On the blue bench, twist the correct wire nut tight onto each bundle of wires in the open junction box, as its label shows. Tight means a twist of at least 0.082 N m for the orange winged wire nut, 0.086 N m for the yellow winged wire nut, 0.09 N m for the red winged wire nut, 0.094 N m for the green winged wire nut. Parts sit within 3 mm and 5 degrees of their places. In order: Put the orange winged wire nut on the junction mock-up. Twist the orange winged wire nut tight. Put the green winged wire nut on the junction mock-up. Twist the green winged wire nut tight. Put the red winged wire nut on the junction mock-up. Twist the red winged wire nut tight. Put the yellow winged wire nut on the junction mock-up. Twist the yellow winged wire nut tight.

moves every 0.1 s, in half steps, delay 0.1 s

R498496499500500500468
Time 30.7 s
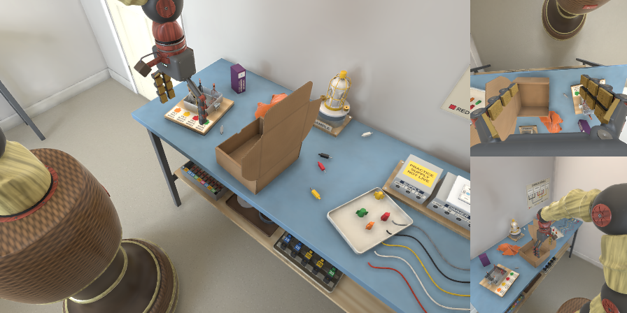C550 R466623394500600499427500568132e381501362

R498484499
R498462499
R496438499
R496420499
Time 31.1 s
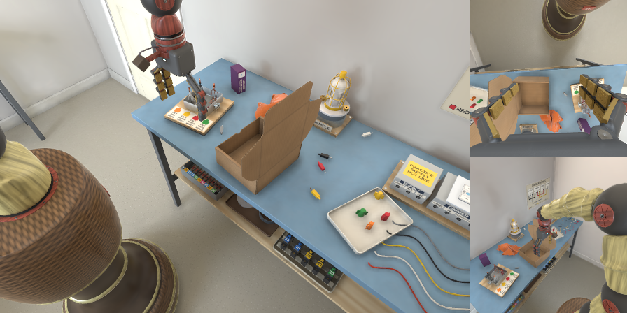C550 R466617394500600500427501568124e378500361

R496410499
R498406499
R498412499
R500414500
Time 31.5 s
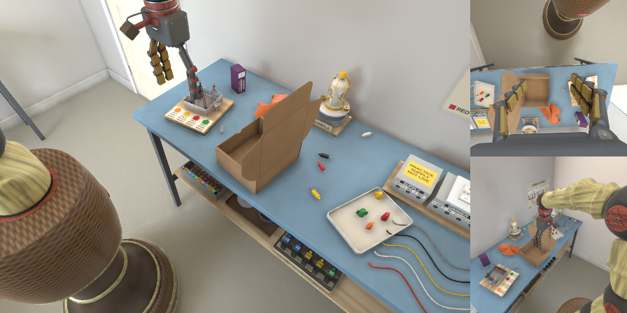C550 R466598394501600500427501568100e372498359

R498426499
R498440499
R498462499
hold
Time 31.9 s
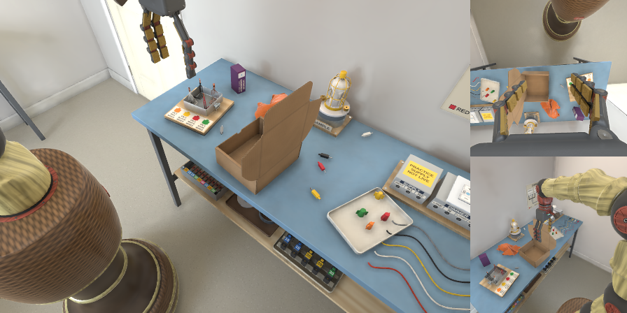C550 R466586394500600500427501568100e369496358

R498496499
hold
hold
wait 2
R495494496
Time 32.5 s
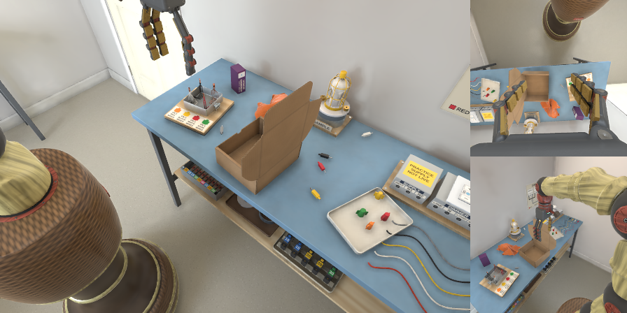C550 R466586394500600499427501568100e369497358

hold
hold
hold
hold
B501498500
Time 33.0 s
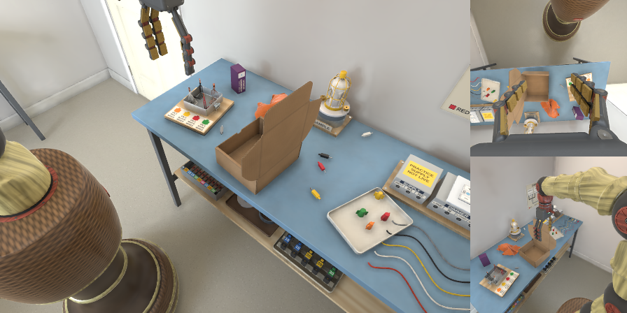C550 R465585394500600499427501568100e369496357

B503490500
B506480500
B509469500
B513459501
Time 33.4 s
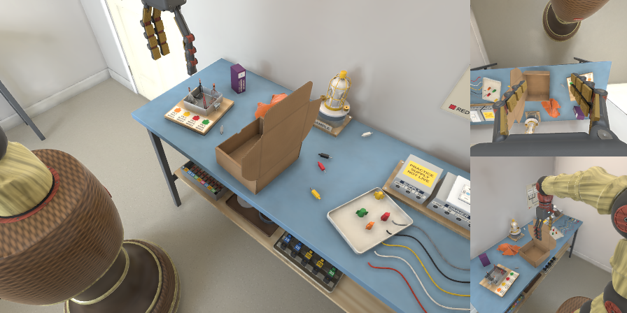C550 R469585392501600499427501568100e376497354

B516450501
B518444501
B519439500
B520435500
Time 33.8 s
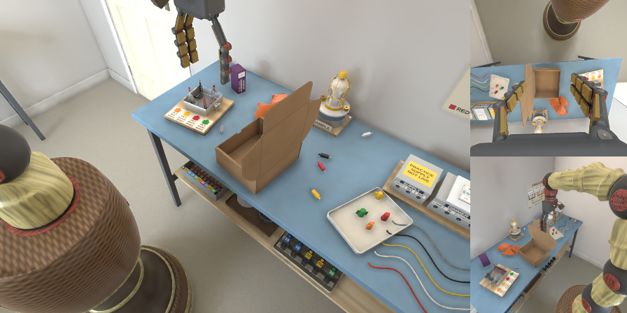C550 R494585381500600499427501568100e398496344

B520433500
B520434501
B520437501
B519441501
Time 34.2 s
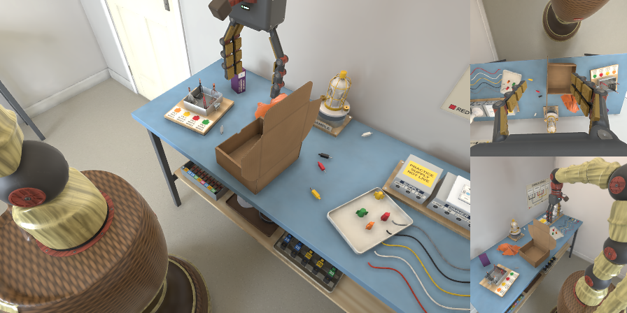C550 R520585368500600499426500568100e423496332

B516447500
R493496502 B514455500
B511464500
B508474500
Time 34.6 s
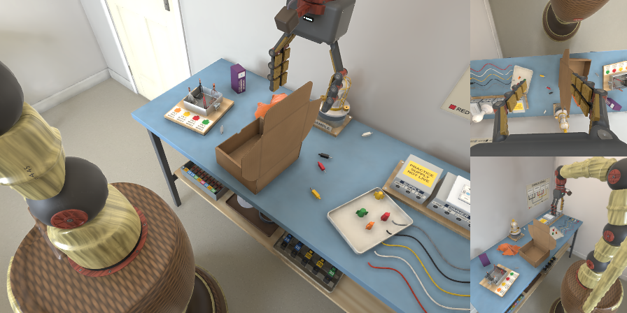C550 R537585360500600500426500568100e441496323

B505484500
hold
hold
hold
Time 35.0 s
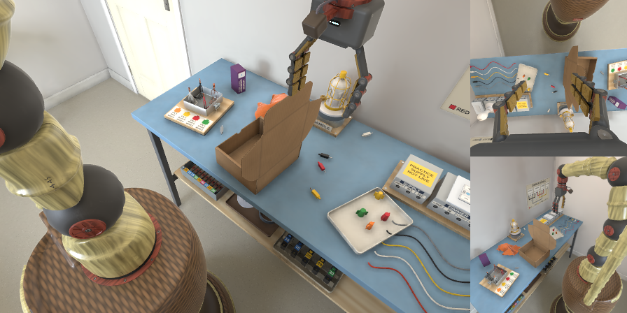C550 R542585358500600499426500568100e445496321

hold
hold
hold
hold
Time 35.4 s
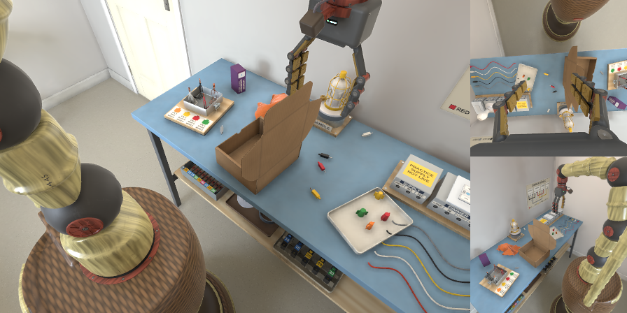C550 R542585358500600499426500568100e445496321

hold
R508510497
R524526494
R540546492
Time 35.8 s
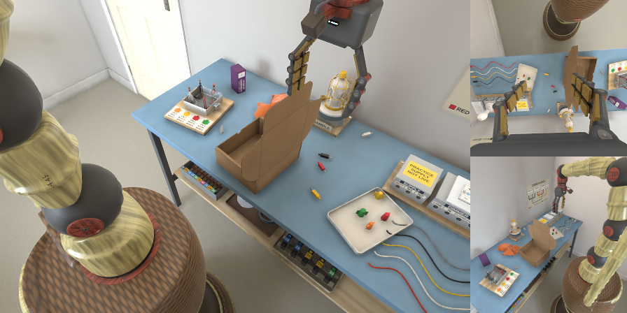C550 R543587358500600499426501568100e448497322

R551558490
R560570489
R567576487
R570580486
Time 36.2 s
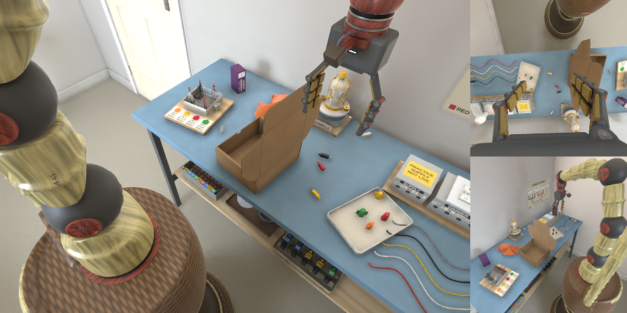C550 R555600356499600499426500568100e462501326

R570580486
R570578486
R567580487
R567580487
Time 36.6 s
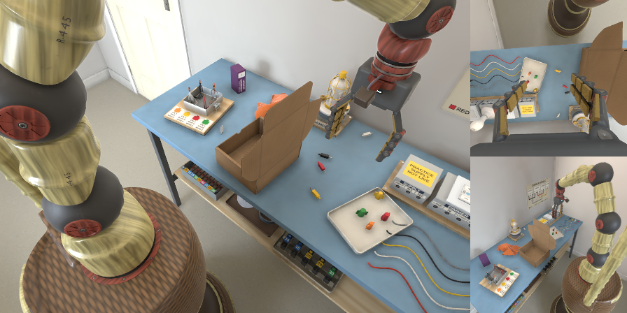C550 R570618353499600499426500568100e479508329

R569580488
R569578488
R566578489
R559568491
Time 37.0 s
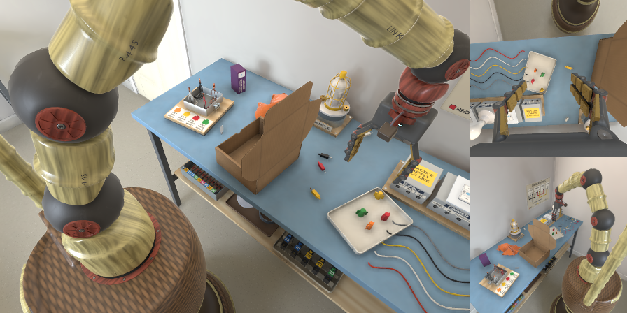C550 R584635351499600499426500568100e496519331

R548554493
R533536493
R521522495
R510510497
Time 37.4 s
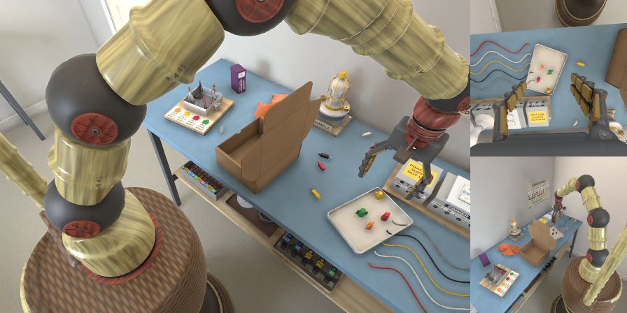C550 R595647349499600499426500568100e504526331

hold
hold
hold
hold
hold
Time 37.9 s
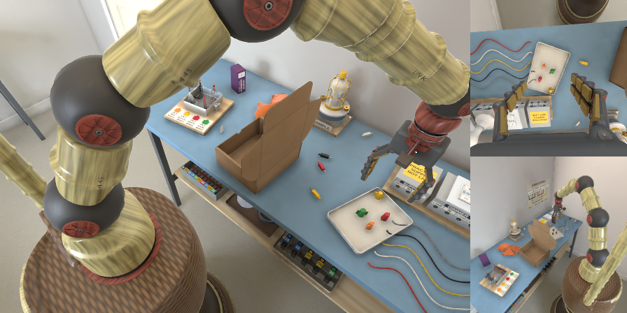C550 R595647349500600499426500568100e505526331

R497494501
hold
hold
hold
R497512497500510500460
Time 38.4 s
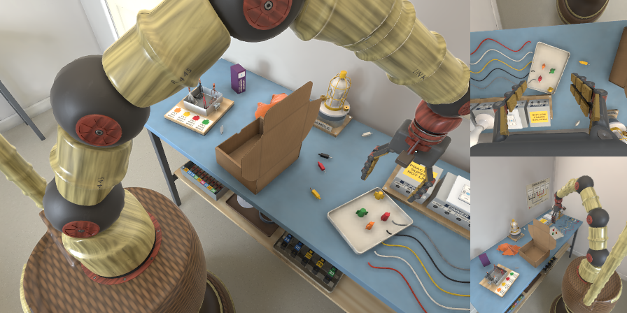C550 R595647349500600499427500568100e505526331

R500530494500518500460
R504552489500522500460
R508564486501522498500
R506578483501522498460
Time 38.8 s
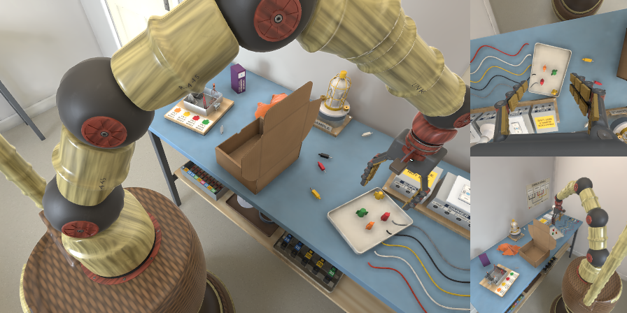C550 R597657347500600500437500578090e509531331

R505584482500522500460
R504578484500522500460
R504564489499522497460
R500544494499522497461
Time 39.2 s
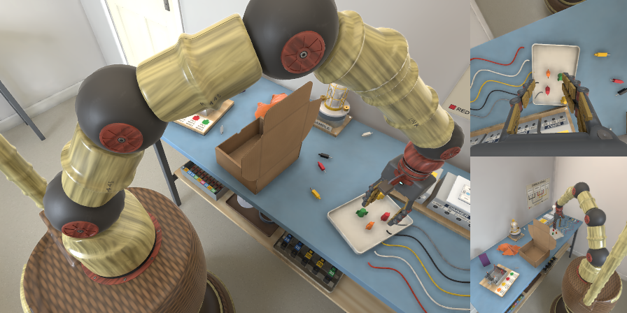C550 R598674344499600499450500587054e516540331

R496528499501520498500
R496510500501514498500
R498500499
hold
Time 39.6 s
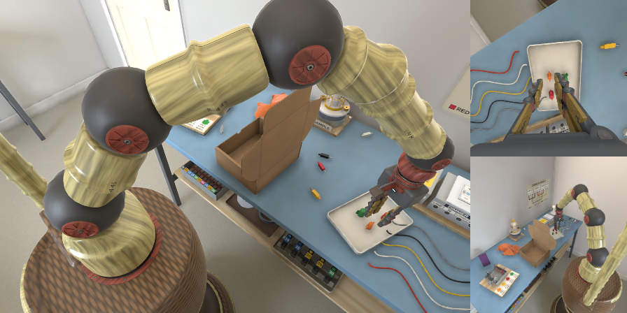C550 R598678344500600500460501591024e517542331

hold
R497510501500496500500
R499524502500492500500
R499536502500492500500
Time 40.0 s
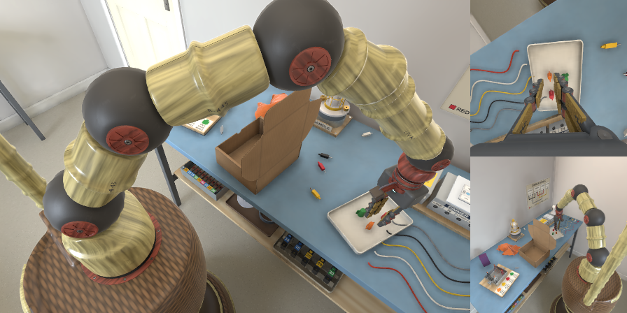C550 R598681344500600499457500590024e519544331

R501538503500492500500
R499534502500492500500
R497524501501492498500
R496516499
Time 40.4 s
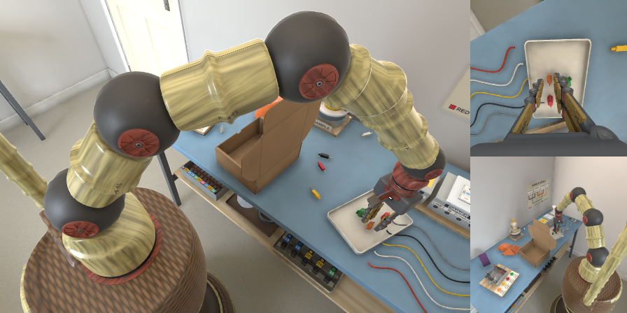C550 R599689345500600500452500588024e521549332

R496510499
hold
hold
R498496499500500500476
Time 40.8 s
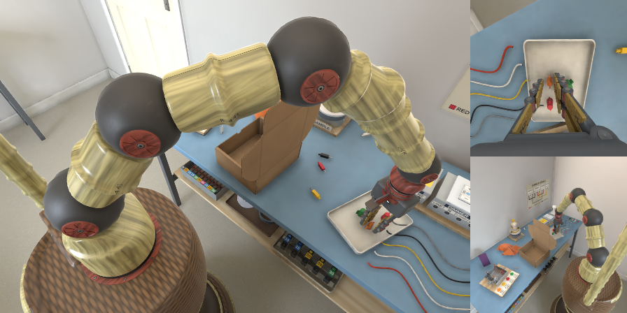C550 R599691344500600500451500587024e522550332

hold
hold
hold
hold
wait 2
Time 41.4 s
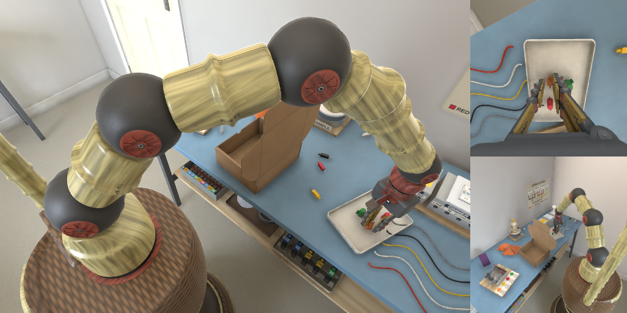C550 R599691344500600500451500587012e522550332

hold
hold
hold
R497492501
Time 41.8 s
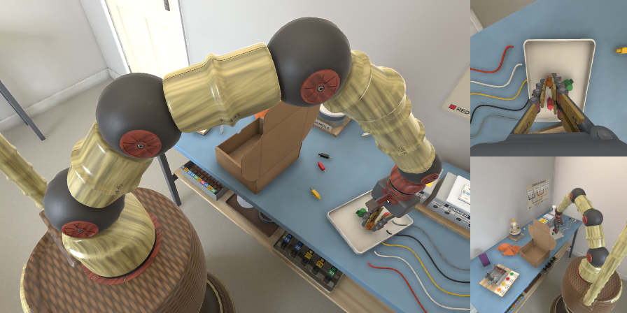C550 R599691344500600500451500587011e522550332

R496480500
R496464500
R498446499
R498436499
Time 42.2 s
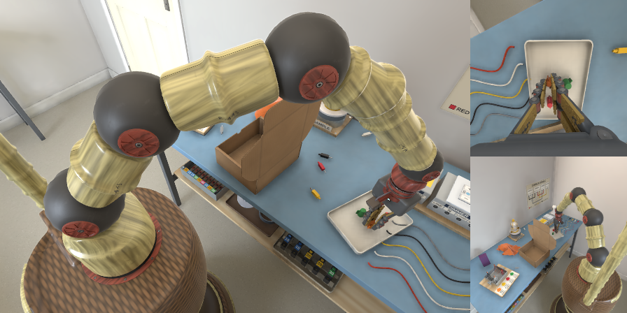C550 R599686344500600500451500587010e520546331

R498454499
hold
R497498501
hold
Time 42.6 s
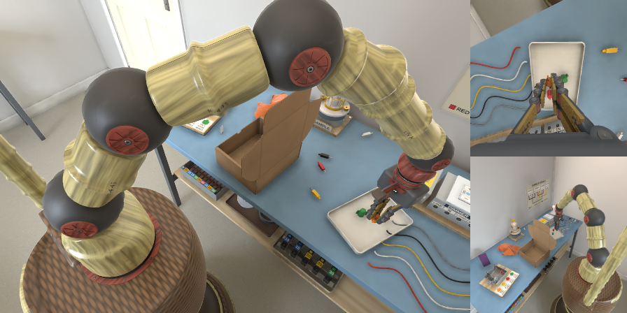C550 R599679344500600500451500587010e518543331

hold
hold
hold
R496496499
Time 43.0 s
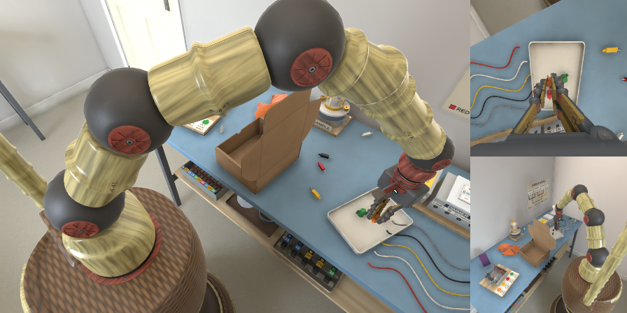C550 R599679344500600500451500587010e518543331

hold
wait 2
R492470505500484500500
R485442511500466500500
R479412520500458500500
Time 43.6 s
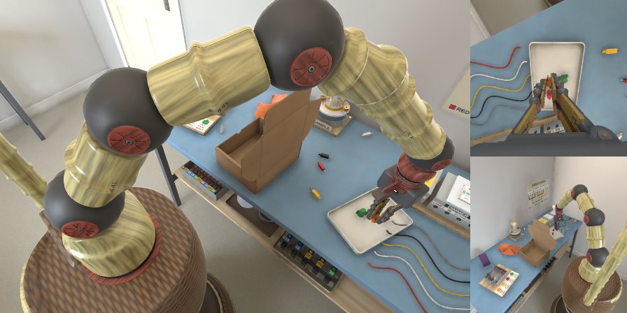C550 R598676345500600500445500583010e515539331

R472402523500460500500
R470392529500460500500
R464390531499458502500
R463390535499458502500
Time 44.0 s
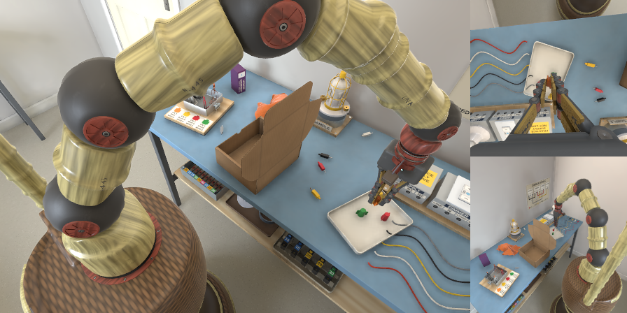C550 R593656350501600500423501564010e504527332

R462392537499460502500
R459394540499460502500
R456394541499460502500
R453396544499458502500
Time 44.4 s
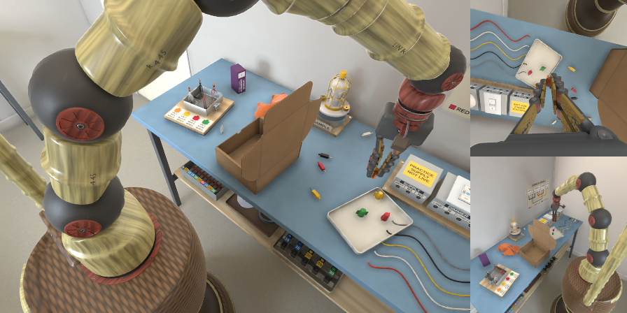C550 R585634358501600499408501538010e492517334

R450400547501458503500
R446404552501458503500
R444406556502460501500
R439414558500460500500
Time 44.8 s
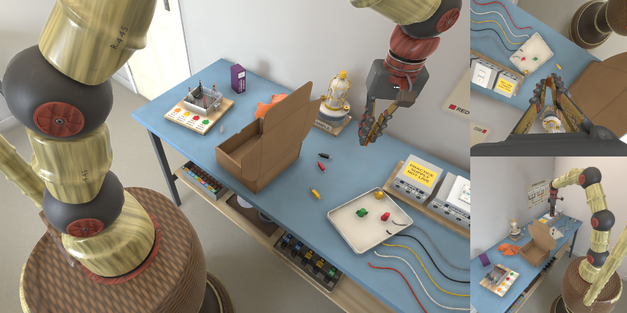C550 R574612370501600499400501506010e480509334

R436418561499460502500
R432424566499458502500
R428432569501458503500
R423442571501460503500
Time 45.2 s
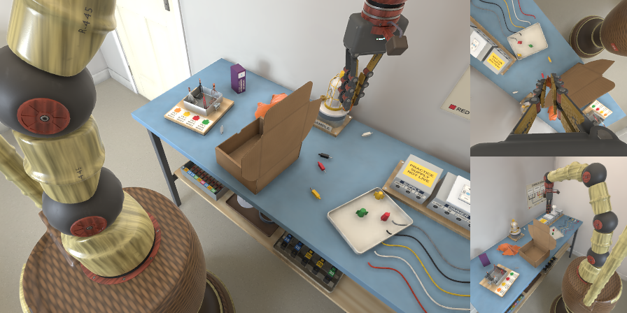C550 R562598381501600499402501480010e469504336

R420452574501460503500
R419464578502458501500
R418474580502458501500
R415484581501460503500
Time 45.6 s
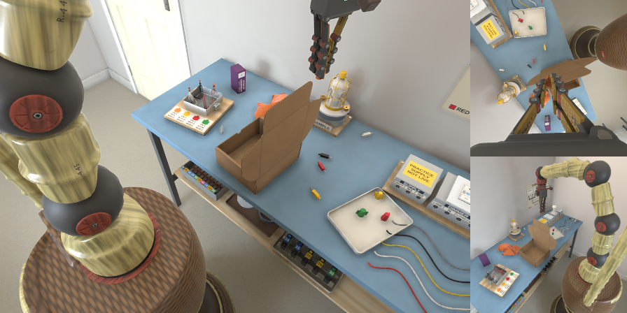C550 R546589397501600499412500452010e461501338

R415494581501460503500
R415508581501460503500
R418516580502460501500
R419526578502460501500
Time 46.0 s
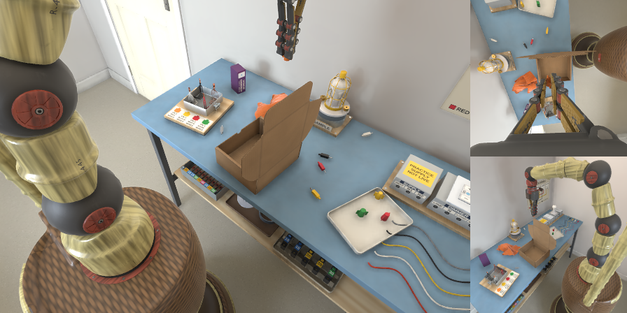C550 R529589415500600499430499429010e456501342

R420534574502458501500
R423542573501458503500
R425546572501460503500
R428552571502460501500
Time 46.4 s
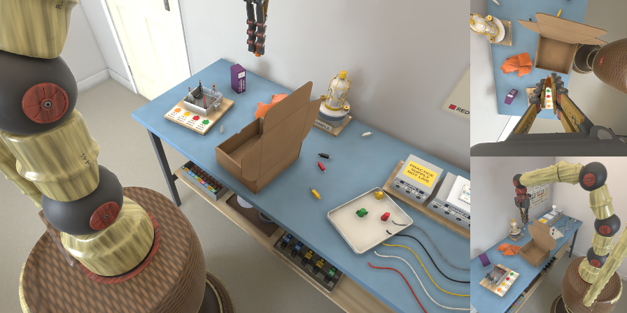C550 R511598433500600498458499409010e454503349

R429558567502460501500
R431564563502460501500
R433566562502460501500
R436570561502460501500
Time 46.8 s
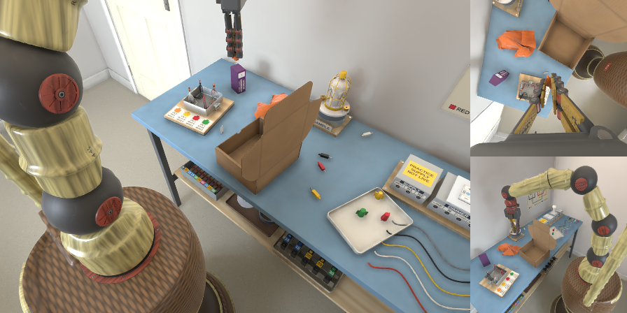C550 R498610446501600499482499402010e452507359

R436574559501460503500
R439576558501458503500
R442578557504458501500
R443582553504460501500
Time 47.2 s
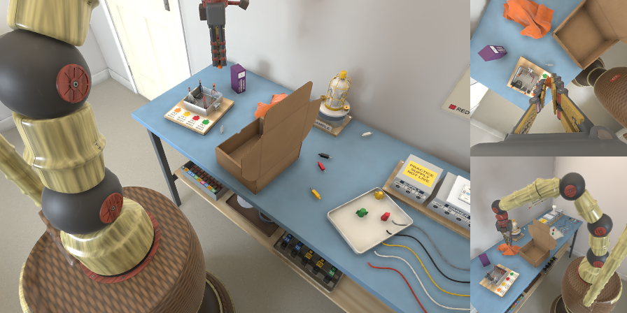C550 R484625459500600498512498401010e451514371

R444586551502460501500
R448588551502460501500
R452590548502460501500
R460578538504460501500
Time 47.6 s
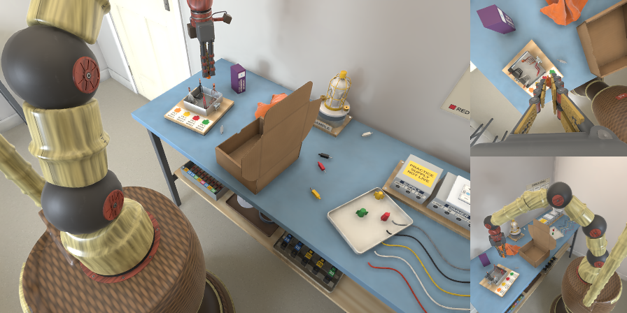C550 R473644471501600498540498409010e449524384

R468566528504460501500
R481546516504460501500
R491534507502462501500
R497514503502476501500
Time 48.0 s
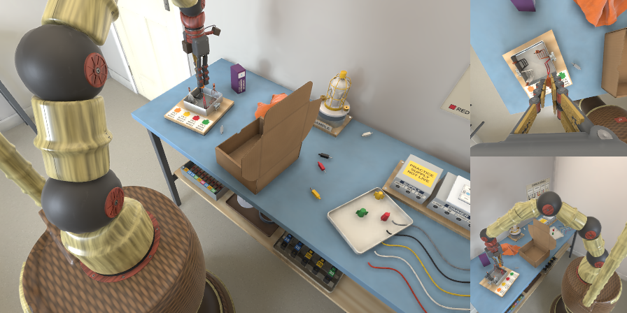C550 R467657477500600499565499424010e448530391

hold
hold
R501498496500500500500
R501500496
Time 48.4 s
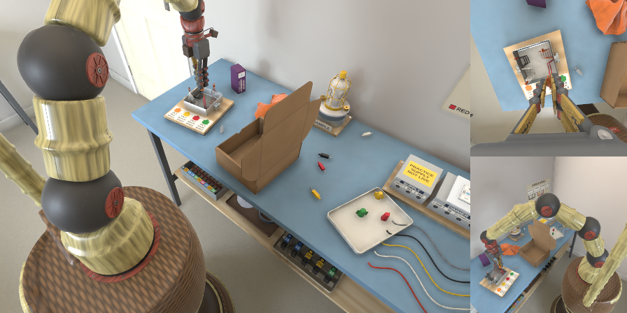C550 R467658477500600500570500429010e448530391

R504508495
R507518494
R507522494
R504520495
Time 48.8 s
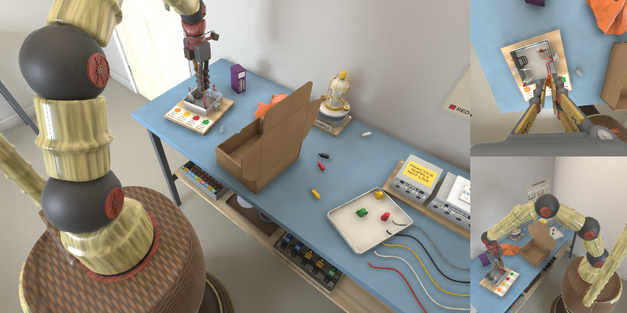C550 R468663477500600499570500429010e449532392

R501516496
R499514497
R501512498
R501510498501504498500
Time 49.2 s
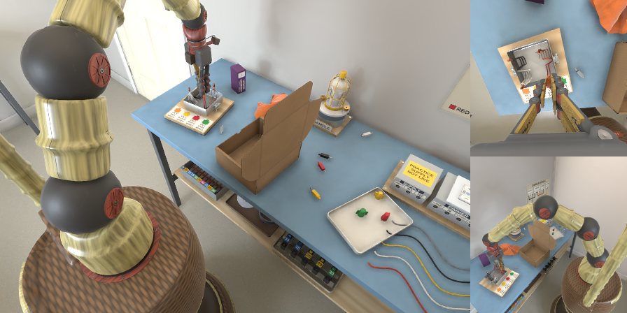C550 R468665476500600500570500429010e449533393

R503512499499530497500
R503512499498562499500
R503512497500590500500
R503512497501608498500
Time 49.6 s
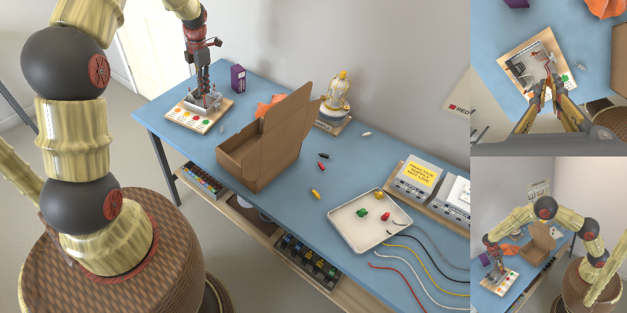C550 R468665476499600500538500408010e449534394

R503512497499614497500
R503512497498616499500
R504510495498618499500
R504510495499618497500
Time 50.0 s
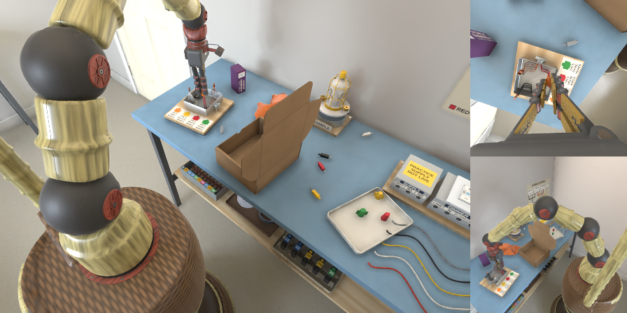C550 R468665477500600499458499409010e449534394

R504510495499616497500
R502510494501616498500
R502510494500618500500
R502510494498618499500
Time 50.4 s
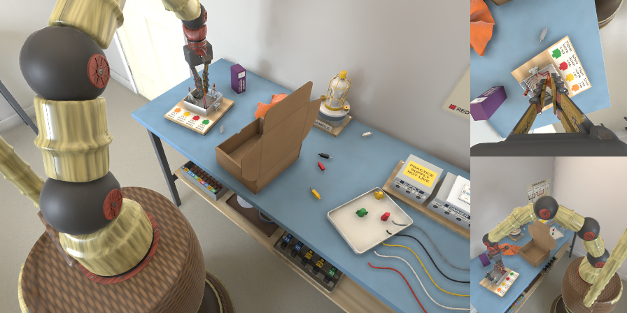C550 R468665476500600500405500470010e449534394

R502510494498616499500
R500510494500616500500
R500510494500618500500
R500510494498618499500
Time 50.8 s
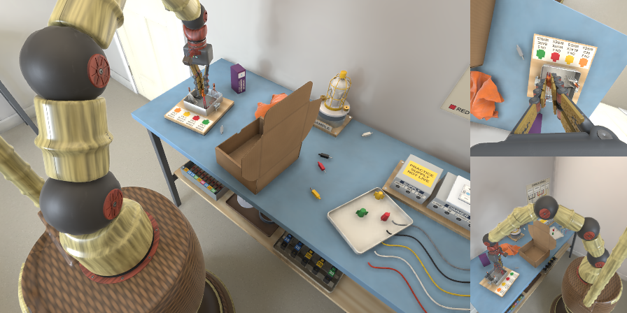C550 R468665476500600500414500550010e449534394

R500510494498616499500
R500510494500616500500
R500510496500618500500
R500510496500618500500
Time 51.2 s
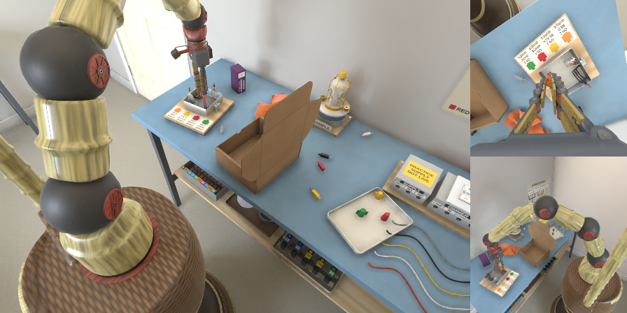C550 R468665476500600499479501598010e449534394

R498510495500616500500
R500510496501616498500
R499510497500618500500
R499510497500618500500
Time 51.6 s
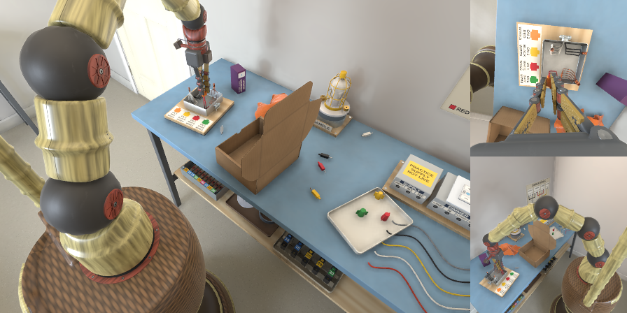C550 R468665476500600499567501574010e449534394

R499510497500616500500
R499510497501614498500
R501510498501602498500
R501508498500582500500
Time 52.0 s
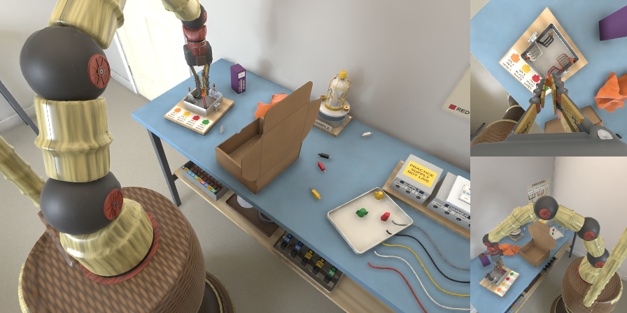C550 R468665476500600500599500515010e449534394

R501508498500550500500
hold
hold
hold
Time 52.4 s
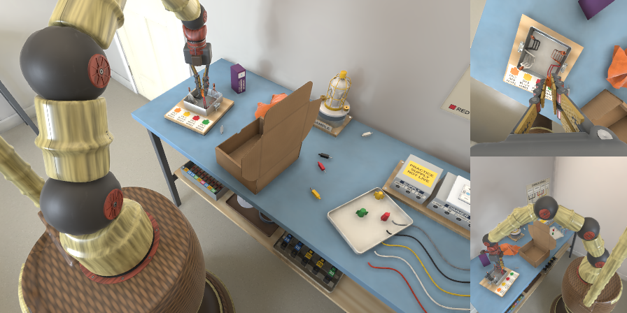C550 R468665476500600499600500494010e449534394

R501504496
R501500496500500500526
R501498496
hold
hold
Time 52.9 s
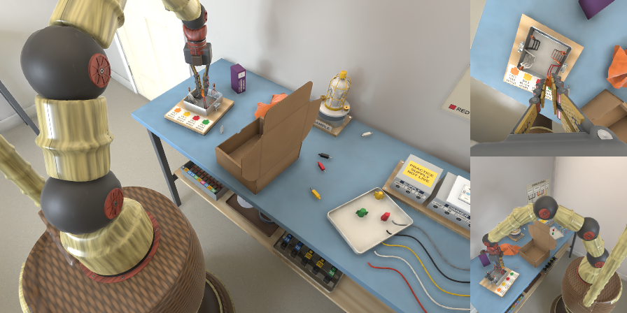C550 R468665476500600499600500494012e449534393

hold
hold
hold
hold
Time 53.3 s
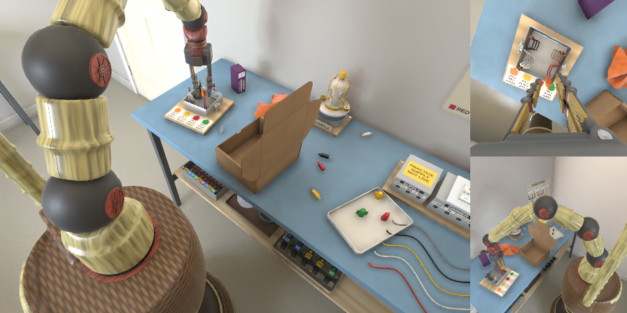C550 R468665476500600499600500494036e449533393

R500496496500496500500
R500496496500470500500
R500496496500438500500
R501496498502410501500
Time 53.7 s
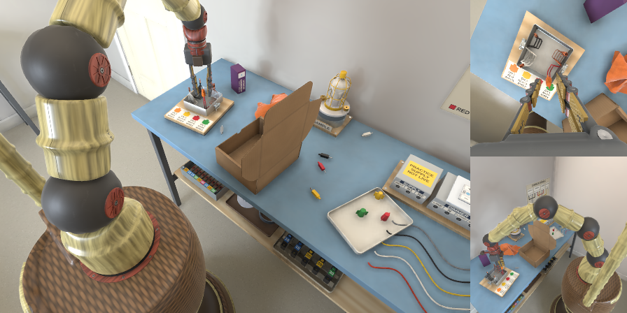C550 R468665476500600499599500515036e449533393

R501496498502394501500
R501496496500388500500
R500496496500386500500
R500496496502384501500
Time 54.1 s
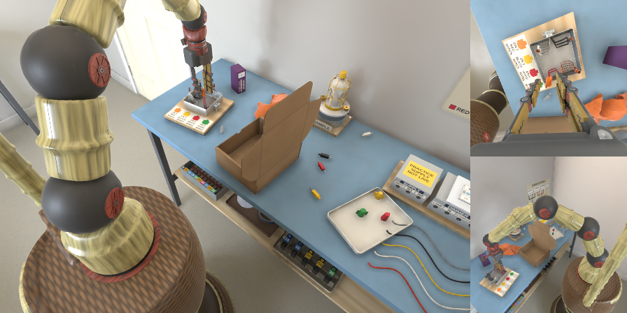C550 R468665476500600499559500581036e449533393

R501496496501384503500
R501494496500384500500
R503496499500384500500
R501496498500384500500
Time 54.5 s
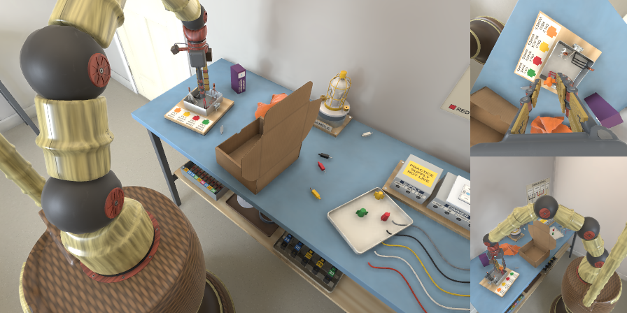C550 R468665476500600499479501598036e449533393

R501496498499386502500
R501496498502386501500
R501496496502386501500
R500496496500384500500
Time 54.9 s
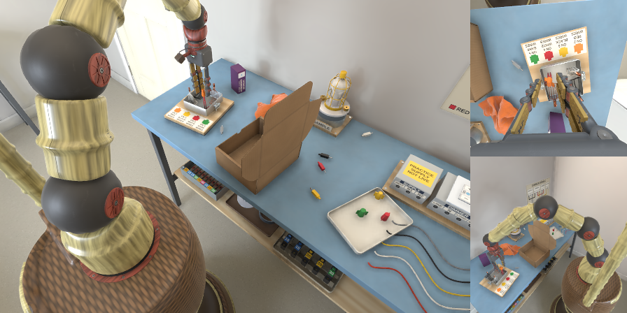C550 R468665476500600500414500551036e449533393

R501494498500384500500
R500496500500384500500
R501496498500386500500
R499496497500386500500
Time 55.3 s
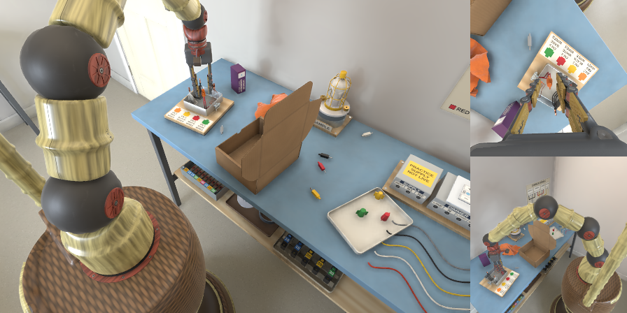C550 R468665476501600499405500470036e449533393

R499496497501384503500
R499496497501384503500
R499496497500384500500
R499496497500384500500
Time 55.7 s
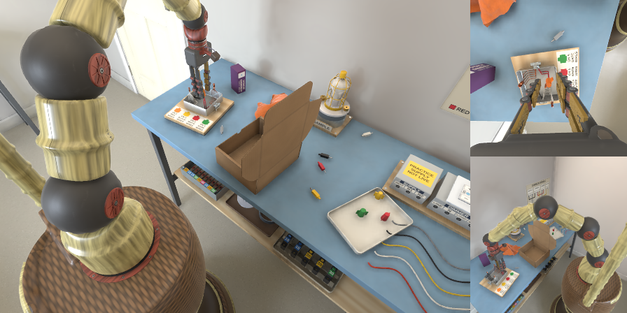C550 R468665476500600499458499409036e449534393

R499496497502386501500
R499496497502386501500
R500496496500384500500
R500496496500384500500
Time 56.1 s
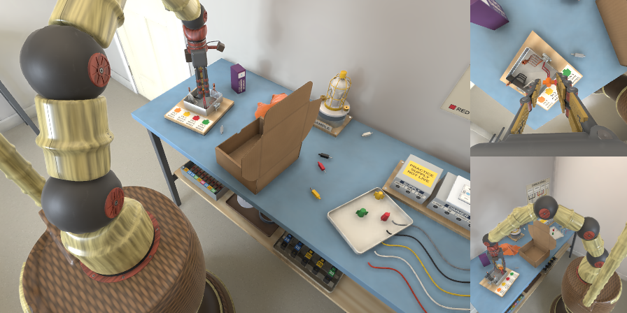C550 R468665476500600499539499408036e449533393

R499496497502388501489
R499496497502400501500
R500496496500420500500
R500496496500452500500
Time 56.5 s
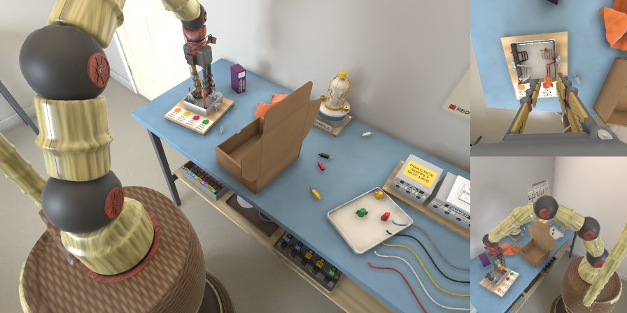C550 R468665476501600499590499456035e448533393

hold
hold
R501496496500500500475
hold
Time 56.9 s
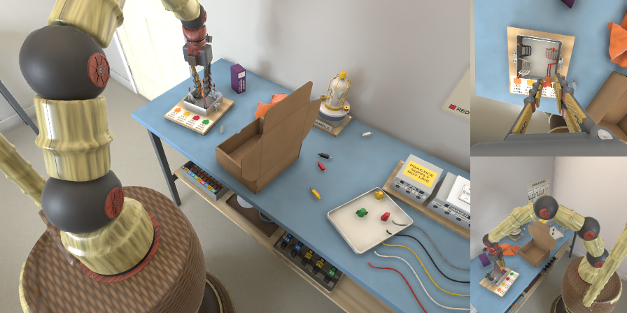C550 R468665476500600499593499464022e448533393

hold
hold
R501496496
hold
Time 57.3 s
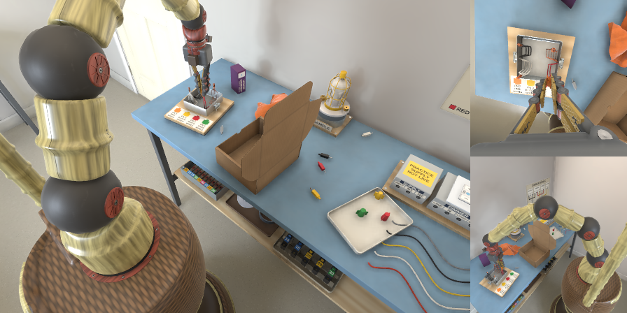C550 R468665476500600499593499464011e448533393

hold
hold
R501496496500506500500
R501496496500532500500
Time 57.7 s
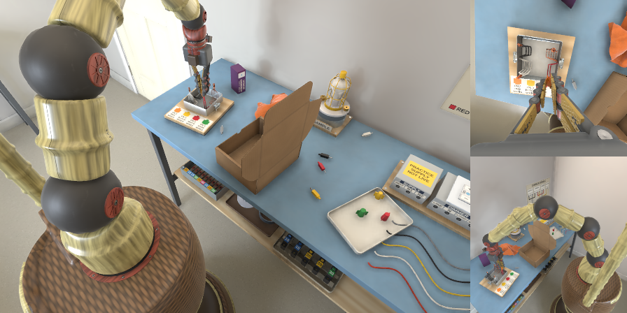C550 R468665476500600500593500462010e449533393

R501496496500562500500
R501496496500590500500
R501496496498608499500
R501496496498616499500
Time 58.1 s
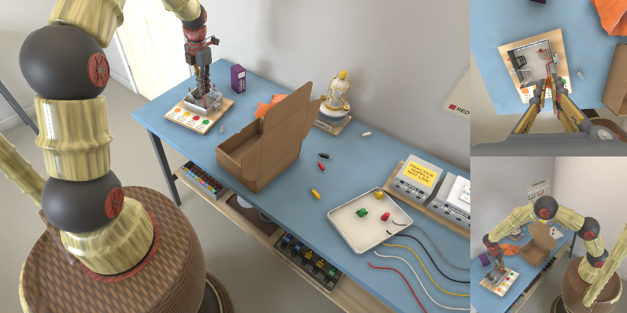C550 R468665476500600500557500418010e449533393

R501496496498616499500
R502496494501616498500
R502496494498616499500
R502496494498616499500
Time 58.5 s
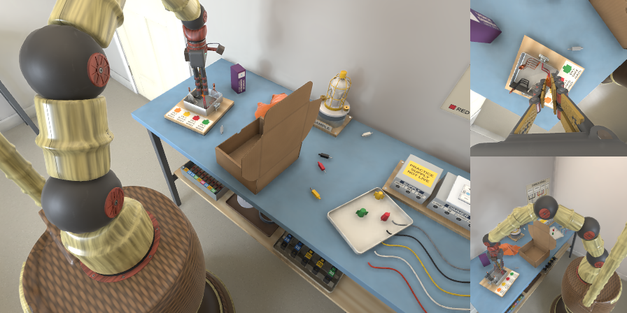C550 R468665476500600500477500403010e449533393

R502496494498616499500
R502496494498616499500
R502496494498616499500
R502496494498616499500
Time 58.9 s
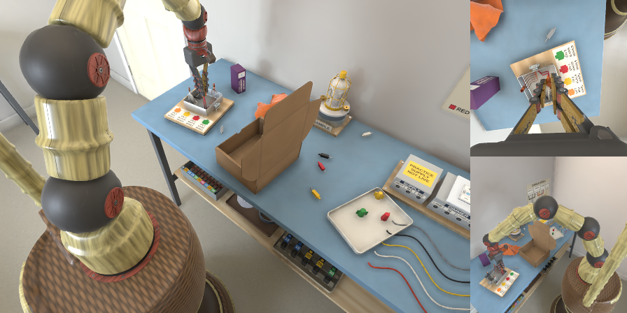C550 R468665476500600500413500451010e449533393

R502496494498616499500
R502496494498616499500
R502496494498616499500
R500496494498616499500
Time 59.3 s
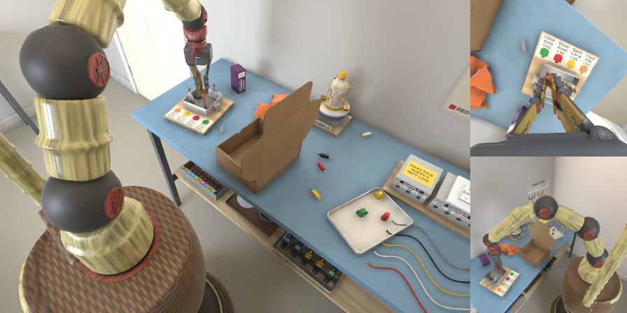C550 R468665476500600500405500532010e449533393

R500496494498616499500
R500496494498616499500
R500496494500616500500
R500496494500616500500
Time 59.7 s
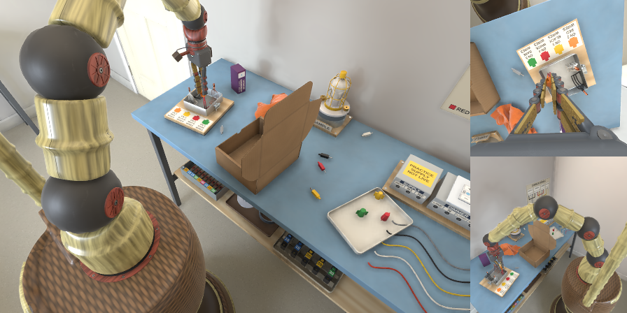C550 R468665476500600500460500591010e449533393

R500496496498616499500
R500496496498616499500
R500496496498616499500
R500496496500616500500
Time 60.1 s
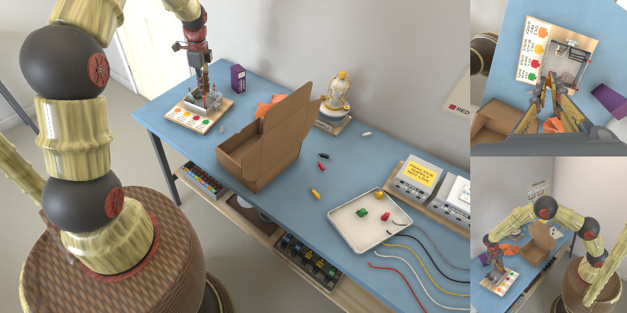C550 R468665476500600500550500587010e449533393

R500496496498616499500
R501496496498616499500
R501496496498612499500
R501496496499600497500
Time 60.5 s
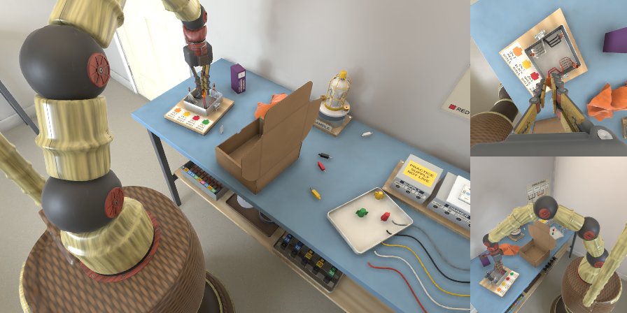C550 R468666476500600500595501532010e449534393

R501496496499582497526
R501496496500548500500
hold
hold
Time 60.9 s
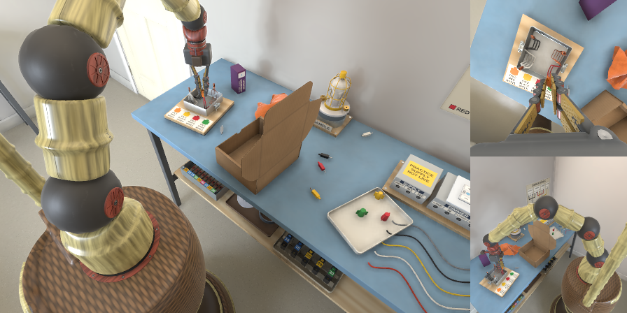C550 R468665476500600500600500494014e449533393

hold
hold
hold
hold
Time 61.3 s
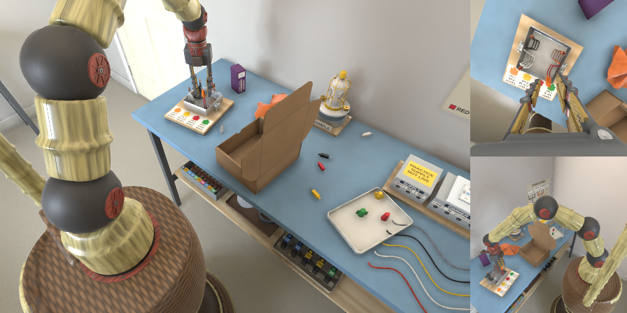C550 R468666476500600500600500494036e449534393

R500496496500496500500
R500496496500470500500
R500494496500438500500
R501494498500410500500
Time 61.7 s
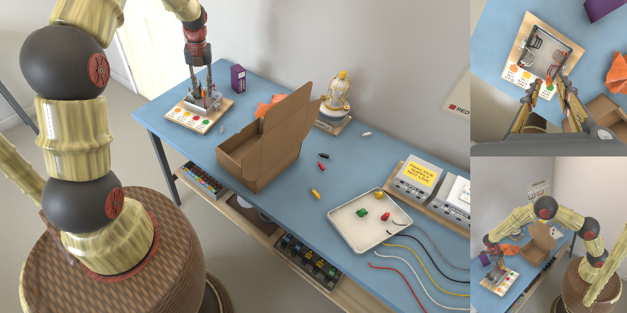C550 R468665476500600499599500516036e449534393

R501494498500394500500
R500494496500388500500
R500492496502386501500
R501492496501386503500
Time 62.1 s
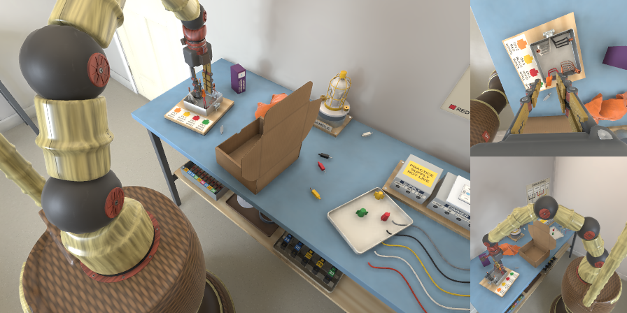C550 R468665476500600500550500587036e448533393

R501494496499386502500
R501494496500384500500
R501494498500386500500
R501494498502400501500
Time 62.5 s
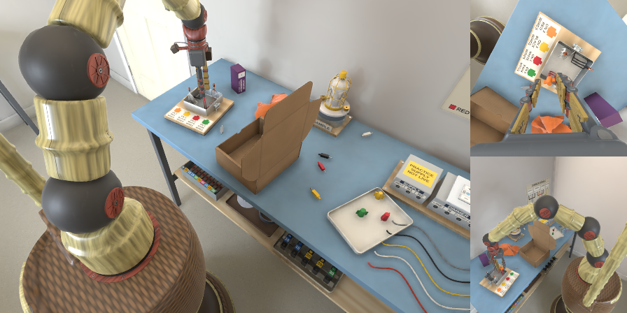C550 R468664476500600499480501598036e449533392

R501494496500420500500
R501494496500454500500
R499496497500482500500
hold
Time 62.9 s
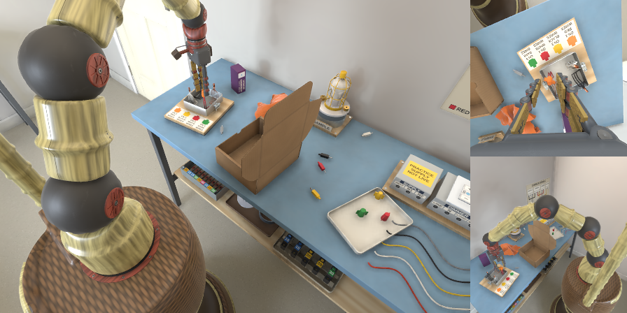C550 R468664476500600499444501583036e449533392

hold
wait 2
R501496496
R504496495
hold
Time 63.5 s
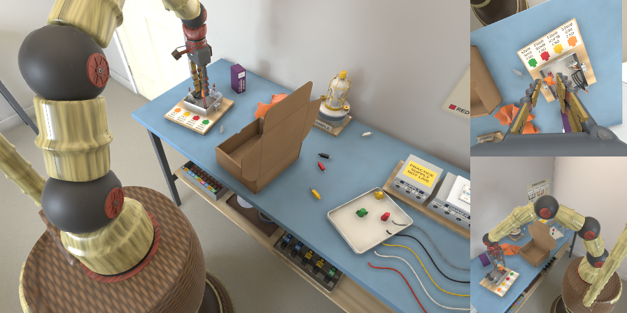C550 R468664476500600499445501583036e449533392

R502496494
Re505504515
hold
R501496498500492500500
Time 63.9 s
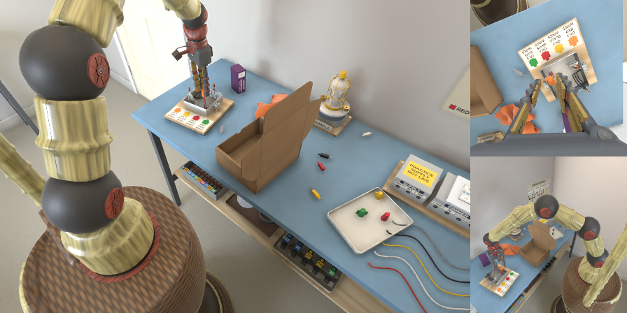C550 R469664475500600499445501583036e449532392

R501496498500464500500
R499496497500434500500
R499496497501410503500
R499496497501396503500
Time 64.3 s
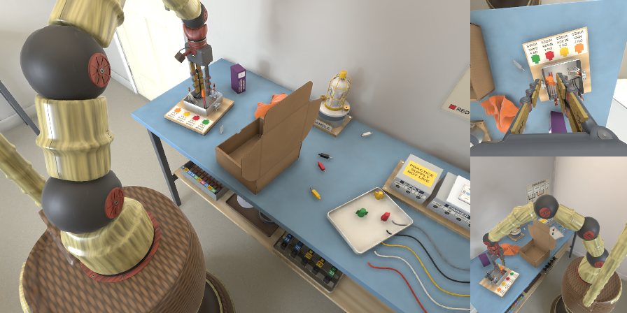C550 R468664476500600499411500545036e449533393

R501496498500390500500
R500496500500388500500
R500496500502388501500
R500494500502390501500
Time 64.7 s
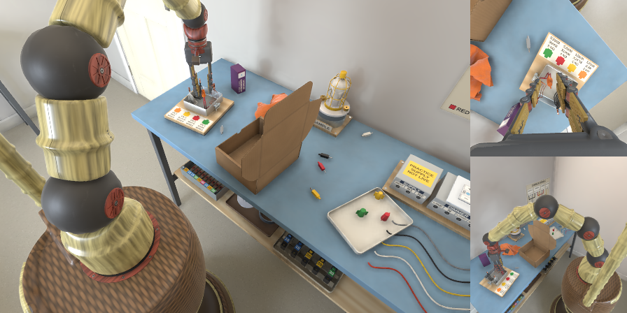C550 R468664476500600499406500467036e449533393

R499494497500390500500
R499494497500388500500
R498498499502388501500
R498496499502390501500
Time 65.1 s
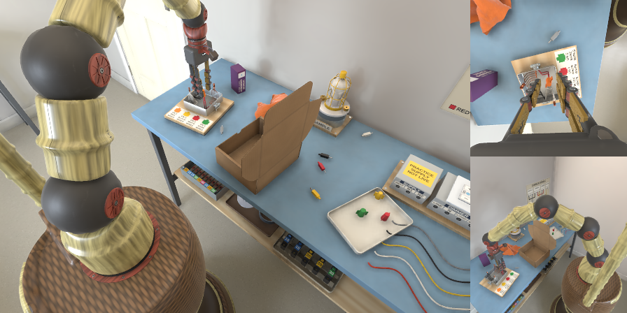C550 R468664476500600500458500409036e449533393

R499496497500390500500
R500494496500388500500
R500496496500388500500
R499496497501388503500
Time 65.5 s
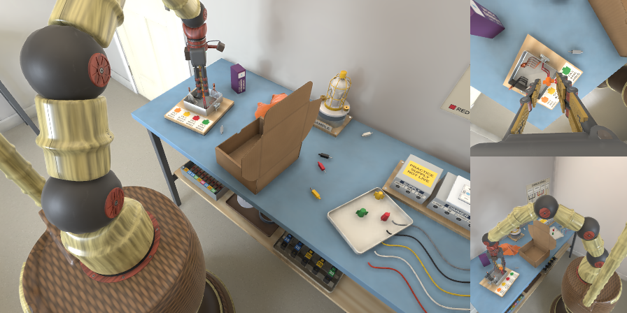C550 R468664476501600499527499404036e449533393

R499496497501390503500
R500496496502394501486
R500496496500406500500
R500496496500428500500
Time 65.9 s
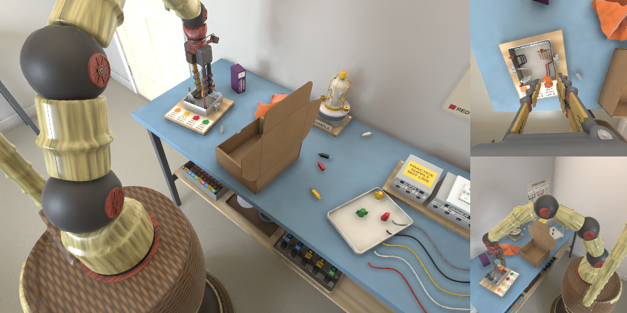C550 R468664476500600499585500448036e449533393

R501496498500460500500
hold
hold
R499496497502502501486
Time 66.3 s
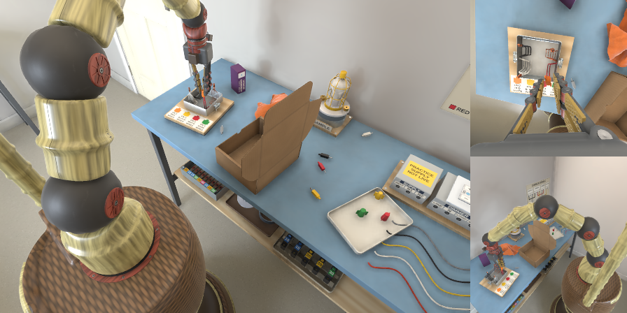C550 R468664476500600499593499464022e449533393

hold
R500496496500500500500
hold
hold
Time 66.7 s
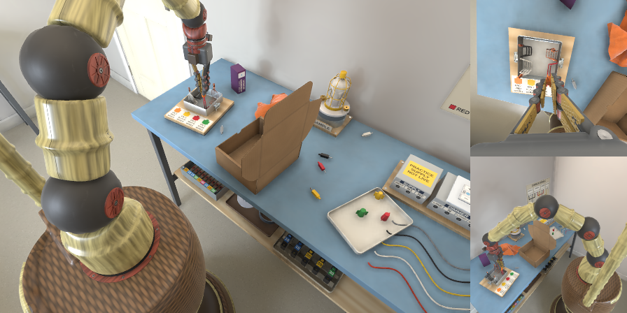C550 R468664476500600499593500464010e449533393

hold
R502496494500510500500
R501496496500538500500
R501496496500568500500
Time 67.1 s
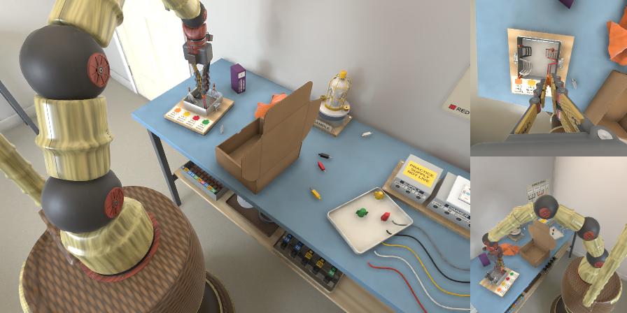C550 R468664476500600500585500448010e449533392

R501496496499594497500
R503496497499608497500
R504496495498616499500
R504496495500616500500
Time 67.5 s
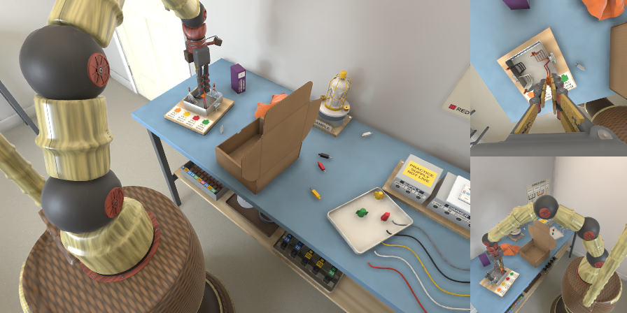C550 R468664476500600499535499406009e449533393

R504496495500616500500
R504496495499616497500
R504496495499618497500
R502496494498618499500
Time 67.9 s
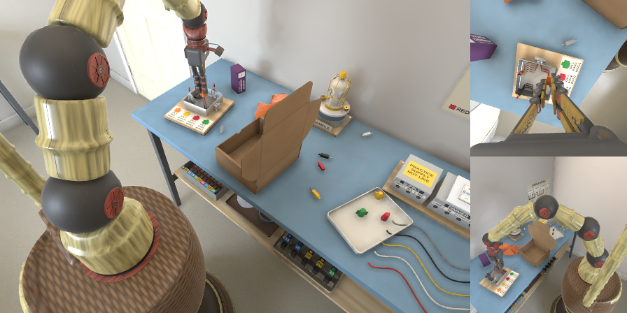C550 R468664476500600500454500411009e449533393

R502496494500616500500
R502496494498616499500
R502494494499616497500
R502494494499616497500
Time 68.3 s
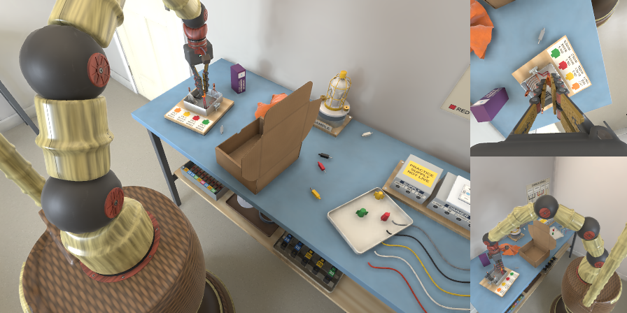C550 R468664476500600500403500474009e449533392

R502494494498616499500
R502494494500618500500
R502494494500618500500
R502494494499616497500
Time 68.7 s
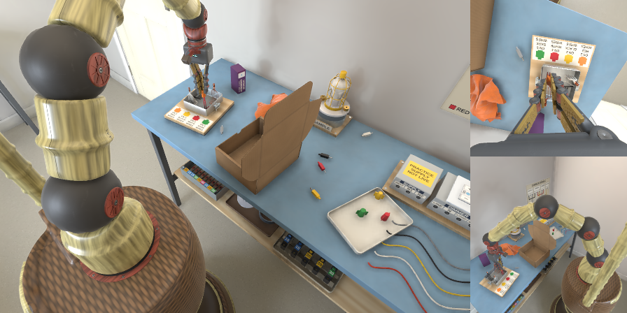C550 R468664476500600500416500554009e449532392

R502494494498616499500
R502494494498616499500
R502494494500618500500
R502494494499618497500
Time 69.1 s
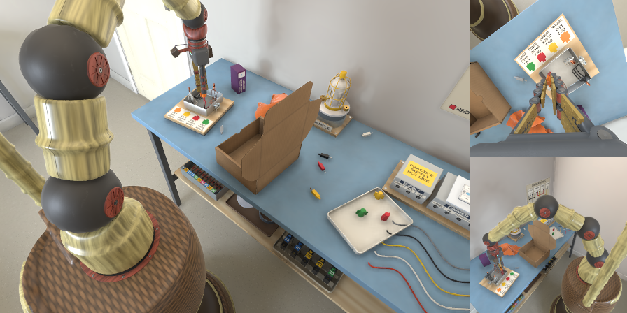C550 R468664476499600500494500600009e449533392

R501494496499616497500
R501494496498616499500
R501494496500616500500
R501494496499616497500
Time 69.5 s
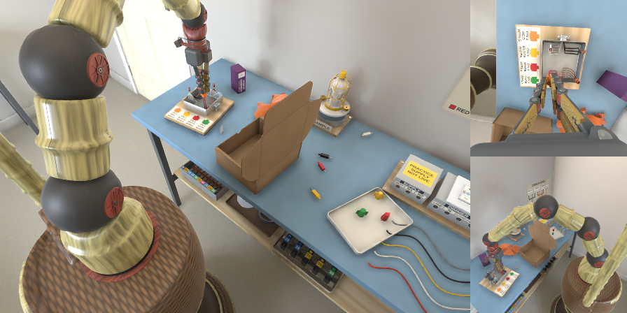C550 R468664476499600500562501579009e449533392

R501494496499616497500
R501494496499612497500
R501494496501600498500
R501494496500576500526
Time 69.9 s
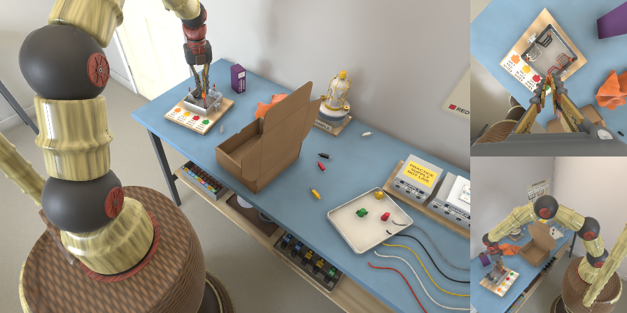C550 R468664476500600500599500513009e449533392

R502494494500542500500
hold
hold
hold
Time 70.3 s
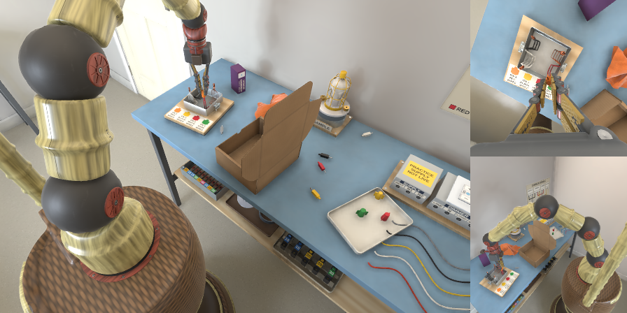C550 R468664476500600500600500494016e449532392

R501496498
hold
hold
hold
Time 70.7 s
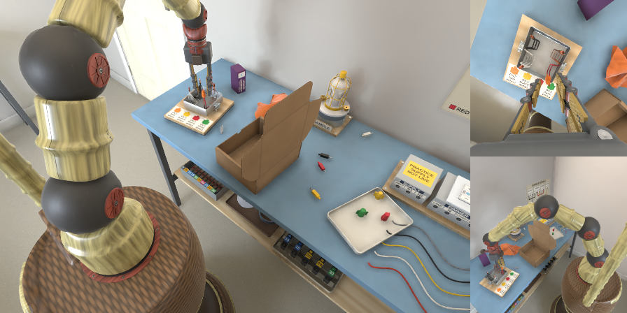C550 R468664476500600499600500494036e449533392

hold
R499496497500458500500
R499498497500414500500
R499498497500392500500
R501498496500388500500
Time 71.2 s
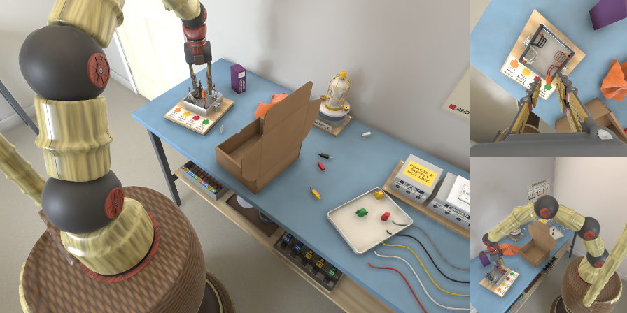C550 R468664476500600499594500533035e448533393

R501496496502384501500
R501496496501384503500
R500496496499384502500
R501498496500384500500
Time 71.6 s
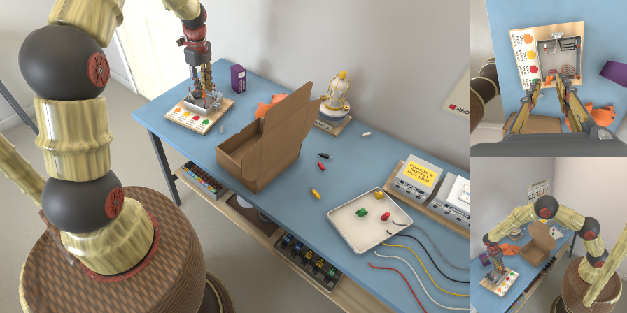C550 R468664476500600499539501592035e449533393

R501498498502384501500
R501498498502384501500
R501498496500384500500
R501498496500384500500
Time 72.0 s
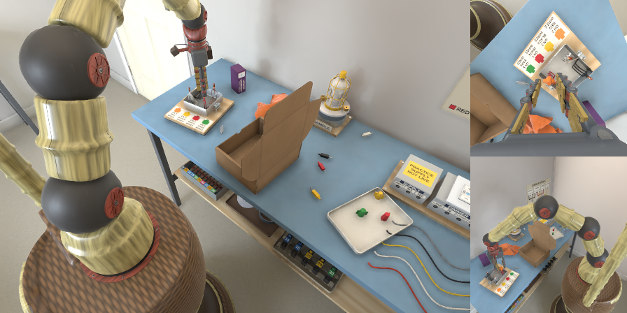C550 R468665476500600500458500591035e449533393

R501498498500384500500
R501498498500386500490
R499498497500388500500
R499496497499398502500
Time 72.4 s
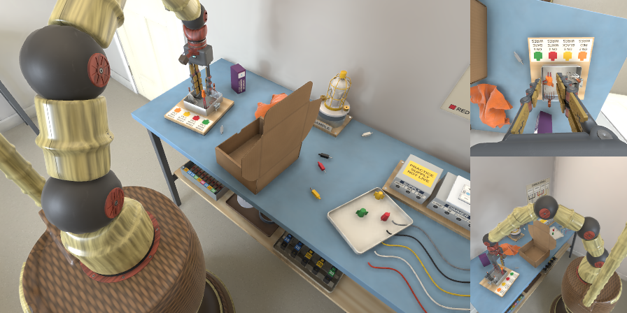C550 R468665476501600499405501530035e449533393

R499496497499436502500
R501496498502476501500
hold
R501496496500500500472
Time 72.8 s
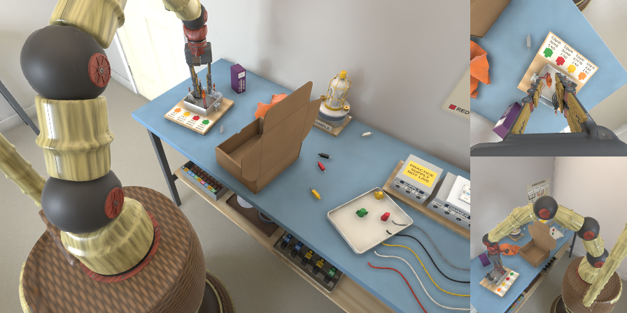C550 R468665476500600500400500492025e449533393

hold
hold
R499496497
hold
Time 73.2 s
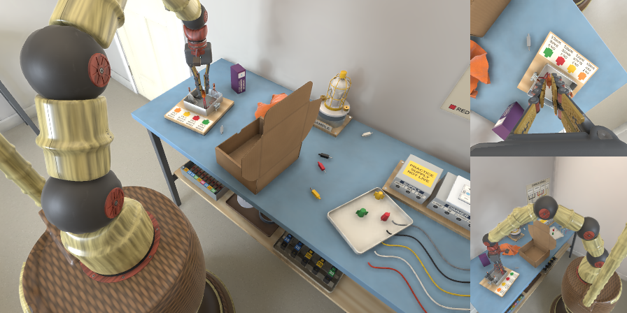C550 R468665476500600499400500492011e449534393

hold
hold
hold
R501496496501504498500
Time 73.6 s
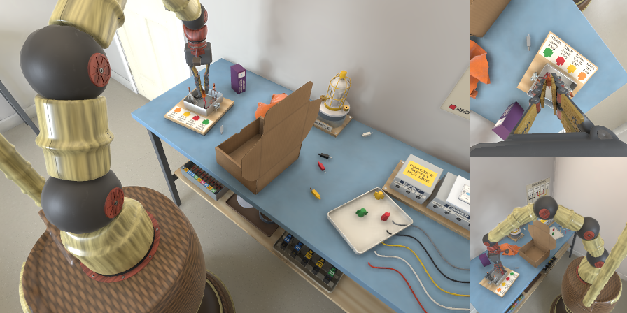C550 R468665476500600499400500492010e449534393

R501496496501528498500
R501496496500548500500
R501496496500540500500
hold
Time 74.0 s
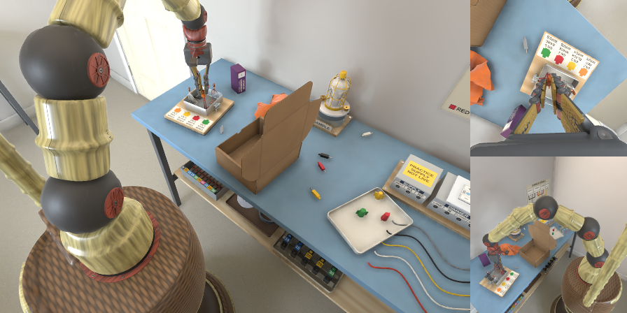C550 R468665476500600499401500515010e449534393

hold
hold
R501496496500508500500
R501496496500514500500
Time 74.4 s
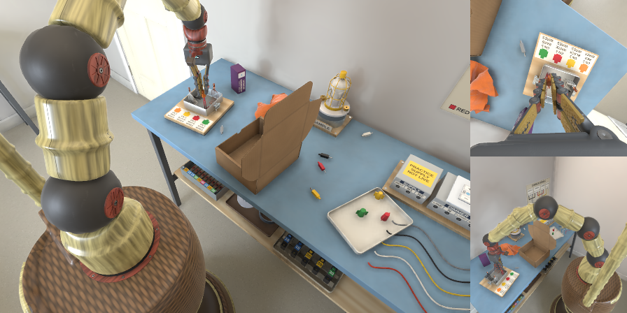C550 R468665476500600499401500517010e449534393

R501496496501512498500
hold
hold
R501496496500510500500
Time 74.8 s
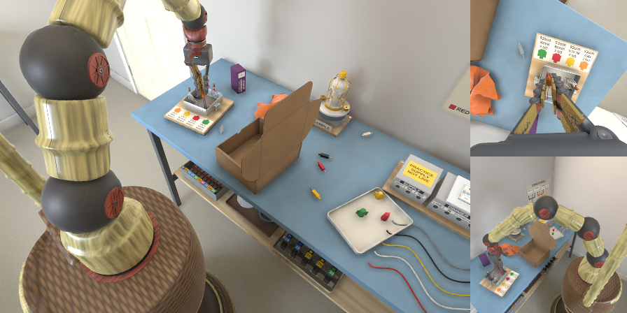C550 R468665476500600499403500524010e449534393

R501496496500518500500
R501496496500514500500
hold
hold
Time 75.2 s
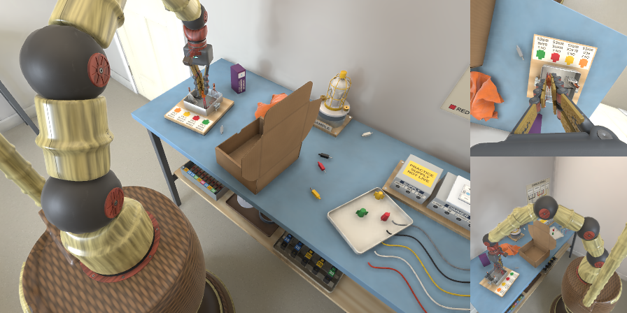C550 R468665476500600499405500532010e449534393

R501496496501516498500
R501496496501528498500
R501496496500524500500
R501496496500510500500
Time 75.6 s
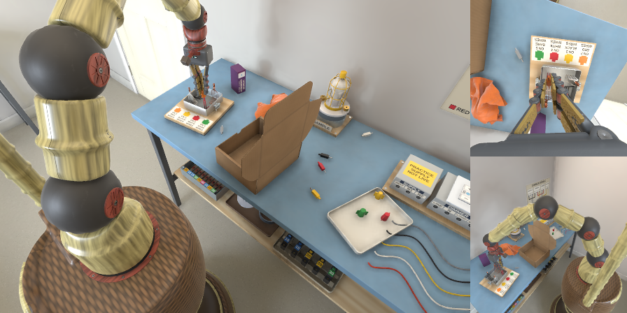C550 R468665476500600499410500543010e449534393

hold
hold
R501496496500500500526
hold
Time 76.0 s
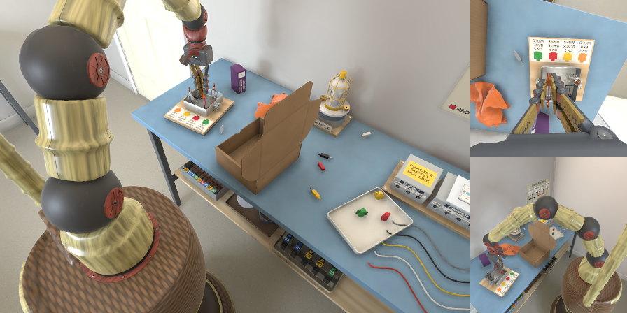C550 R468665476500600499411500545010e449534393

hold
hold
hold
hold
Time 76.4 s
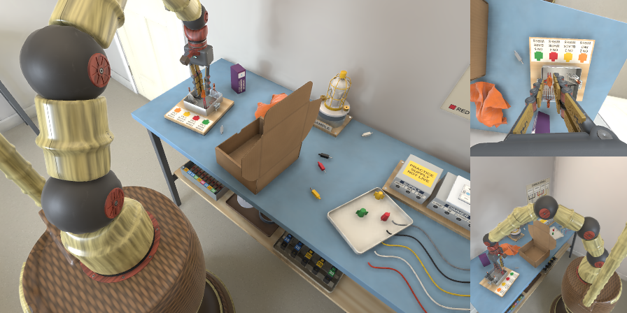C550 R468665476500600499411500545030e449534393

R499496497
hold
R501496498500484500500
R501496498500456500500
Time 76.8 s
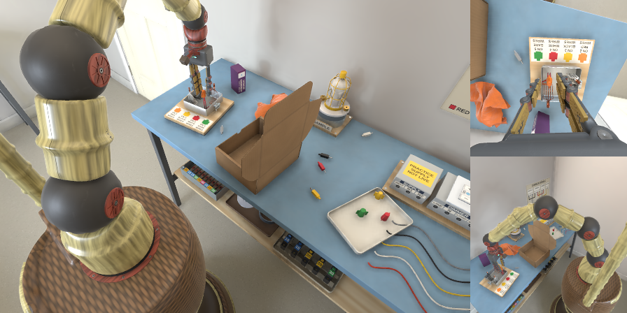C550 R468665476500600499409500541036e449534393

R501494498500426500500
R499494497502402501500
R499494497502392501500
R500494496500388500500
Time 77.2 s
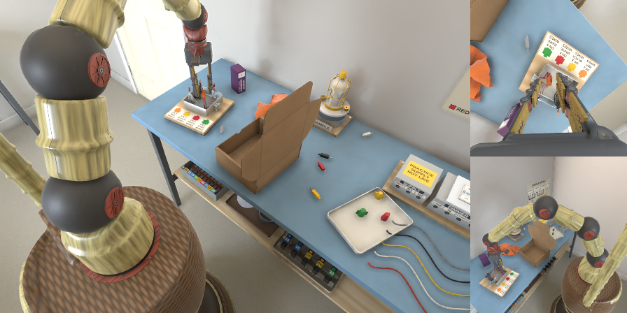C550 R468665476500600499402500479036e449533393

R501494498500388500500
R501496498502388501500
R499496497502388501500
R499494497500388500500
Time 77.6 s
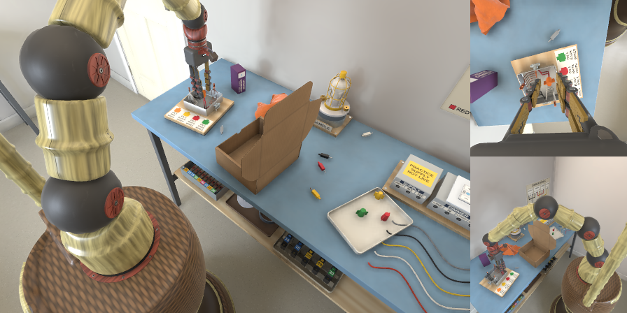C550 R468665476500600500448500414036e449533393

R499494497500388500500
R499496497500388500500
R499494497501386503500
R499494497501386503500
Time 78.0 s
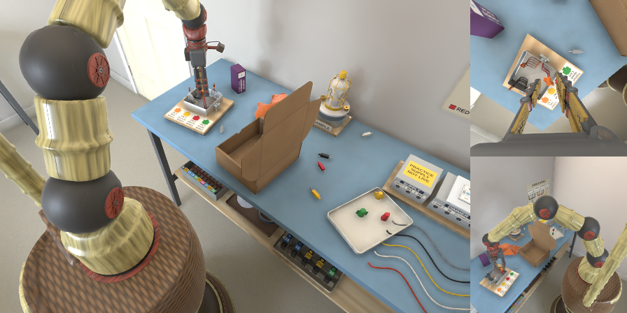C550 R468664476500600499527499404036e449533393

R500494496502396501486
R500496496500410500500
R499494497500438500500
R499496497500470500500
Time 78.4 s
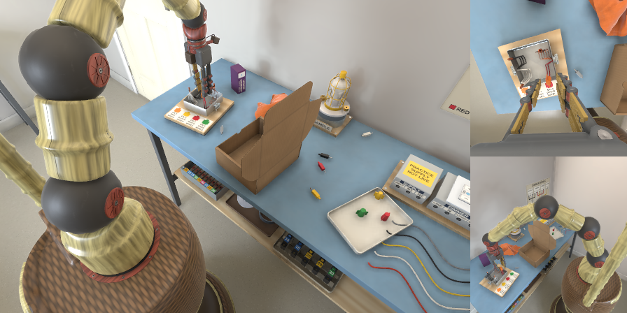C550 R468664476500600499579499438035e449533393

hold
hold
R501496496500500500486
Re502500511
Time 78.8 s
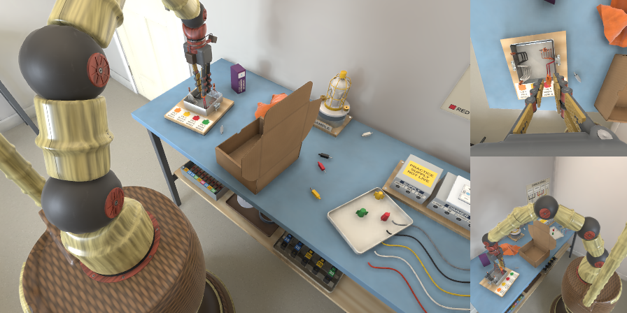C550 R468664476500600499581499442019e449533393

R501496498
hold
hold
hold
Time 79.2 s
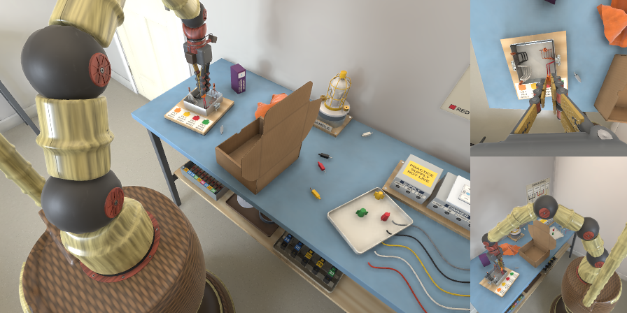C550 R468664476500600499581499442009e449533393

R501496496502516501500
R501496496501544498500
R501496496501574498500
R501496496500596500500
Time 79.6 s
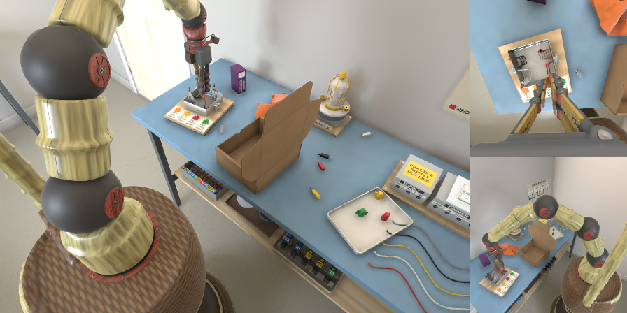C550 R468664476500600500561499421009e449533393

R501496496500608500500
R501496496498610499500
R501496496498610499500
R501496496498612499500
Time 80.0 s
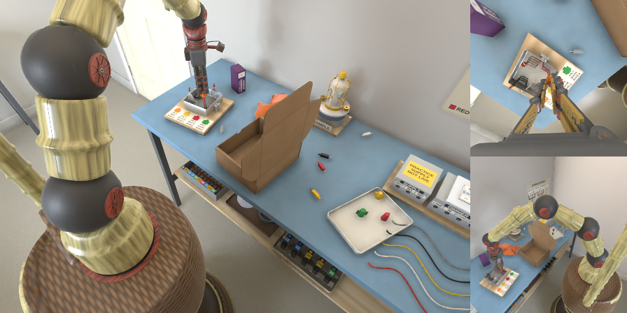C550 R468664476500600499478499402009e449533393

R501496496501612498500
R501496496501610498500
R501496496498610499500
R501496496498610499500
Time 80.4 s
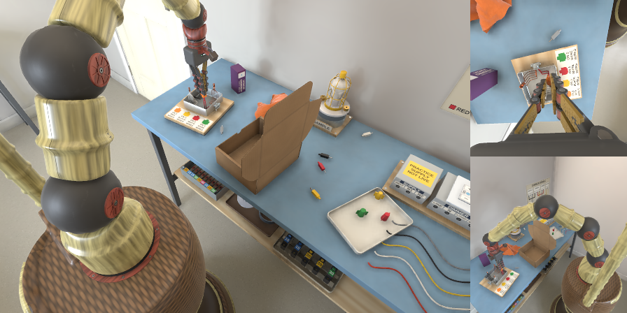C550 R468664476500600499420500440010e449533393

R501496496500610500500
R502498494501612498500
R502498494500612500500
R501498496498612499500
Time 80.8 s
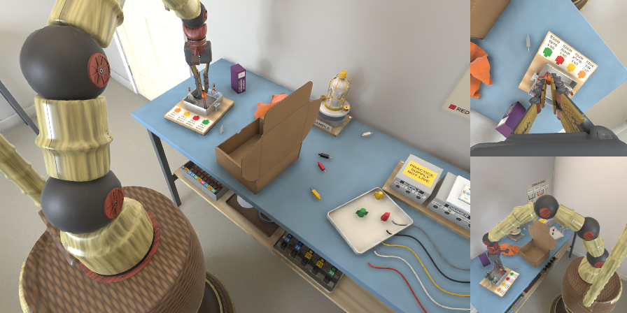C550 R468664476500600500401500515009e449533393

R501498496498610499500
R501500496499610497500
R500500496501612498500
R500500496501612498500
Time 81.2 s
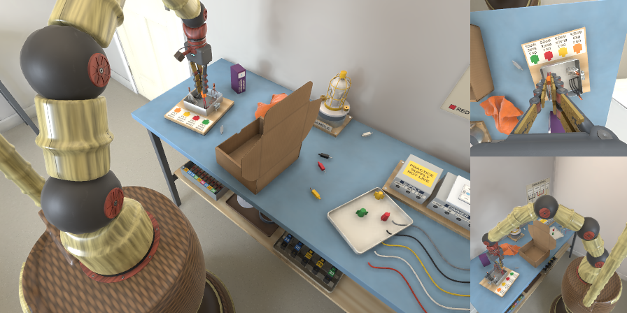C550 R468664476500600499442501581009e449533393

R501500496500610500500
R500500496500610500500
R500500496500612500500
R500500496499612497500
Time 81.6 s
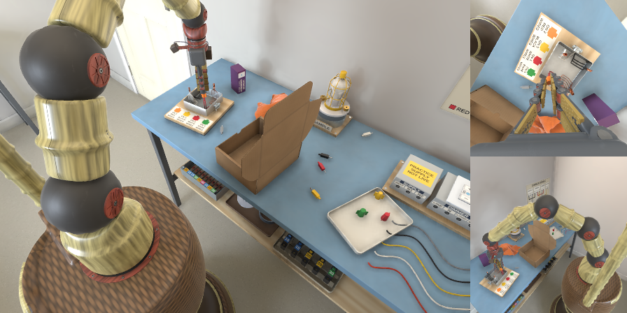C550 R468664476500600500518500598009e449533393

R501500496499612497500
R501500496500610500500
R501500496500610500500
R501500496501612498500
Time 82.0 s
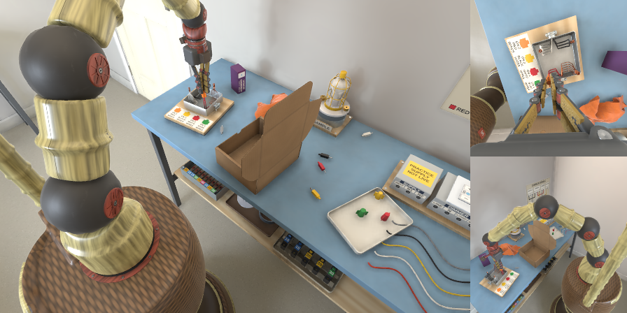C550 R468664476499600499583501556009e449533393

R501500496499604497500
R501500496500588500500
R501500496500562500527
R501500496501530498500
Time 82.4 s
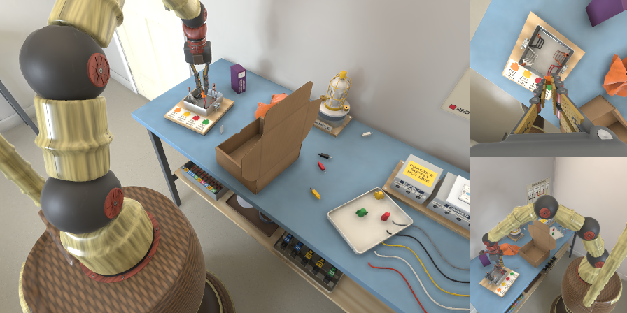C550 R468664476500600500600500494009e449533393

hold
hold
R501500496500500500500
hold
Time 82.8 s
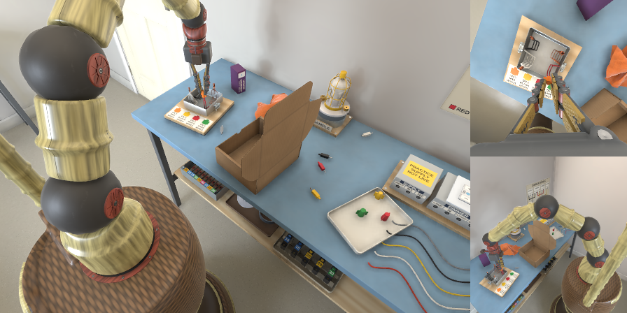C550 R468664476500600500600500493027e449533393

hold
hold
hold
hold
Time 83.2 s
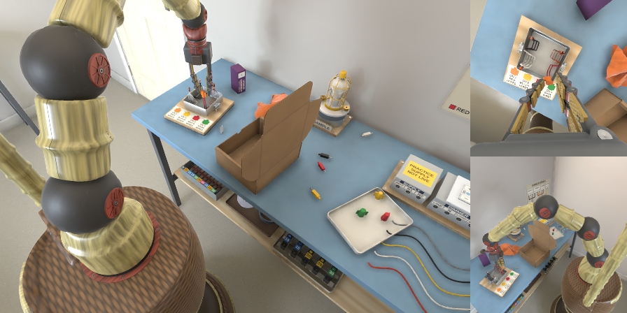C550 R468664476500600500600500493035e449533393

R500498496500484500500
R500500496500468500500
R498500495500454500500
R498502495500448500500
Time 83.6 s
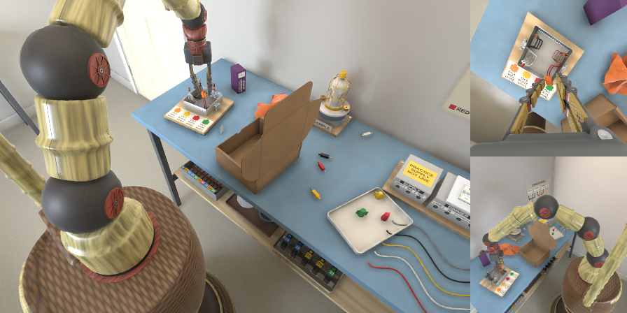C550 R468664476500600500599500512035e449533393

R500502496500444500500
R500502496500442500500
R501502496500442500500
R501502496500444500488
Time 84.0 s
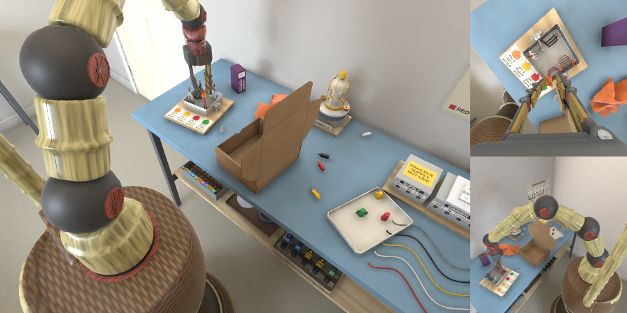C550 R467666476500600499586500551036e449533393

R501498498500452500500
R500498496500460500500
R499496497500476500500
hold
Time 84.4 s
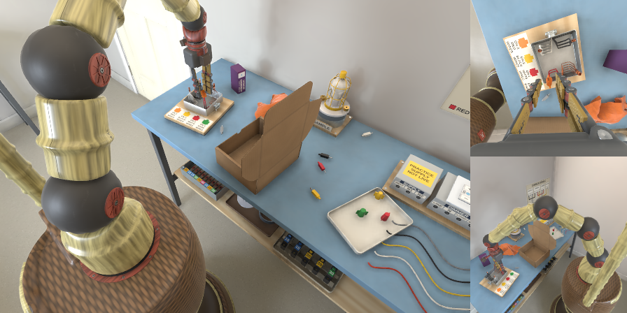C550 R468666476500600499568500573026e449534393

R501496498
R501496496500502500475
hold
hold
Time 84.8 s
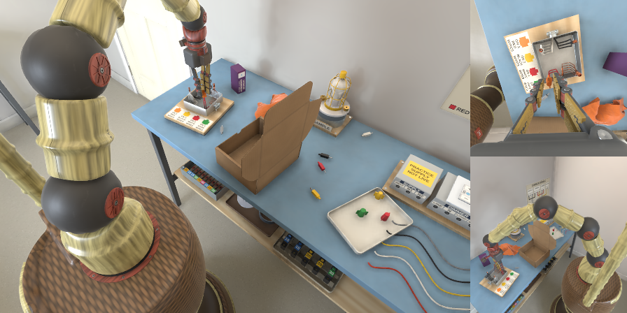C550 R468666476500600499568500573012e449534393

hold
hold
hold
hold
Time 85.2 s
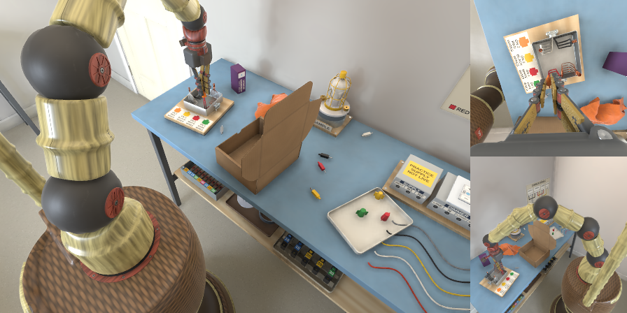C550 R468666476500600499568500573011e449534393

hold
R499496497500504500500
R499496497500526500500
R499498497500548500500
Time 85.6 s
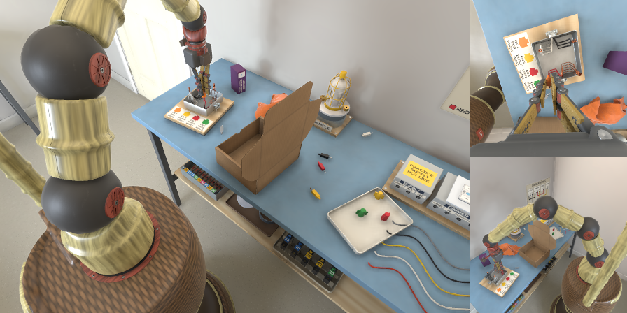C550 R468666476500600499574500568010e449534393

R500498496502538501500
hold
R500498496
hold
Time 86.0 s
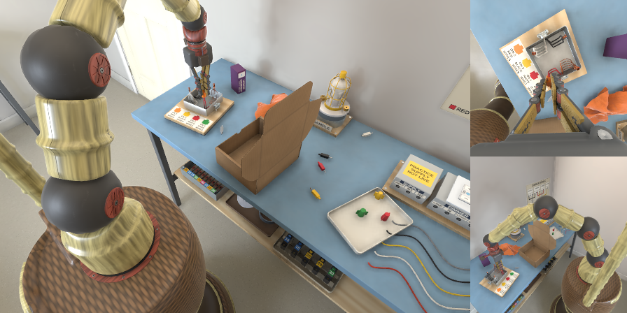C550 R468666476500600500583500556010e449533393

R500498496500506500525
hold
hold
hold
hold
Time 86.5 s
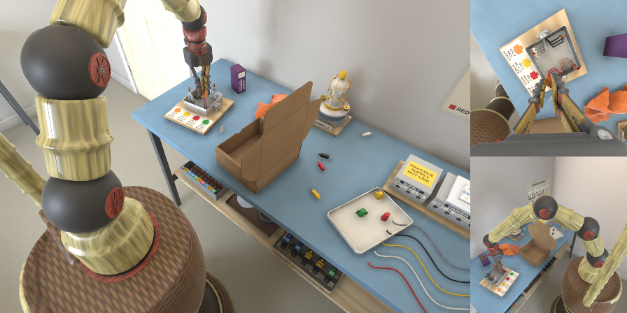C550 R468666476500600499584500555018e449534393

hold
R501494498500500500500
hold
R501494498
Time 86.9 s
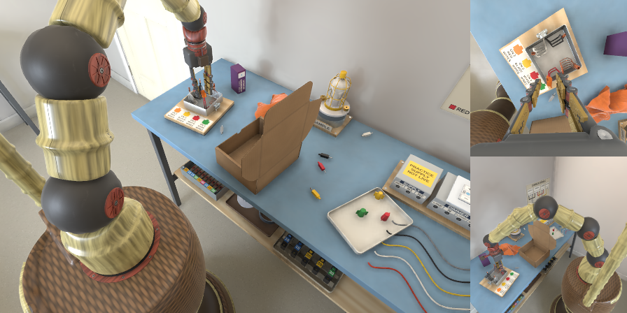C550 R468666476500600499584500554036e449534393

R499482497
R500464496
R502440494500496500500
R509424488500492500493
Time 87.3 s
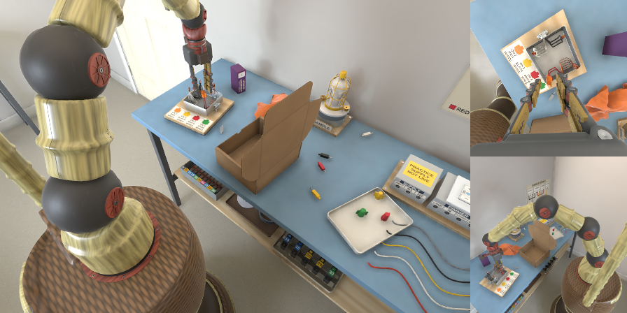C550 R468662476500600499584500554036e448530391

R525412475500490500500
R541406460500490500500
R552406449500490500500
R556408444500490500500
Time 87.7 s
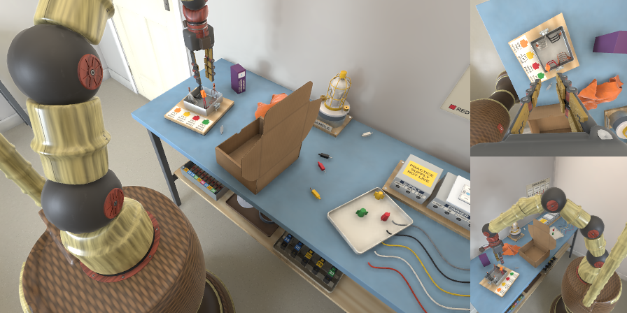C550 R474644470500600500580500560035e450520380

R558412443498490499500
R560414444498490499500
R561416442497490501500
R564418439497490501500
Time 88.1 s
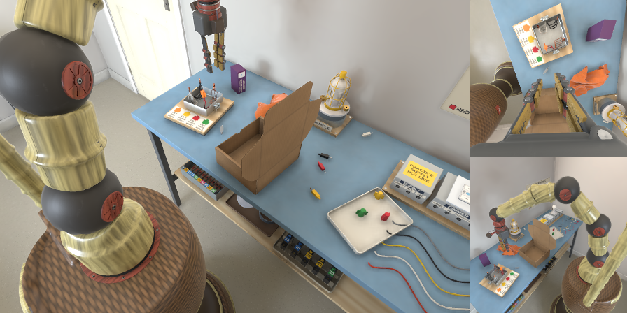C550 R486626459500600500575500566029e452512367

R566422435498490499500
R568424436498490499500
R568428434498490499500
R571432433498490499500
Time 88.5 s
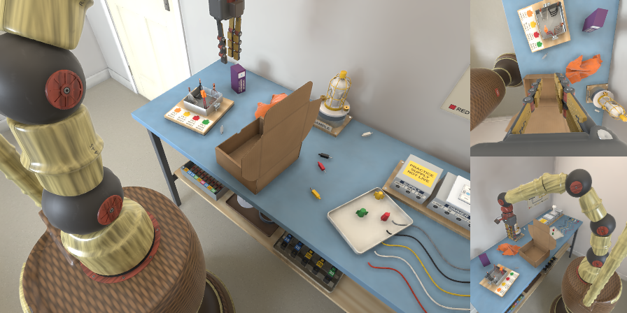C550 R499610446500600500570500571029e453507356

R574436430498490499500
R575438428500490500500
R577444427500490500500
R578448425499490497500
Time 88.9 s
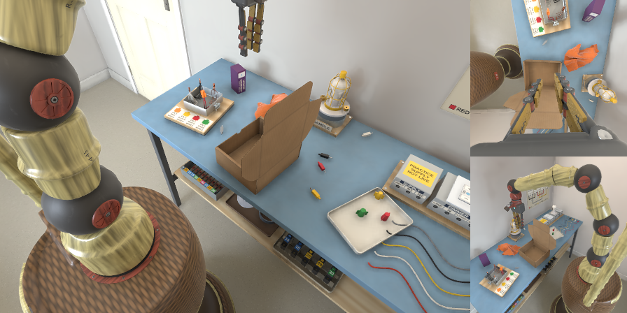C550 R514598432499600500565500576029e455503347

R581454424499490497500
R581462422498490499500
R582472420498490499500
R585480419498490499500
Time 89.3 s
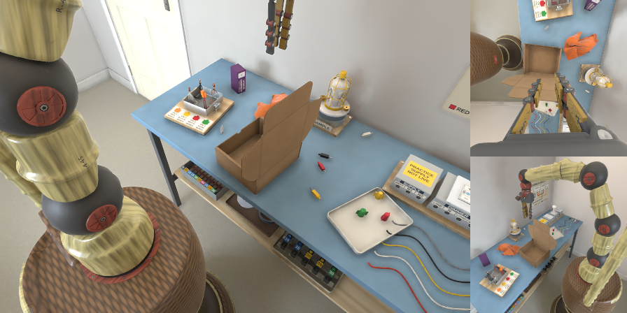C550 R530589417500600500559500580029e458502342

R585490419498490499500
R585502419499490497500
R584516421499490497500
R581528422498490499500
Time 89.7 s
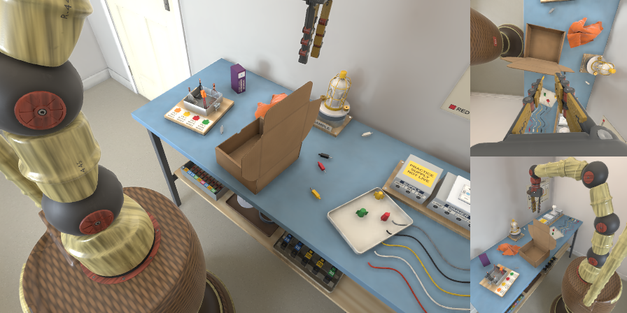C550 R548588400500600500553500585029e465503339

R578540425498492499500
R575552428499492497500
R569562432501490498500
R562570438501490498500
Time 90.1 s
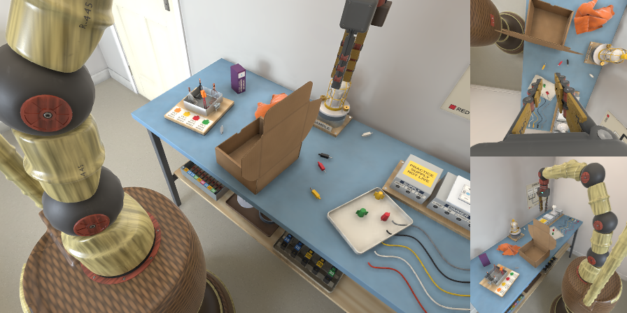C550 R566599383499600500547500588029e474507337

R556580442499490497500
R552586447499490497500
R548592452499490497500
R544594457499490497500
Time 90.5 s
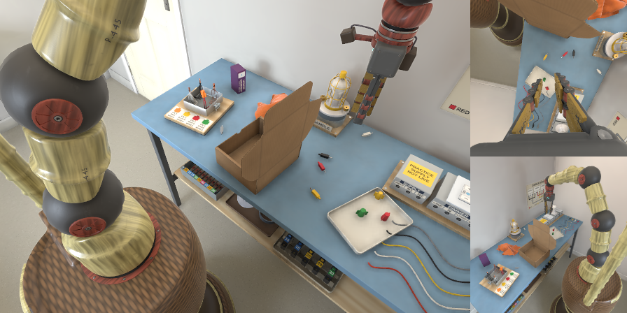C550 R578617372499600500540500592029e485513337

R539598461499490497500
R535602464501490498500
R532604467501490498500
R529604470499490497500
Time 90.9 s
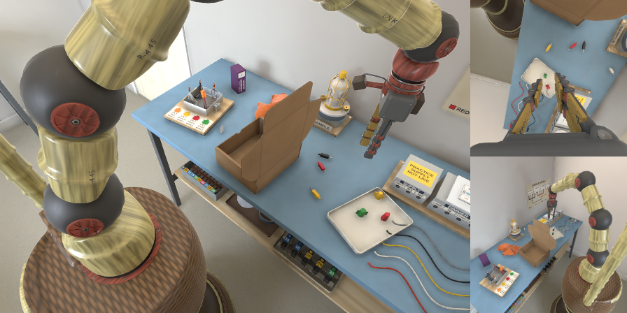C550 R586636364499600500534500594029e497521336

R525606473499492497500
R525608475501492498500
R524610477501490498500
R521608480499490497500
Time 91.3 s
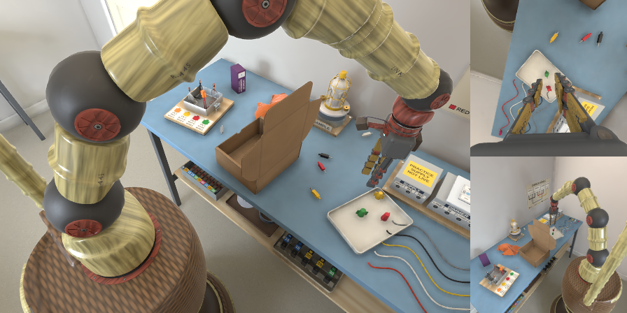C550 R592661358499600500527500596029e508533336

R515594484499490497500
R509576488501490498500
R507554492501490498500
R502536494501490498500
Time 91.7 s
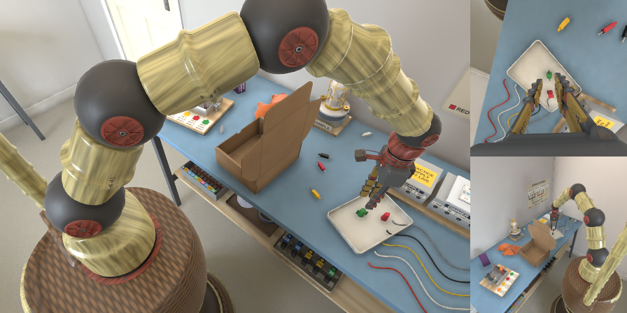C550 R595677355499600500521501598029e516543336

R498516499
R496504500
hold
hold
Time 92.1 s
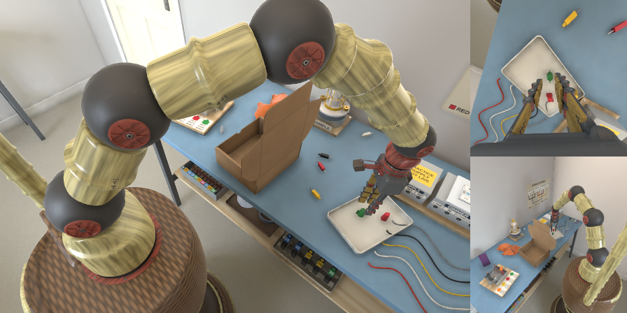C550 R596681355500600500517500599029e517544336

R498496499
hold
R497496503
hold
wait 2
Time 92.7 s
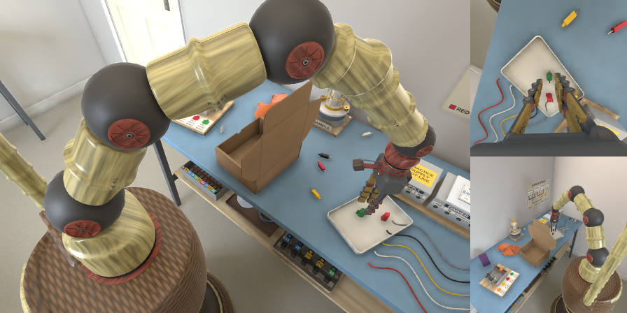C550 R596681355500600500517500599029e517544337

R496512499
R496526500
R496534500
R499526502
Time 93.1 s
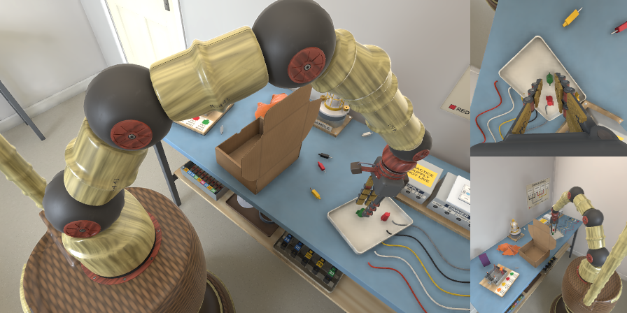C550 R595686355500600500517500599029e518547337

R498518499500502500500
R498510499
hold
hold
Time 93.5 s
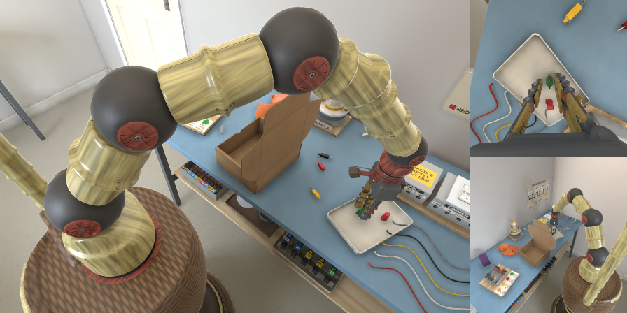C550 R595690355499600500518500598029e520549337

R498496499499500497472
hold
R497496501500500500500
hold
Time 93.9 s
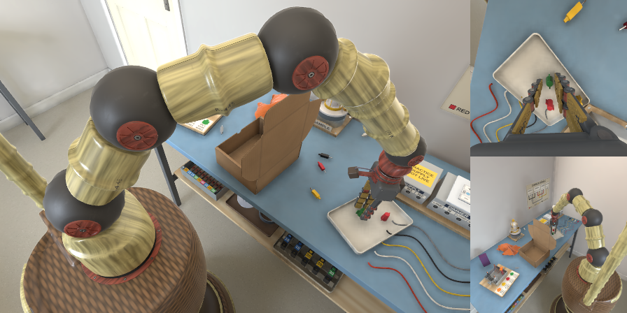C550 R595690355500600499518501598025e519549338

hold
hold
hold
hold
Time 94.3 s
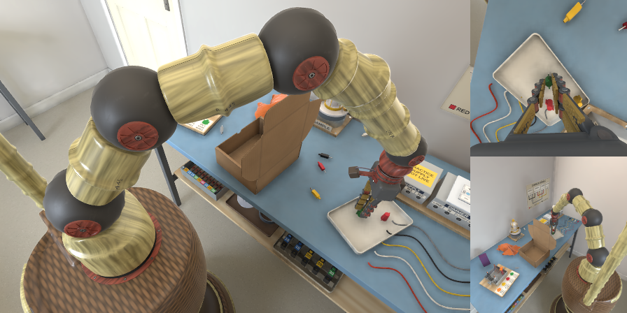C550 R596690355500600499518501598015e519549338

hold
hold
R496494499
R496482499
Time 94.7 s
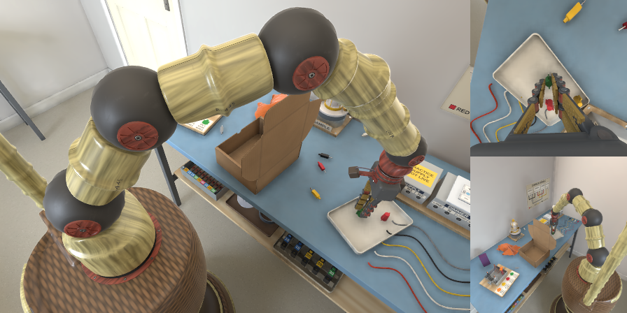C550 R595689355500600499518501598015e519549338

R498464499
R497444501
R497436501
R497454501
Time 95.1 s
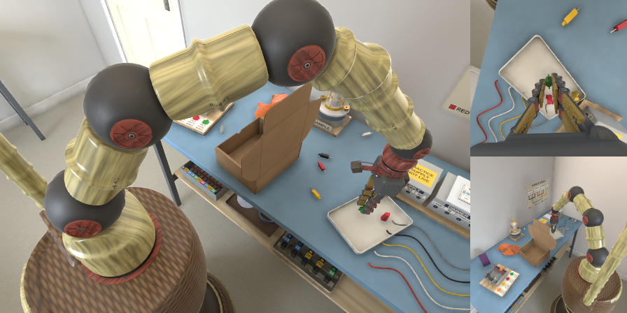C550 R595680355500600499518500598015e516543337

hold
R496500499
hold
hold
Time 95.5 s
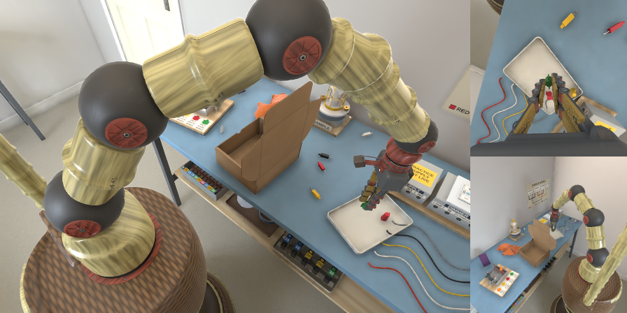C550 R596679355500600499518501598015e516543337

hold
hold
R496496500
R496496500
hold
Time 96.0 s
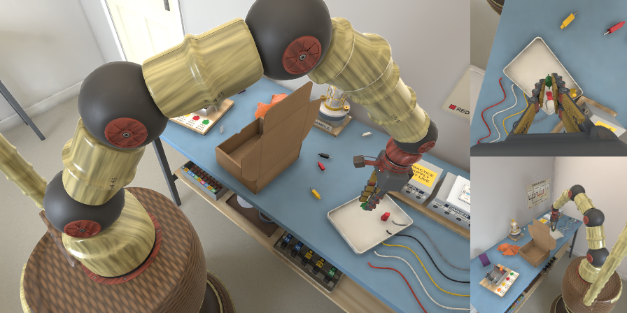C550 R595678355500600499518501598015e515542337

hold
R495474502500484500500
R491450507500468500500
R487424512500460500500
R482414514500460500500
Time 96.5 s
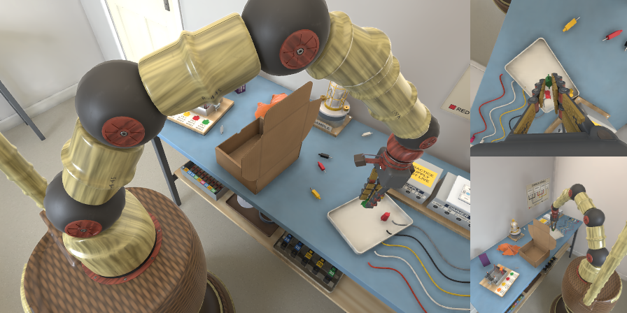C550 R595672356500600499503501600015e512537336

R482406519500460500500
R481404523500460500500
R478404524499460502500
R476406523499460502500
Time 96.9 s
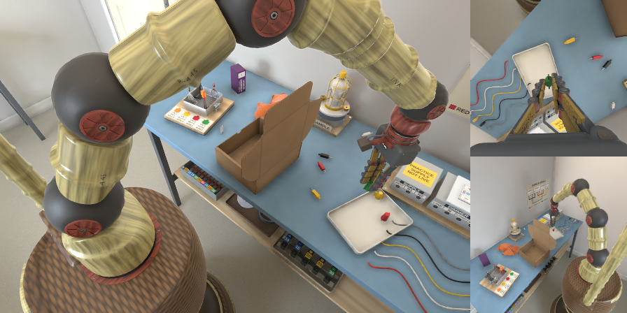C550 R591653360501600499474501597015e503527337

R475406527499460502500
R474406529500460500500
R471408530500460500500
R468410533501460503500
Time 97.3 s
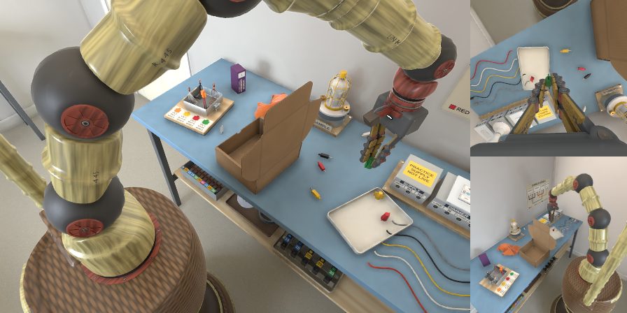C550 R586635366501600499448501585015e494519337

R465412536501460503500
R464414538500460500500
R460416542500460500500
R457420544499460502500
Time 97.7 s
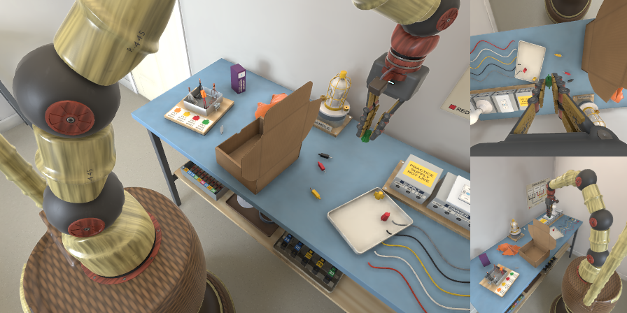C550 R580617373501600499425501566015e485513338

R455424549499460502500
R453428550500460500500
R449434555502460501500
R445438558502462501500
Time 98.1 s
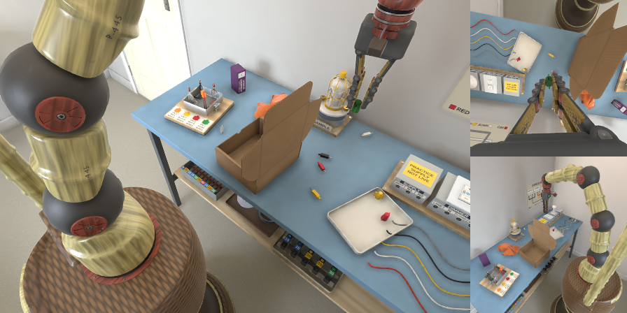C550 R571602384501600499409501542015e477508339

R442446561499462502500
R441454563499460502500
R440462567502460501500
R437468568502460501500
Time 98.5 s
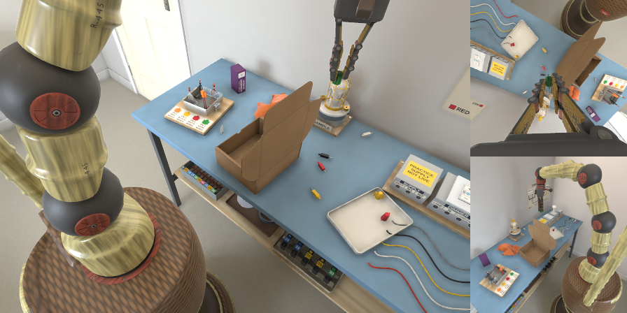C550 R558591399501600499401501511015e470506342

R435478569502460501500
R435486569499460502500
R435496569499460502500
R437502570502462501500
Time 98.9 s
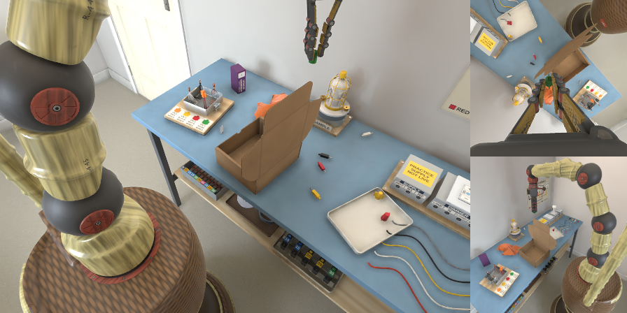C550 R546588412501600498401500485015e466505346

R435508569502462501500
R435514567502460501500
R437520568502460501500
R438526566501460503500
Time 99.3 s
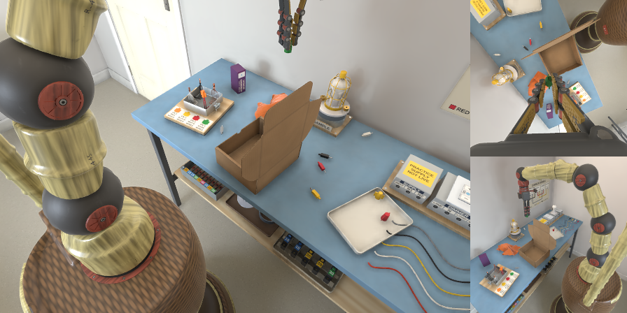C550 R533591428501600499409500458015e462506351

R441530565501460503500
R441534563502460501500
R442536561502460501500
R442540561502462501500
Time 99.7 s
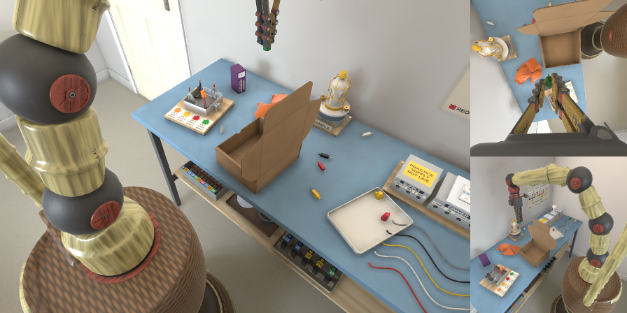C550 R519599444501600499428499431015e460509359

R443544559502462501500
R445548558502460501500
R448548557502460501500
R449550555502460501500
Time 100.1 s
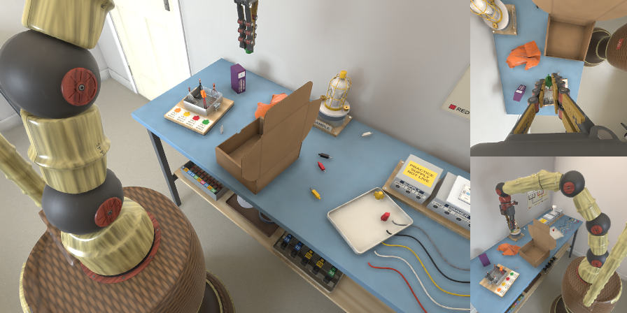C550 R508608456501600498447499415015e459513368

R449554555502460501500
R449556553502460501500
R450558552502460501500
R451560550502462501500
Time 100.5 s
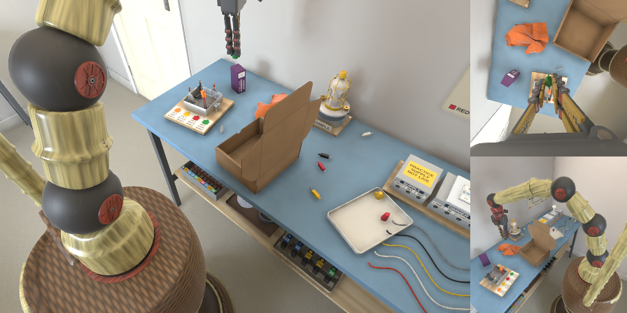C550 R498620468501600499474499403015e457519377

R453562548502462501500
R455562549502460501500
R457566545502460501500
R457568545502460501500
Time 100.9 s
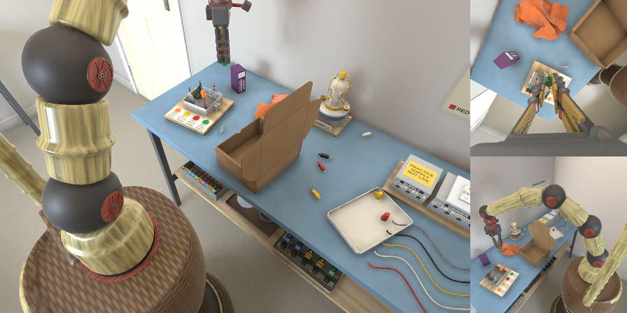C550 R488634479501600498503498400015e455527388

R460570542502460501500
R461570541502460501500
R468564533502462501500
R475552525502462501500
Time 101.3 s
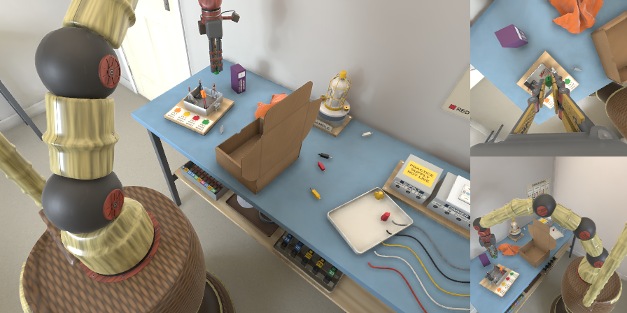C550 R479649489501600498532498405015e453537398

R486536514502460501500
R492524505502462501500
R496510499502476501500
hold
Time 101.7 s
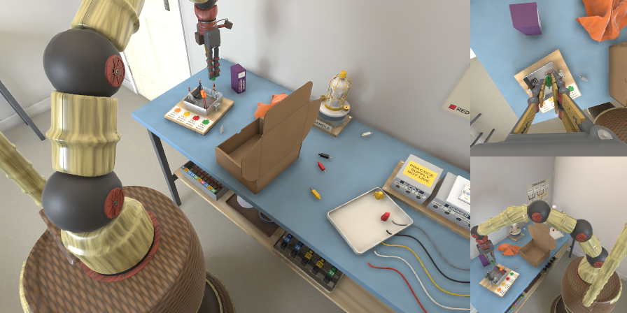C550 R477658492501600499556499417015e453541401

hold
hold
hold
hold
R501498496
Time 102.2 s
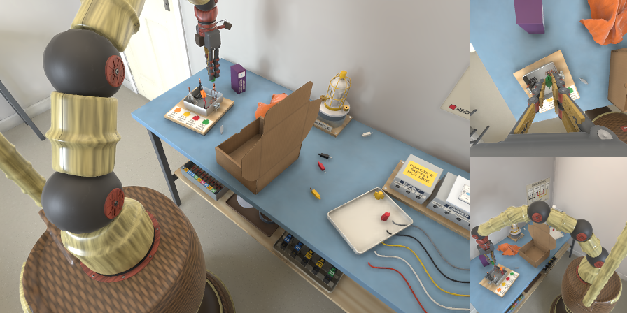C550 R477658492500600499557499418015e453541400

R504498495
hold
hold
hold
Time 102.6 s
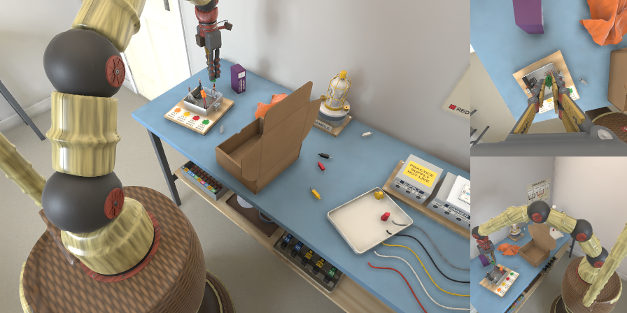C550 R477658492500600499557499418015e453541400

R500506494
R500516494
R500520494
R501516496
R501514496
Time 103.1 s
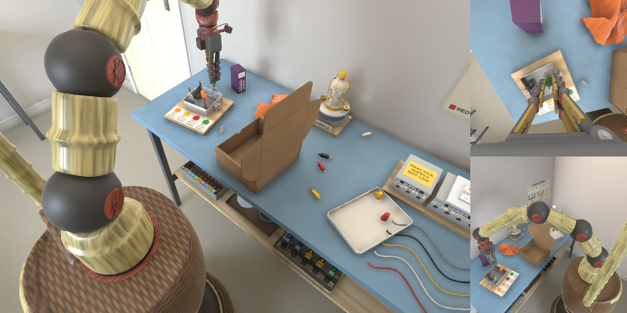C550 R477661492500600499557499418015e453542401

R500512496
R500510496
R502506494498506499500
R501504496500530500500
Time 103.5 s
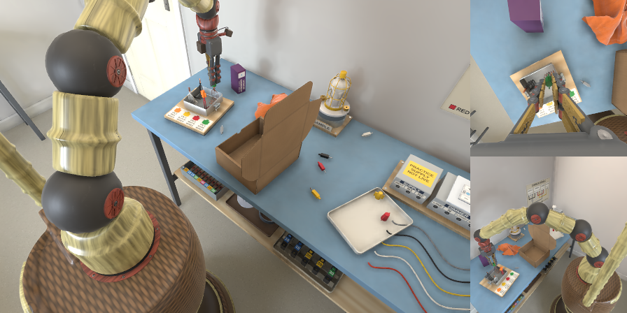C550 R477664492500600500556499417015e453543402

R502504494500560500500
R501504496498588499500
R502504494498604499500
R502504494500612500500
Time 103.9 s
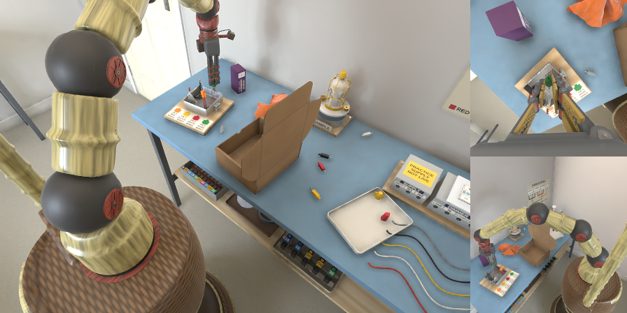C550 R477664492500600499513499401015e454544402

R502504494500614500500
R502504494498614499500
R502504494498612499500
R502504494498612499500
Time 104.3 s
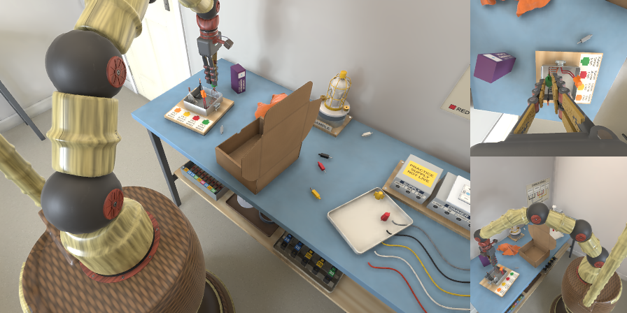C550 R477664492500600500437500422015e454544402

R502504494498614499500
R503504493498614499500
R503504493500614500500
R503504493500614500500
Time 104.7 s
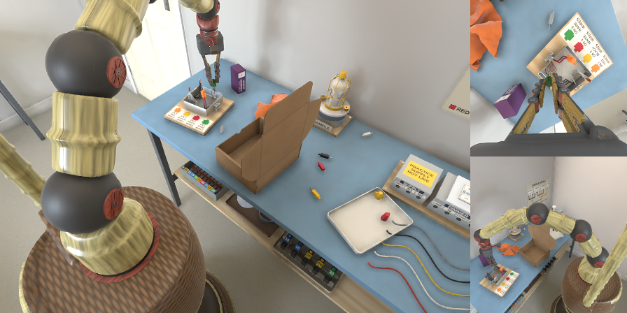C550 R477664492500600500400500492015e454543402

R501504492498614499500
R500504494498614499500
R500504494500614500500
R500504494500614500500
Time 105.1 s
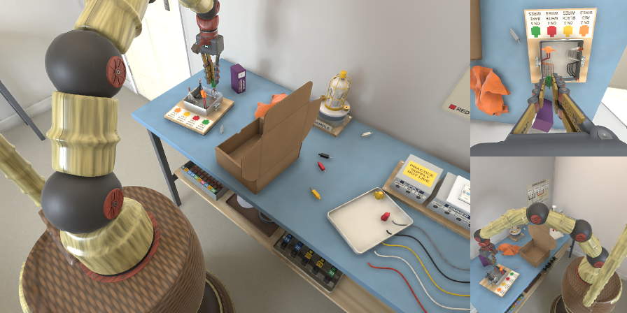C550 R477664491500600500425500567015e454543402

R500504494498614499500
R500504494498614499500
R500504494500614500500
R500504494500614500500
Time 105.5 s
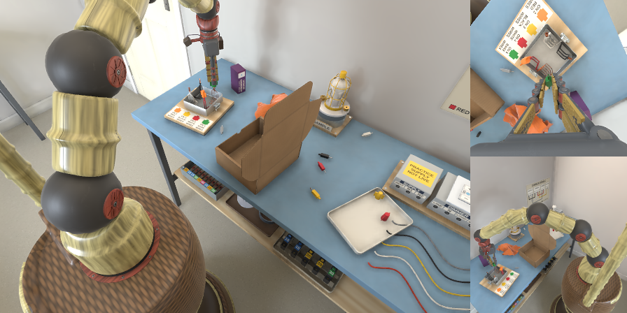C550 R477664491500600500497500600015e454543402

R500504494498614499500
R500504494498614499500
R500504494500614500500
R500502496500612500500
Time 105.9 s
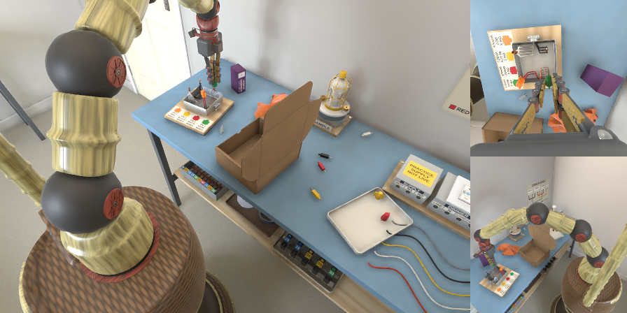C550 R477664491500600500571500571015e454543402

R500502496498610499500
R500502496498598499500
R500502496498580499500
R500502494498548499500
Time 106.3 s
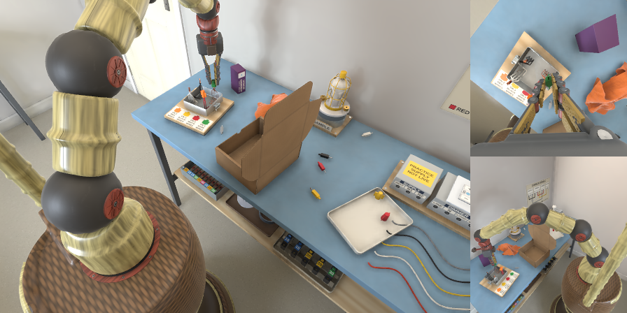C550 R477664491500600500600500505015e454544402

R500502494500520500500
hold
hold
R501500496
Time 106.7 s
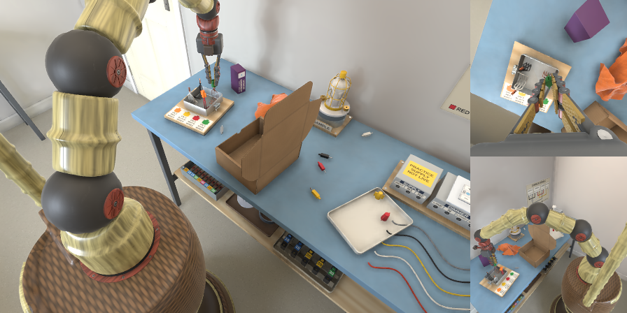C550 R477664491500600500600500491015e454543402

R501496496498500499525
hold
hold
hold
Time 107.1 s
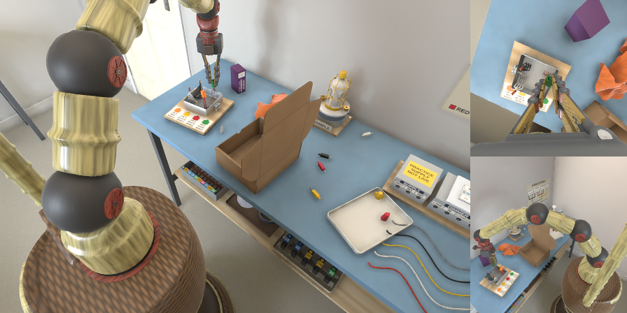C550 R477664492500600499600500491017e454544402

hold
hold
hold
hold
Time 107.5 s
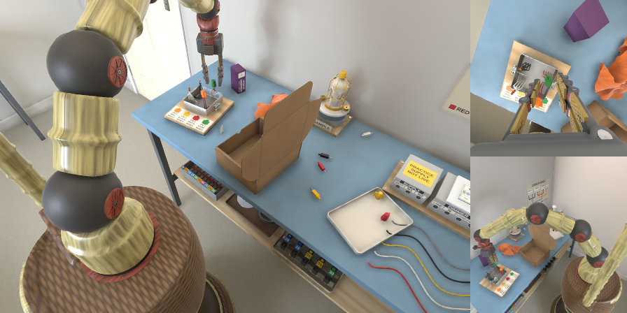C550 R477664491500600499600500491040e454544402

R500496496500494500500
R500496496500468500500
R500496496502440501500
R500496496502412501500
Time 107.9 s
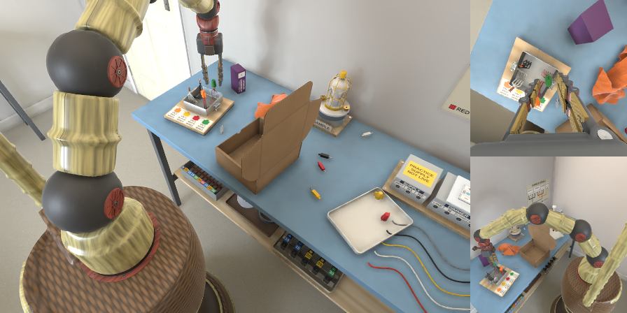C550 R477664491500600499599500513040e454543402

R501496496502394501500
R501496496500386500500
R501496496500386500500
R500496496500386500500
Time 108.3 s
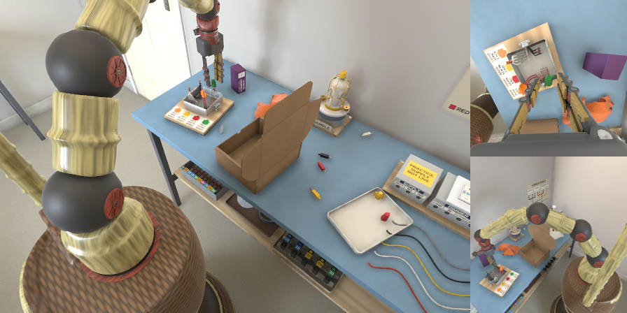C550 R477664491500600499561500579040e454543402

R500496496502384501500
R501496496501384503500
R501494498499386502500
R501494498500386500500
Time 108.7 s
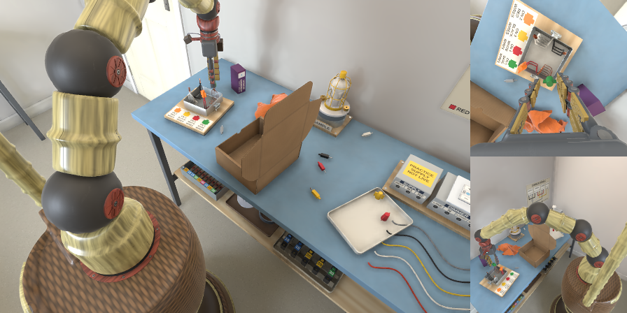C550 R478664491500600499483501598040e454543402

R501496498500384500500
R501498496500384500500
R501496498502386501500
R501496498502386501500
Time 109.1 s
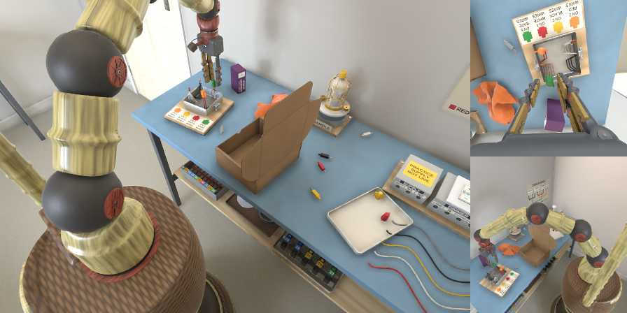C550 R478664491500600499415501553040e454543402

R501496496500384500500
R500496496500384500500
R499496497500386500500
R499496497500386500500
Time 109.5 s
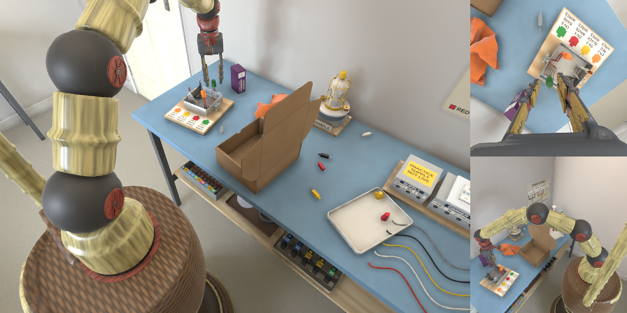C550 R478664491500600499404500473040e454543402

R499498497499384502500
R499498497501384503500
R501496498502386501500
R501494498502386501500
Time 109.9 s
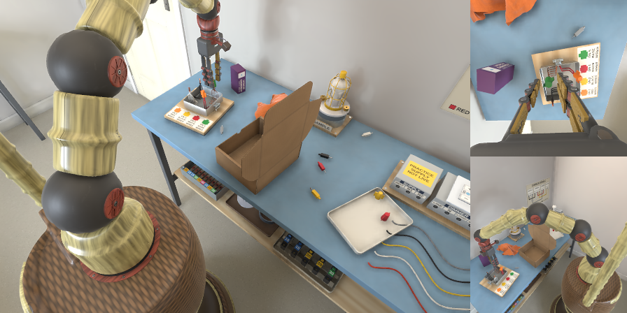C550 R478664491500600499464500407040e454544402

R499496497500384500500
R499498497500384500500
R497498497502386501500
R499496497502386501500
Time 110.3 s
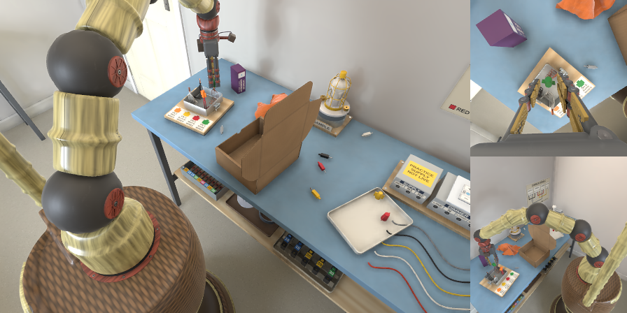C550 R477665492500600499535499407040e454544402

R500494496500388500485
R500494496500400500500
R500496496499418502500
R500498496499452502500
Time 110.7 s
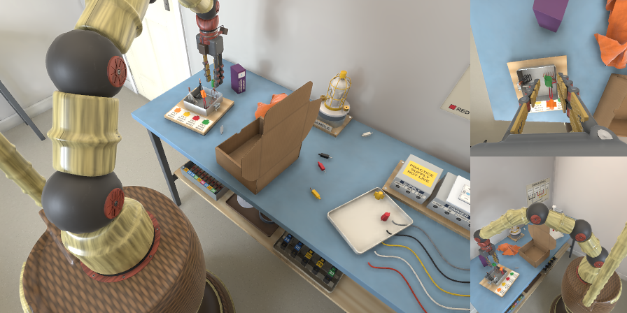C550 R477664491500600499588499453036e454544402

Re504504512
R499496497502498501500
R499494497502500501476
R501494496
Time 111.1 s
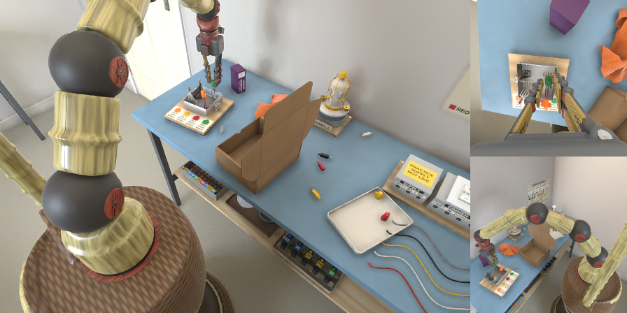C550 R477664491500600499592500460018e454543402

hold
hold
hold
hold
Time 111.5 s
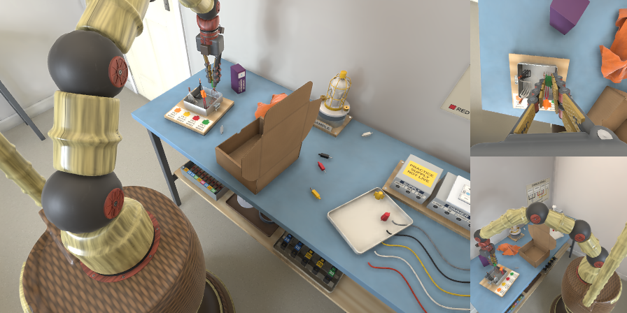C550 R477664491500600499592500460015e454543402

hold
hold
R501496496501506498500
R501496496501532498500
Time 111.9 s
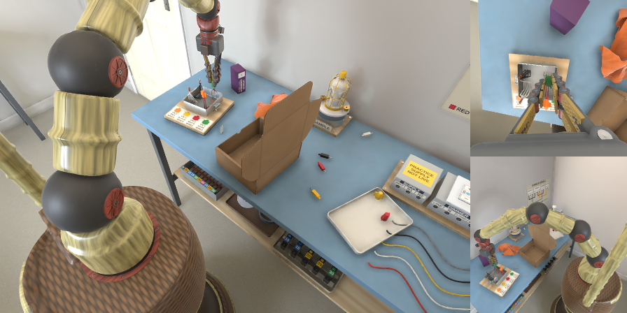C550 R477664491500600500591500459014e454543402

R501496496498562499500
R501496496498590499500
R501496496499606497500
R501496496501614498500
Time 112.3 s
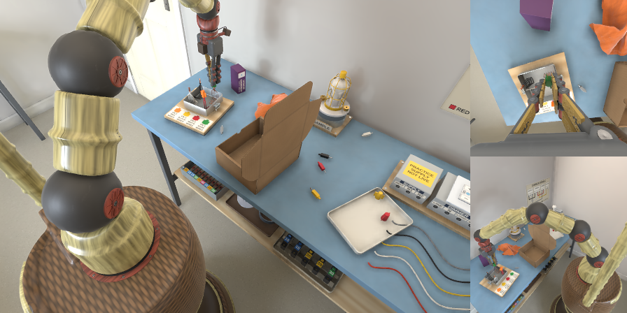C550 R477664492500600499554500416014e454543402

R503496497500616500500
R503496497498618499500
R504496495498618499500
R504496495499616497500
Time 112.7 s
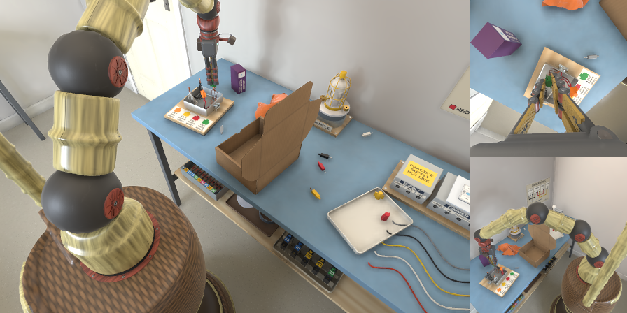C550 R477664492500600500474500404014e454543402

R504496495499616497500
R502496494498616499500
R502496494498618499500
R502496494498618499500
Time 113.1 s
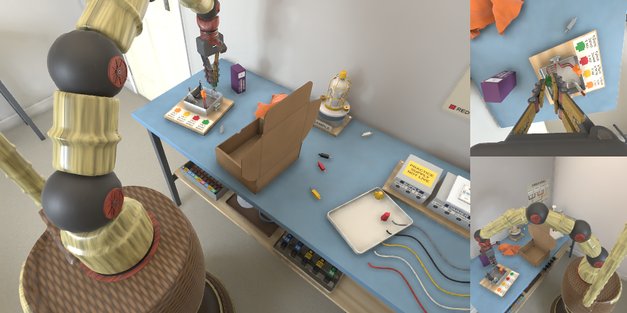C550 R477664492500600500407500464014e454543402

R502496494498616499500
R502496494498616499500
R503496493498618499500
R503496493498618499500
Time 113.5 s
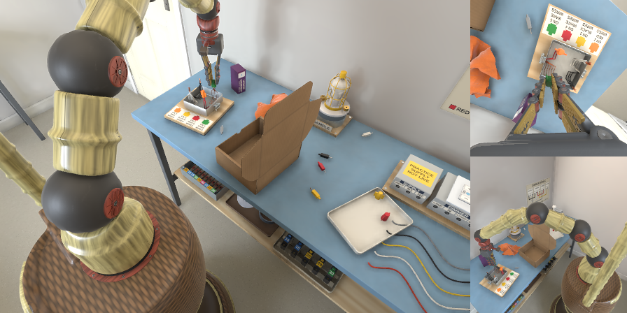C550 R477665492500600500406500535014e454543402

R502498494498616499500
R500496494498616499500
R500496494498618499500
R500498494498618499500
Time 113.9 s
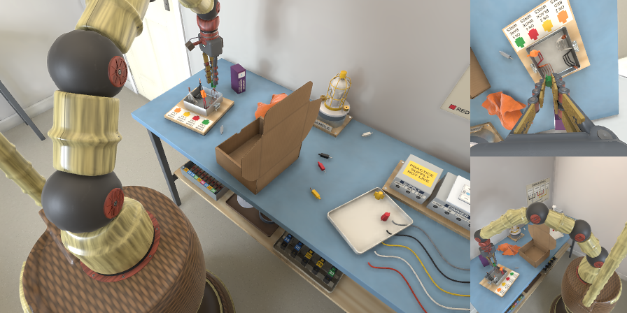C550 R477665491500600500463500593014e454543402

R500498494498616499500
R500498494498616499500
R500498494498618499500
R500498494498618499500
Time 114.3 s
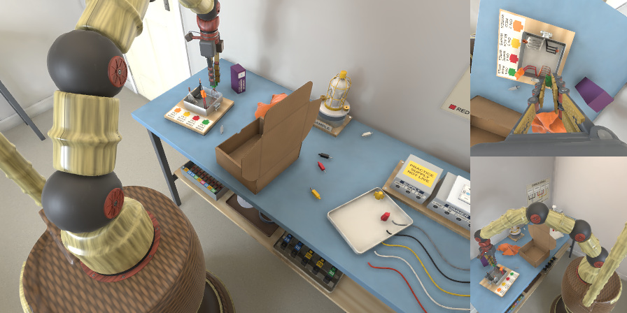C550 R477665491500600500553500585014e454543402

R500498496498616499500
R500498496498616499500
R500498496498614499500
R501498496498602499500
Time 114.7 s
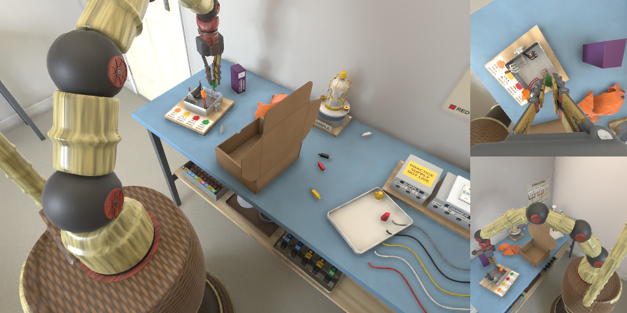C550 R477665491500600500596500529014e454543402

R501498496498582499525
R501498496498548499500
R501498496498520499500
hold
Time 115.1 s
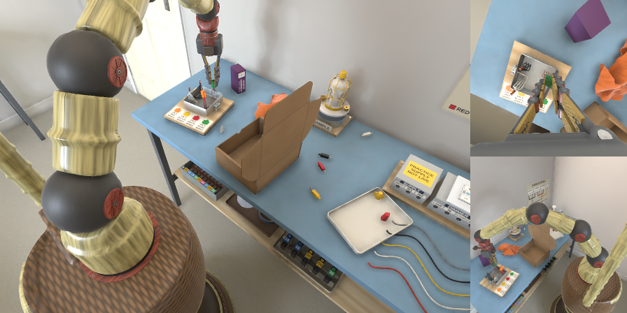C550 R477665491500600499599500490019e454543402

R500496496500500500500
R499494497
hold
hold
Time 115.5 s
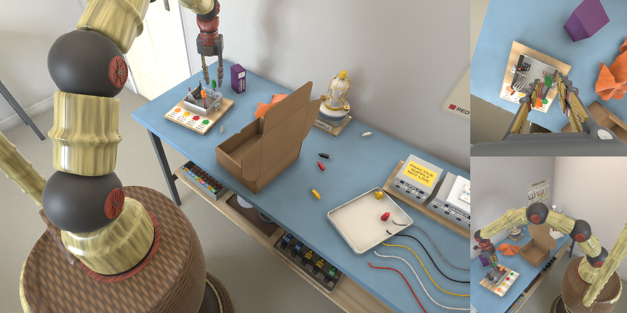C550 R477665491500600499599500490039e454543402

hold
hold
R500496496500470500500
R500496496500436500500
R500496496500408500500
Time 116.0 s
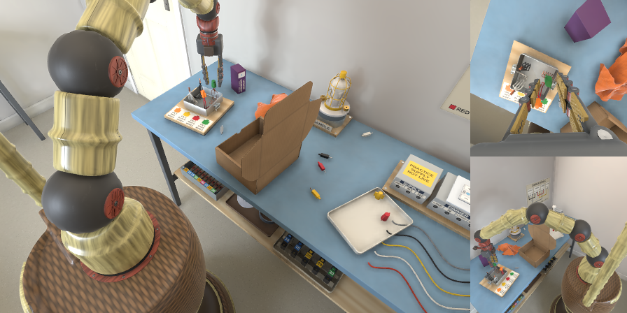C550 R477665491500600499600500504039e454543402

R501496498502394501500
R501496496501386503500
R501496496499384502500
R500496496500384500500
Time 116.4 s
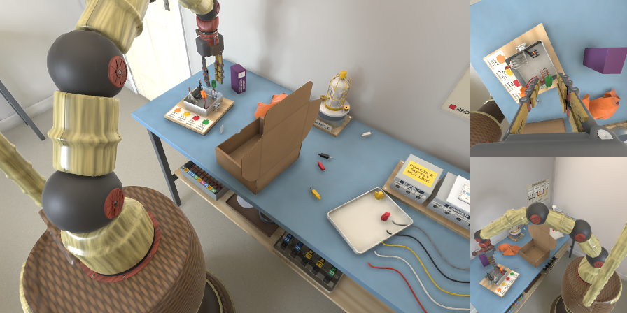C550 R477665491500600499569501572039e454544402

R499496497502386501500
R500494496502386501500
R501494496500384500500
R501496496500384500500
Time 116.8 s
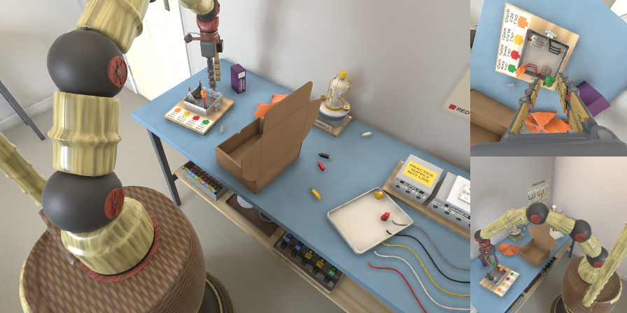C550 R477665491500600500493500600039e454543402

R501498498500384500500
R501496498500386500500
R501496498500386500500
R501496498501384503500
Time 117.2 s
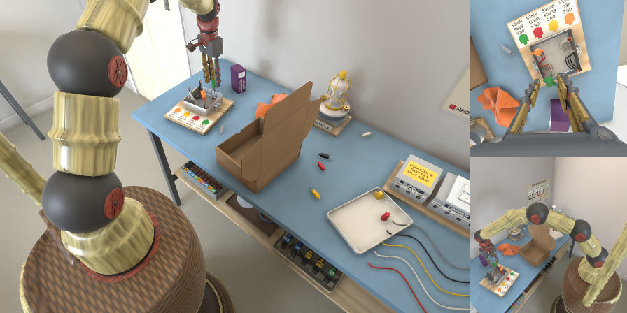C550 R478665491501600499422501562039e454543402

R501496498501384503500
R501494498500384500500
R501496498500384500500
R499496497500386500500
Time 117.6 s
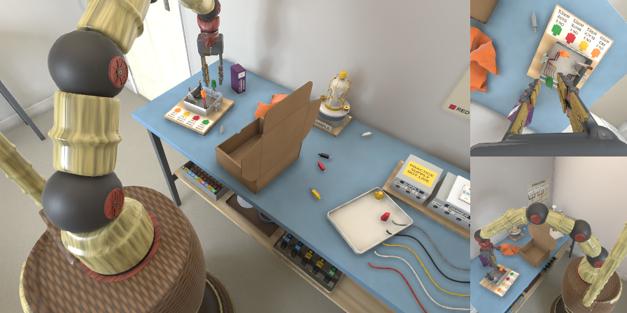C550 R478665491500600499401500483039e454544402

R499496497502386501500
R499494497502384501500
R499496497502384501500
R499496497500384500500
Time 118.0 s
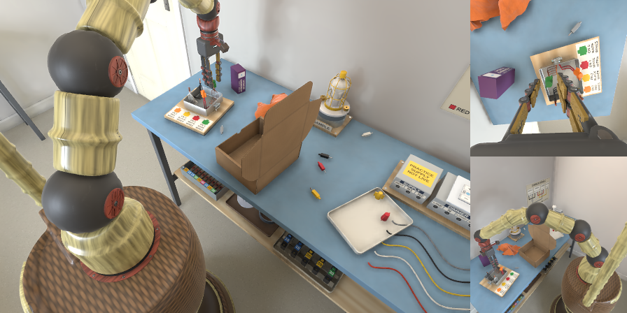C550 R478665491500600499446500416039e454544402

R499496497500386500500
R499496497500386500500
R499496497502384501500
R500496496501384503500
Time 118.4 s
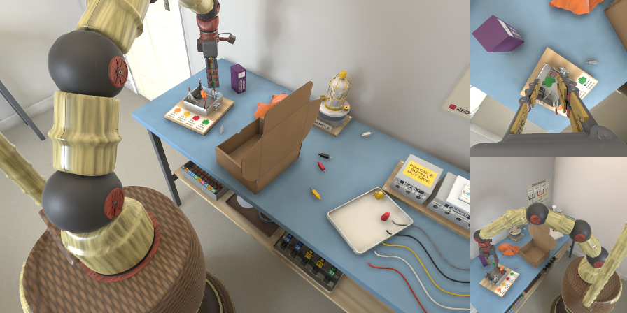C550 R477665492501600499526499403039e454544402

R500496496499388502486
R500496496500400500500
R499496497502418501500
R500494496502452501500
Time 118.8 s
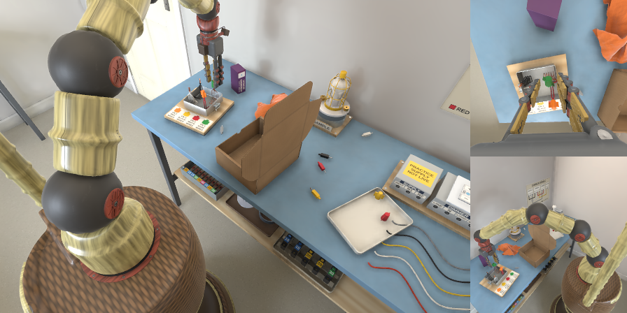C550 R477665492500600499585499448039e454544402

hold
hold
R501498498500500500475
hold
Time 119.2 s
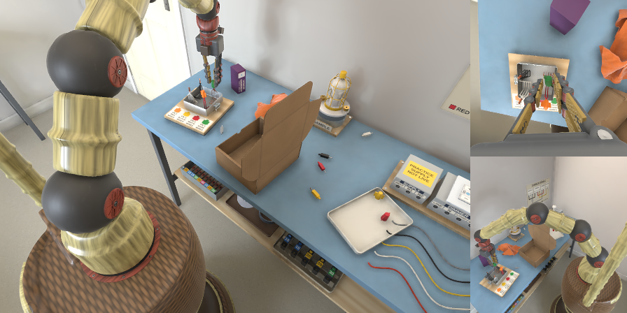C550 R477665491500600499592500460024e454544402

hold
hold
hold
hold
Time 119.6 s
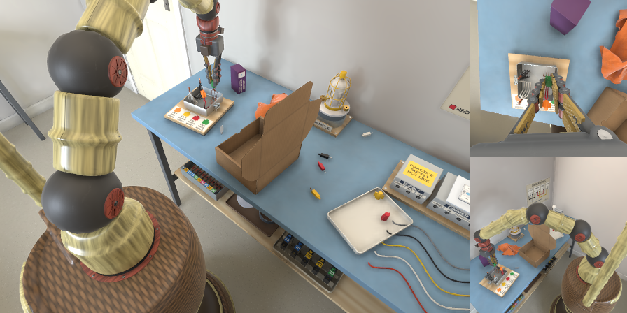C550 R477665492500600499592500461015e454544402

hold
hold
R500496496500506500500
R500496496500532500500
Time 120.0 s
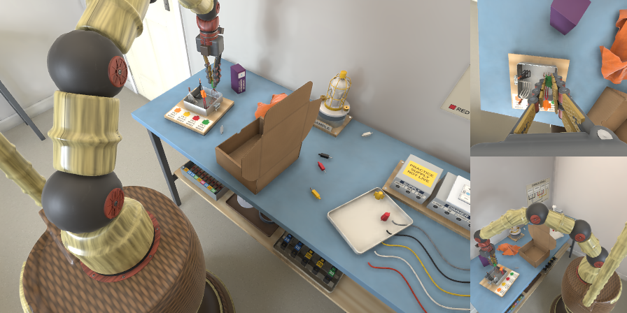C550 R477665492500600499592500460014e454544402

R500496496500562500500
R501496496500588500500
R501496496500606500500
R501496496498614499500
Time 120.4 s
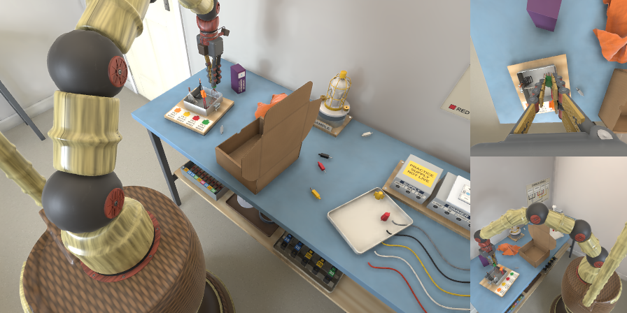C550 R477665492500600500562500422014e454544402

R501496496498616499500
R501496496498614499500
R501496496498614499500
R501496496498616499500
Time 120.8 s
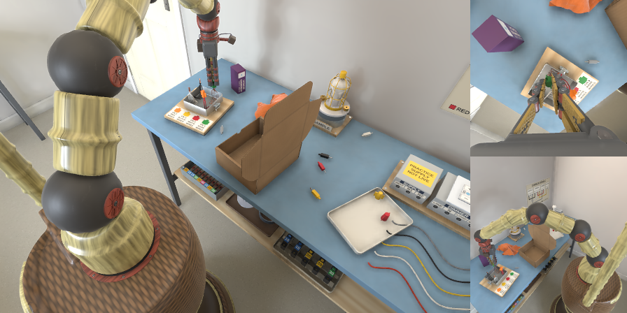C550 R477665492500600500484500401014e454544402

R501496496498616499500
R501496496498616499500
R501496496498616499500
R501496496498614499500
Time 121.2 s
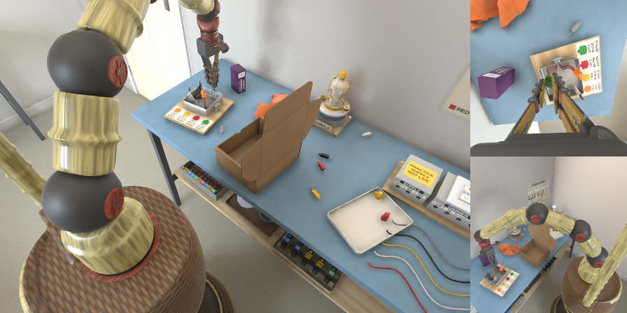C550 R477665492500600500416500446014e454544402

R502496494498614499500
R502496494498616499500
R502496494498616499500
R502496494498616499500
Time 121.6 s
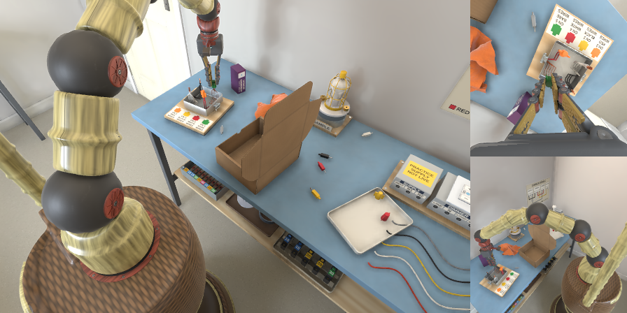C550 R477665491500600500403500525014e454544402

R500496494499616497500
R500496494499616497500
R500496496498614499500
R500496496498614499500
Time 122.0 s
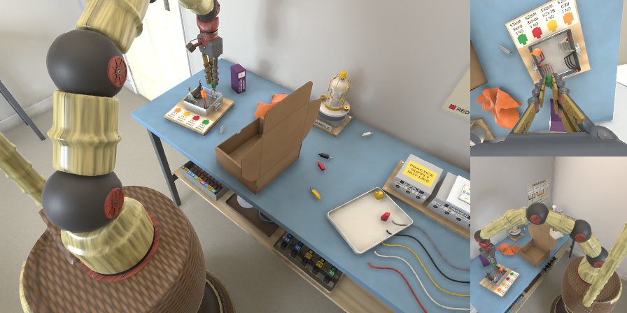C550 R477665491500600500454500589014e454544402

R500496496498616499500
R500496496498616499500
R500496496498616499500
R500496496498614499500
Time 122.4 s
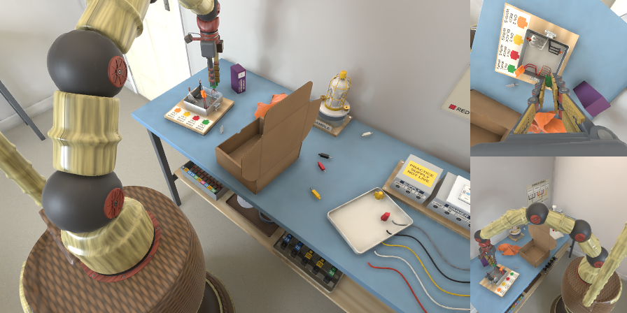C550 R477665491500600500544500590014e454544402

R500496496498614499500
R500496496498616499500
R500496496498614499500
R500496496498600499500
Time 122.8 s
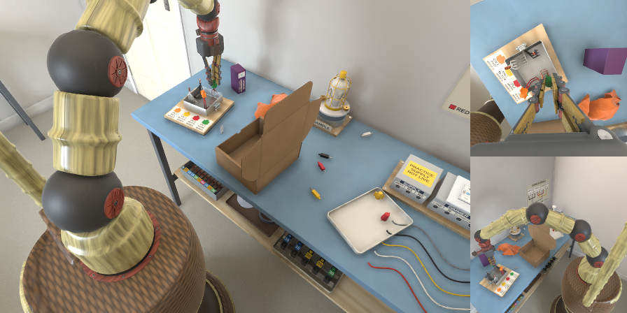C550 R477665491500600500593500538014e454544402

R500496496498580499525
R500496496498548499500
hold
hold
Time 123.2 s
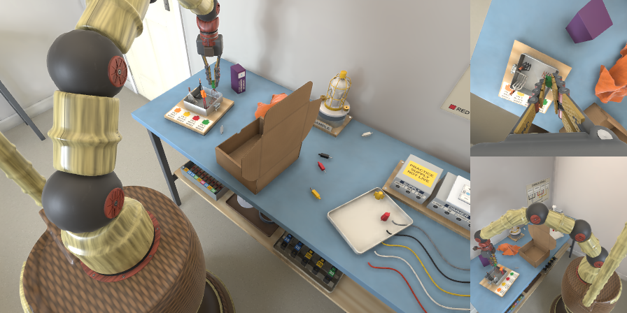C550 R477665492500600500600500490014e454544402

hold
hold
hold
hold
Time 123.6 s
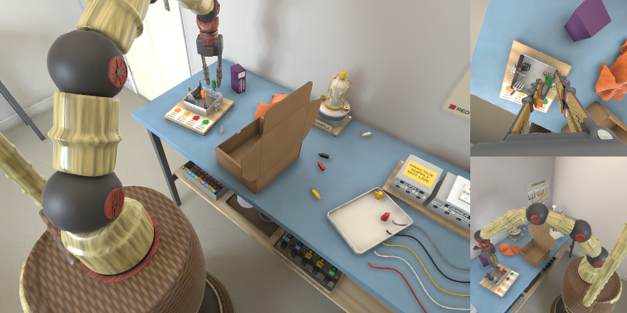C550 R477665491500600499600500491039e454544402

R501496498500492500500
R501496496502454501500
R500496496502412501500
R500494496502390501500
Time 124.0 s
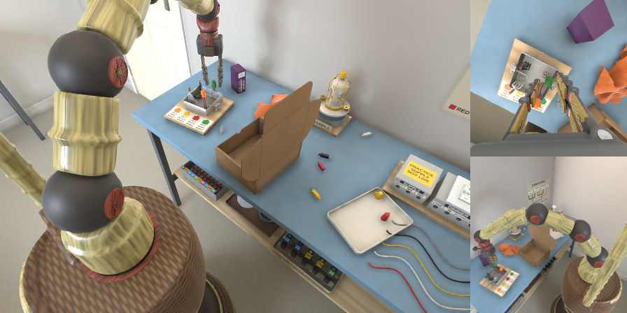C550 R477666491500600499599500513039e454544402

R500496496500384500500
R501496496500384500500
R501496496500384500500
R501496496502384501500
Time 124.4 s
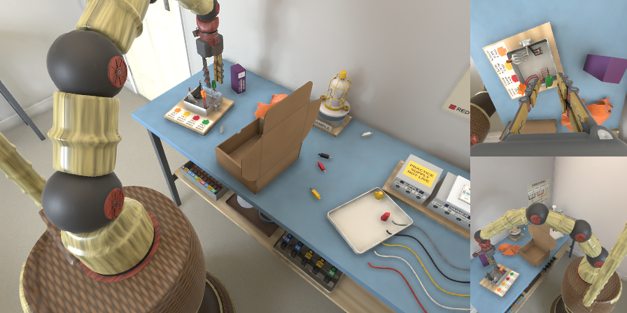C550 R477665491500600499558500582039e454544402

R500496496499384502500
R501496496499384502500
R501496498500384500500
R501496498502384501500
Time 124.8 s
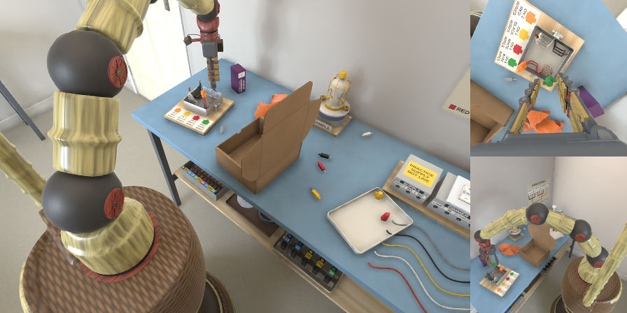C550 R478665491500600499478501597039e454544402

R499496497502384501500
R501496496500386500500
R501496496500386500500
R501496498500384500500
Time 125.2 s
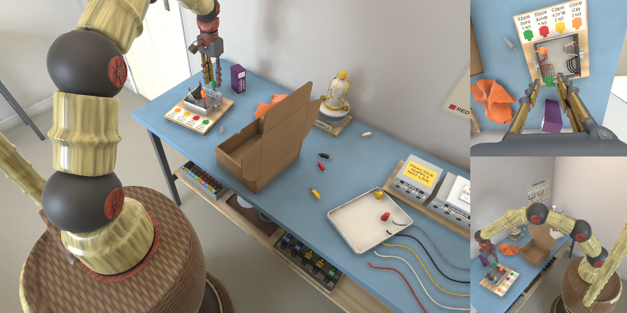C550 R478665491500600499413501549039e454544402

R501496498500392500500
R499496497500430500500
hold
hold
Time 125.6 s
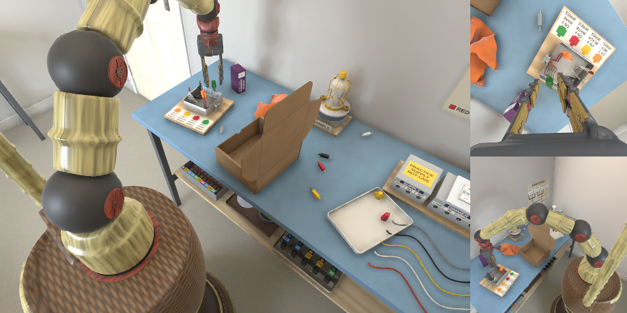C550 R478665491501600499401501489039e454544402

R501496498500500500500
hold
hold
R500496496502500501461
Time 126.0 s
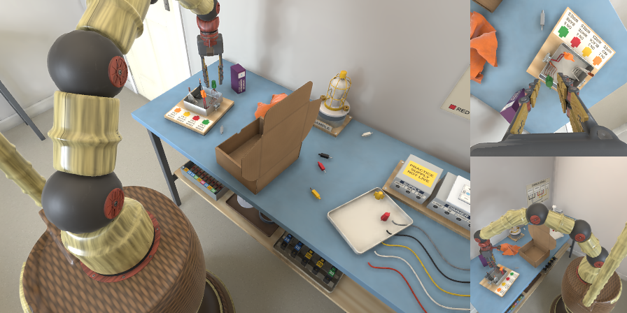C550 R478665492501600499401501489039e454544403

hold
hold
hold
hold
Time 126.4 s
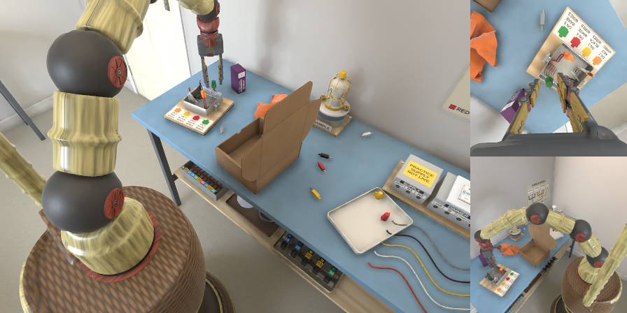C550 R478665491500600500401500488039e454544402

hold
hold
hold
hold
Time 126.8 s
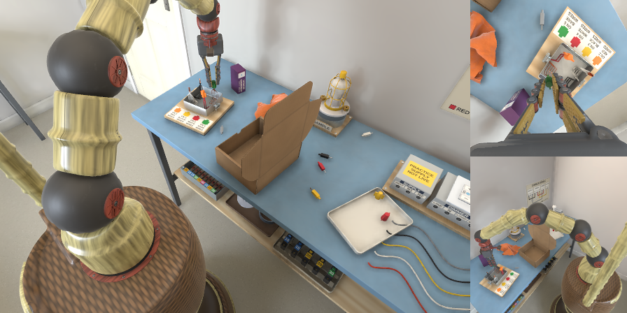C550 R477666491500600500401500488016e454544402

hold
hold
hold
R501494496500506500500
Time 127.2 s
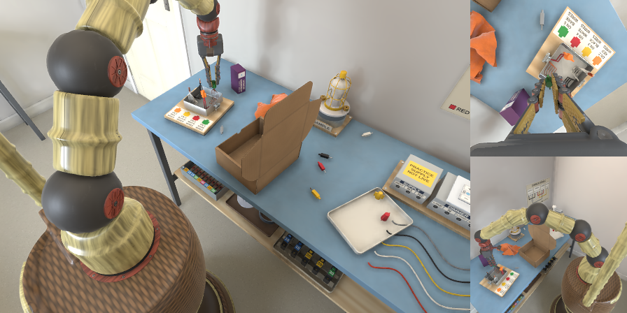C550 R477666491500600500401500488015e454544402

R501494496500536500500
R501494496500572500500
R501494496500598500500
R501494496500610500500
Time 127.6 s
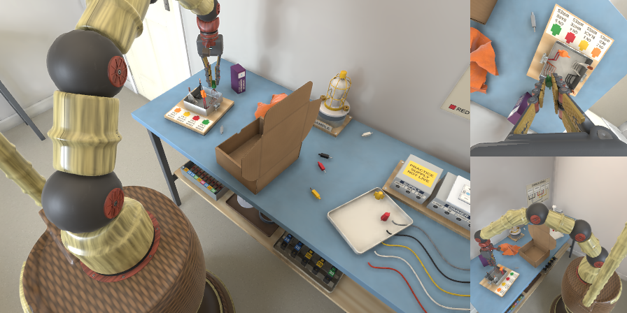C550 R477666491500600500403500522015e454544402

R501494496500616500500
R501494496498618499500
R500494496498618499500
R500494496501616498500
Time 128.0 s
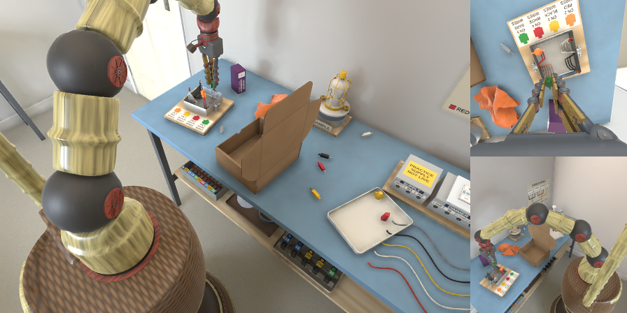C550 R477666491500600499450501587015e454544402

R500496496501616498500
R500496496498616499500
R501496496498618499500
R500496496499616497500
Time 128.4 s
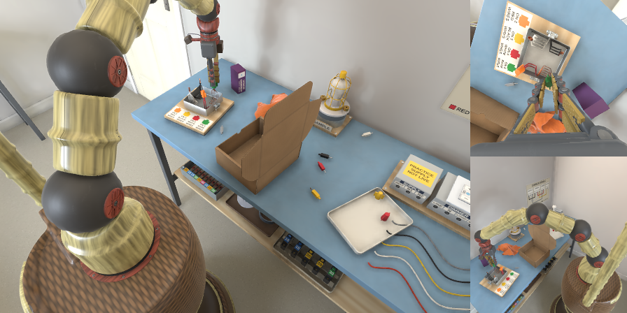C550 R477666491500600499531501595015e454544402

R500496496499616497500
R500496496500614500500
R500496496500606500500
R500496496498592499500
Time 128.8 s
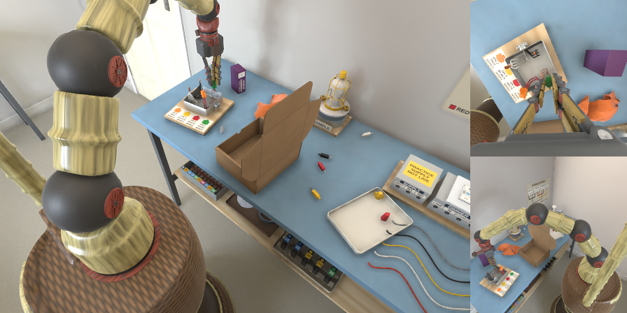C550 R477666491500600500594500534015e454544402

R500496496498556499500
R500496496500522500500
hold
R500496496500508500500
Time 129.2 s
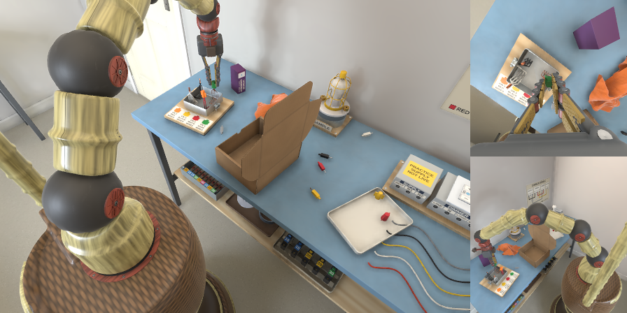C550 R477666492500600500599500512015e454544402

hold
hold
R500496496500506500525
hold
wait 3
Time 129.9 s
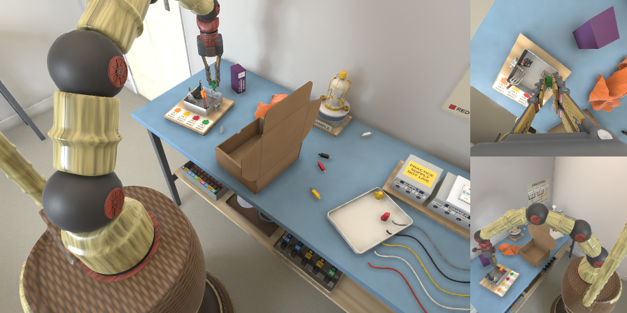C550 R477666491500600499599500511017e454544402

hold
hold
hold
R499494497
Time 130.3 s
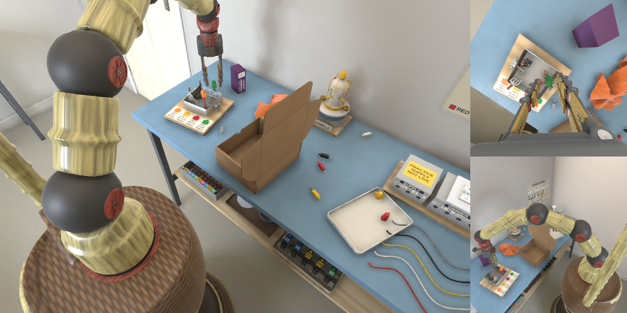C550 R477666491500600499600500509040e454544402

R500480496
R500462496500498500500
R505440493500490500500
R509424488500482500487
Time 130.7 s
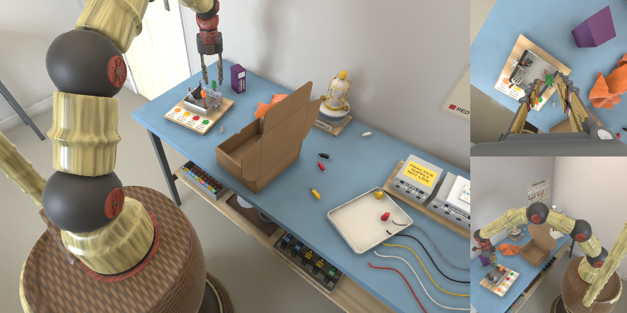C550 R477660491500600499599500512040e453541400

R525408475500478500500
R537404459500478500500
R548402448500478500500
R551404447500476500500
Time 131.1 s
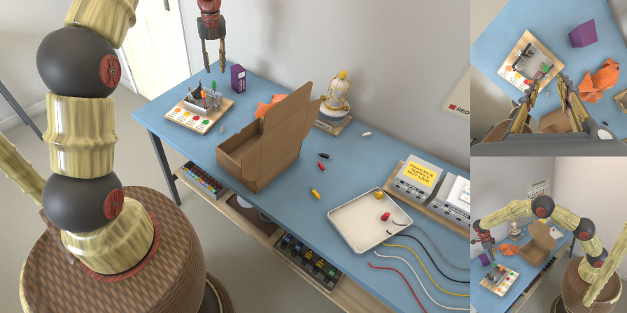C550 R483643485500600500597500526040e455530391

R553408445500476500500
R555412442497476501500
R558414439497478501500
R561416438498478499500
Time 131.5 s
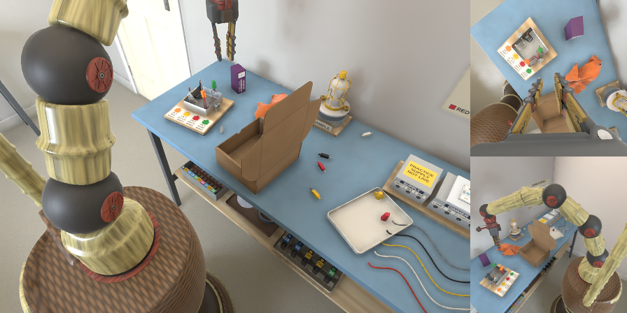C550 R494625474500600500591500542027e457520379

R562420434498476499500
R563424432498476499500
R565428431500478500500
R568432430500478500500
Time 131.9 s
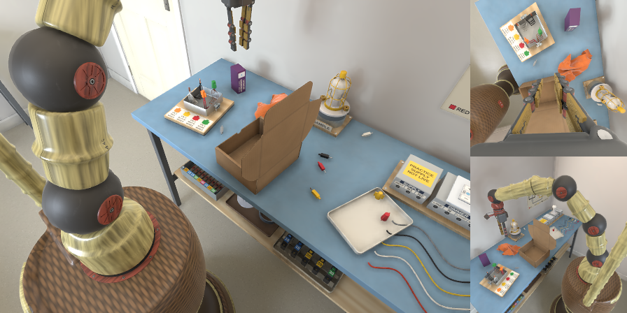C550 R507609461500600500583500556027e460513368

R571436427498476499500
R572440425498476499500
R574446424498478499500
R575450422498478499500
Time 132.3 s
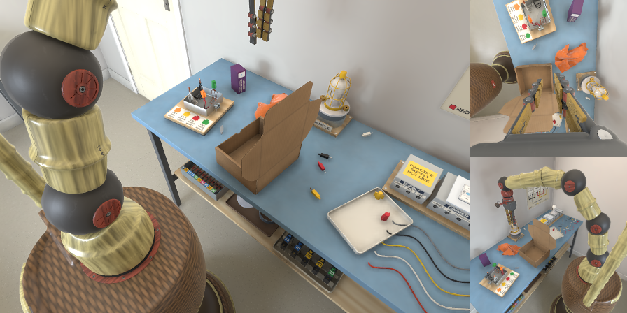C550 R521596446500600500572500569027e463509359

R576458420498478499500
R578466419500476500500
R579474417500476500500
R580480415499478497500
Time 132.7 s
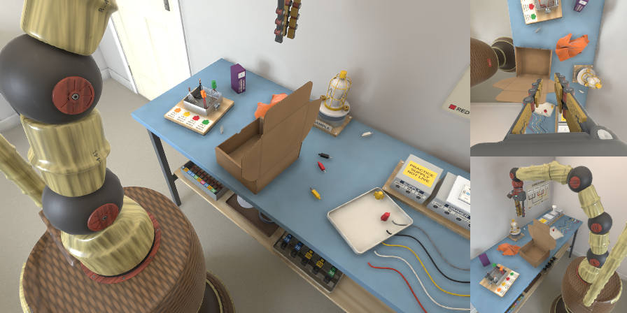C550 R537589430499600500559500581027e467507352

R581490413499478497500
R581498413498478499500
R580508415500478500500
R579518417500476500500
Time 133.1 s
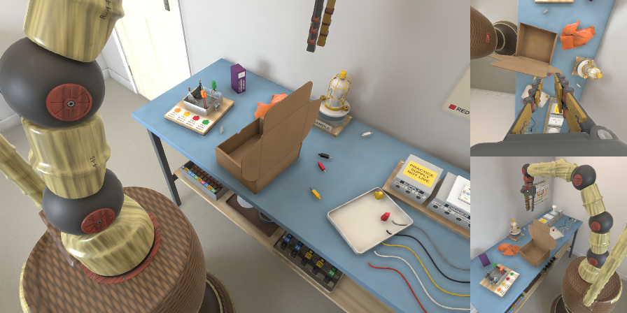C550 R554587412500600500546500589027e473508347

R578530419499476497500
R575538422499478497500
R572546425499478497500
R569554428498478499500
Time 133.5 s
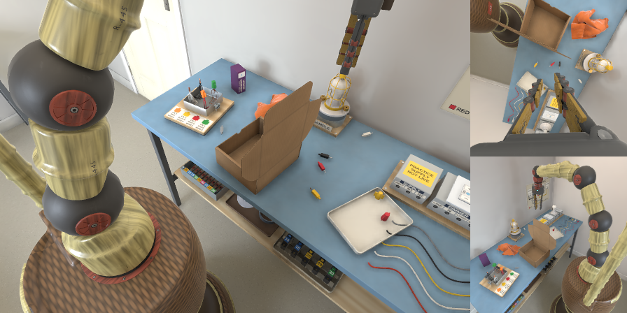C550 R571594395500600500530500595027e481511343

R563564430498476499500
R559570435499476497500
R556576438501478498500
R553578441501478498500
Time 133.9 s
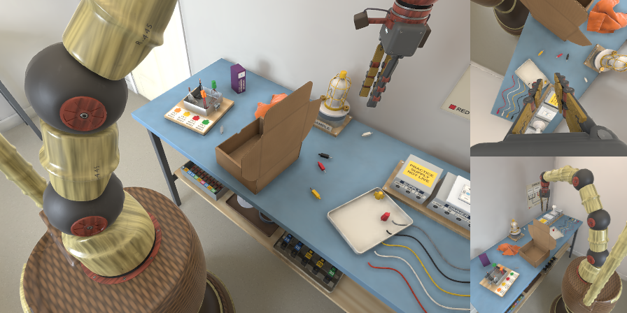C550 R584609381499600500513501599027e491517341

R551584447499478497500
R547588450499476497500
R543592455499476497500
R541594456501478498500
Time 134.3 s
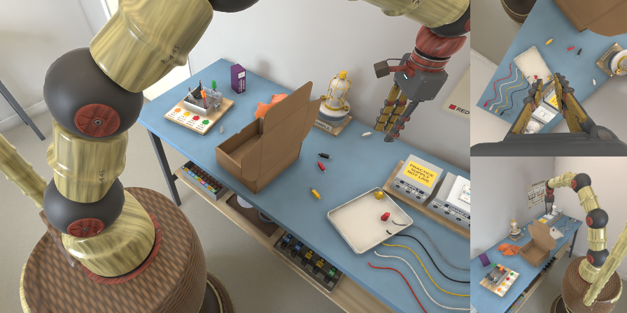C550 R596627369499600500496500600027e502525339

R537596459501478498500
R535598460499478497500
R533600465499478497500
R530602467499476497500
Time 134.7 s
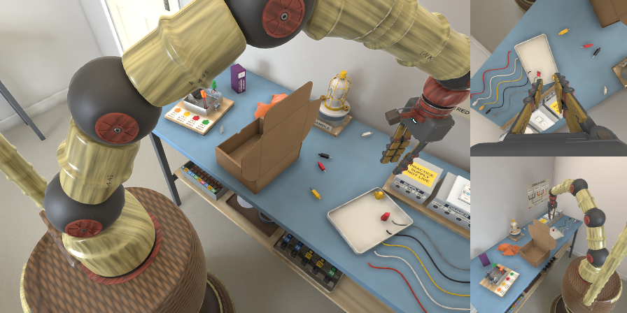C550 R604648360499600499480500598027e513536337

R529604468501476498500
R527602470501478498500
R522590476501478498500
R515572482499478497500
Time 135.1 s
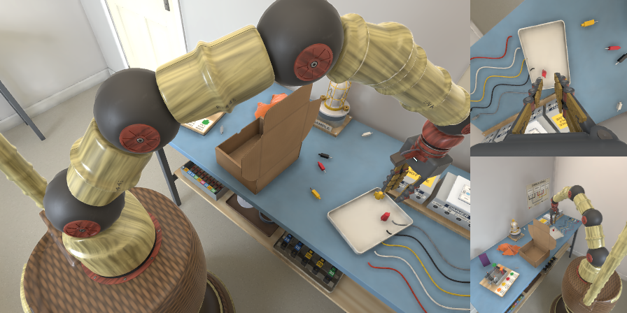C550 R611670354499600500464500593027e522549335

R509550488499478497500
R503532493501478498500
R501514498501486498500
hold
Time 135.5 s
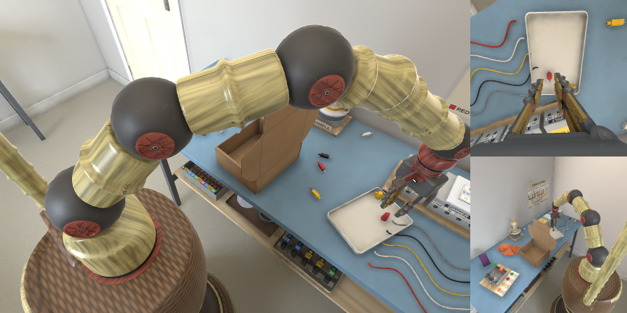C550 R613681351500600500450500586027e525555335

hold
hold
hold
hold
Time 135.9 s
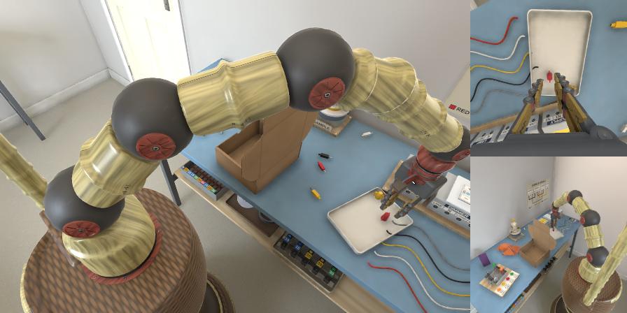C550 R613681351500600499449500586027e525555335

R496496500
R495496502
hold
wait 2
R496512499
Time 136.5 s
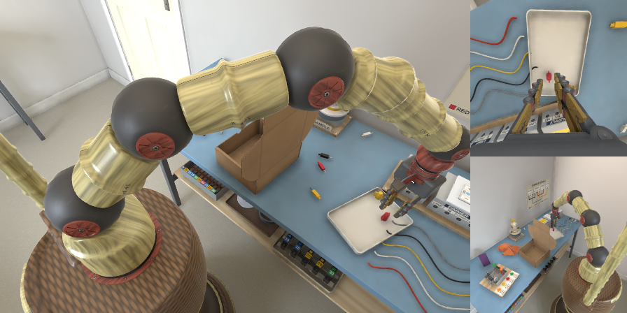C550 R613681352500600499449500586027e525554335

R496528499500498500500
R496534499
R498528499
R496520499
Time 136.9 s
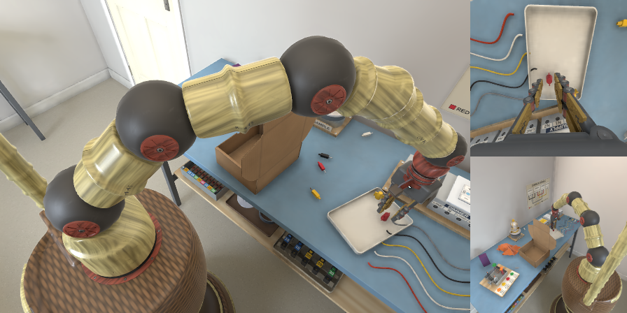C550 R613687352500600499448500586027e527558335

R496512500
hold
hold
R498496499501500498473
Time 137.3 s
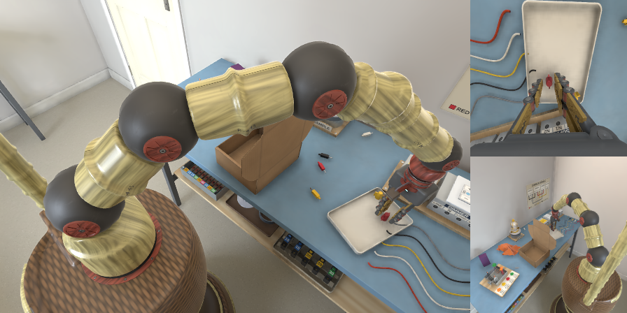C550 R612689352500600499448500586027e527559336

hold
hold
hold
hold
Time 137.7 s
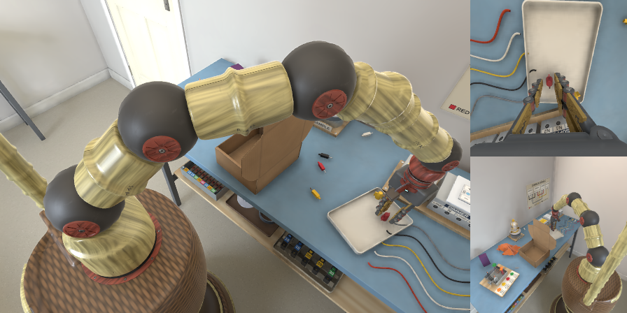C550 R613690352500600500448500586025e527559335

hold
hold
hold
hold
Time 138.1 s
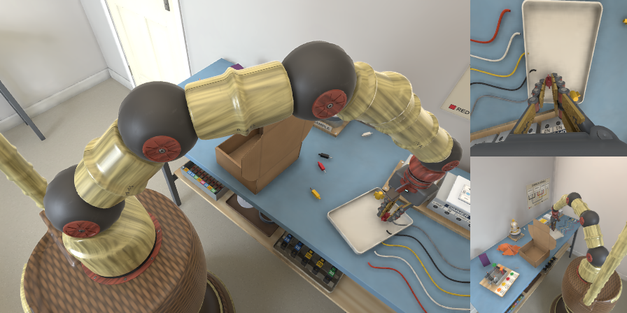C550 R613690352500600500448500586014e527559335

hold
R496494500
R496482500
R496464499
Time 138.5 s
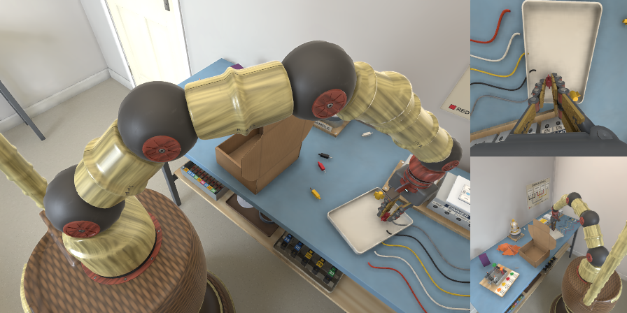C550 R612689352500600500448500586013e527559335

R498444499
R498436499
R497454501
hold
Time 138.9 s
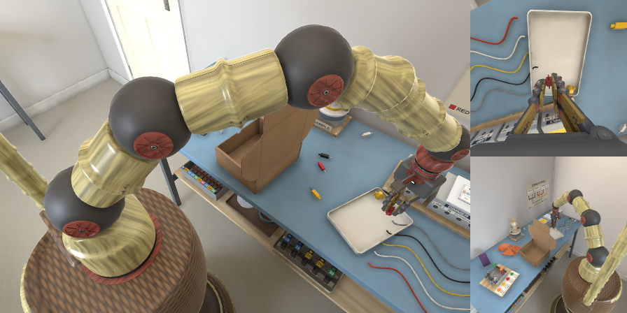C550 R612678352501600500448501586013e524552335

hold
hold
R492470503500484500500
R484442509500468500500
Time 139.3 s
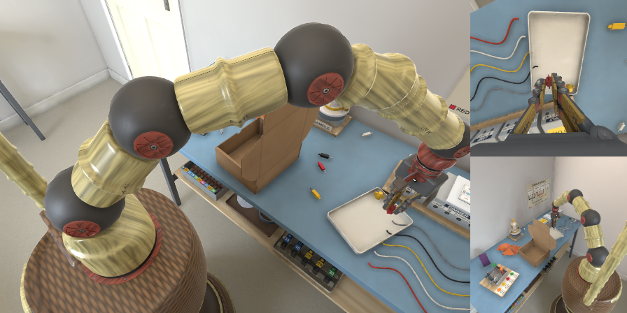C550 R612676352500600500442500582013e524552335

R476414519500460500500
R467406524499460502500
R464396527500460500500
R462394531500460500500
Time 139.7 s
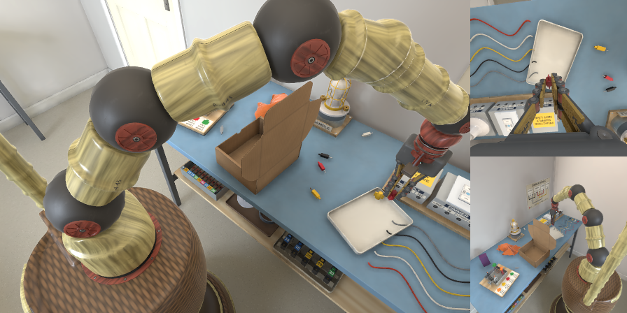C550 R607659356501600500424501564013e515539336

R458394531499462502500
R457396533499462502500
R454398536499460502500
R453398538499460502500
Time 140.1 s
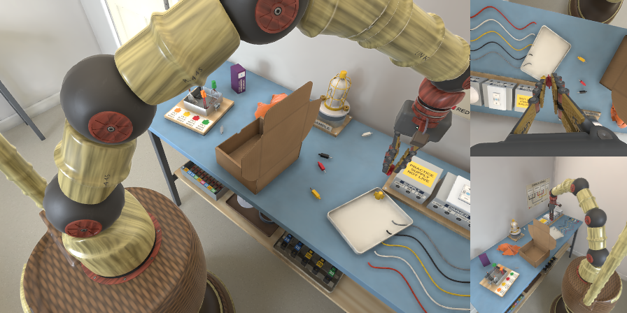C550 R599638363501600499409501540013e504527337

R448402540499460502500
R445404543501462503500
R442408546501462503500
R441410548499460502500
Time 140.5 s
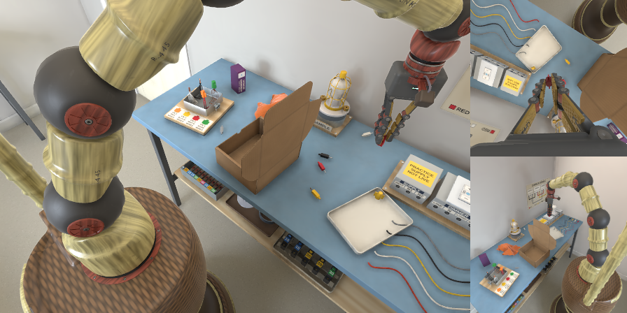C550 R588618372501600500401501513013e493518338

R437416551499460502500
R432420553499460502500
R429426556502462501500
R425430561502462501500
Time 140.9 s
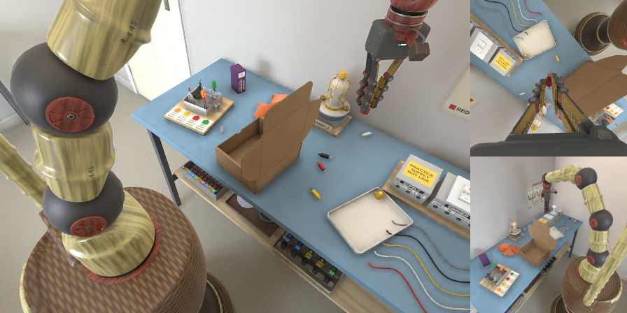C550 R575602383501600499401501485013e481511340

R420440563499460502500
R417448565499460502500
R417458566501460503500
R414464568501462503500
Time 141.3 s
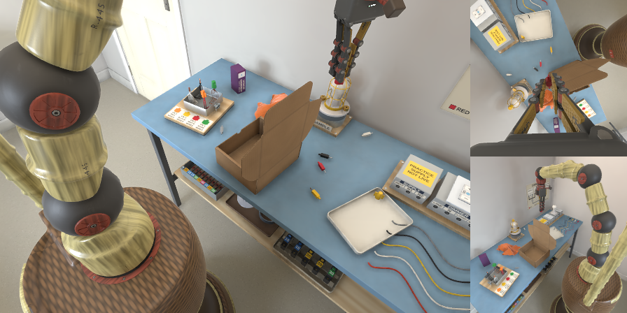C550 R556591399500600499411500454013e471506341

R413474569502462501500
R411482571502460501500
R411494571499460502500
R411502571499462502500
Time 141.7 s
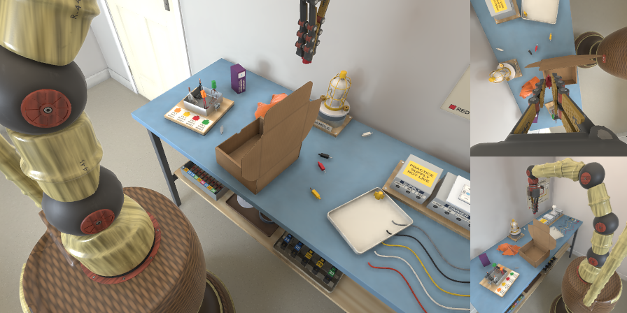C550 R540588412501600499425500434013e462504343

R412512571501462503500
R413518569502462501500
R415524566502460501500
R415528564501460503500
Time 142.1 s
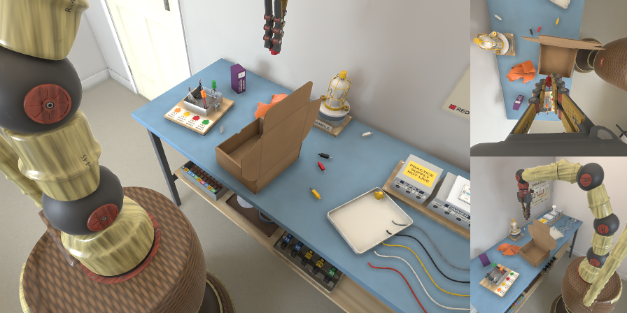C550 R522592427501600499447499415013e457504347

R420534563501462503500
R422540564502462501500
R421546562502462501500
R421550560501462503500
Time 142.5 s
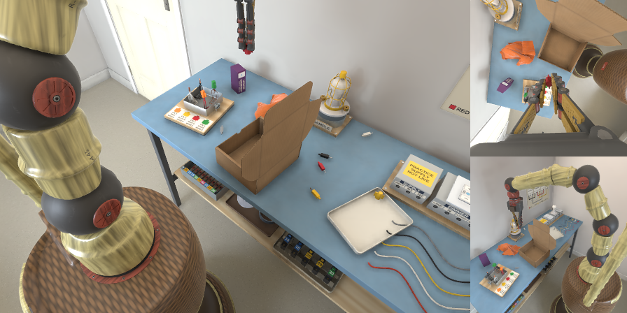C550 R506600442501600499473499404013e454506354

R424554559501460503500
R426556557502460501500
R427558556504462501500
R430560554504462501500
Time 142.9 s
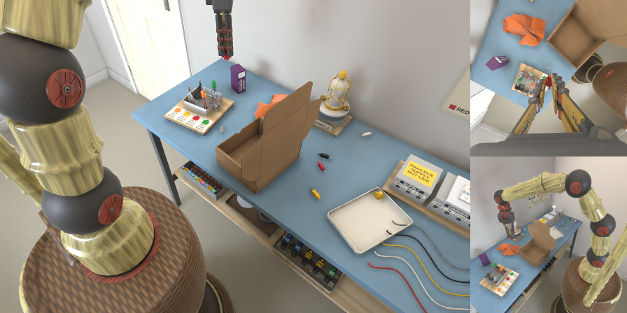C550 R490613455501600499501499400013e451510363

R432564555501462503500
R432566555502462501500
R432568553502460501500
R433570551502460501500
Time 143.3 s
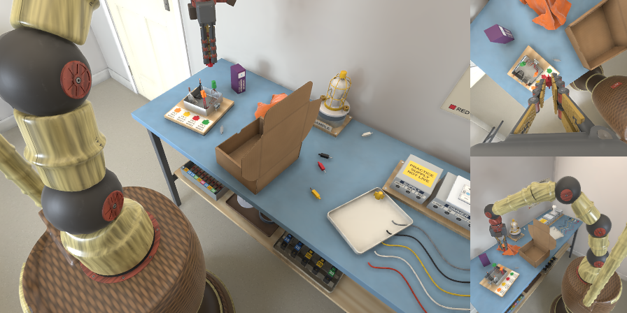C550 R475627467501600499529498404013e448516374

R436572550502462501500
R436574548502462501500
R438576549504462501500
R442574546501460503500
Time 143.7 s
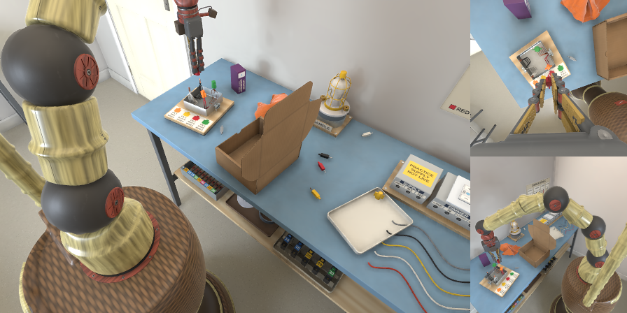C550 R462643478501600499555498416013e444525386

R450566541501460503500
R460556532502462501500
R476542519504462501500
R488526508504464501500
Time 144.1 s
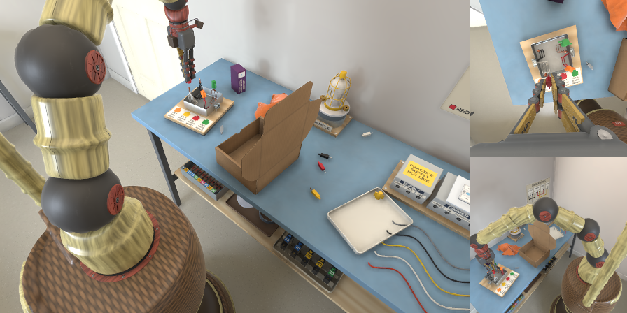C550 R453656486500600499576499435013e441533395

R498512499502478501500
hold
R501496498500498500500
Re501500513
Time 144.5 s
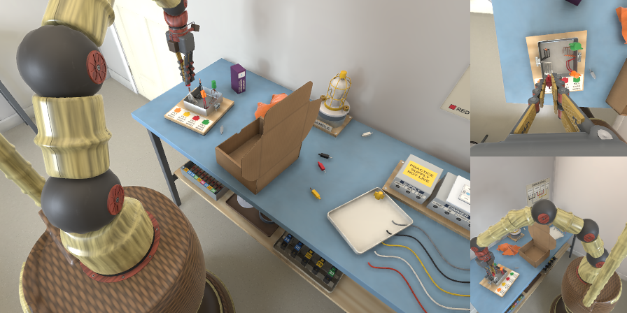C550 R452658486500600499582499443013e441534396

R499496497
hold
R500498496
R501506496
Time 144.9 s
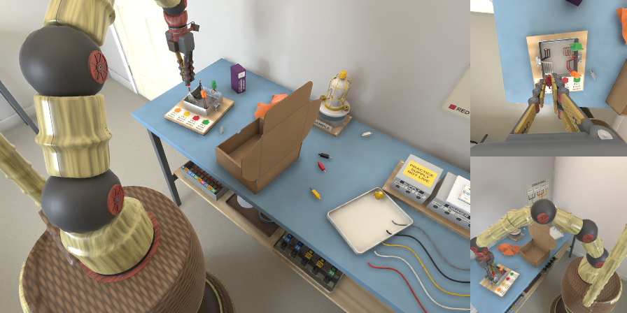C550 R452658486500600499583499444013e441534396

R502516494
R501522496
R501518498
R501512498
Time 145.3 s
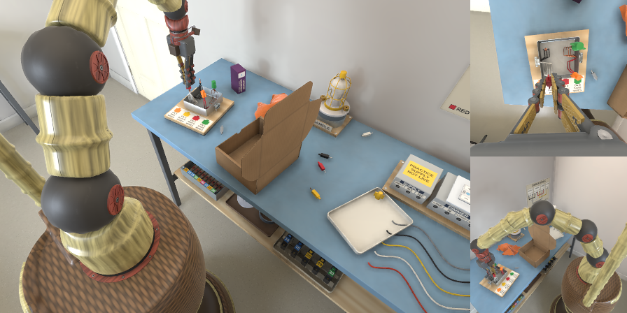C550 R452662486500600499582499443013e441536398

R500510496
R500508496
R500506496500506500500
R501508496500530500500
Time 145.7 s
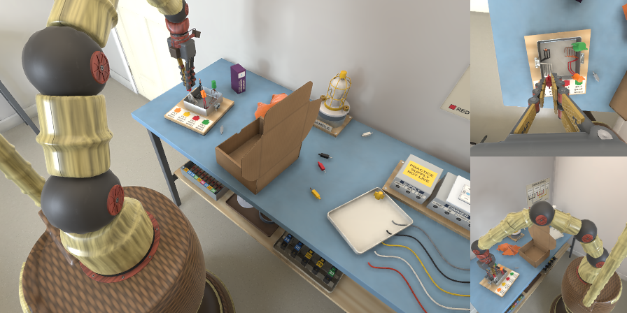C550 R452664486500600500582500442013e441537398

R501508496500558500500
R501508496500584500500
R501508496498600499500
R501508496498608499500
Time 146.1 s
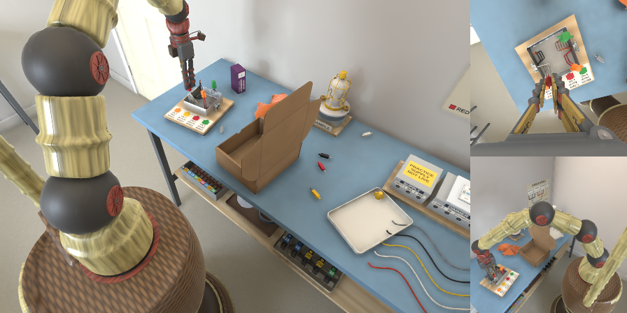C550 R452664486500600500540500408013e442537398

R501508496499610497500
R501508496499610497500
R501508496498610499500
R501508496500610500500
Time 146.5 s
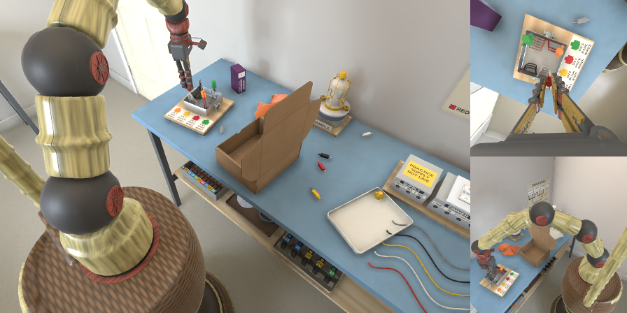C550 R453664486500600500464500407013e442537399

R502508494500610500500
R502506494498610499500
R502506494498612499500
R502506494498610499500
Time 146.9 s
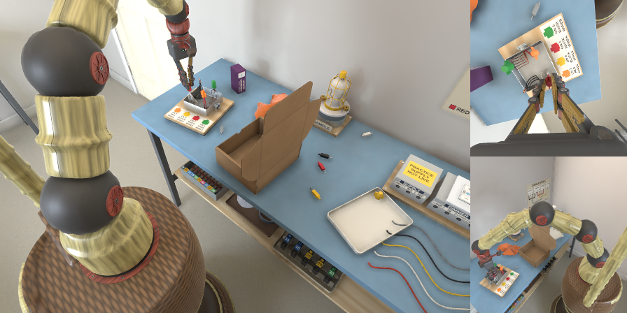C550 R453664486500600500405500470013e442537398

R502506494500610500500
R502506494500610500500
R502506494498610499500
R502506494498610499500
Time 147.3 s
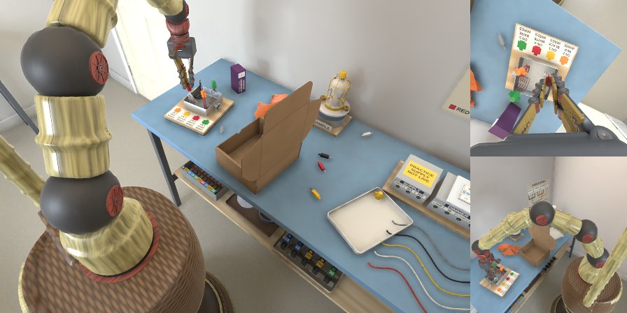C550 R453664486500600500407500537013e442537398

R500506494500610500500
R500506494500610500500
R500506494498610499500
R500506494498612499500
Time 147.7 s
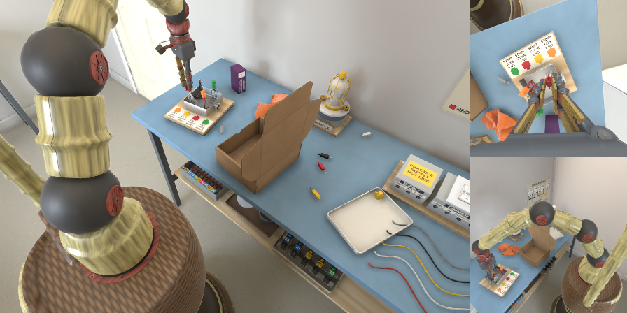C550 R453664486500600500460500592013e442537398

R500506494500612500500
R500506494500610500500
R500506496498610499500
R500506496498610499500
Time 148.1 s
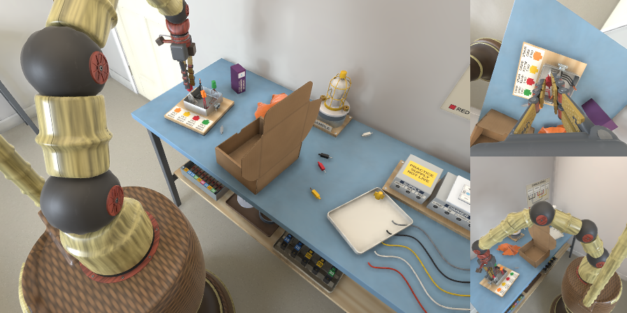C550 R452664486500600500537500593013e441537398

R500506496498610499500
R500506496498610499500
R500506496498608499500
R500506496500596500500
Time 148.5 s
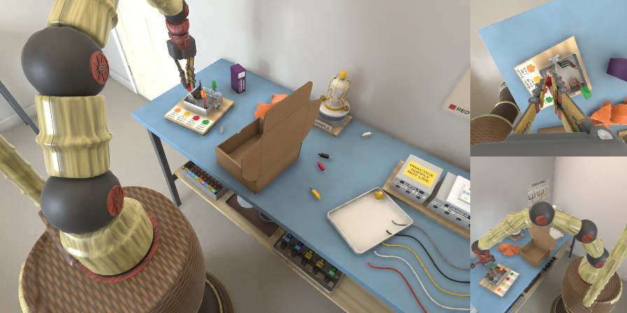C550 R452664486500600499592500540013e441537398

R500506496500578500500
R500506496498546499500
hold
R500504496500504500500
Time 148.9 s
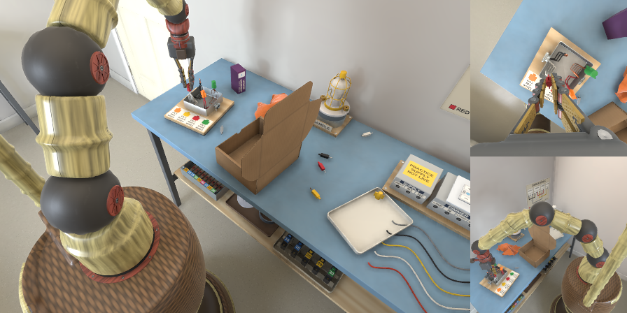C550 R452664486500600499600500504013e441537399

hold
hold
R501502496
R501498496500500500525
hold
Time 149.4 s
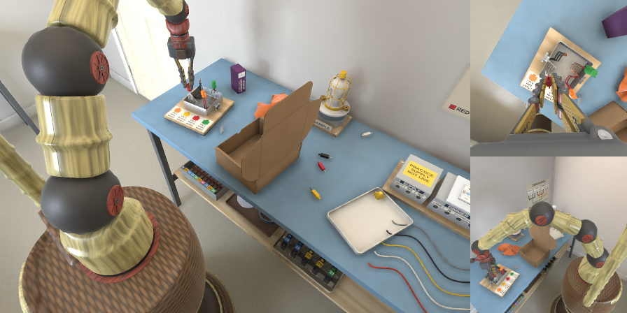C550 R452664486500600499600500504013e441537398

hold
hold
hold
hold
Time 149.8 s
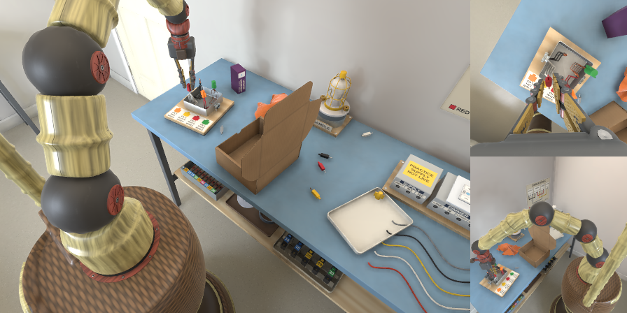C550 R453665486500600499600500504028e442537398

hold
hold
R500496496500494500500
R500496496500468500500
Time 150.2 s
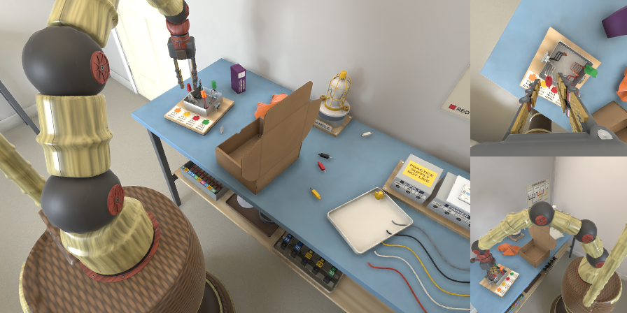C550 R452664486500600499600500505038e441537398

R500496496500438500500
R501496498502412501500
R501496498502394501500
R501496496500386500500
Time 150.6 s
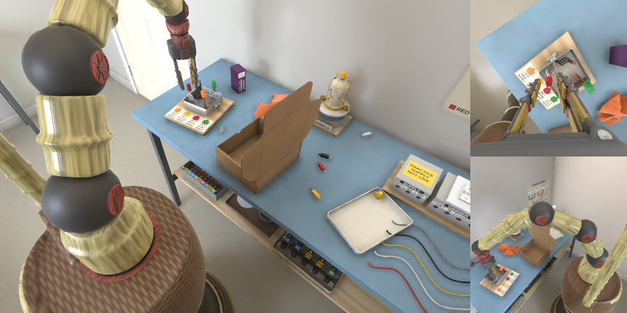C550 R453664486500600500581500559038e441537398

R500496496500384500500
R501496496500386500500
R501496496501386503500
R501496496501384503500
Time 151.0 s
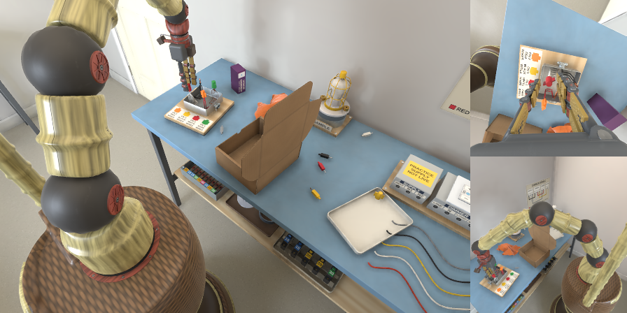C550 R453664485500600499500501600038e441537398

R501496496500384500500
R501496498500386500500
R501496498500386500500
R501496498502384501500
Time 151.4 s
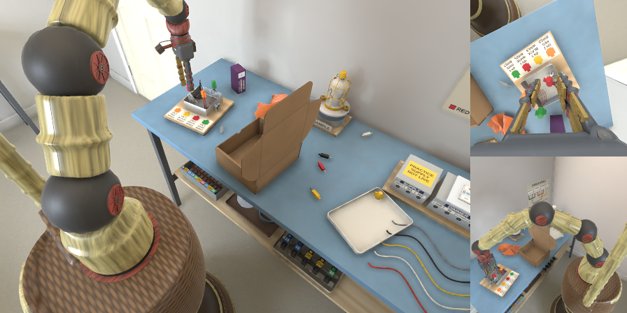C550 R453664486500600499434501575038e441537398

R501496498502384501500
R501496498500386500500
R501496498500386500500
R499496497499384502500
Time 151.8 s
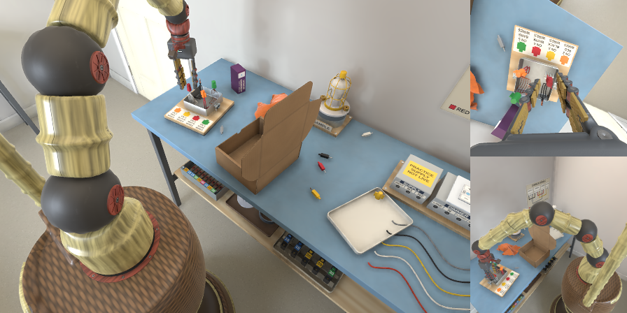C550 R453665486500600499400500501038e441537398

R499496497499384502500
R501496498502384501500
R501496498502386501500
R499496497500386500500
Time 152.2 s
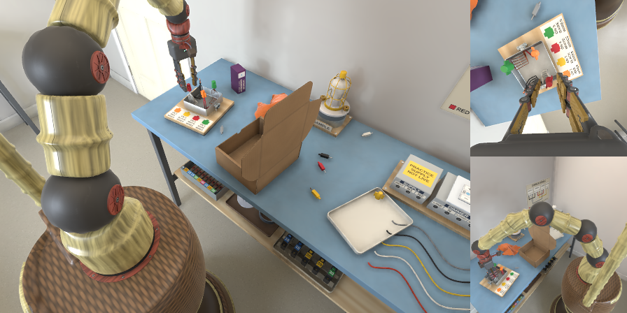C550 R453664486500600499440499420038e442537398

R499496497500384500500
R499496497502384501500
R500496496502386501500
R500496496500386500500
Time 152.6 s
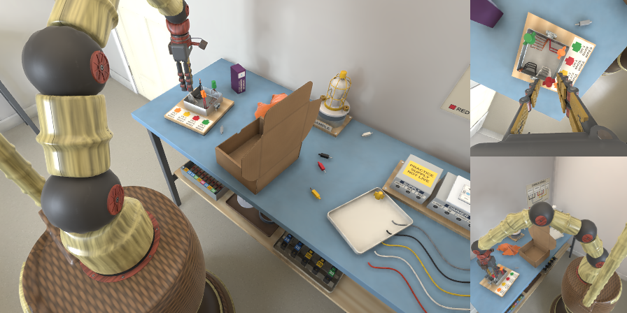C550 R453665486500600499508499400038e441537398

R499496497500384500500
R499496497501384503500
R499496497501388503487
R500496496500400500500
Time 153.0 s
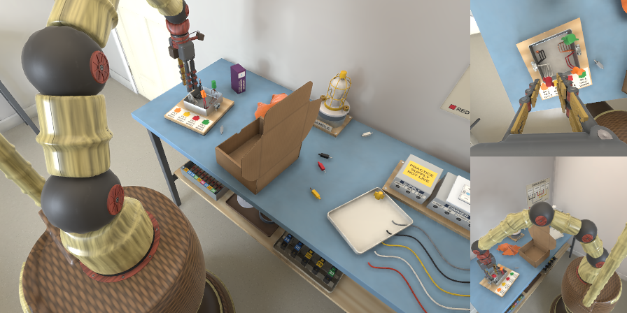C550 R453665486500600499579500439038e442537398

R500496496500420500500
R499496497500452500500
hold
hold
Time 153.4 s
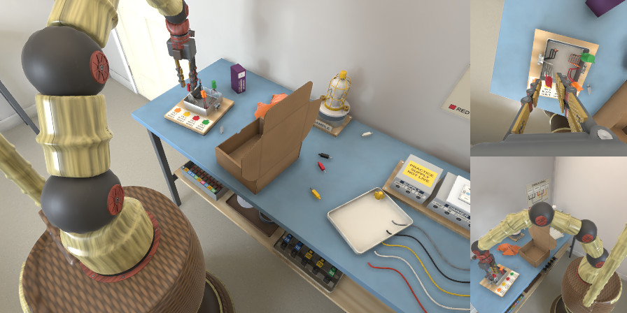C550 R452665486500600499596499473026e441537398

R501496496502500501474
hold
hold
hold
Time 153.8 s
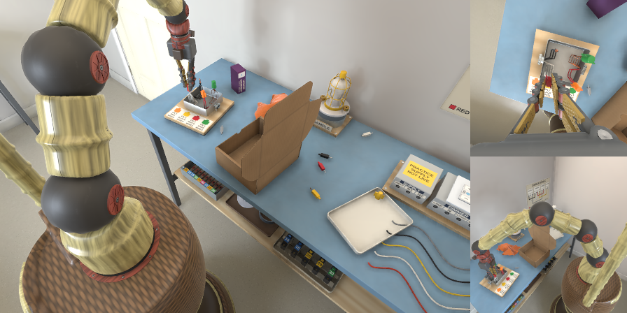C550 R452665486500600500596500473014e441537398

hold
hold
hold
hold
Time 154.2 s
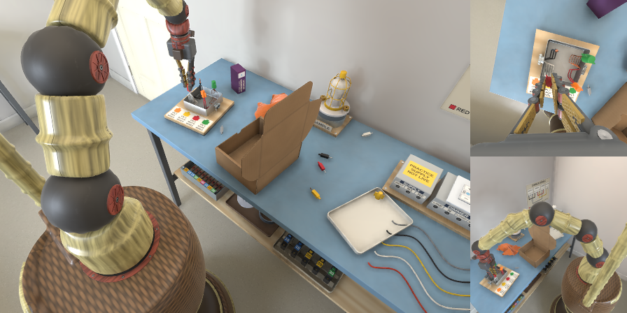C550 R452665486500600500596500473013e441537398

R501496496500506500500
R501496496500532500500
R501496496498562499500
R501496496498590499500
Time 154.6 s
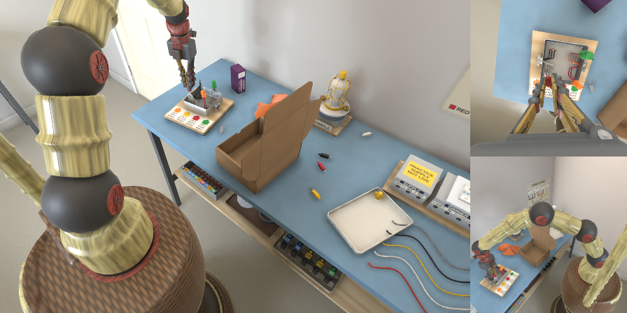C550 R452665486500600499584500446013e441537398

R501496496498606499500
R501496496499614497500
R501496496499616497500
R501496496498616499500
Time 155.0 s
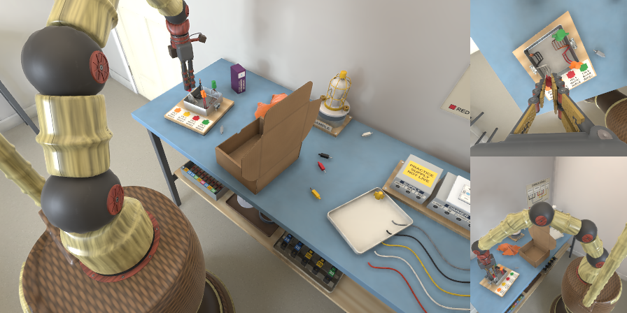C550 R452665486500600500528500404013e441537398

R501496496498616499500
R501496496498616499500
R501496496498616499500
R501496496498616499500
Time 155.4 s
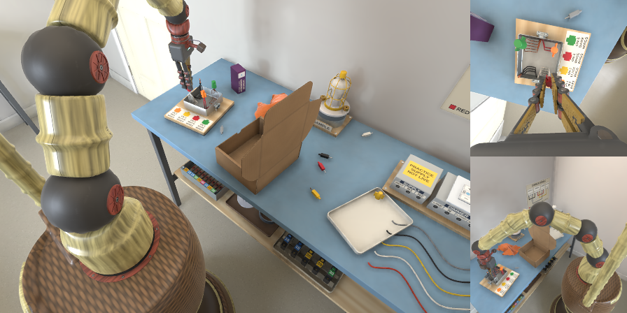C550 R453665486500600500448500415013e442537398

R501496496498614499500
R502496494498614499500
R502496494498616499500
R502496494498616499500
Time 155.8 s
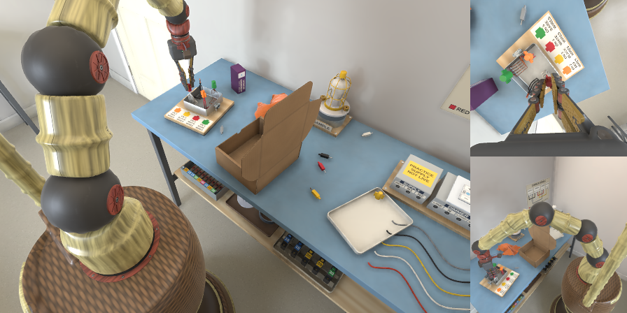C550 R453665486500600500402500481013e442537398

R502496494498616499500
R502496494498616499500
R502496494499616497500
R501496496499614497500
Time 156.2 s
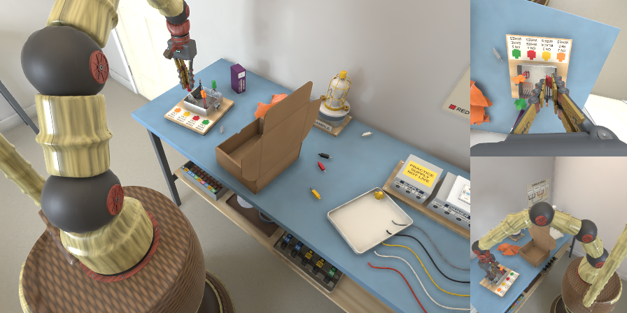C550 R453665486500600500420500560013e442537398

R500496496498614499500
R501496496500616500500
R500496496501616498500
R500496496498614499500
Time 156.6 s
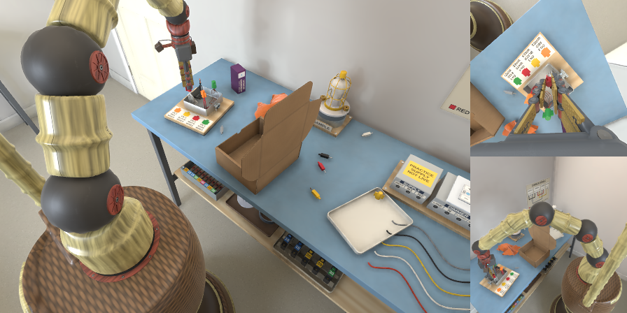C550 R453665486500600500491500600013e441537398

R500496496498614499500
R501496496498616499500
R501496496499616497500
R501496496499616497500
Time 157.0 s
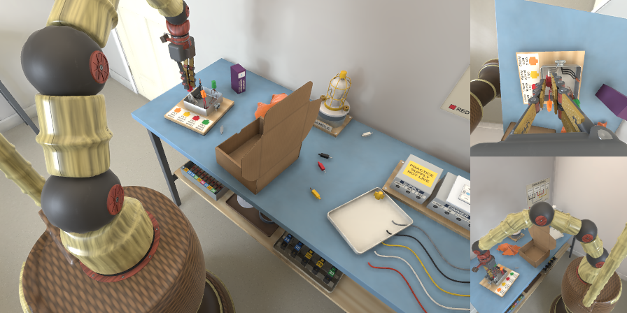C550 R452665486500600500567500574013e442537398

R501496496499612497500
R501496496498600499500
R501496496500582500525
R501496496500548500500
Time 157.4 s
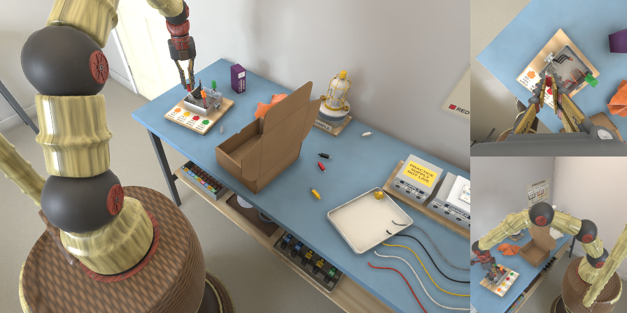C550 R452665486499600500599501511013e442537398

hold
R501496496499502497500
hold
hold
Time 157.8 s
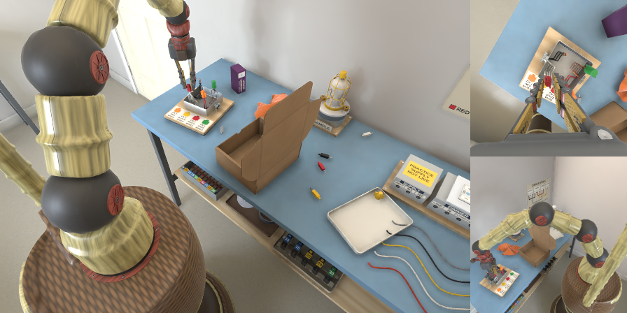C550 R453665486500600500600500503030e441537398

hold
R499496497
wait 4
R502496494
hold
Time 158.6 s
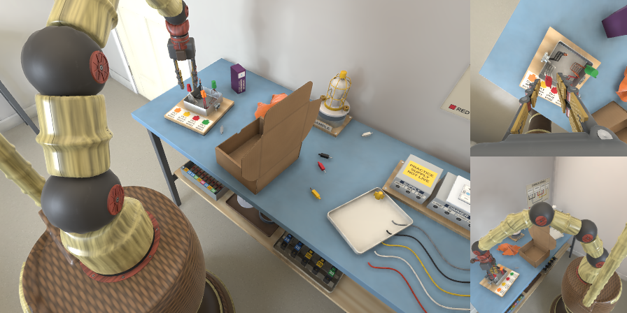C550 R452665486501600499600499504038e441537398

hold
hold
R501496496499468502500
R501496496499436502500
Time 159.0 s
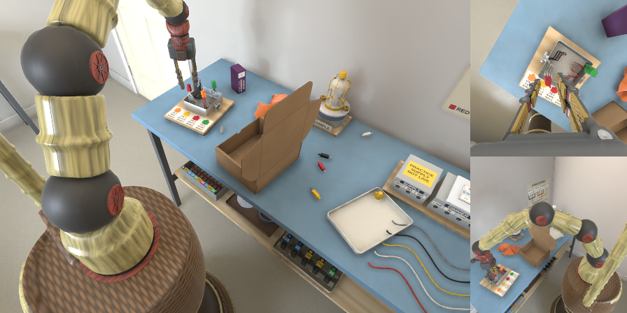C550 R453665485500600499600500505038e442537398

R501496496502410501500
R499496497502394501500
R500496496500386500500
R500496496500384500500
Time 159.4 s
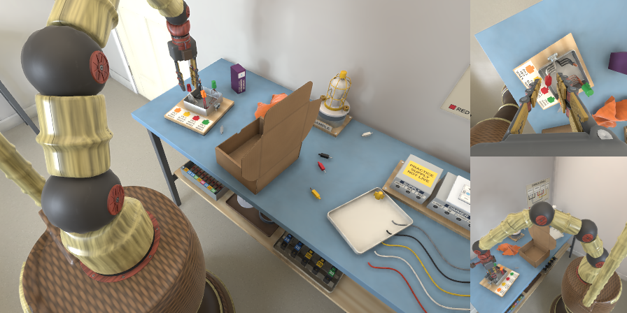C550 R453665485500600499574500567038e442537398

R501496498500384500500
R501496498501384503500
R501496498501386503500
R501496496500386500500
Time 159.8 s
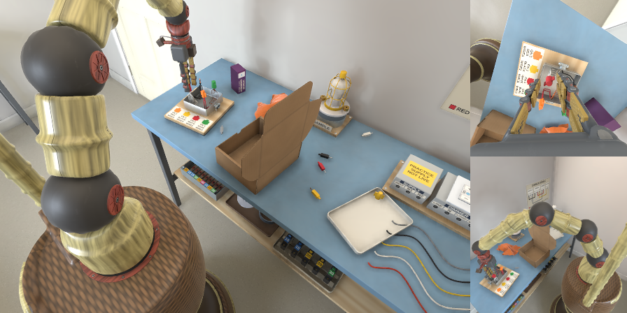C550 R453665485500600499490501599038e442537398

R501494496500384500500
R499496497500384500500
R501496498502386501500
R501496498502386501500
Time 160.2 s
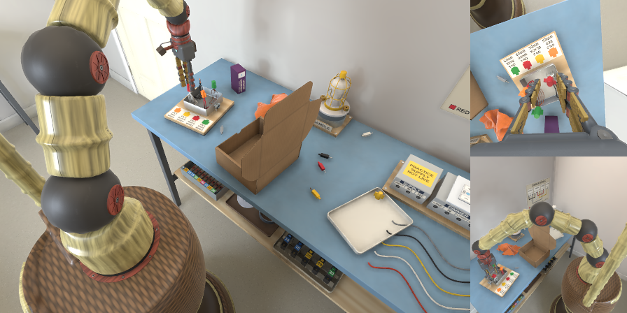C550 R453665485500600499426501567038e442537398

R501496498500384500500
R501496498500384500500
R499496497499384502500
R501494498499384502500
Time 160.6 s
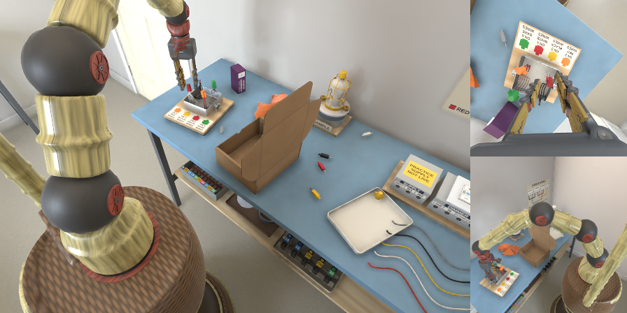C550 R453665486500600499400500491038e442537398

R499496497502386501500
R499496497502386501500
R499496497500384500500
R501496498500384500500
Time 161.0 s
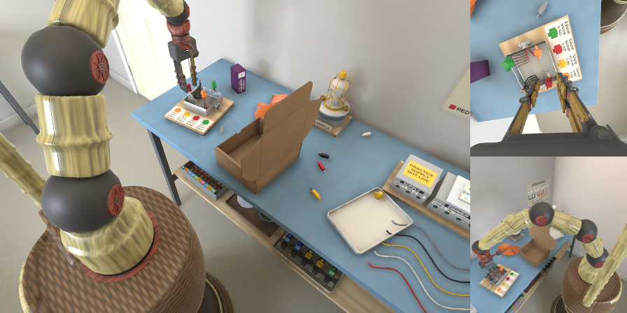C550 R453665486500600499440499420038e442537398

R499496497502384501500
R499496497502386501500
R499496497500386500500
R500496496500384500500
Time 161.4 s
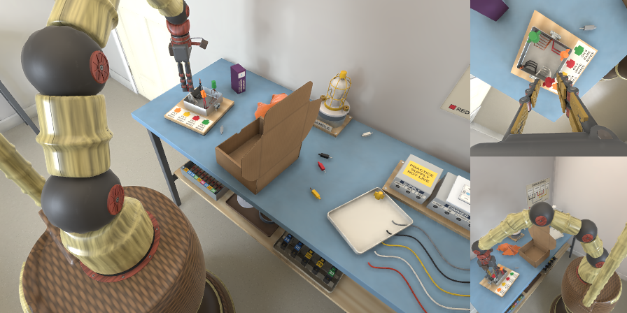C550 R453665486500600500519499402038e441537398

R500496496499384502500
R500496496501388503487
R499496497502400501500
R500496496502420501500
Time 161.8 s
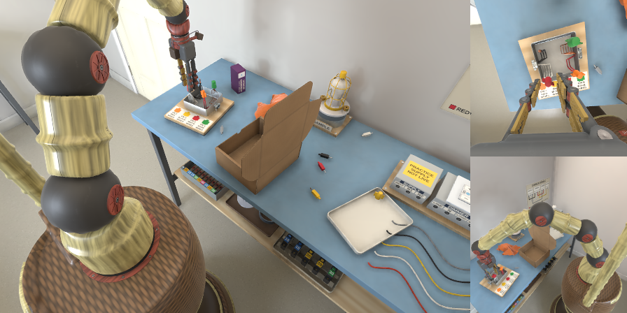C550 R453665486500600499584500446038e441537398

R500494496500452500500
hold
R501496498
R501498498500500500472
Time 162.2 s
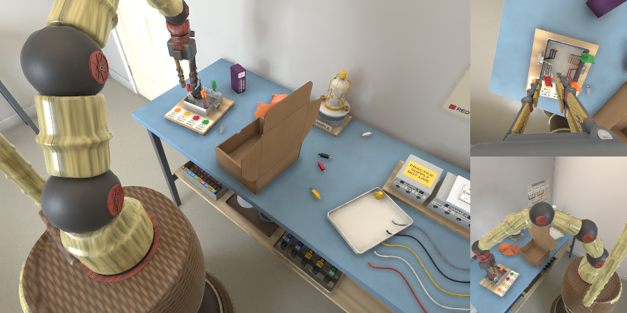C550 R453665486500600499596500473025e441537398

hold
hold
Re502500511
hold
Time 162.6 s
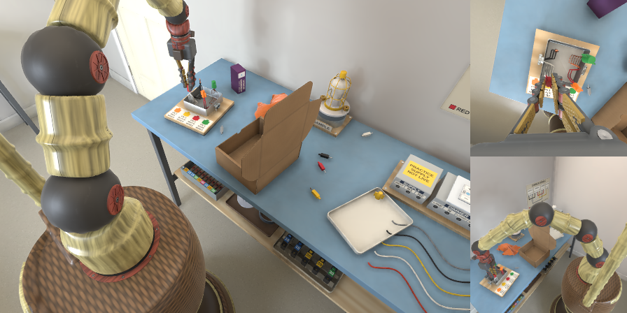C550 R452665486500600499596500473014e441537398

hold
hold
hold
R502494494500506500500
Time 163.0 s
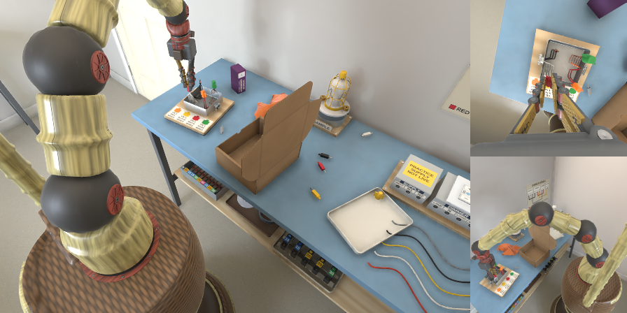C550 R452665486500600499596500473013e442537398

R501494496500532500500
R501496496500562500500
R501496496499590497500
R501496496499606497500
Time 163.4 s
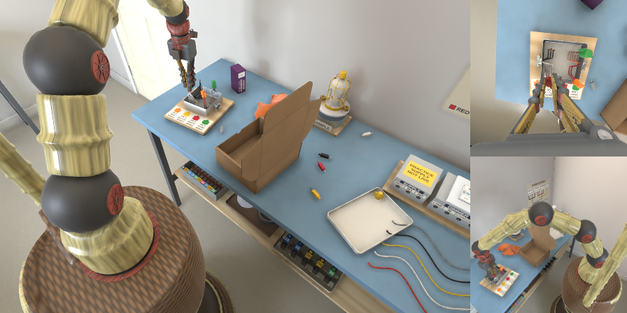C550 R452665486500600500584500446013e441537398

R503496497500614500500
R504496495500616500500
R503496497499616497500
R503496497499616497500
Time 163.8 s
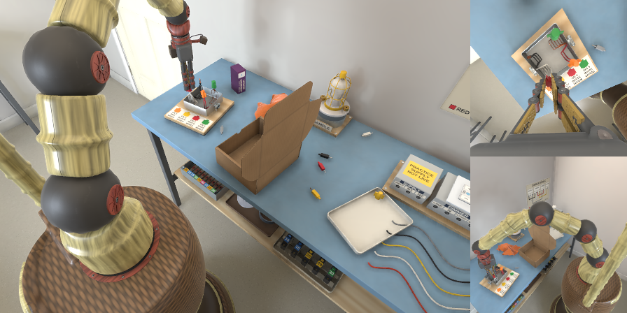C550 R453665486500600500519500402013e442537398

R504496495498616499500
R504496495498616499500
R504496495498616499500
R504496495499616497500
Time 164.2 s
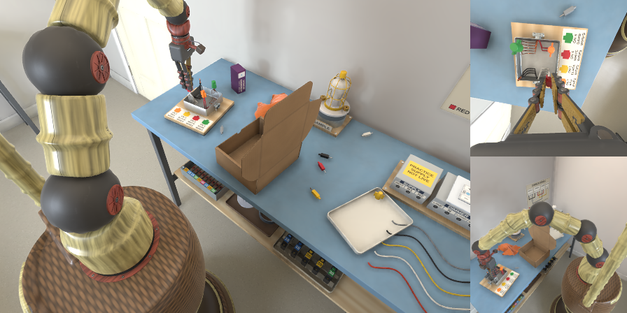C550 R453665486500600500440500420013e442537398

R504496495498616499500
R504496495498616499500
R504496495498616499500
R502496494499616497500
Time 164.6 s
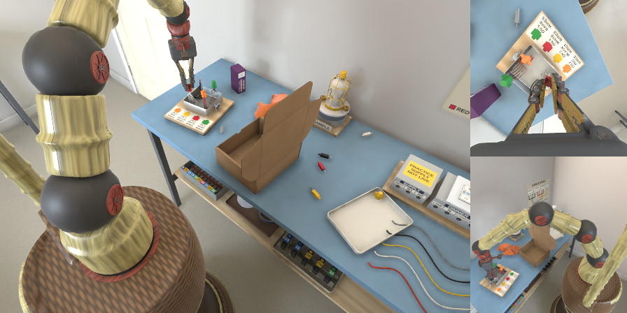C550 R453665486500600500400500491013e442537398

R502496494499616497500
R502496494498616499500
R502496494498616499500
R502496494499614497500
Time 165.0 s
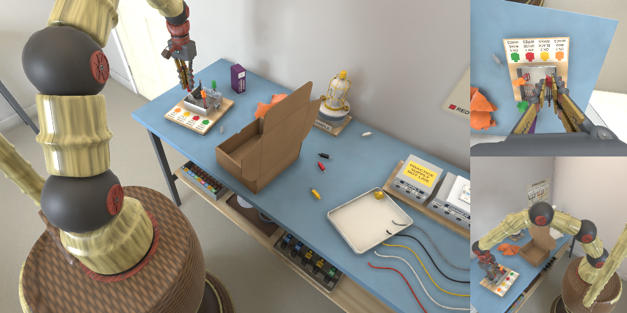C550 R453665486499600500427500568013e442537398

R502496494499614497500
R502496494498616499500
R502496494498616499500
R502496494499616497500
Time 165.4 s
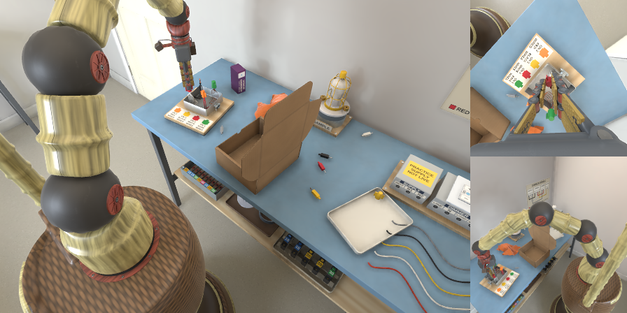C550 R453665486499600499500501600013e442537398

R502496494499616497500
R502496494499616497500
R502496494498616499500
R501496496498614499500
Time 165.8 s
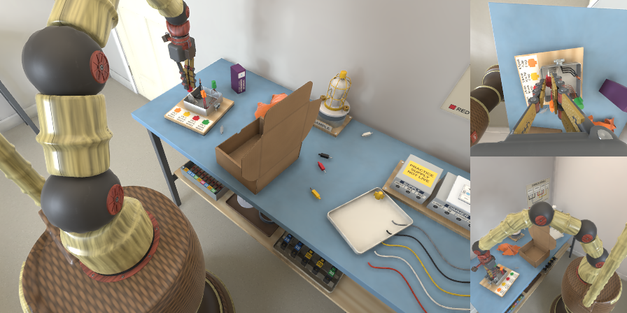C550 R452665486500600500574500567013e442537398

R501496496499600497500
R501496496499580497525
R502496494498548499500
hold
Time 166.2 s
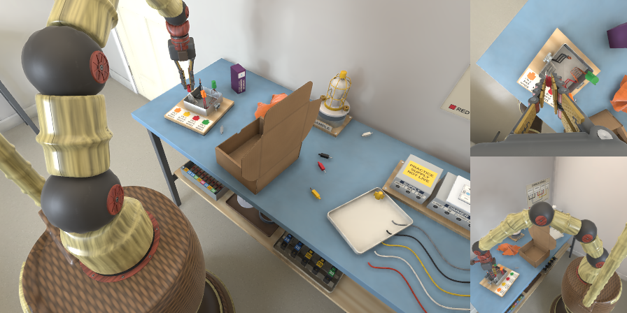C550 R452666486500600500600500508013e442537398

hold
hold
hold
hold
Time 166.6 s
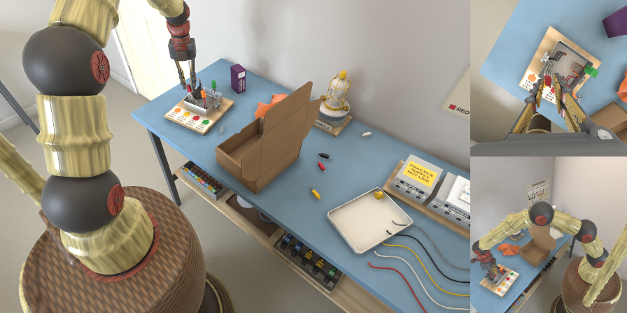C550 R453665485500600499600500504031e442537398

hold
R501496498500492500500
R501496498500454500500
R501496496502412501500
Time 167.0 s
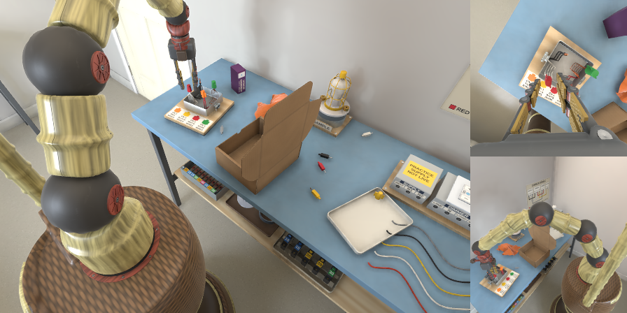C550 R453665486500600499600500510038e442537399

R500496496502390501500
R500496496500384500500
R500496496500384500500
R501496498499384502500
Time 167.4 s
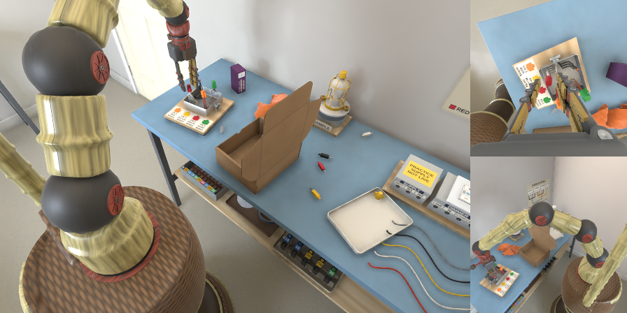C550 R453665485501600499563500577038e441537398

R501496496501384503500
R501496496502384501500
R501496496502384501500
R501494498500384500500
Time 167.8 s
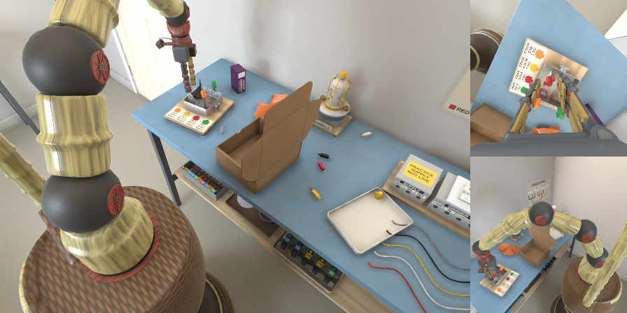C550 R453666485500600500485500599038e442537398

R501496498500384500500
R501496498500384500500
R501496498500386500500
R501494498502386501500
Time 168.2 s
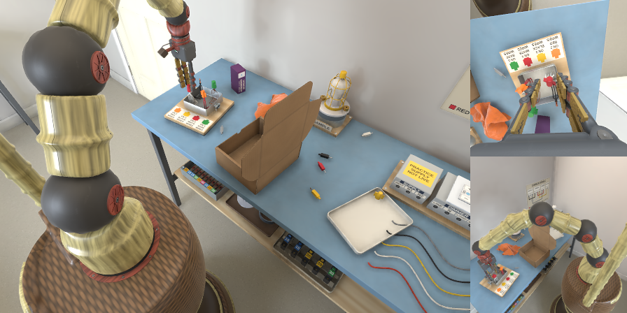C550 R453665486500600499411501546038e442537398

R501496498501384503500
R501496496500392500500
R501496498500430500500
R499496497
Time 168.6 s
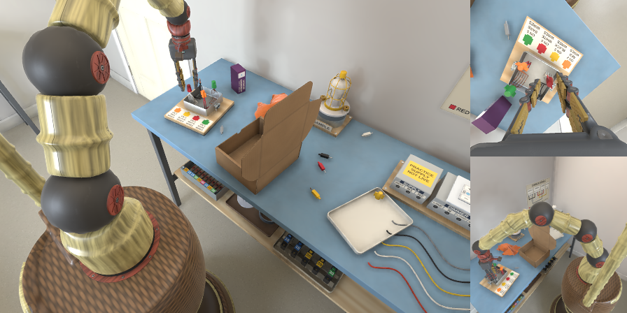C550 R453665486500600499402500480038e442537398

R499496497500496500500
hold
R499496497500500500462
hold
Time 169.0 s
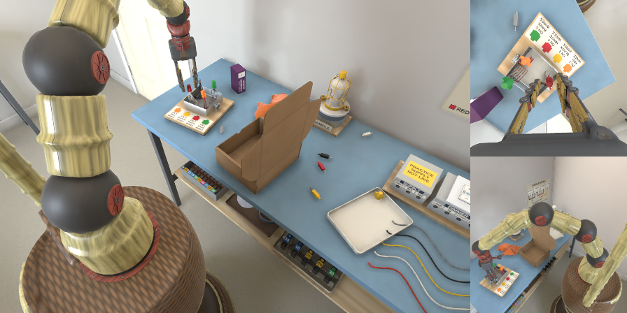C550 R453665486500600499403500475038e442537399

hold
R501496496
hold
hold
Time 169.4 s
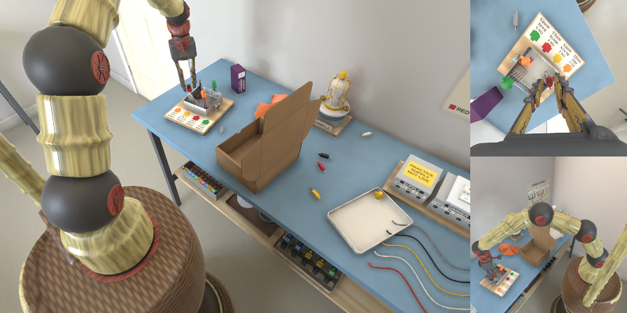C550 R453665486500600499403500475018e442537399

hold
hold
hold
hold
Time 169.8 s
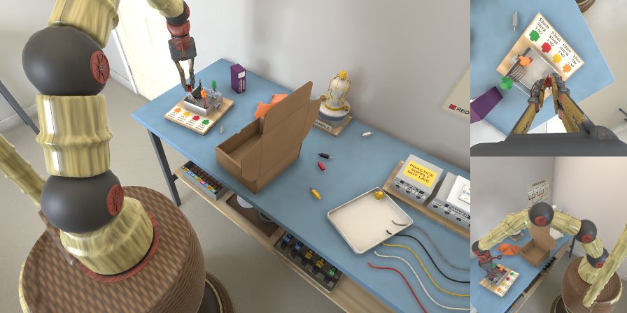C550 R453666485500600499403500475014e442537399

R503496499501506498500
R503496499501530498500
R503496497501558498500
R503496497501582498500
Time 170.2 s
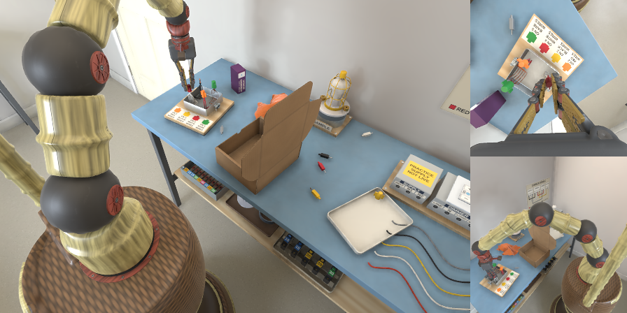C550 R453666485500600499400500496014e442538399

R503496497501598498500
R503496497501608498500
R503496497501610498500
R503496497501608498500
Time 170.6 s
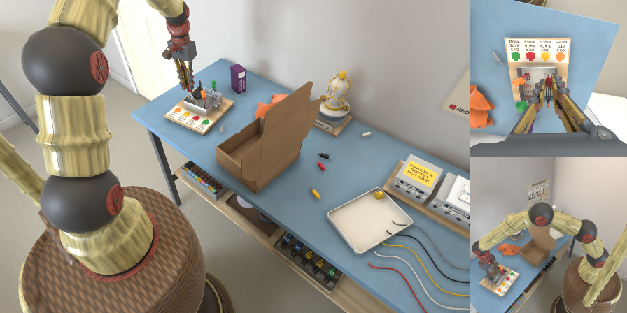C550 R452666485500600499423500564014e442537398

R503496497501608498500
R503496497501610498500
R503496497499610497500
R503496497499608497500
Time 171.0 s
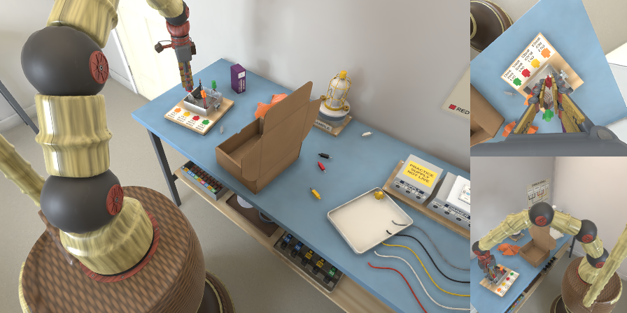C550 R452666486500600499499501600014e442537398

R504496495499608497500
R504496495501610498500
R504496495501608498500
R502496494499594497500
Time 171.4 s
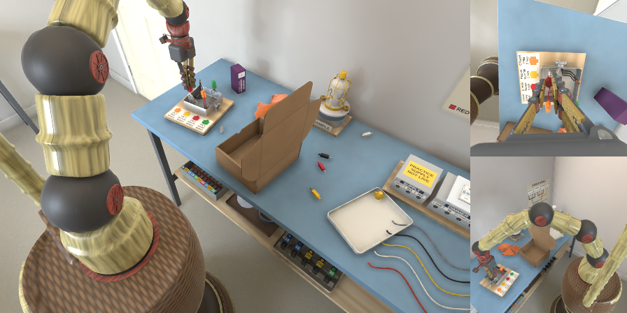C550 R452666486500600500568500573014e442537398

R502496494498576499500
R501496496498546499500
R501496496500520500500
hold
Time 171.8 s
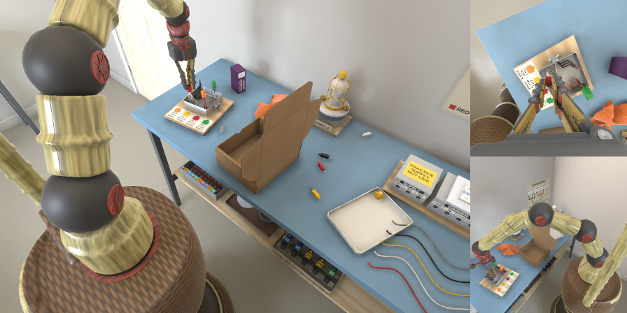C550 R452666486500600499584501554013e442538399

hold
R501496496500506500525
hold
hold
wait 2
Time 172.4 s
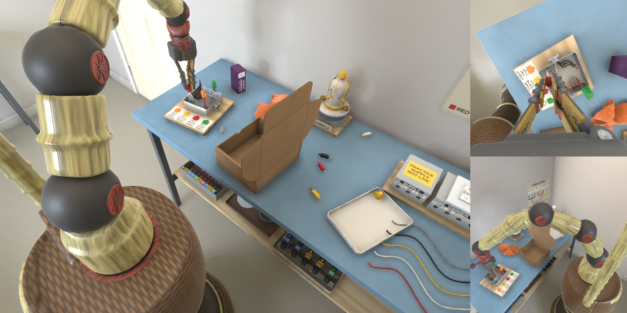C550 R452666486500600499585501553014e442537398

hold
hold
hold
hold
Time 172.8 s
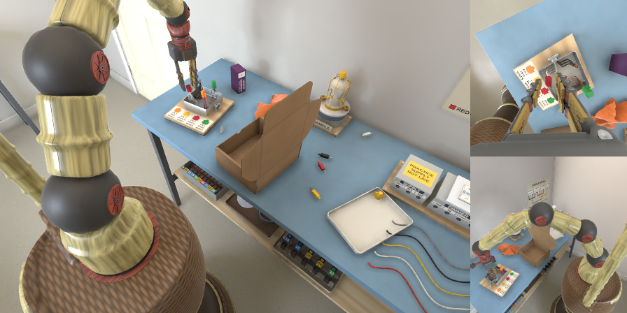C550 R453666486500600499586501551038e442538398

hold
R500492496
R500480496
R501464496501496498500
R504442495501484498500
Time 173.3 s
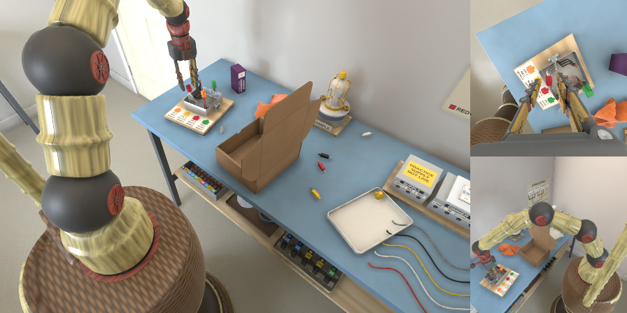C550 R453664485500600499586500551038e441536397

R511424489500470500488
R532414474499460502500
R554412459499458502500
R568412451500460500500
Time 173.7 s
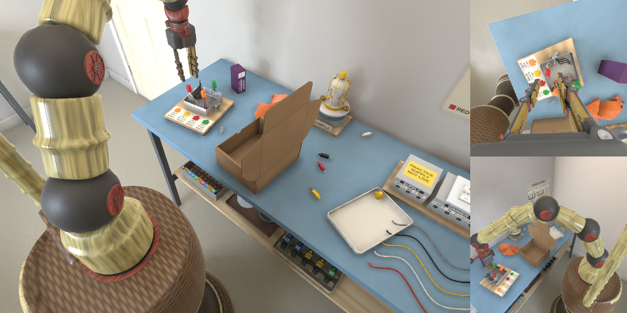C550 R459647481500600500569500572038e444527389

R571412450500460500500
R571414450498460499500
R571418448498460499500
R572422446498458499500
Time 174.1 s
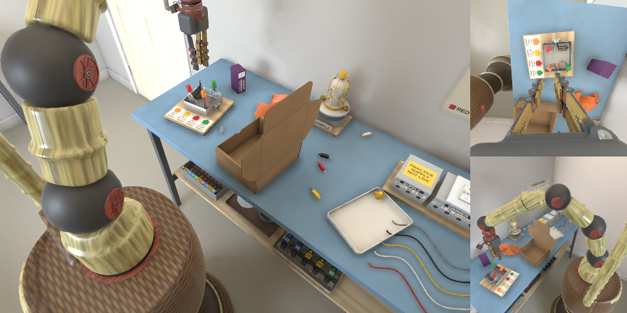C550 R472631472500600500549500587026e448518377

R575422443498458499500
R577424444498460499500
R580426443498460499500
R581430441498460499500
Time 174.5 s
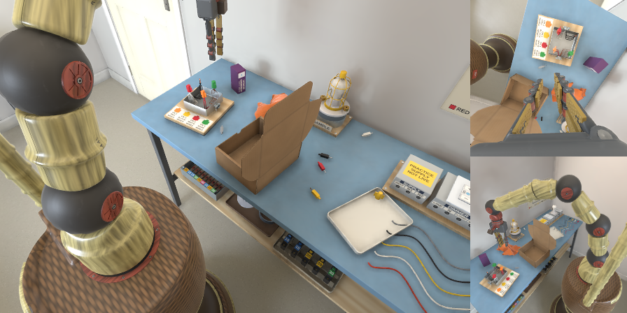C550 R487616461500600500521500598026e452511367

R581432441500460500500
R583436440500460500500
R584440438499458497500
R586442437499458497500
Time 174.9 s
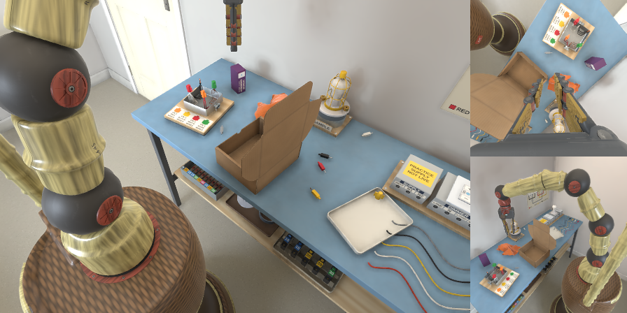C550 R504603449499600500492500600026e456507358

R588444438498460499500
R589452436498460499500
R592458435500460500500
R592464433501460498500
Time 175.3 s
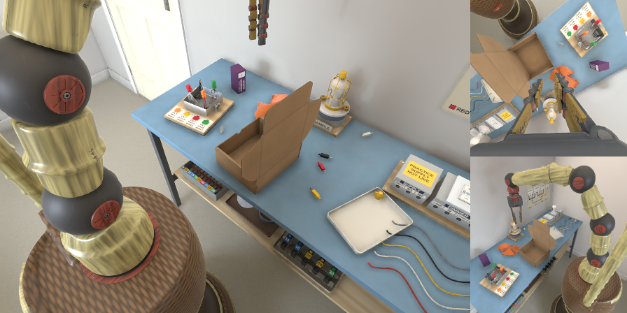C550 R525591435499600500460500592026e461506353

R595470432499460497500
R594480429498458499500
R595486432498458499500
R598498430501460498500
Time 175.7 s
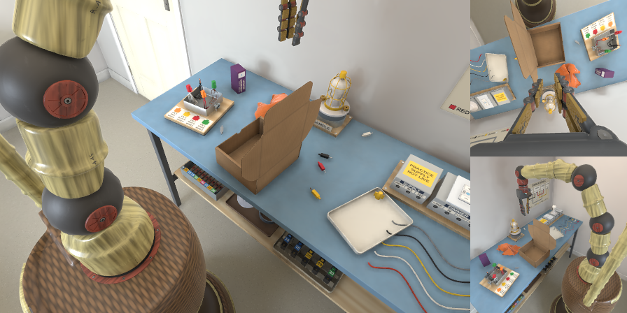C550 R542587422499600500437500578026e468507349

R596506430501460498500
R593518431499460497500
R592530433499460497500
R589544436499460497500
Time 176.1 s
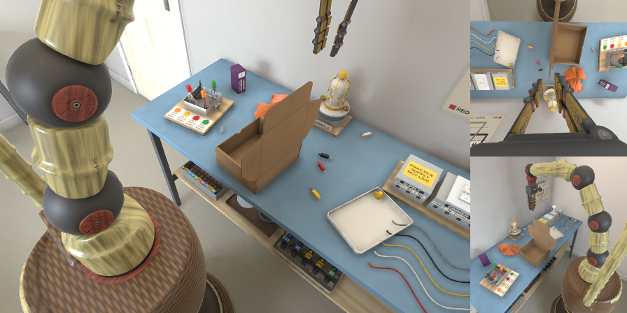C550 R562589408500600500418500557026e478510348

R584552438501458498500
R578562442500458500500
R572568446499460497500
R568576451499460497500
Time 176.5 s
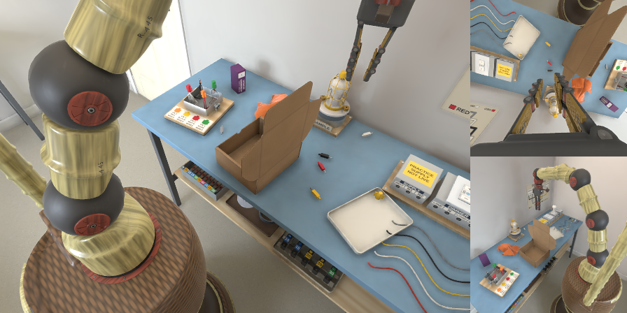C550 R580601395499600500405499530026e490517346

R563582454499460497500
R557590458501460498500
R552594460501458498500
R548596465501458498500
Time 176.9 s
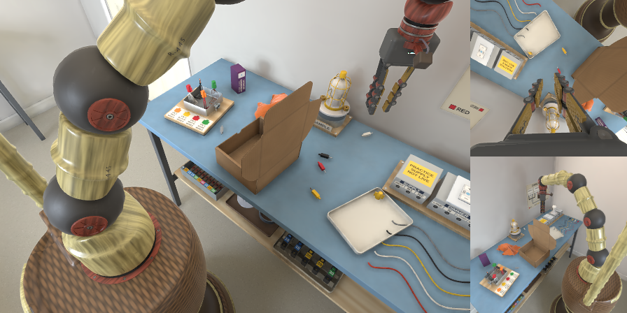C550 R594620386499600500400499501026e501526345

R545598468499460497500
R539602470499460497500
R536606473501460498500
R533606474501460496500
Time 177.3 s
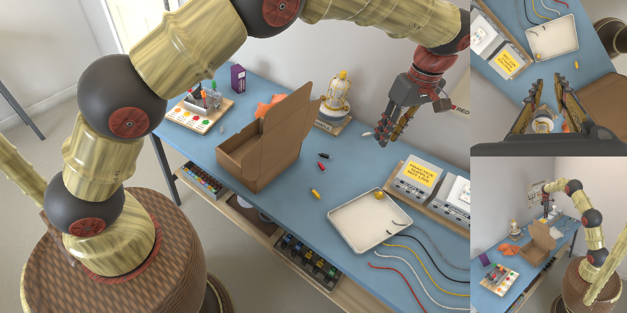C550 R604644378499600499405499468026e512537345

R531608475501460496500
R528608478501460498500
R526606482501458498500
R520594486499458497500
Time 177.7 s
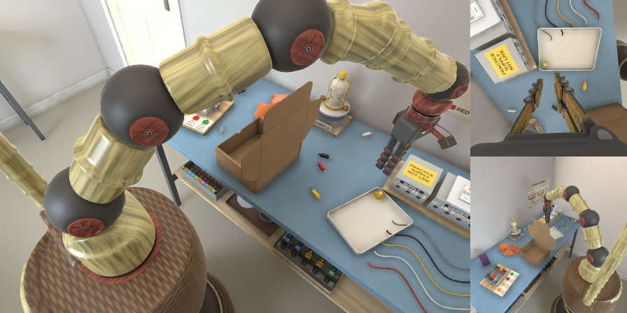C550 R610664373499600500416499445026e521550345

R515576489499460497500
R509552493501460498500
R503534497501462498500
R498516499501476498500
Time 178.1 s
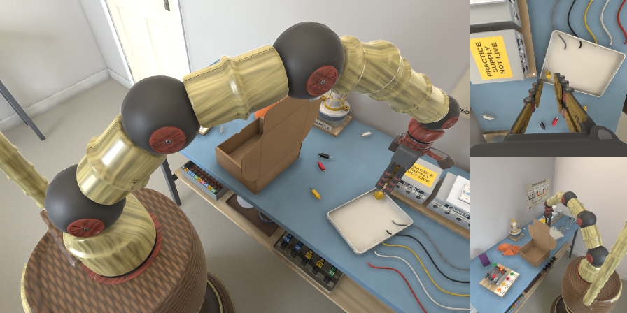C550 R614679371499600499436499423026e526559345

hold
hold
hold
R498496499
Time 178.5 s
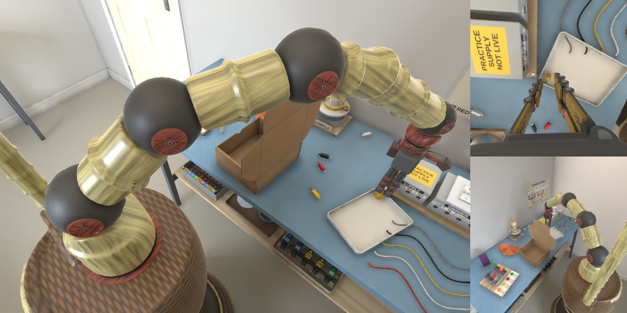C550 R614681371500600499442499419026e526559345

hold
R496496500
R495496502
hold
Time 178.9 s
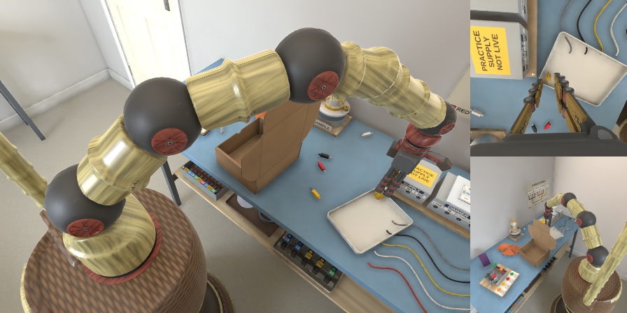C550 R614681371500600499442499419026e526559345

hold
hold
R496512499500498500500
R496526499500496500500
R496534499500494500500
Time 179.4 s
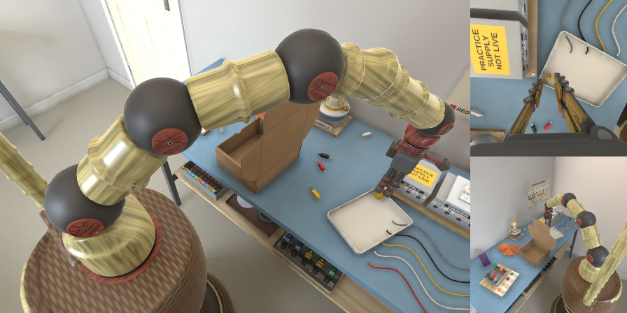C550 R614684371499600499443499418026e527561345

R497526501501494498500
R496518500
R496510500
R498502499
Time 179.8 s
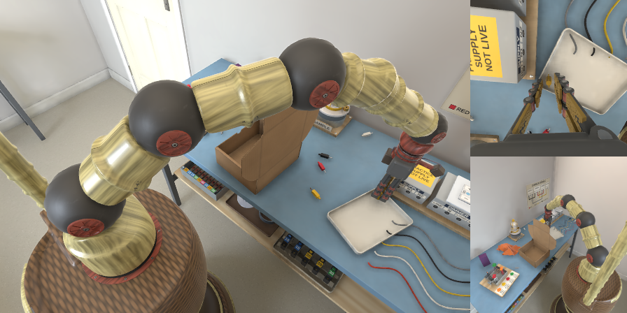C550 R614689371500600500445500417026e528564346

R498498499
hold
R496496499500500500474
hold
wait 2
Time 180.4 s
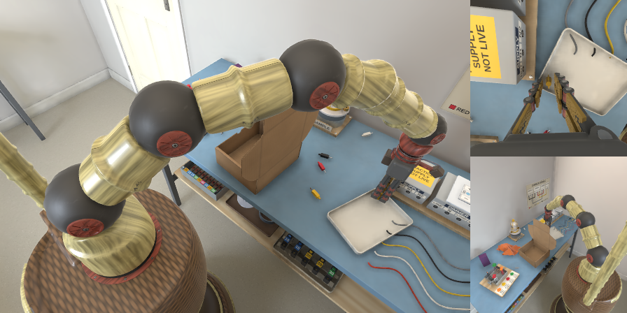C550 R614689371500600500445500417026e528564345

hold
hold
hold
hold
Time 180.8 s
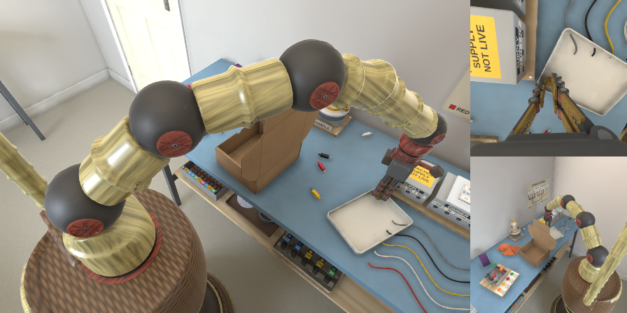C550 R614689371500600500445500417012e528564345

hold
hold
hold
hold
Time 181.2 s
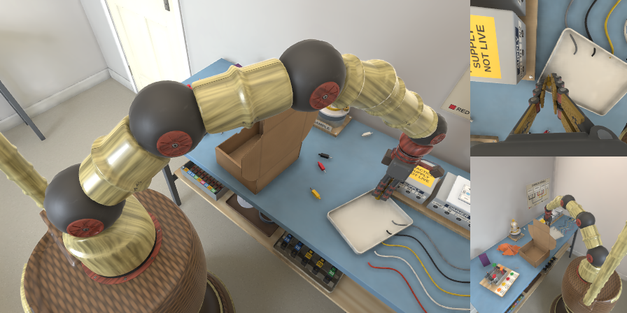C550 R614689371500600500445500417011e528564345

R497488501
R497474501
R497454501
R496436499
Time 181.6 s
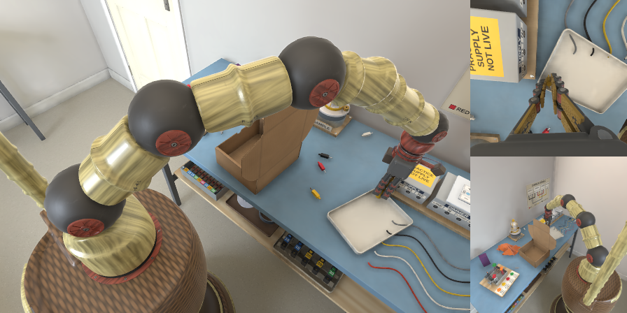C550 R614685371500600500445500417011e527561345

R496440499
R496468499
hold
hold
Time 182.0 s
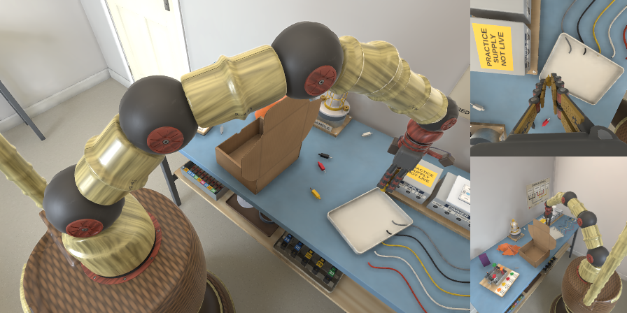C550 R614678371500600500445500417011e525557345

hold
R492468503500492500500
R486438508500484500500
R482410512500480500500
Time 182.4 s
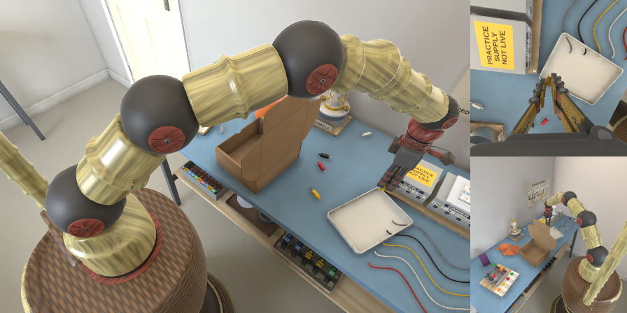C550 R613671372500600500451500413011e523554345

R477400515500478500500
R475390520500478500500
R472388523500480500500
R468386526499480502500
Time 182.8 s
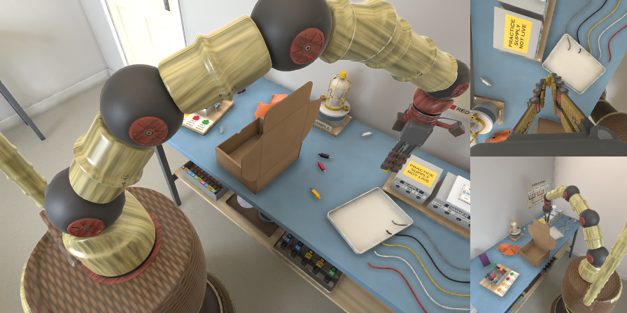C550 R609652376501600500463500407011e515541345

R463388529499480502500
R460390532499480502500
R457392535499480502500
R454396536499478502500
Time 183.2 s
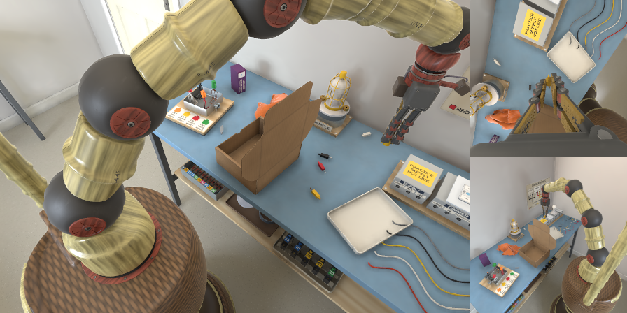C550 R601629382501600499477499403011e506530346

R450400541500478500500
R444404545502480501500
R438408549502480501500
R433416551499480502500
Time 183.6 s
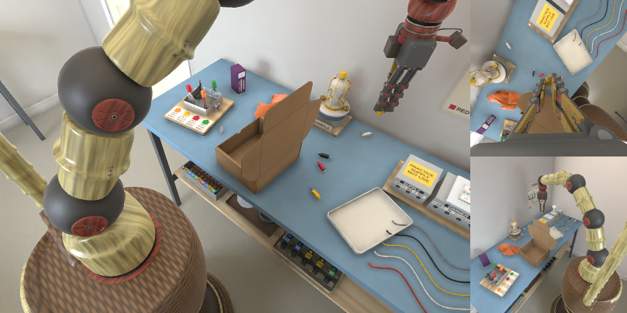C550 R590610391501600500492500400011e496521347

R429422556499480502500
R427432562499480502500
R421440566499480502500
R416452568499480502500
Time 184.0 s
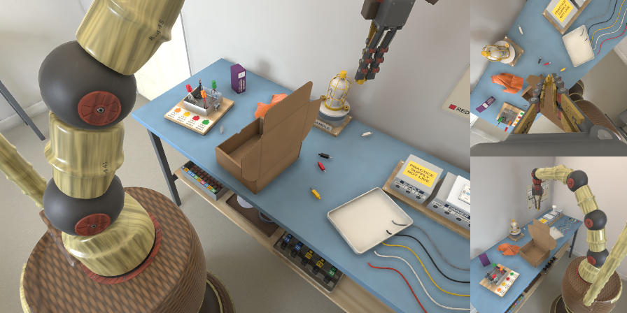C550 R576596404501600499507499400011e486515350

R413462569502480501500
R411474571502478501500
R410482572502478501500
R410494572499480502500
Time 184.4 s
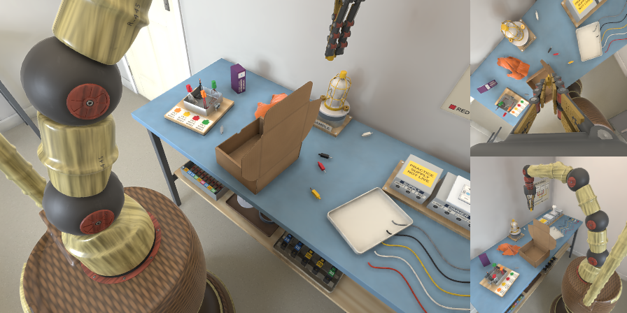C550 R557590419501600499522499403011e476511353

R412502573501480503500
R412510571501480503500
R413516569502480501500
R413524569502480501500
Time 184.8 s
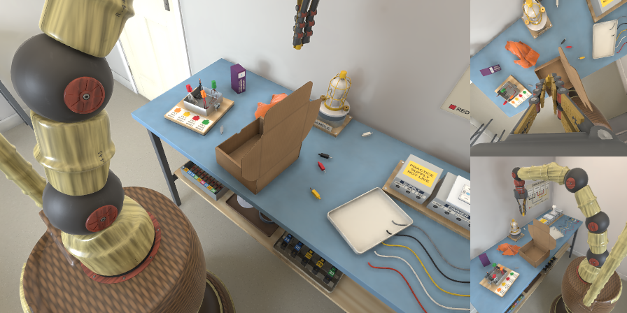C550 R539592435501600499536499407011e469511358

R414528568502480501500
R417534566501480503500
R419538565501480503500
R419544565502480501500
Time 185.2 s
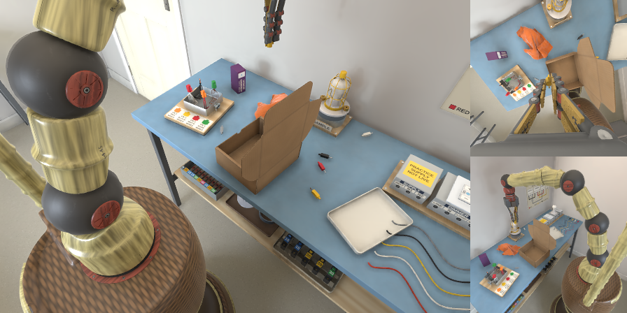C550 R522600450500600499549499413011e464512364

R420546563502480501500
R421550562502480501500
R423552560502480501500
R425556561502480501500
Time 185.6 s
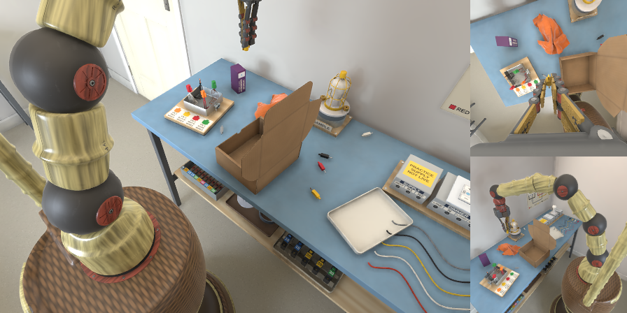C550 R505611464501600499562499421011e459516373

R426558559502480501500
R428558558502480501500
R428560558502478501500
R429562556502478501500
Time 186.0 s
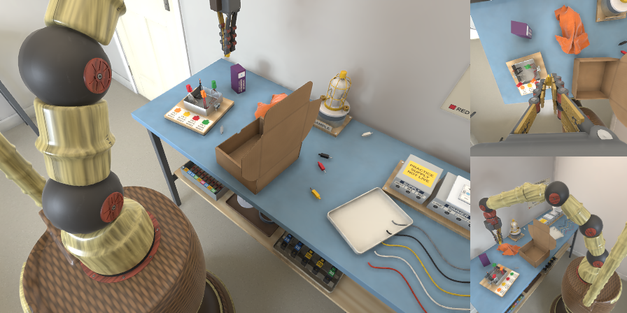C550 R490624478501600499573499432011e455523383

R429566556502480501500
R432568555502480501500
R432570553502480501500
R435572552502480501500
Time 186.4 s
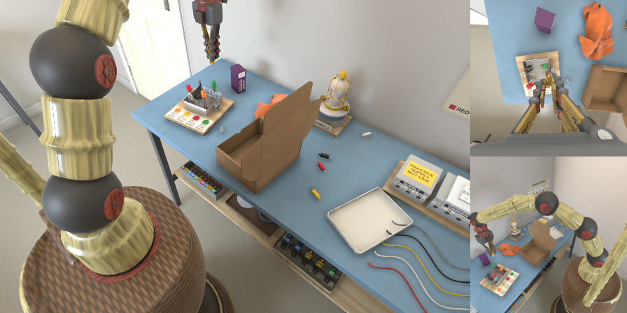C550 R475639490501600499582499443011e451532395

R436572550502480501500
R446564541502480501500
R457552533502480501500
R476538519502480501500
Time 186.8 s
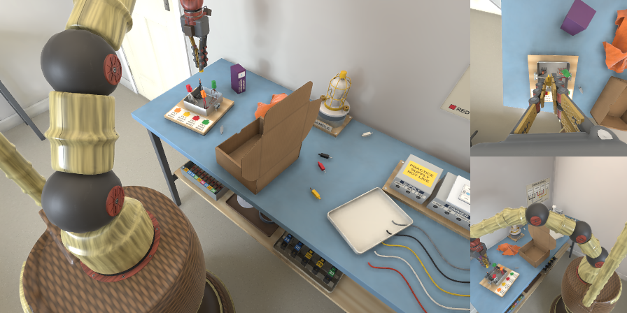C550 R463653500501600498590499456011e446543404

R488528508502482501500
R496514500502488501500
hold
hold
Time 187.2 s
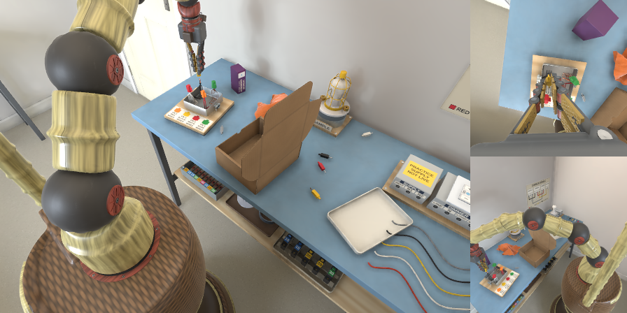C550 R462658502501600499593499464011e446546406

hold
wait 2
R502496494
hold
hold
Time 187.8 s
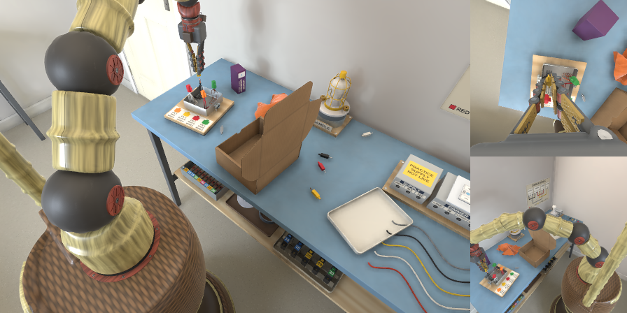C550 R462658501501600499593499464011e446545406

hold
R501506496
R501516496
R502520494
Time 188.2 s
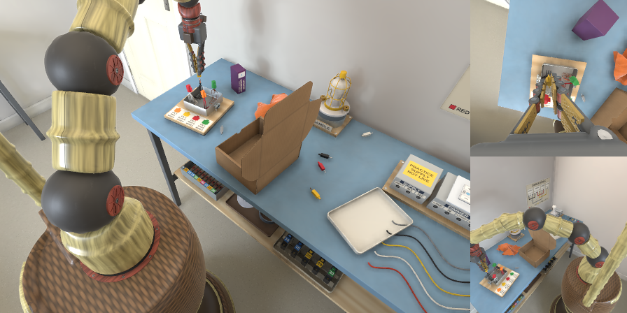C550 R462660501501600499593499464011e446546406

R500516496
R500512496
R500510496
R500508496
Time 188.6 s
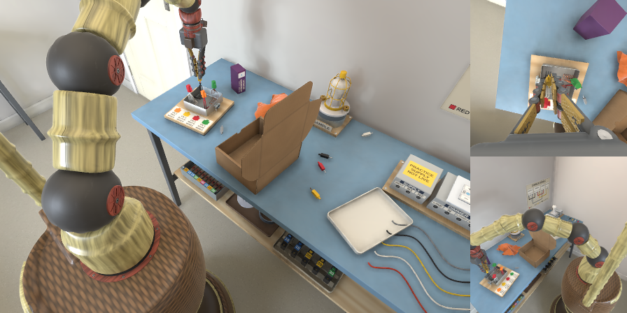C550 R462663501501600499593499464011e446548407

R500506496500506500500
R501504496500530500500
R501504496500560500500
R501504496500588500500
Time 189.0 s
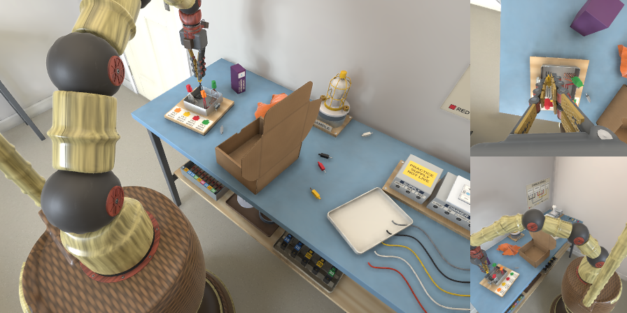C550 R462663501501600499584499446011e446548407

R501504496500606500500
R501504496500614500500
R501504496500616500500
R503504497501616498500
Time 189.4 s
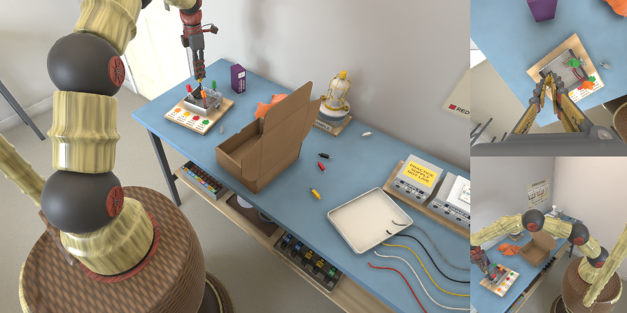C550 R462664501500600499521499402011e446549408

R503504497501616498500
R503504497501616498500
R504504495500616500500
R504504495500616500500
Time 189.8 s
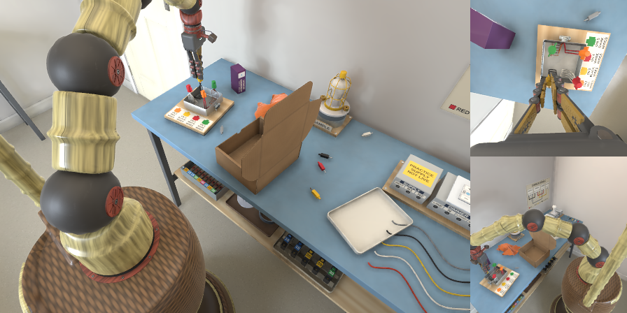C550 R462664501499600500434499425011e447549407

R502504494499616497500
R502504494499616497500
R502504494498616499500
R502504494500616500500
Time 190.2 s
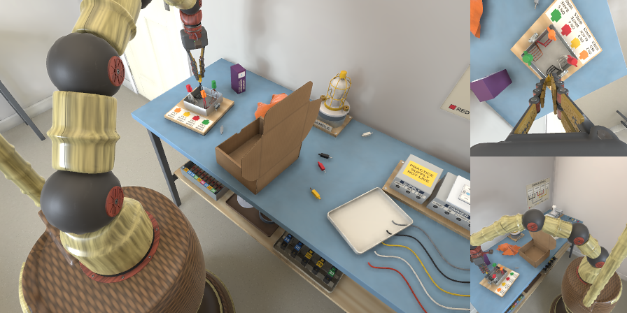C550 R462664501500600499401500487011e447549407

R502502494499616497500
R502502494499616497500
R502502494498614499500
R500502494500614500500
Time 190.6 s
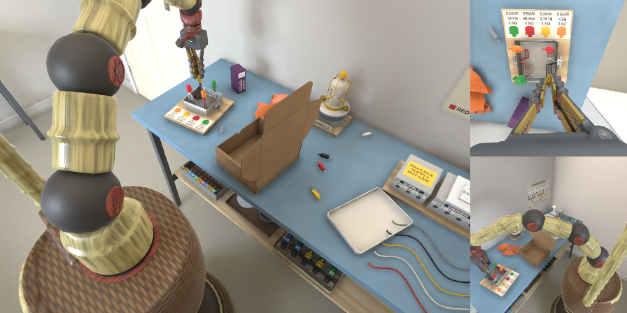C550 R462664501500600499423500564011e446548407

R500502494501616498500
R500502494499616497500
R500502494498616499500
R500502494500616500500
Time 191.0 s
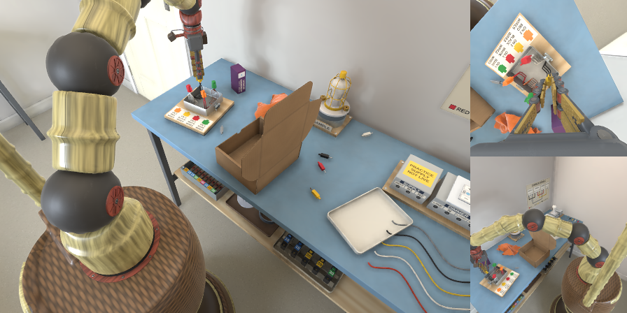C550 R462664501500600499495501600011e446548407

R500502494500616500500
R500502496498616499500
R500502496498616499500
R500502496498616499500
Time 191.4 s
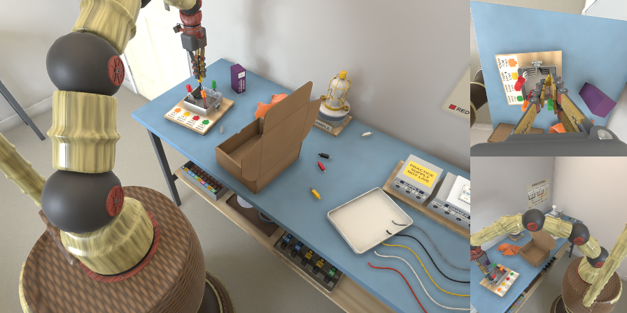C550 R462664501500600500570500571011e446548407

R500502496500614500500
R500502496498600499500
R500502496498582499500
R500502496498548499500
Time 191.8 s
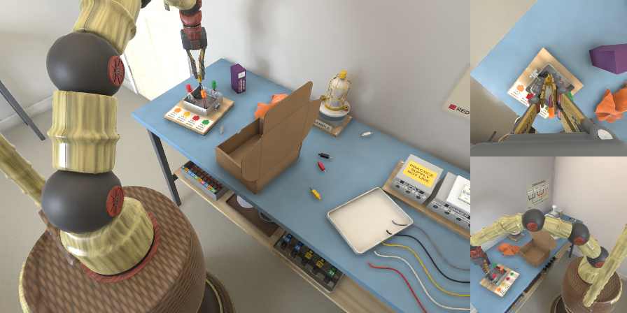C550 R462664501500600499600500503011e446548407

R500502496500518500500
R500502496500504500500
hold
hold
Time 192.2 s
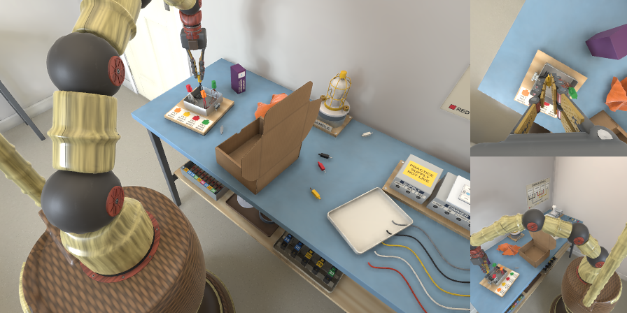C550 R462664501500600499600500500011e446548407

R501498496
R501496496500500500526
hold
hold
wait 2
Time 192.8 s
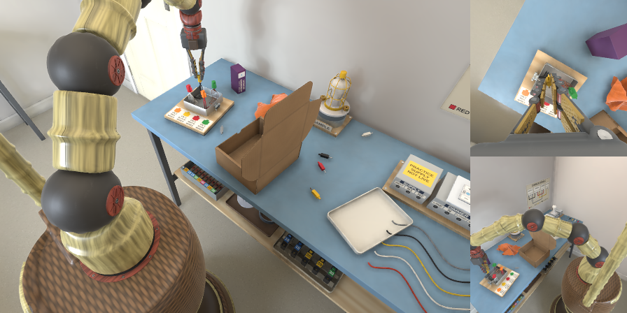C550 R462664501500600499600500500013e446548407

hold
hold
hold
hold
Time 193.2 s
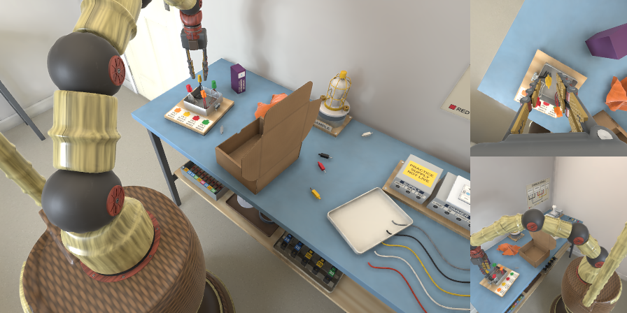C550 R462664501500600499600500500037e446548407

hold
R501496496500494500500
R501496496500468500500
R501496496500438500500
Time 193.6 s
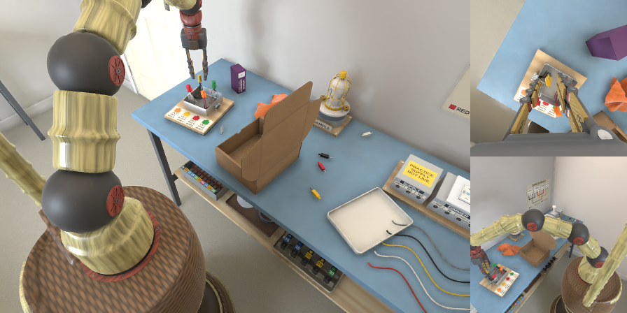C550 R462664501500600499600500509037e446548407

R500496496502412501500
R500496496502396501500
R500496496500386500500
R501496496500384500500
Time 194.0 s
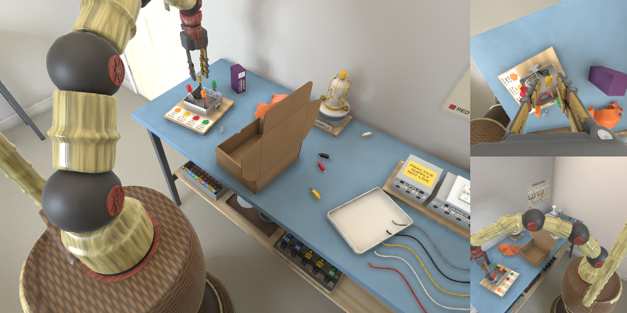C550 R462664501500600499570500572037e446548407

R501496498499384502500
R501496496501386503500
R501496496502386501500
R501496496502384501500
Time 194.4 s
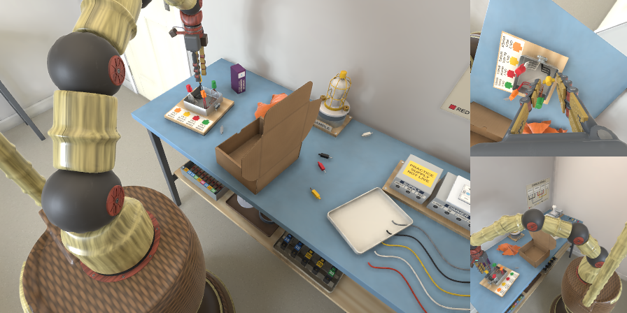C550 R463664501500600500494500600037e446548407

R501496498500384500500
R501498498500386500500
R501496498500386500500
R500496496500384500500
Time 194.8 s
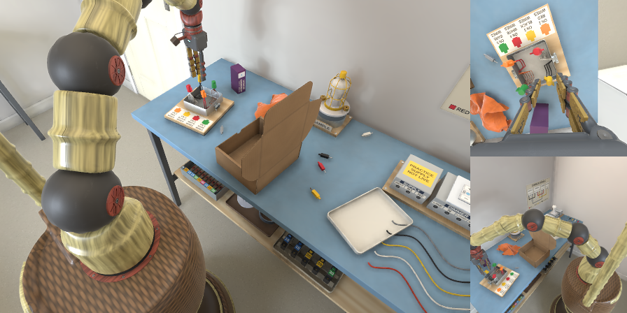C550 R463664501500600499422501563037e446548407

R500496496502384501500
R499496497502384501500
R501496498500386500500
R501496498500386500500
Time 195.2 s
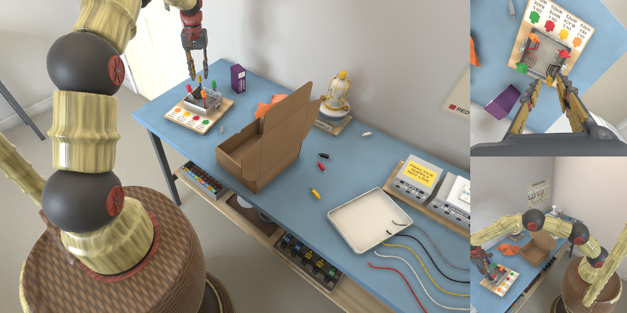C550 R463664501500600500401500484037e446548407

R501496498499384502500
R499496497500384500500
R499496497502384501500
R499496497502386501500
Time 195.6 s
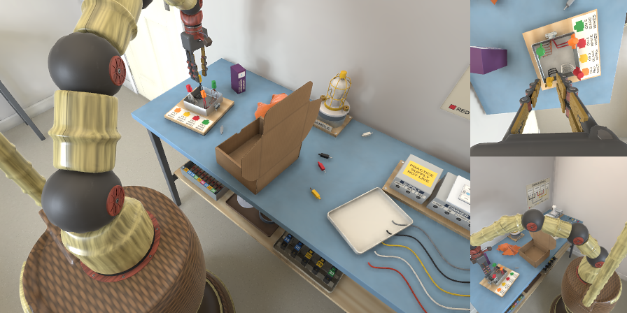C550 R462664501500600499454500411037e446548407

R500496496500386500500
R500496496500384500500
R499496497501384503500
R499496497501386503500
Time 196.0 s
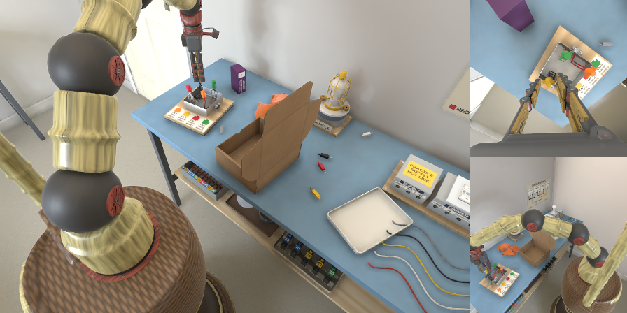C550 R462664501500600499525499403037e446549407

R500496496500386500500
R500496496500386500488
R500496496502400501500
R500496496502420501500
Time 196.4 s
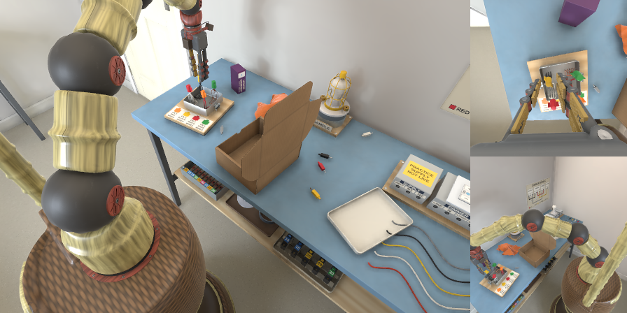C550 R462664501500600499586499450037e446549407

R500494496502452501500
R499496497500482500500
hold
R501498498500500500470
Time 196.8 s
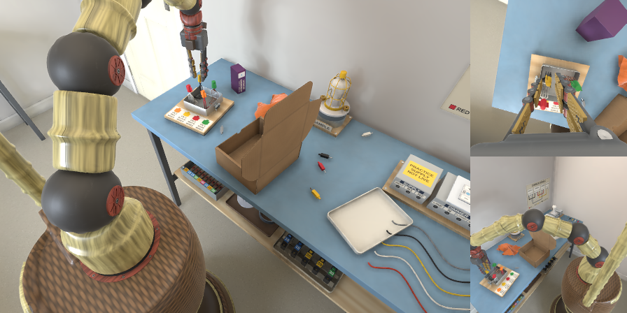C550 R462664501500600499595499469025e446548407

hold
R500494496
hold
hold
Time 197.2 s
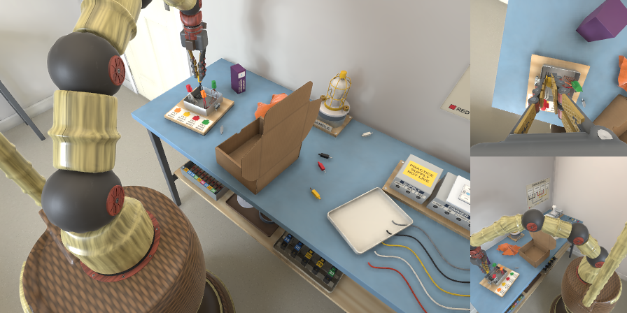C550 R462665501500600499595500469013e446548407

hold
hold
hold
R501494496500506500500
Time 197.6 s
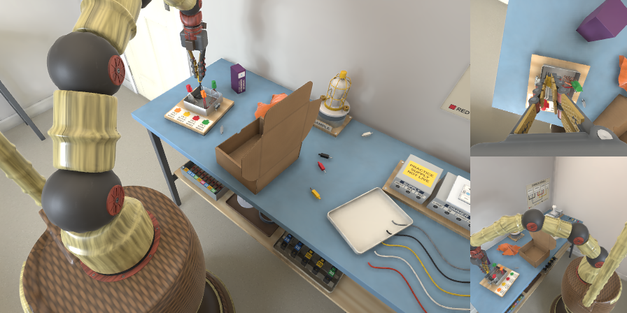C550 R462665501500600500595500469012e446548407

R501494496500532500500
R501494496500562500500
R501494496498590499500
R501494496498606499500
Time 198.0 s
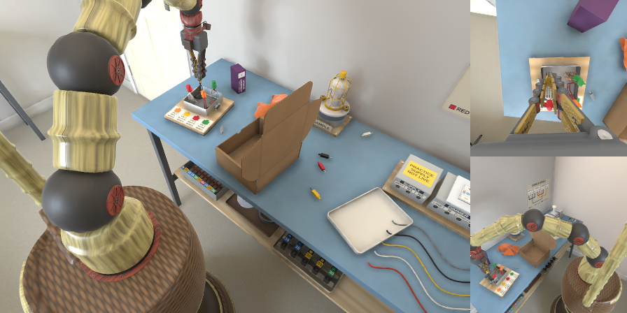C550 R462665501500600500576500435011e446548407

R501494496499614497500
R501494496499614497500
R503494497498614499500
R503494497500616500500
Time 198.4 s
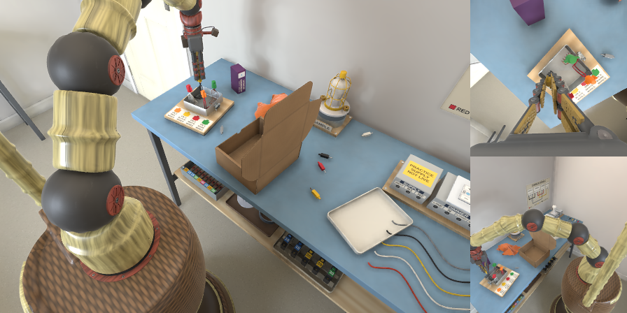C550 R462665501500600499504499400011e446548407

R503494497500616500500
R501494496498616499500
R501494496498616499500
R501494496498616499500
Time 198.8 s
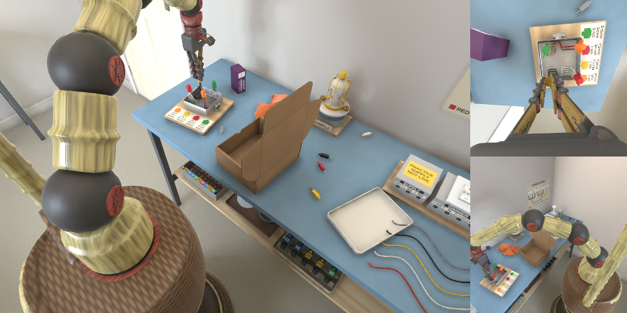C550 R462665501500600499428500430011e446548407

R501494496498614499500
R501494496498614499500
R501494496501616498500
R501494496501616498500
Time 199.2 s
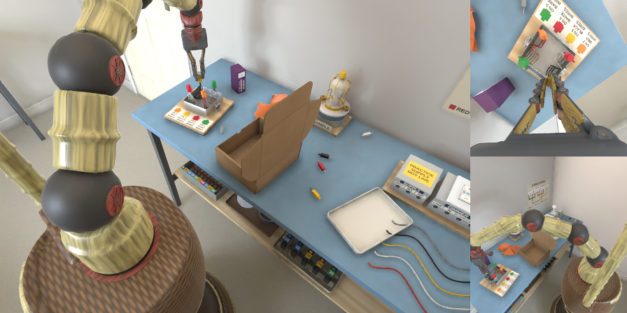C550 R462665501500600499400500506011e446548407

R501496496500616500500
R501496496500616500500
R501496496499616497500
R501496496499614497500
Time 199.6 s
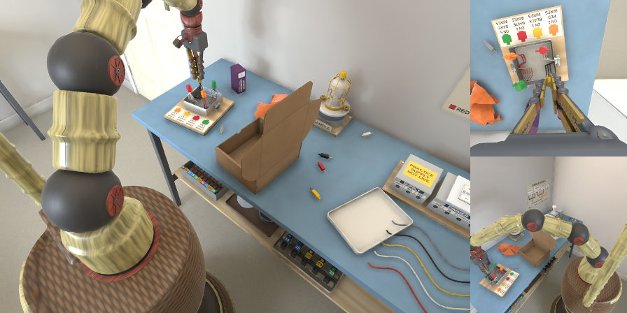C550 R462665501500600499437501578011e446548407

R501496496500614500500
R501496496500616500500
R501496496501616498500
R501496496499616497500
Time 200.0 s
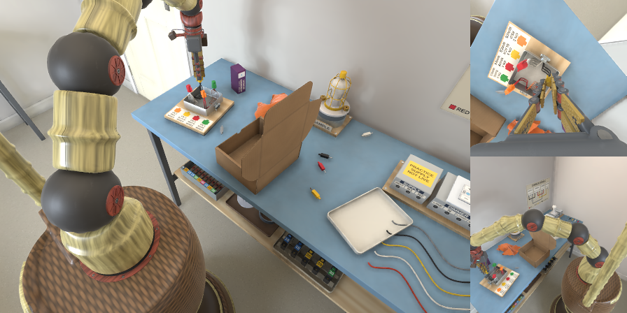C550 R462665501500600499515501599011e446548407

R501496496501616498500
R501496496500614500500
R501496496499614497500
R501496496498614499500
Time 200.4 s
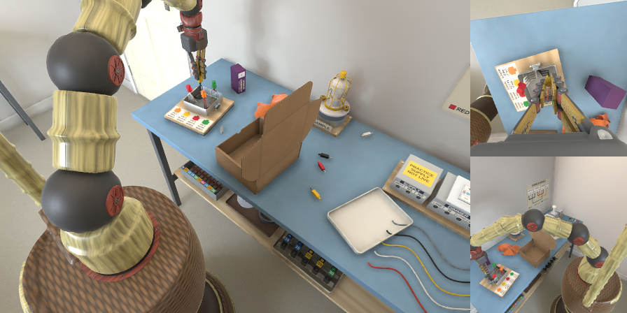C550 R462665501500600500583501556011e446548407

R501496496499600497500
R501496496501580498526
R501496496499548497500
hold
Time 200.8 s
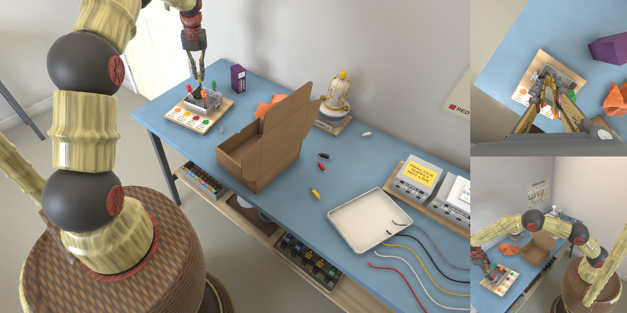C550 R462665501500600500600500501011e446548407

hold
hold
hold
R499496497
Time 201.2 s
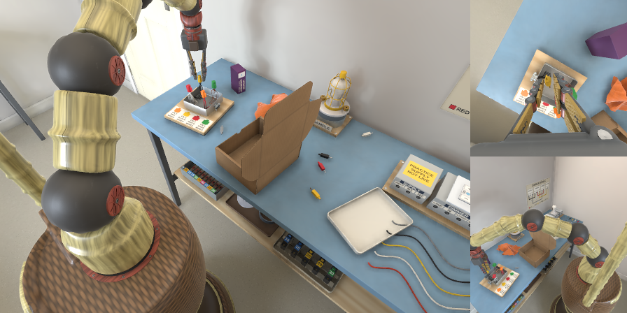C550 R462665501500600499600500500031e446549407

hold
hold
hold
R500496496502470501500
R500496496501436503500
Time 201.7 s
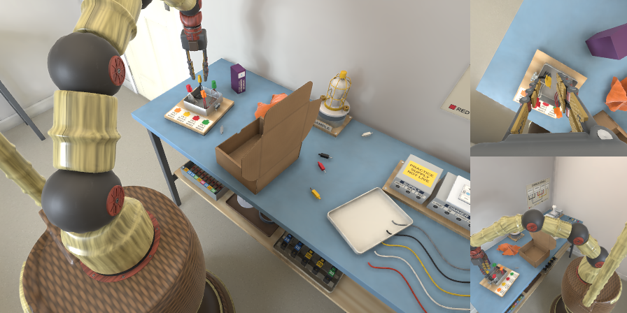C550 R462665501501600499600499502037e446548407

R500494496499408502500
R501496496500394500500
R501496498502386501500
R500496496502386501500
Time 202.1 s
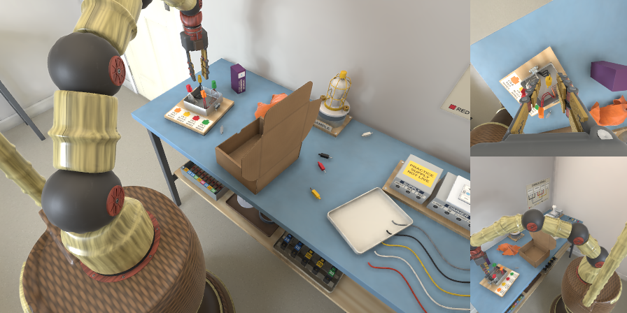C550 R462665501500600499577500564037e446548407

R501494496500386500500
R501496496500384500500
R501496498499384502500
R500496496499384502500
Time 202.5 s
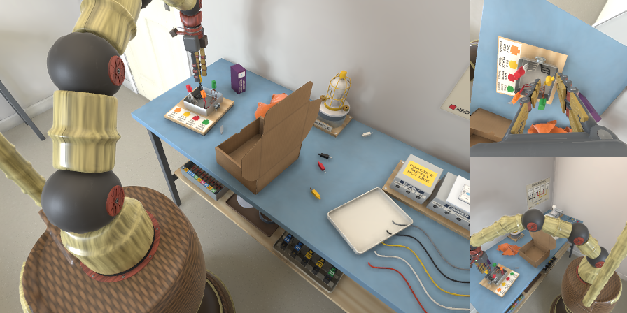C550 R462665501500600499504501600037e446549407

R501496496502386501500
R501496496502386501500
R501496498502384501500
R499496497500384500500
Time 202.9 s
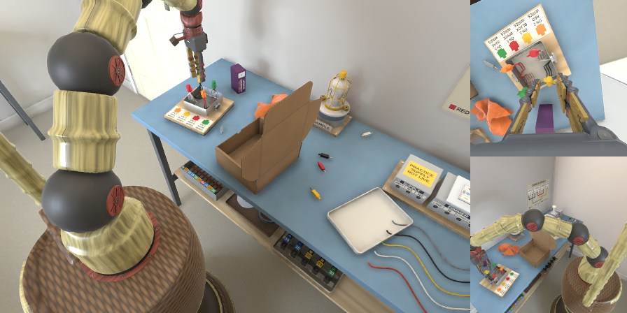C550 R463665501500600500429500570037e446548407

R499496497500384500500
R501496498500384500500
R501496498500386500500
R501496498499386502500
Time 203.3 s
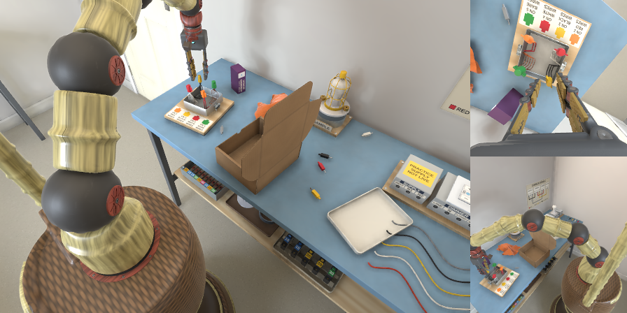C550 R463665501500600499400500494037e446549407

R499494497501384503500
R500496496502384501500
R500496496502386501500
R499496497500386500500
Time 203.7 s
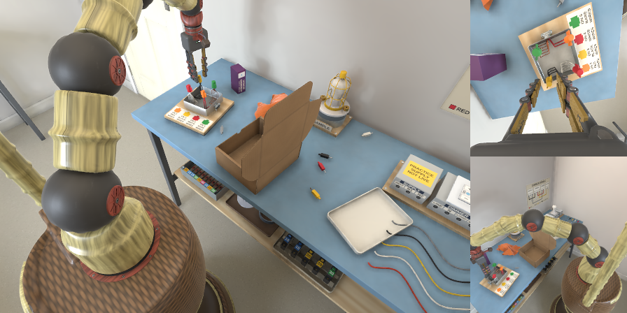C550 R462665501500600499437500422037e446549407

R499496497500384500500
R499496497502384501500
R499496497502384501500
R500494496502384501500
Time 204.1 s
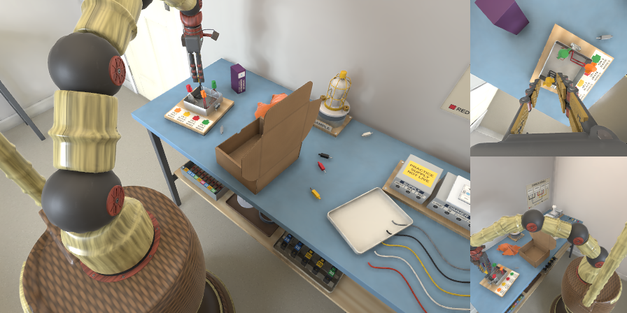C550 R462665501500600499515499401037e446549407

R500496496500386500500
R500496496500388500488
R499496497500400500500
R499496497501420503500
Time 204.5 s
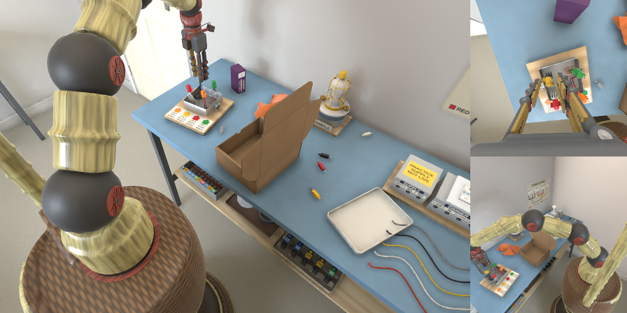C550 R462665501501600499582499443037e446549407

R500496496501452503500
R500496496500482500500
hold
R499494497500500500474
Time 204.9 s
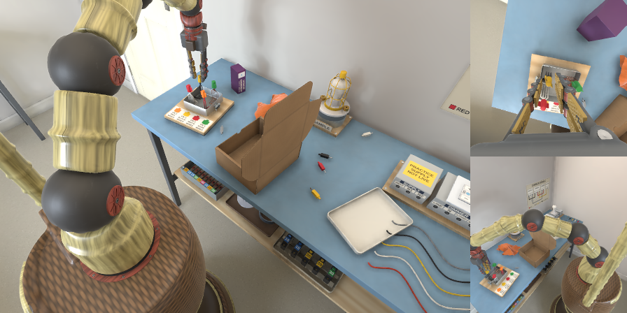C550 R462665501500600499595500470025e446549407

hold
R501496496
hold
hold
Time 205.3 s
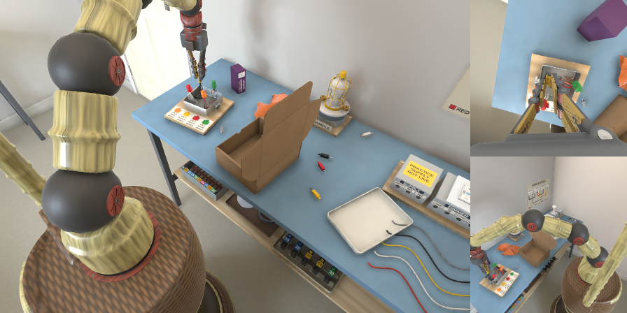C550 R462665501500600499595500470012e446549407

Re500506511
hold
hold
R501496496500506500500
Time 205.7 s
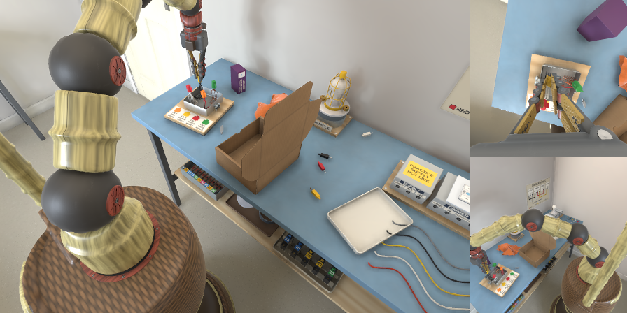C550 R462665501500600499595500470011e446548408

R501496496501532498500
R501496496501562498500
R501496496500588500500
R501496496500606500500
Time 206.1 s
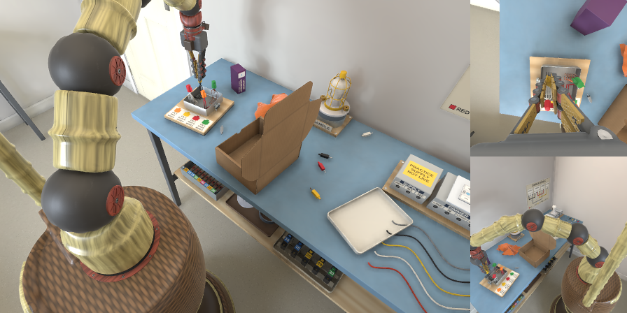C550 R462665501500600500582500443011e446548408

R501496496499614497500
R501496496499616497500
R501496496498614499500
R501496496498614499500
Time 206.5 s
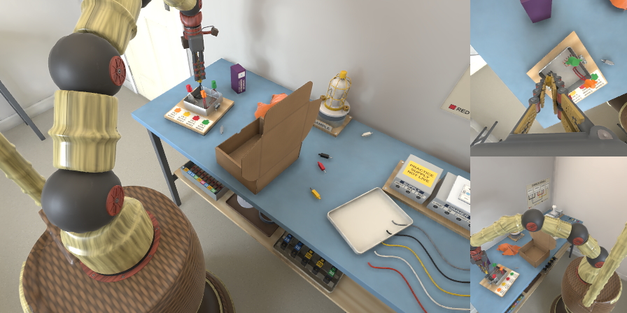C550 R462665501500600500514500401011e446548408

R501496496498616499500
R501496496499616497500
R501496496498616499500
R501496496498614499500
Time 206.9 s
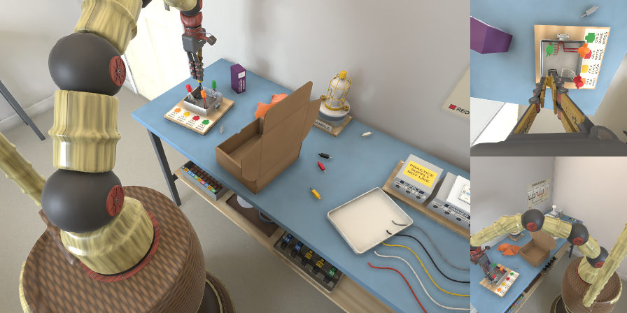C550 R462665501500600500436500423011e446548408

R502496494498614499500
R502496494498616499500
R502496494498616499500
R502496494498616499500
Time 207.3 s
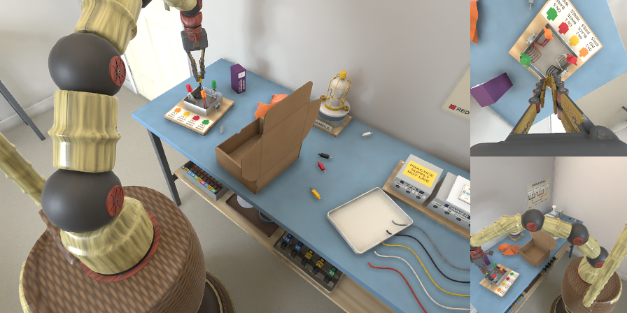C550 R462665501500600500400500495011e447548408

R502496494500616500500
R500496494500616500500
R500496496498614499500
R500496496498614499500
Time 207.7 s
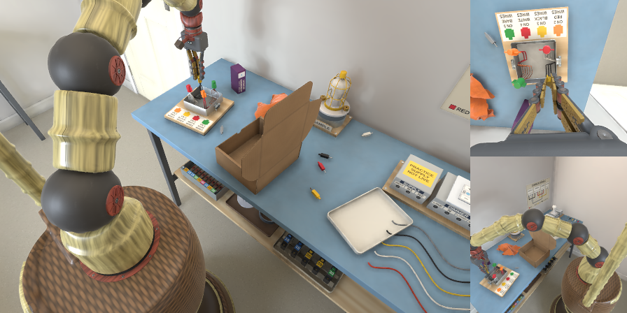C550 R462665501500600500437500577011e446548407

R500496496498616499500
R500496496500616500500
R500496496498616499500
R500496496498616499500
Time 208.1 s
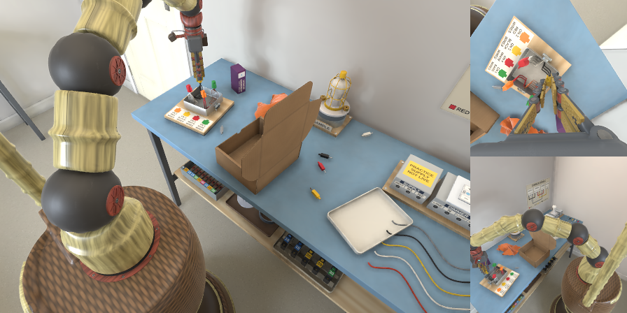C550 R462665501500600500515500599011e446548407

R500496496499614497500
R500496496501614498500
R501496496500616500500
R501496496498614499500
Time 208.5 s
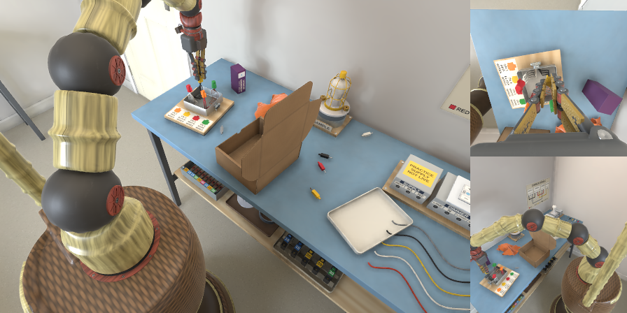C550 R462665501500600500577500564011e446548407

R501496498498600499500
R501496496499580497526
R501496496501548498500
hold
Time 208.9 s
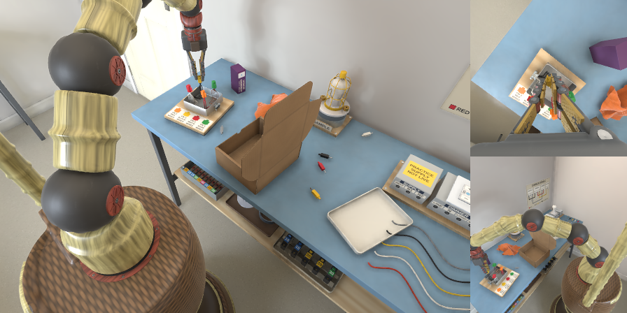C550 R462665501500600500600500503011e446548407

hold
R499496497
hold
hold
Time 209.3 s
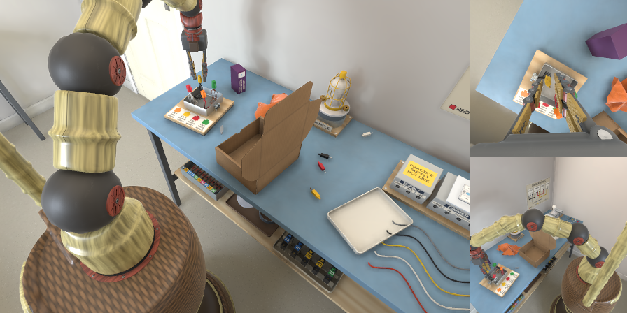C550 R462666501500600500600500500037e446548407

hold
R500496496500492500500
R500496496499454502500
R500496496499412502500
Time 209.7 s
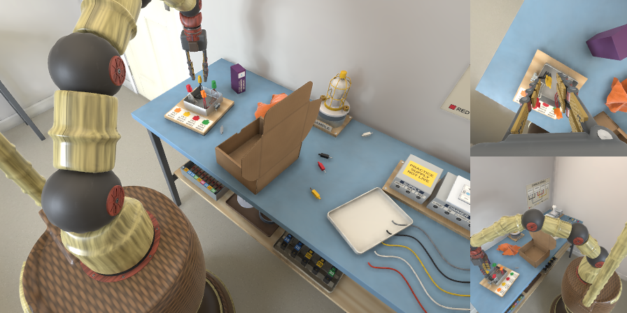C550 R462665501500600500600500506037e446548408

R501496498500390500500
R501496496502384501500
R501496496502384501500
R501494496502384501500
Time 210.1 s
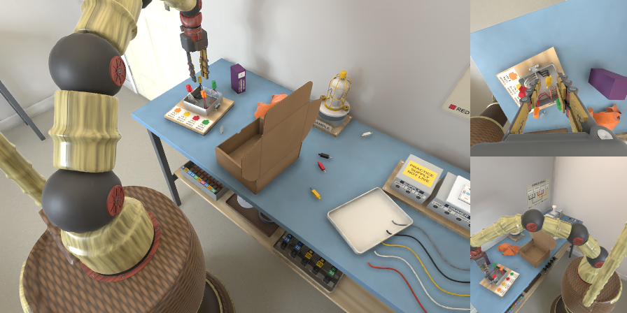C550 R462666501500600500558500581037e446548407

R501494496500384500500
R500496496500384500500
R499496497500384500500
R501496498499384502500
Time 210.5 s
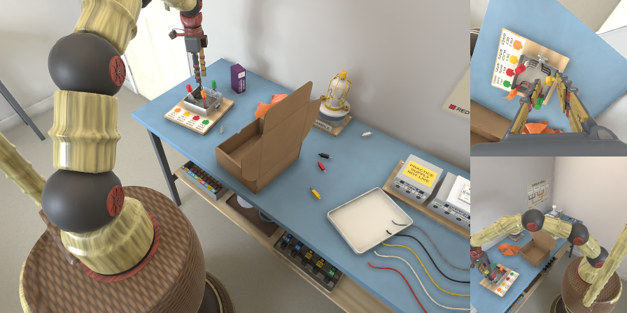C550 R462666501500600499489501599037e446548407

R501494498499384502500
R501496496502384501500
R501496496502384501500
R501496496500384500500
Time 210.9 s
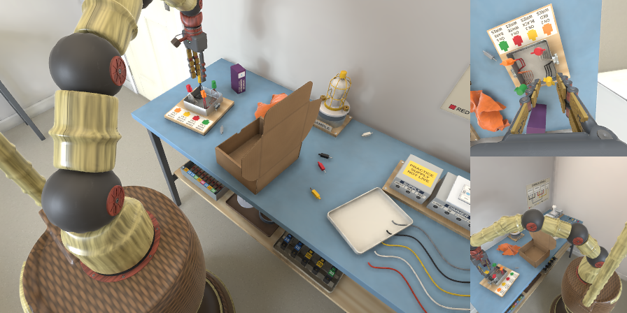C550 R462665501500600500419500558037e446548407

R501496498500384500500
R500496500502392501500
R499496497502432501500
R500496496500474500500
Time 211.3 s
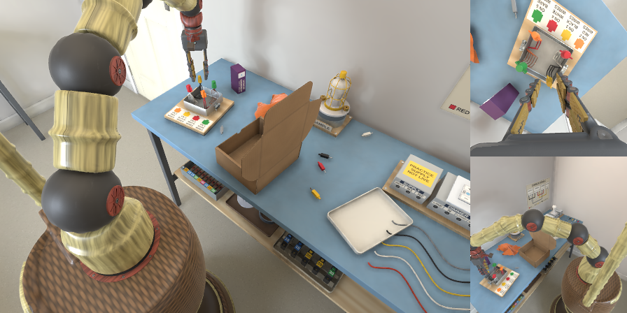C550 R463665501500600500401500484037e446548408

R500496496
hold
R501496498500500500463
hold
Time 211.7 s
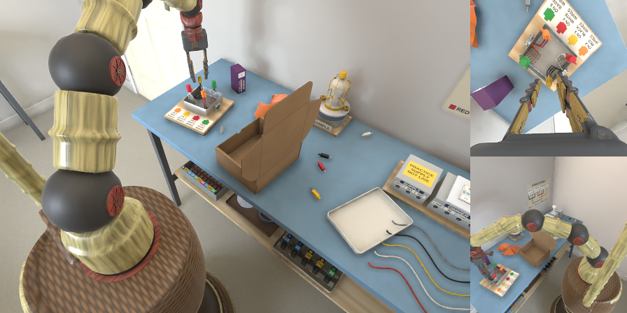C550 R462665501500600499402500479037e446549408

hold
hold
hold
hold
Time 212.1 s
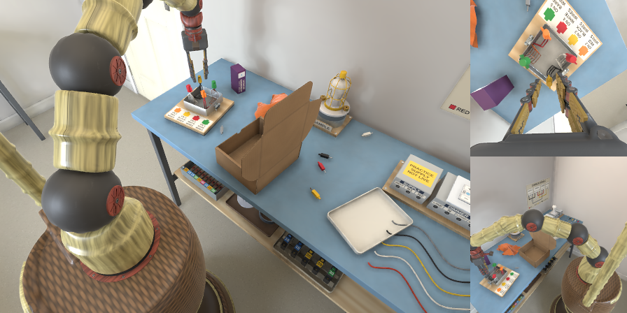C550 R463665501500600499402500479029e446549408

hold
hold
hold
hold
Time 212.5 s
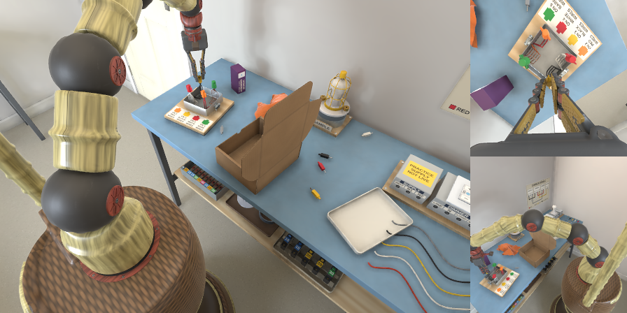C550 R462666501500600499402500479012e446549408

hold
hold
R501494496500506500500
R501494496500530500500
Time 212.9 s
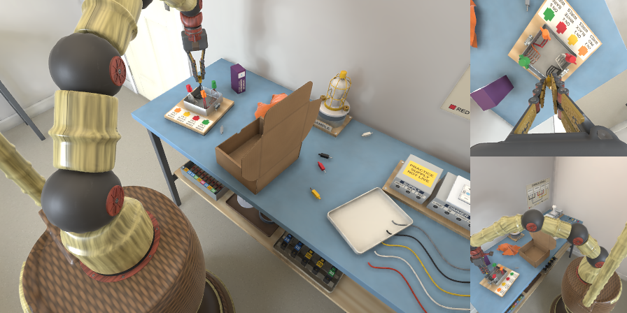C550 R462666501500600499402500479012e447549408

R501494496500560500500
R501494496501586498500
R501494496501602498500
R501494496501610498500
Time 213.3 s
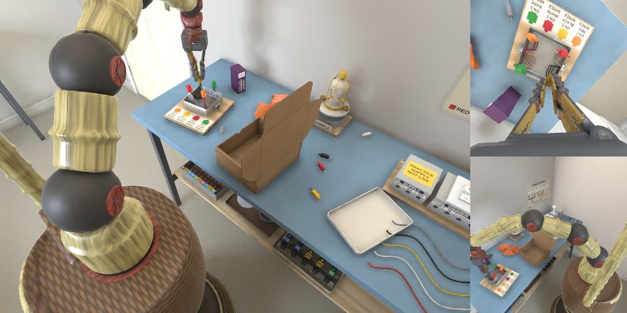C550 R462666501500600499403500526012e446549408

R501494496500612500500
R501494496501612498500
R501494496501612498500
R501494496499612497500
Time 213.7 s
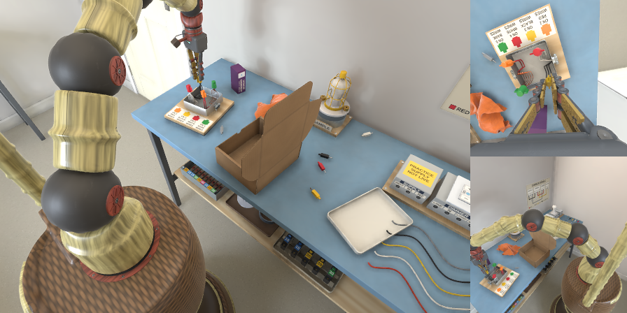C550 R462666501500600499451500587012e446548407

R501496496498612499500
R501496496501612498500
R501496496501610498500
R501496496499598497500
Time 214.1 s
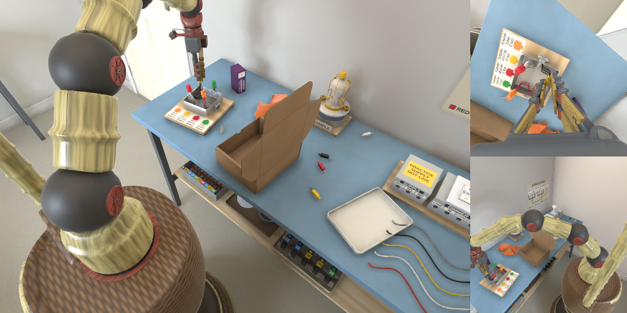C550 R462666501500600500528500596012e446548407

R501496496498580499500
R501496496500548500500
hold
R501496496501506498500
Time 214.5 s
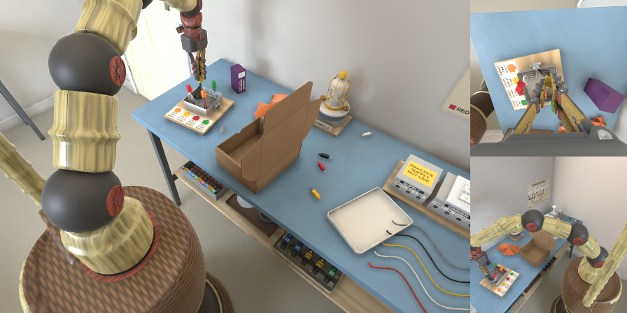C550 R462666501500600499567501574011e447549408

hold
hold
R501496496500504500526
hold
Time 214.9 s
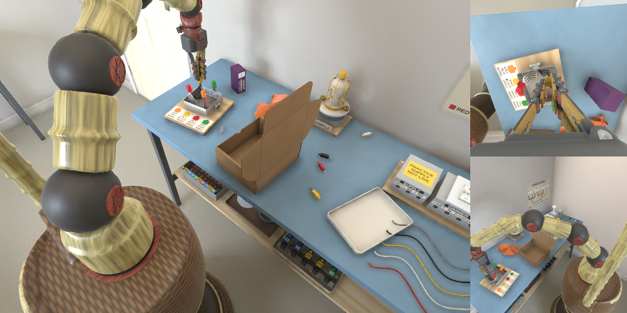C550 R462666501500600499567501574011e446549408

hold
hold
hold
hold
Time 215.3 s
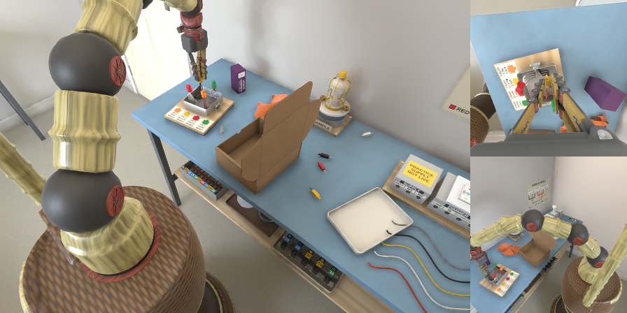C550 R462666501500600499568501573024e447549408

hold
hold
R499494497
R499482497
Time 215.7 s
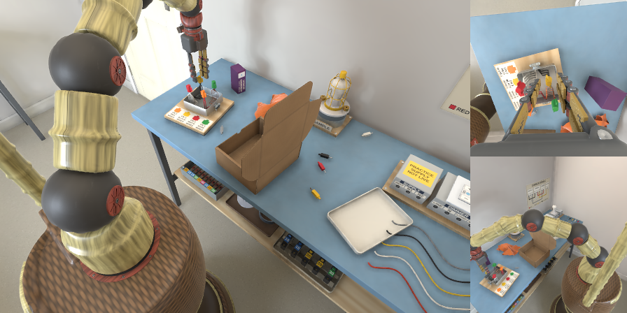C550 R462666501500600499568501573038e446549408

R499468497
R501450496
R502436494
R505418491
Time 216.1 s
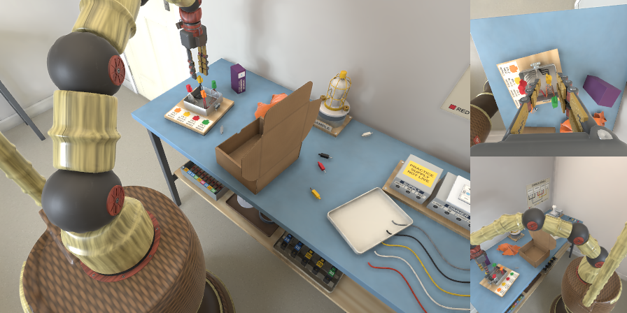C550 R462657501500600499568500573038e446544405

R507410488
R511410487
R512422485
R512440485
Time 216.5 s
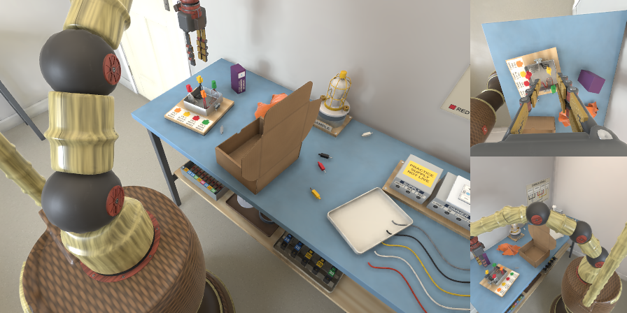C550 R464641499500600500568500573038e446537400

R511456487
R507476492
hold
hold
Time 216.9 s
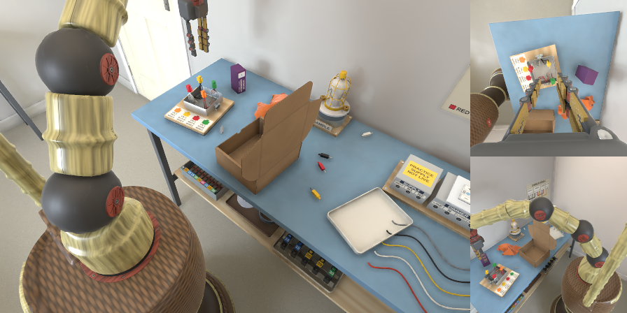C550 R466634498500600499568500573038e447534398

hold
hold
hold
R498496495
hold
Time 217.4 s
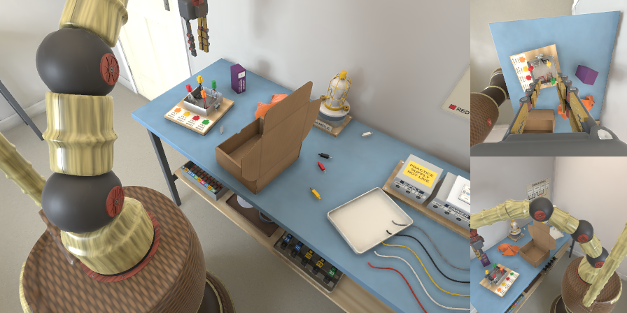C550 R466634498500600499568501573038e447534398

R500496496
hold
hold
hold
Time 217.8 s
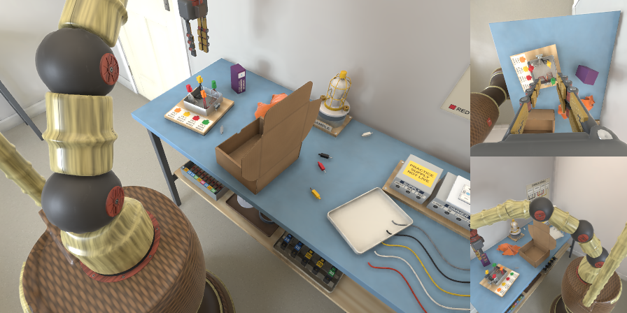C550 R466634498500600499568501573038e447534398

hold
hold
hold
hold
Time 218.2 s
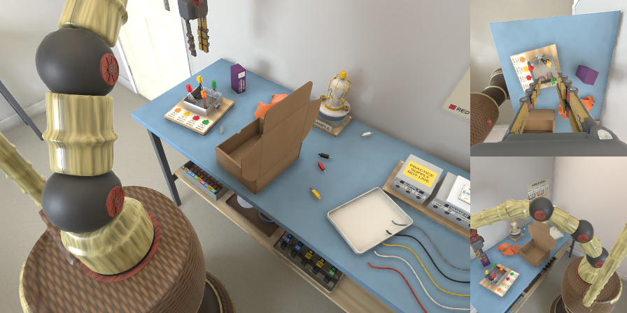C550 R466634498500600499568501573038e447534398

done
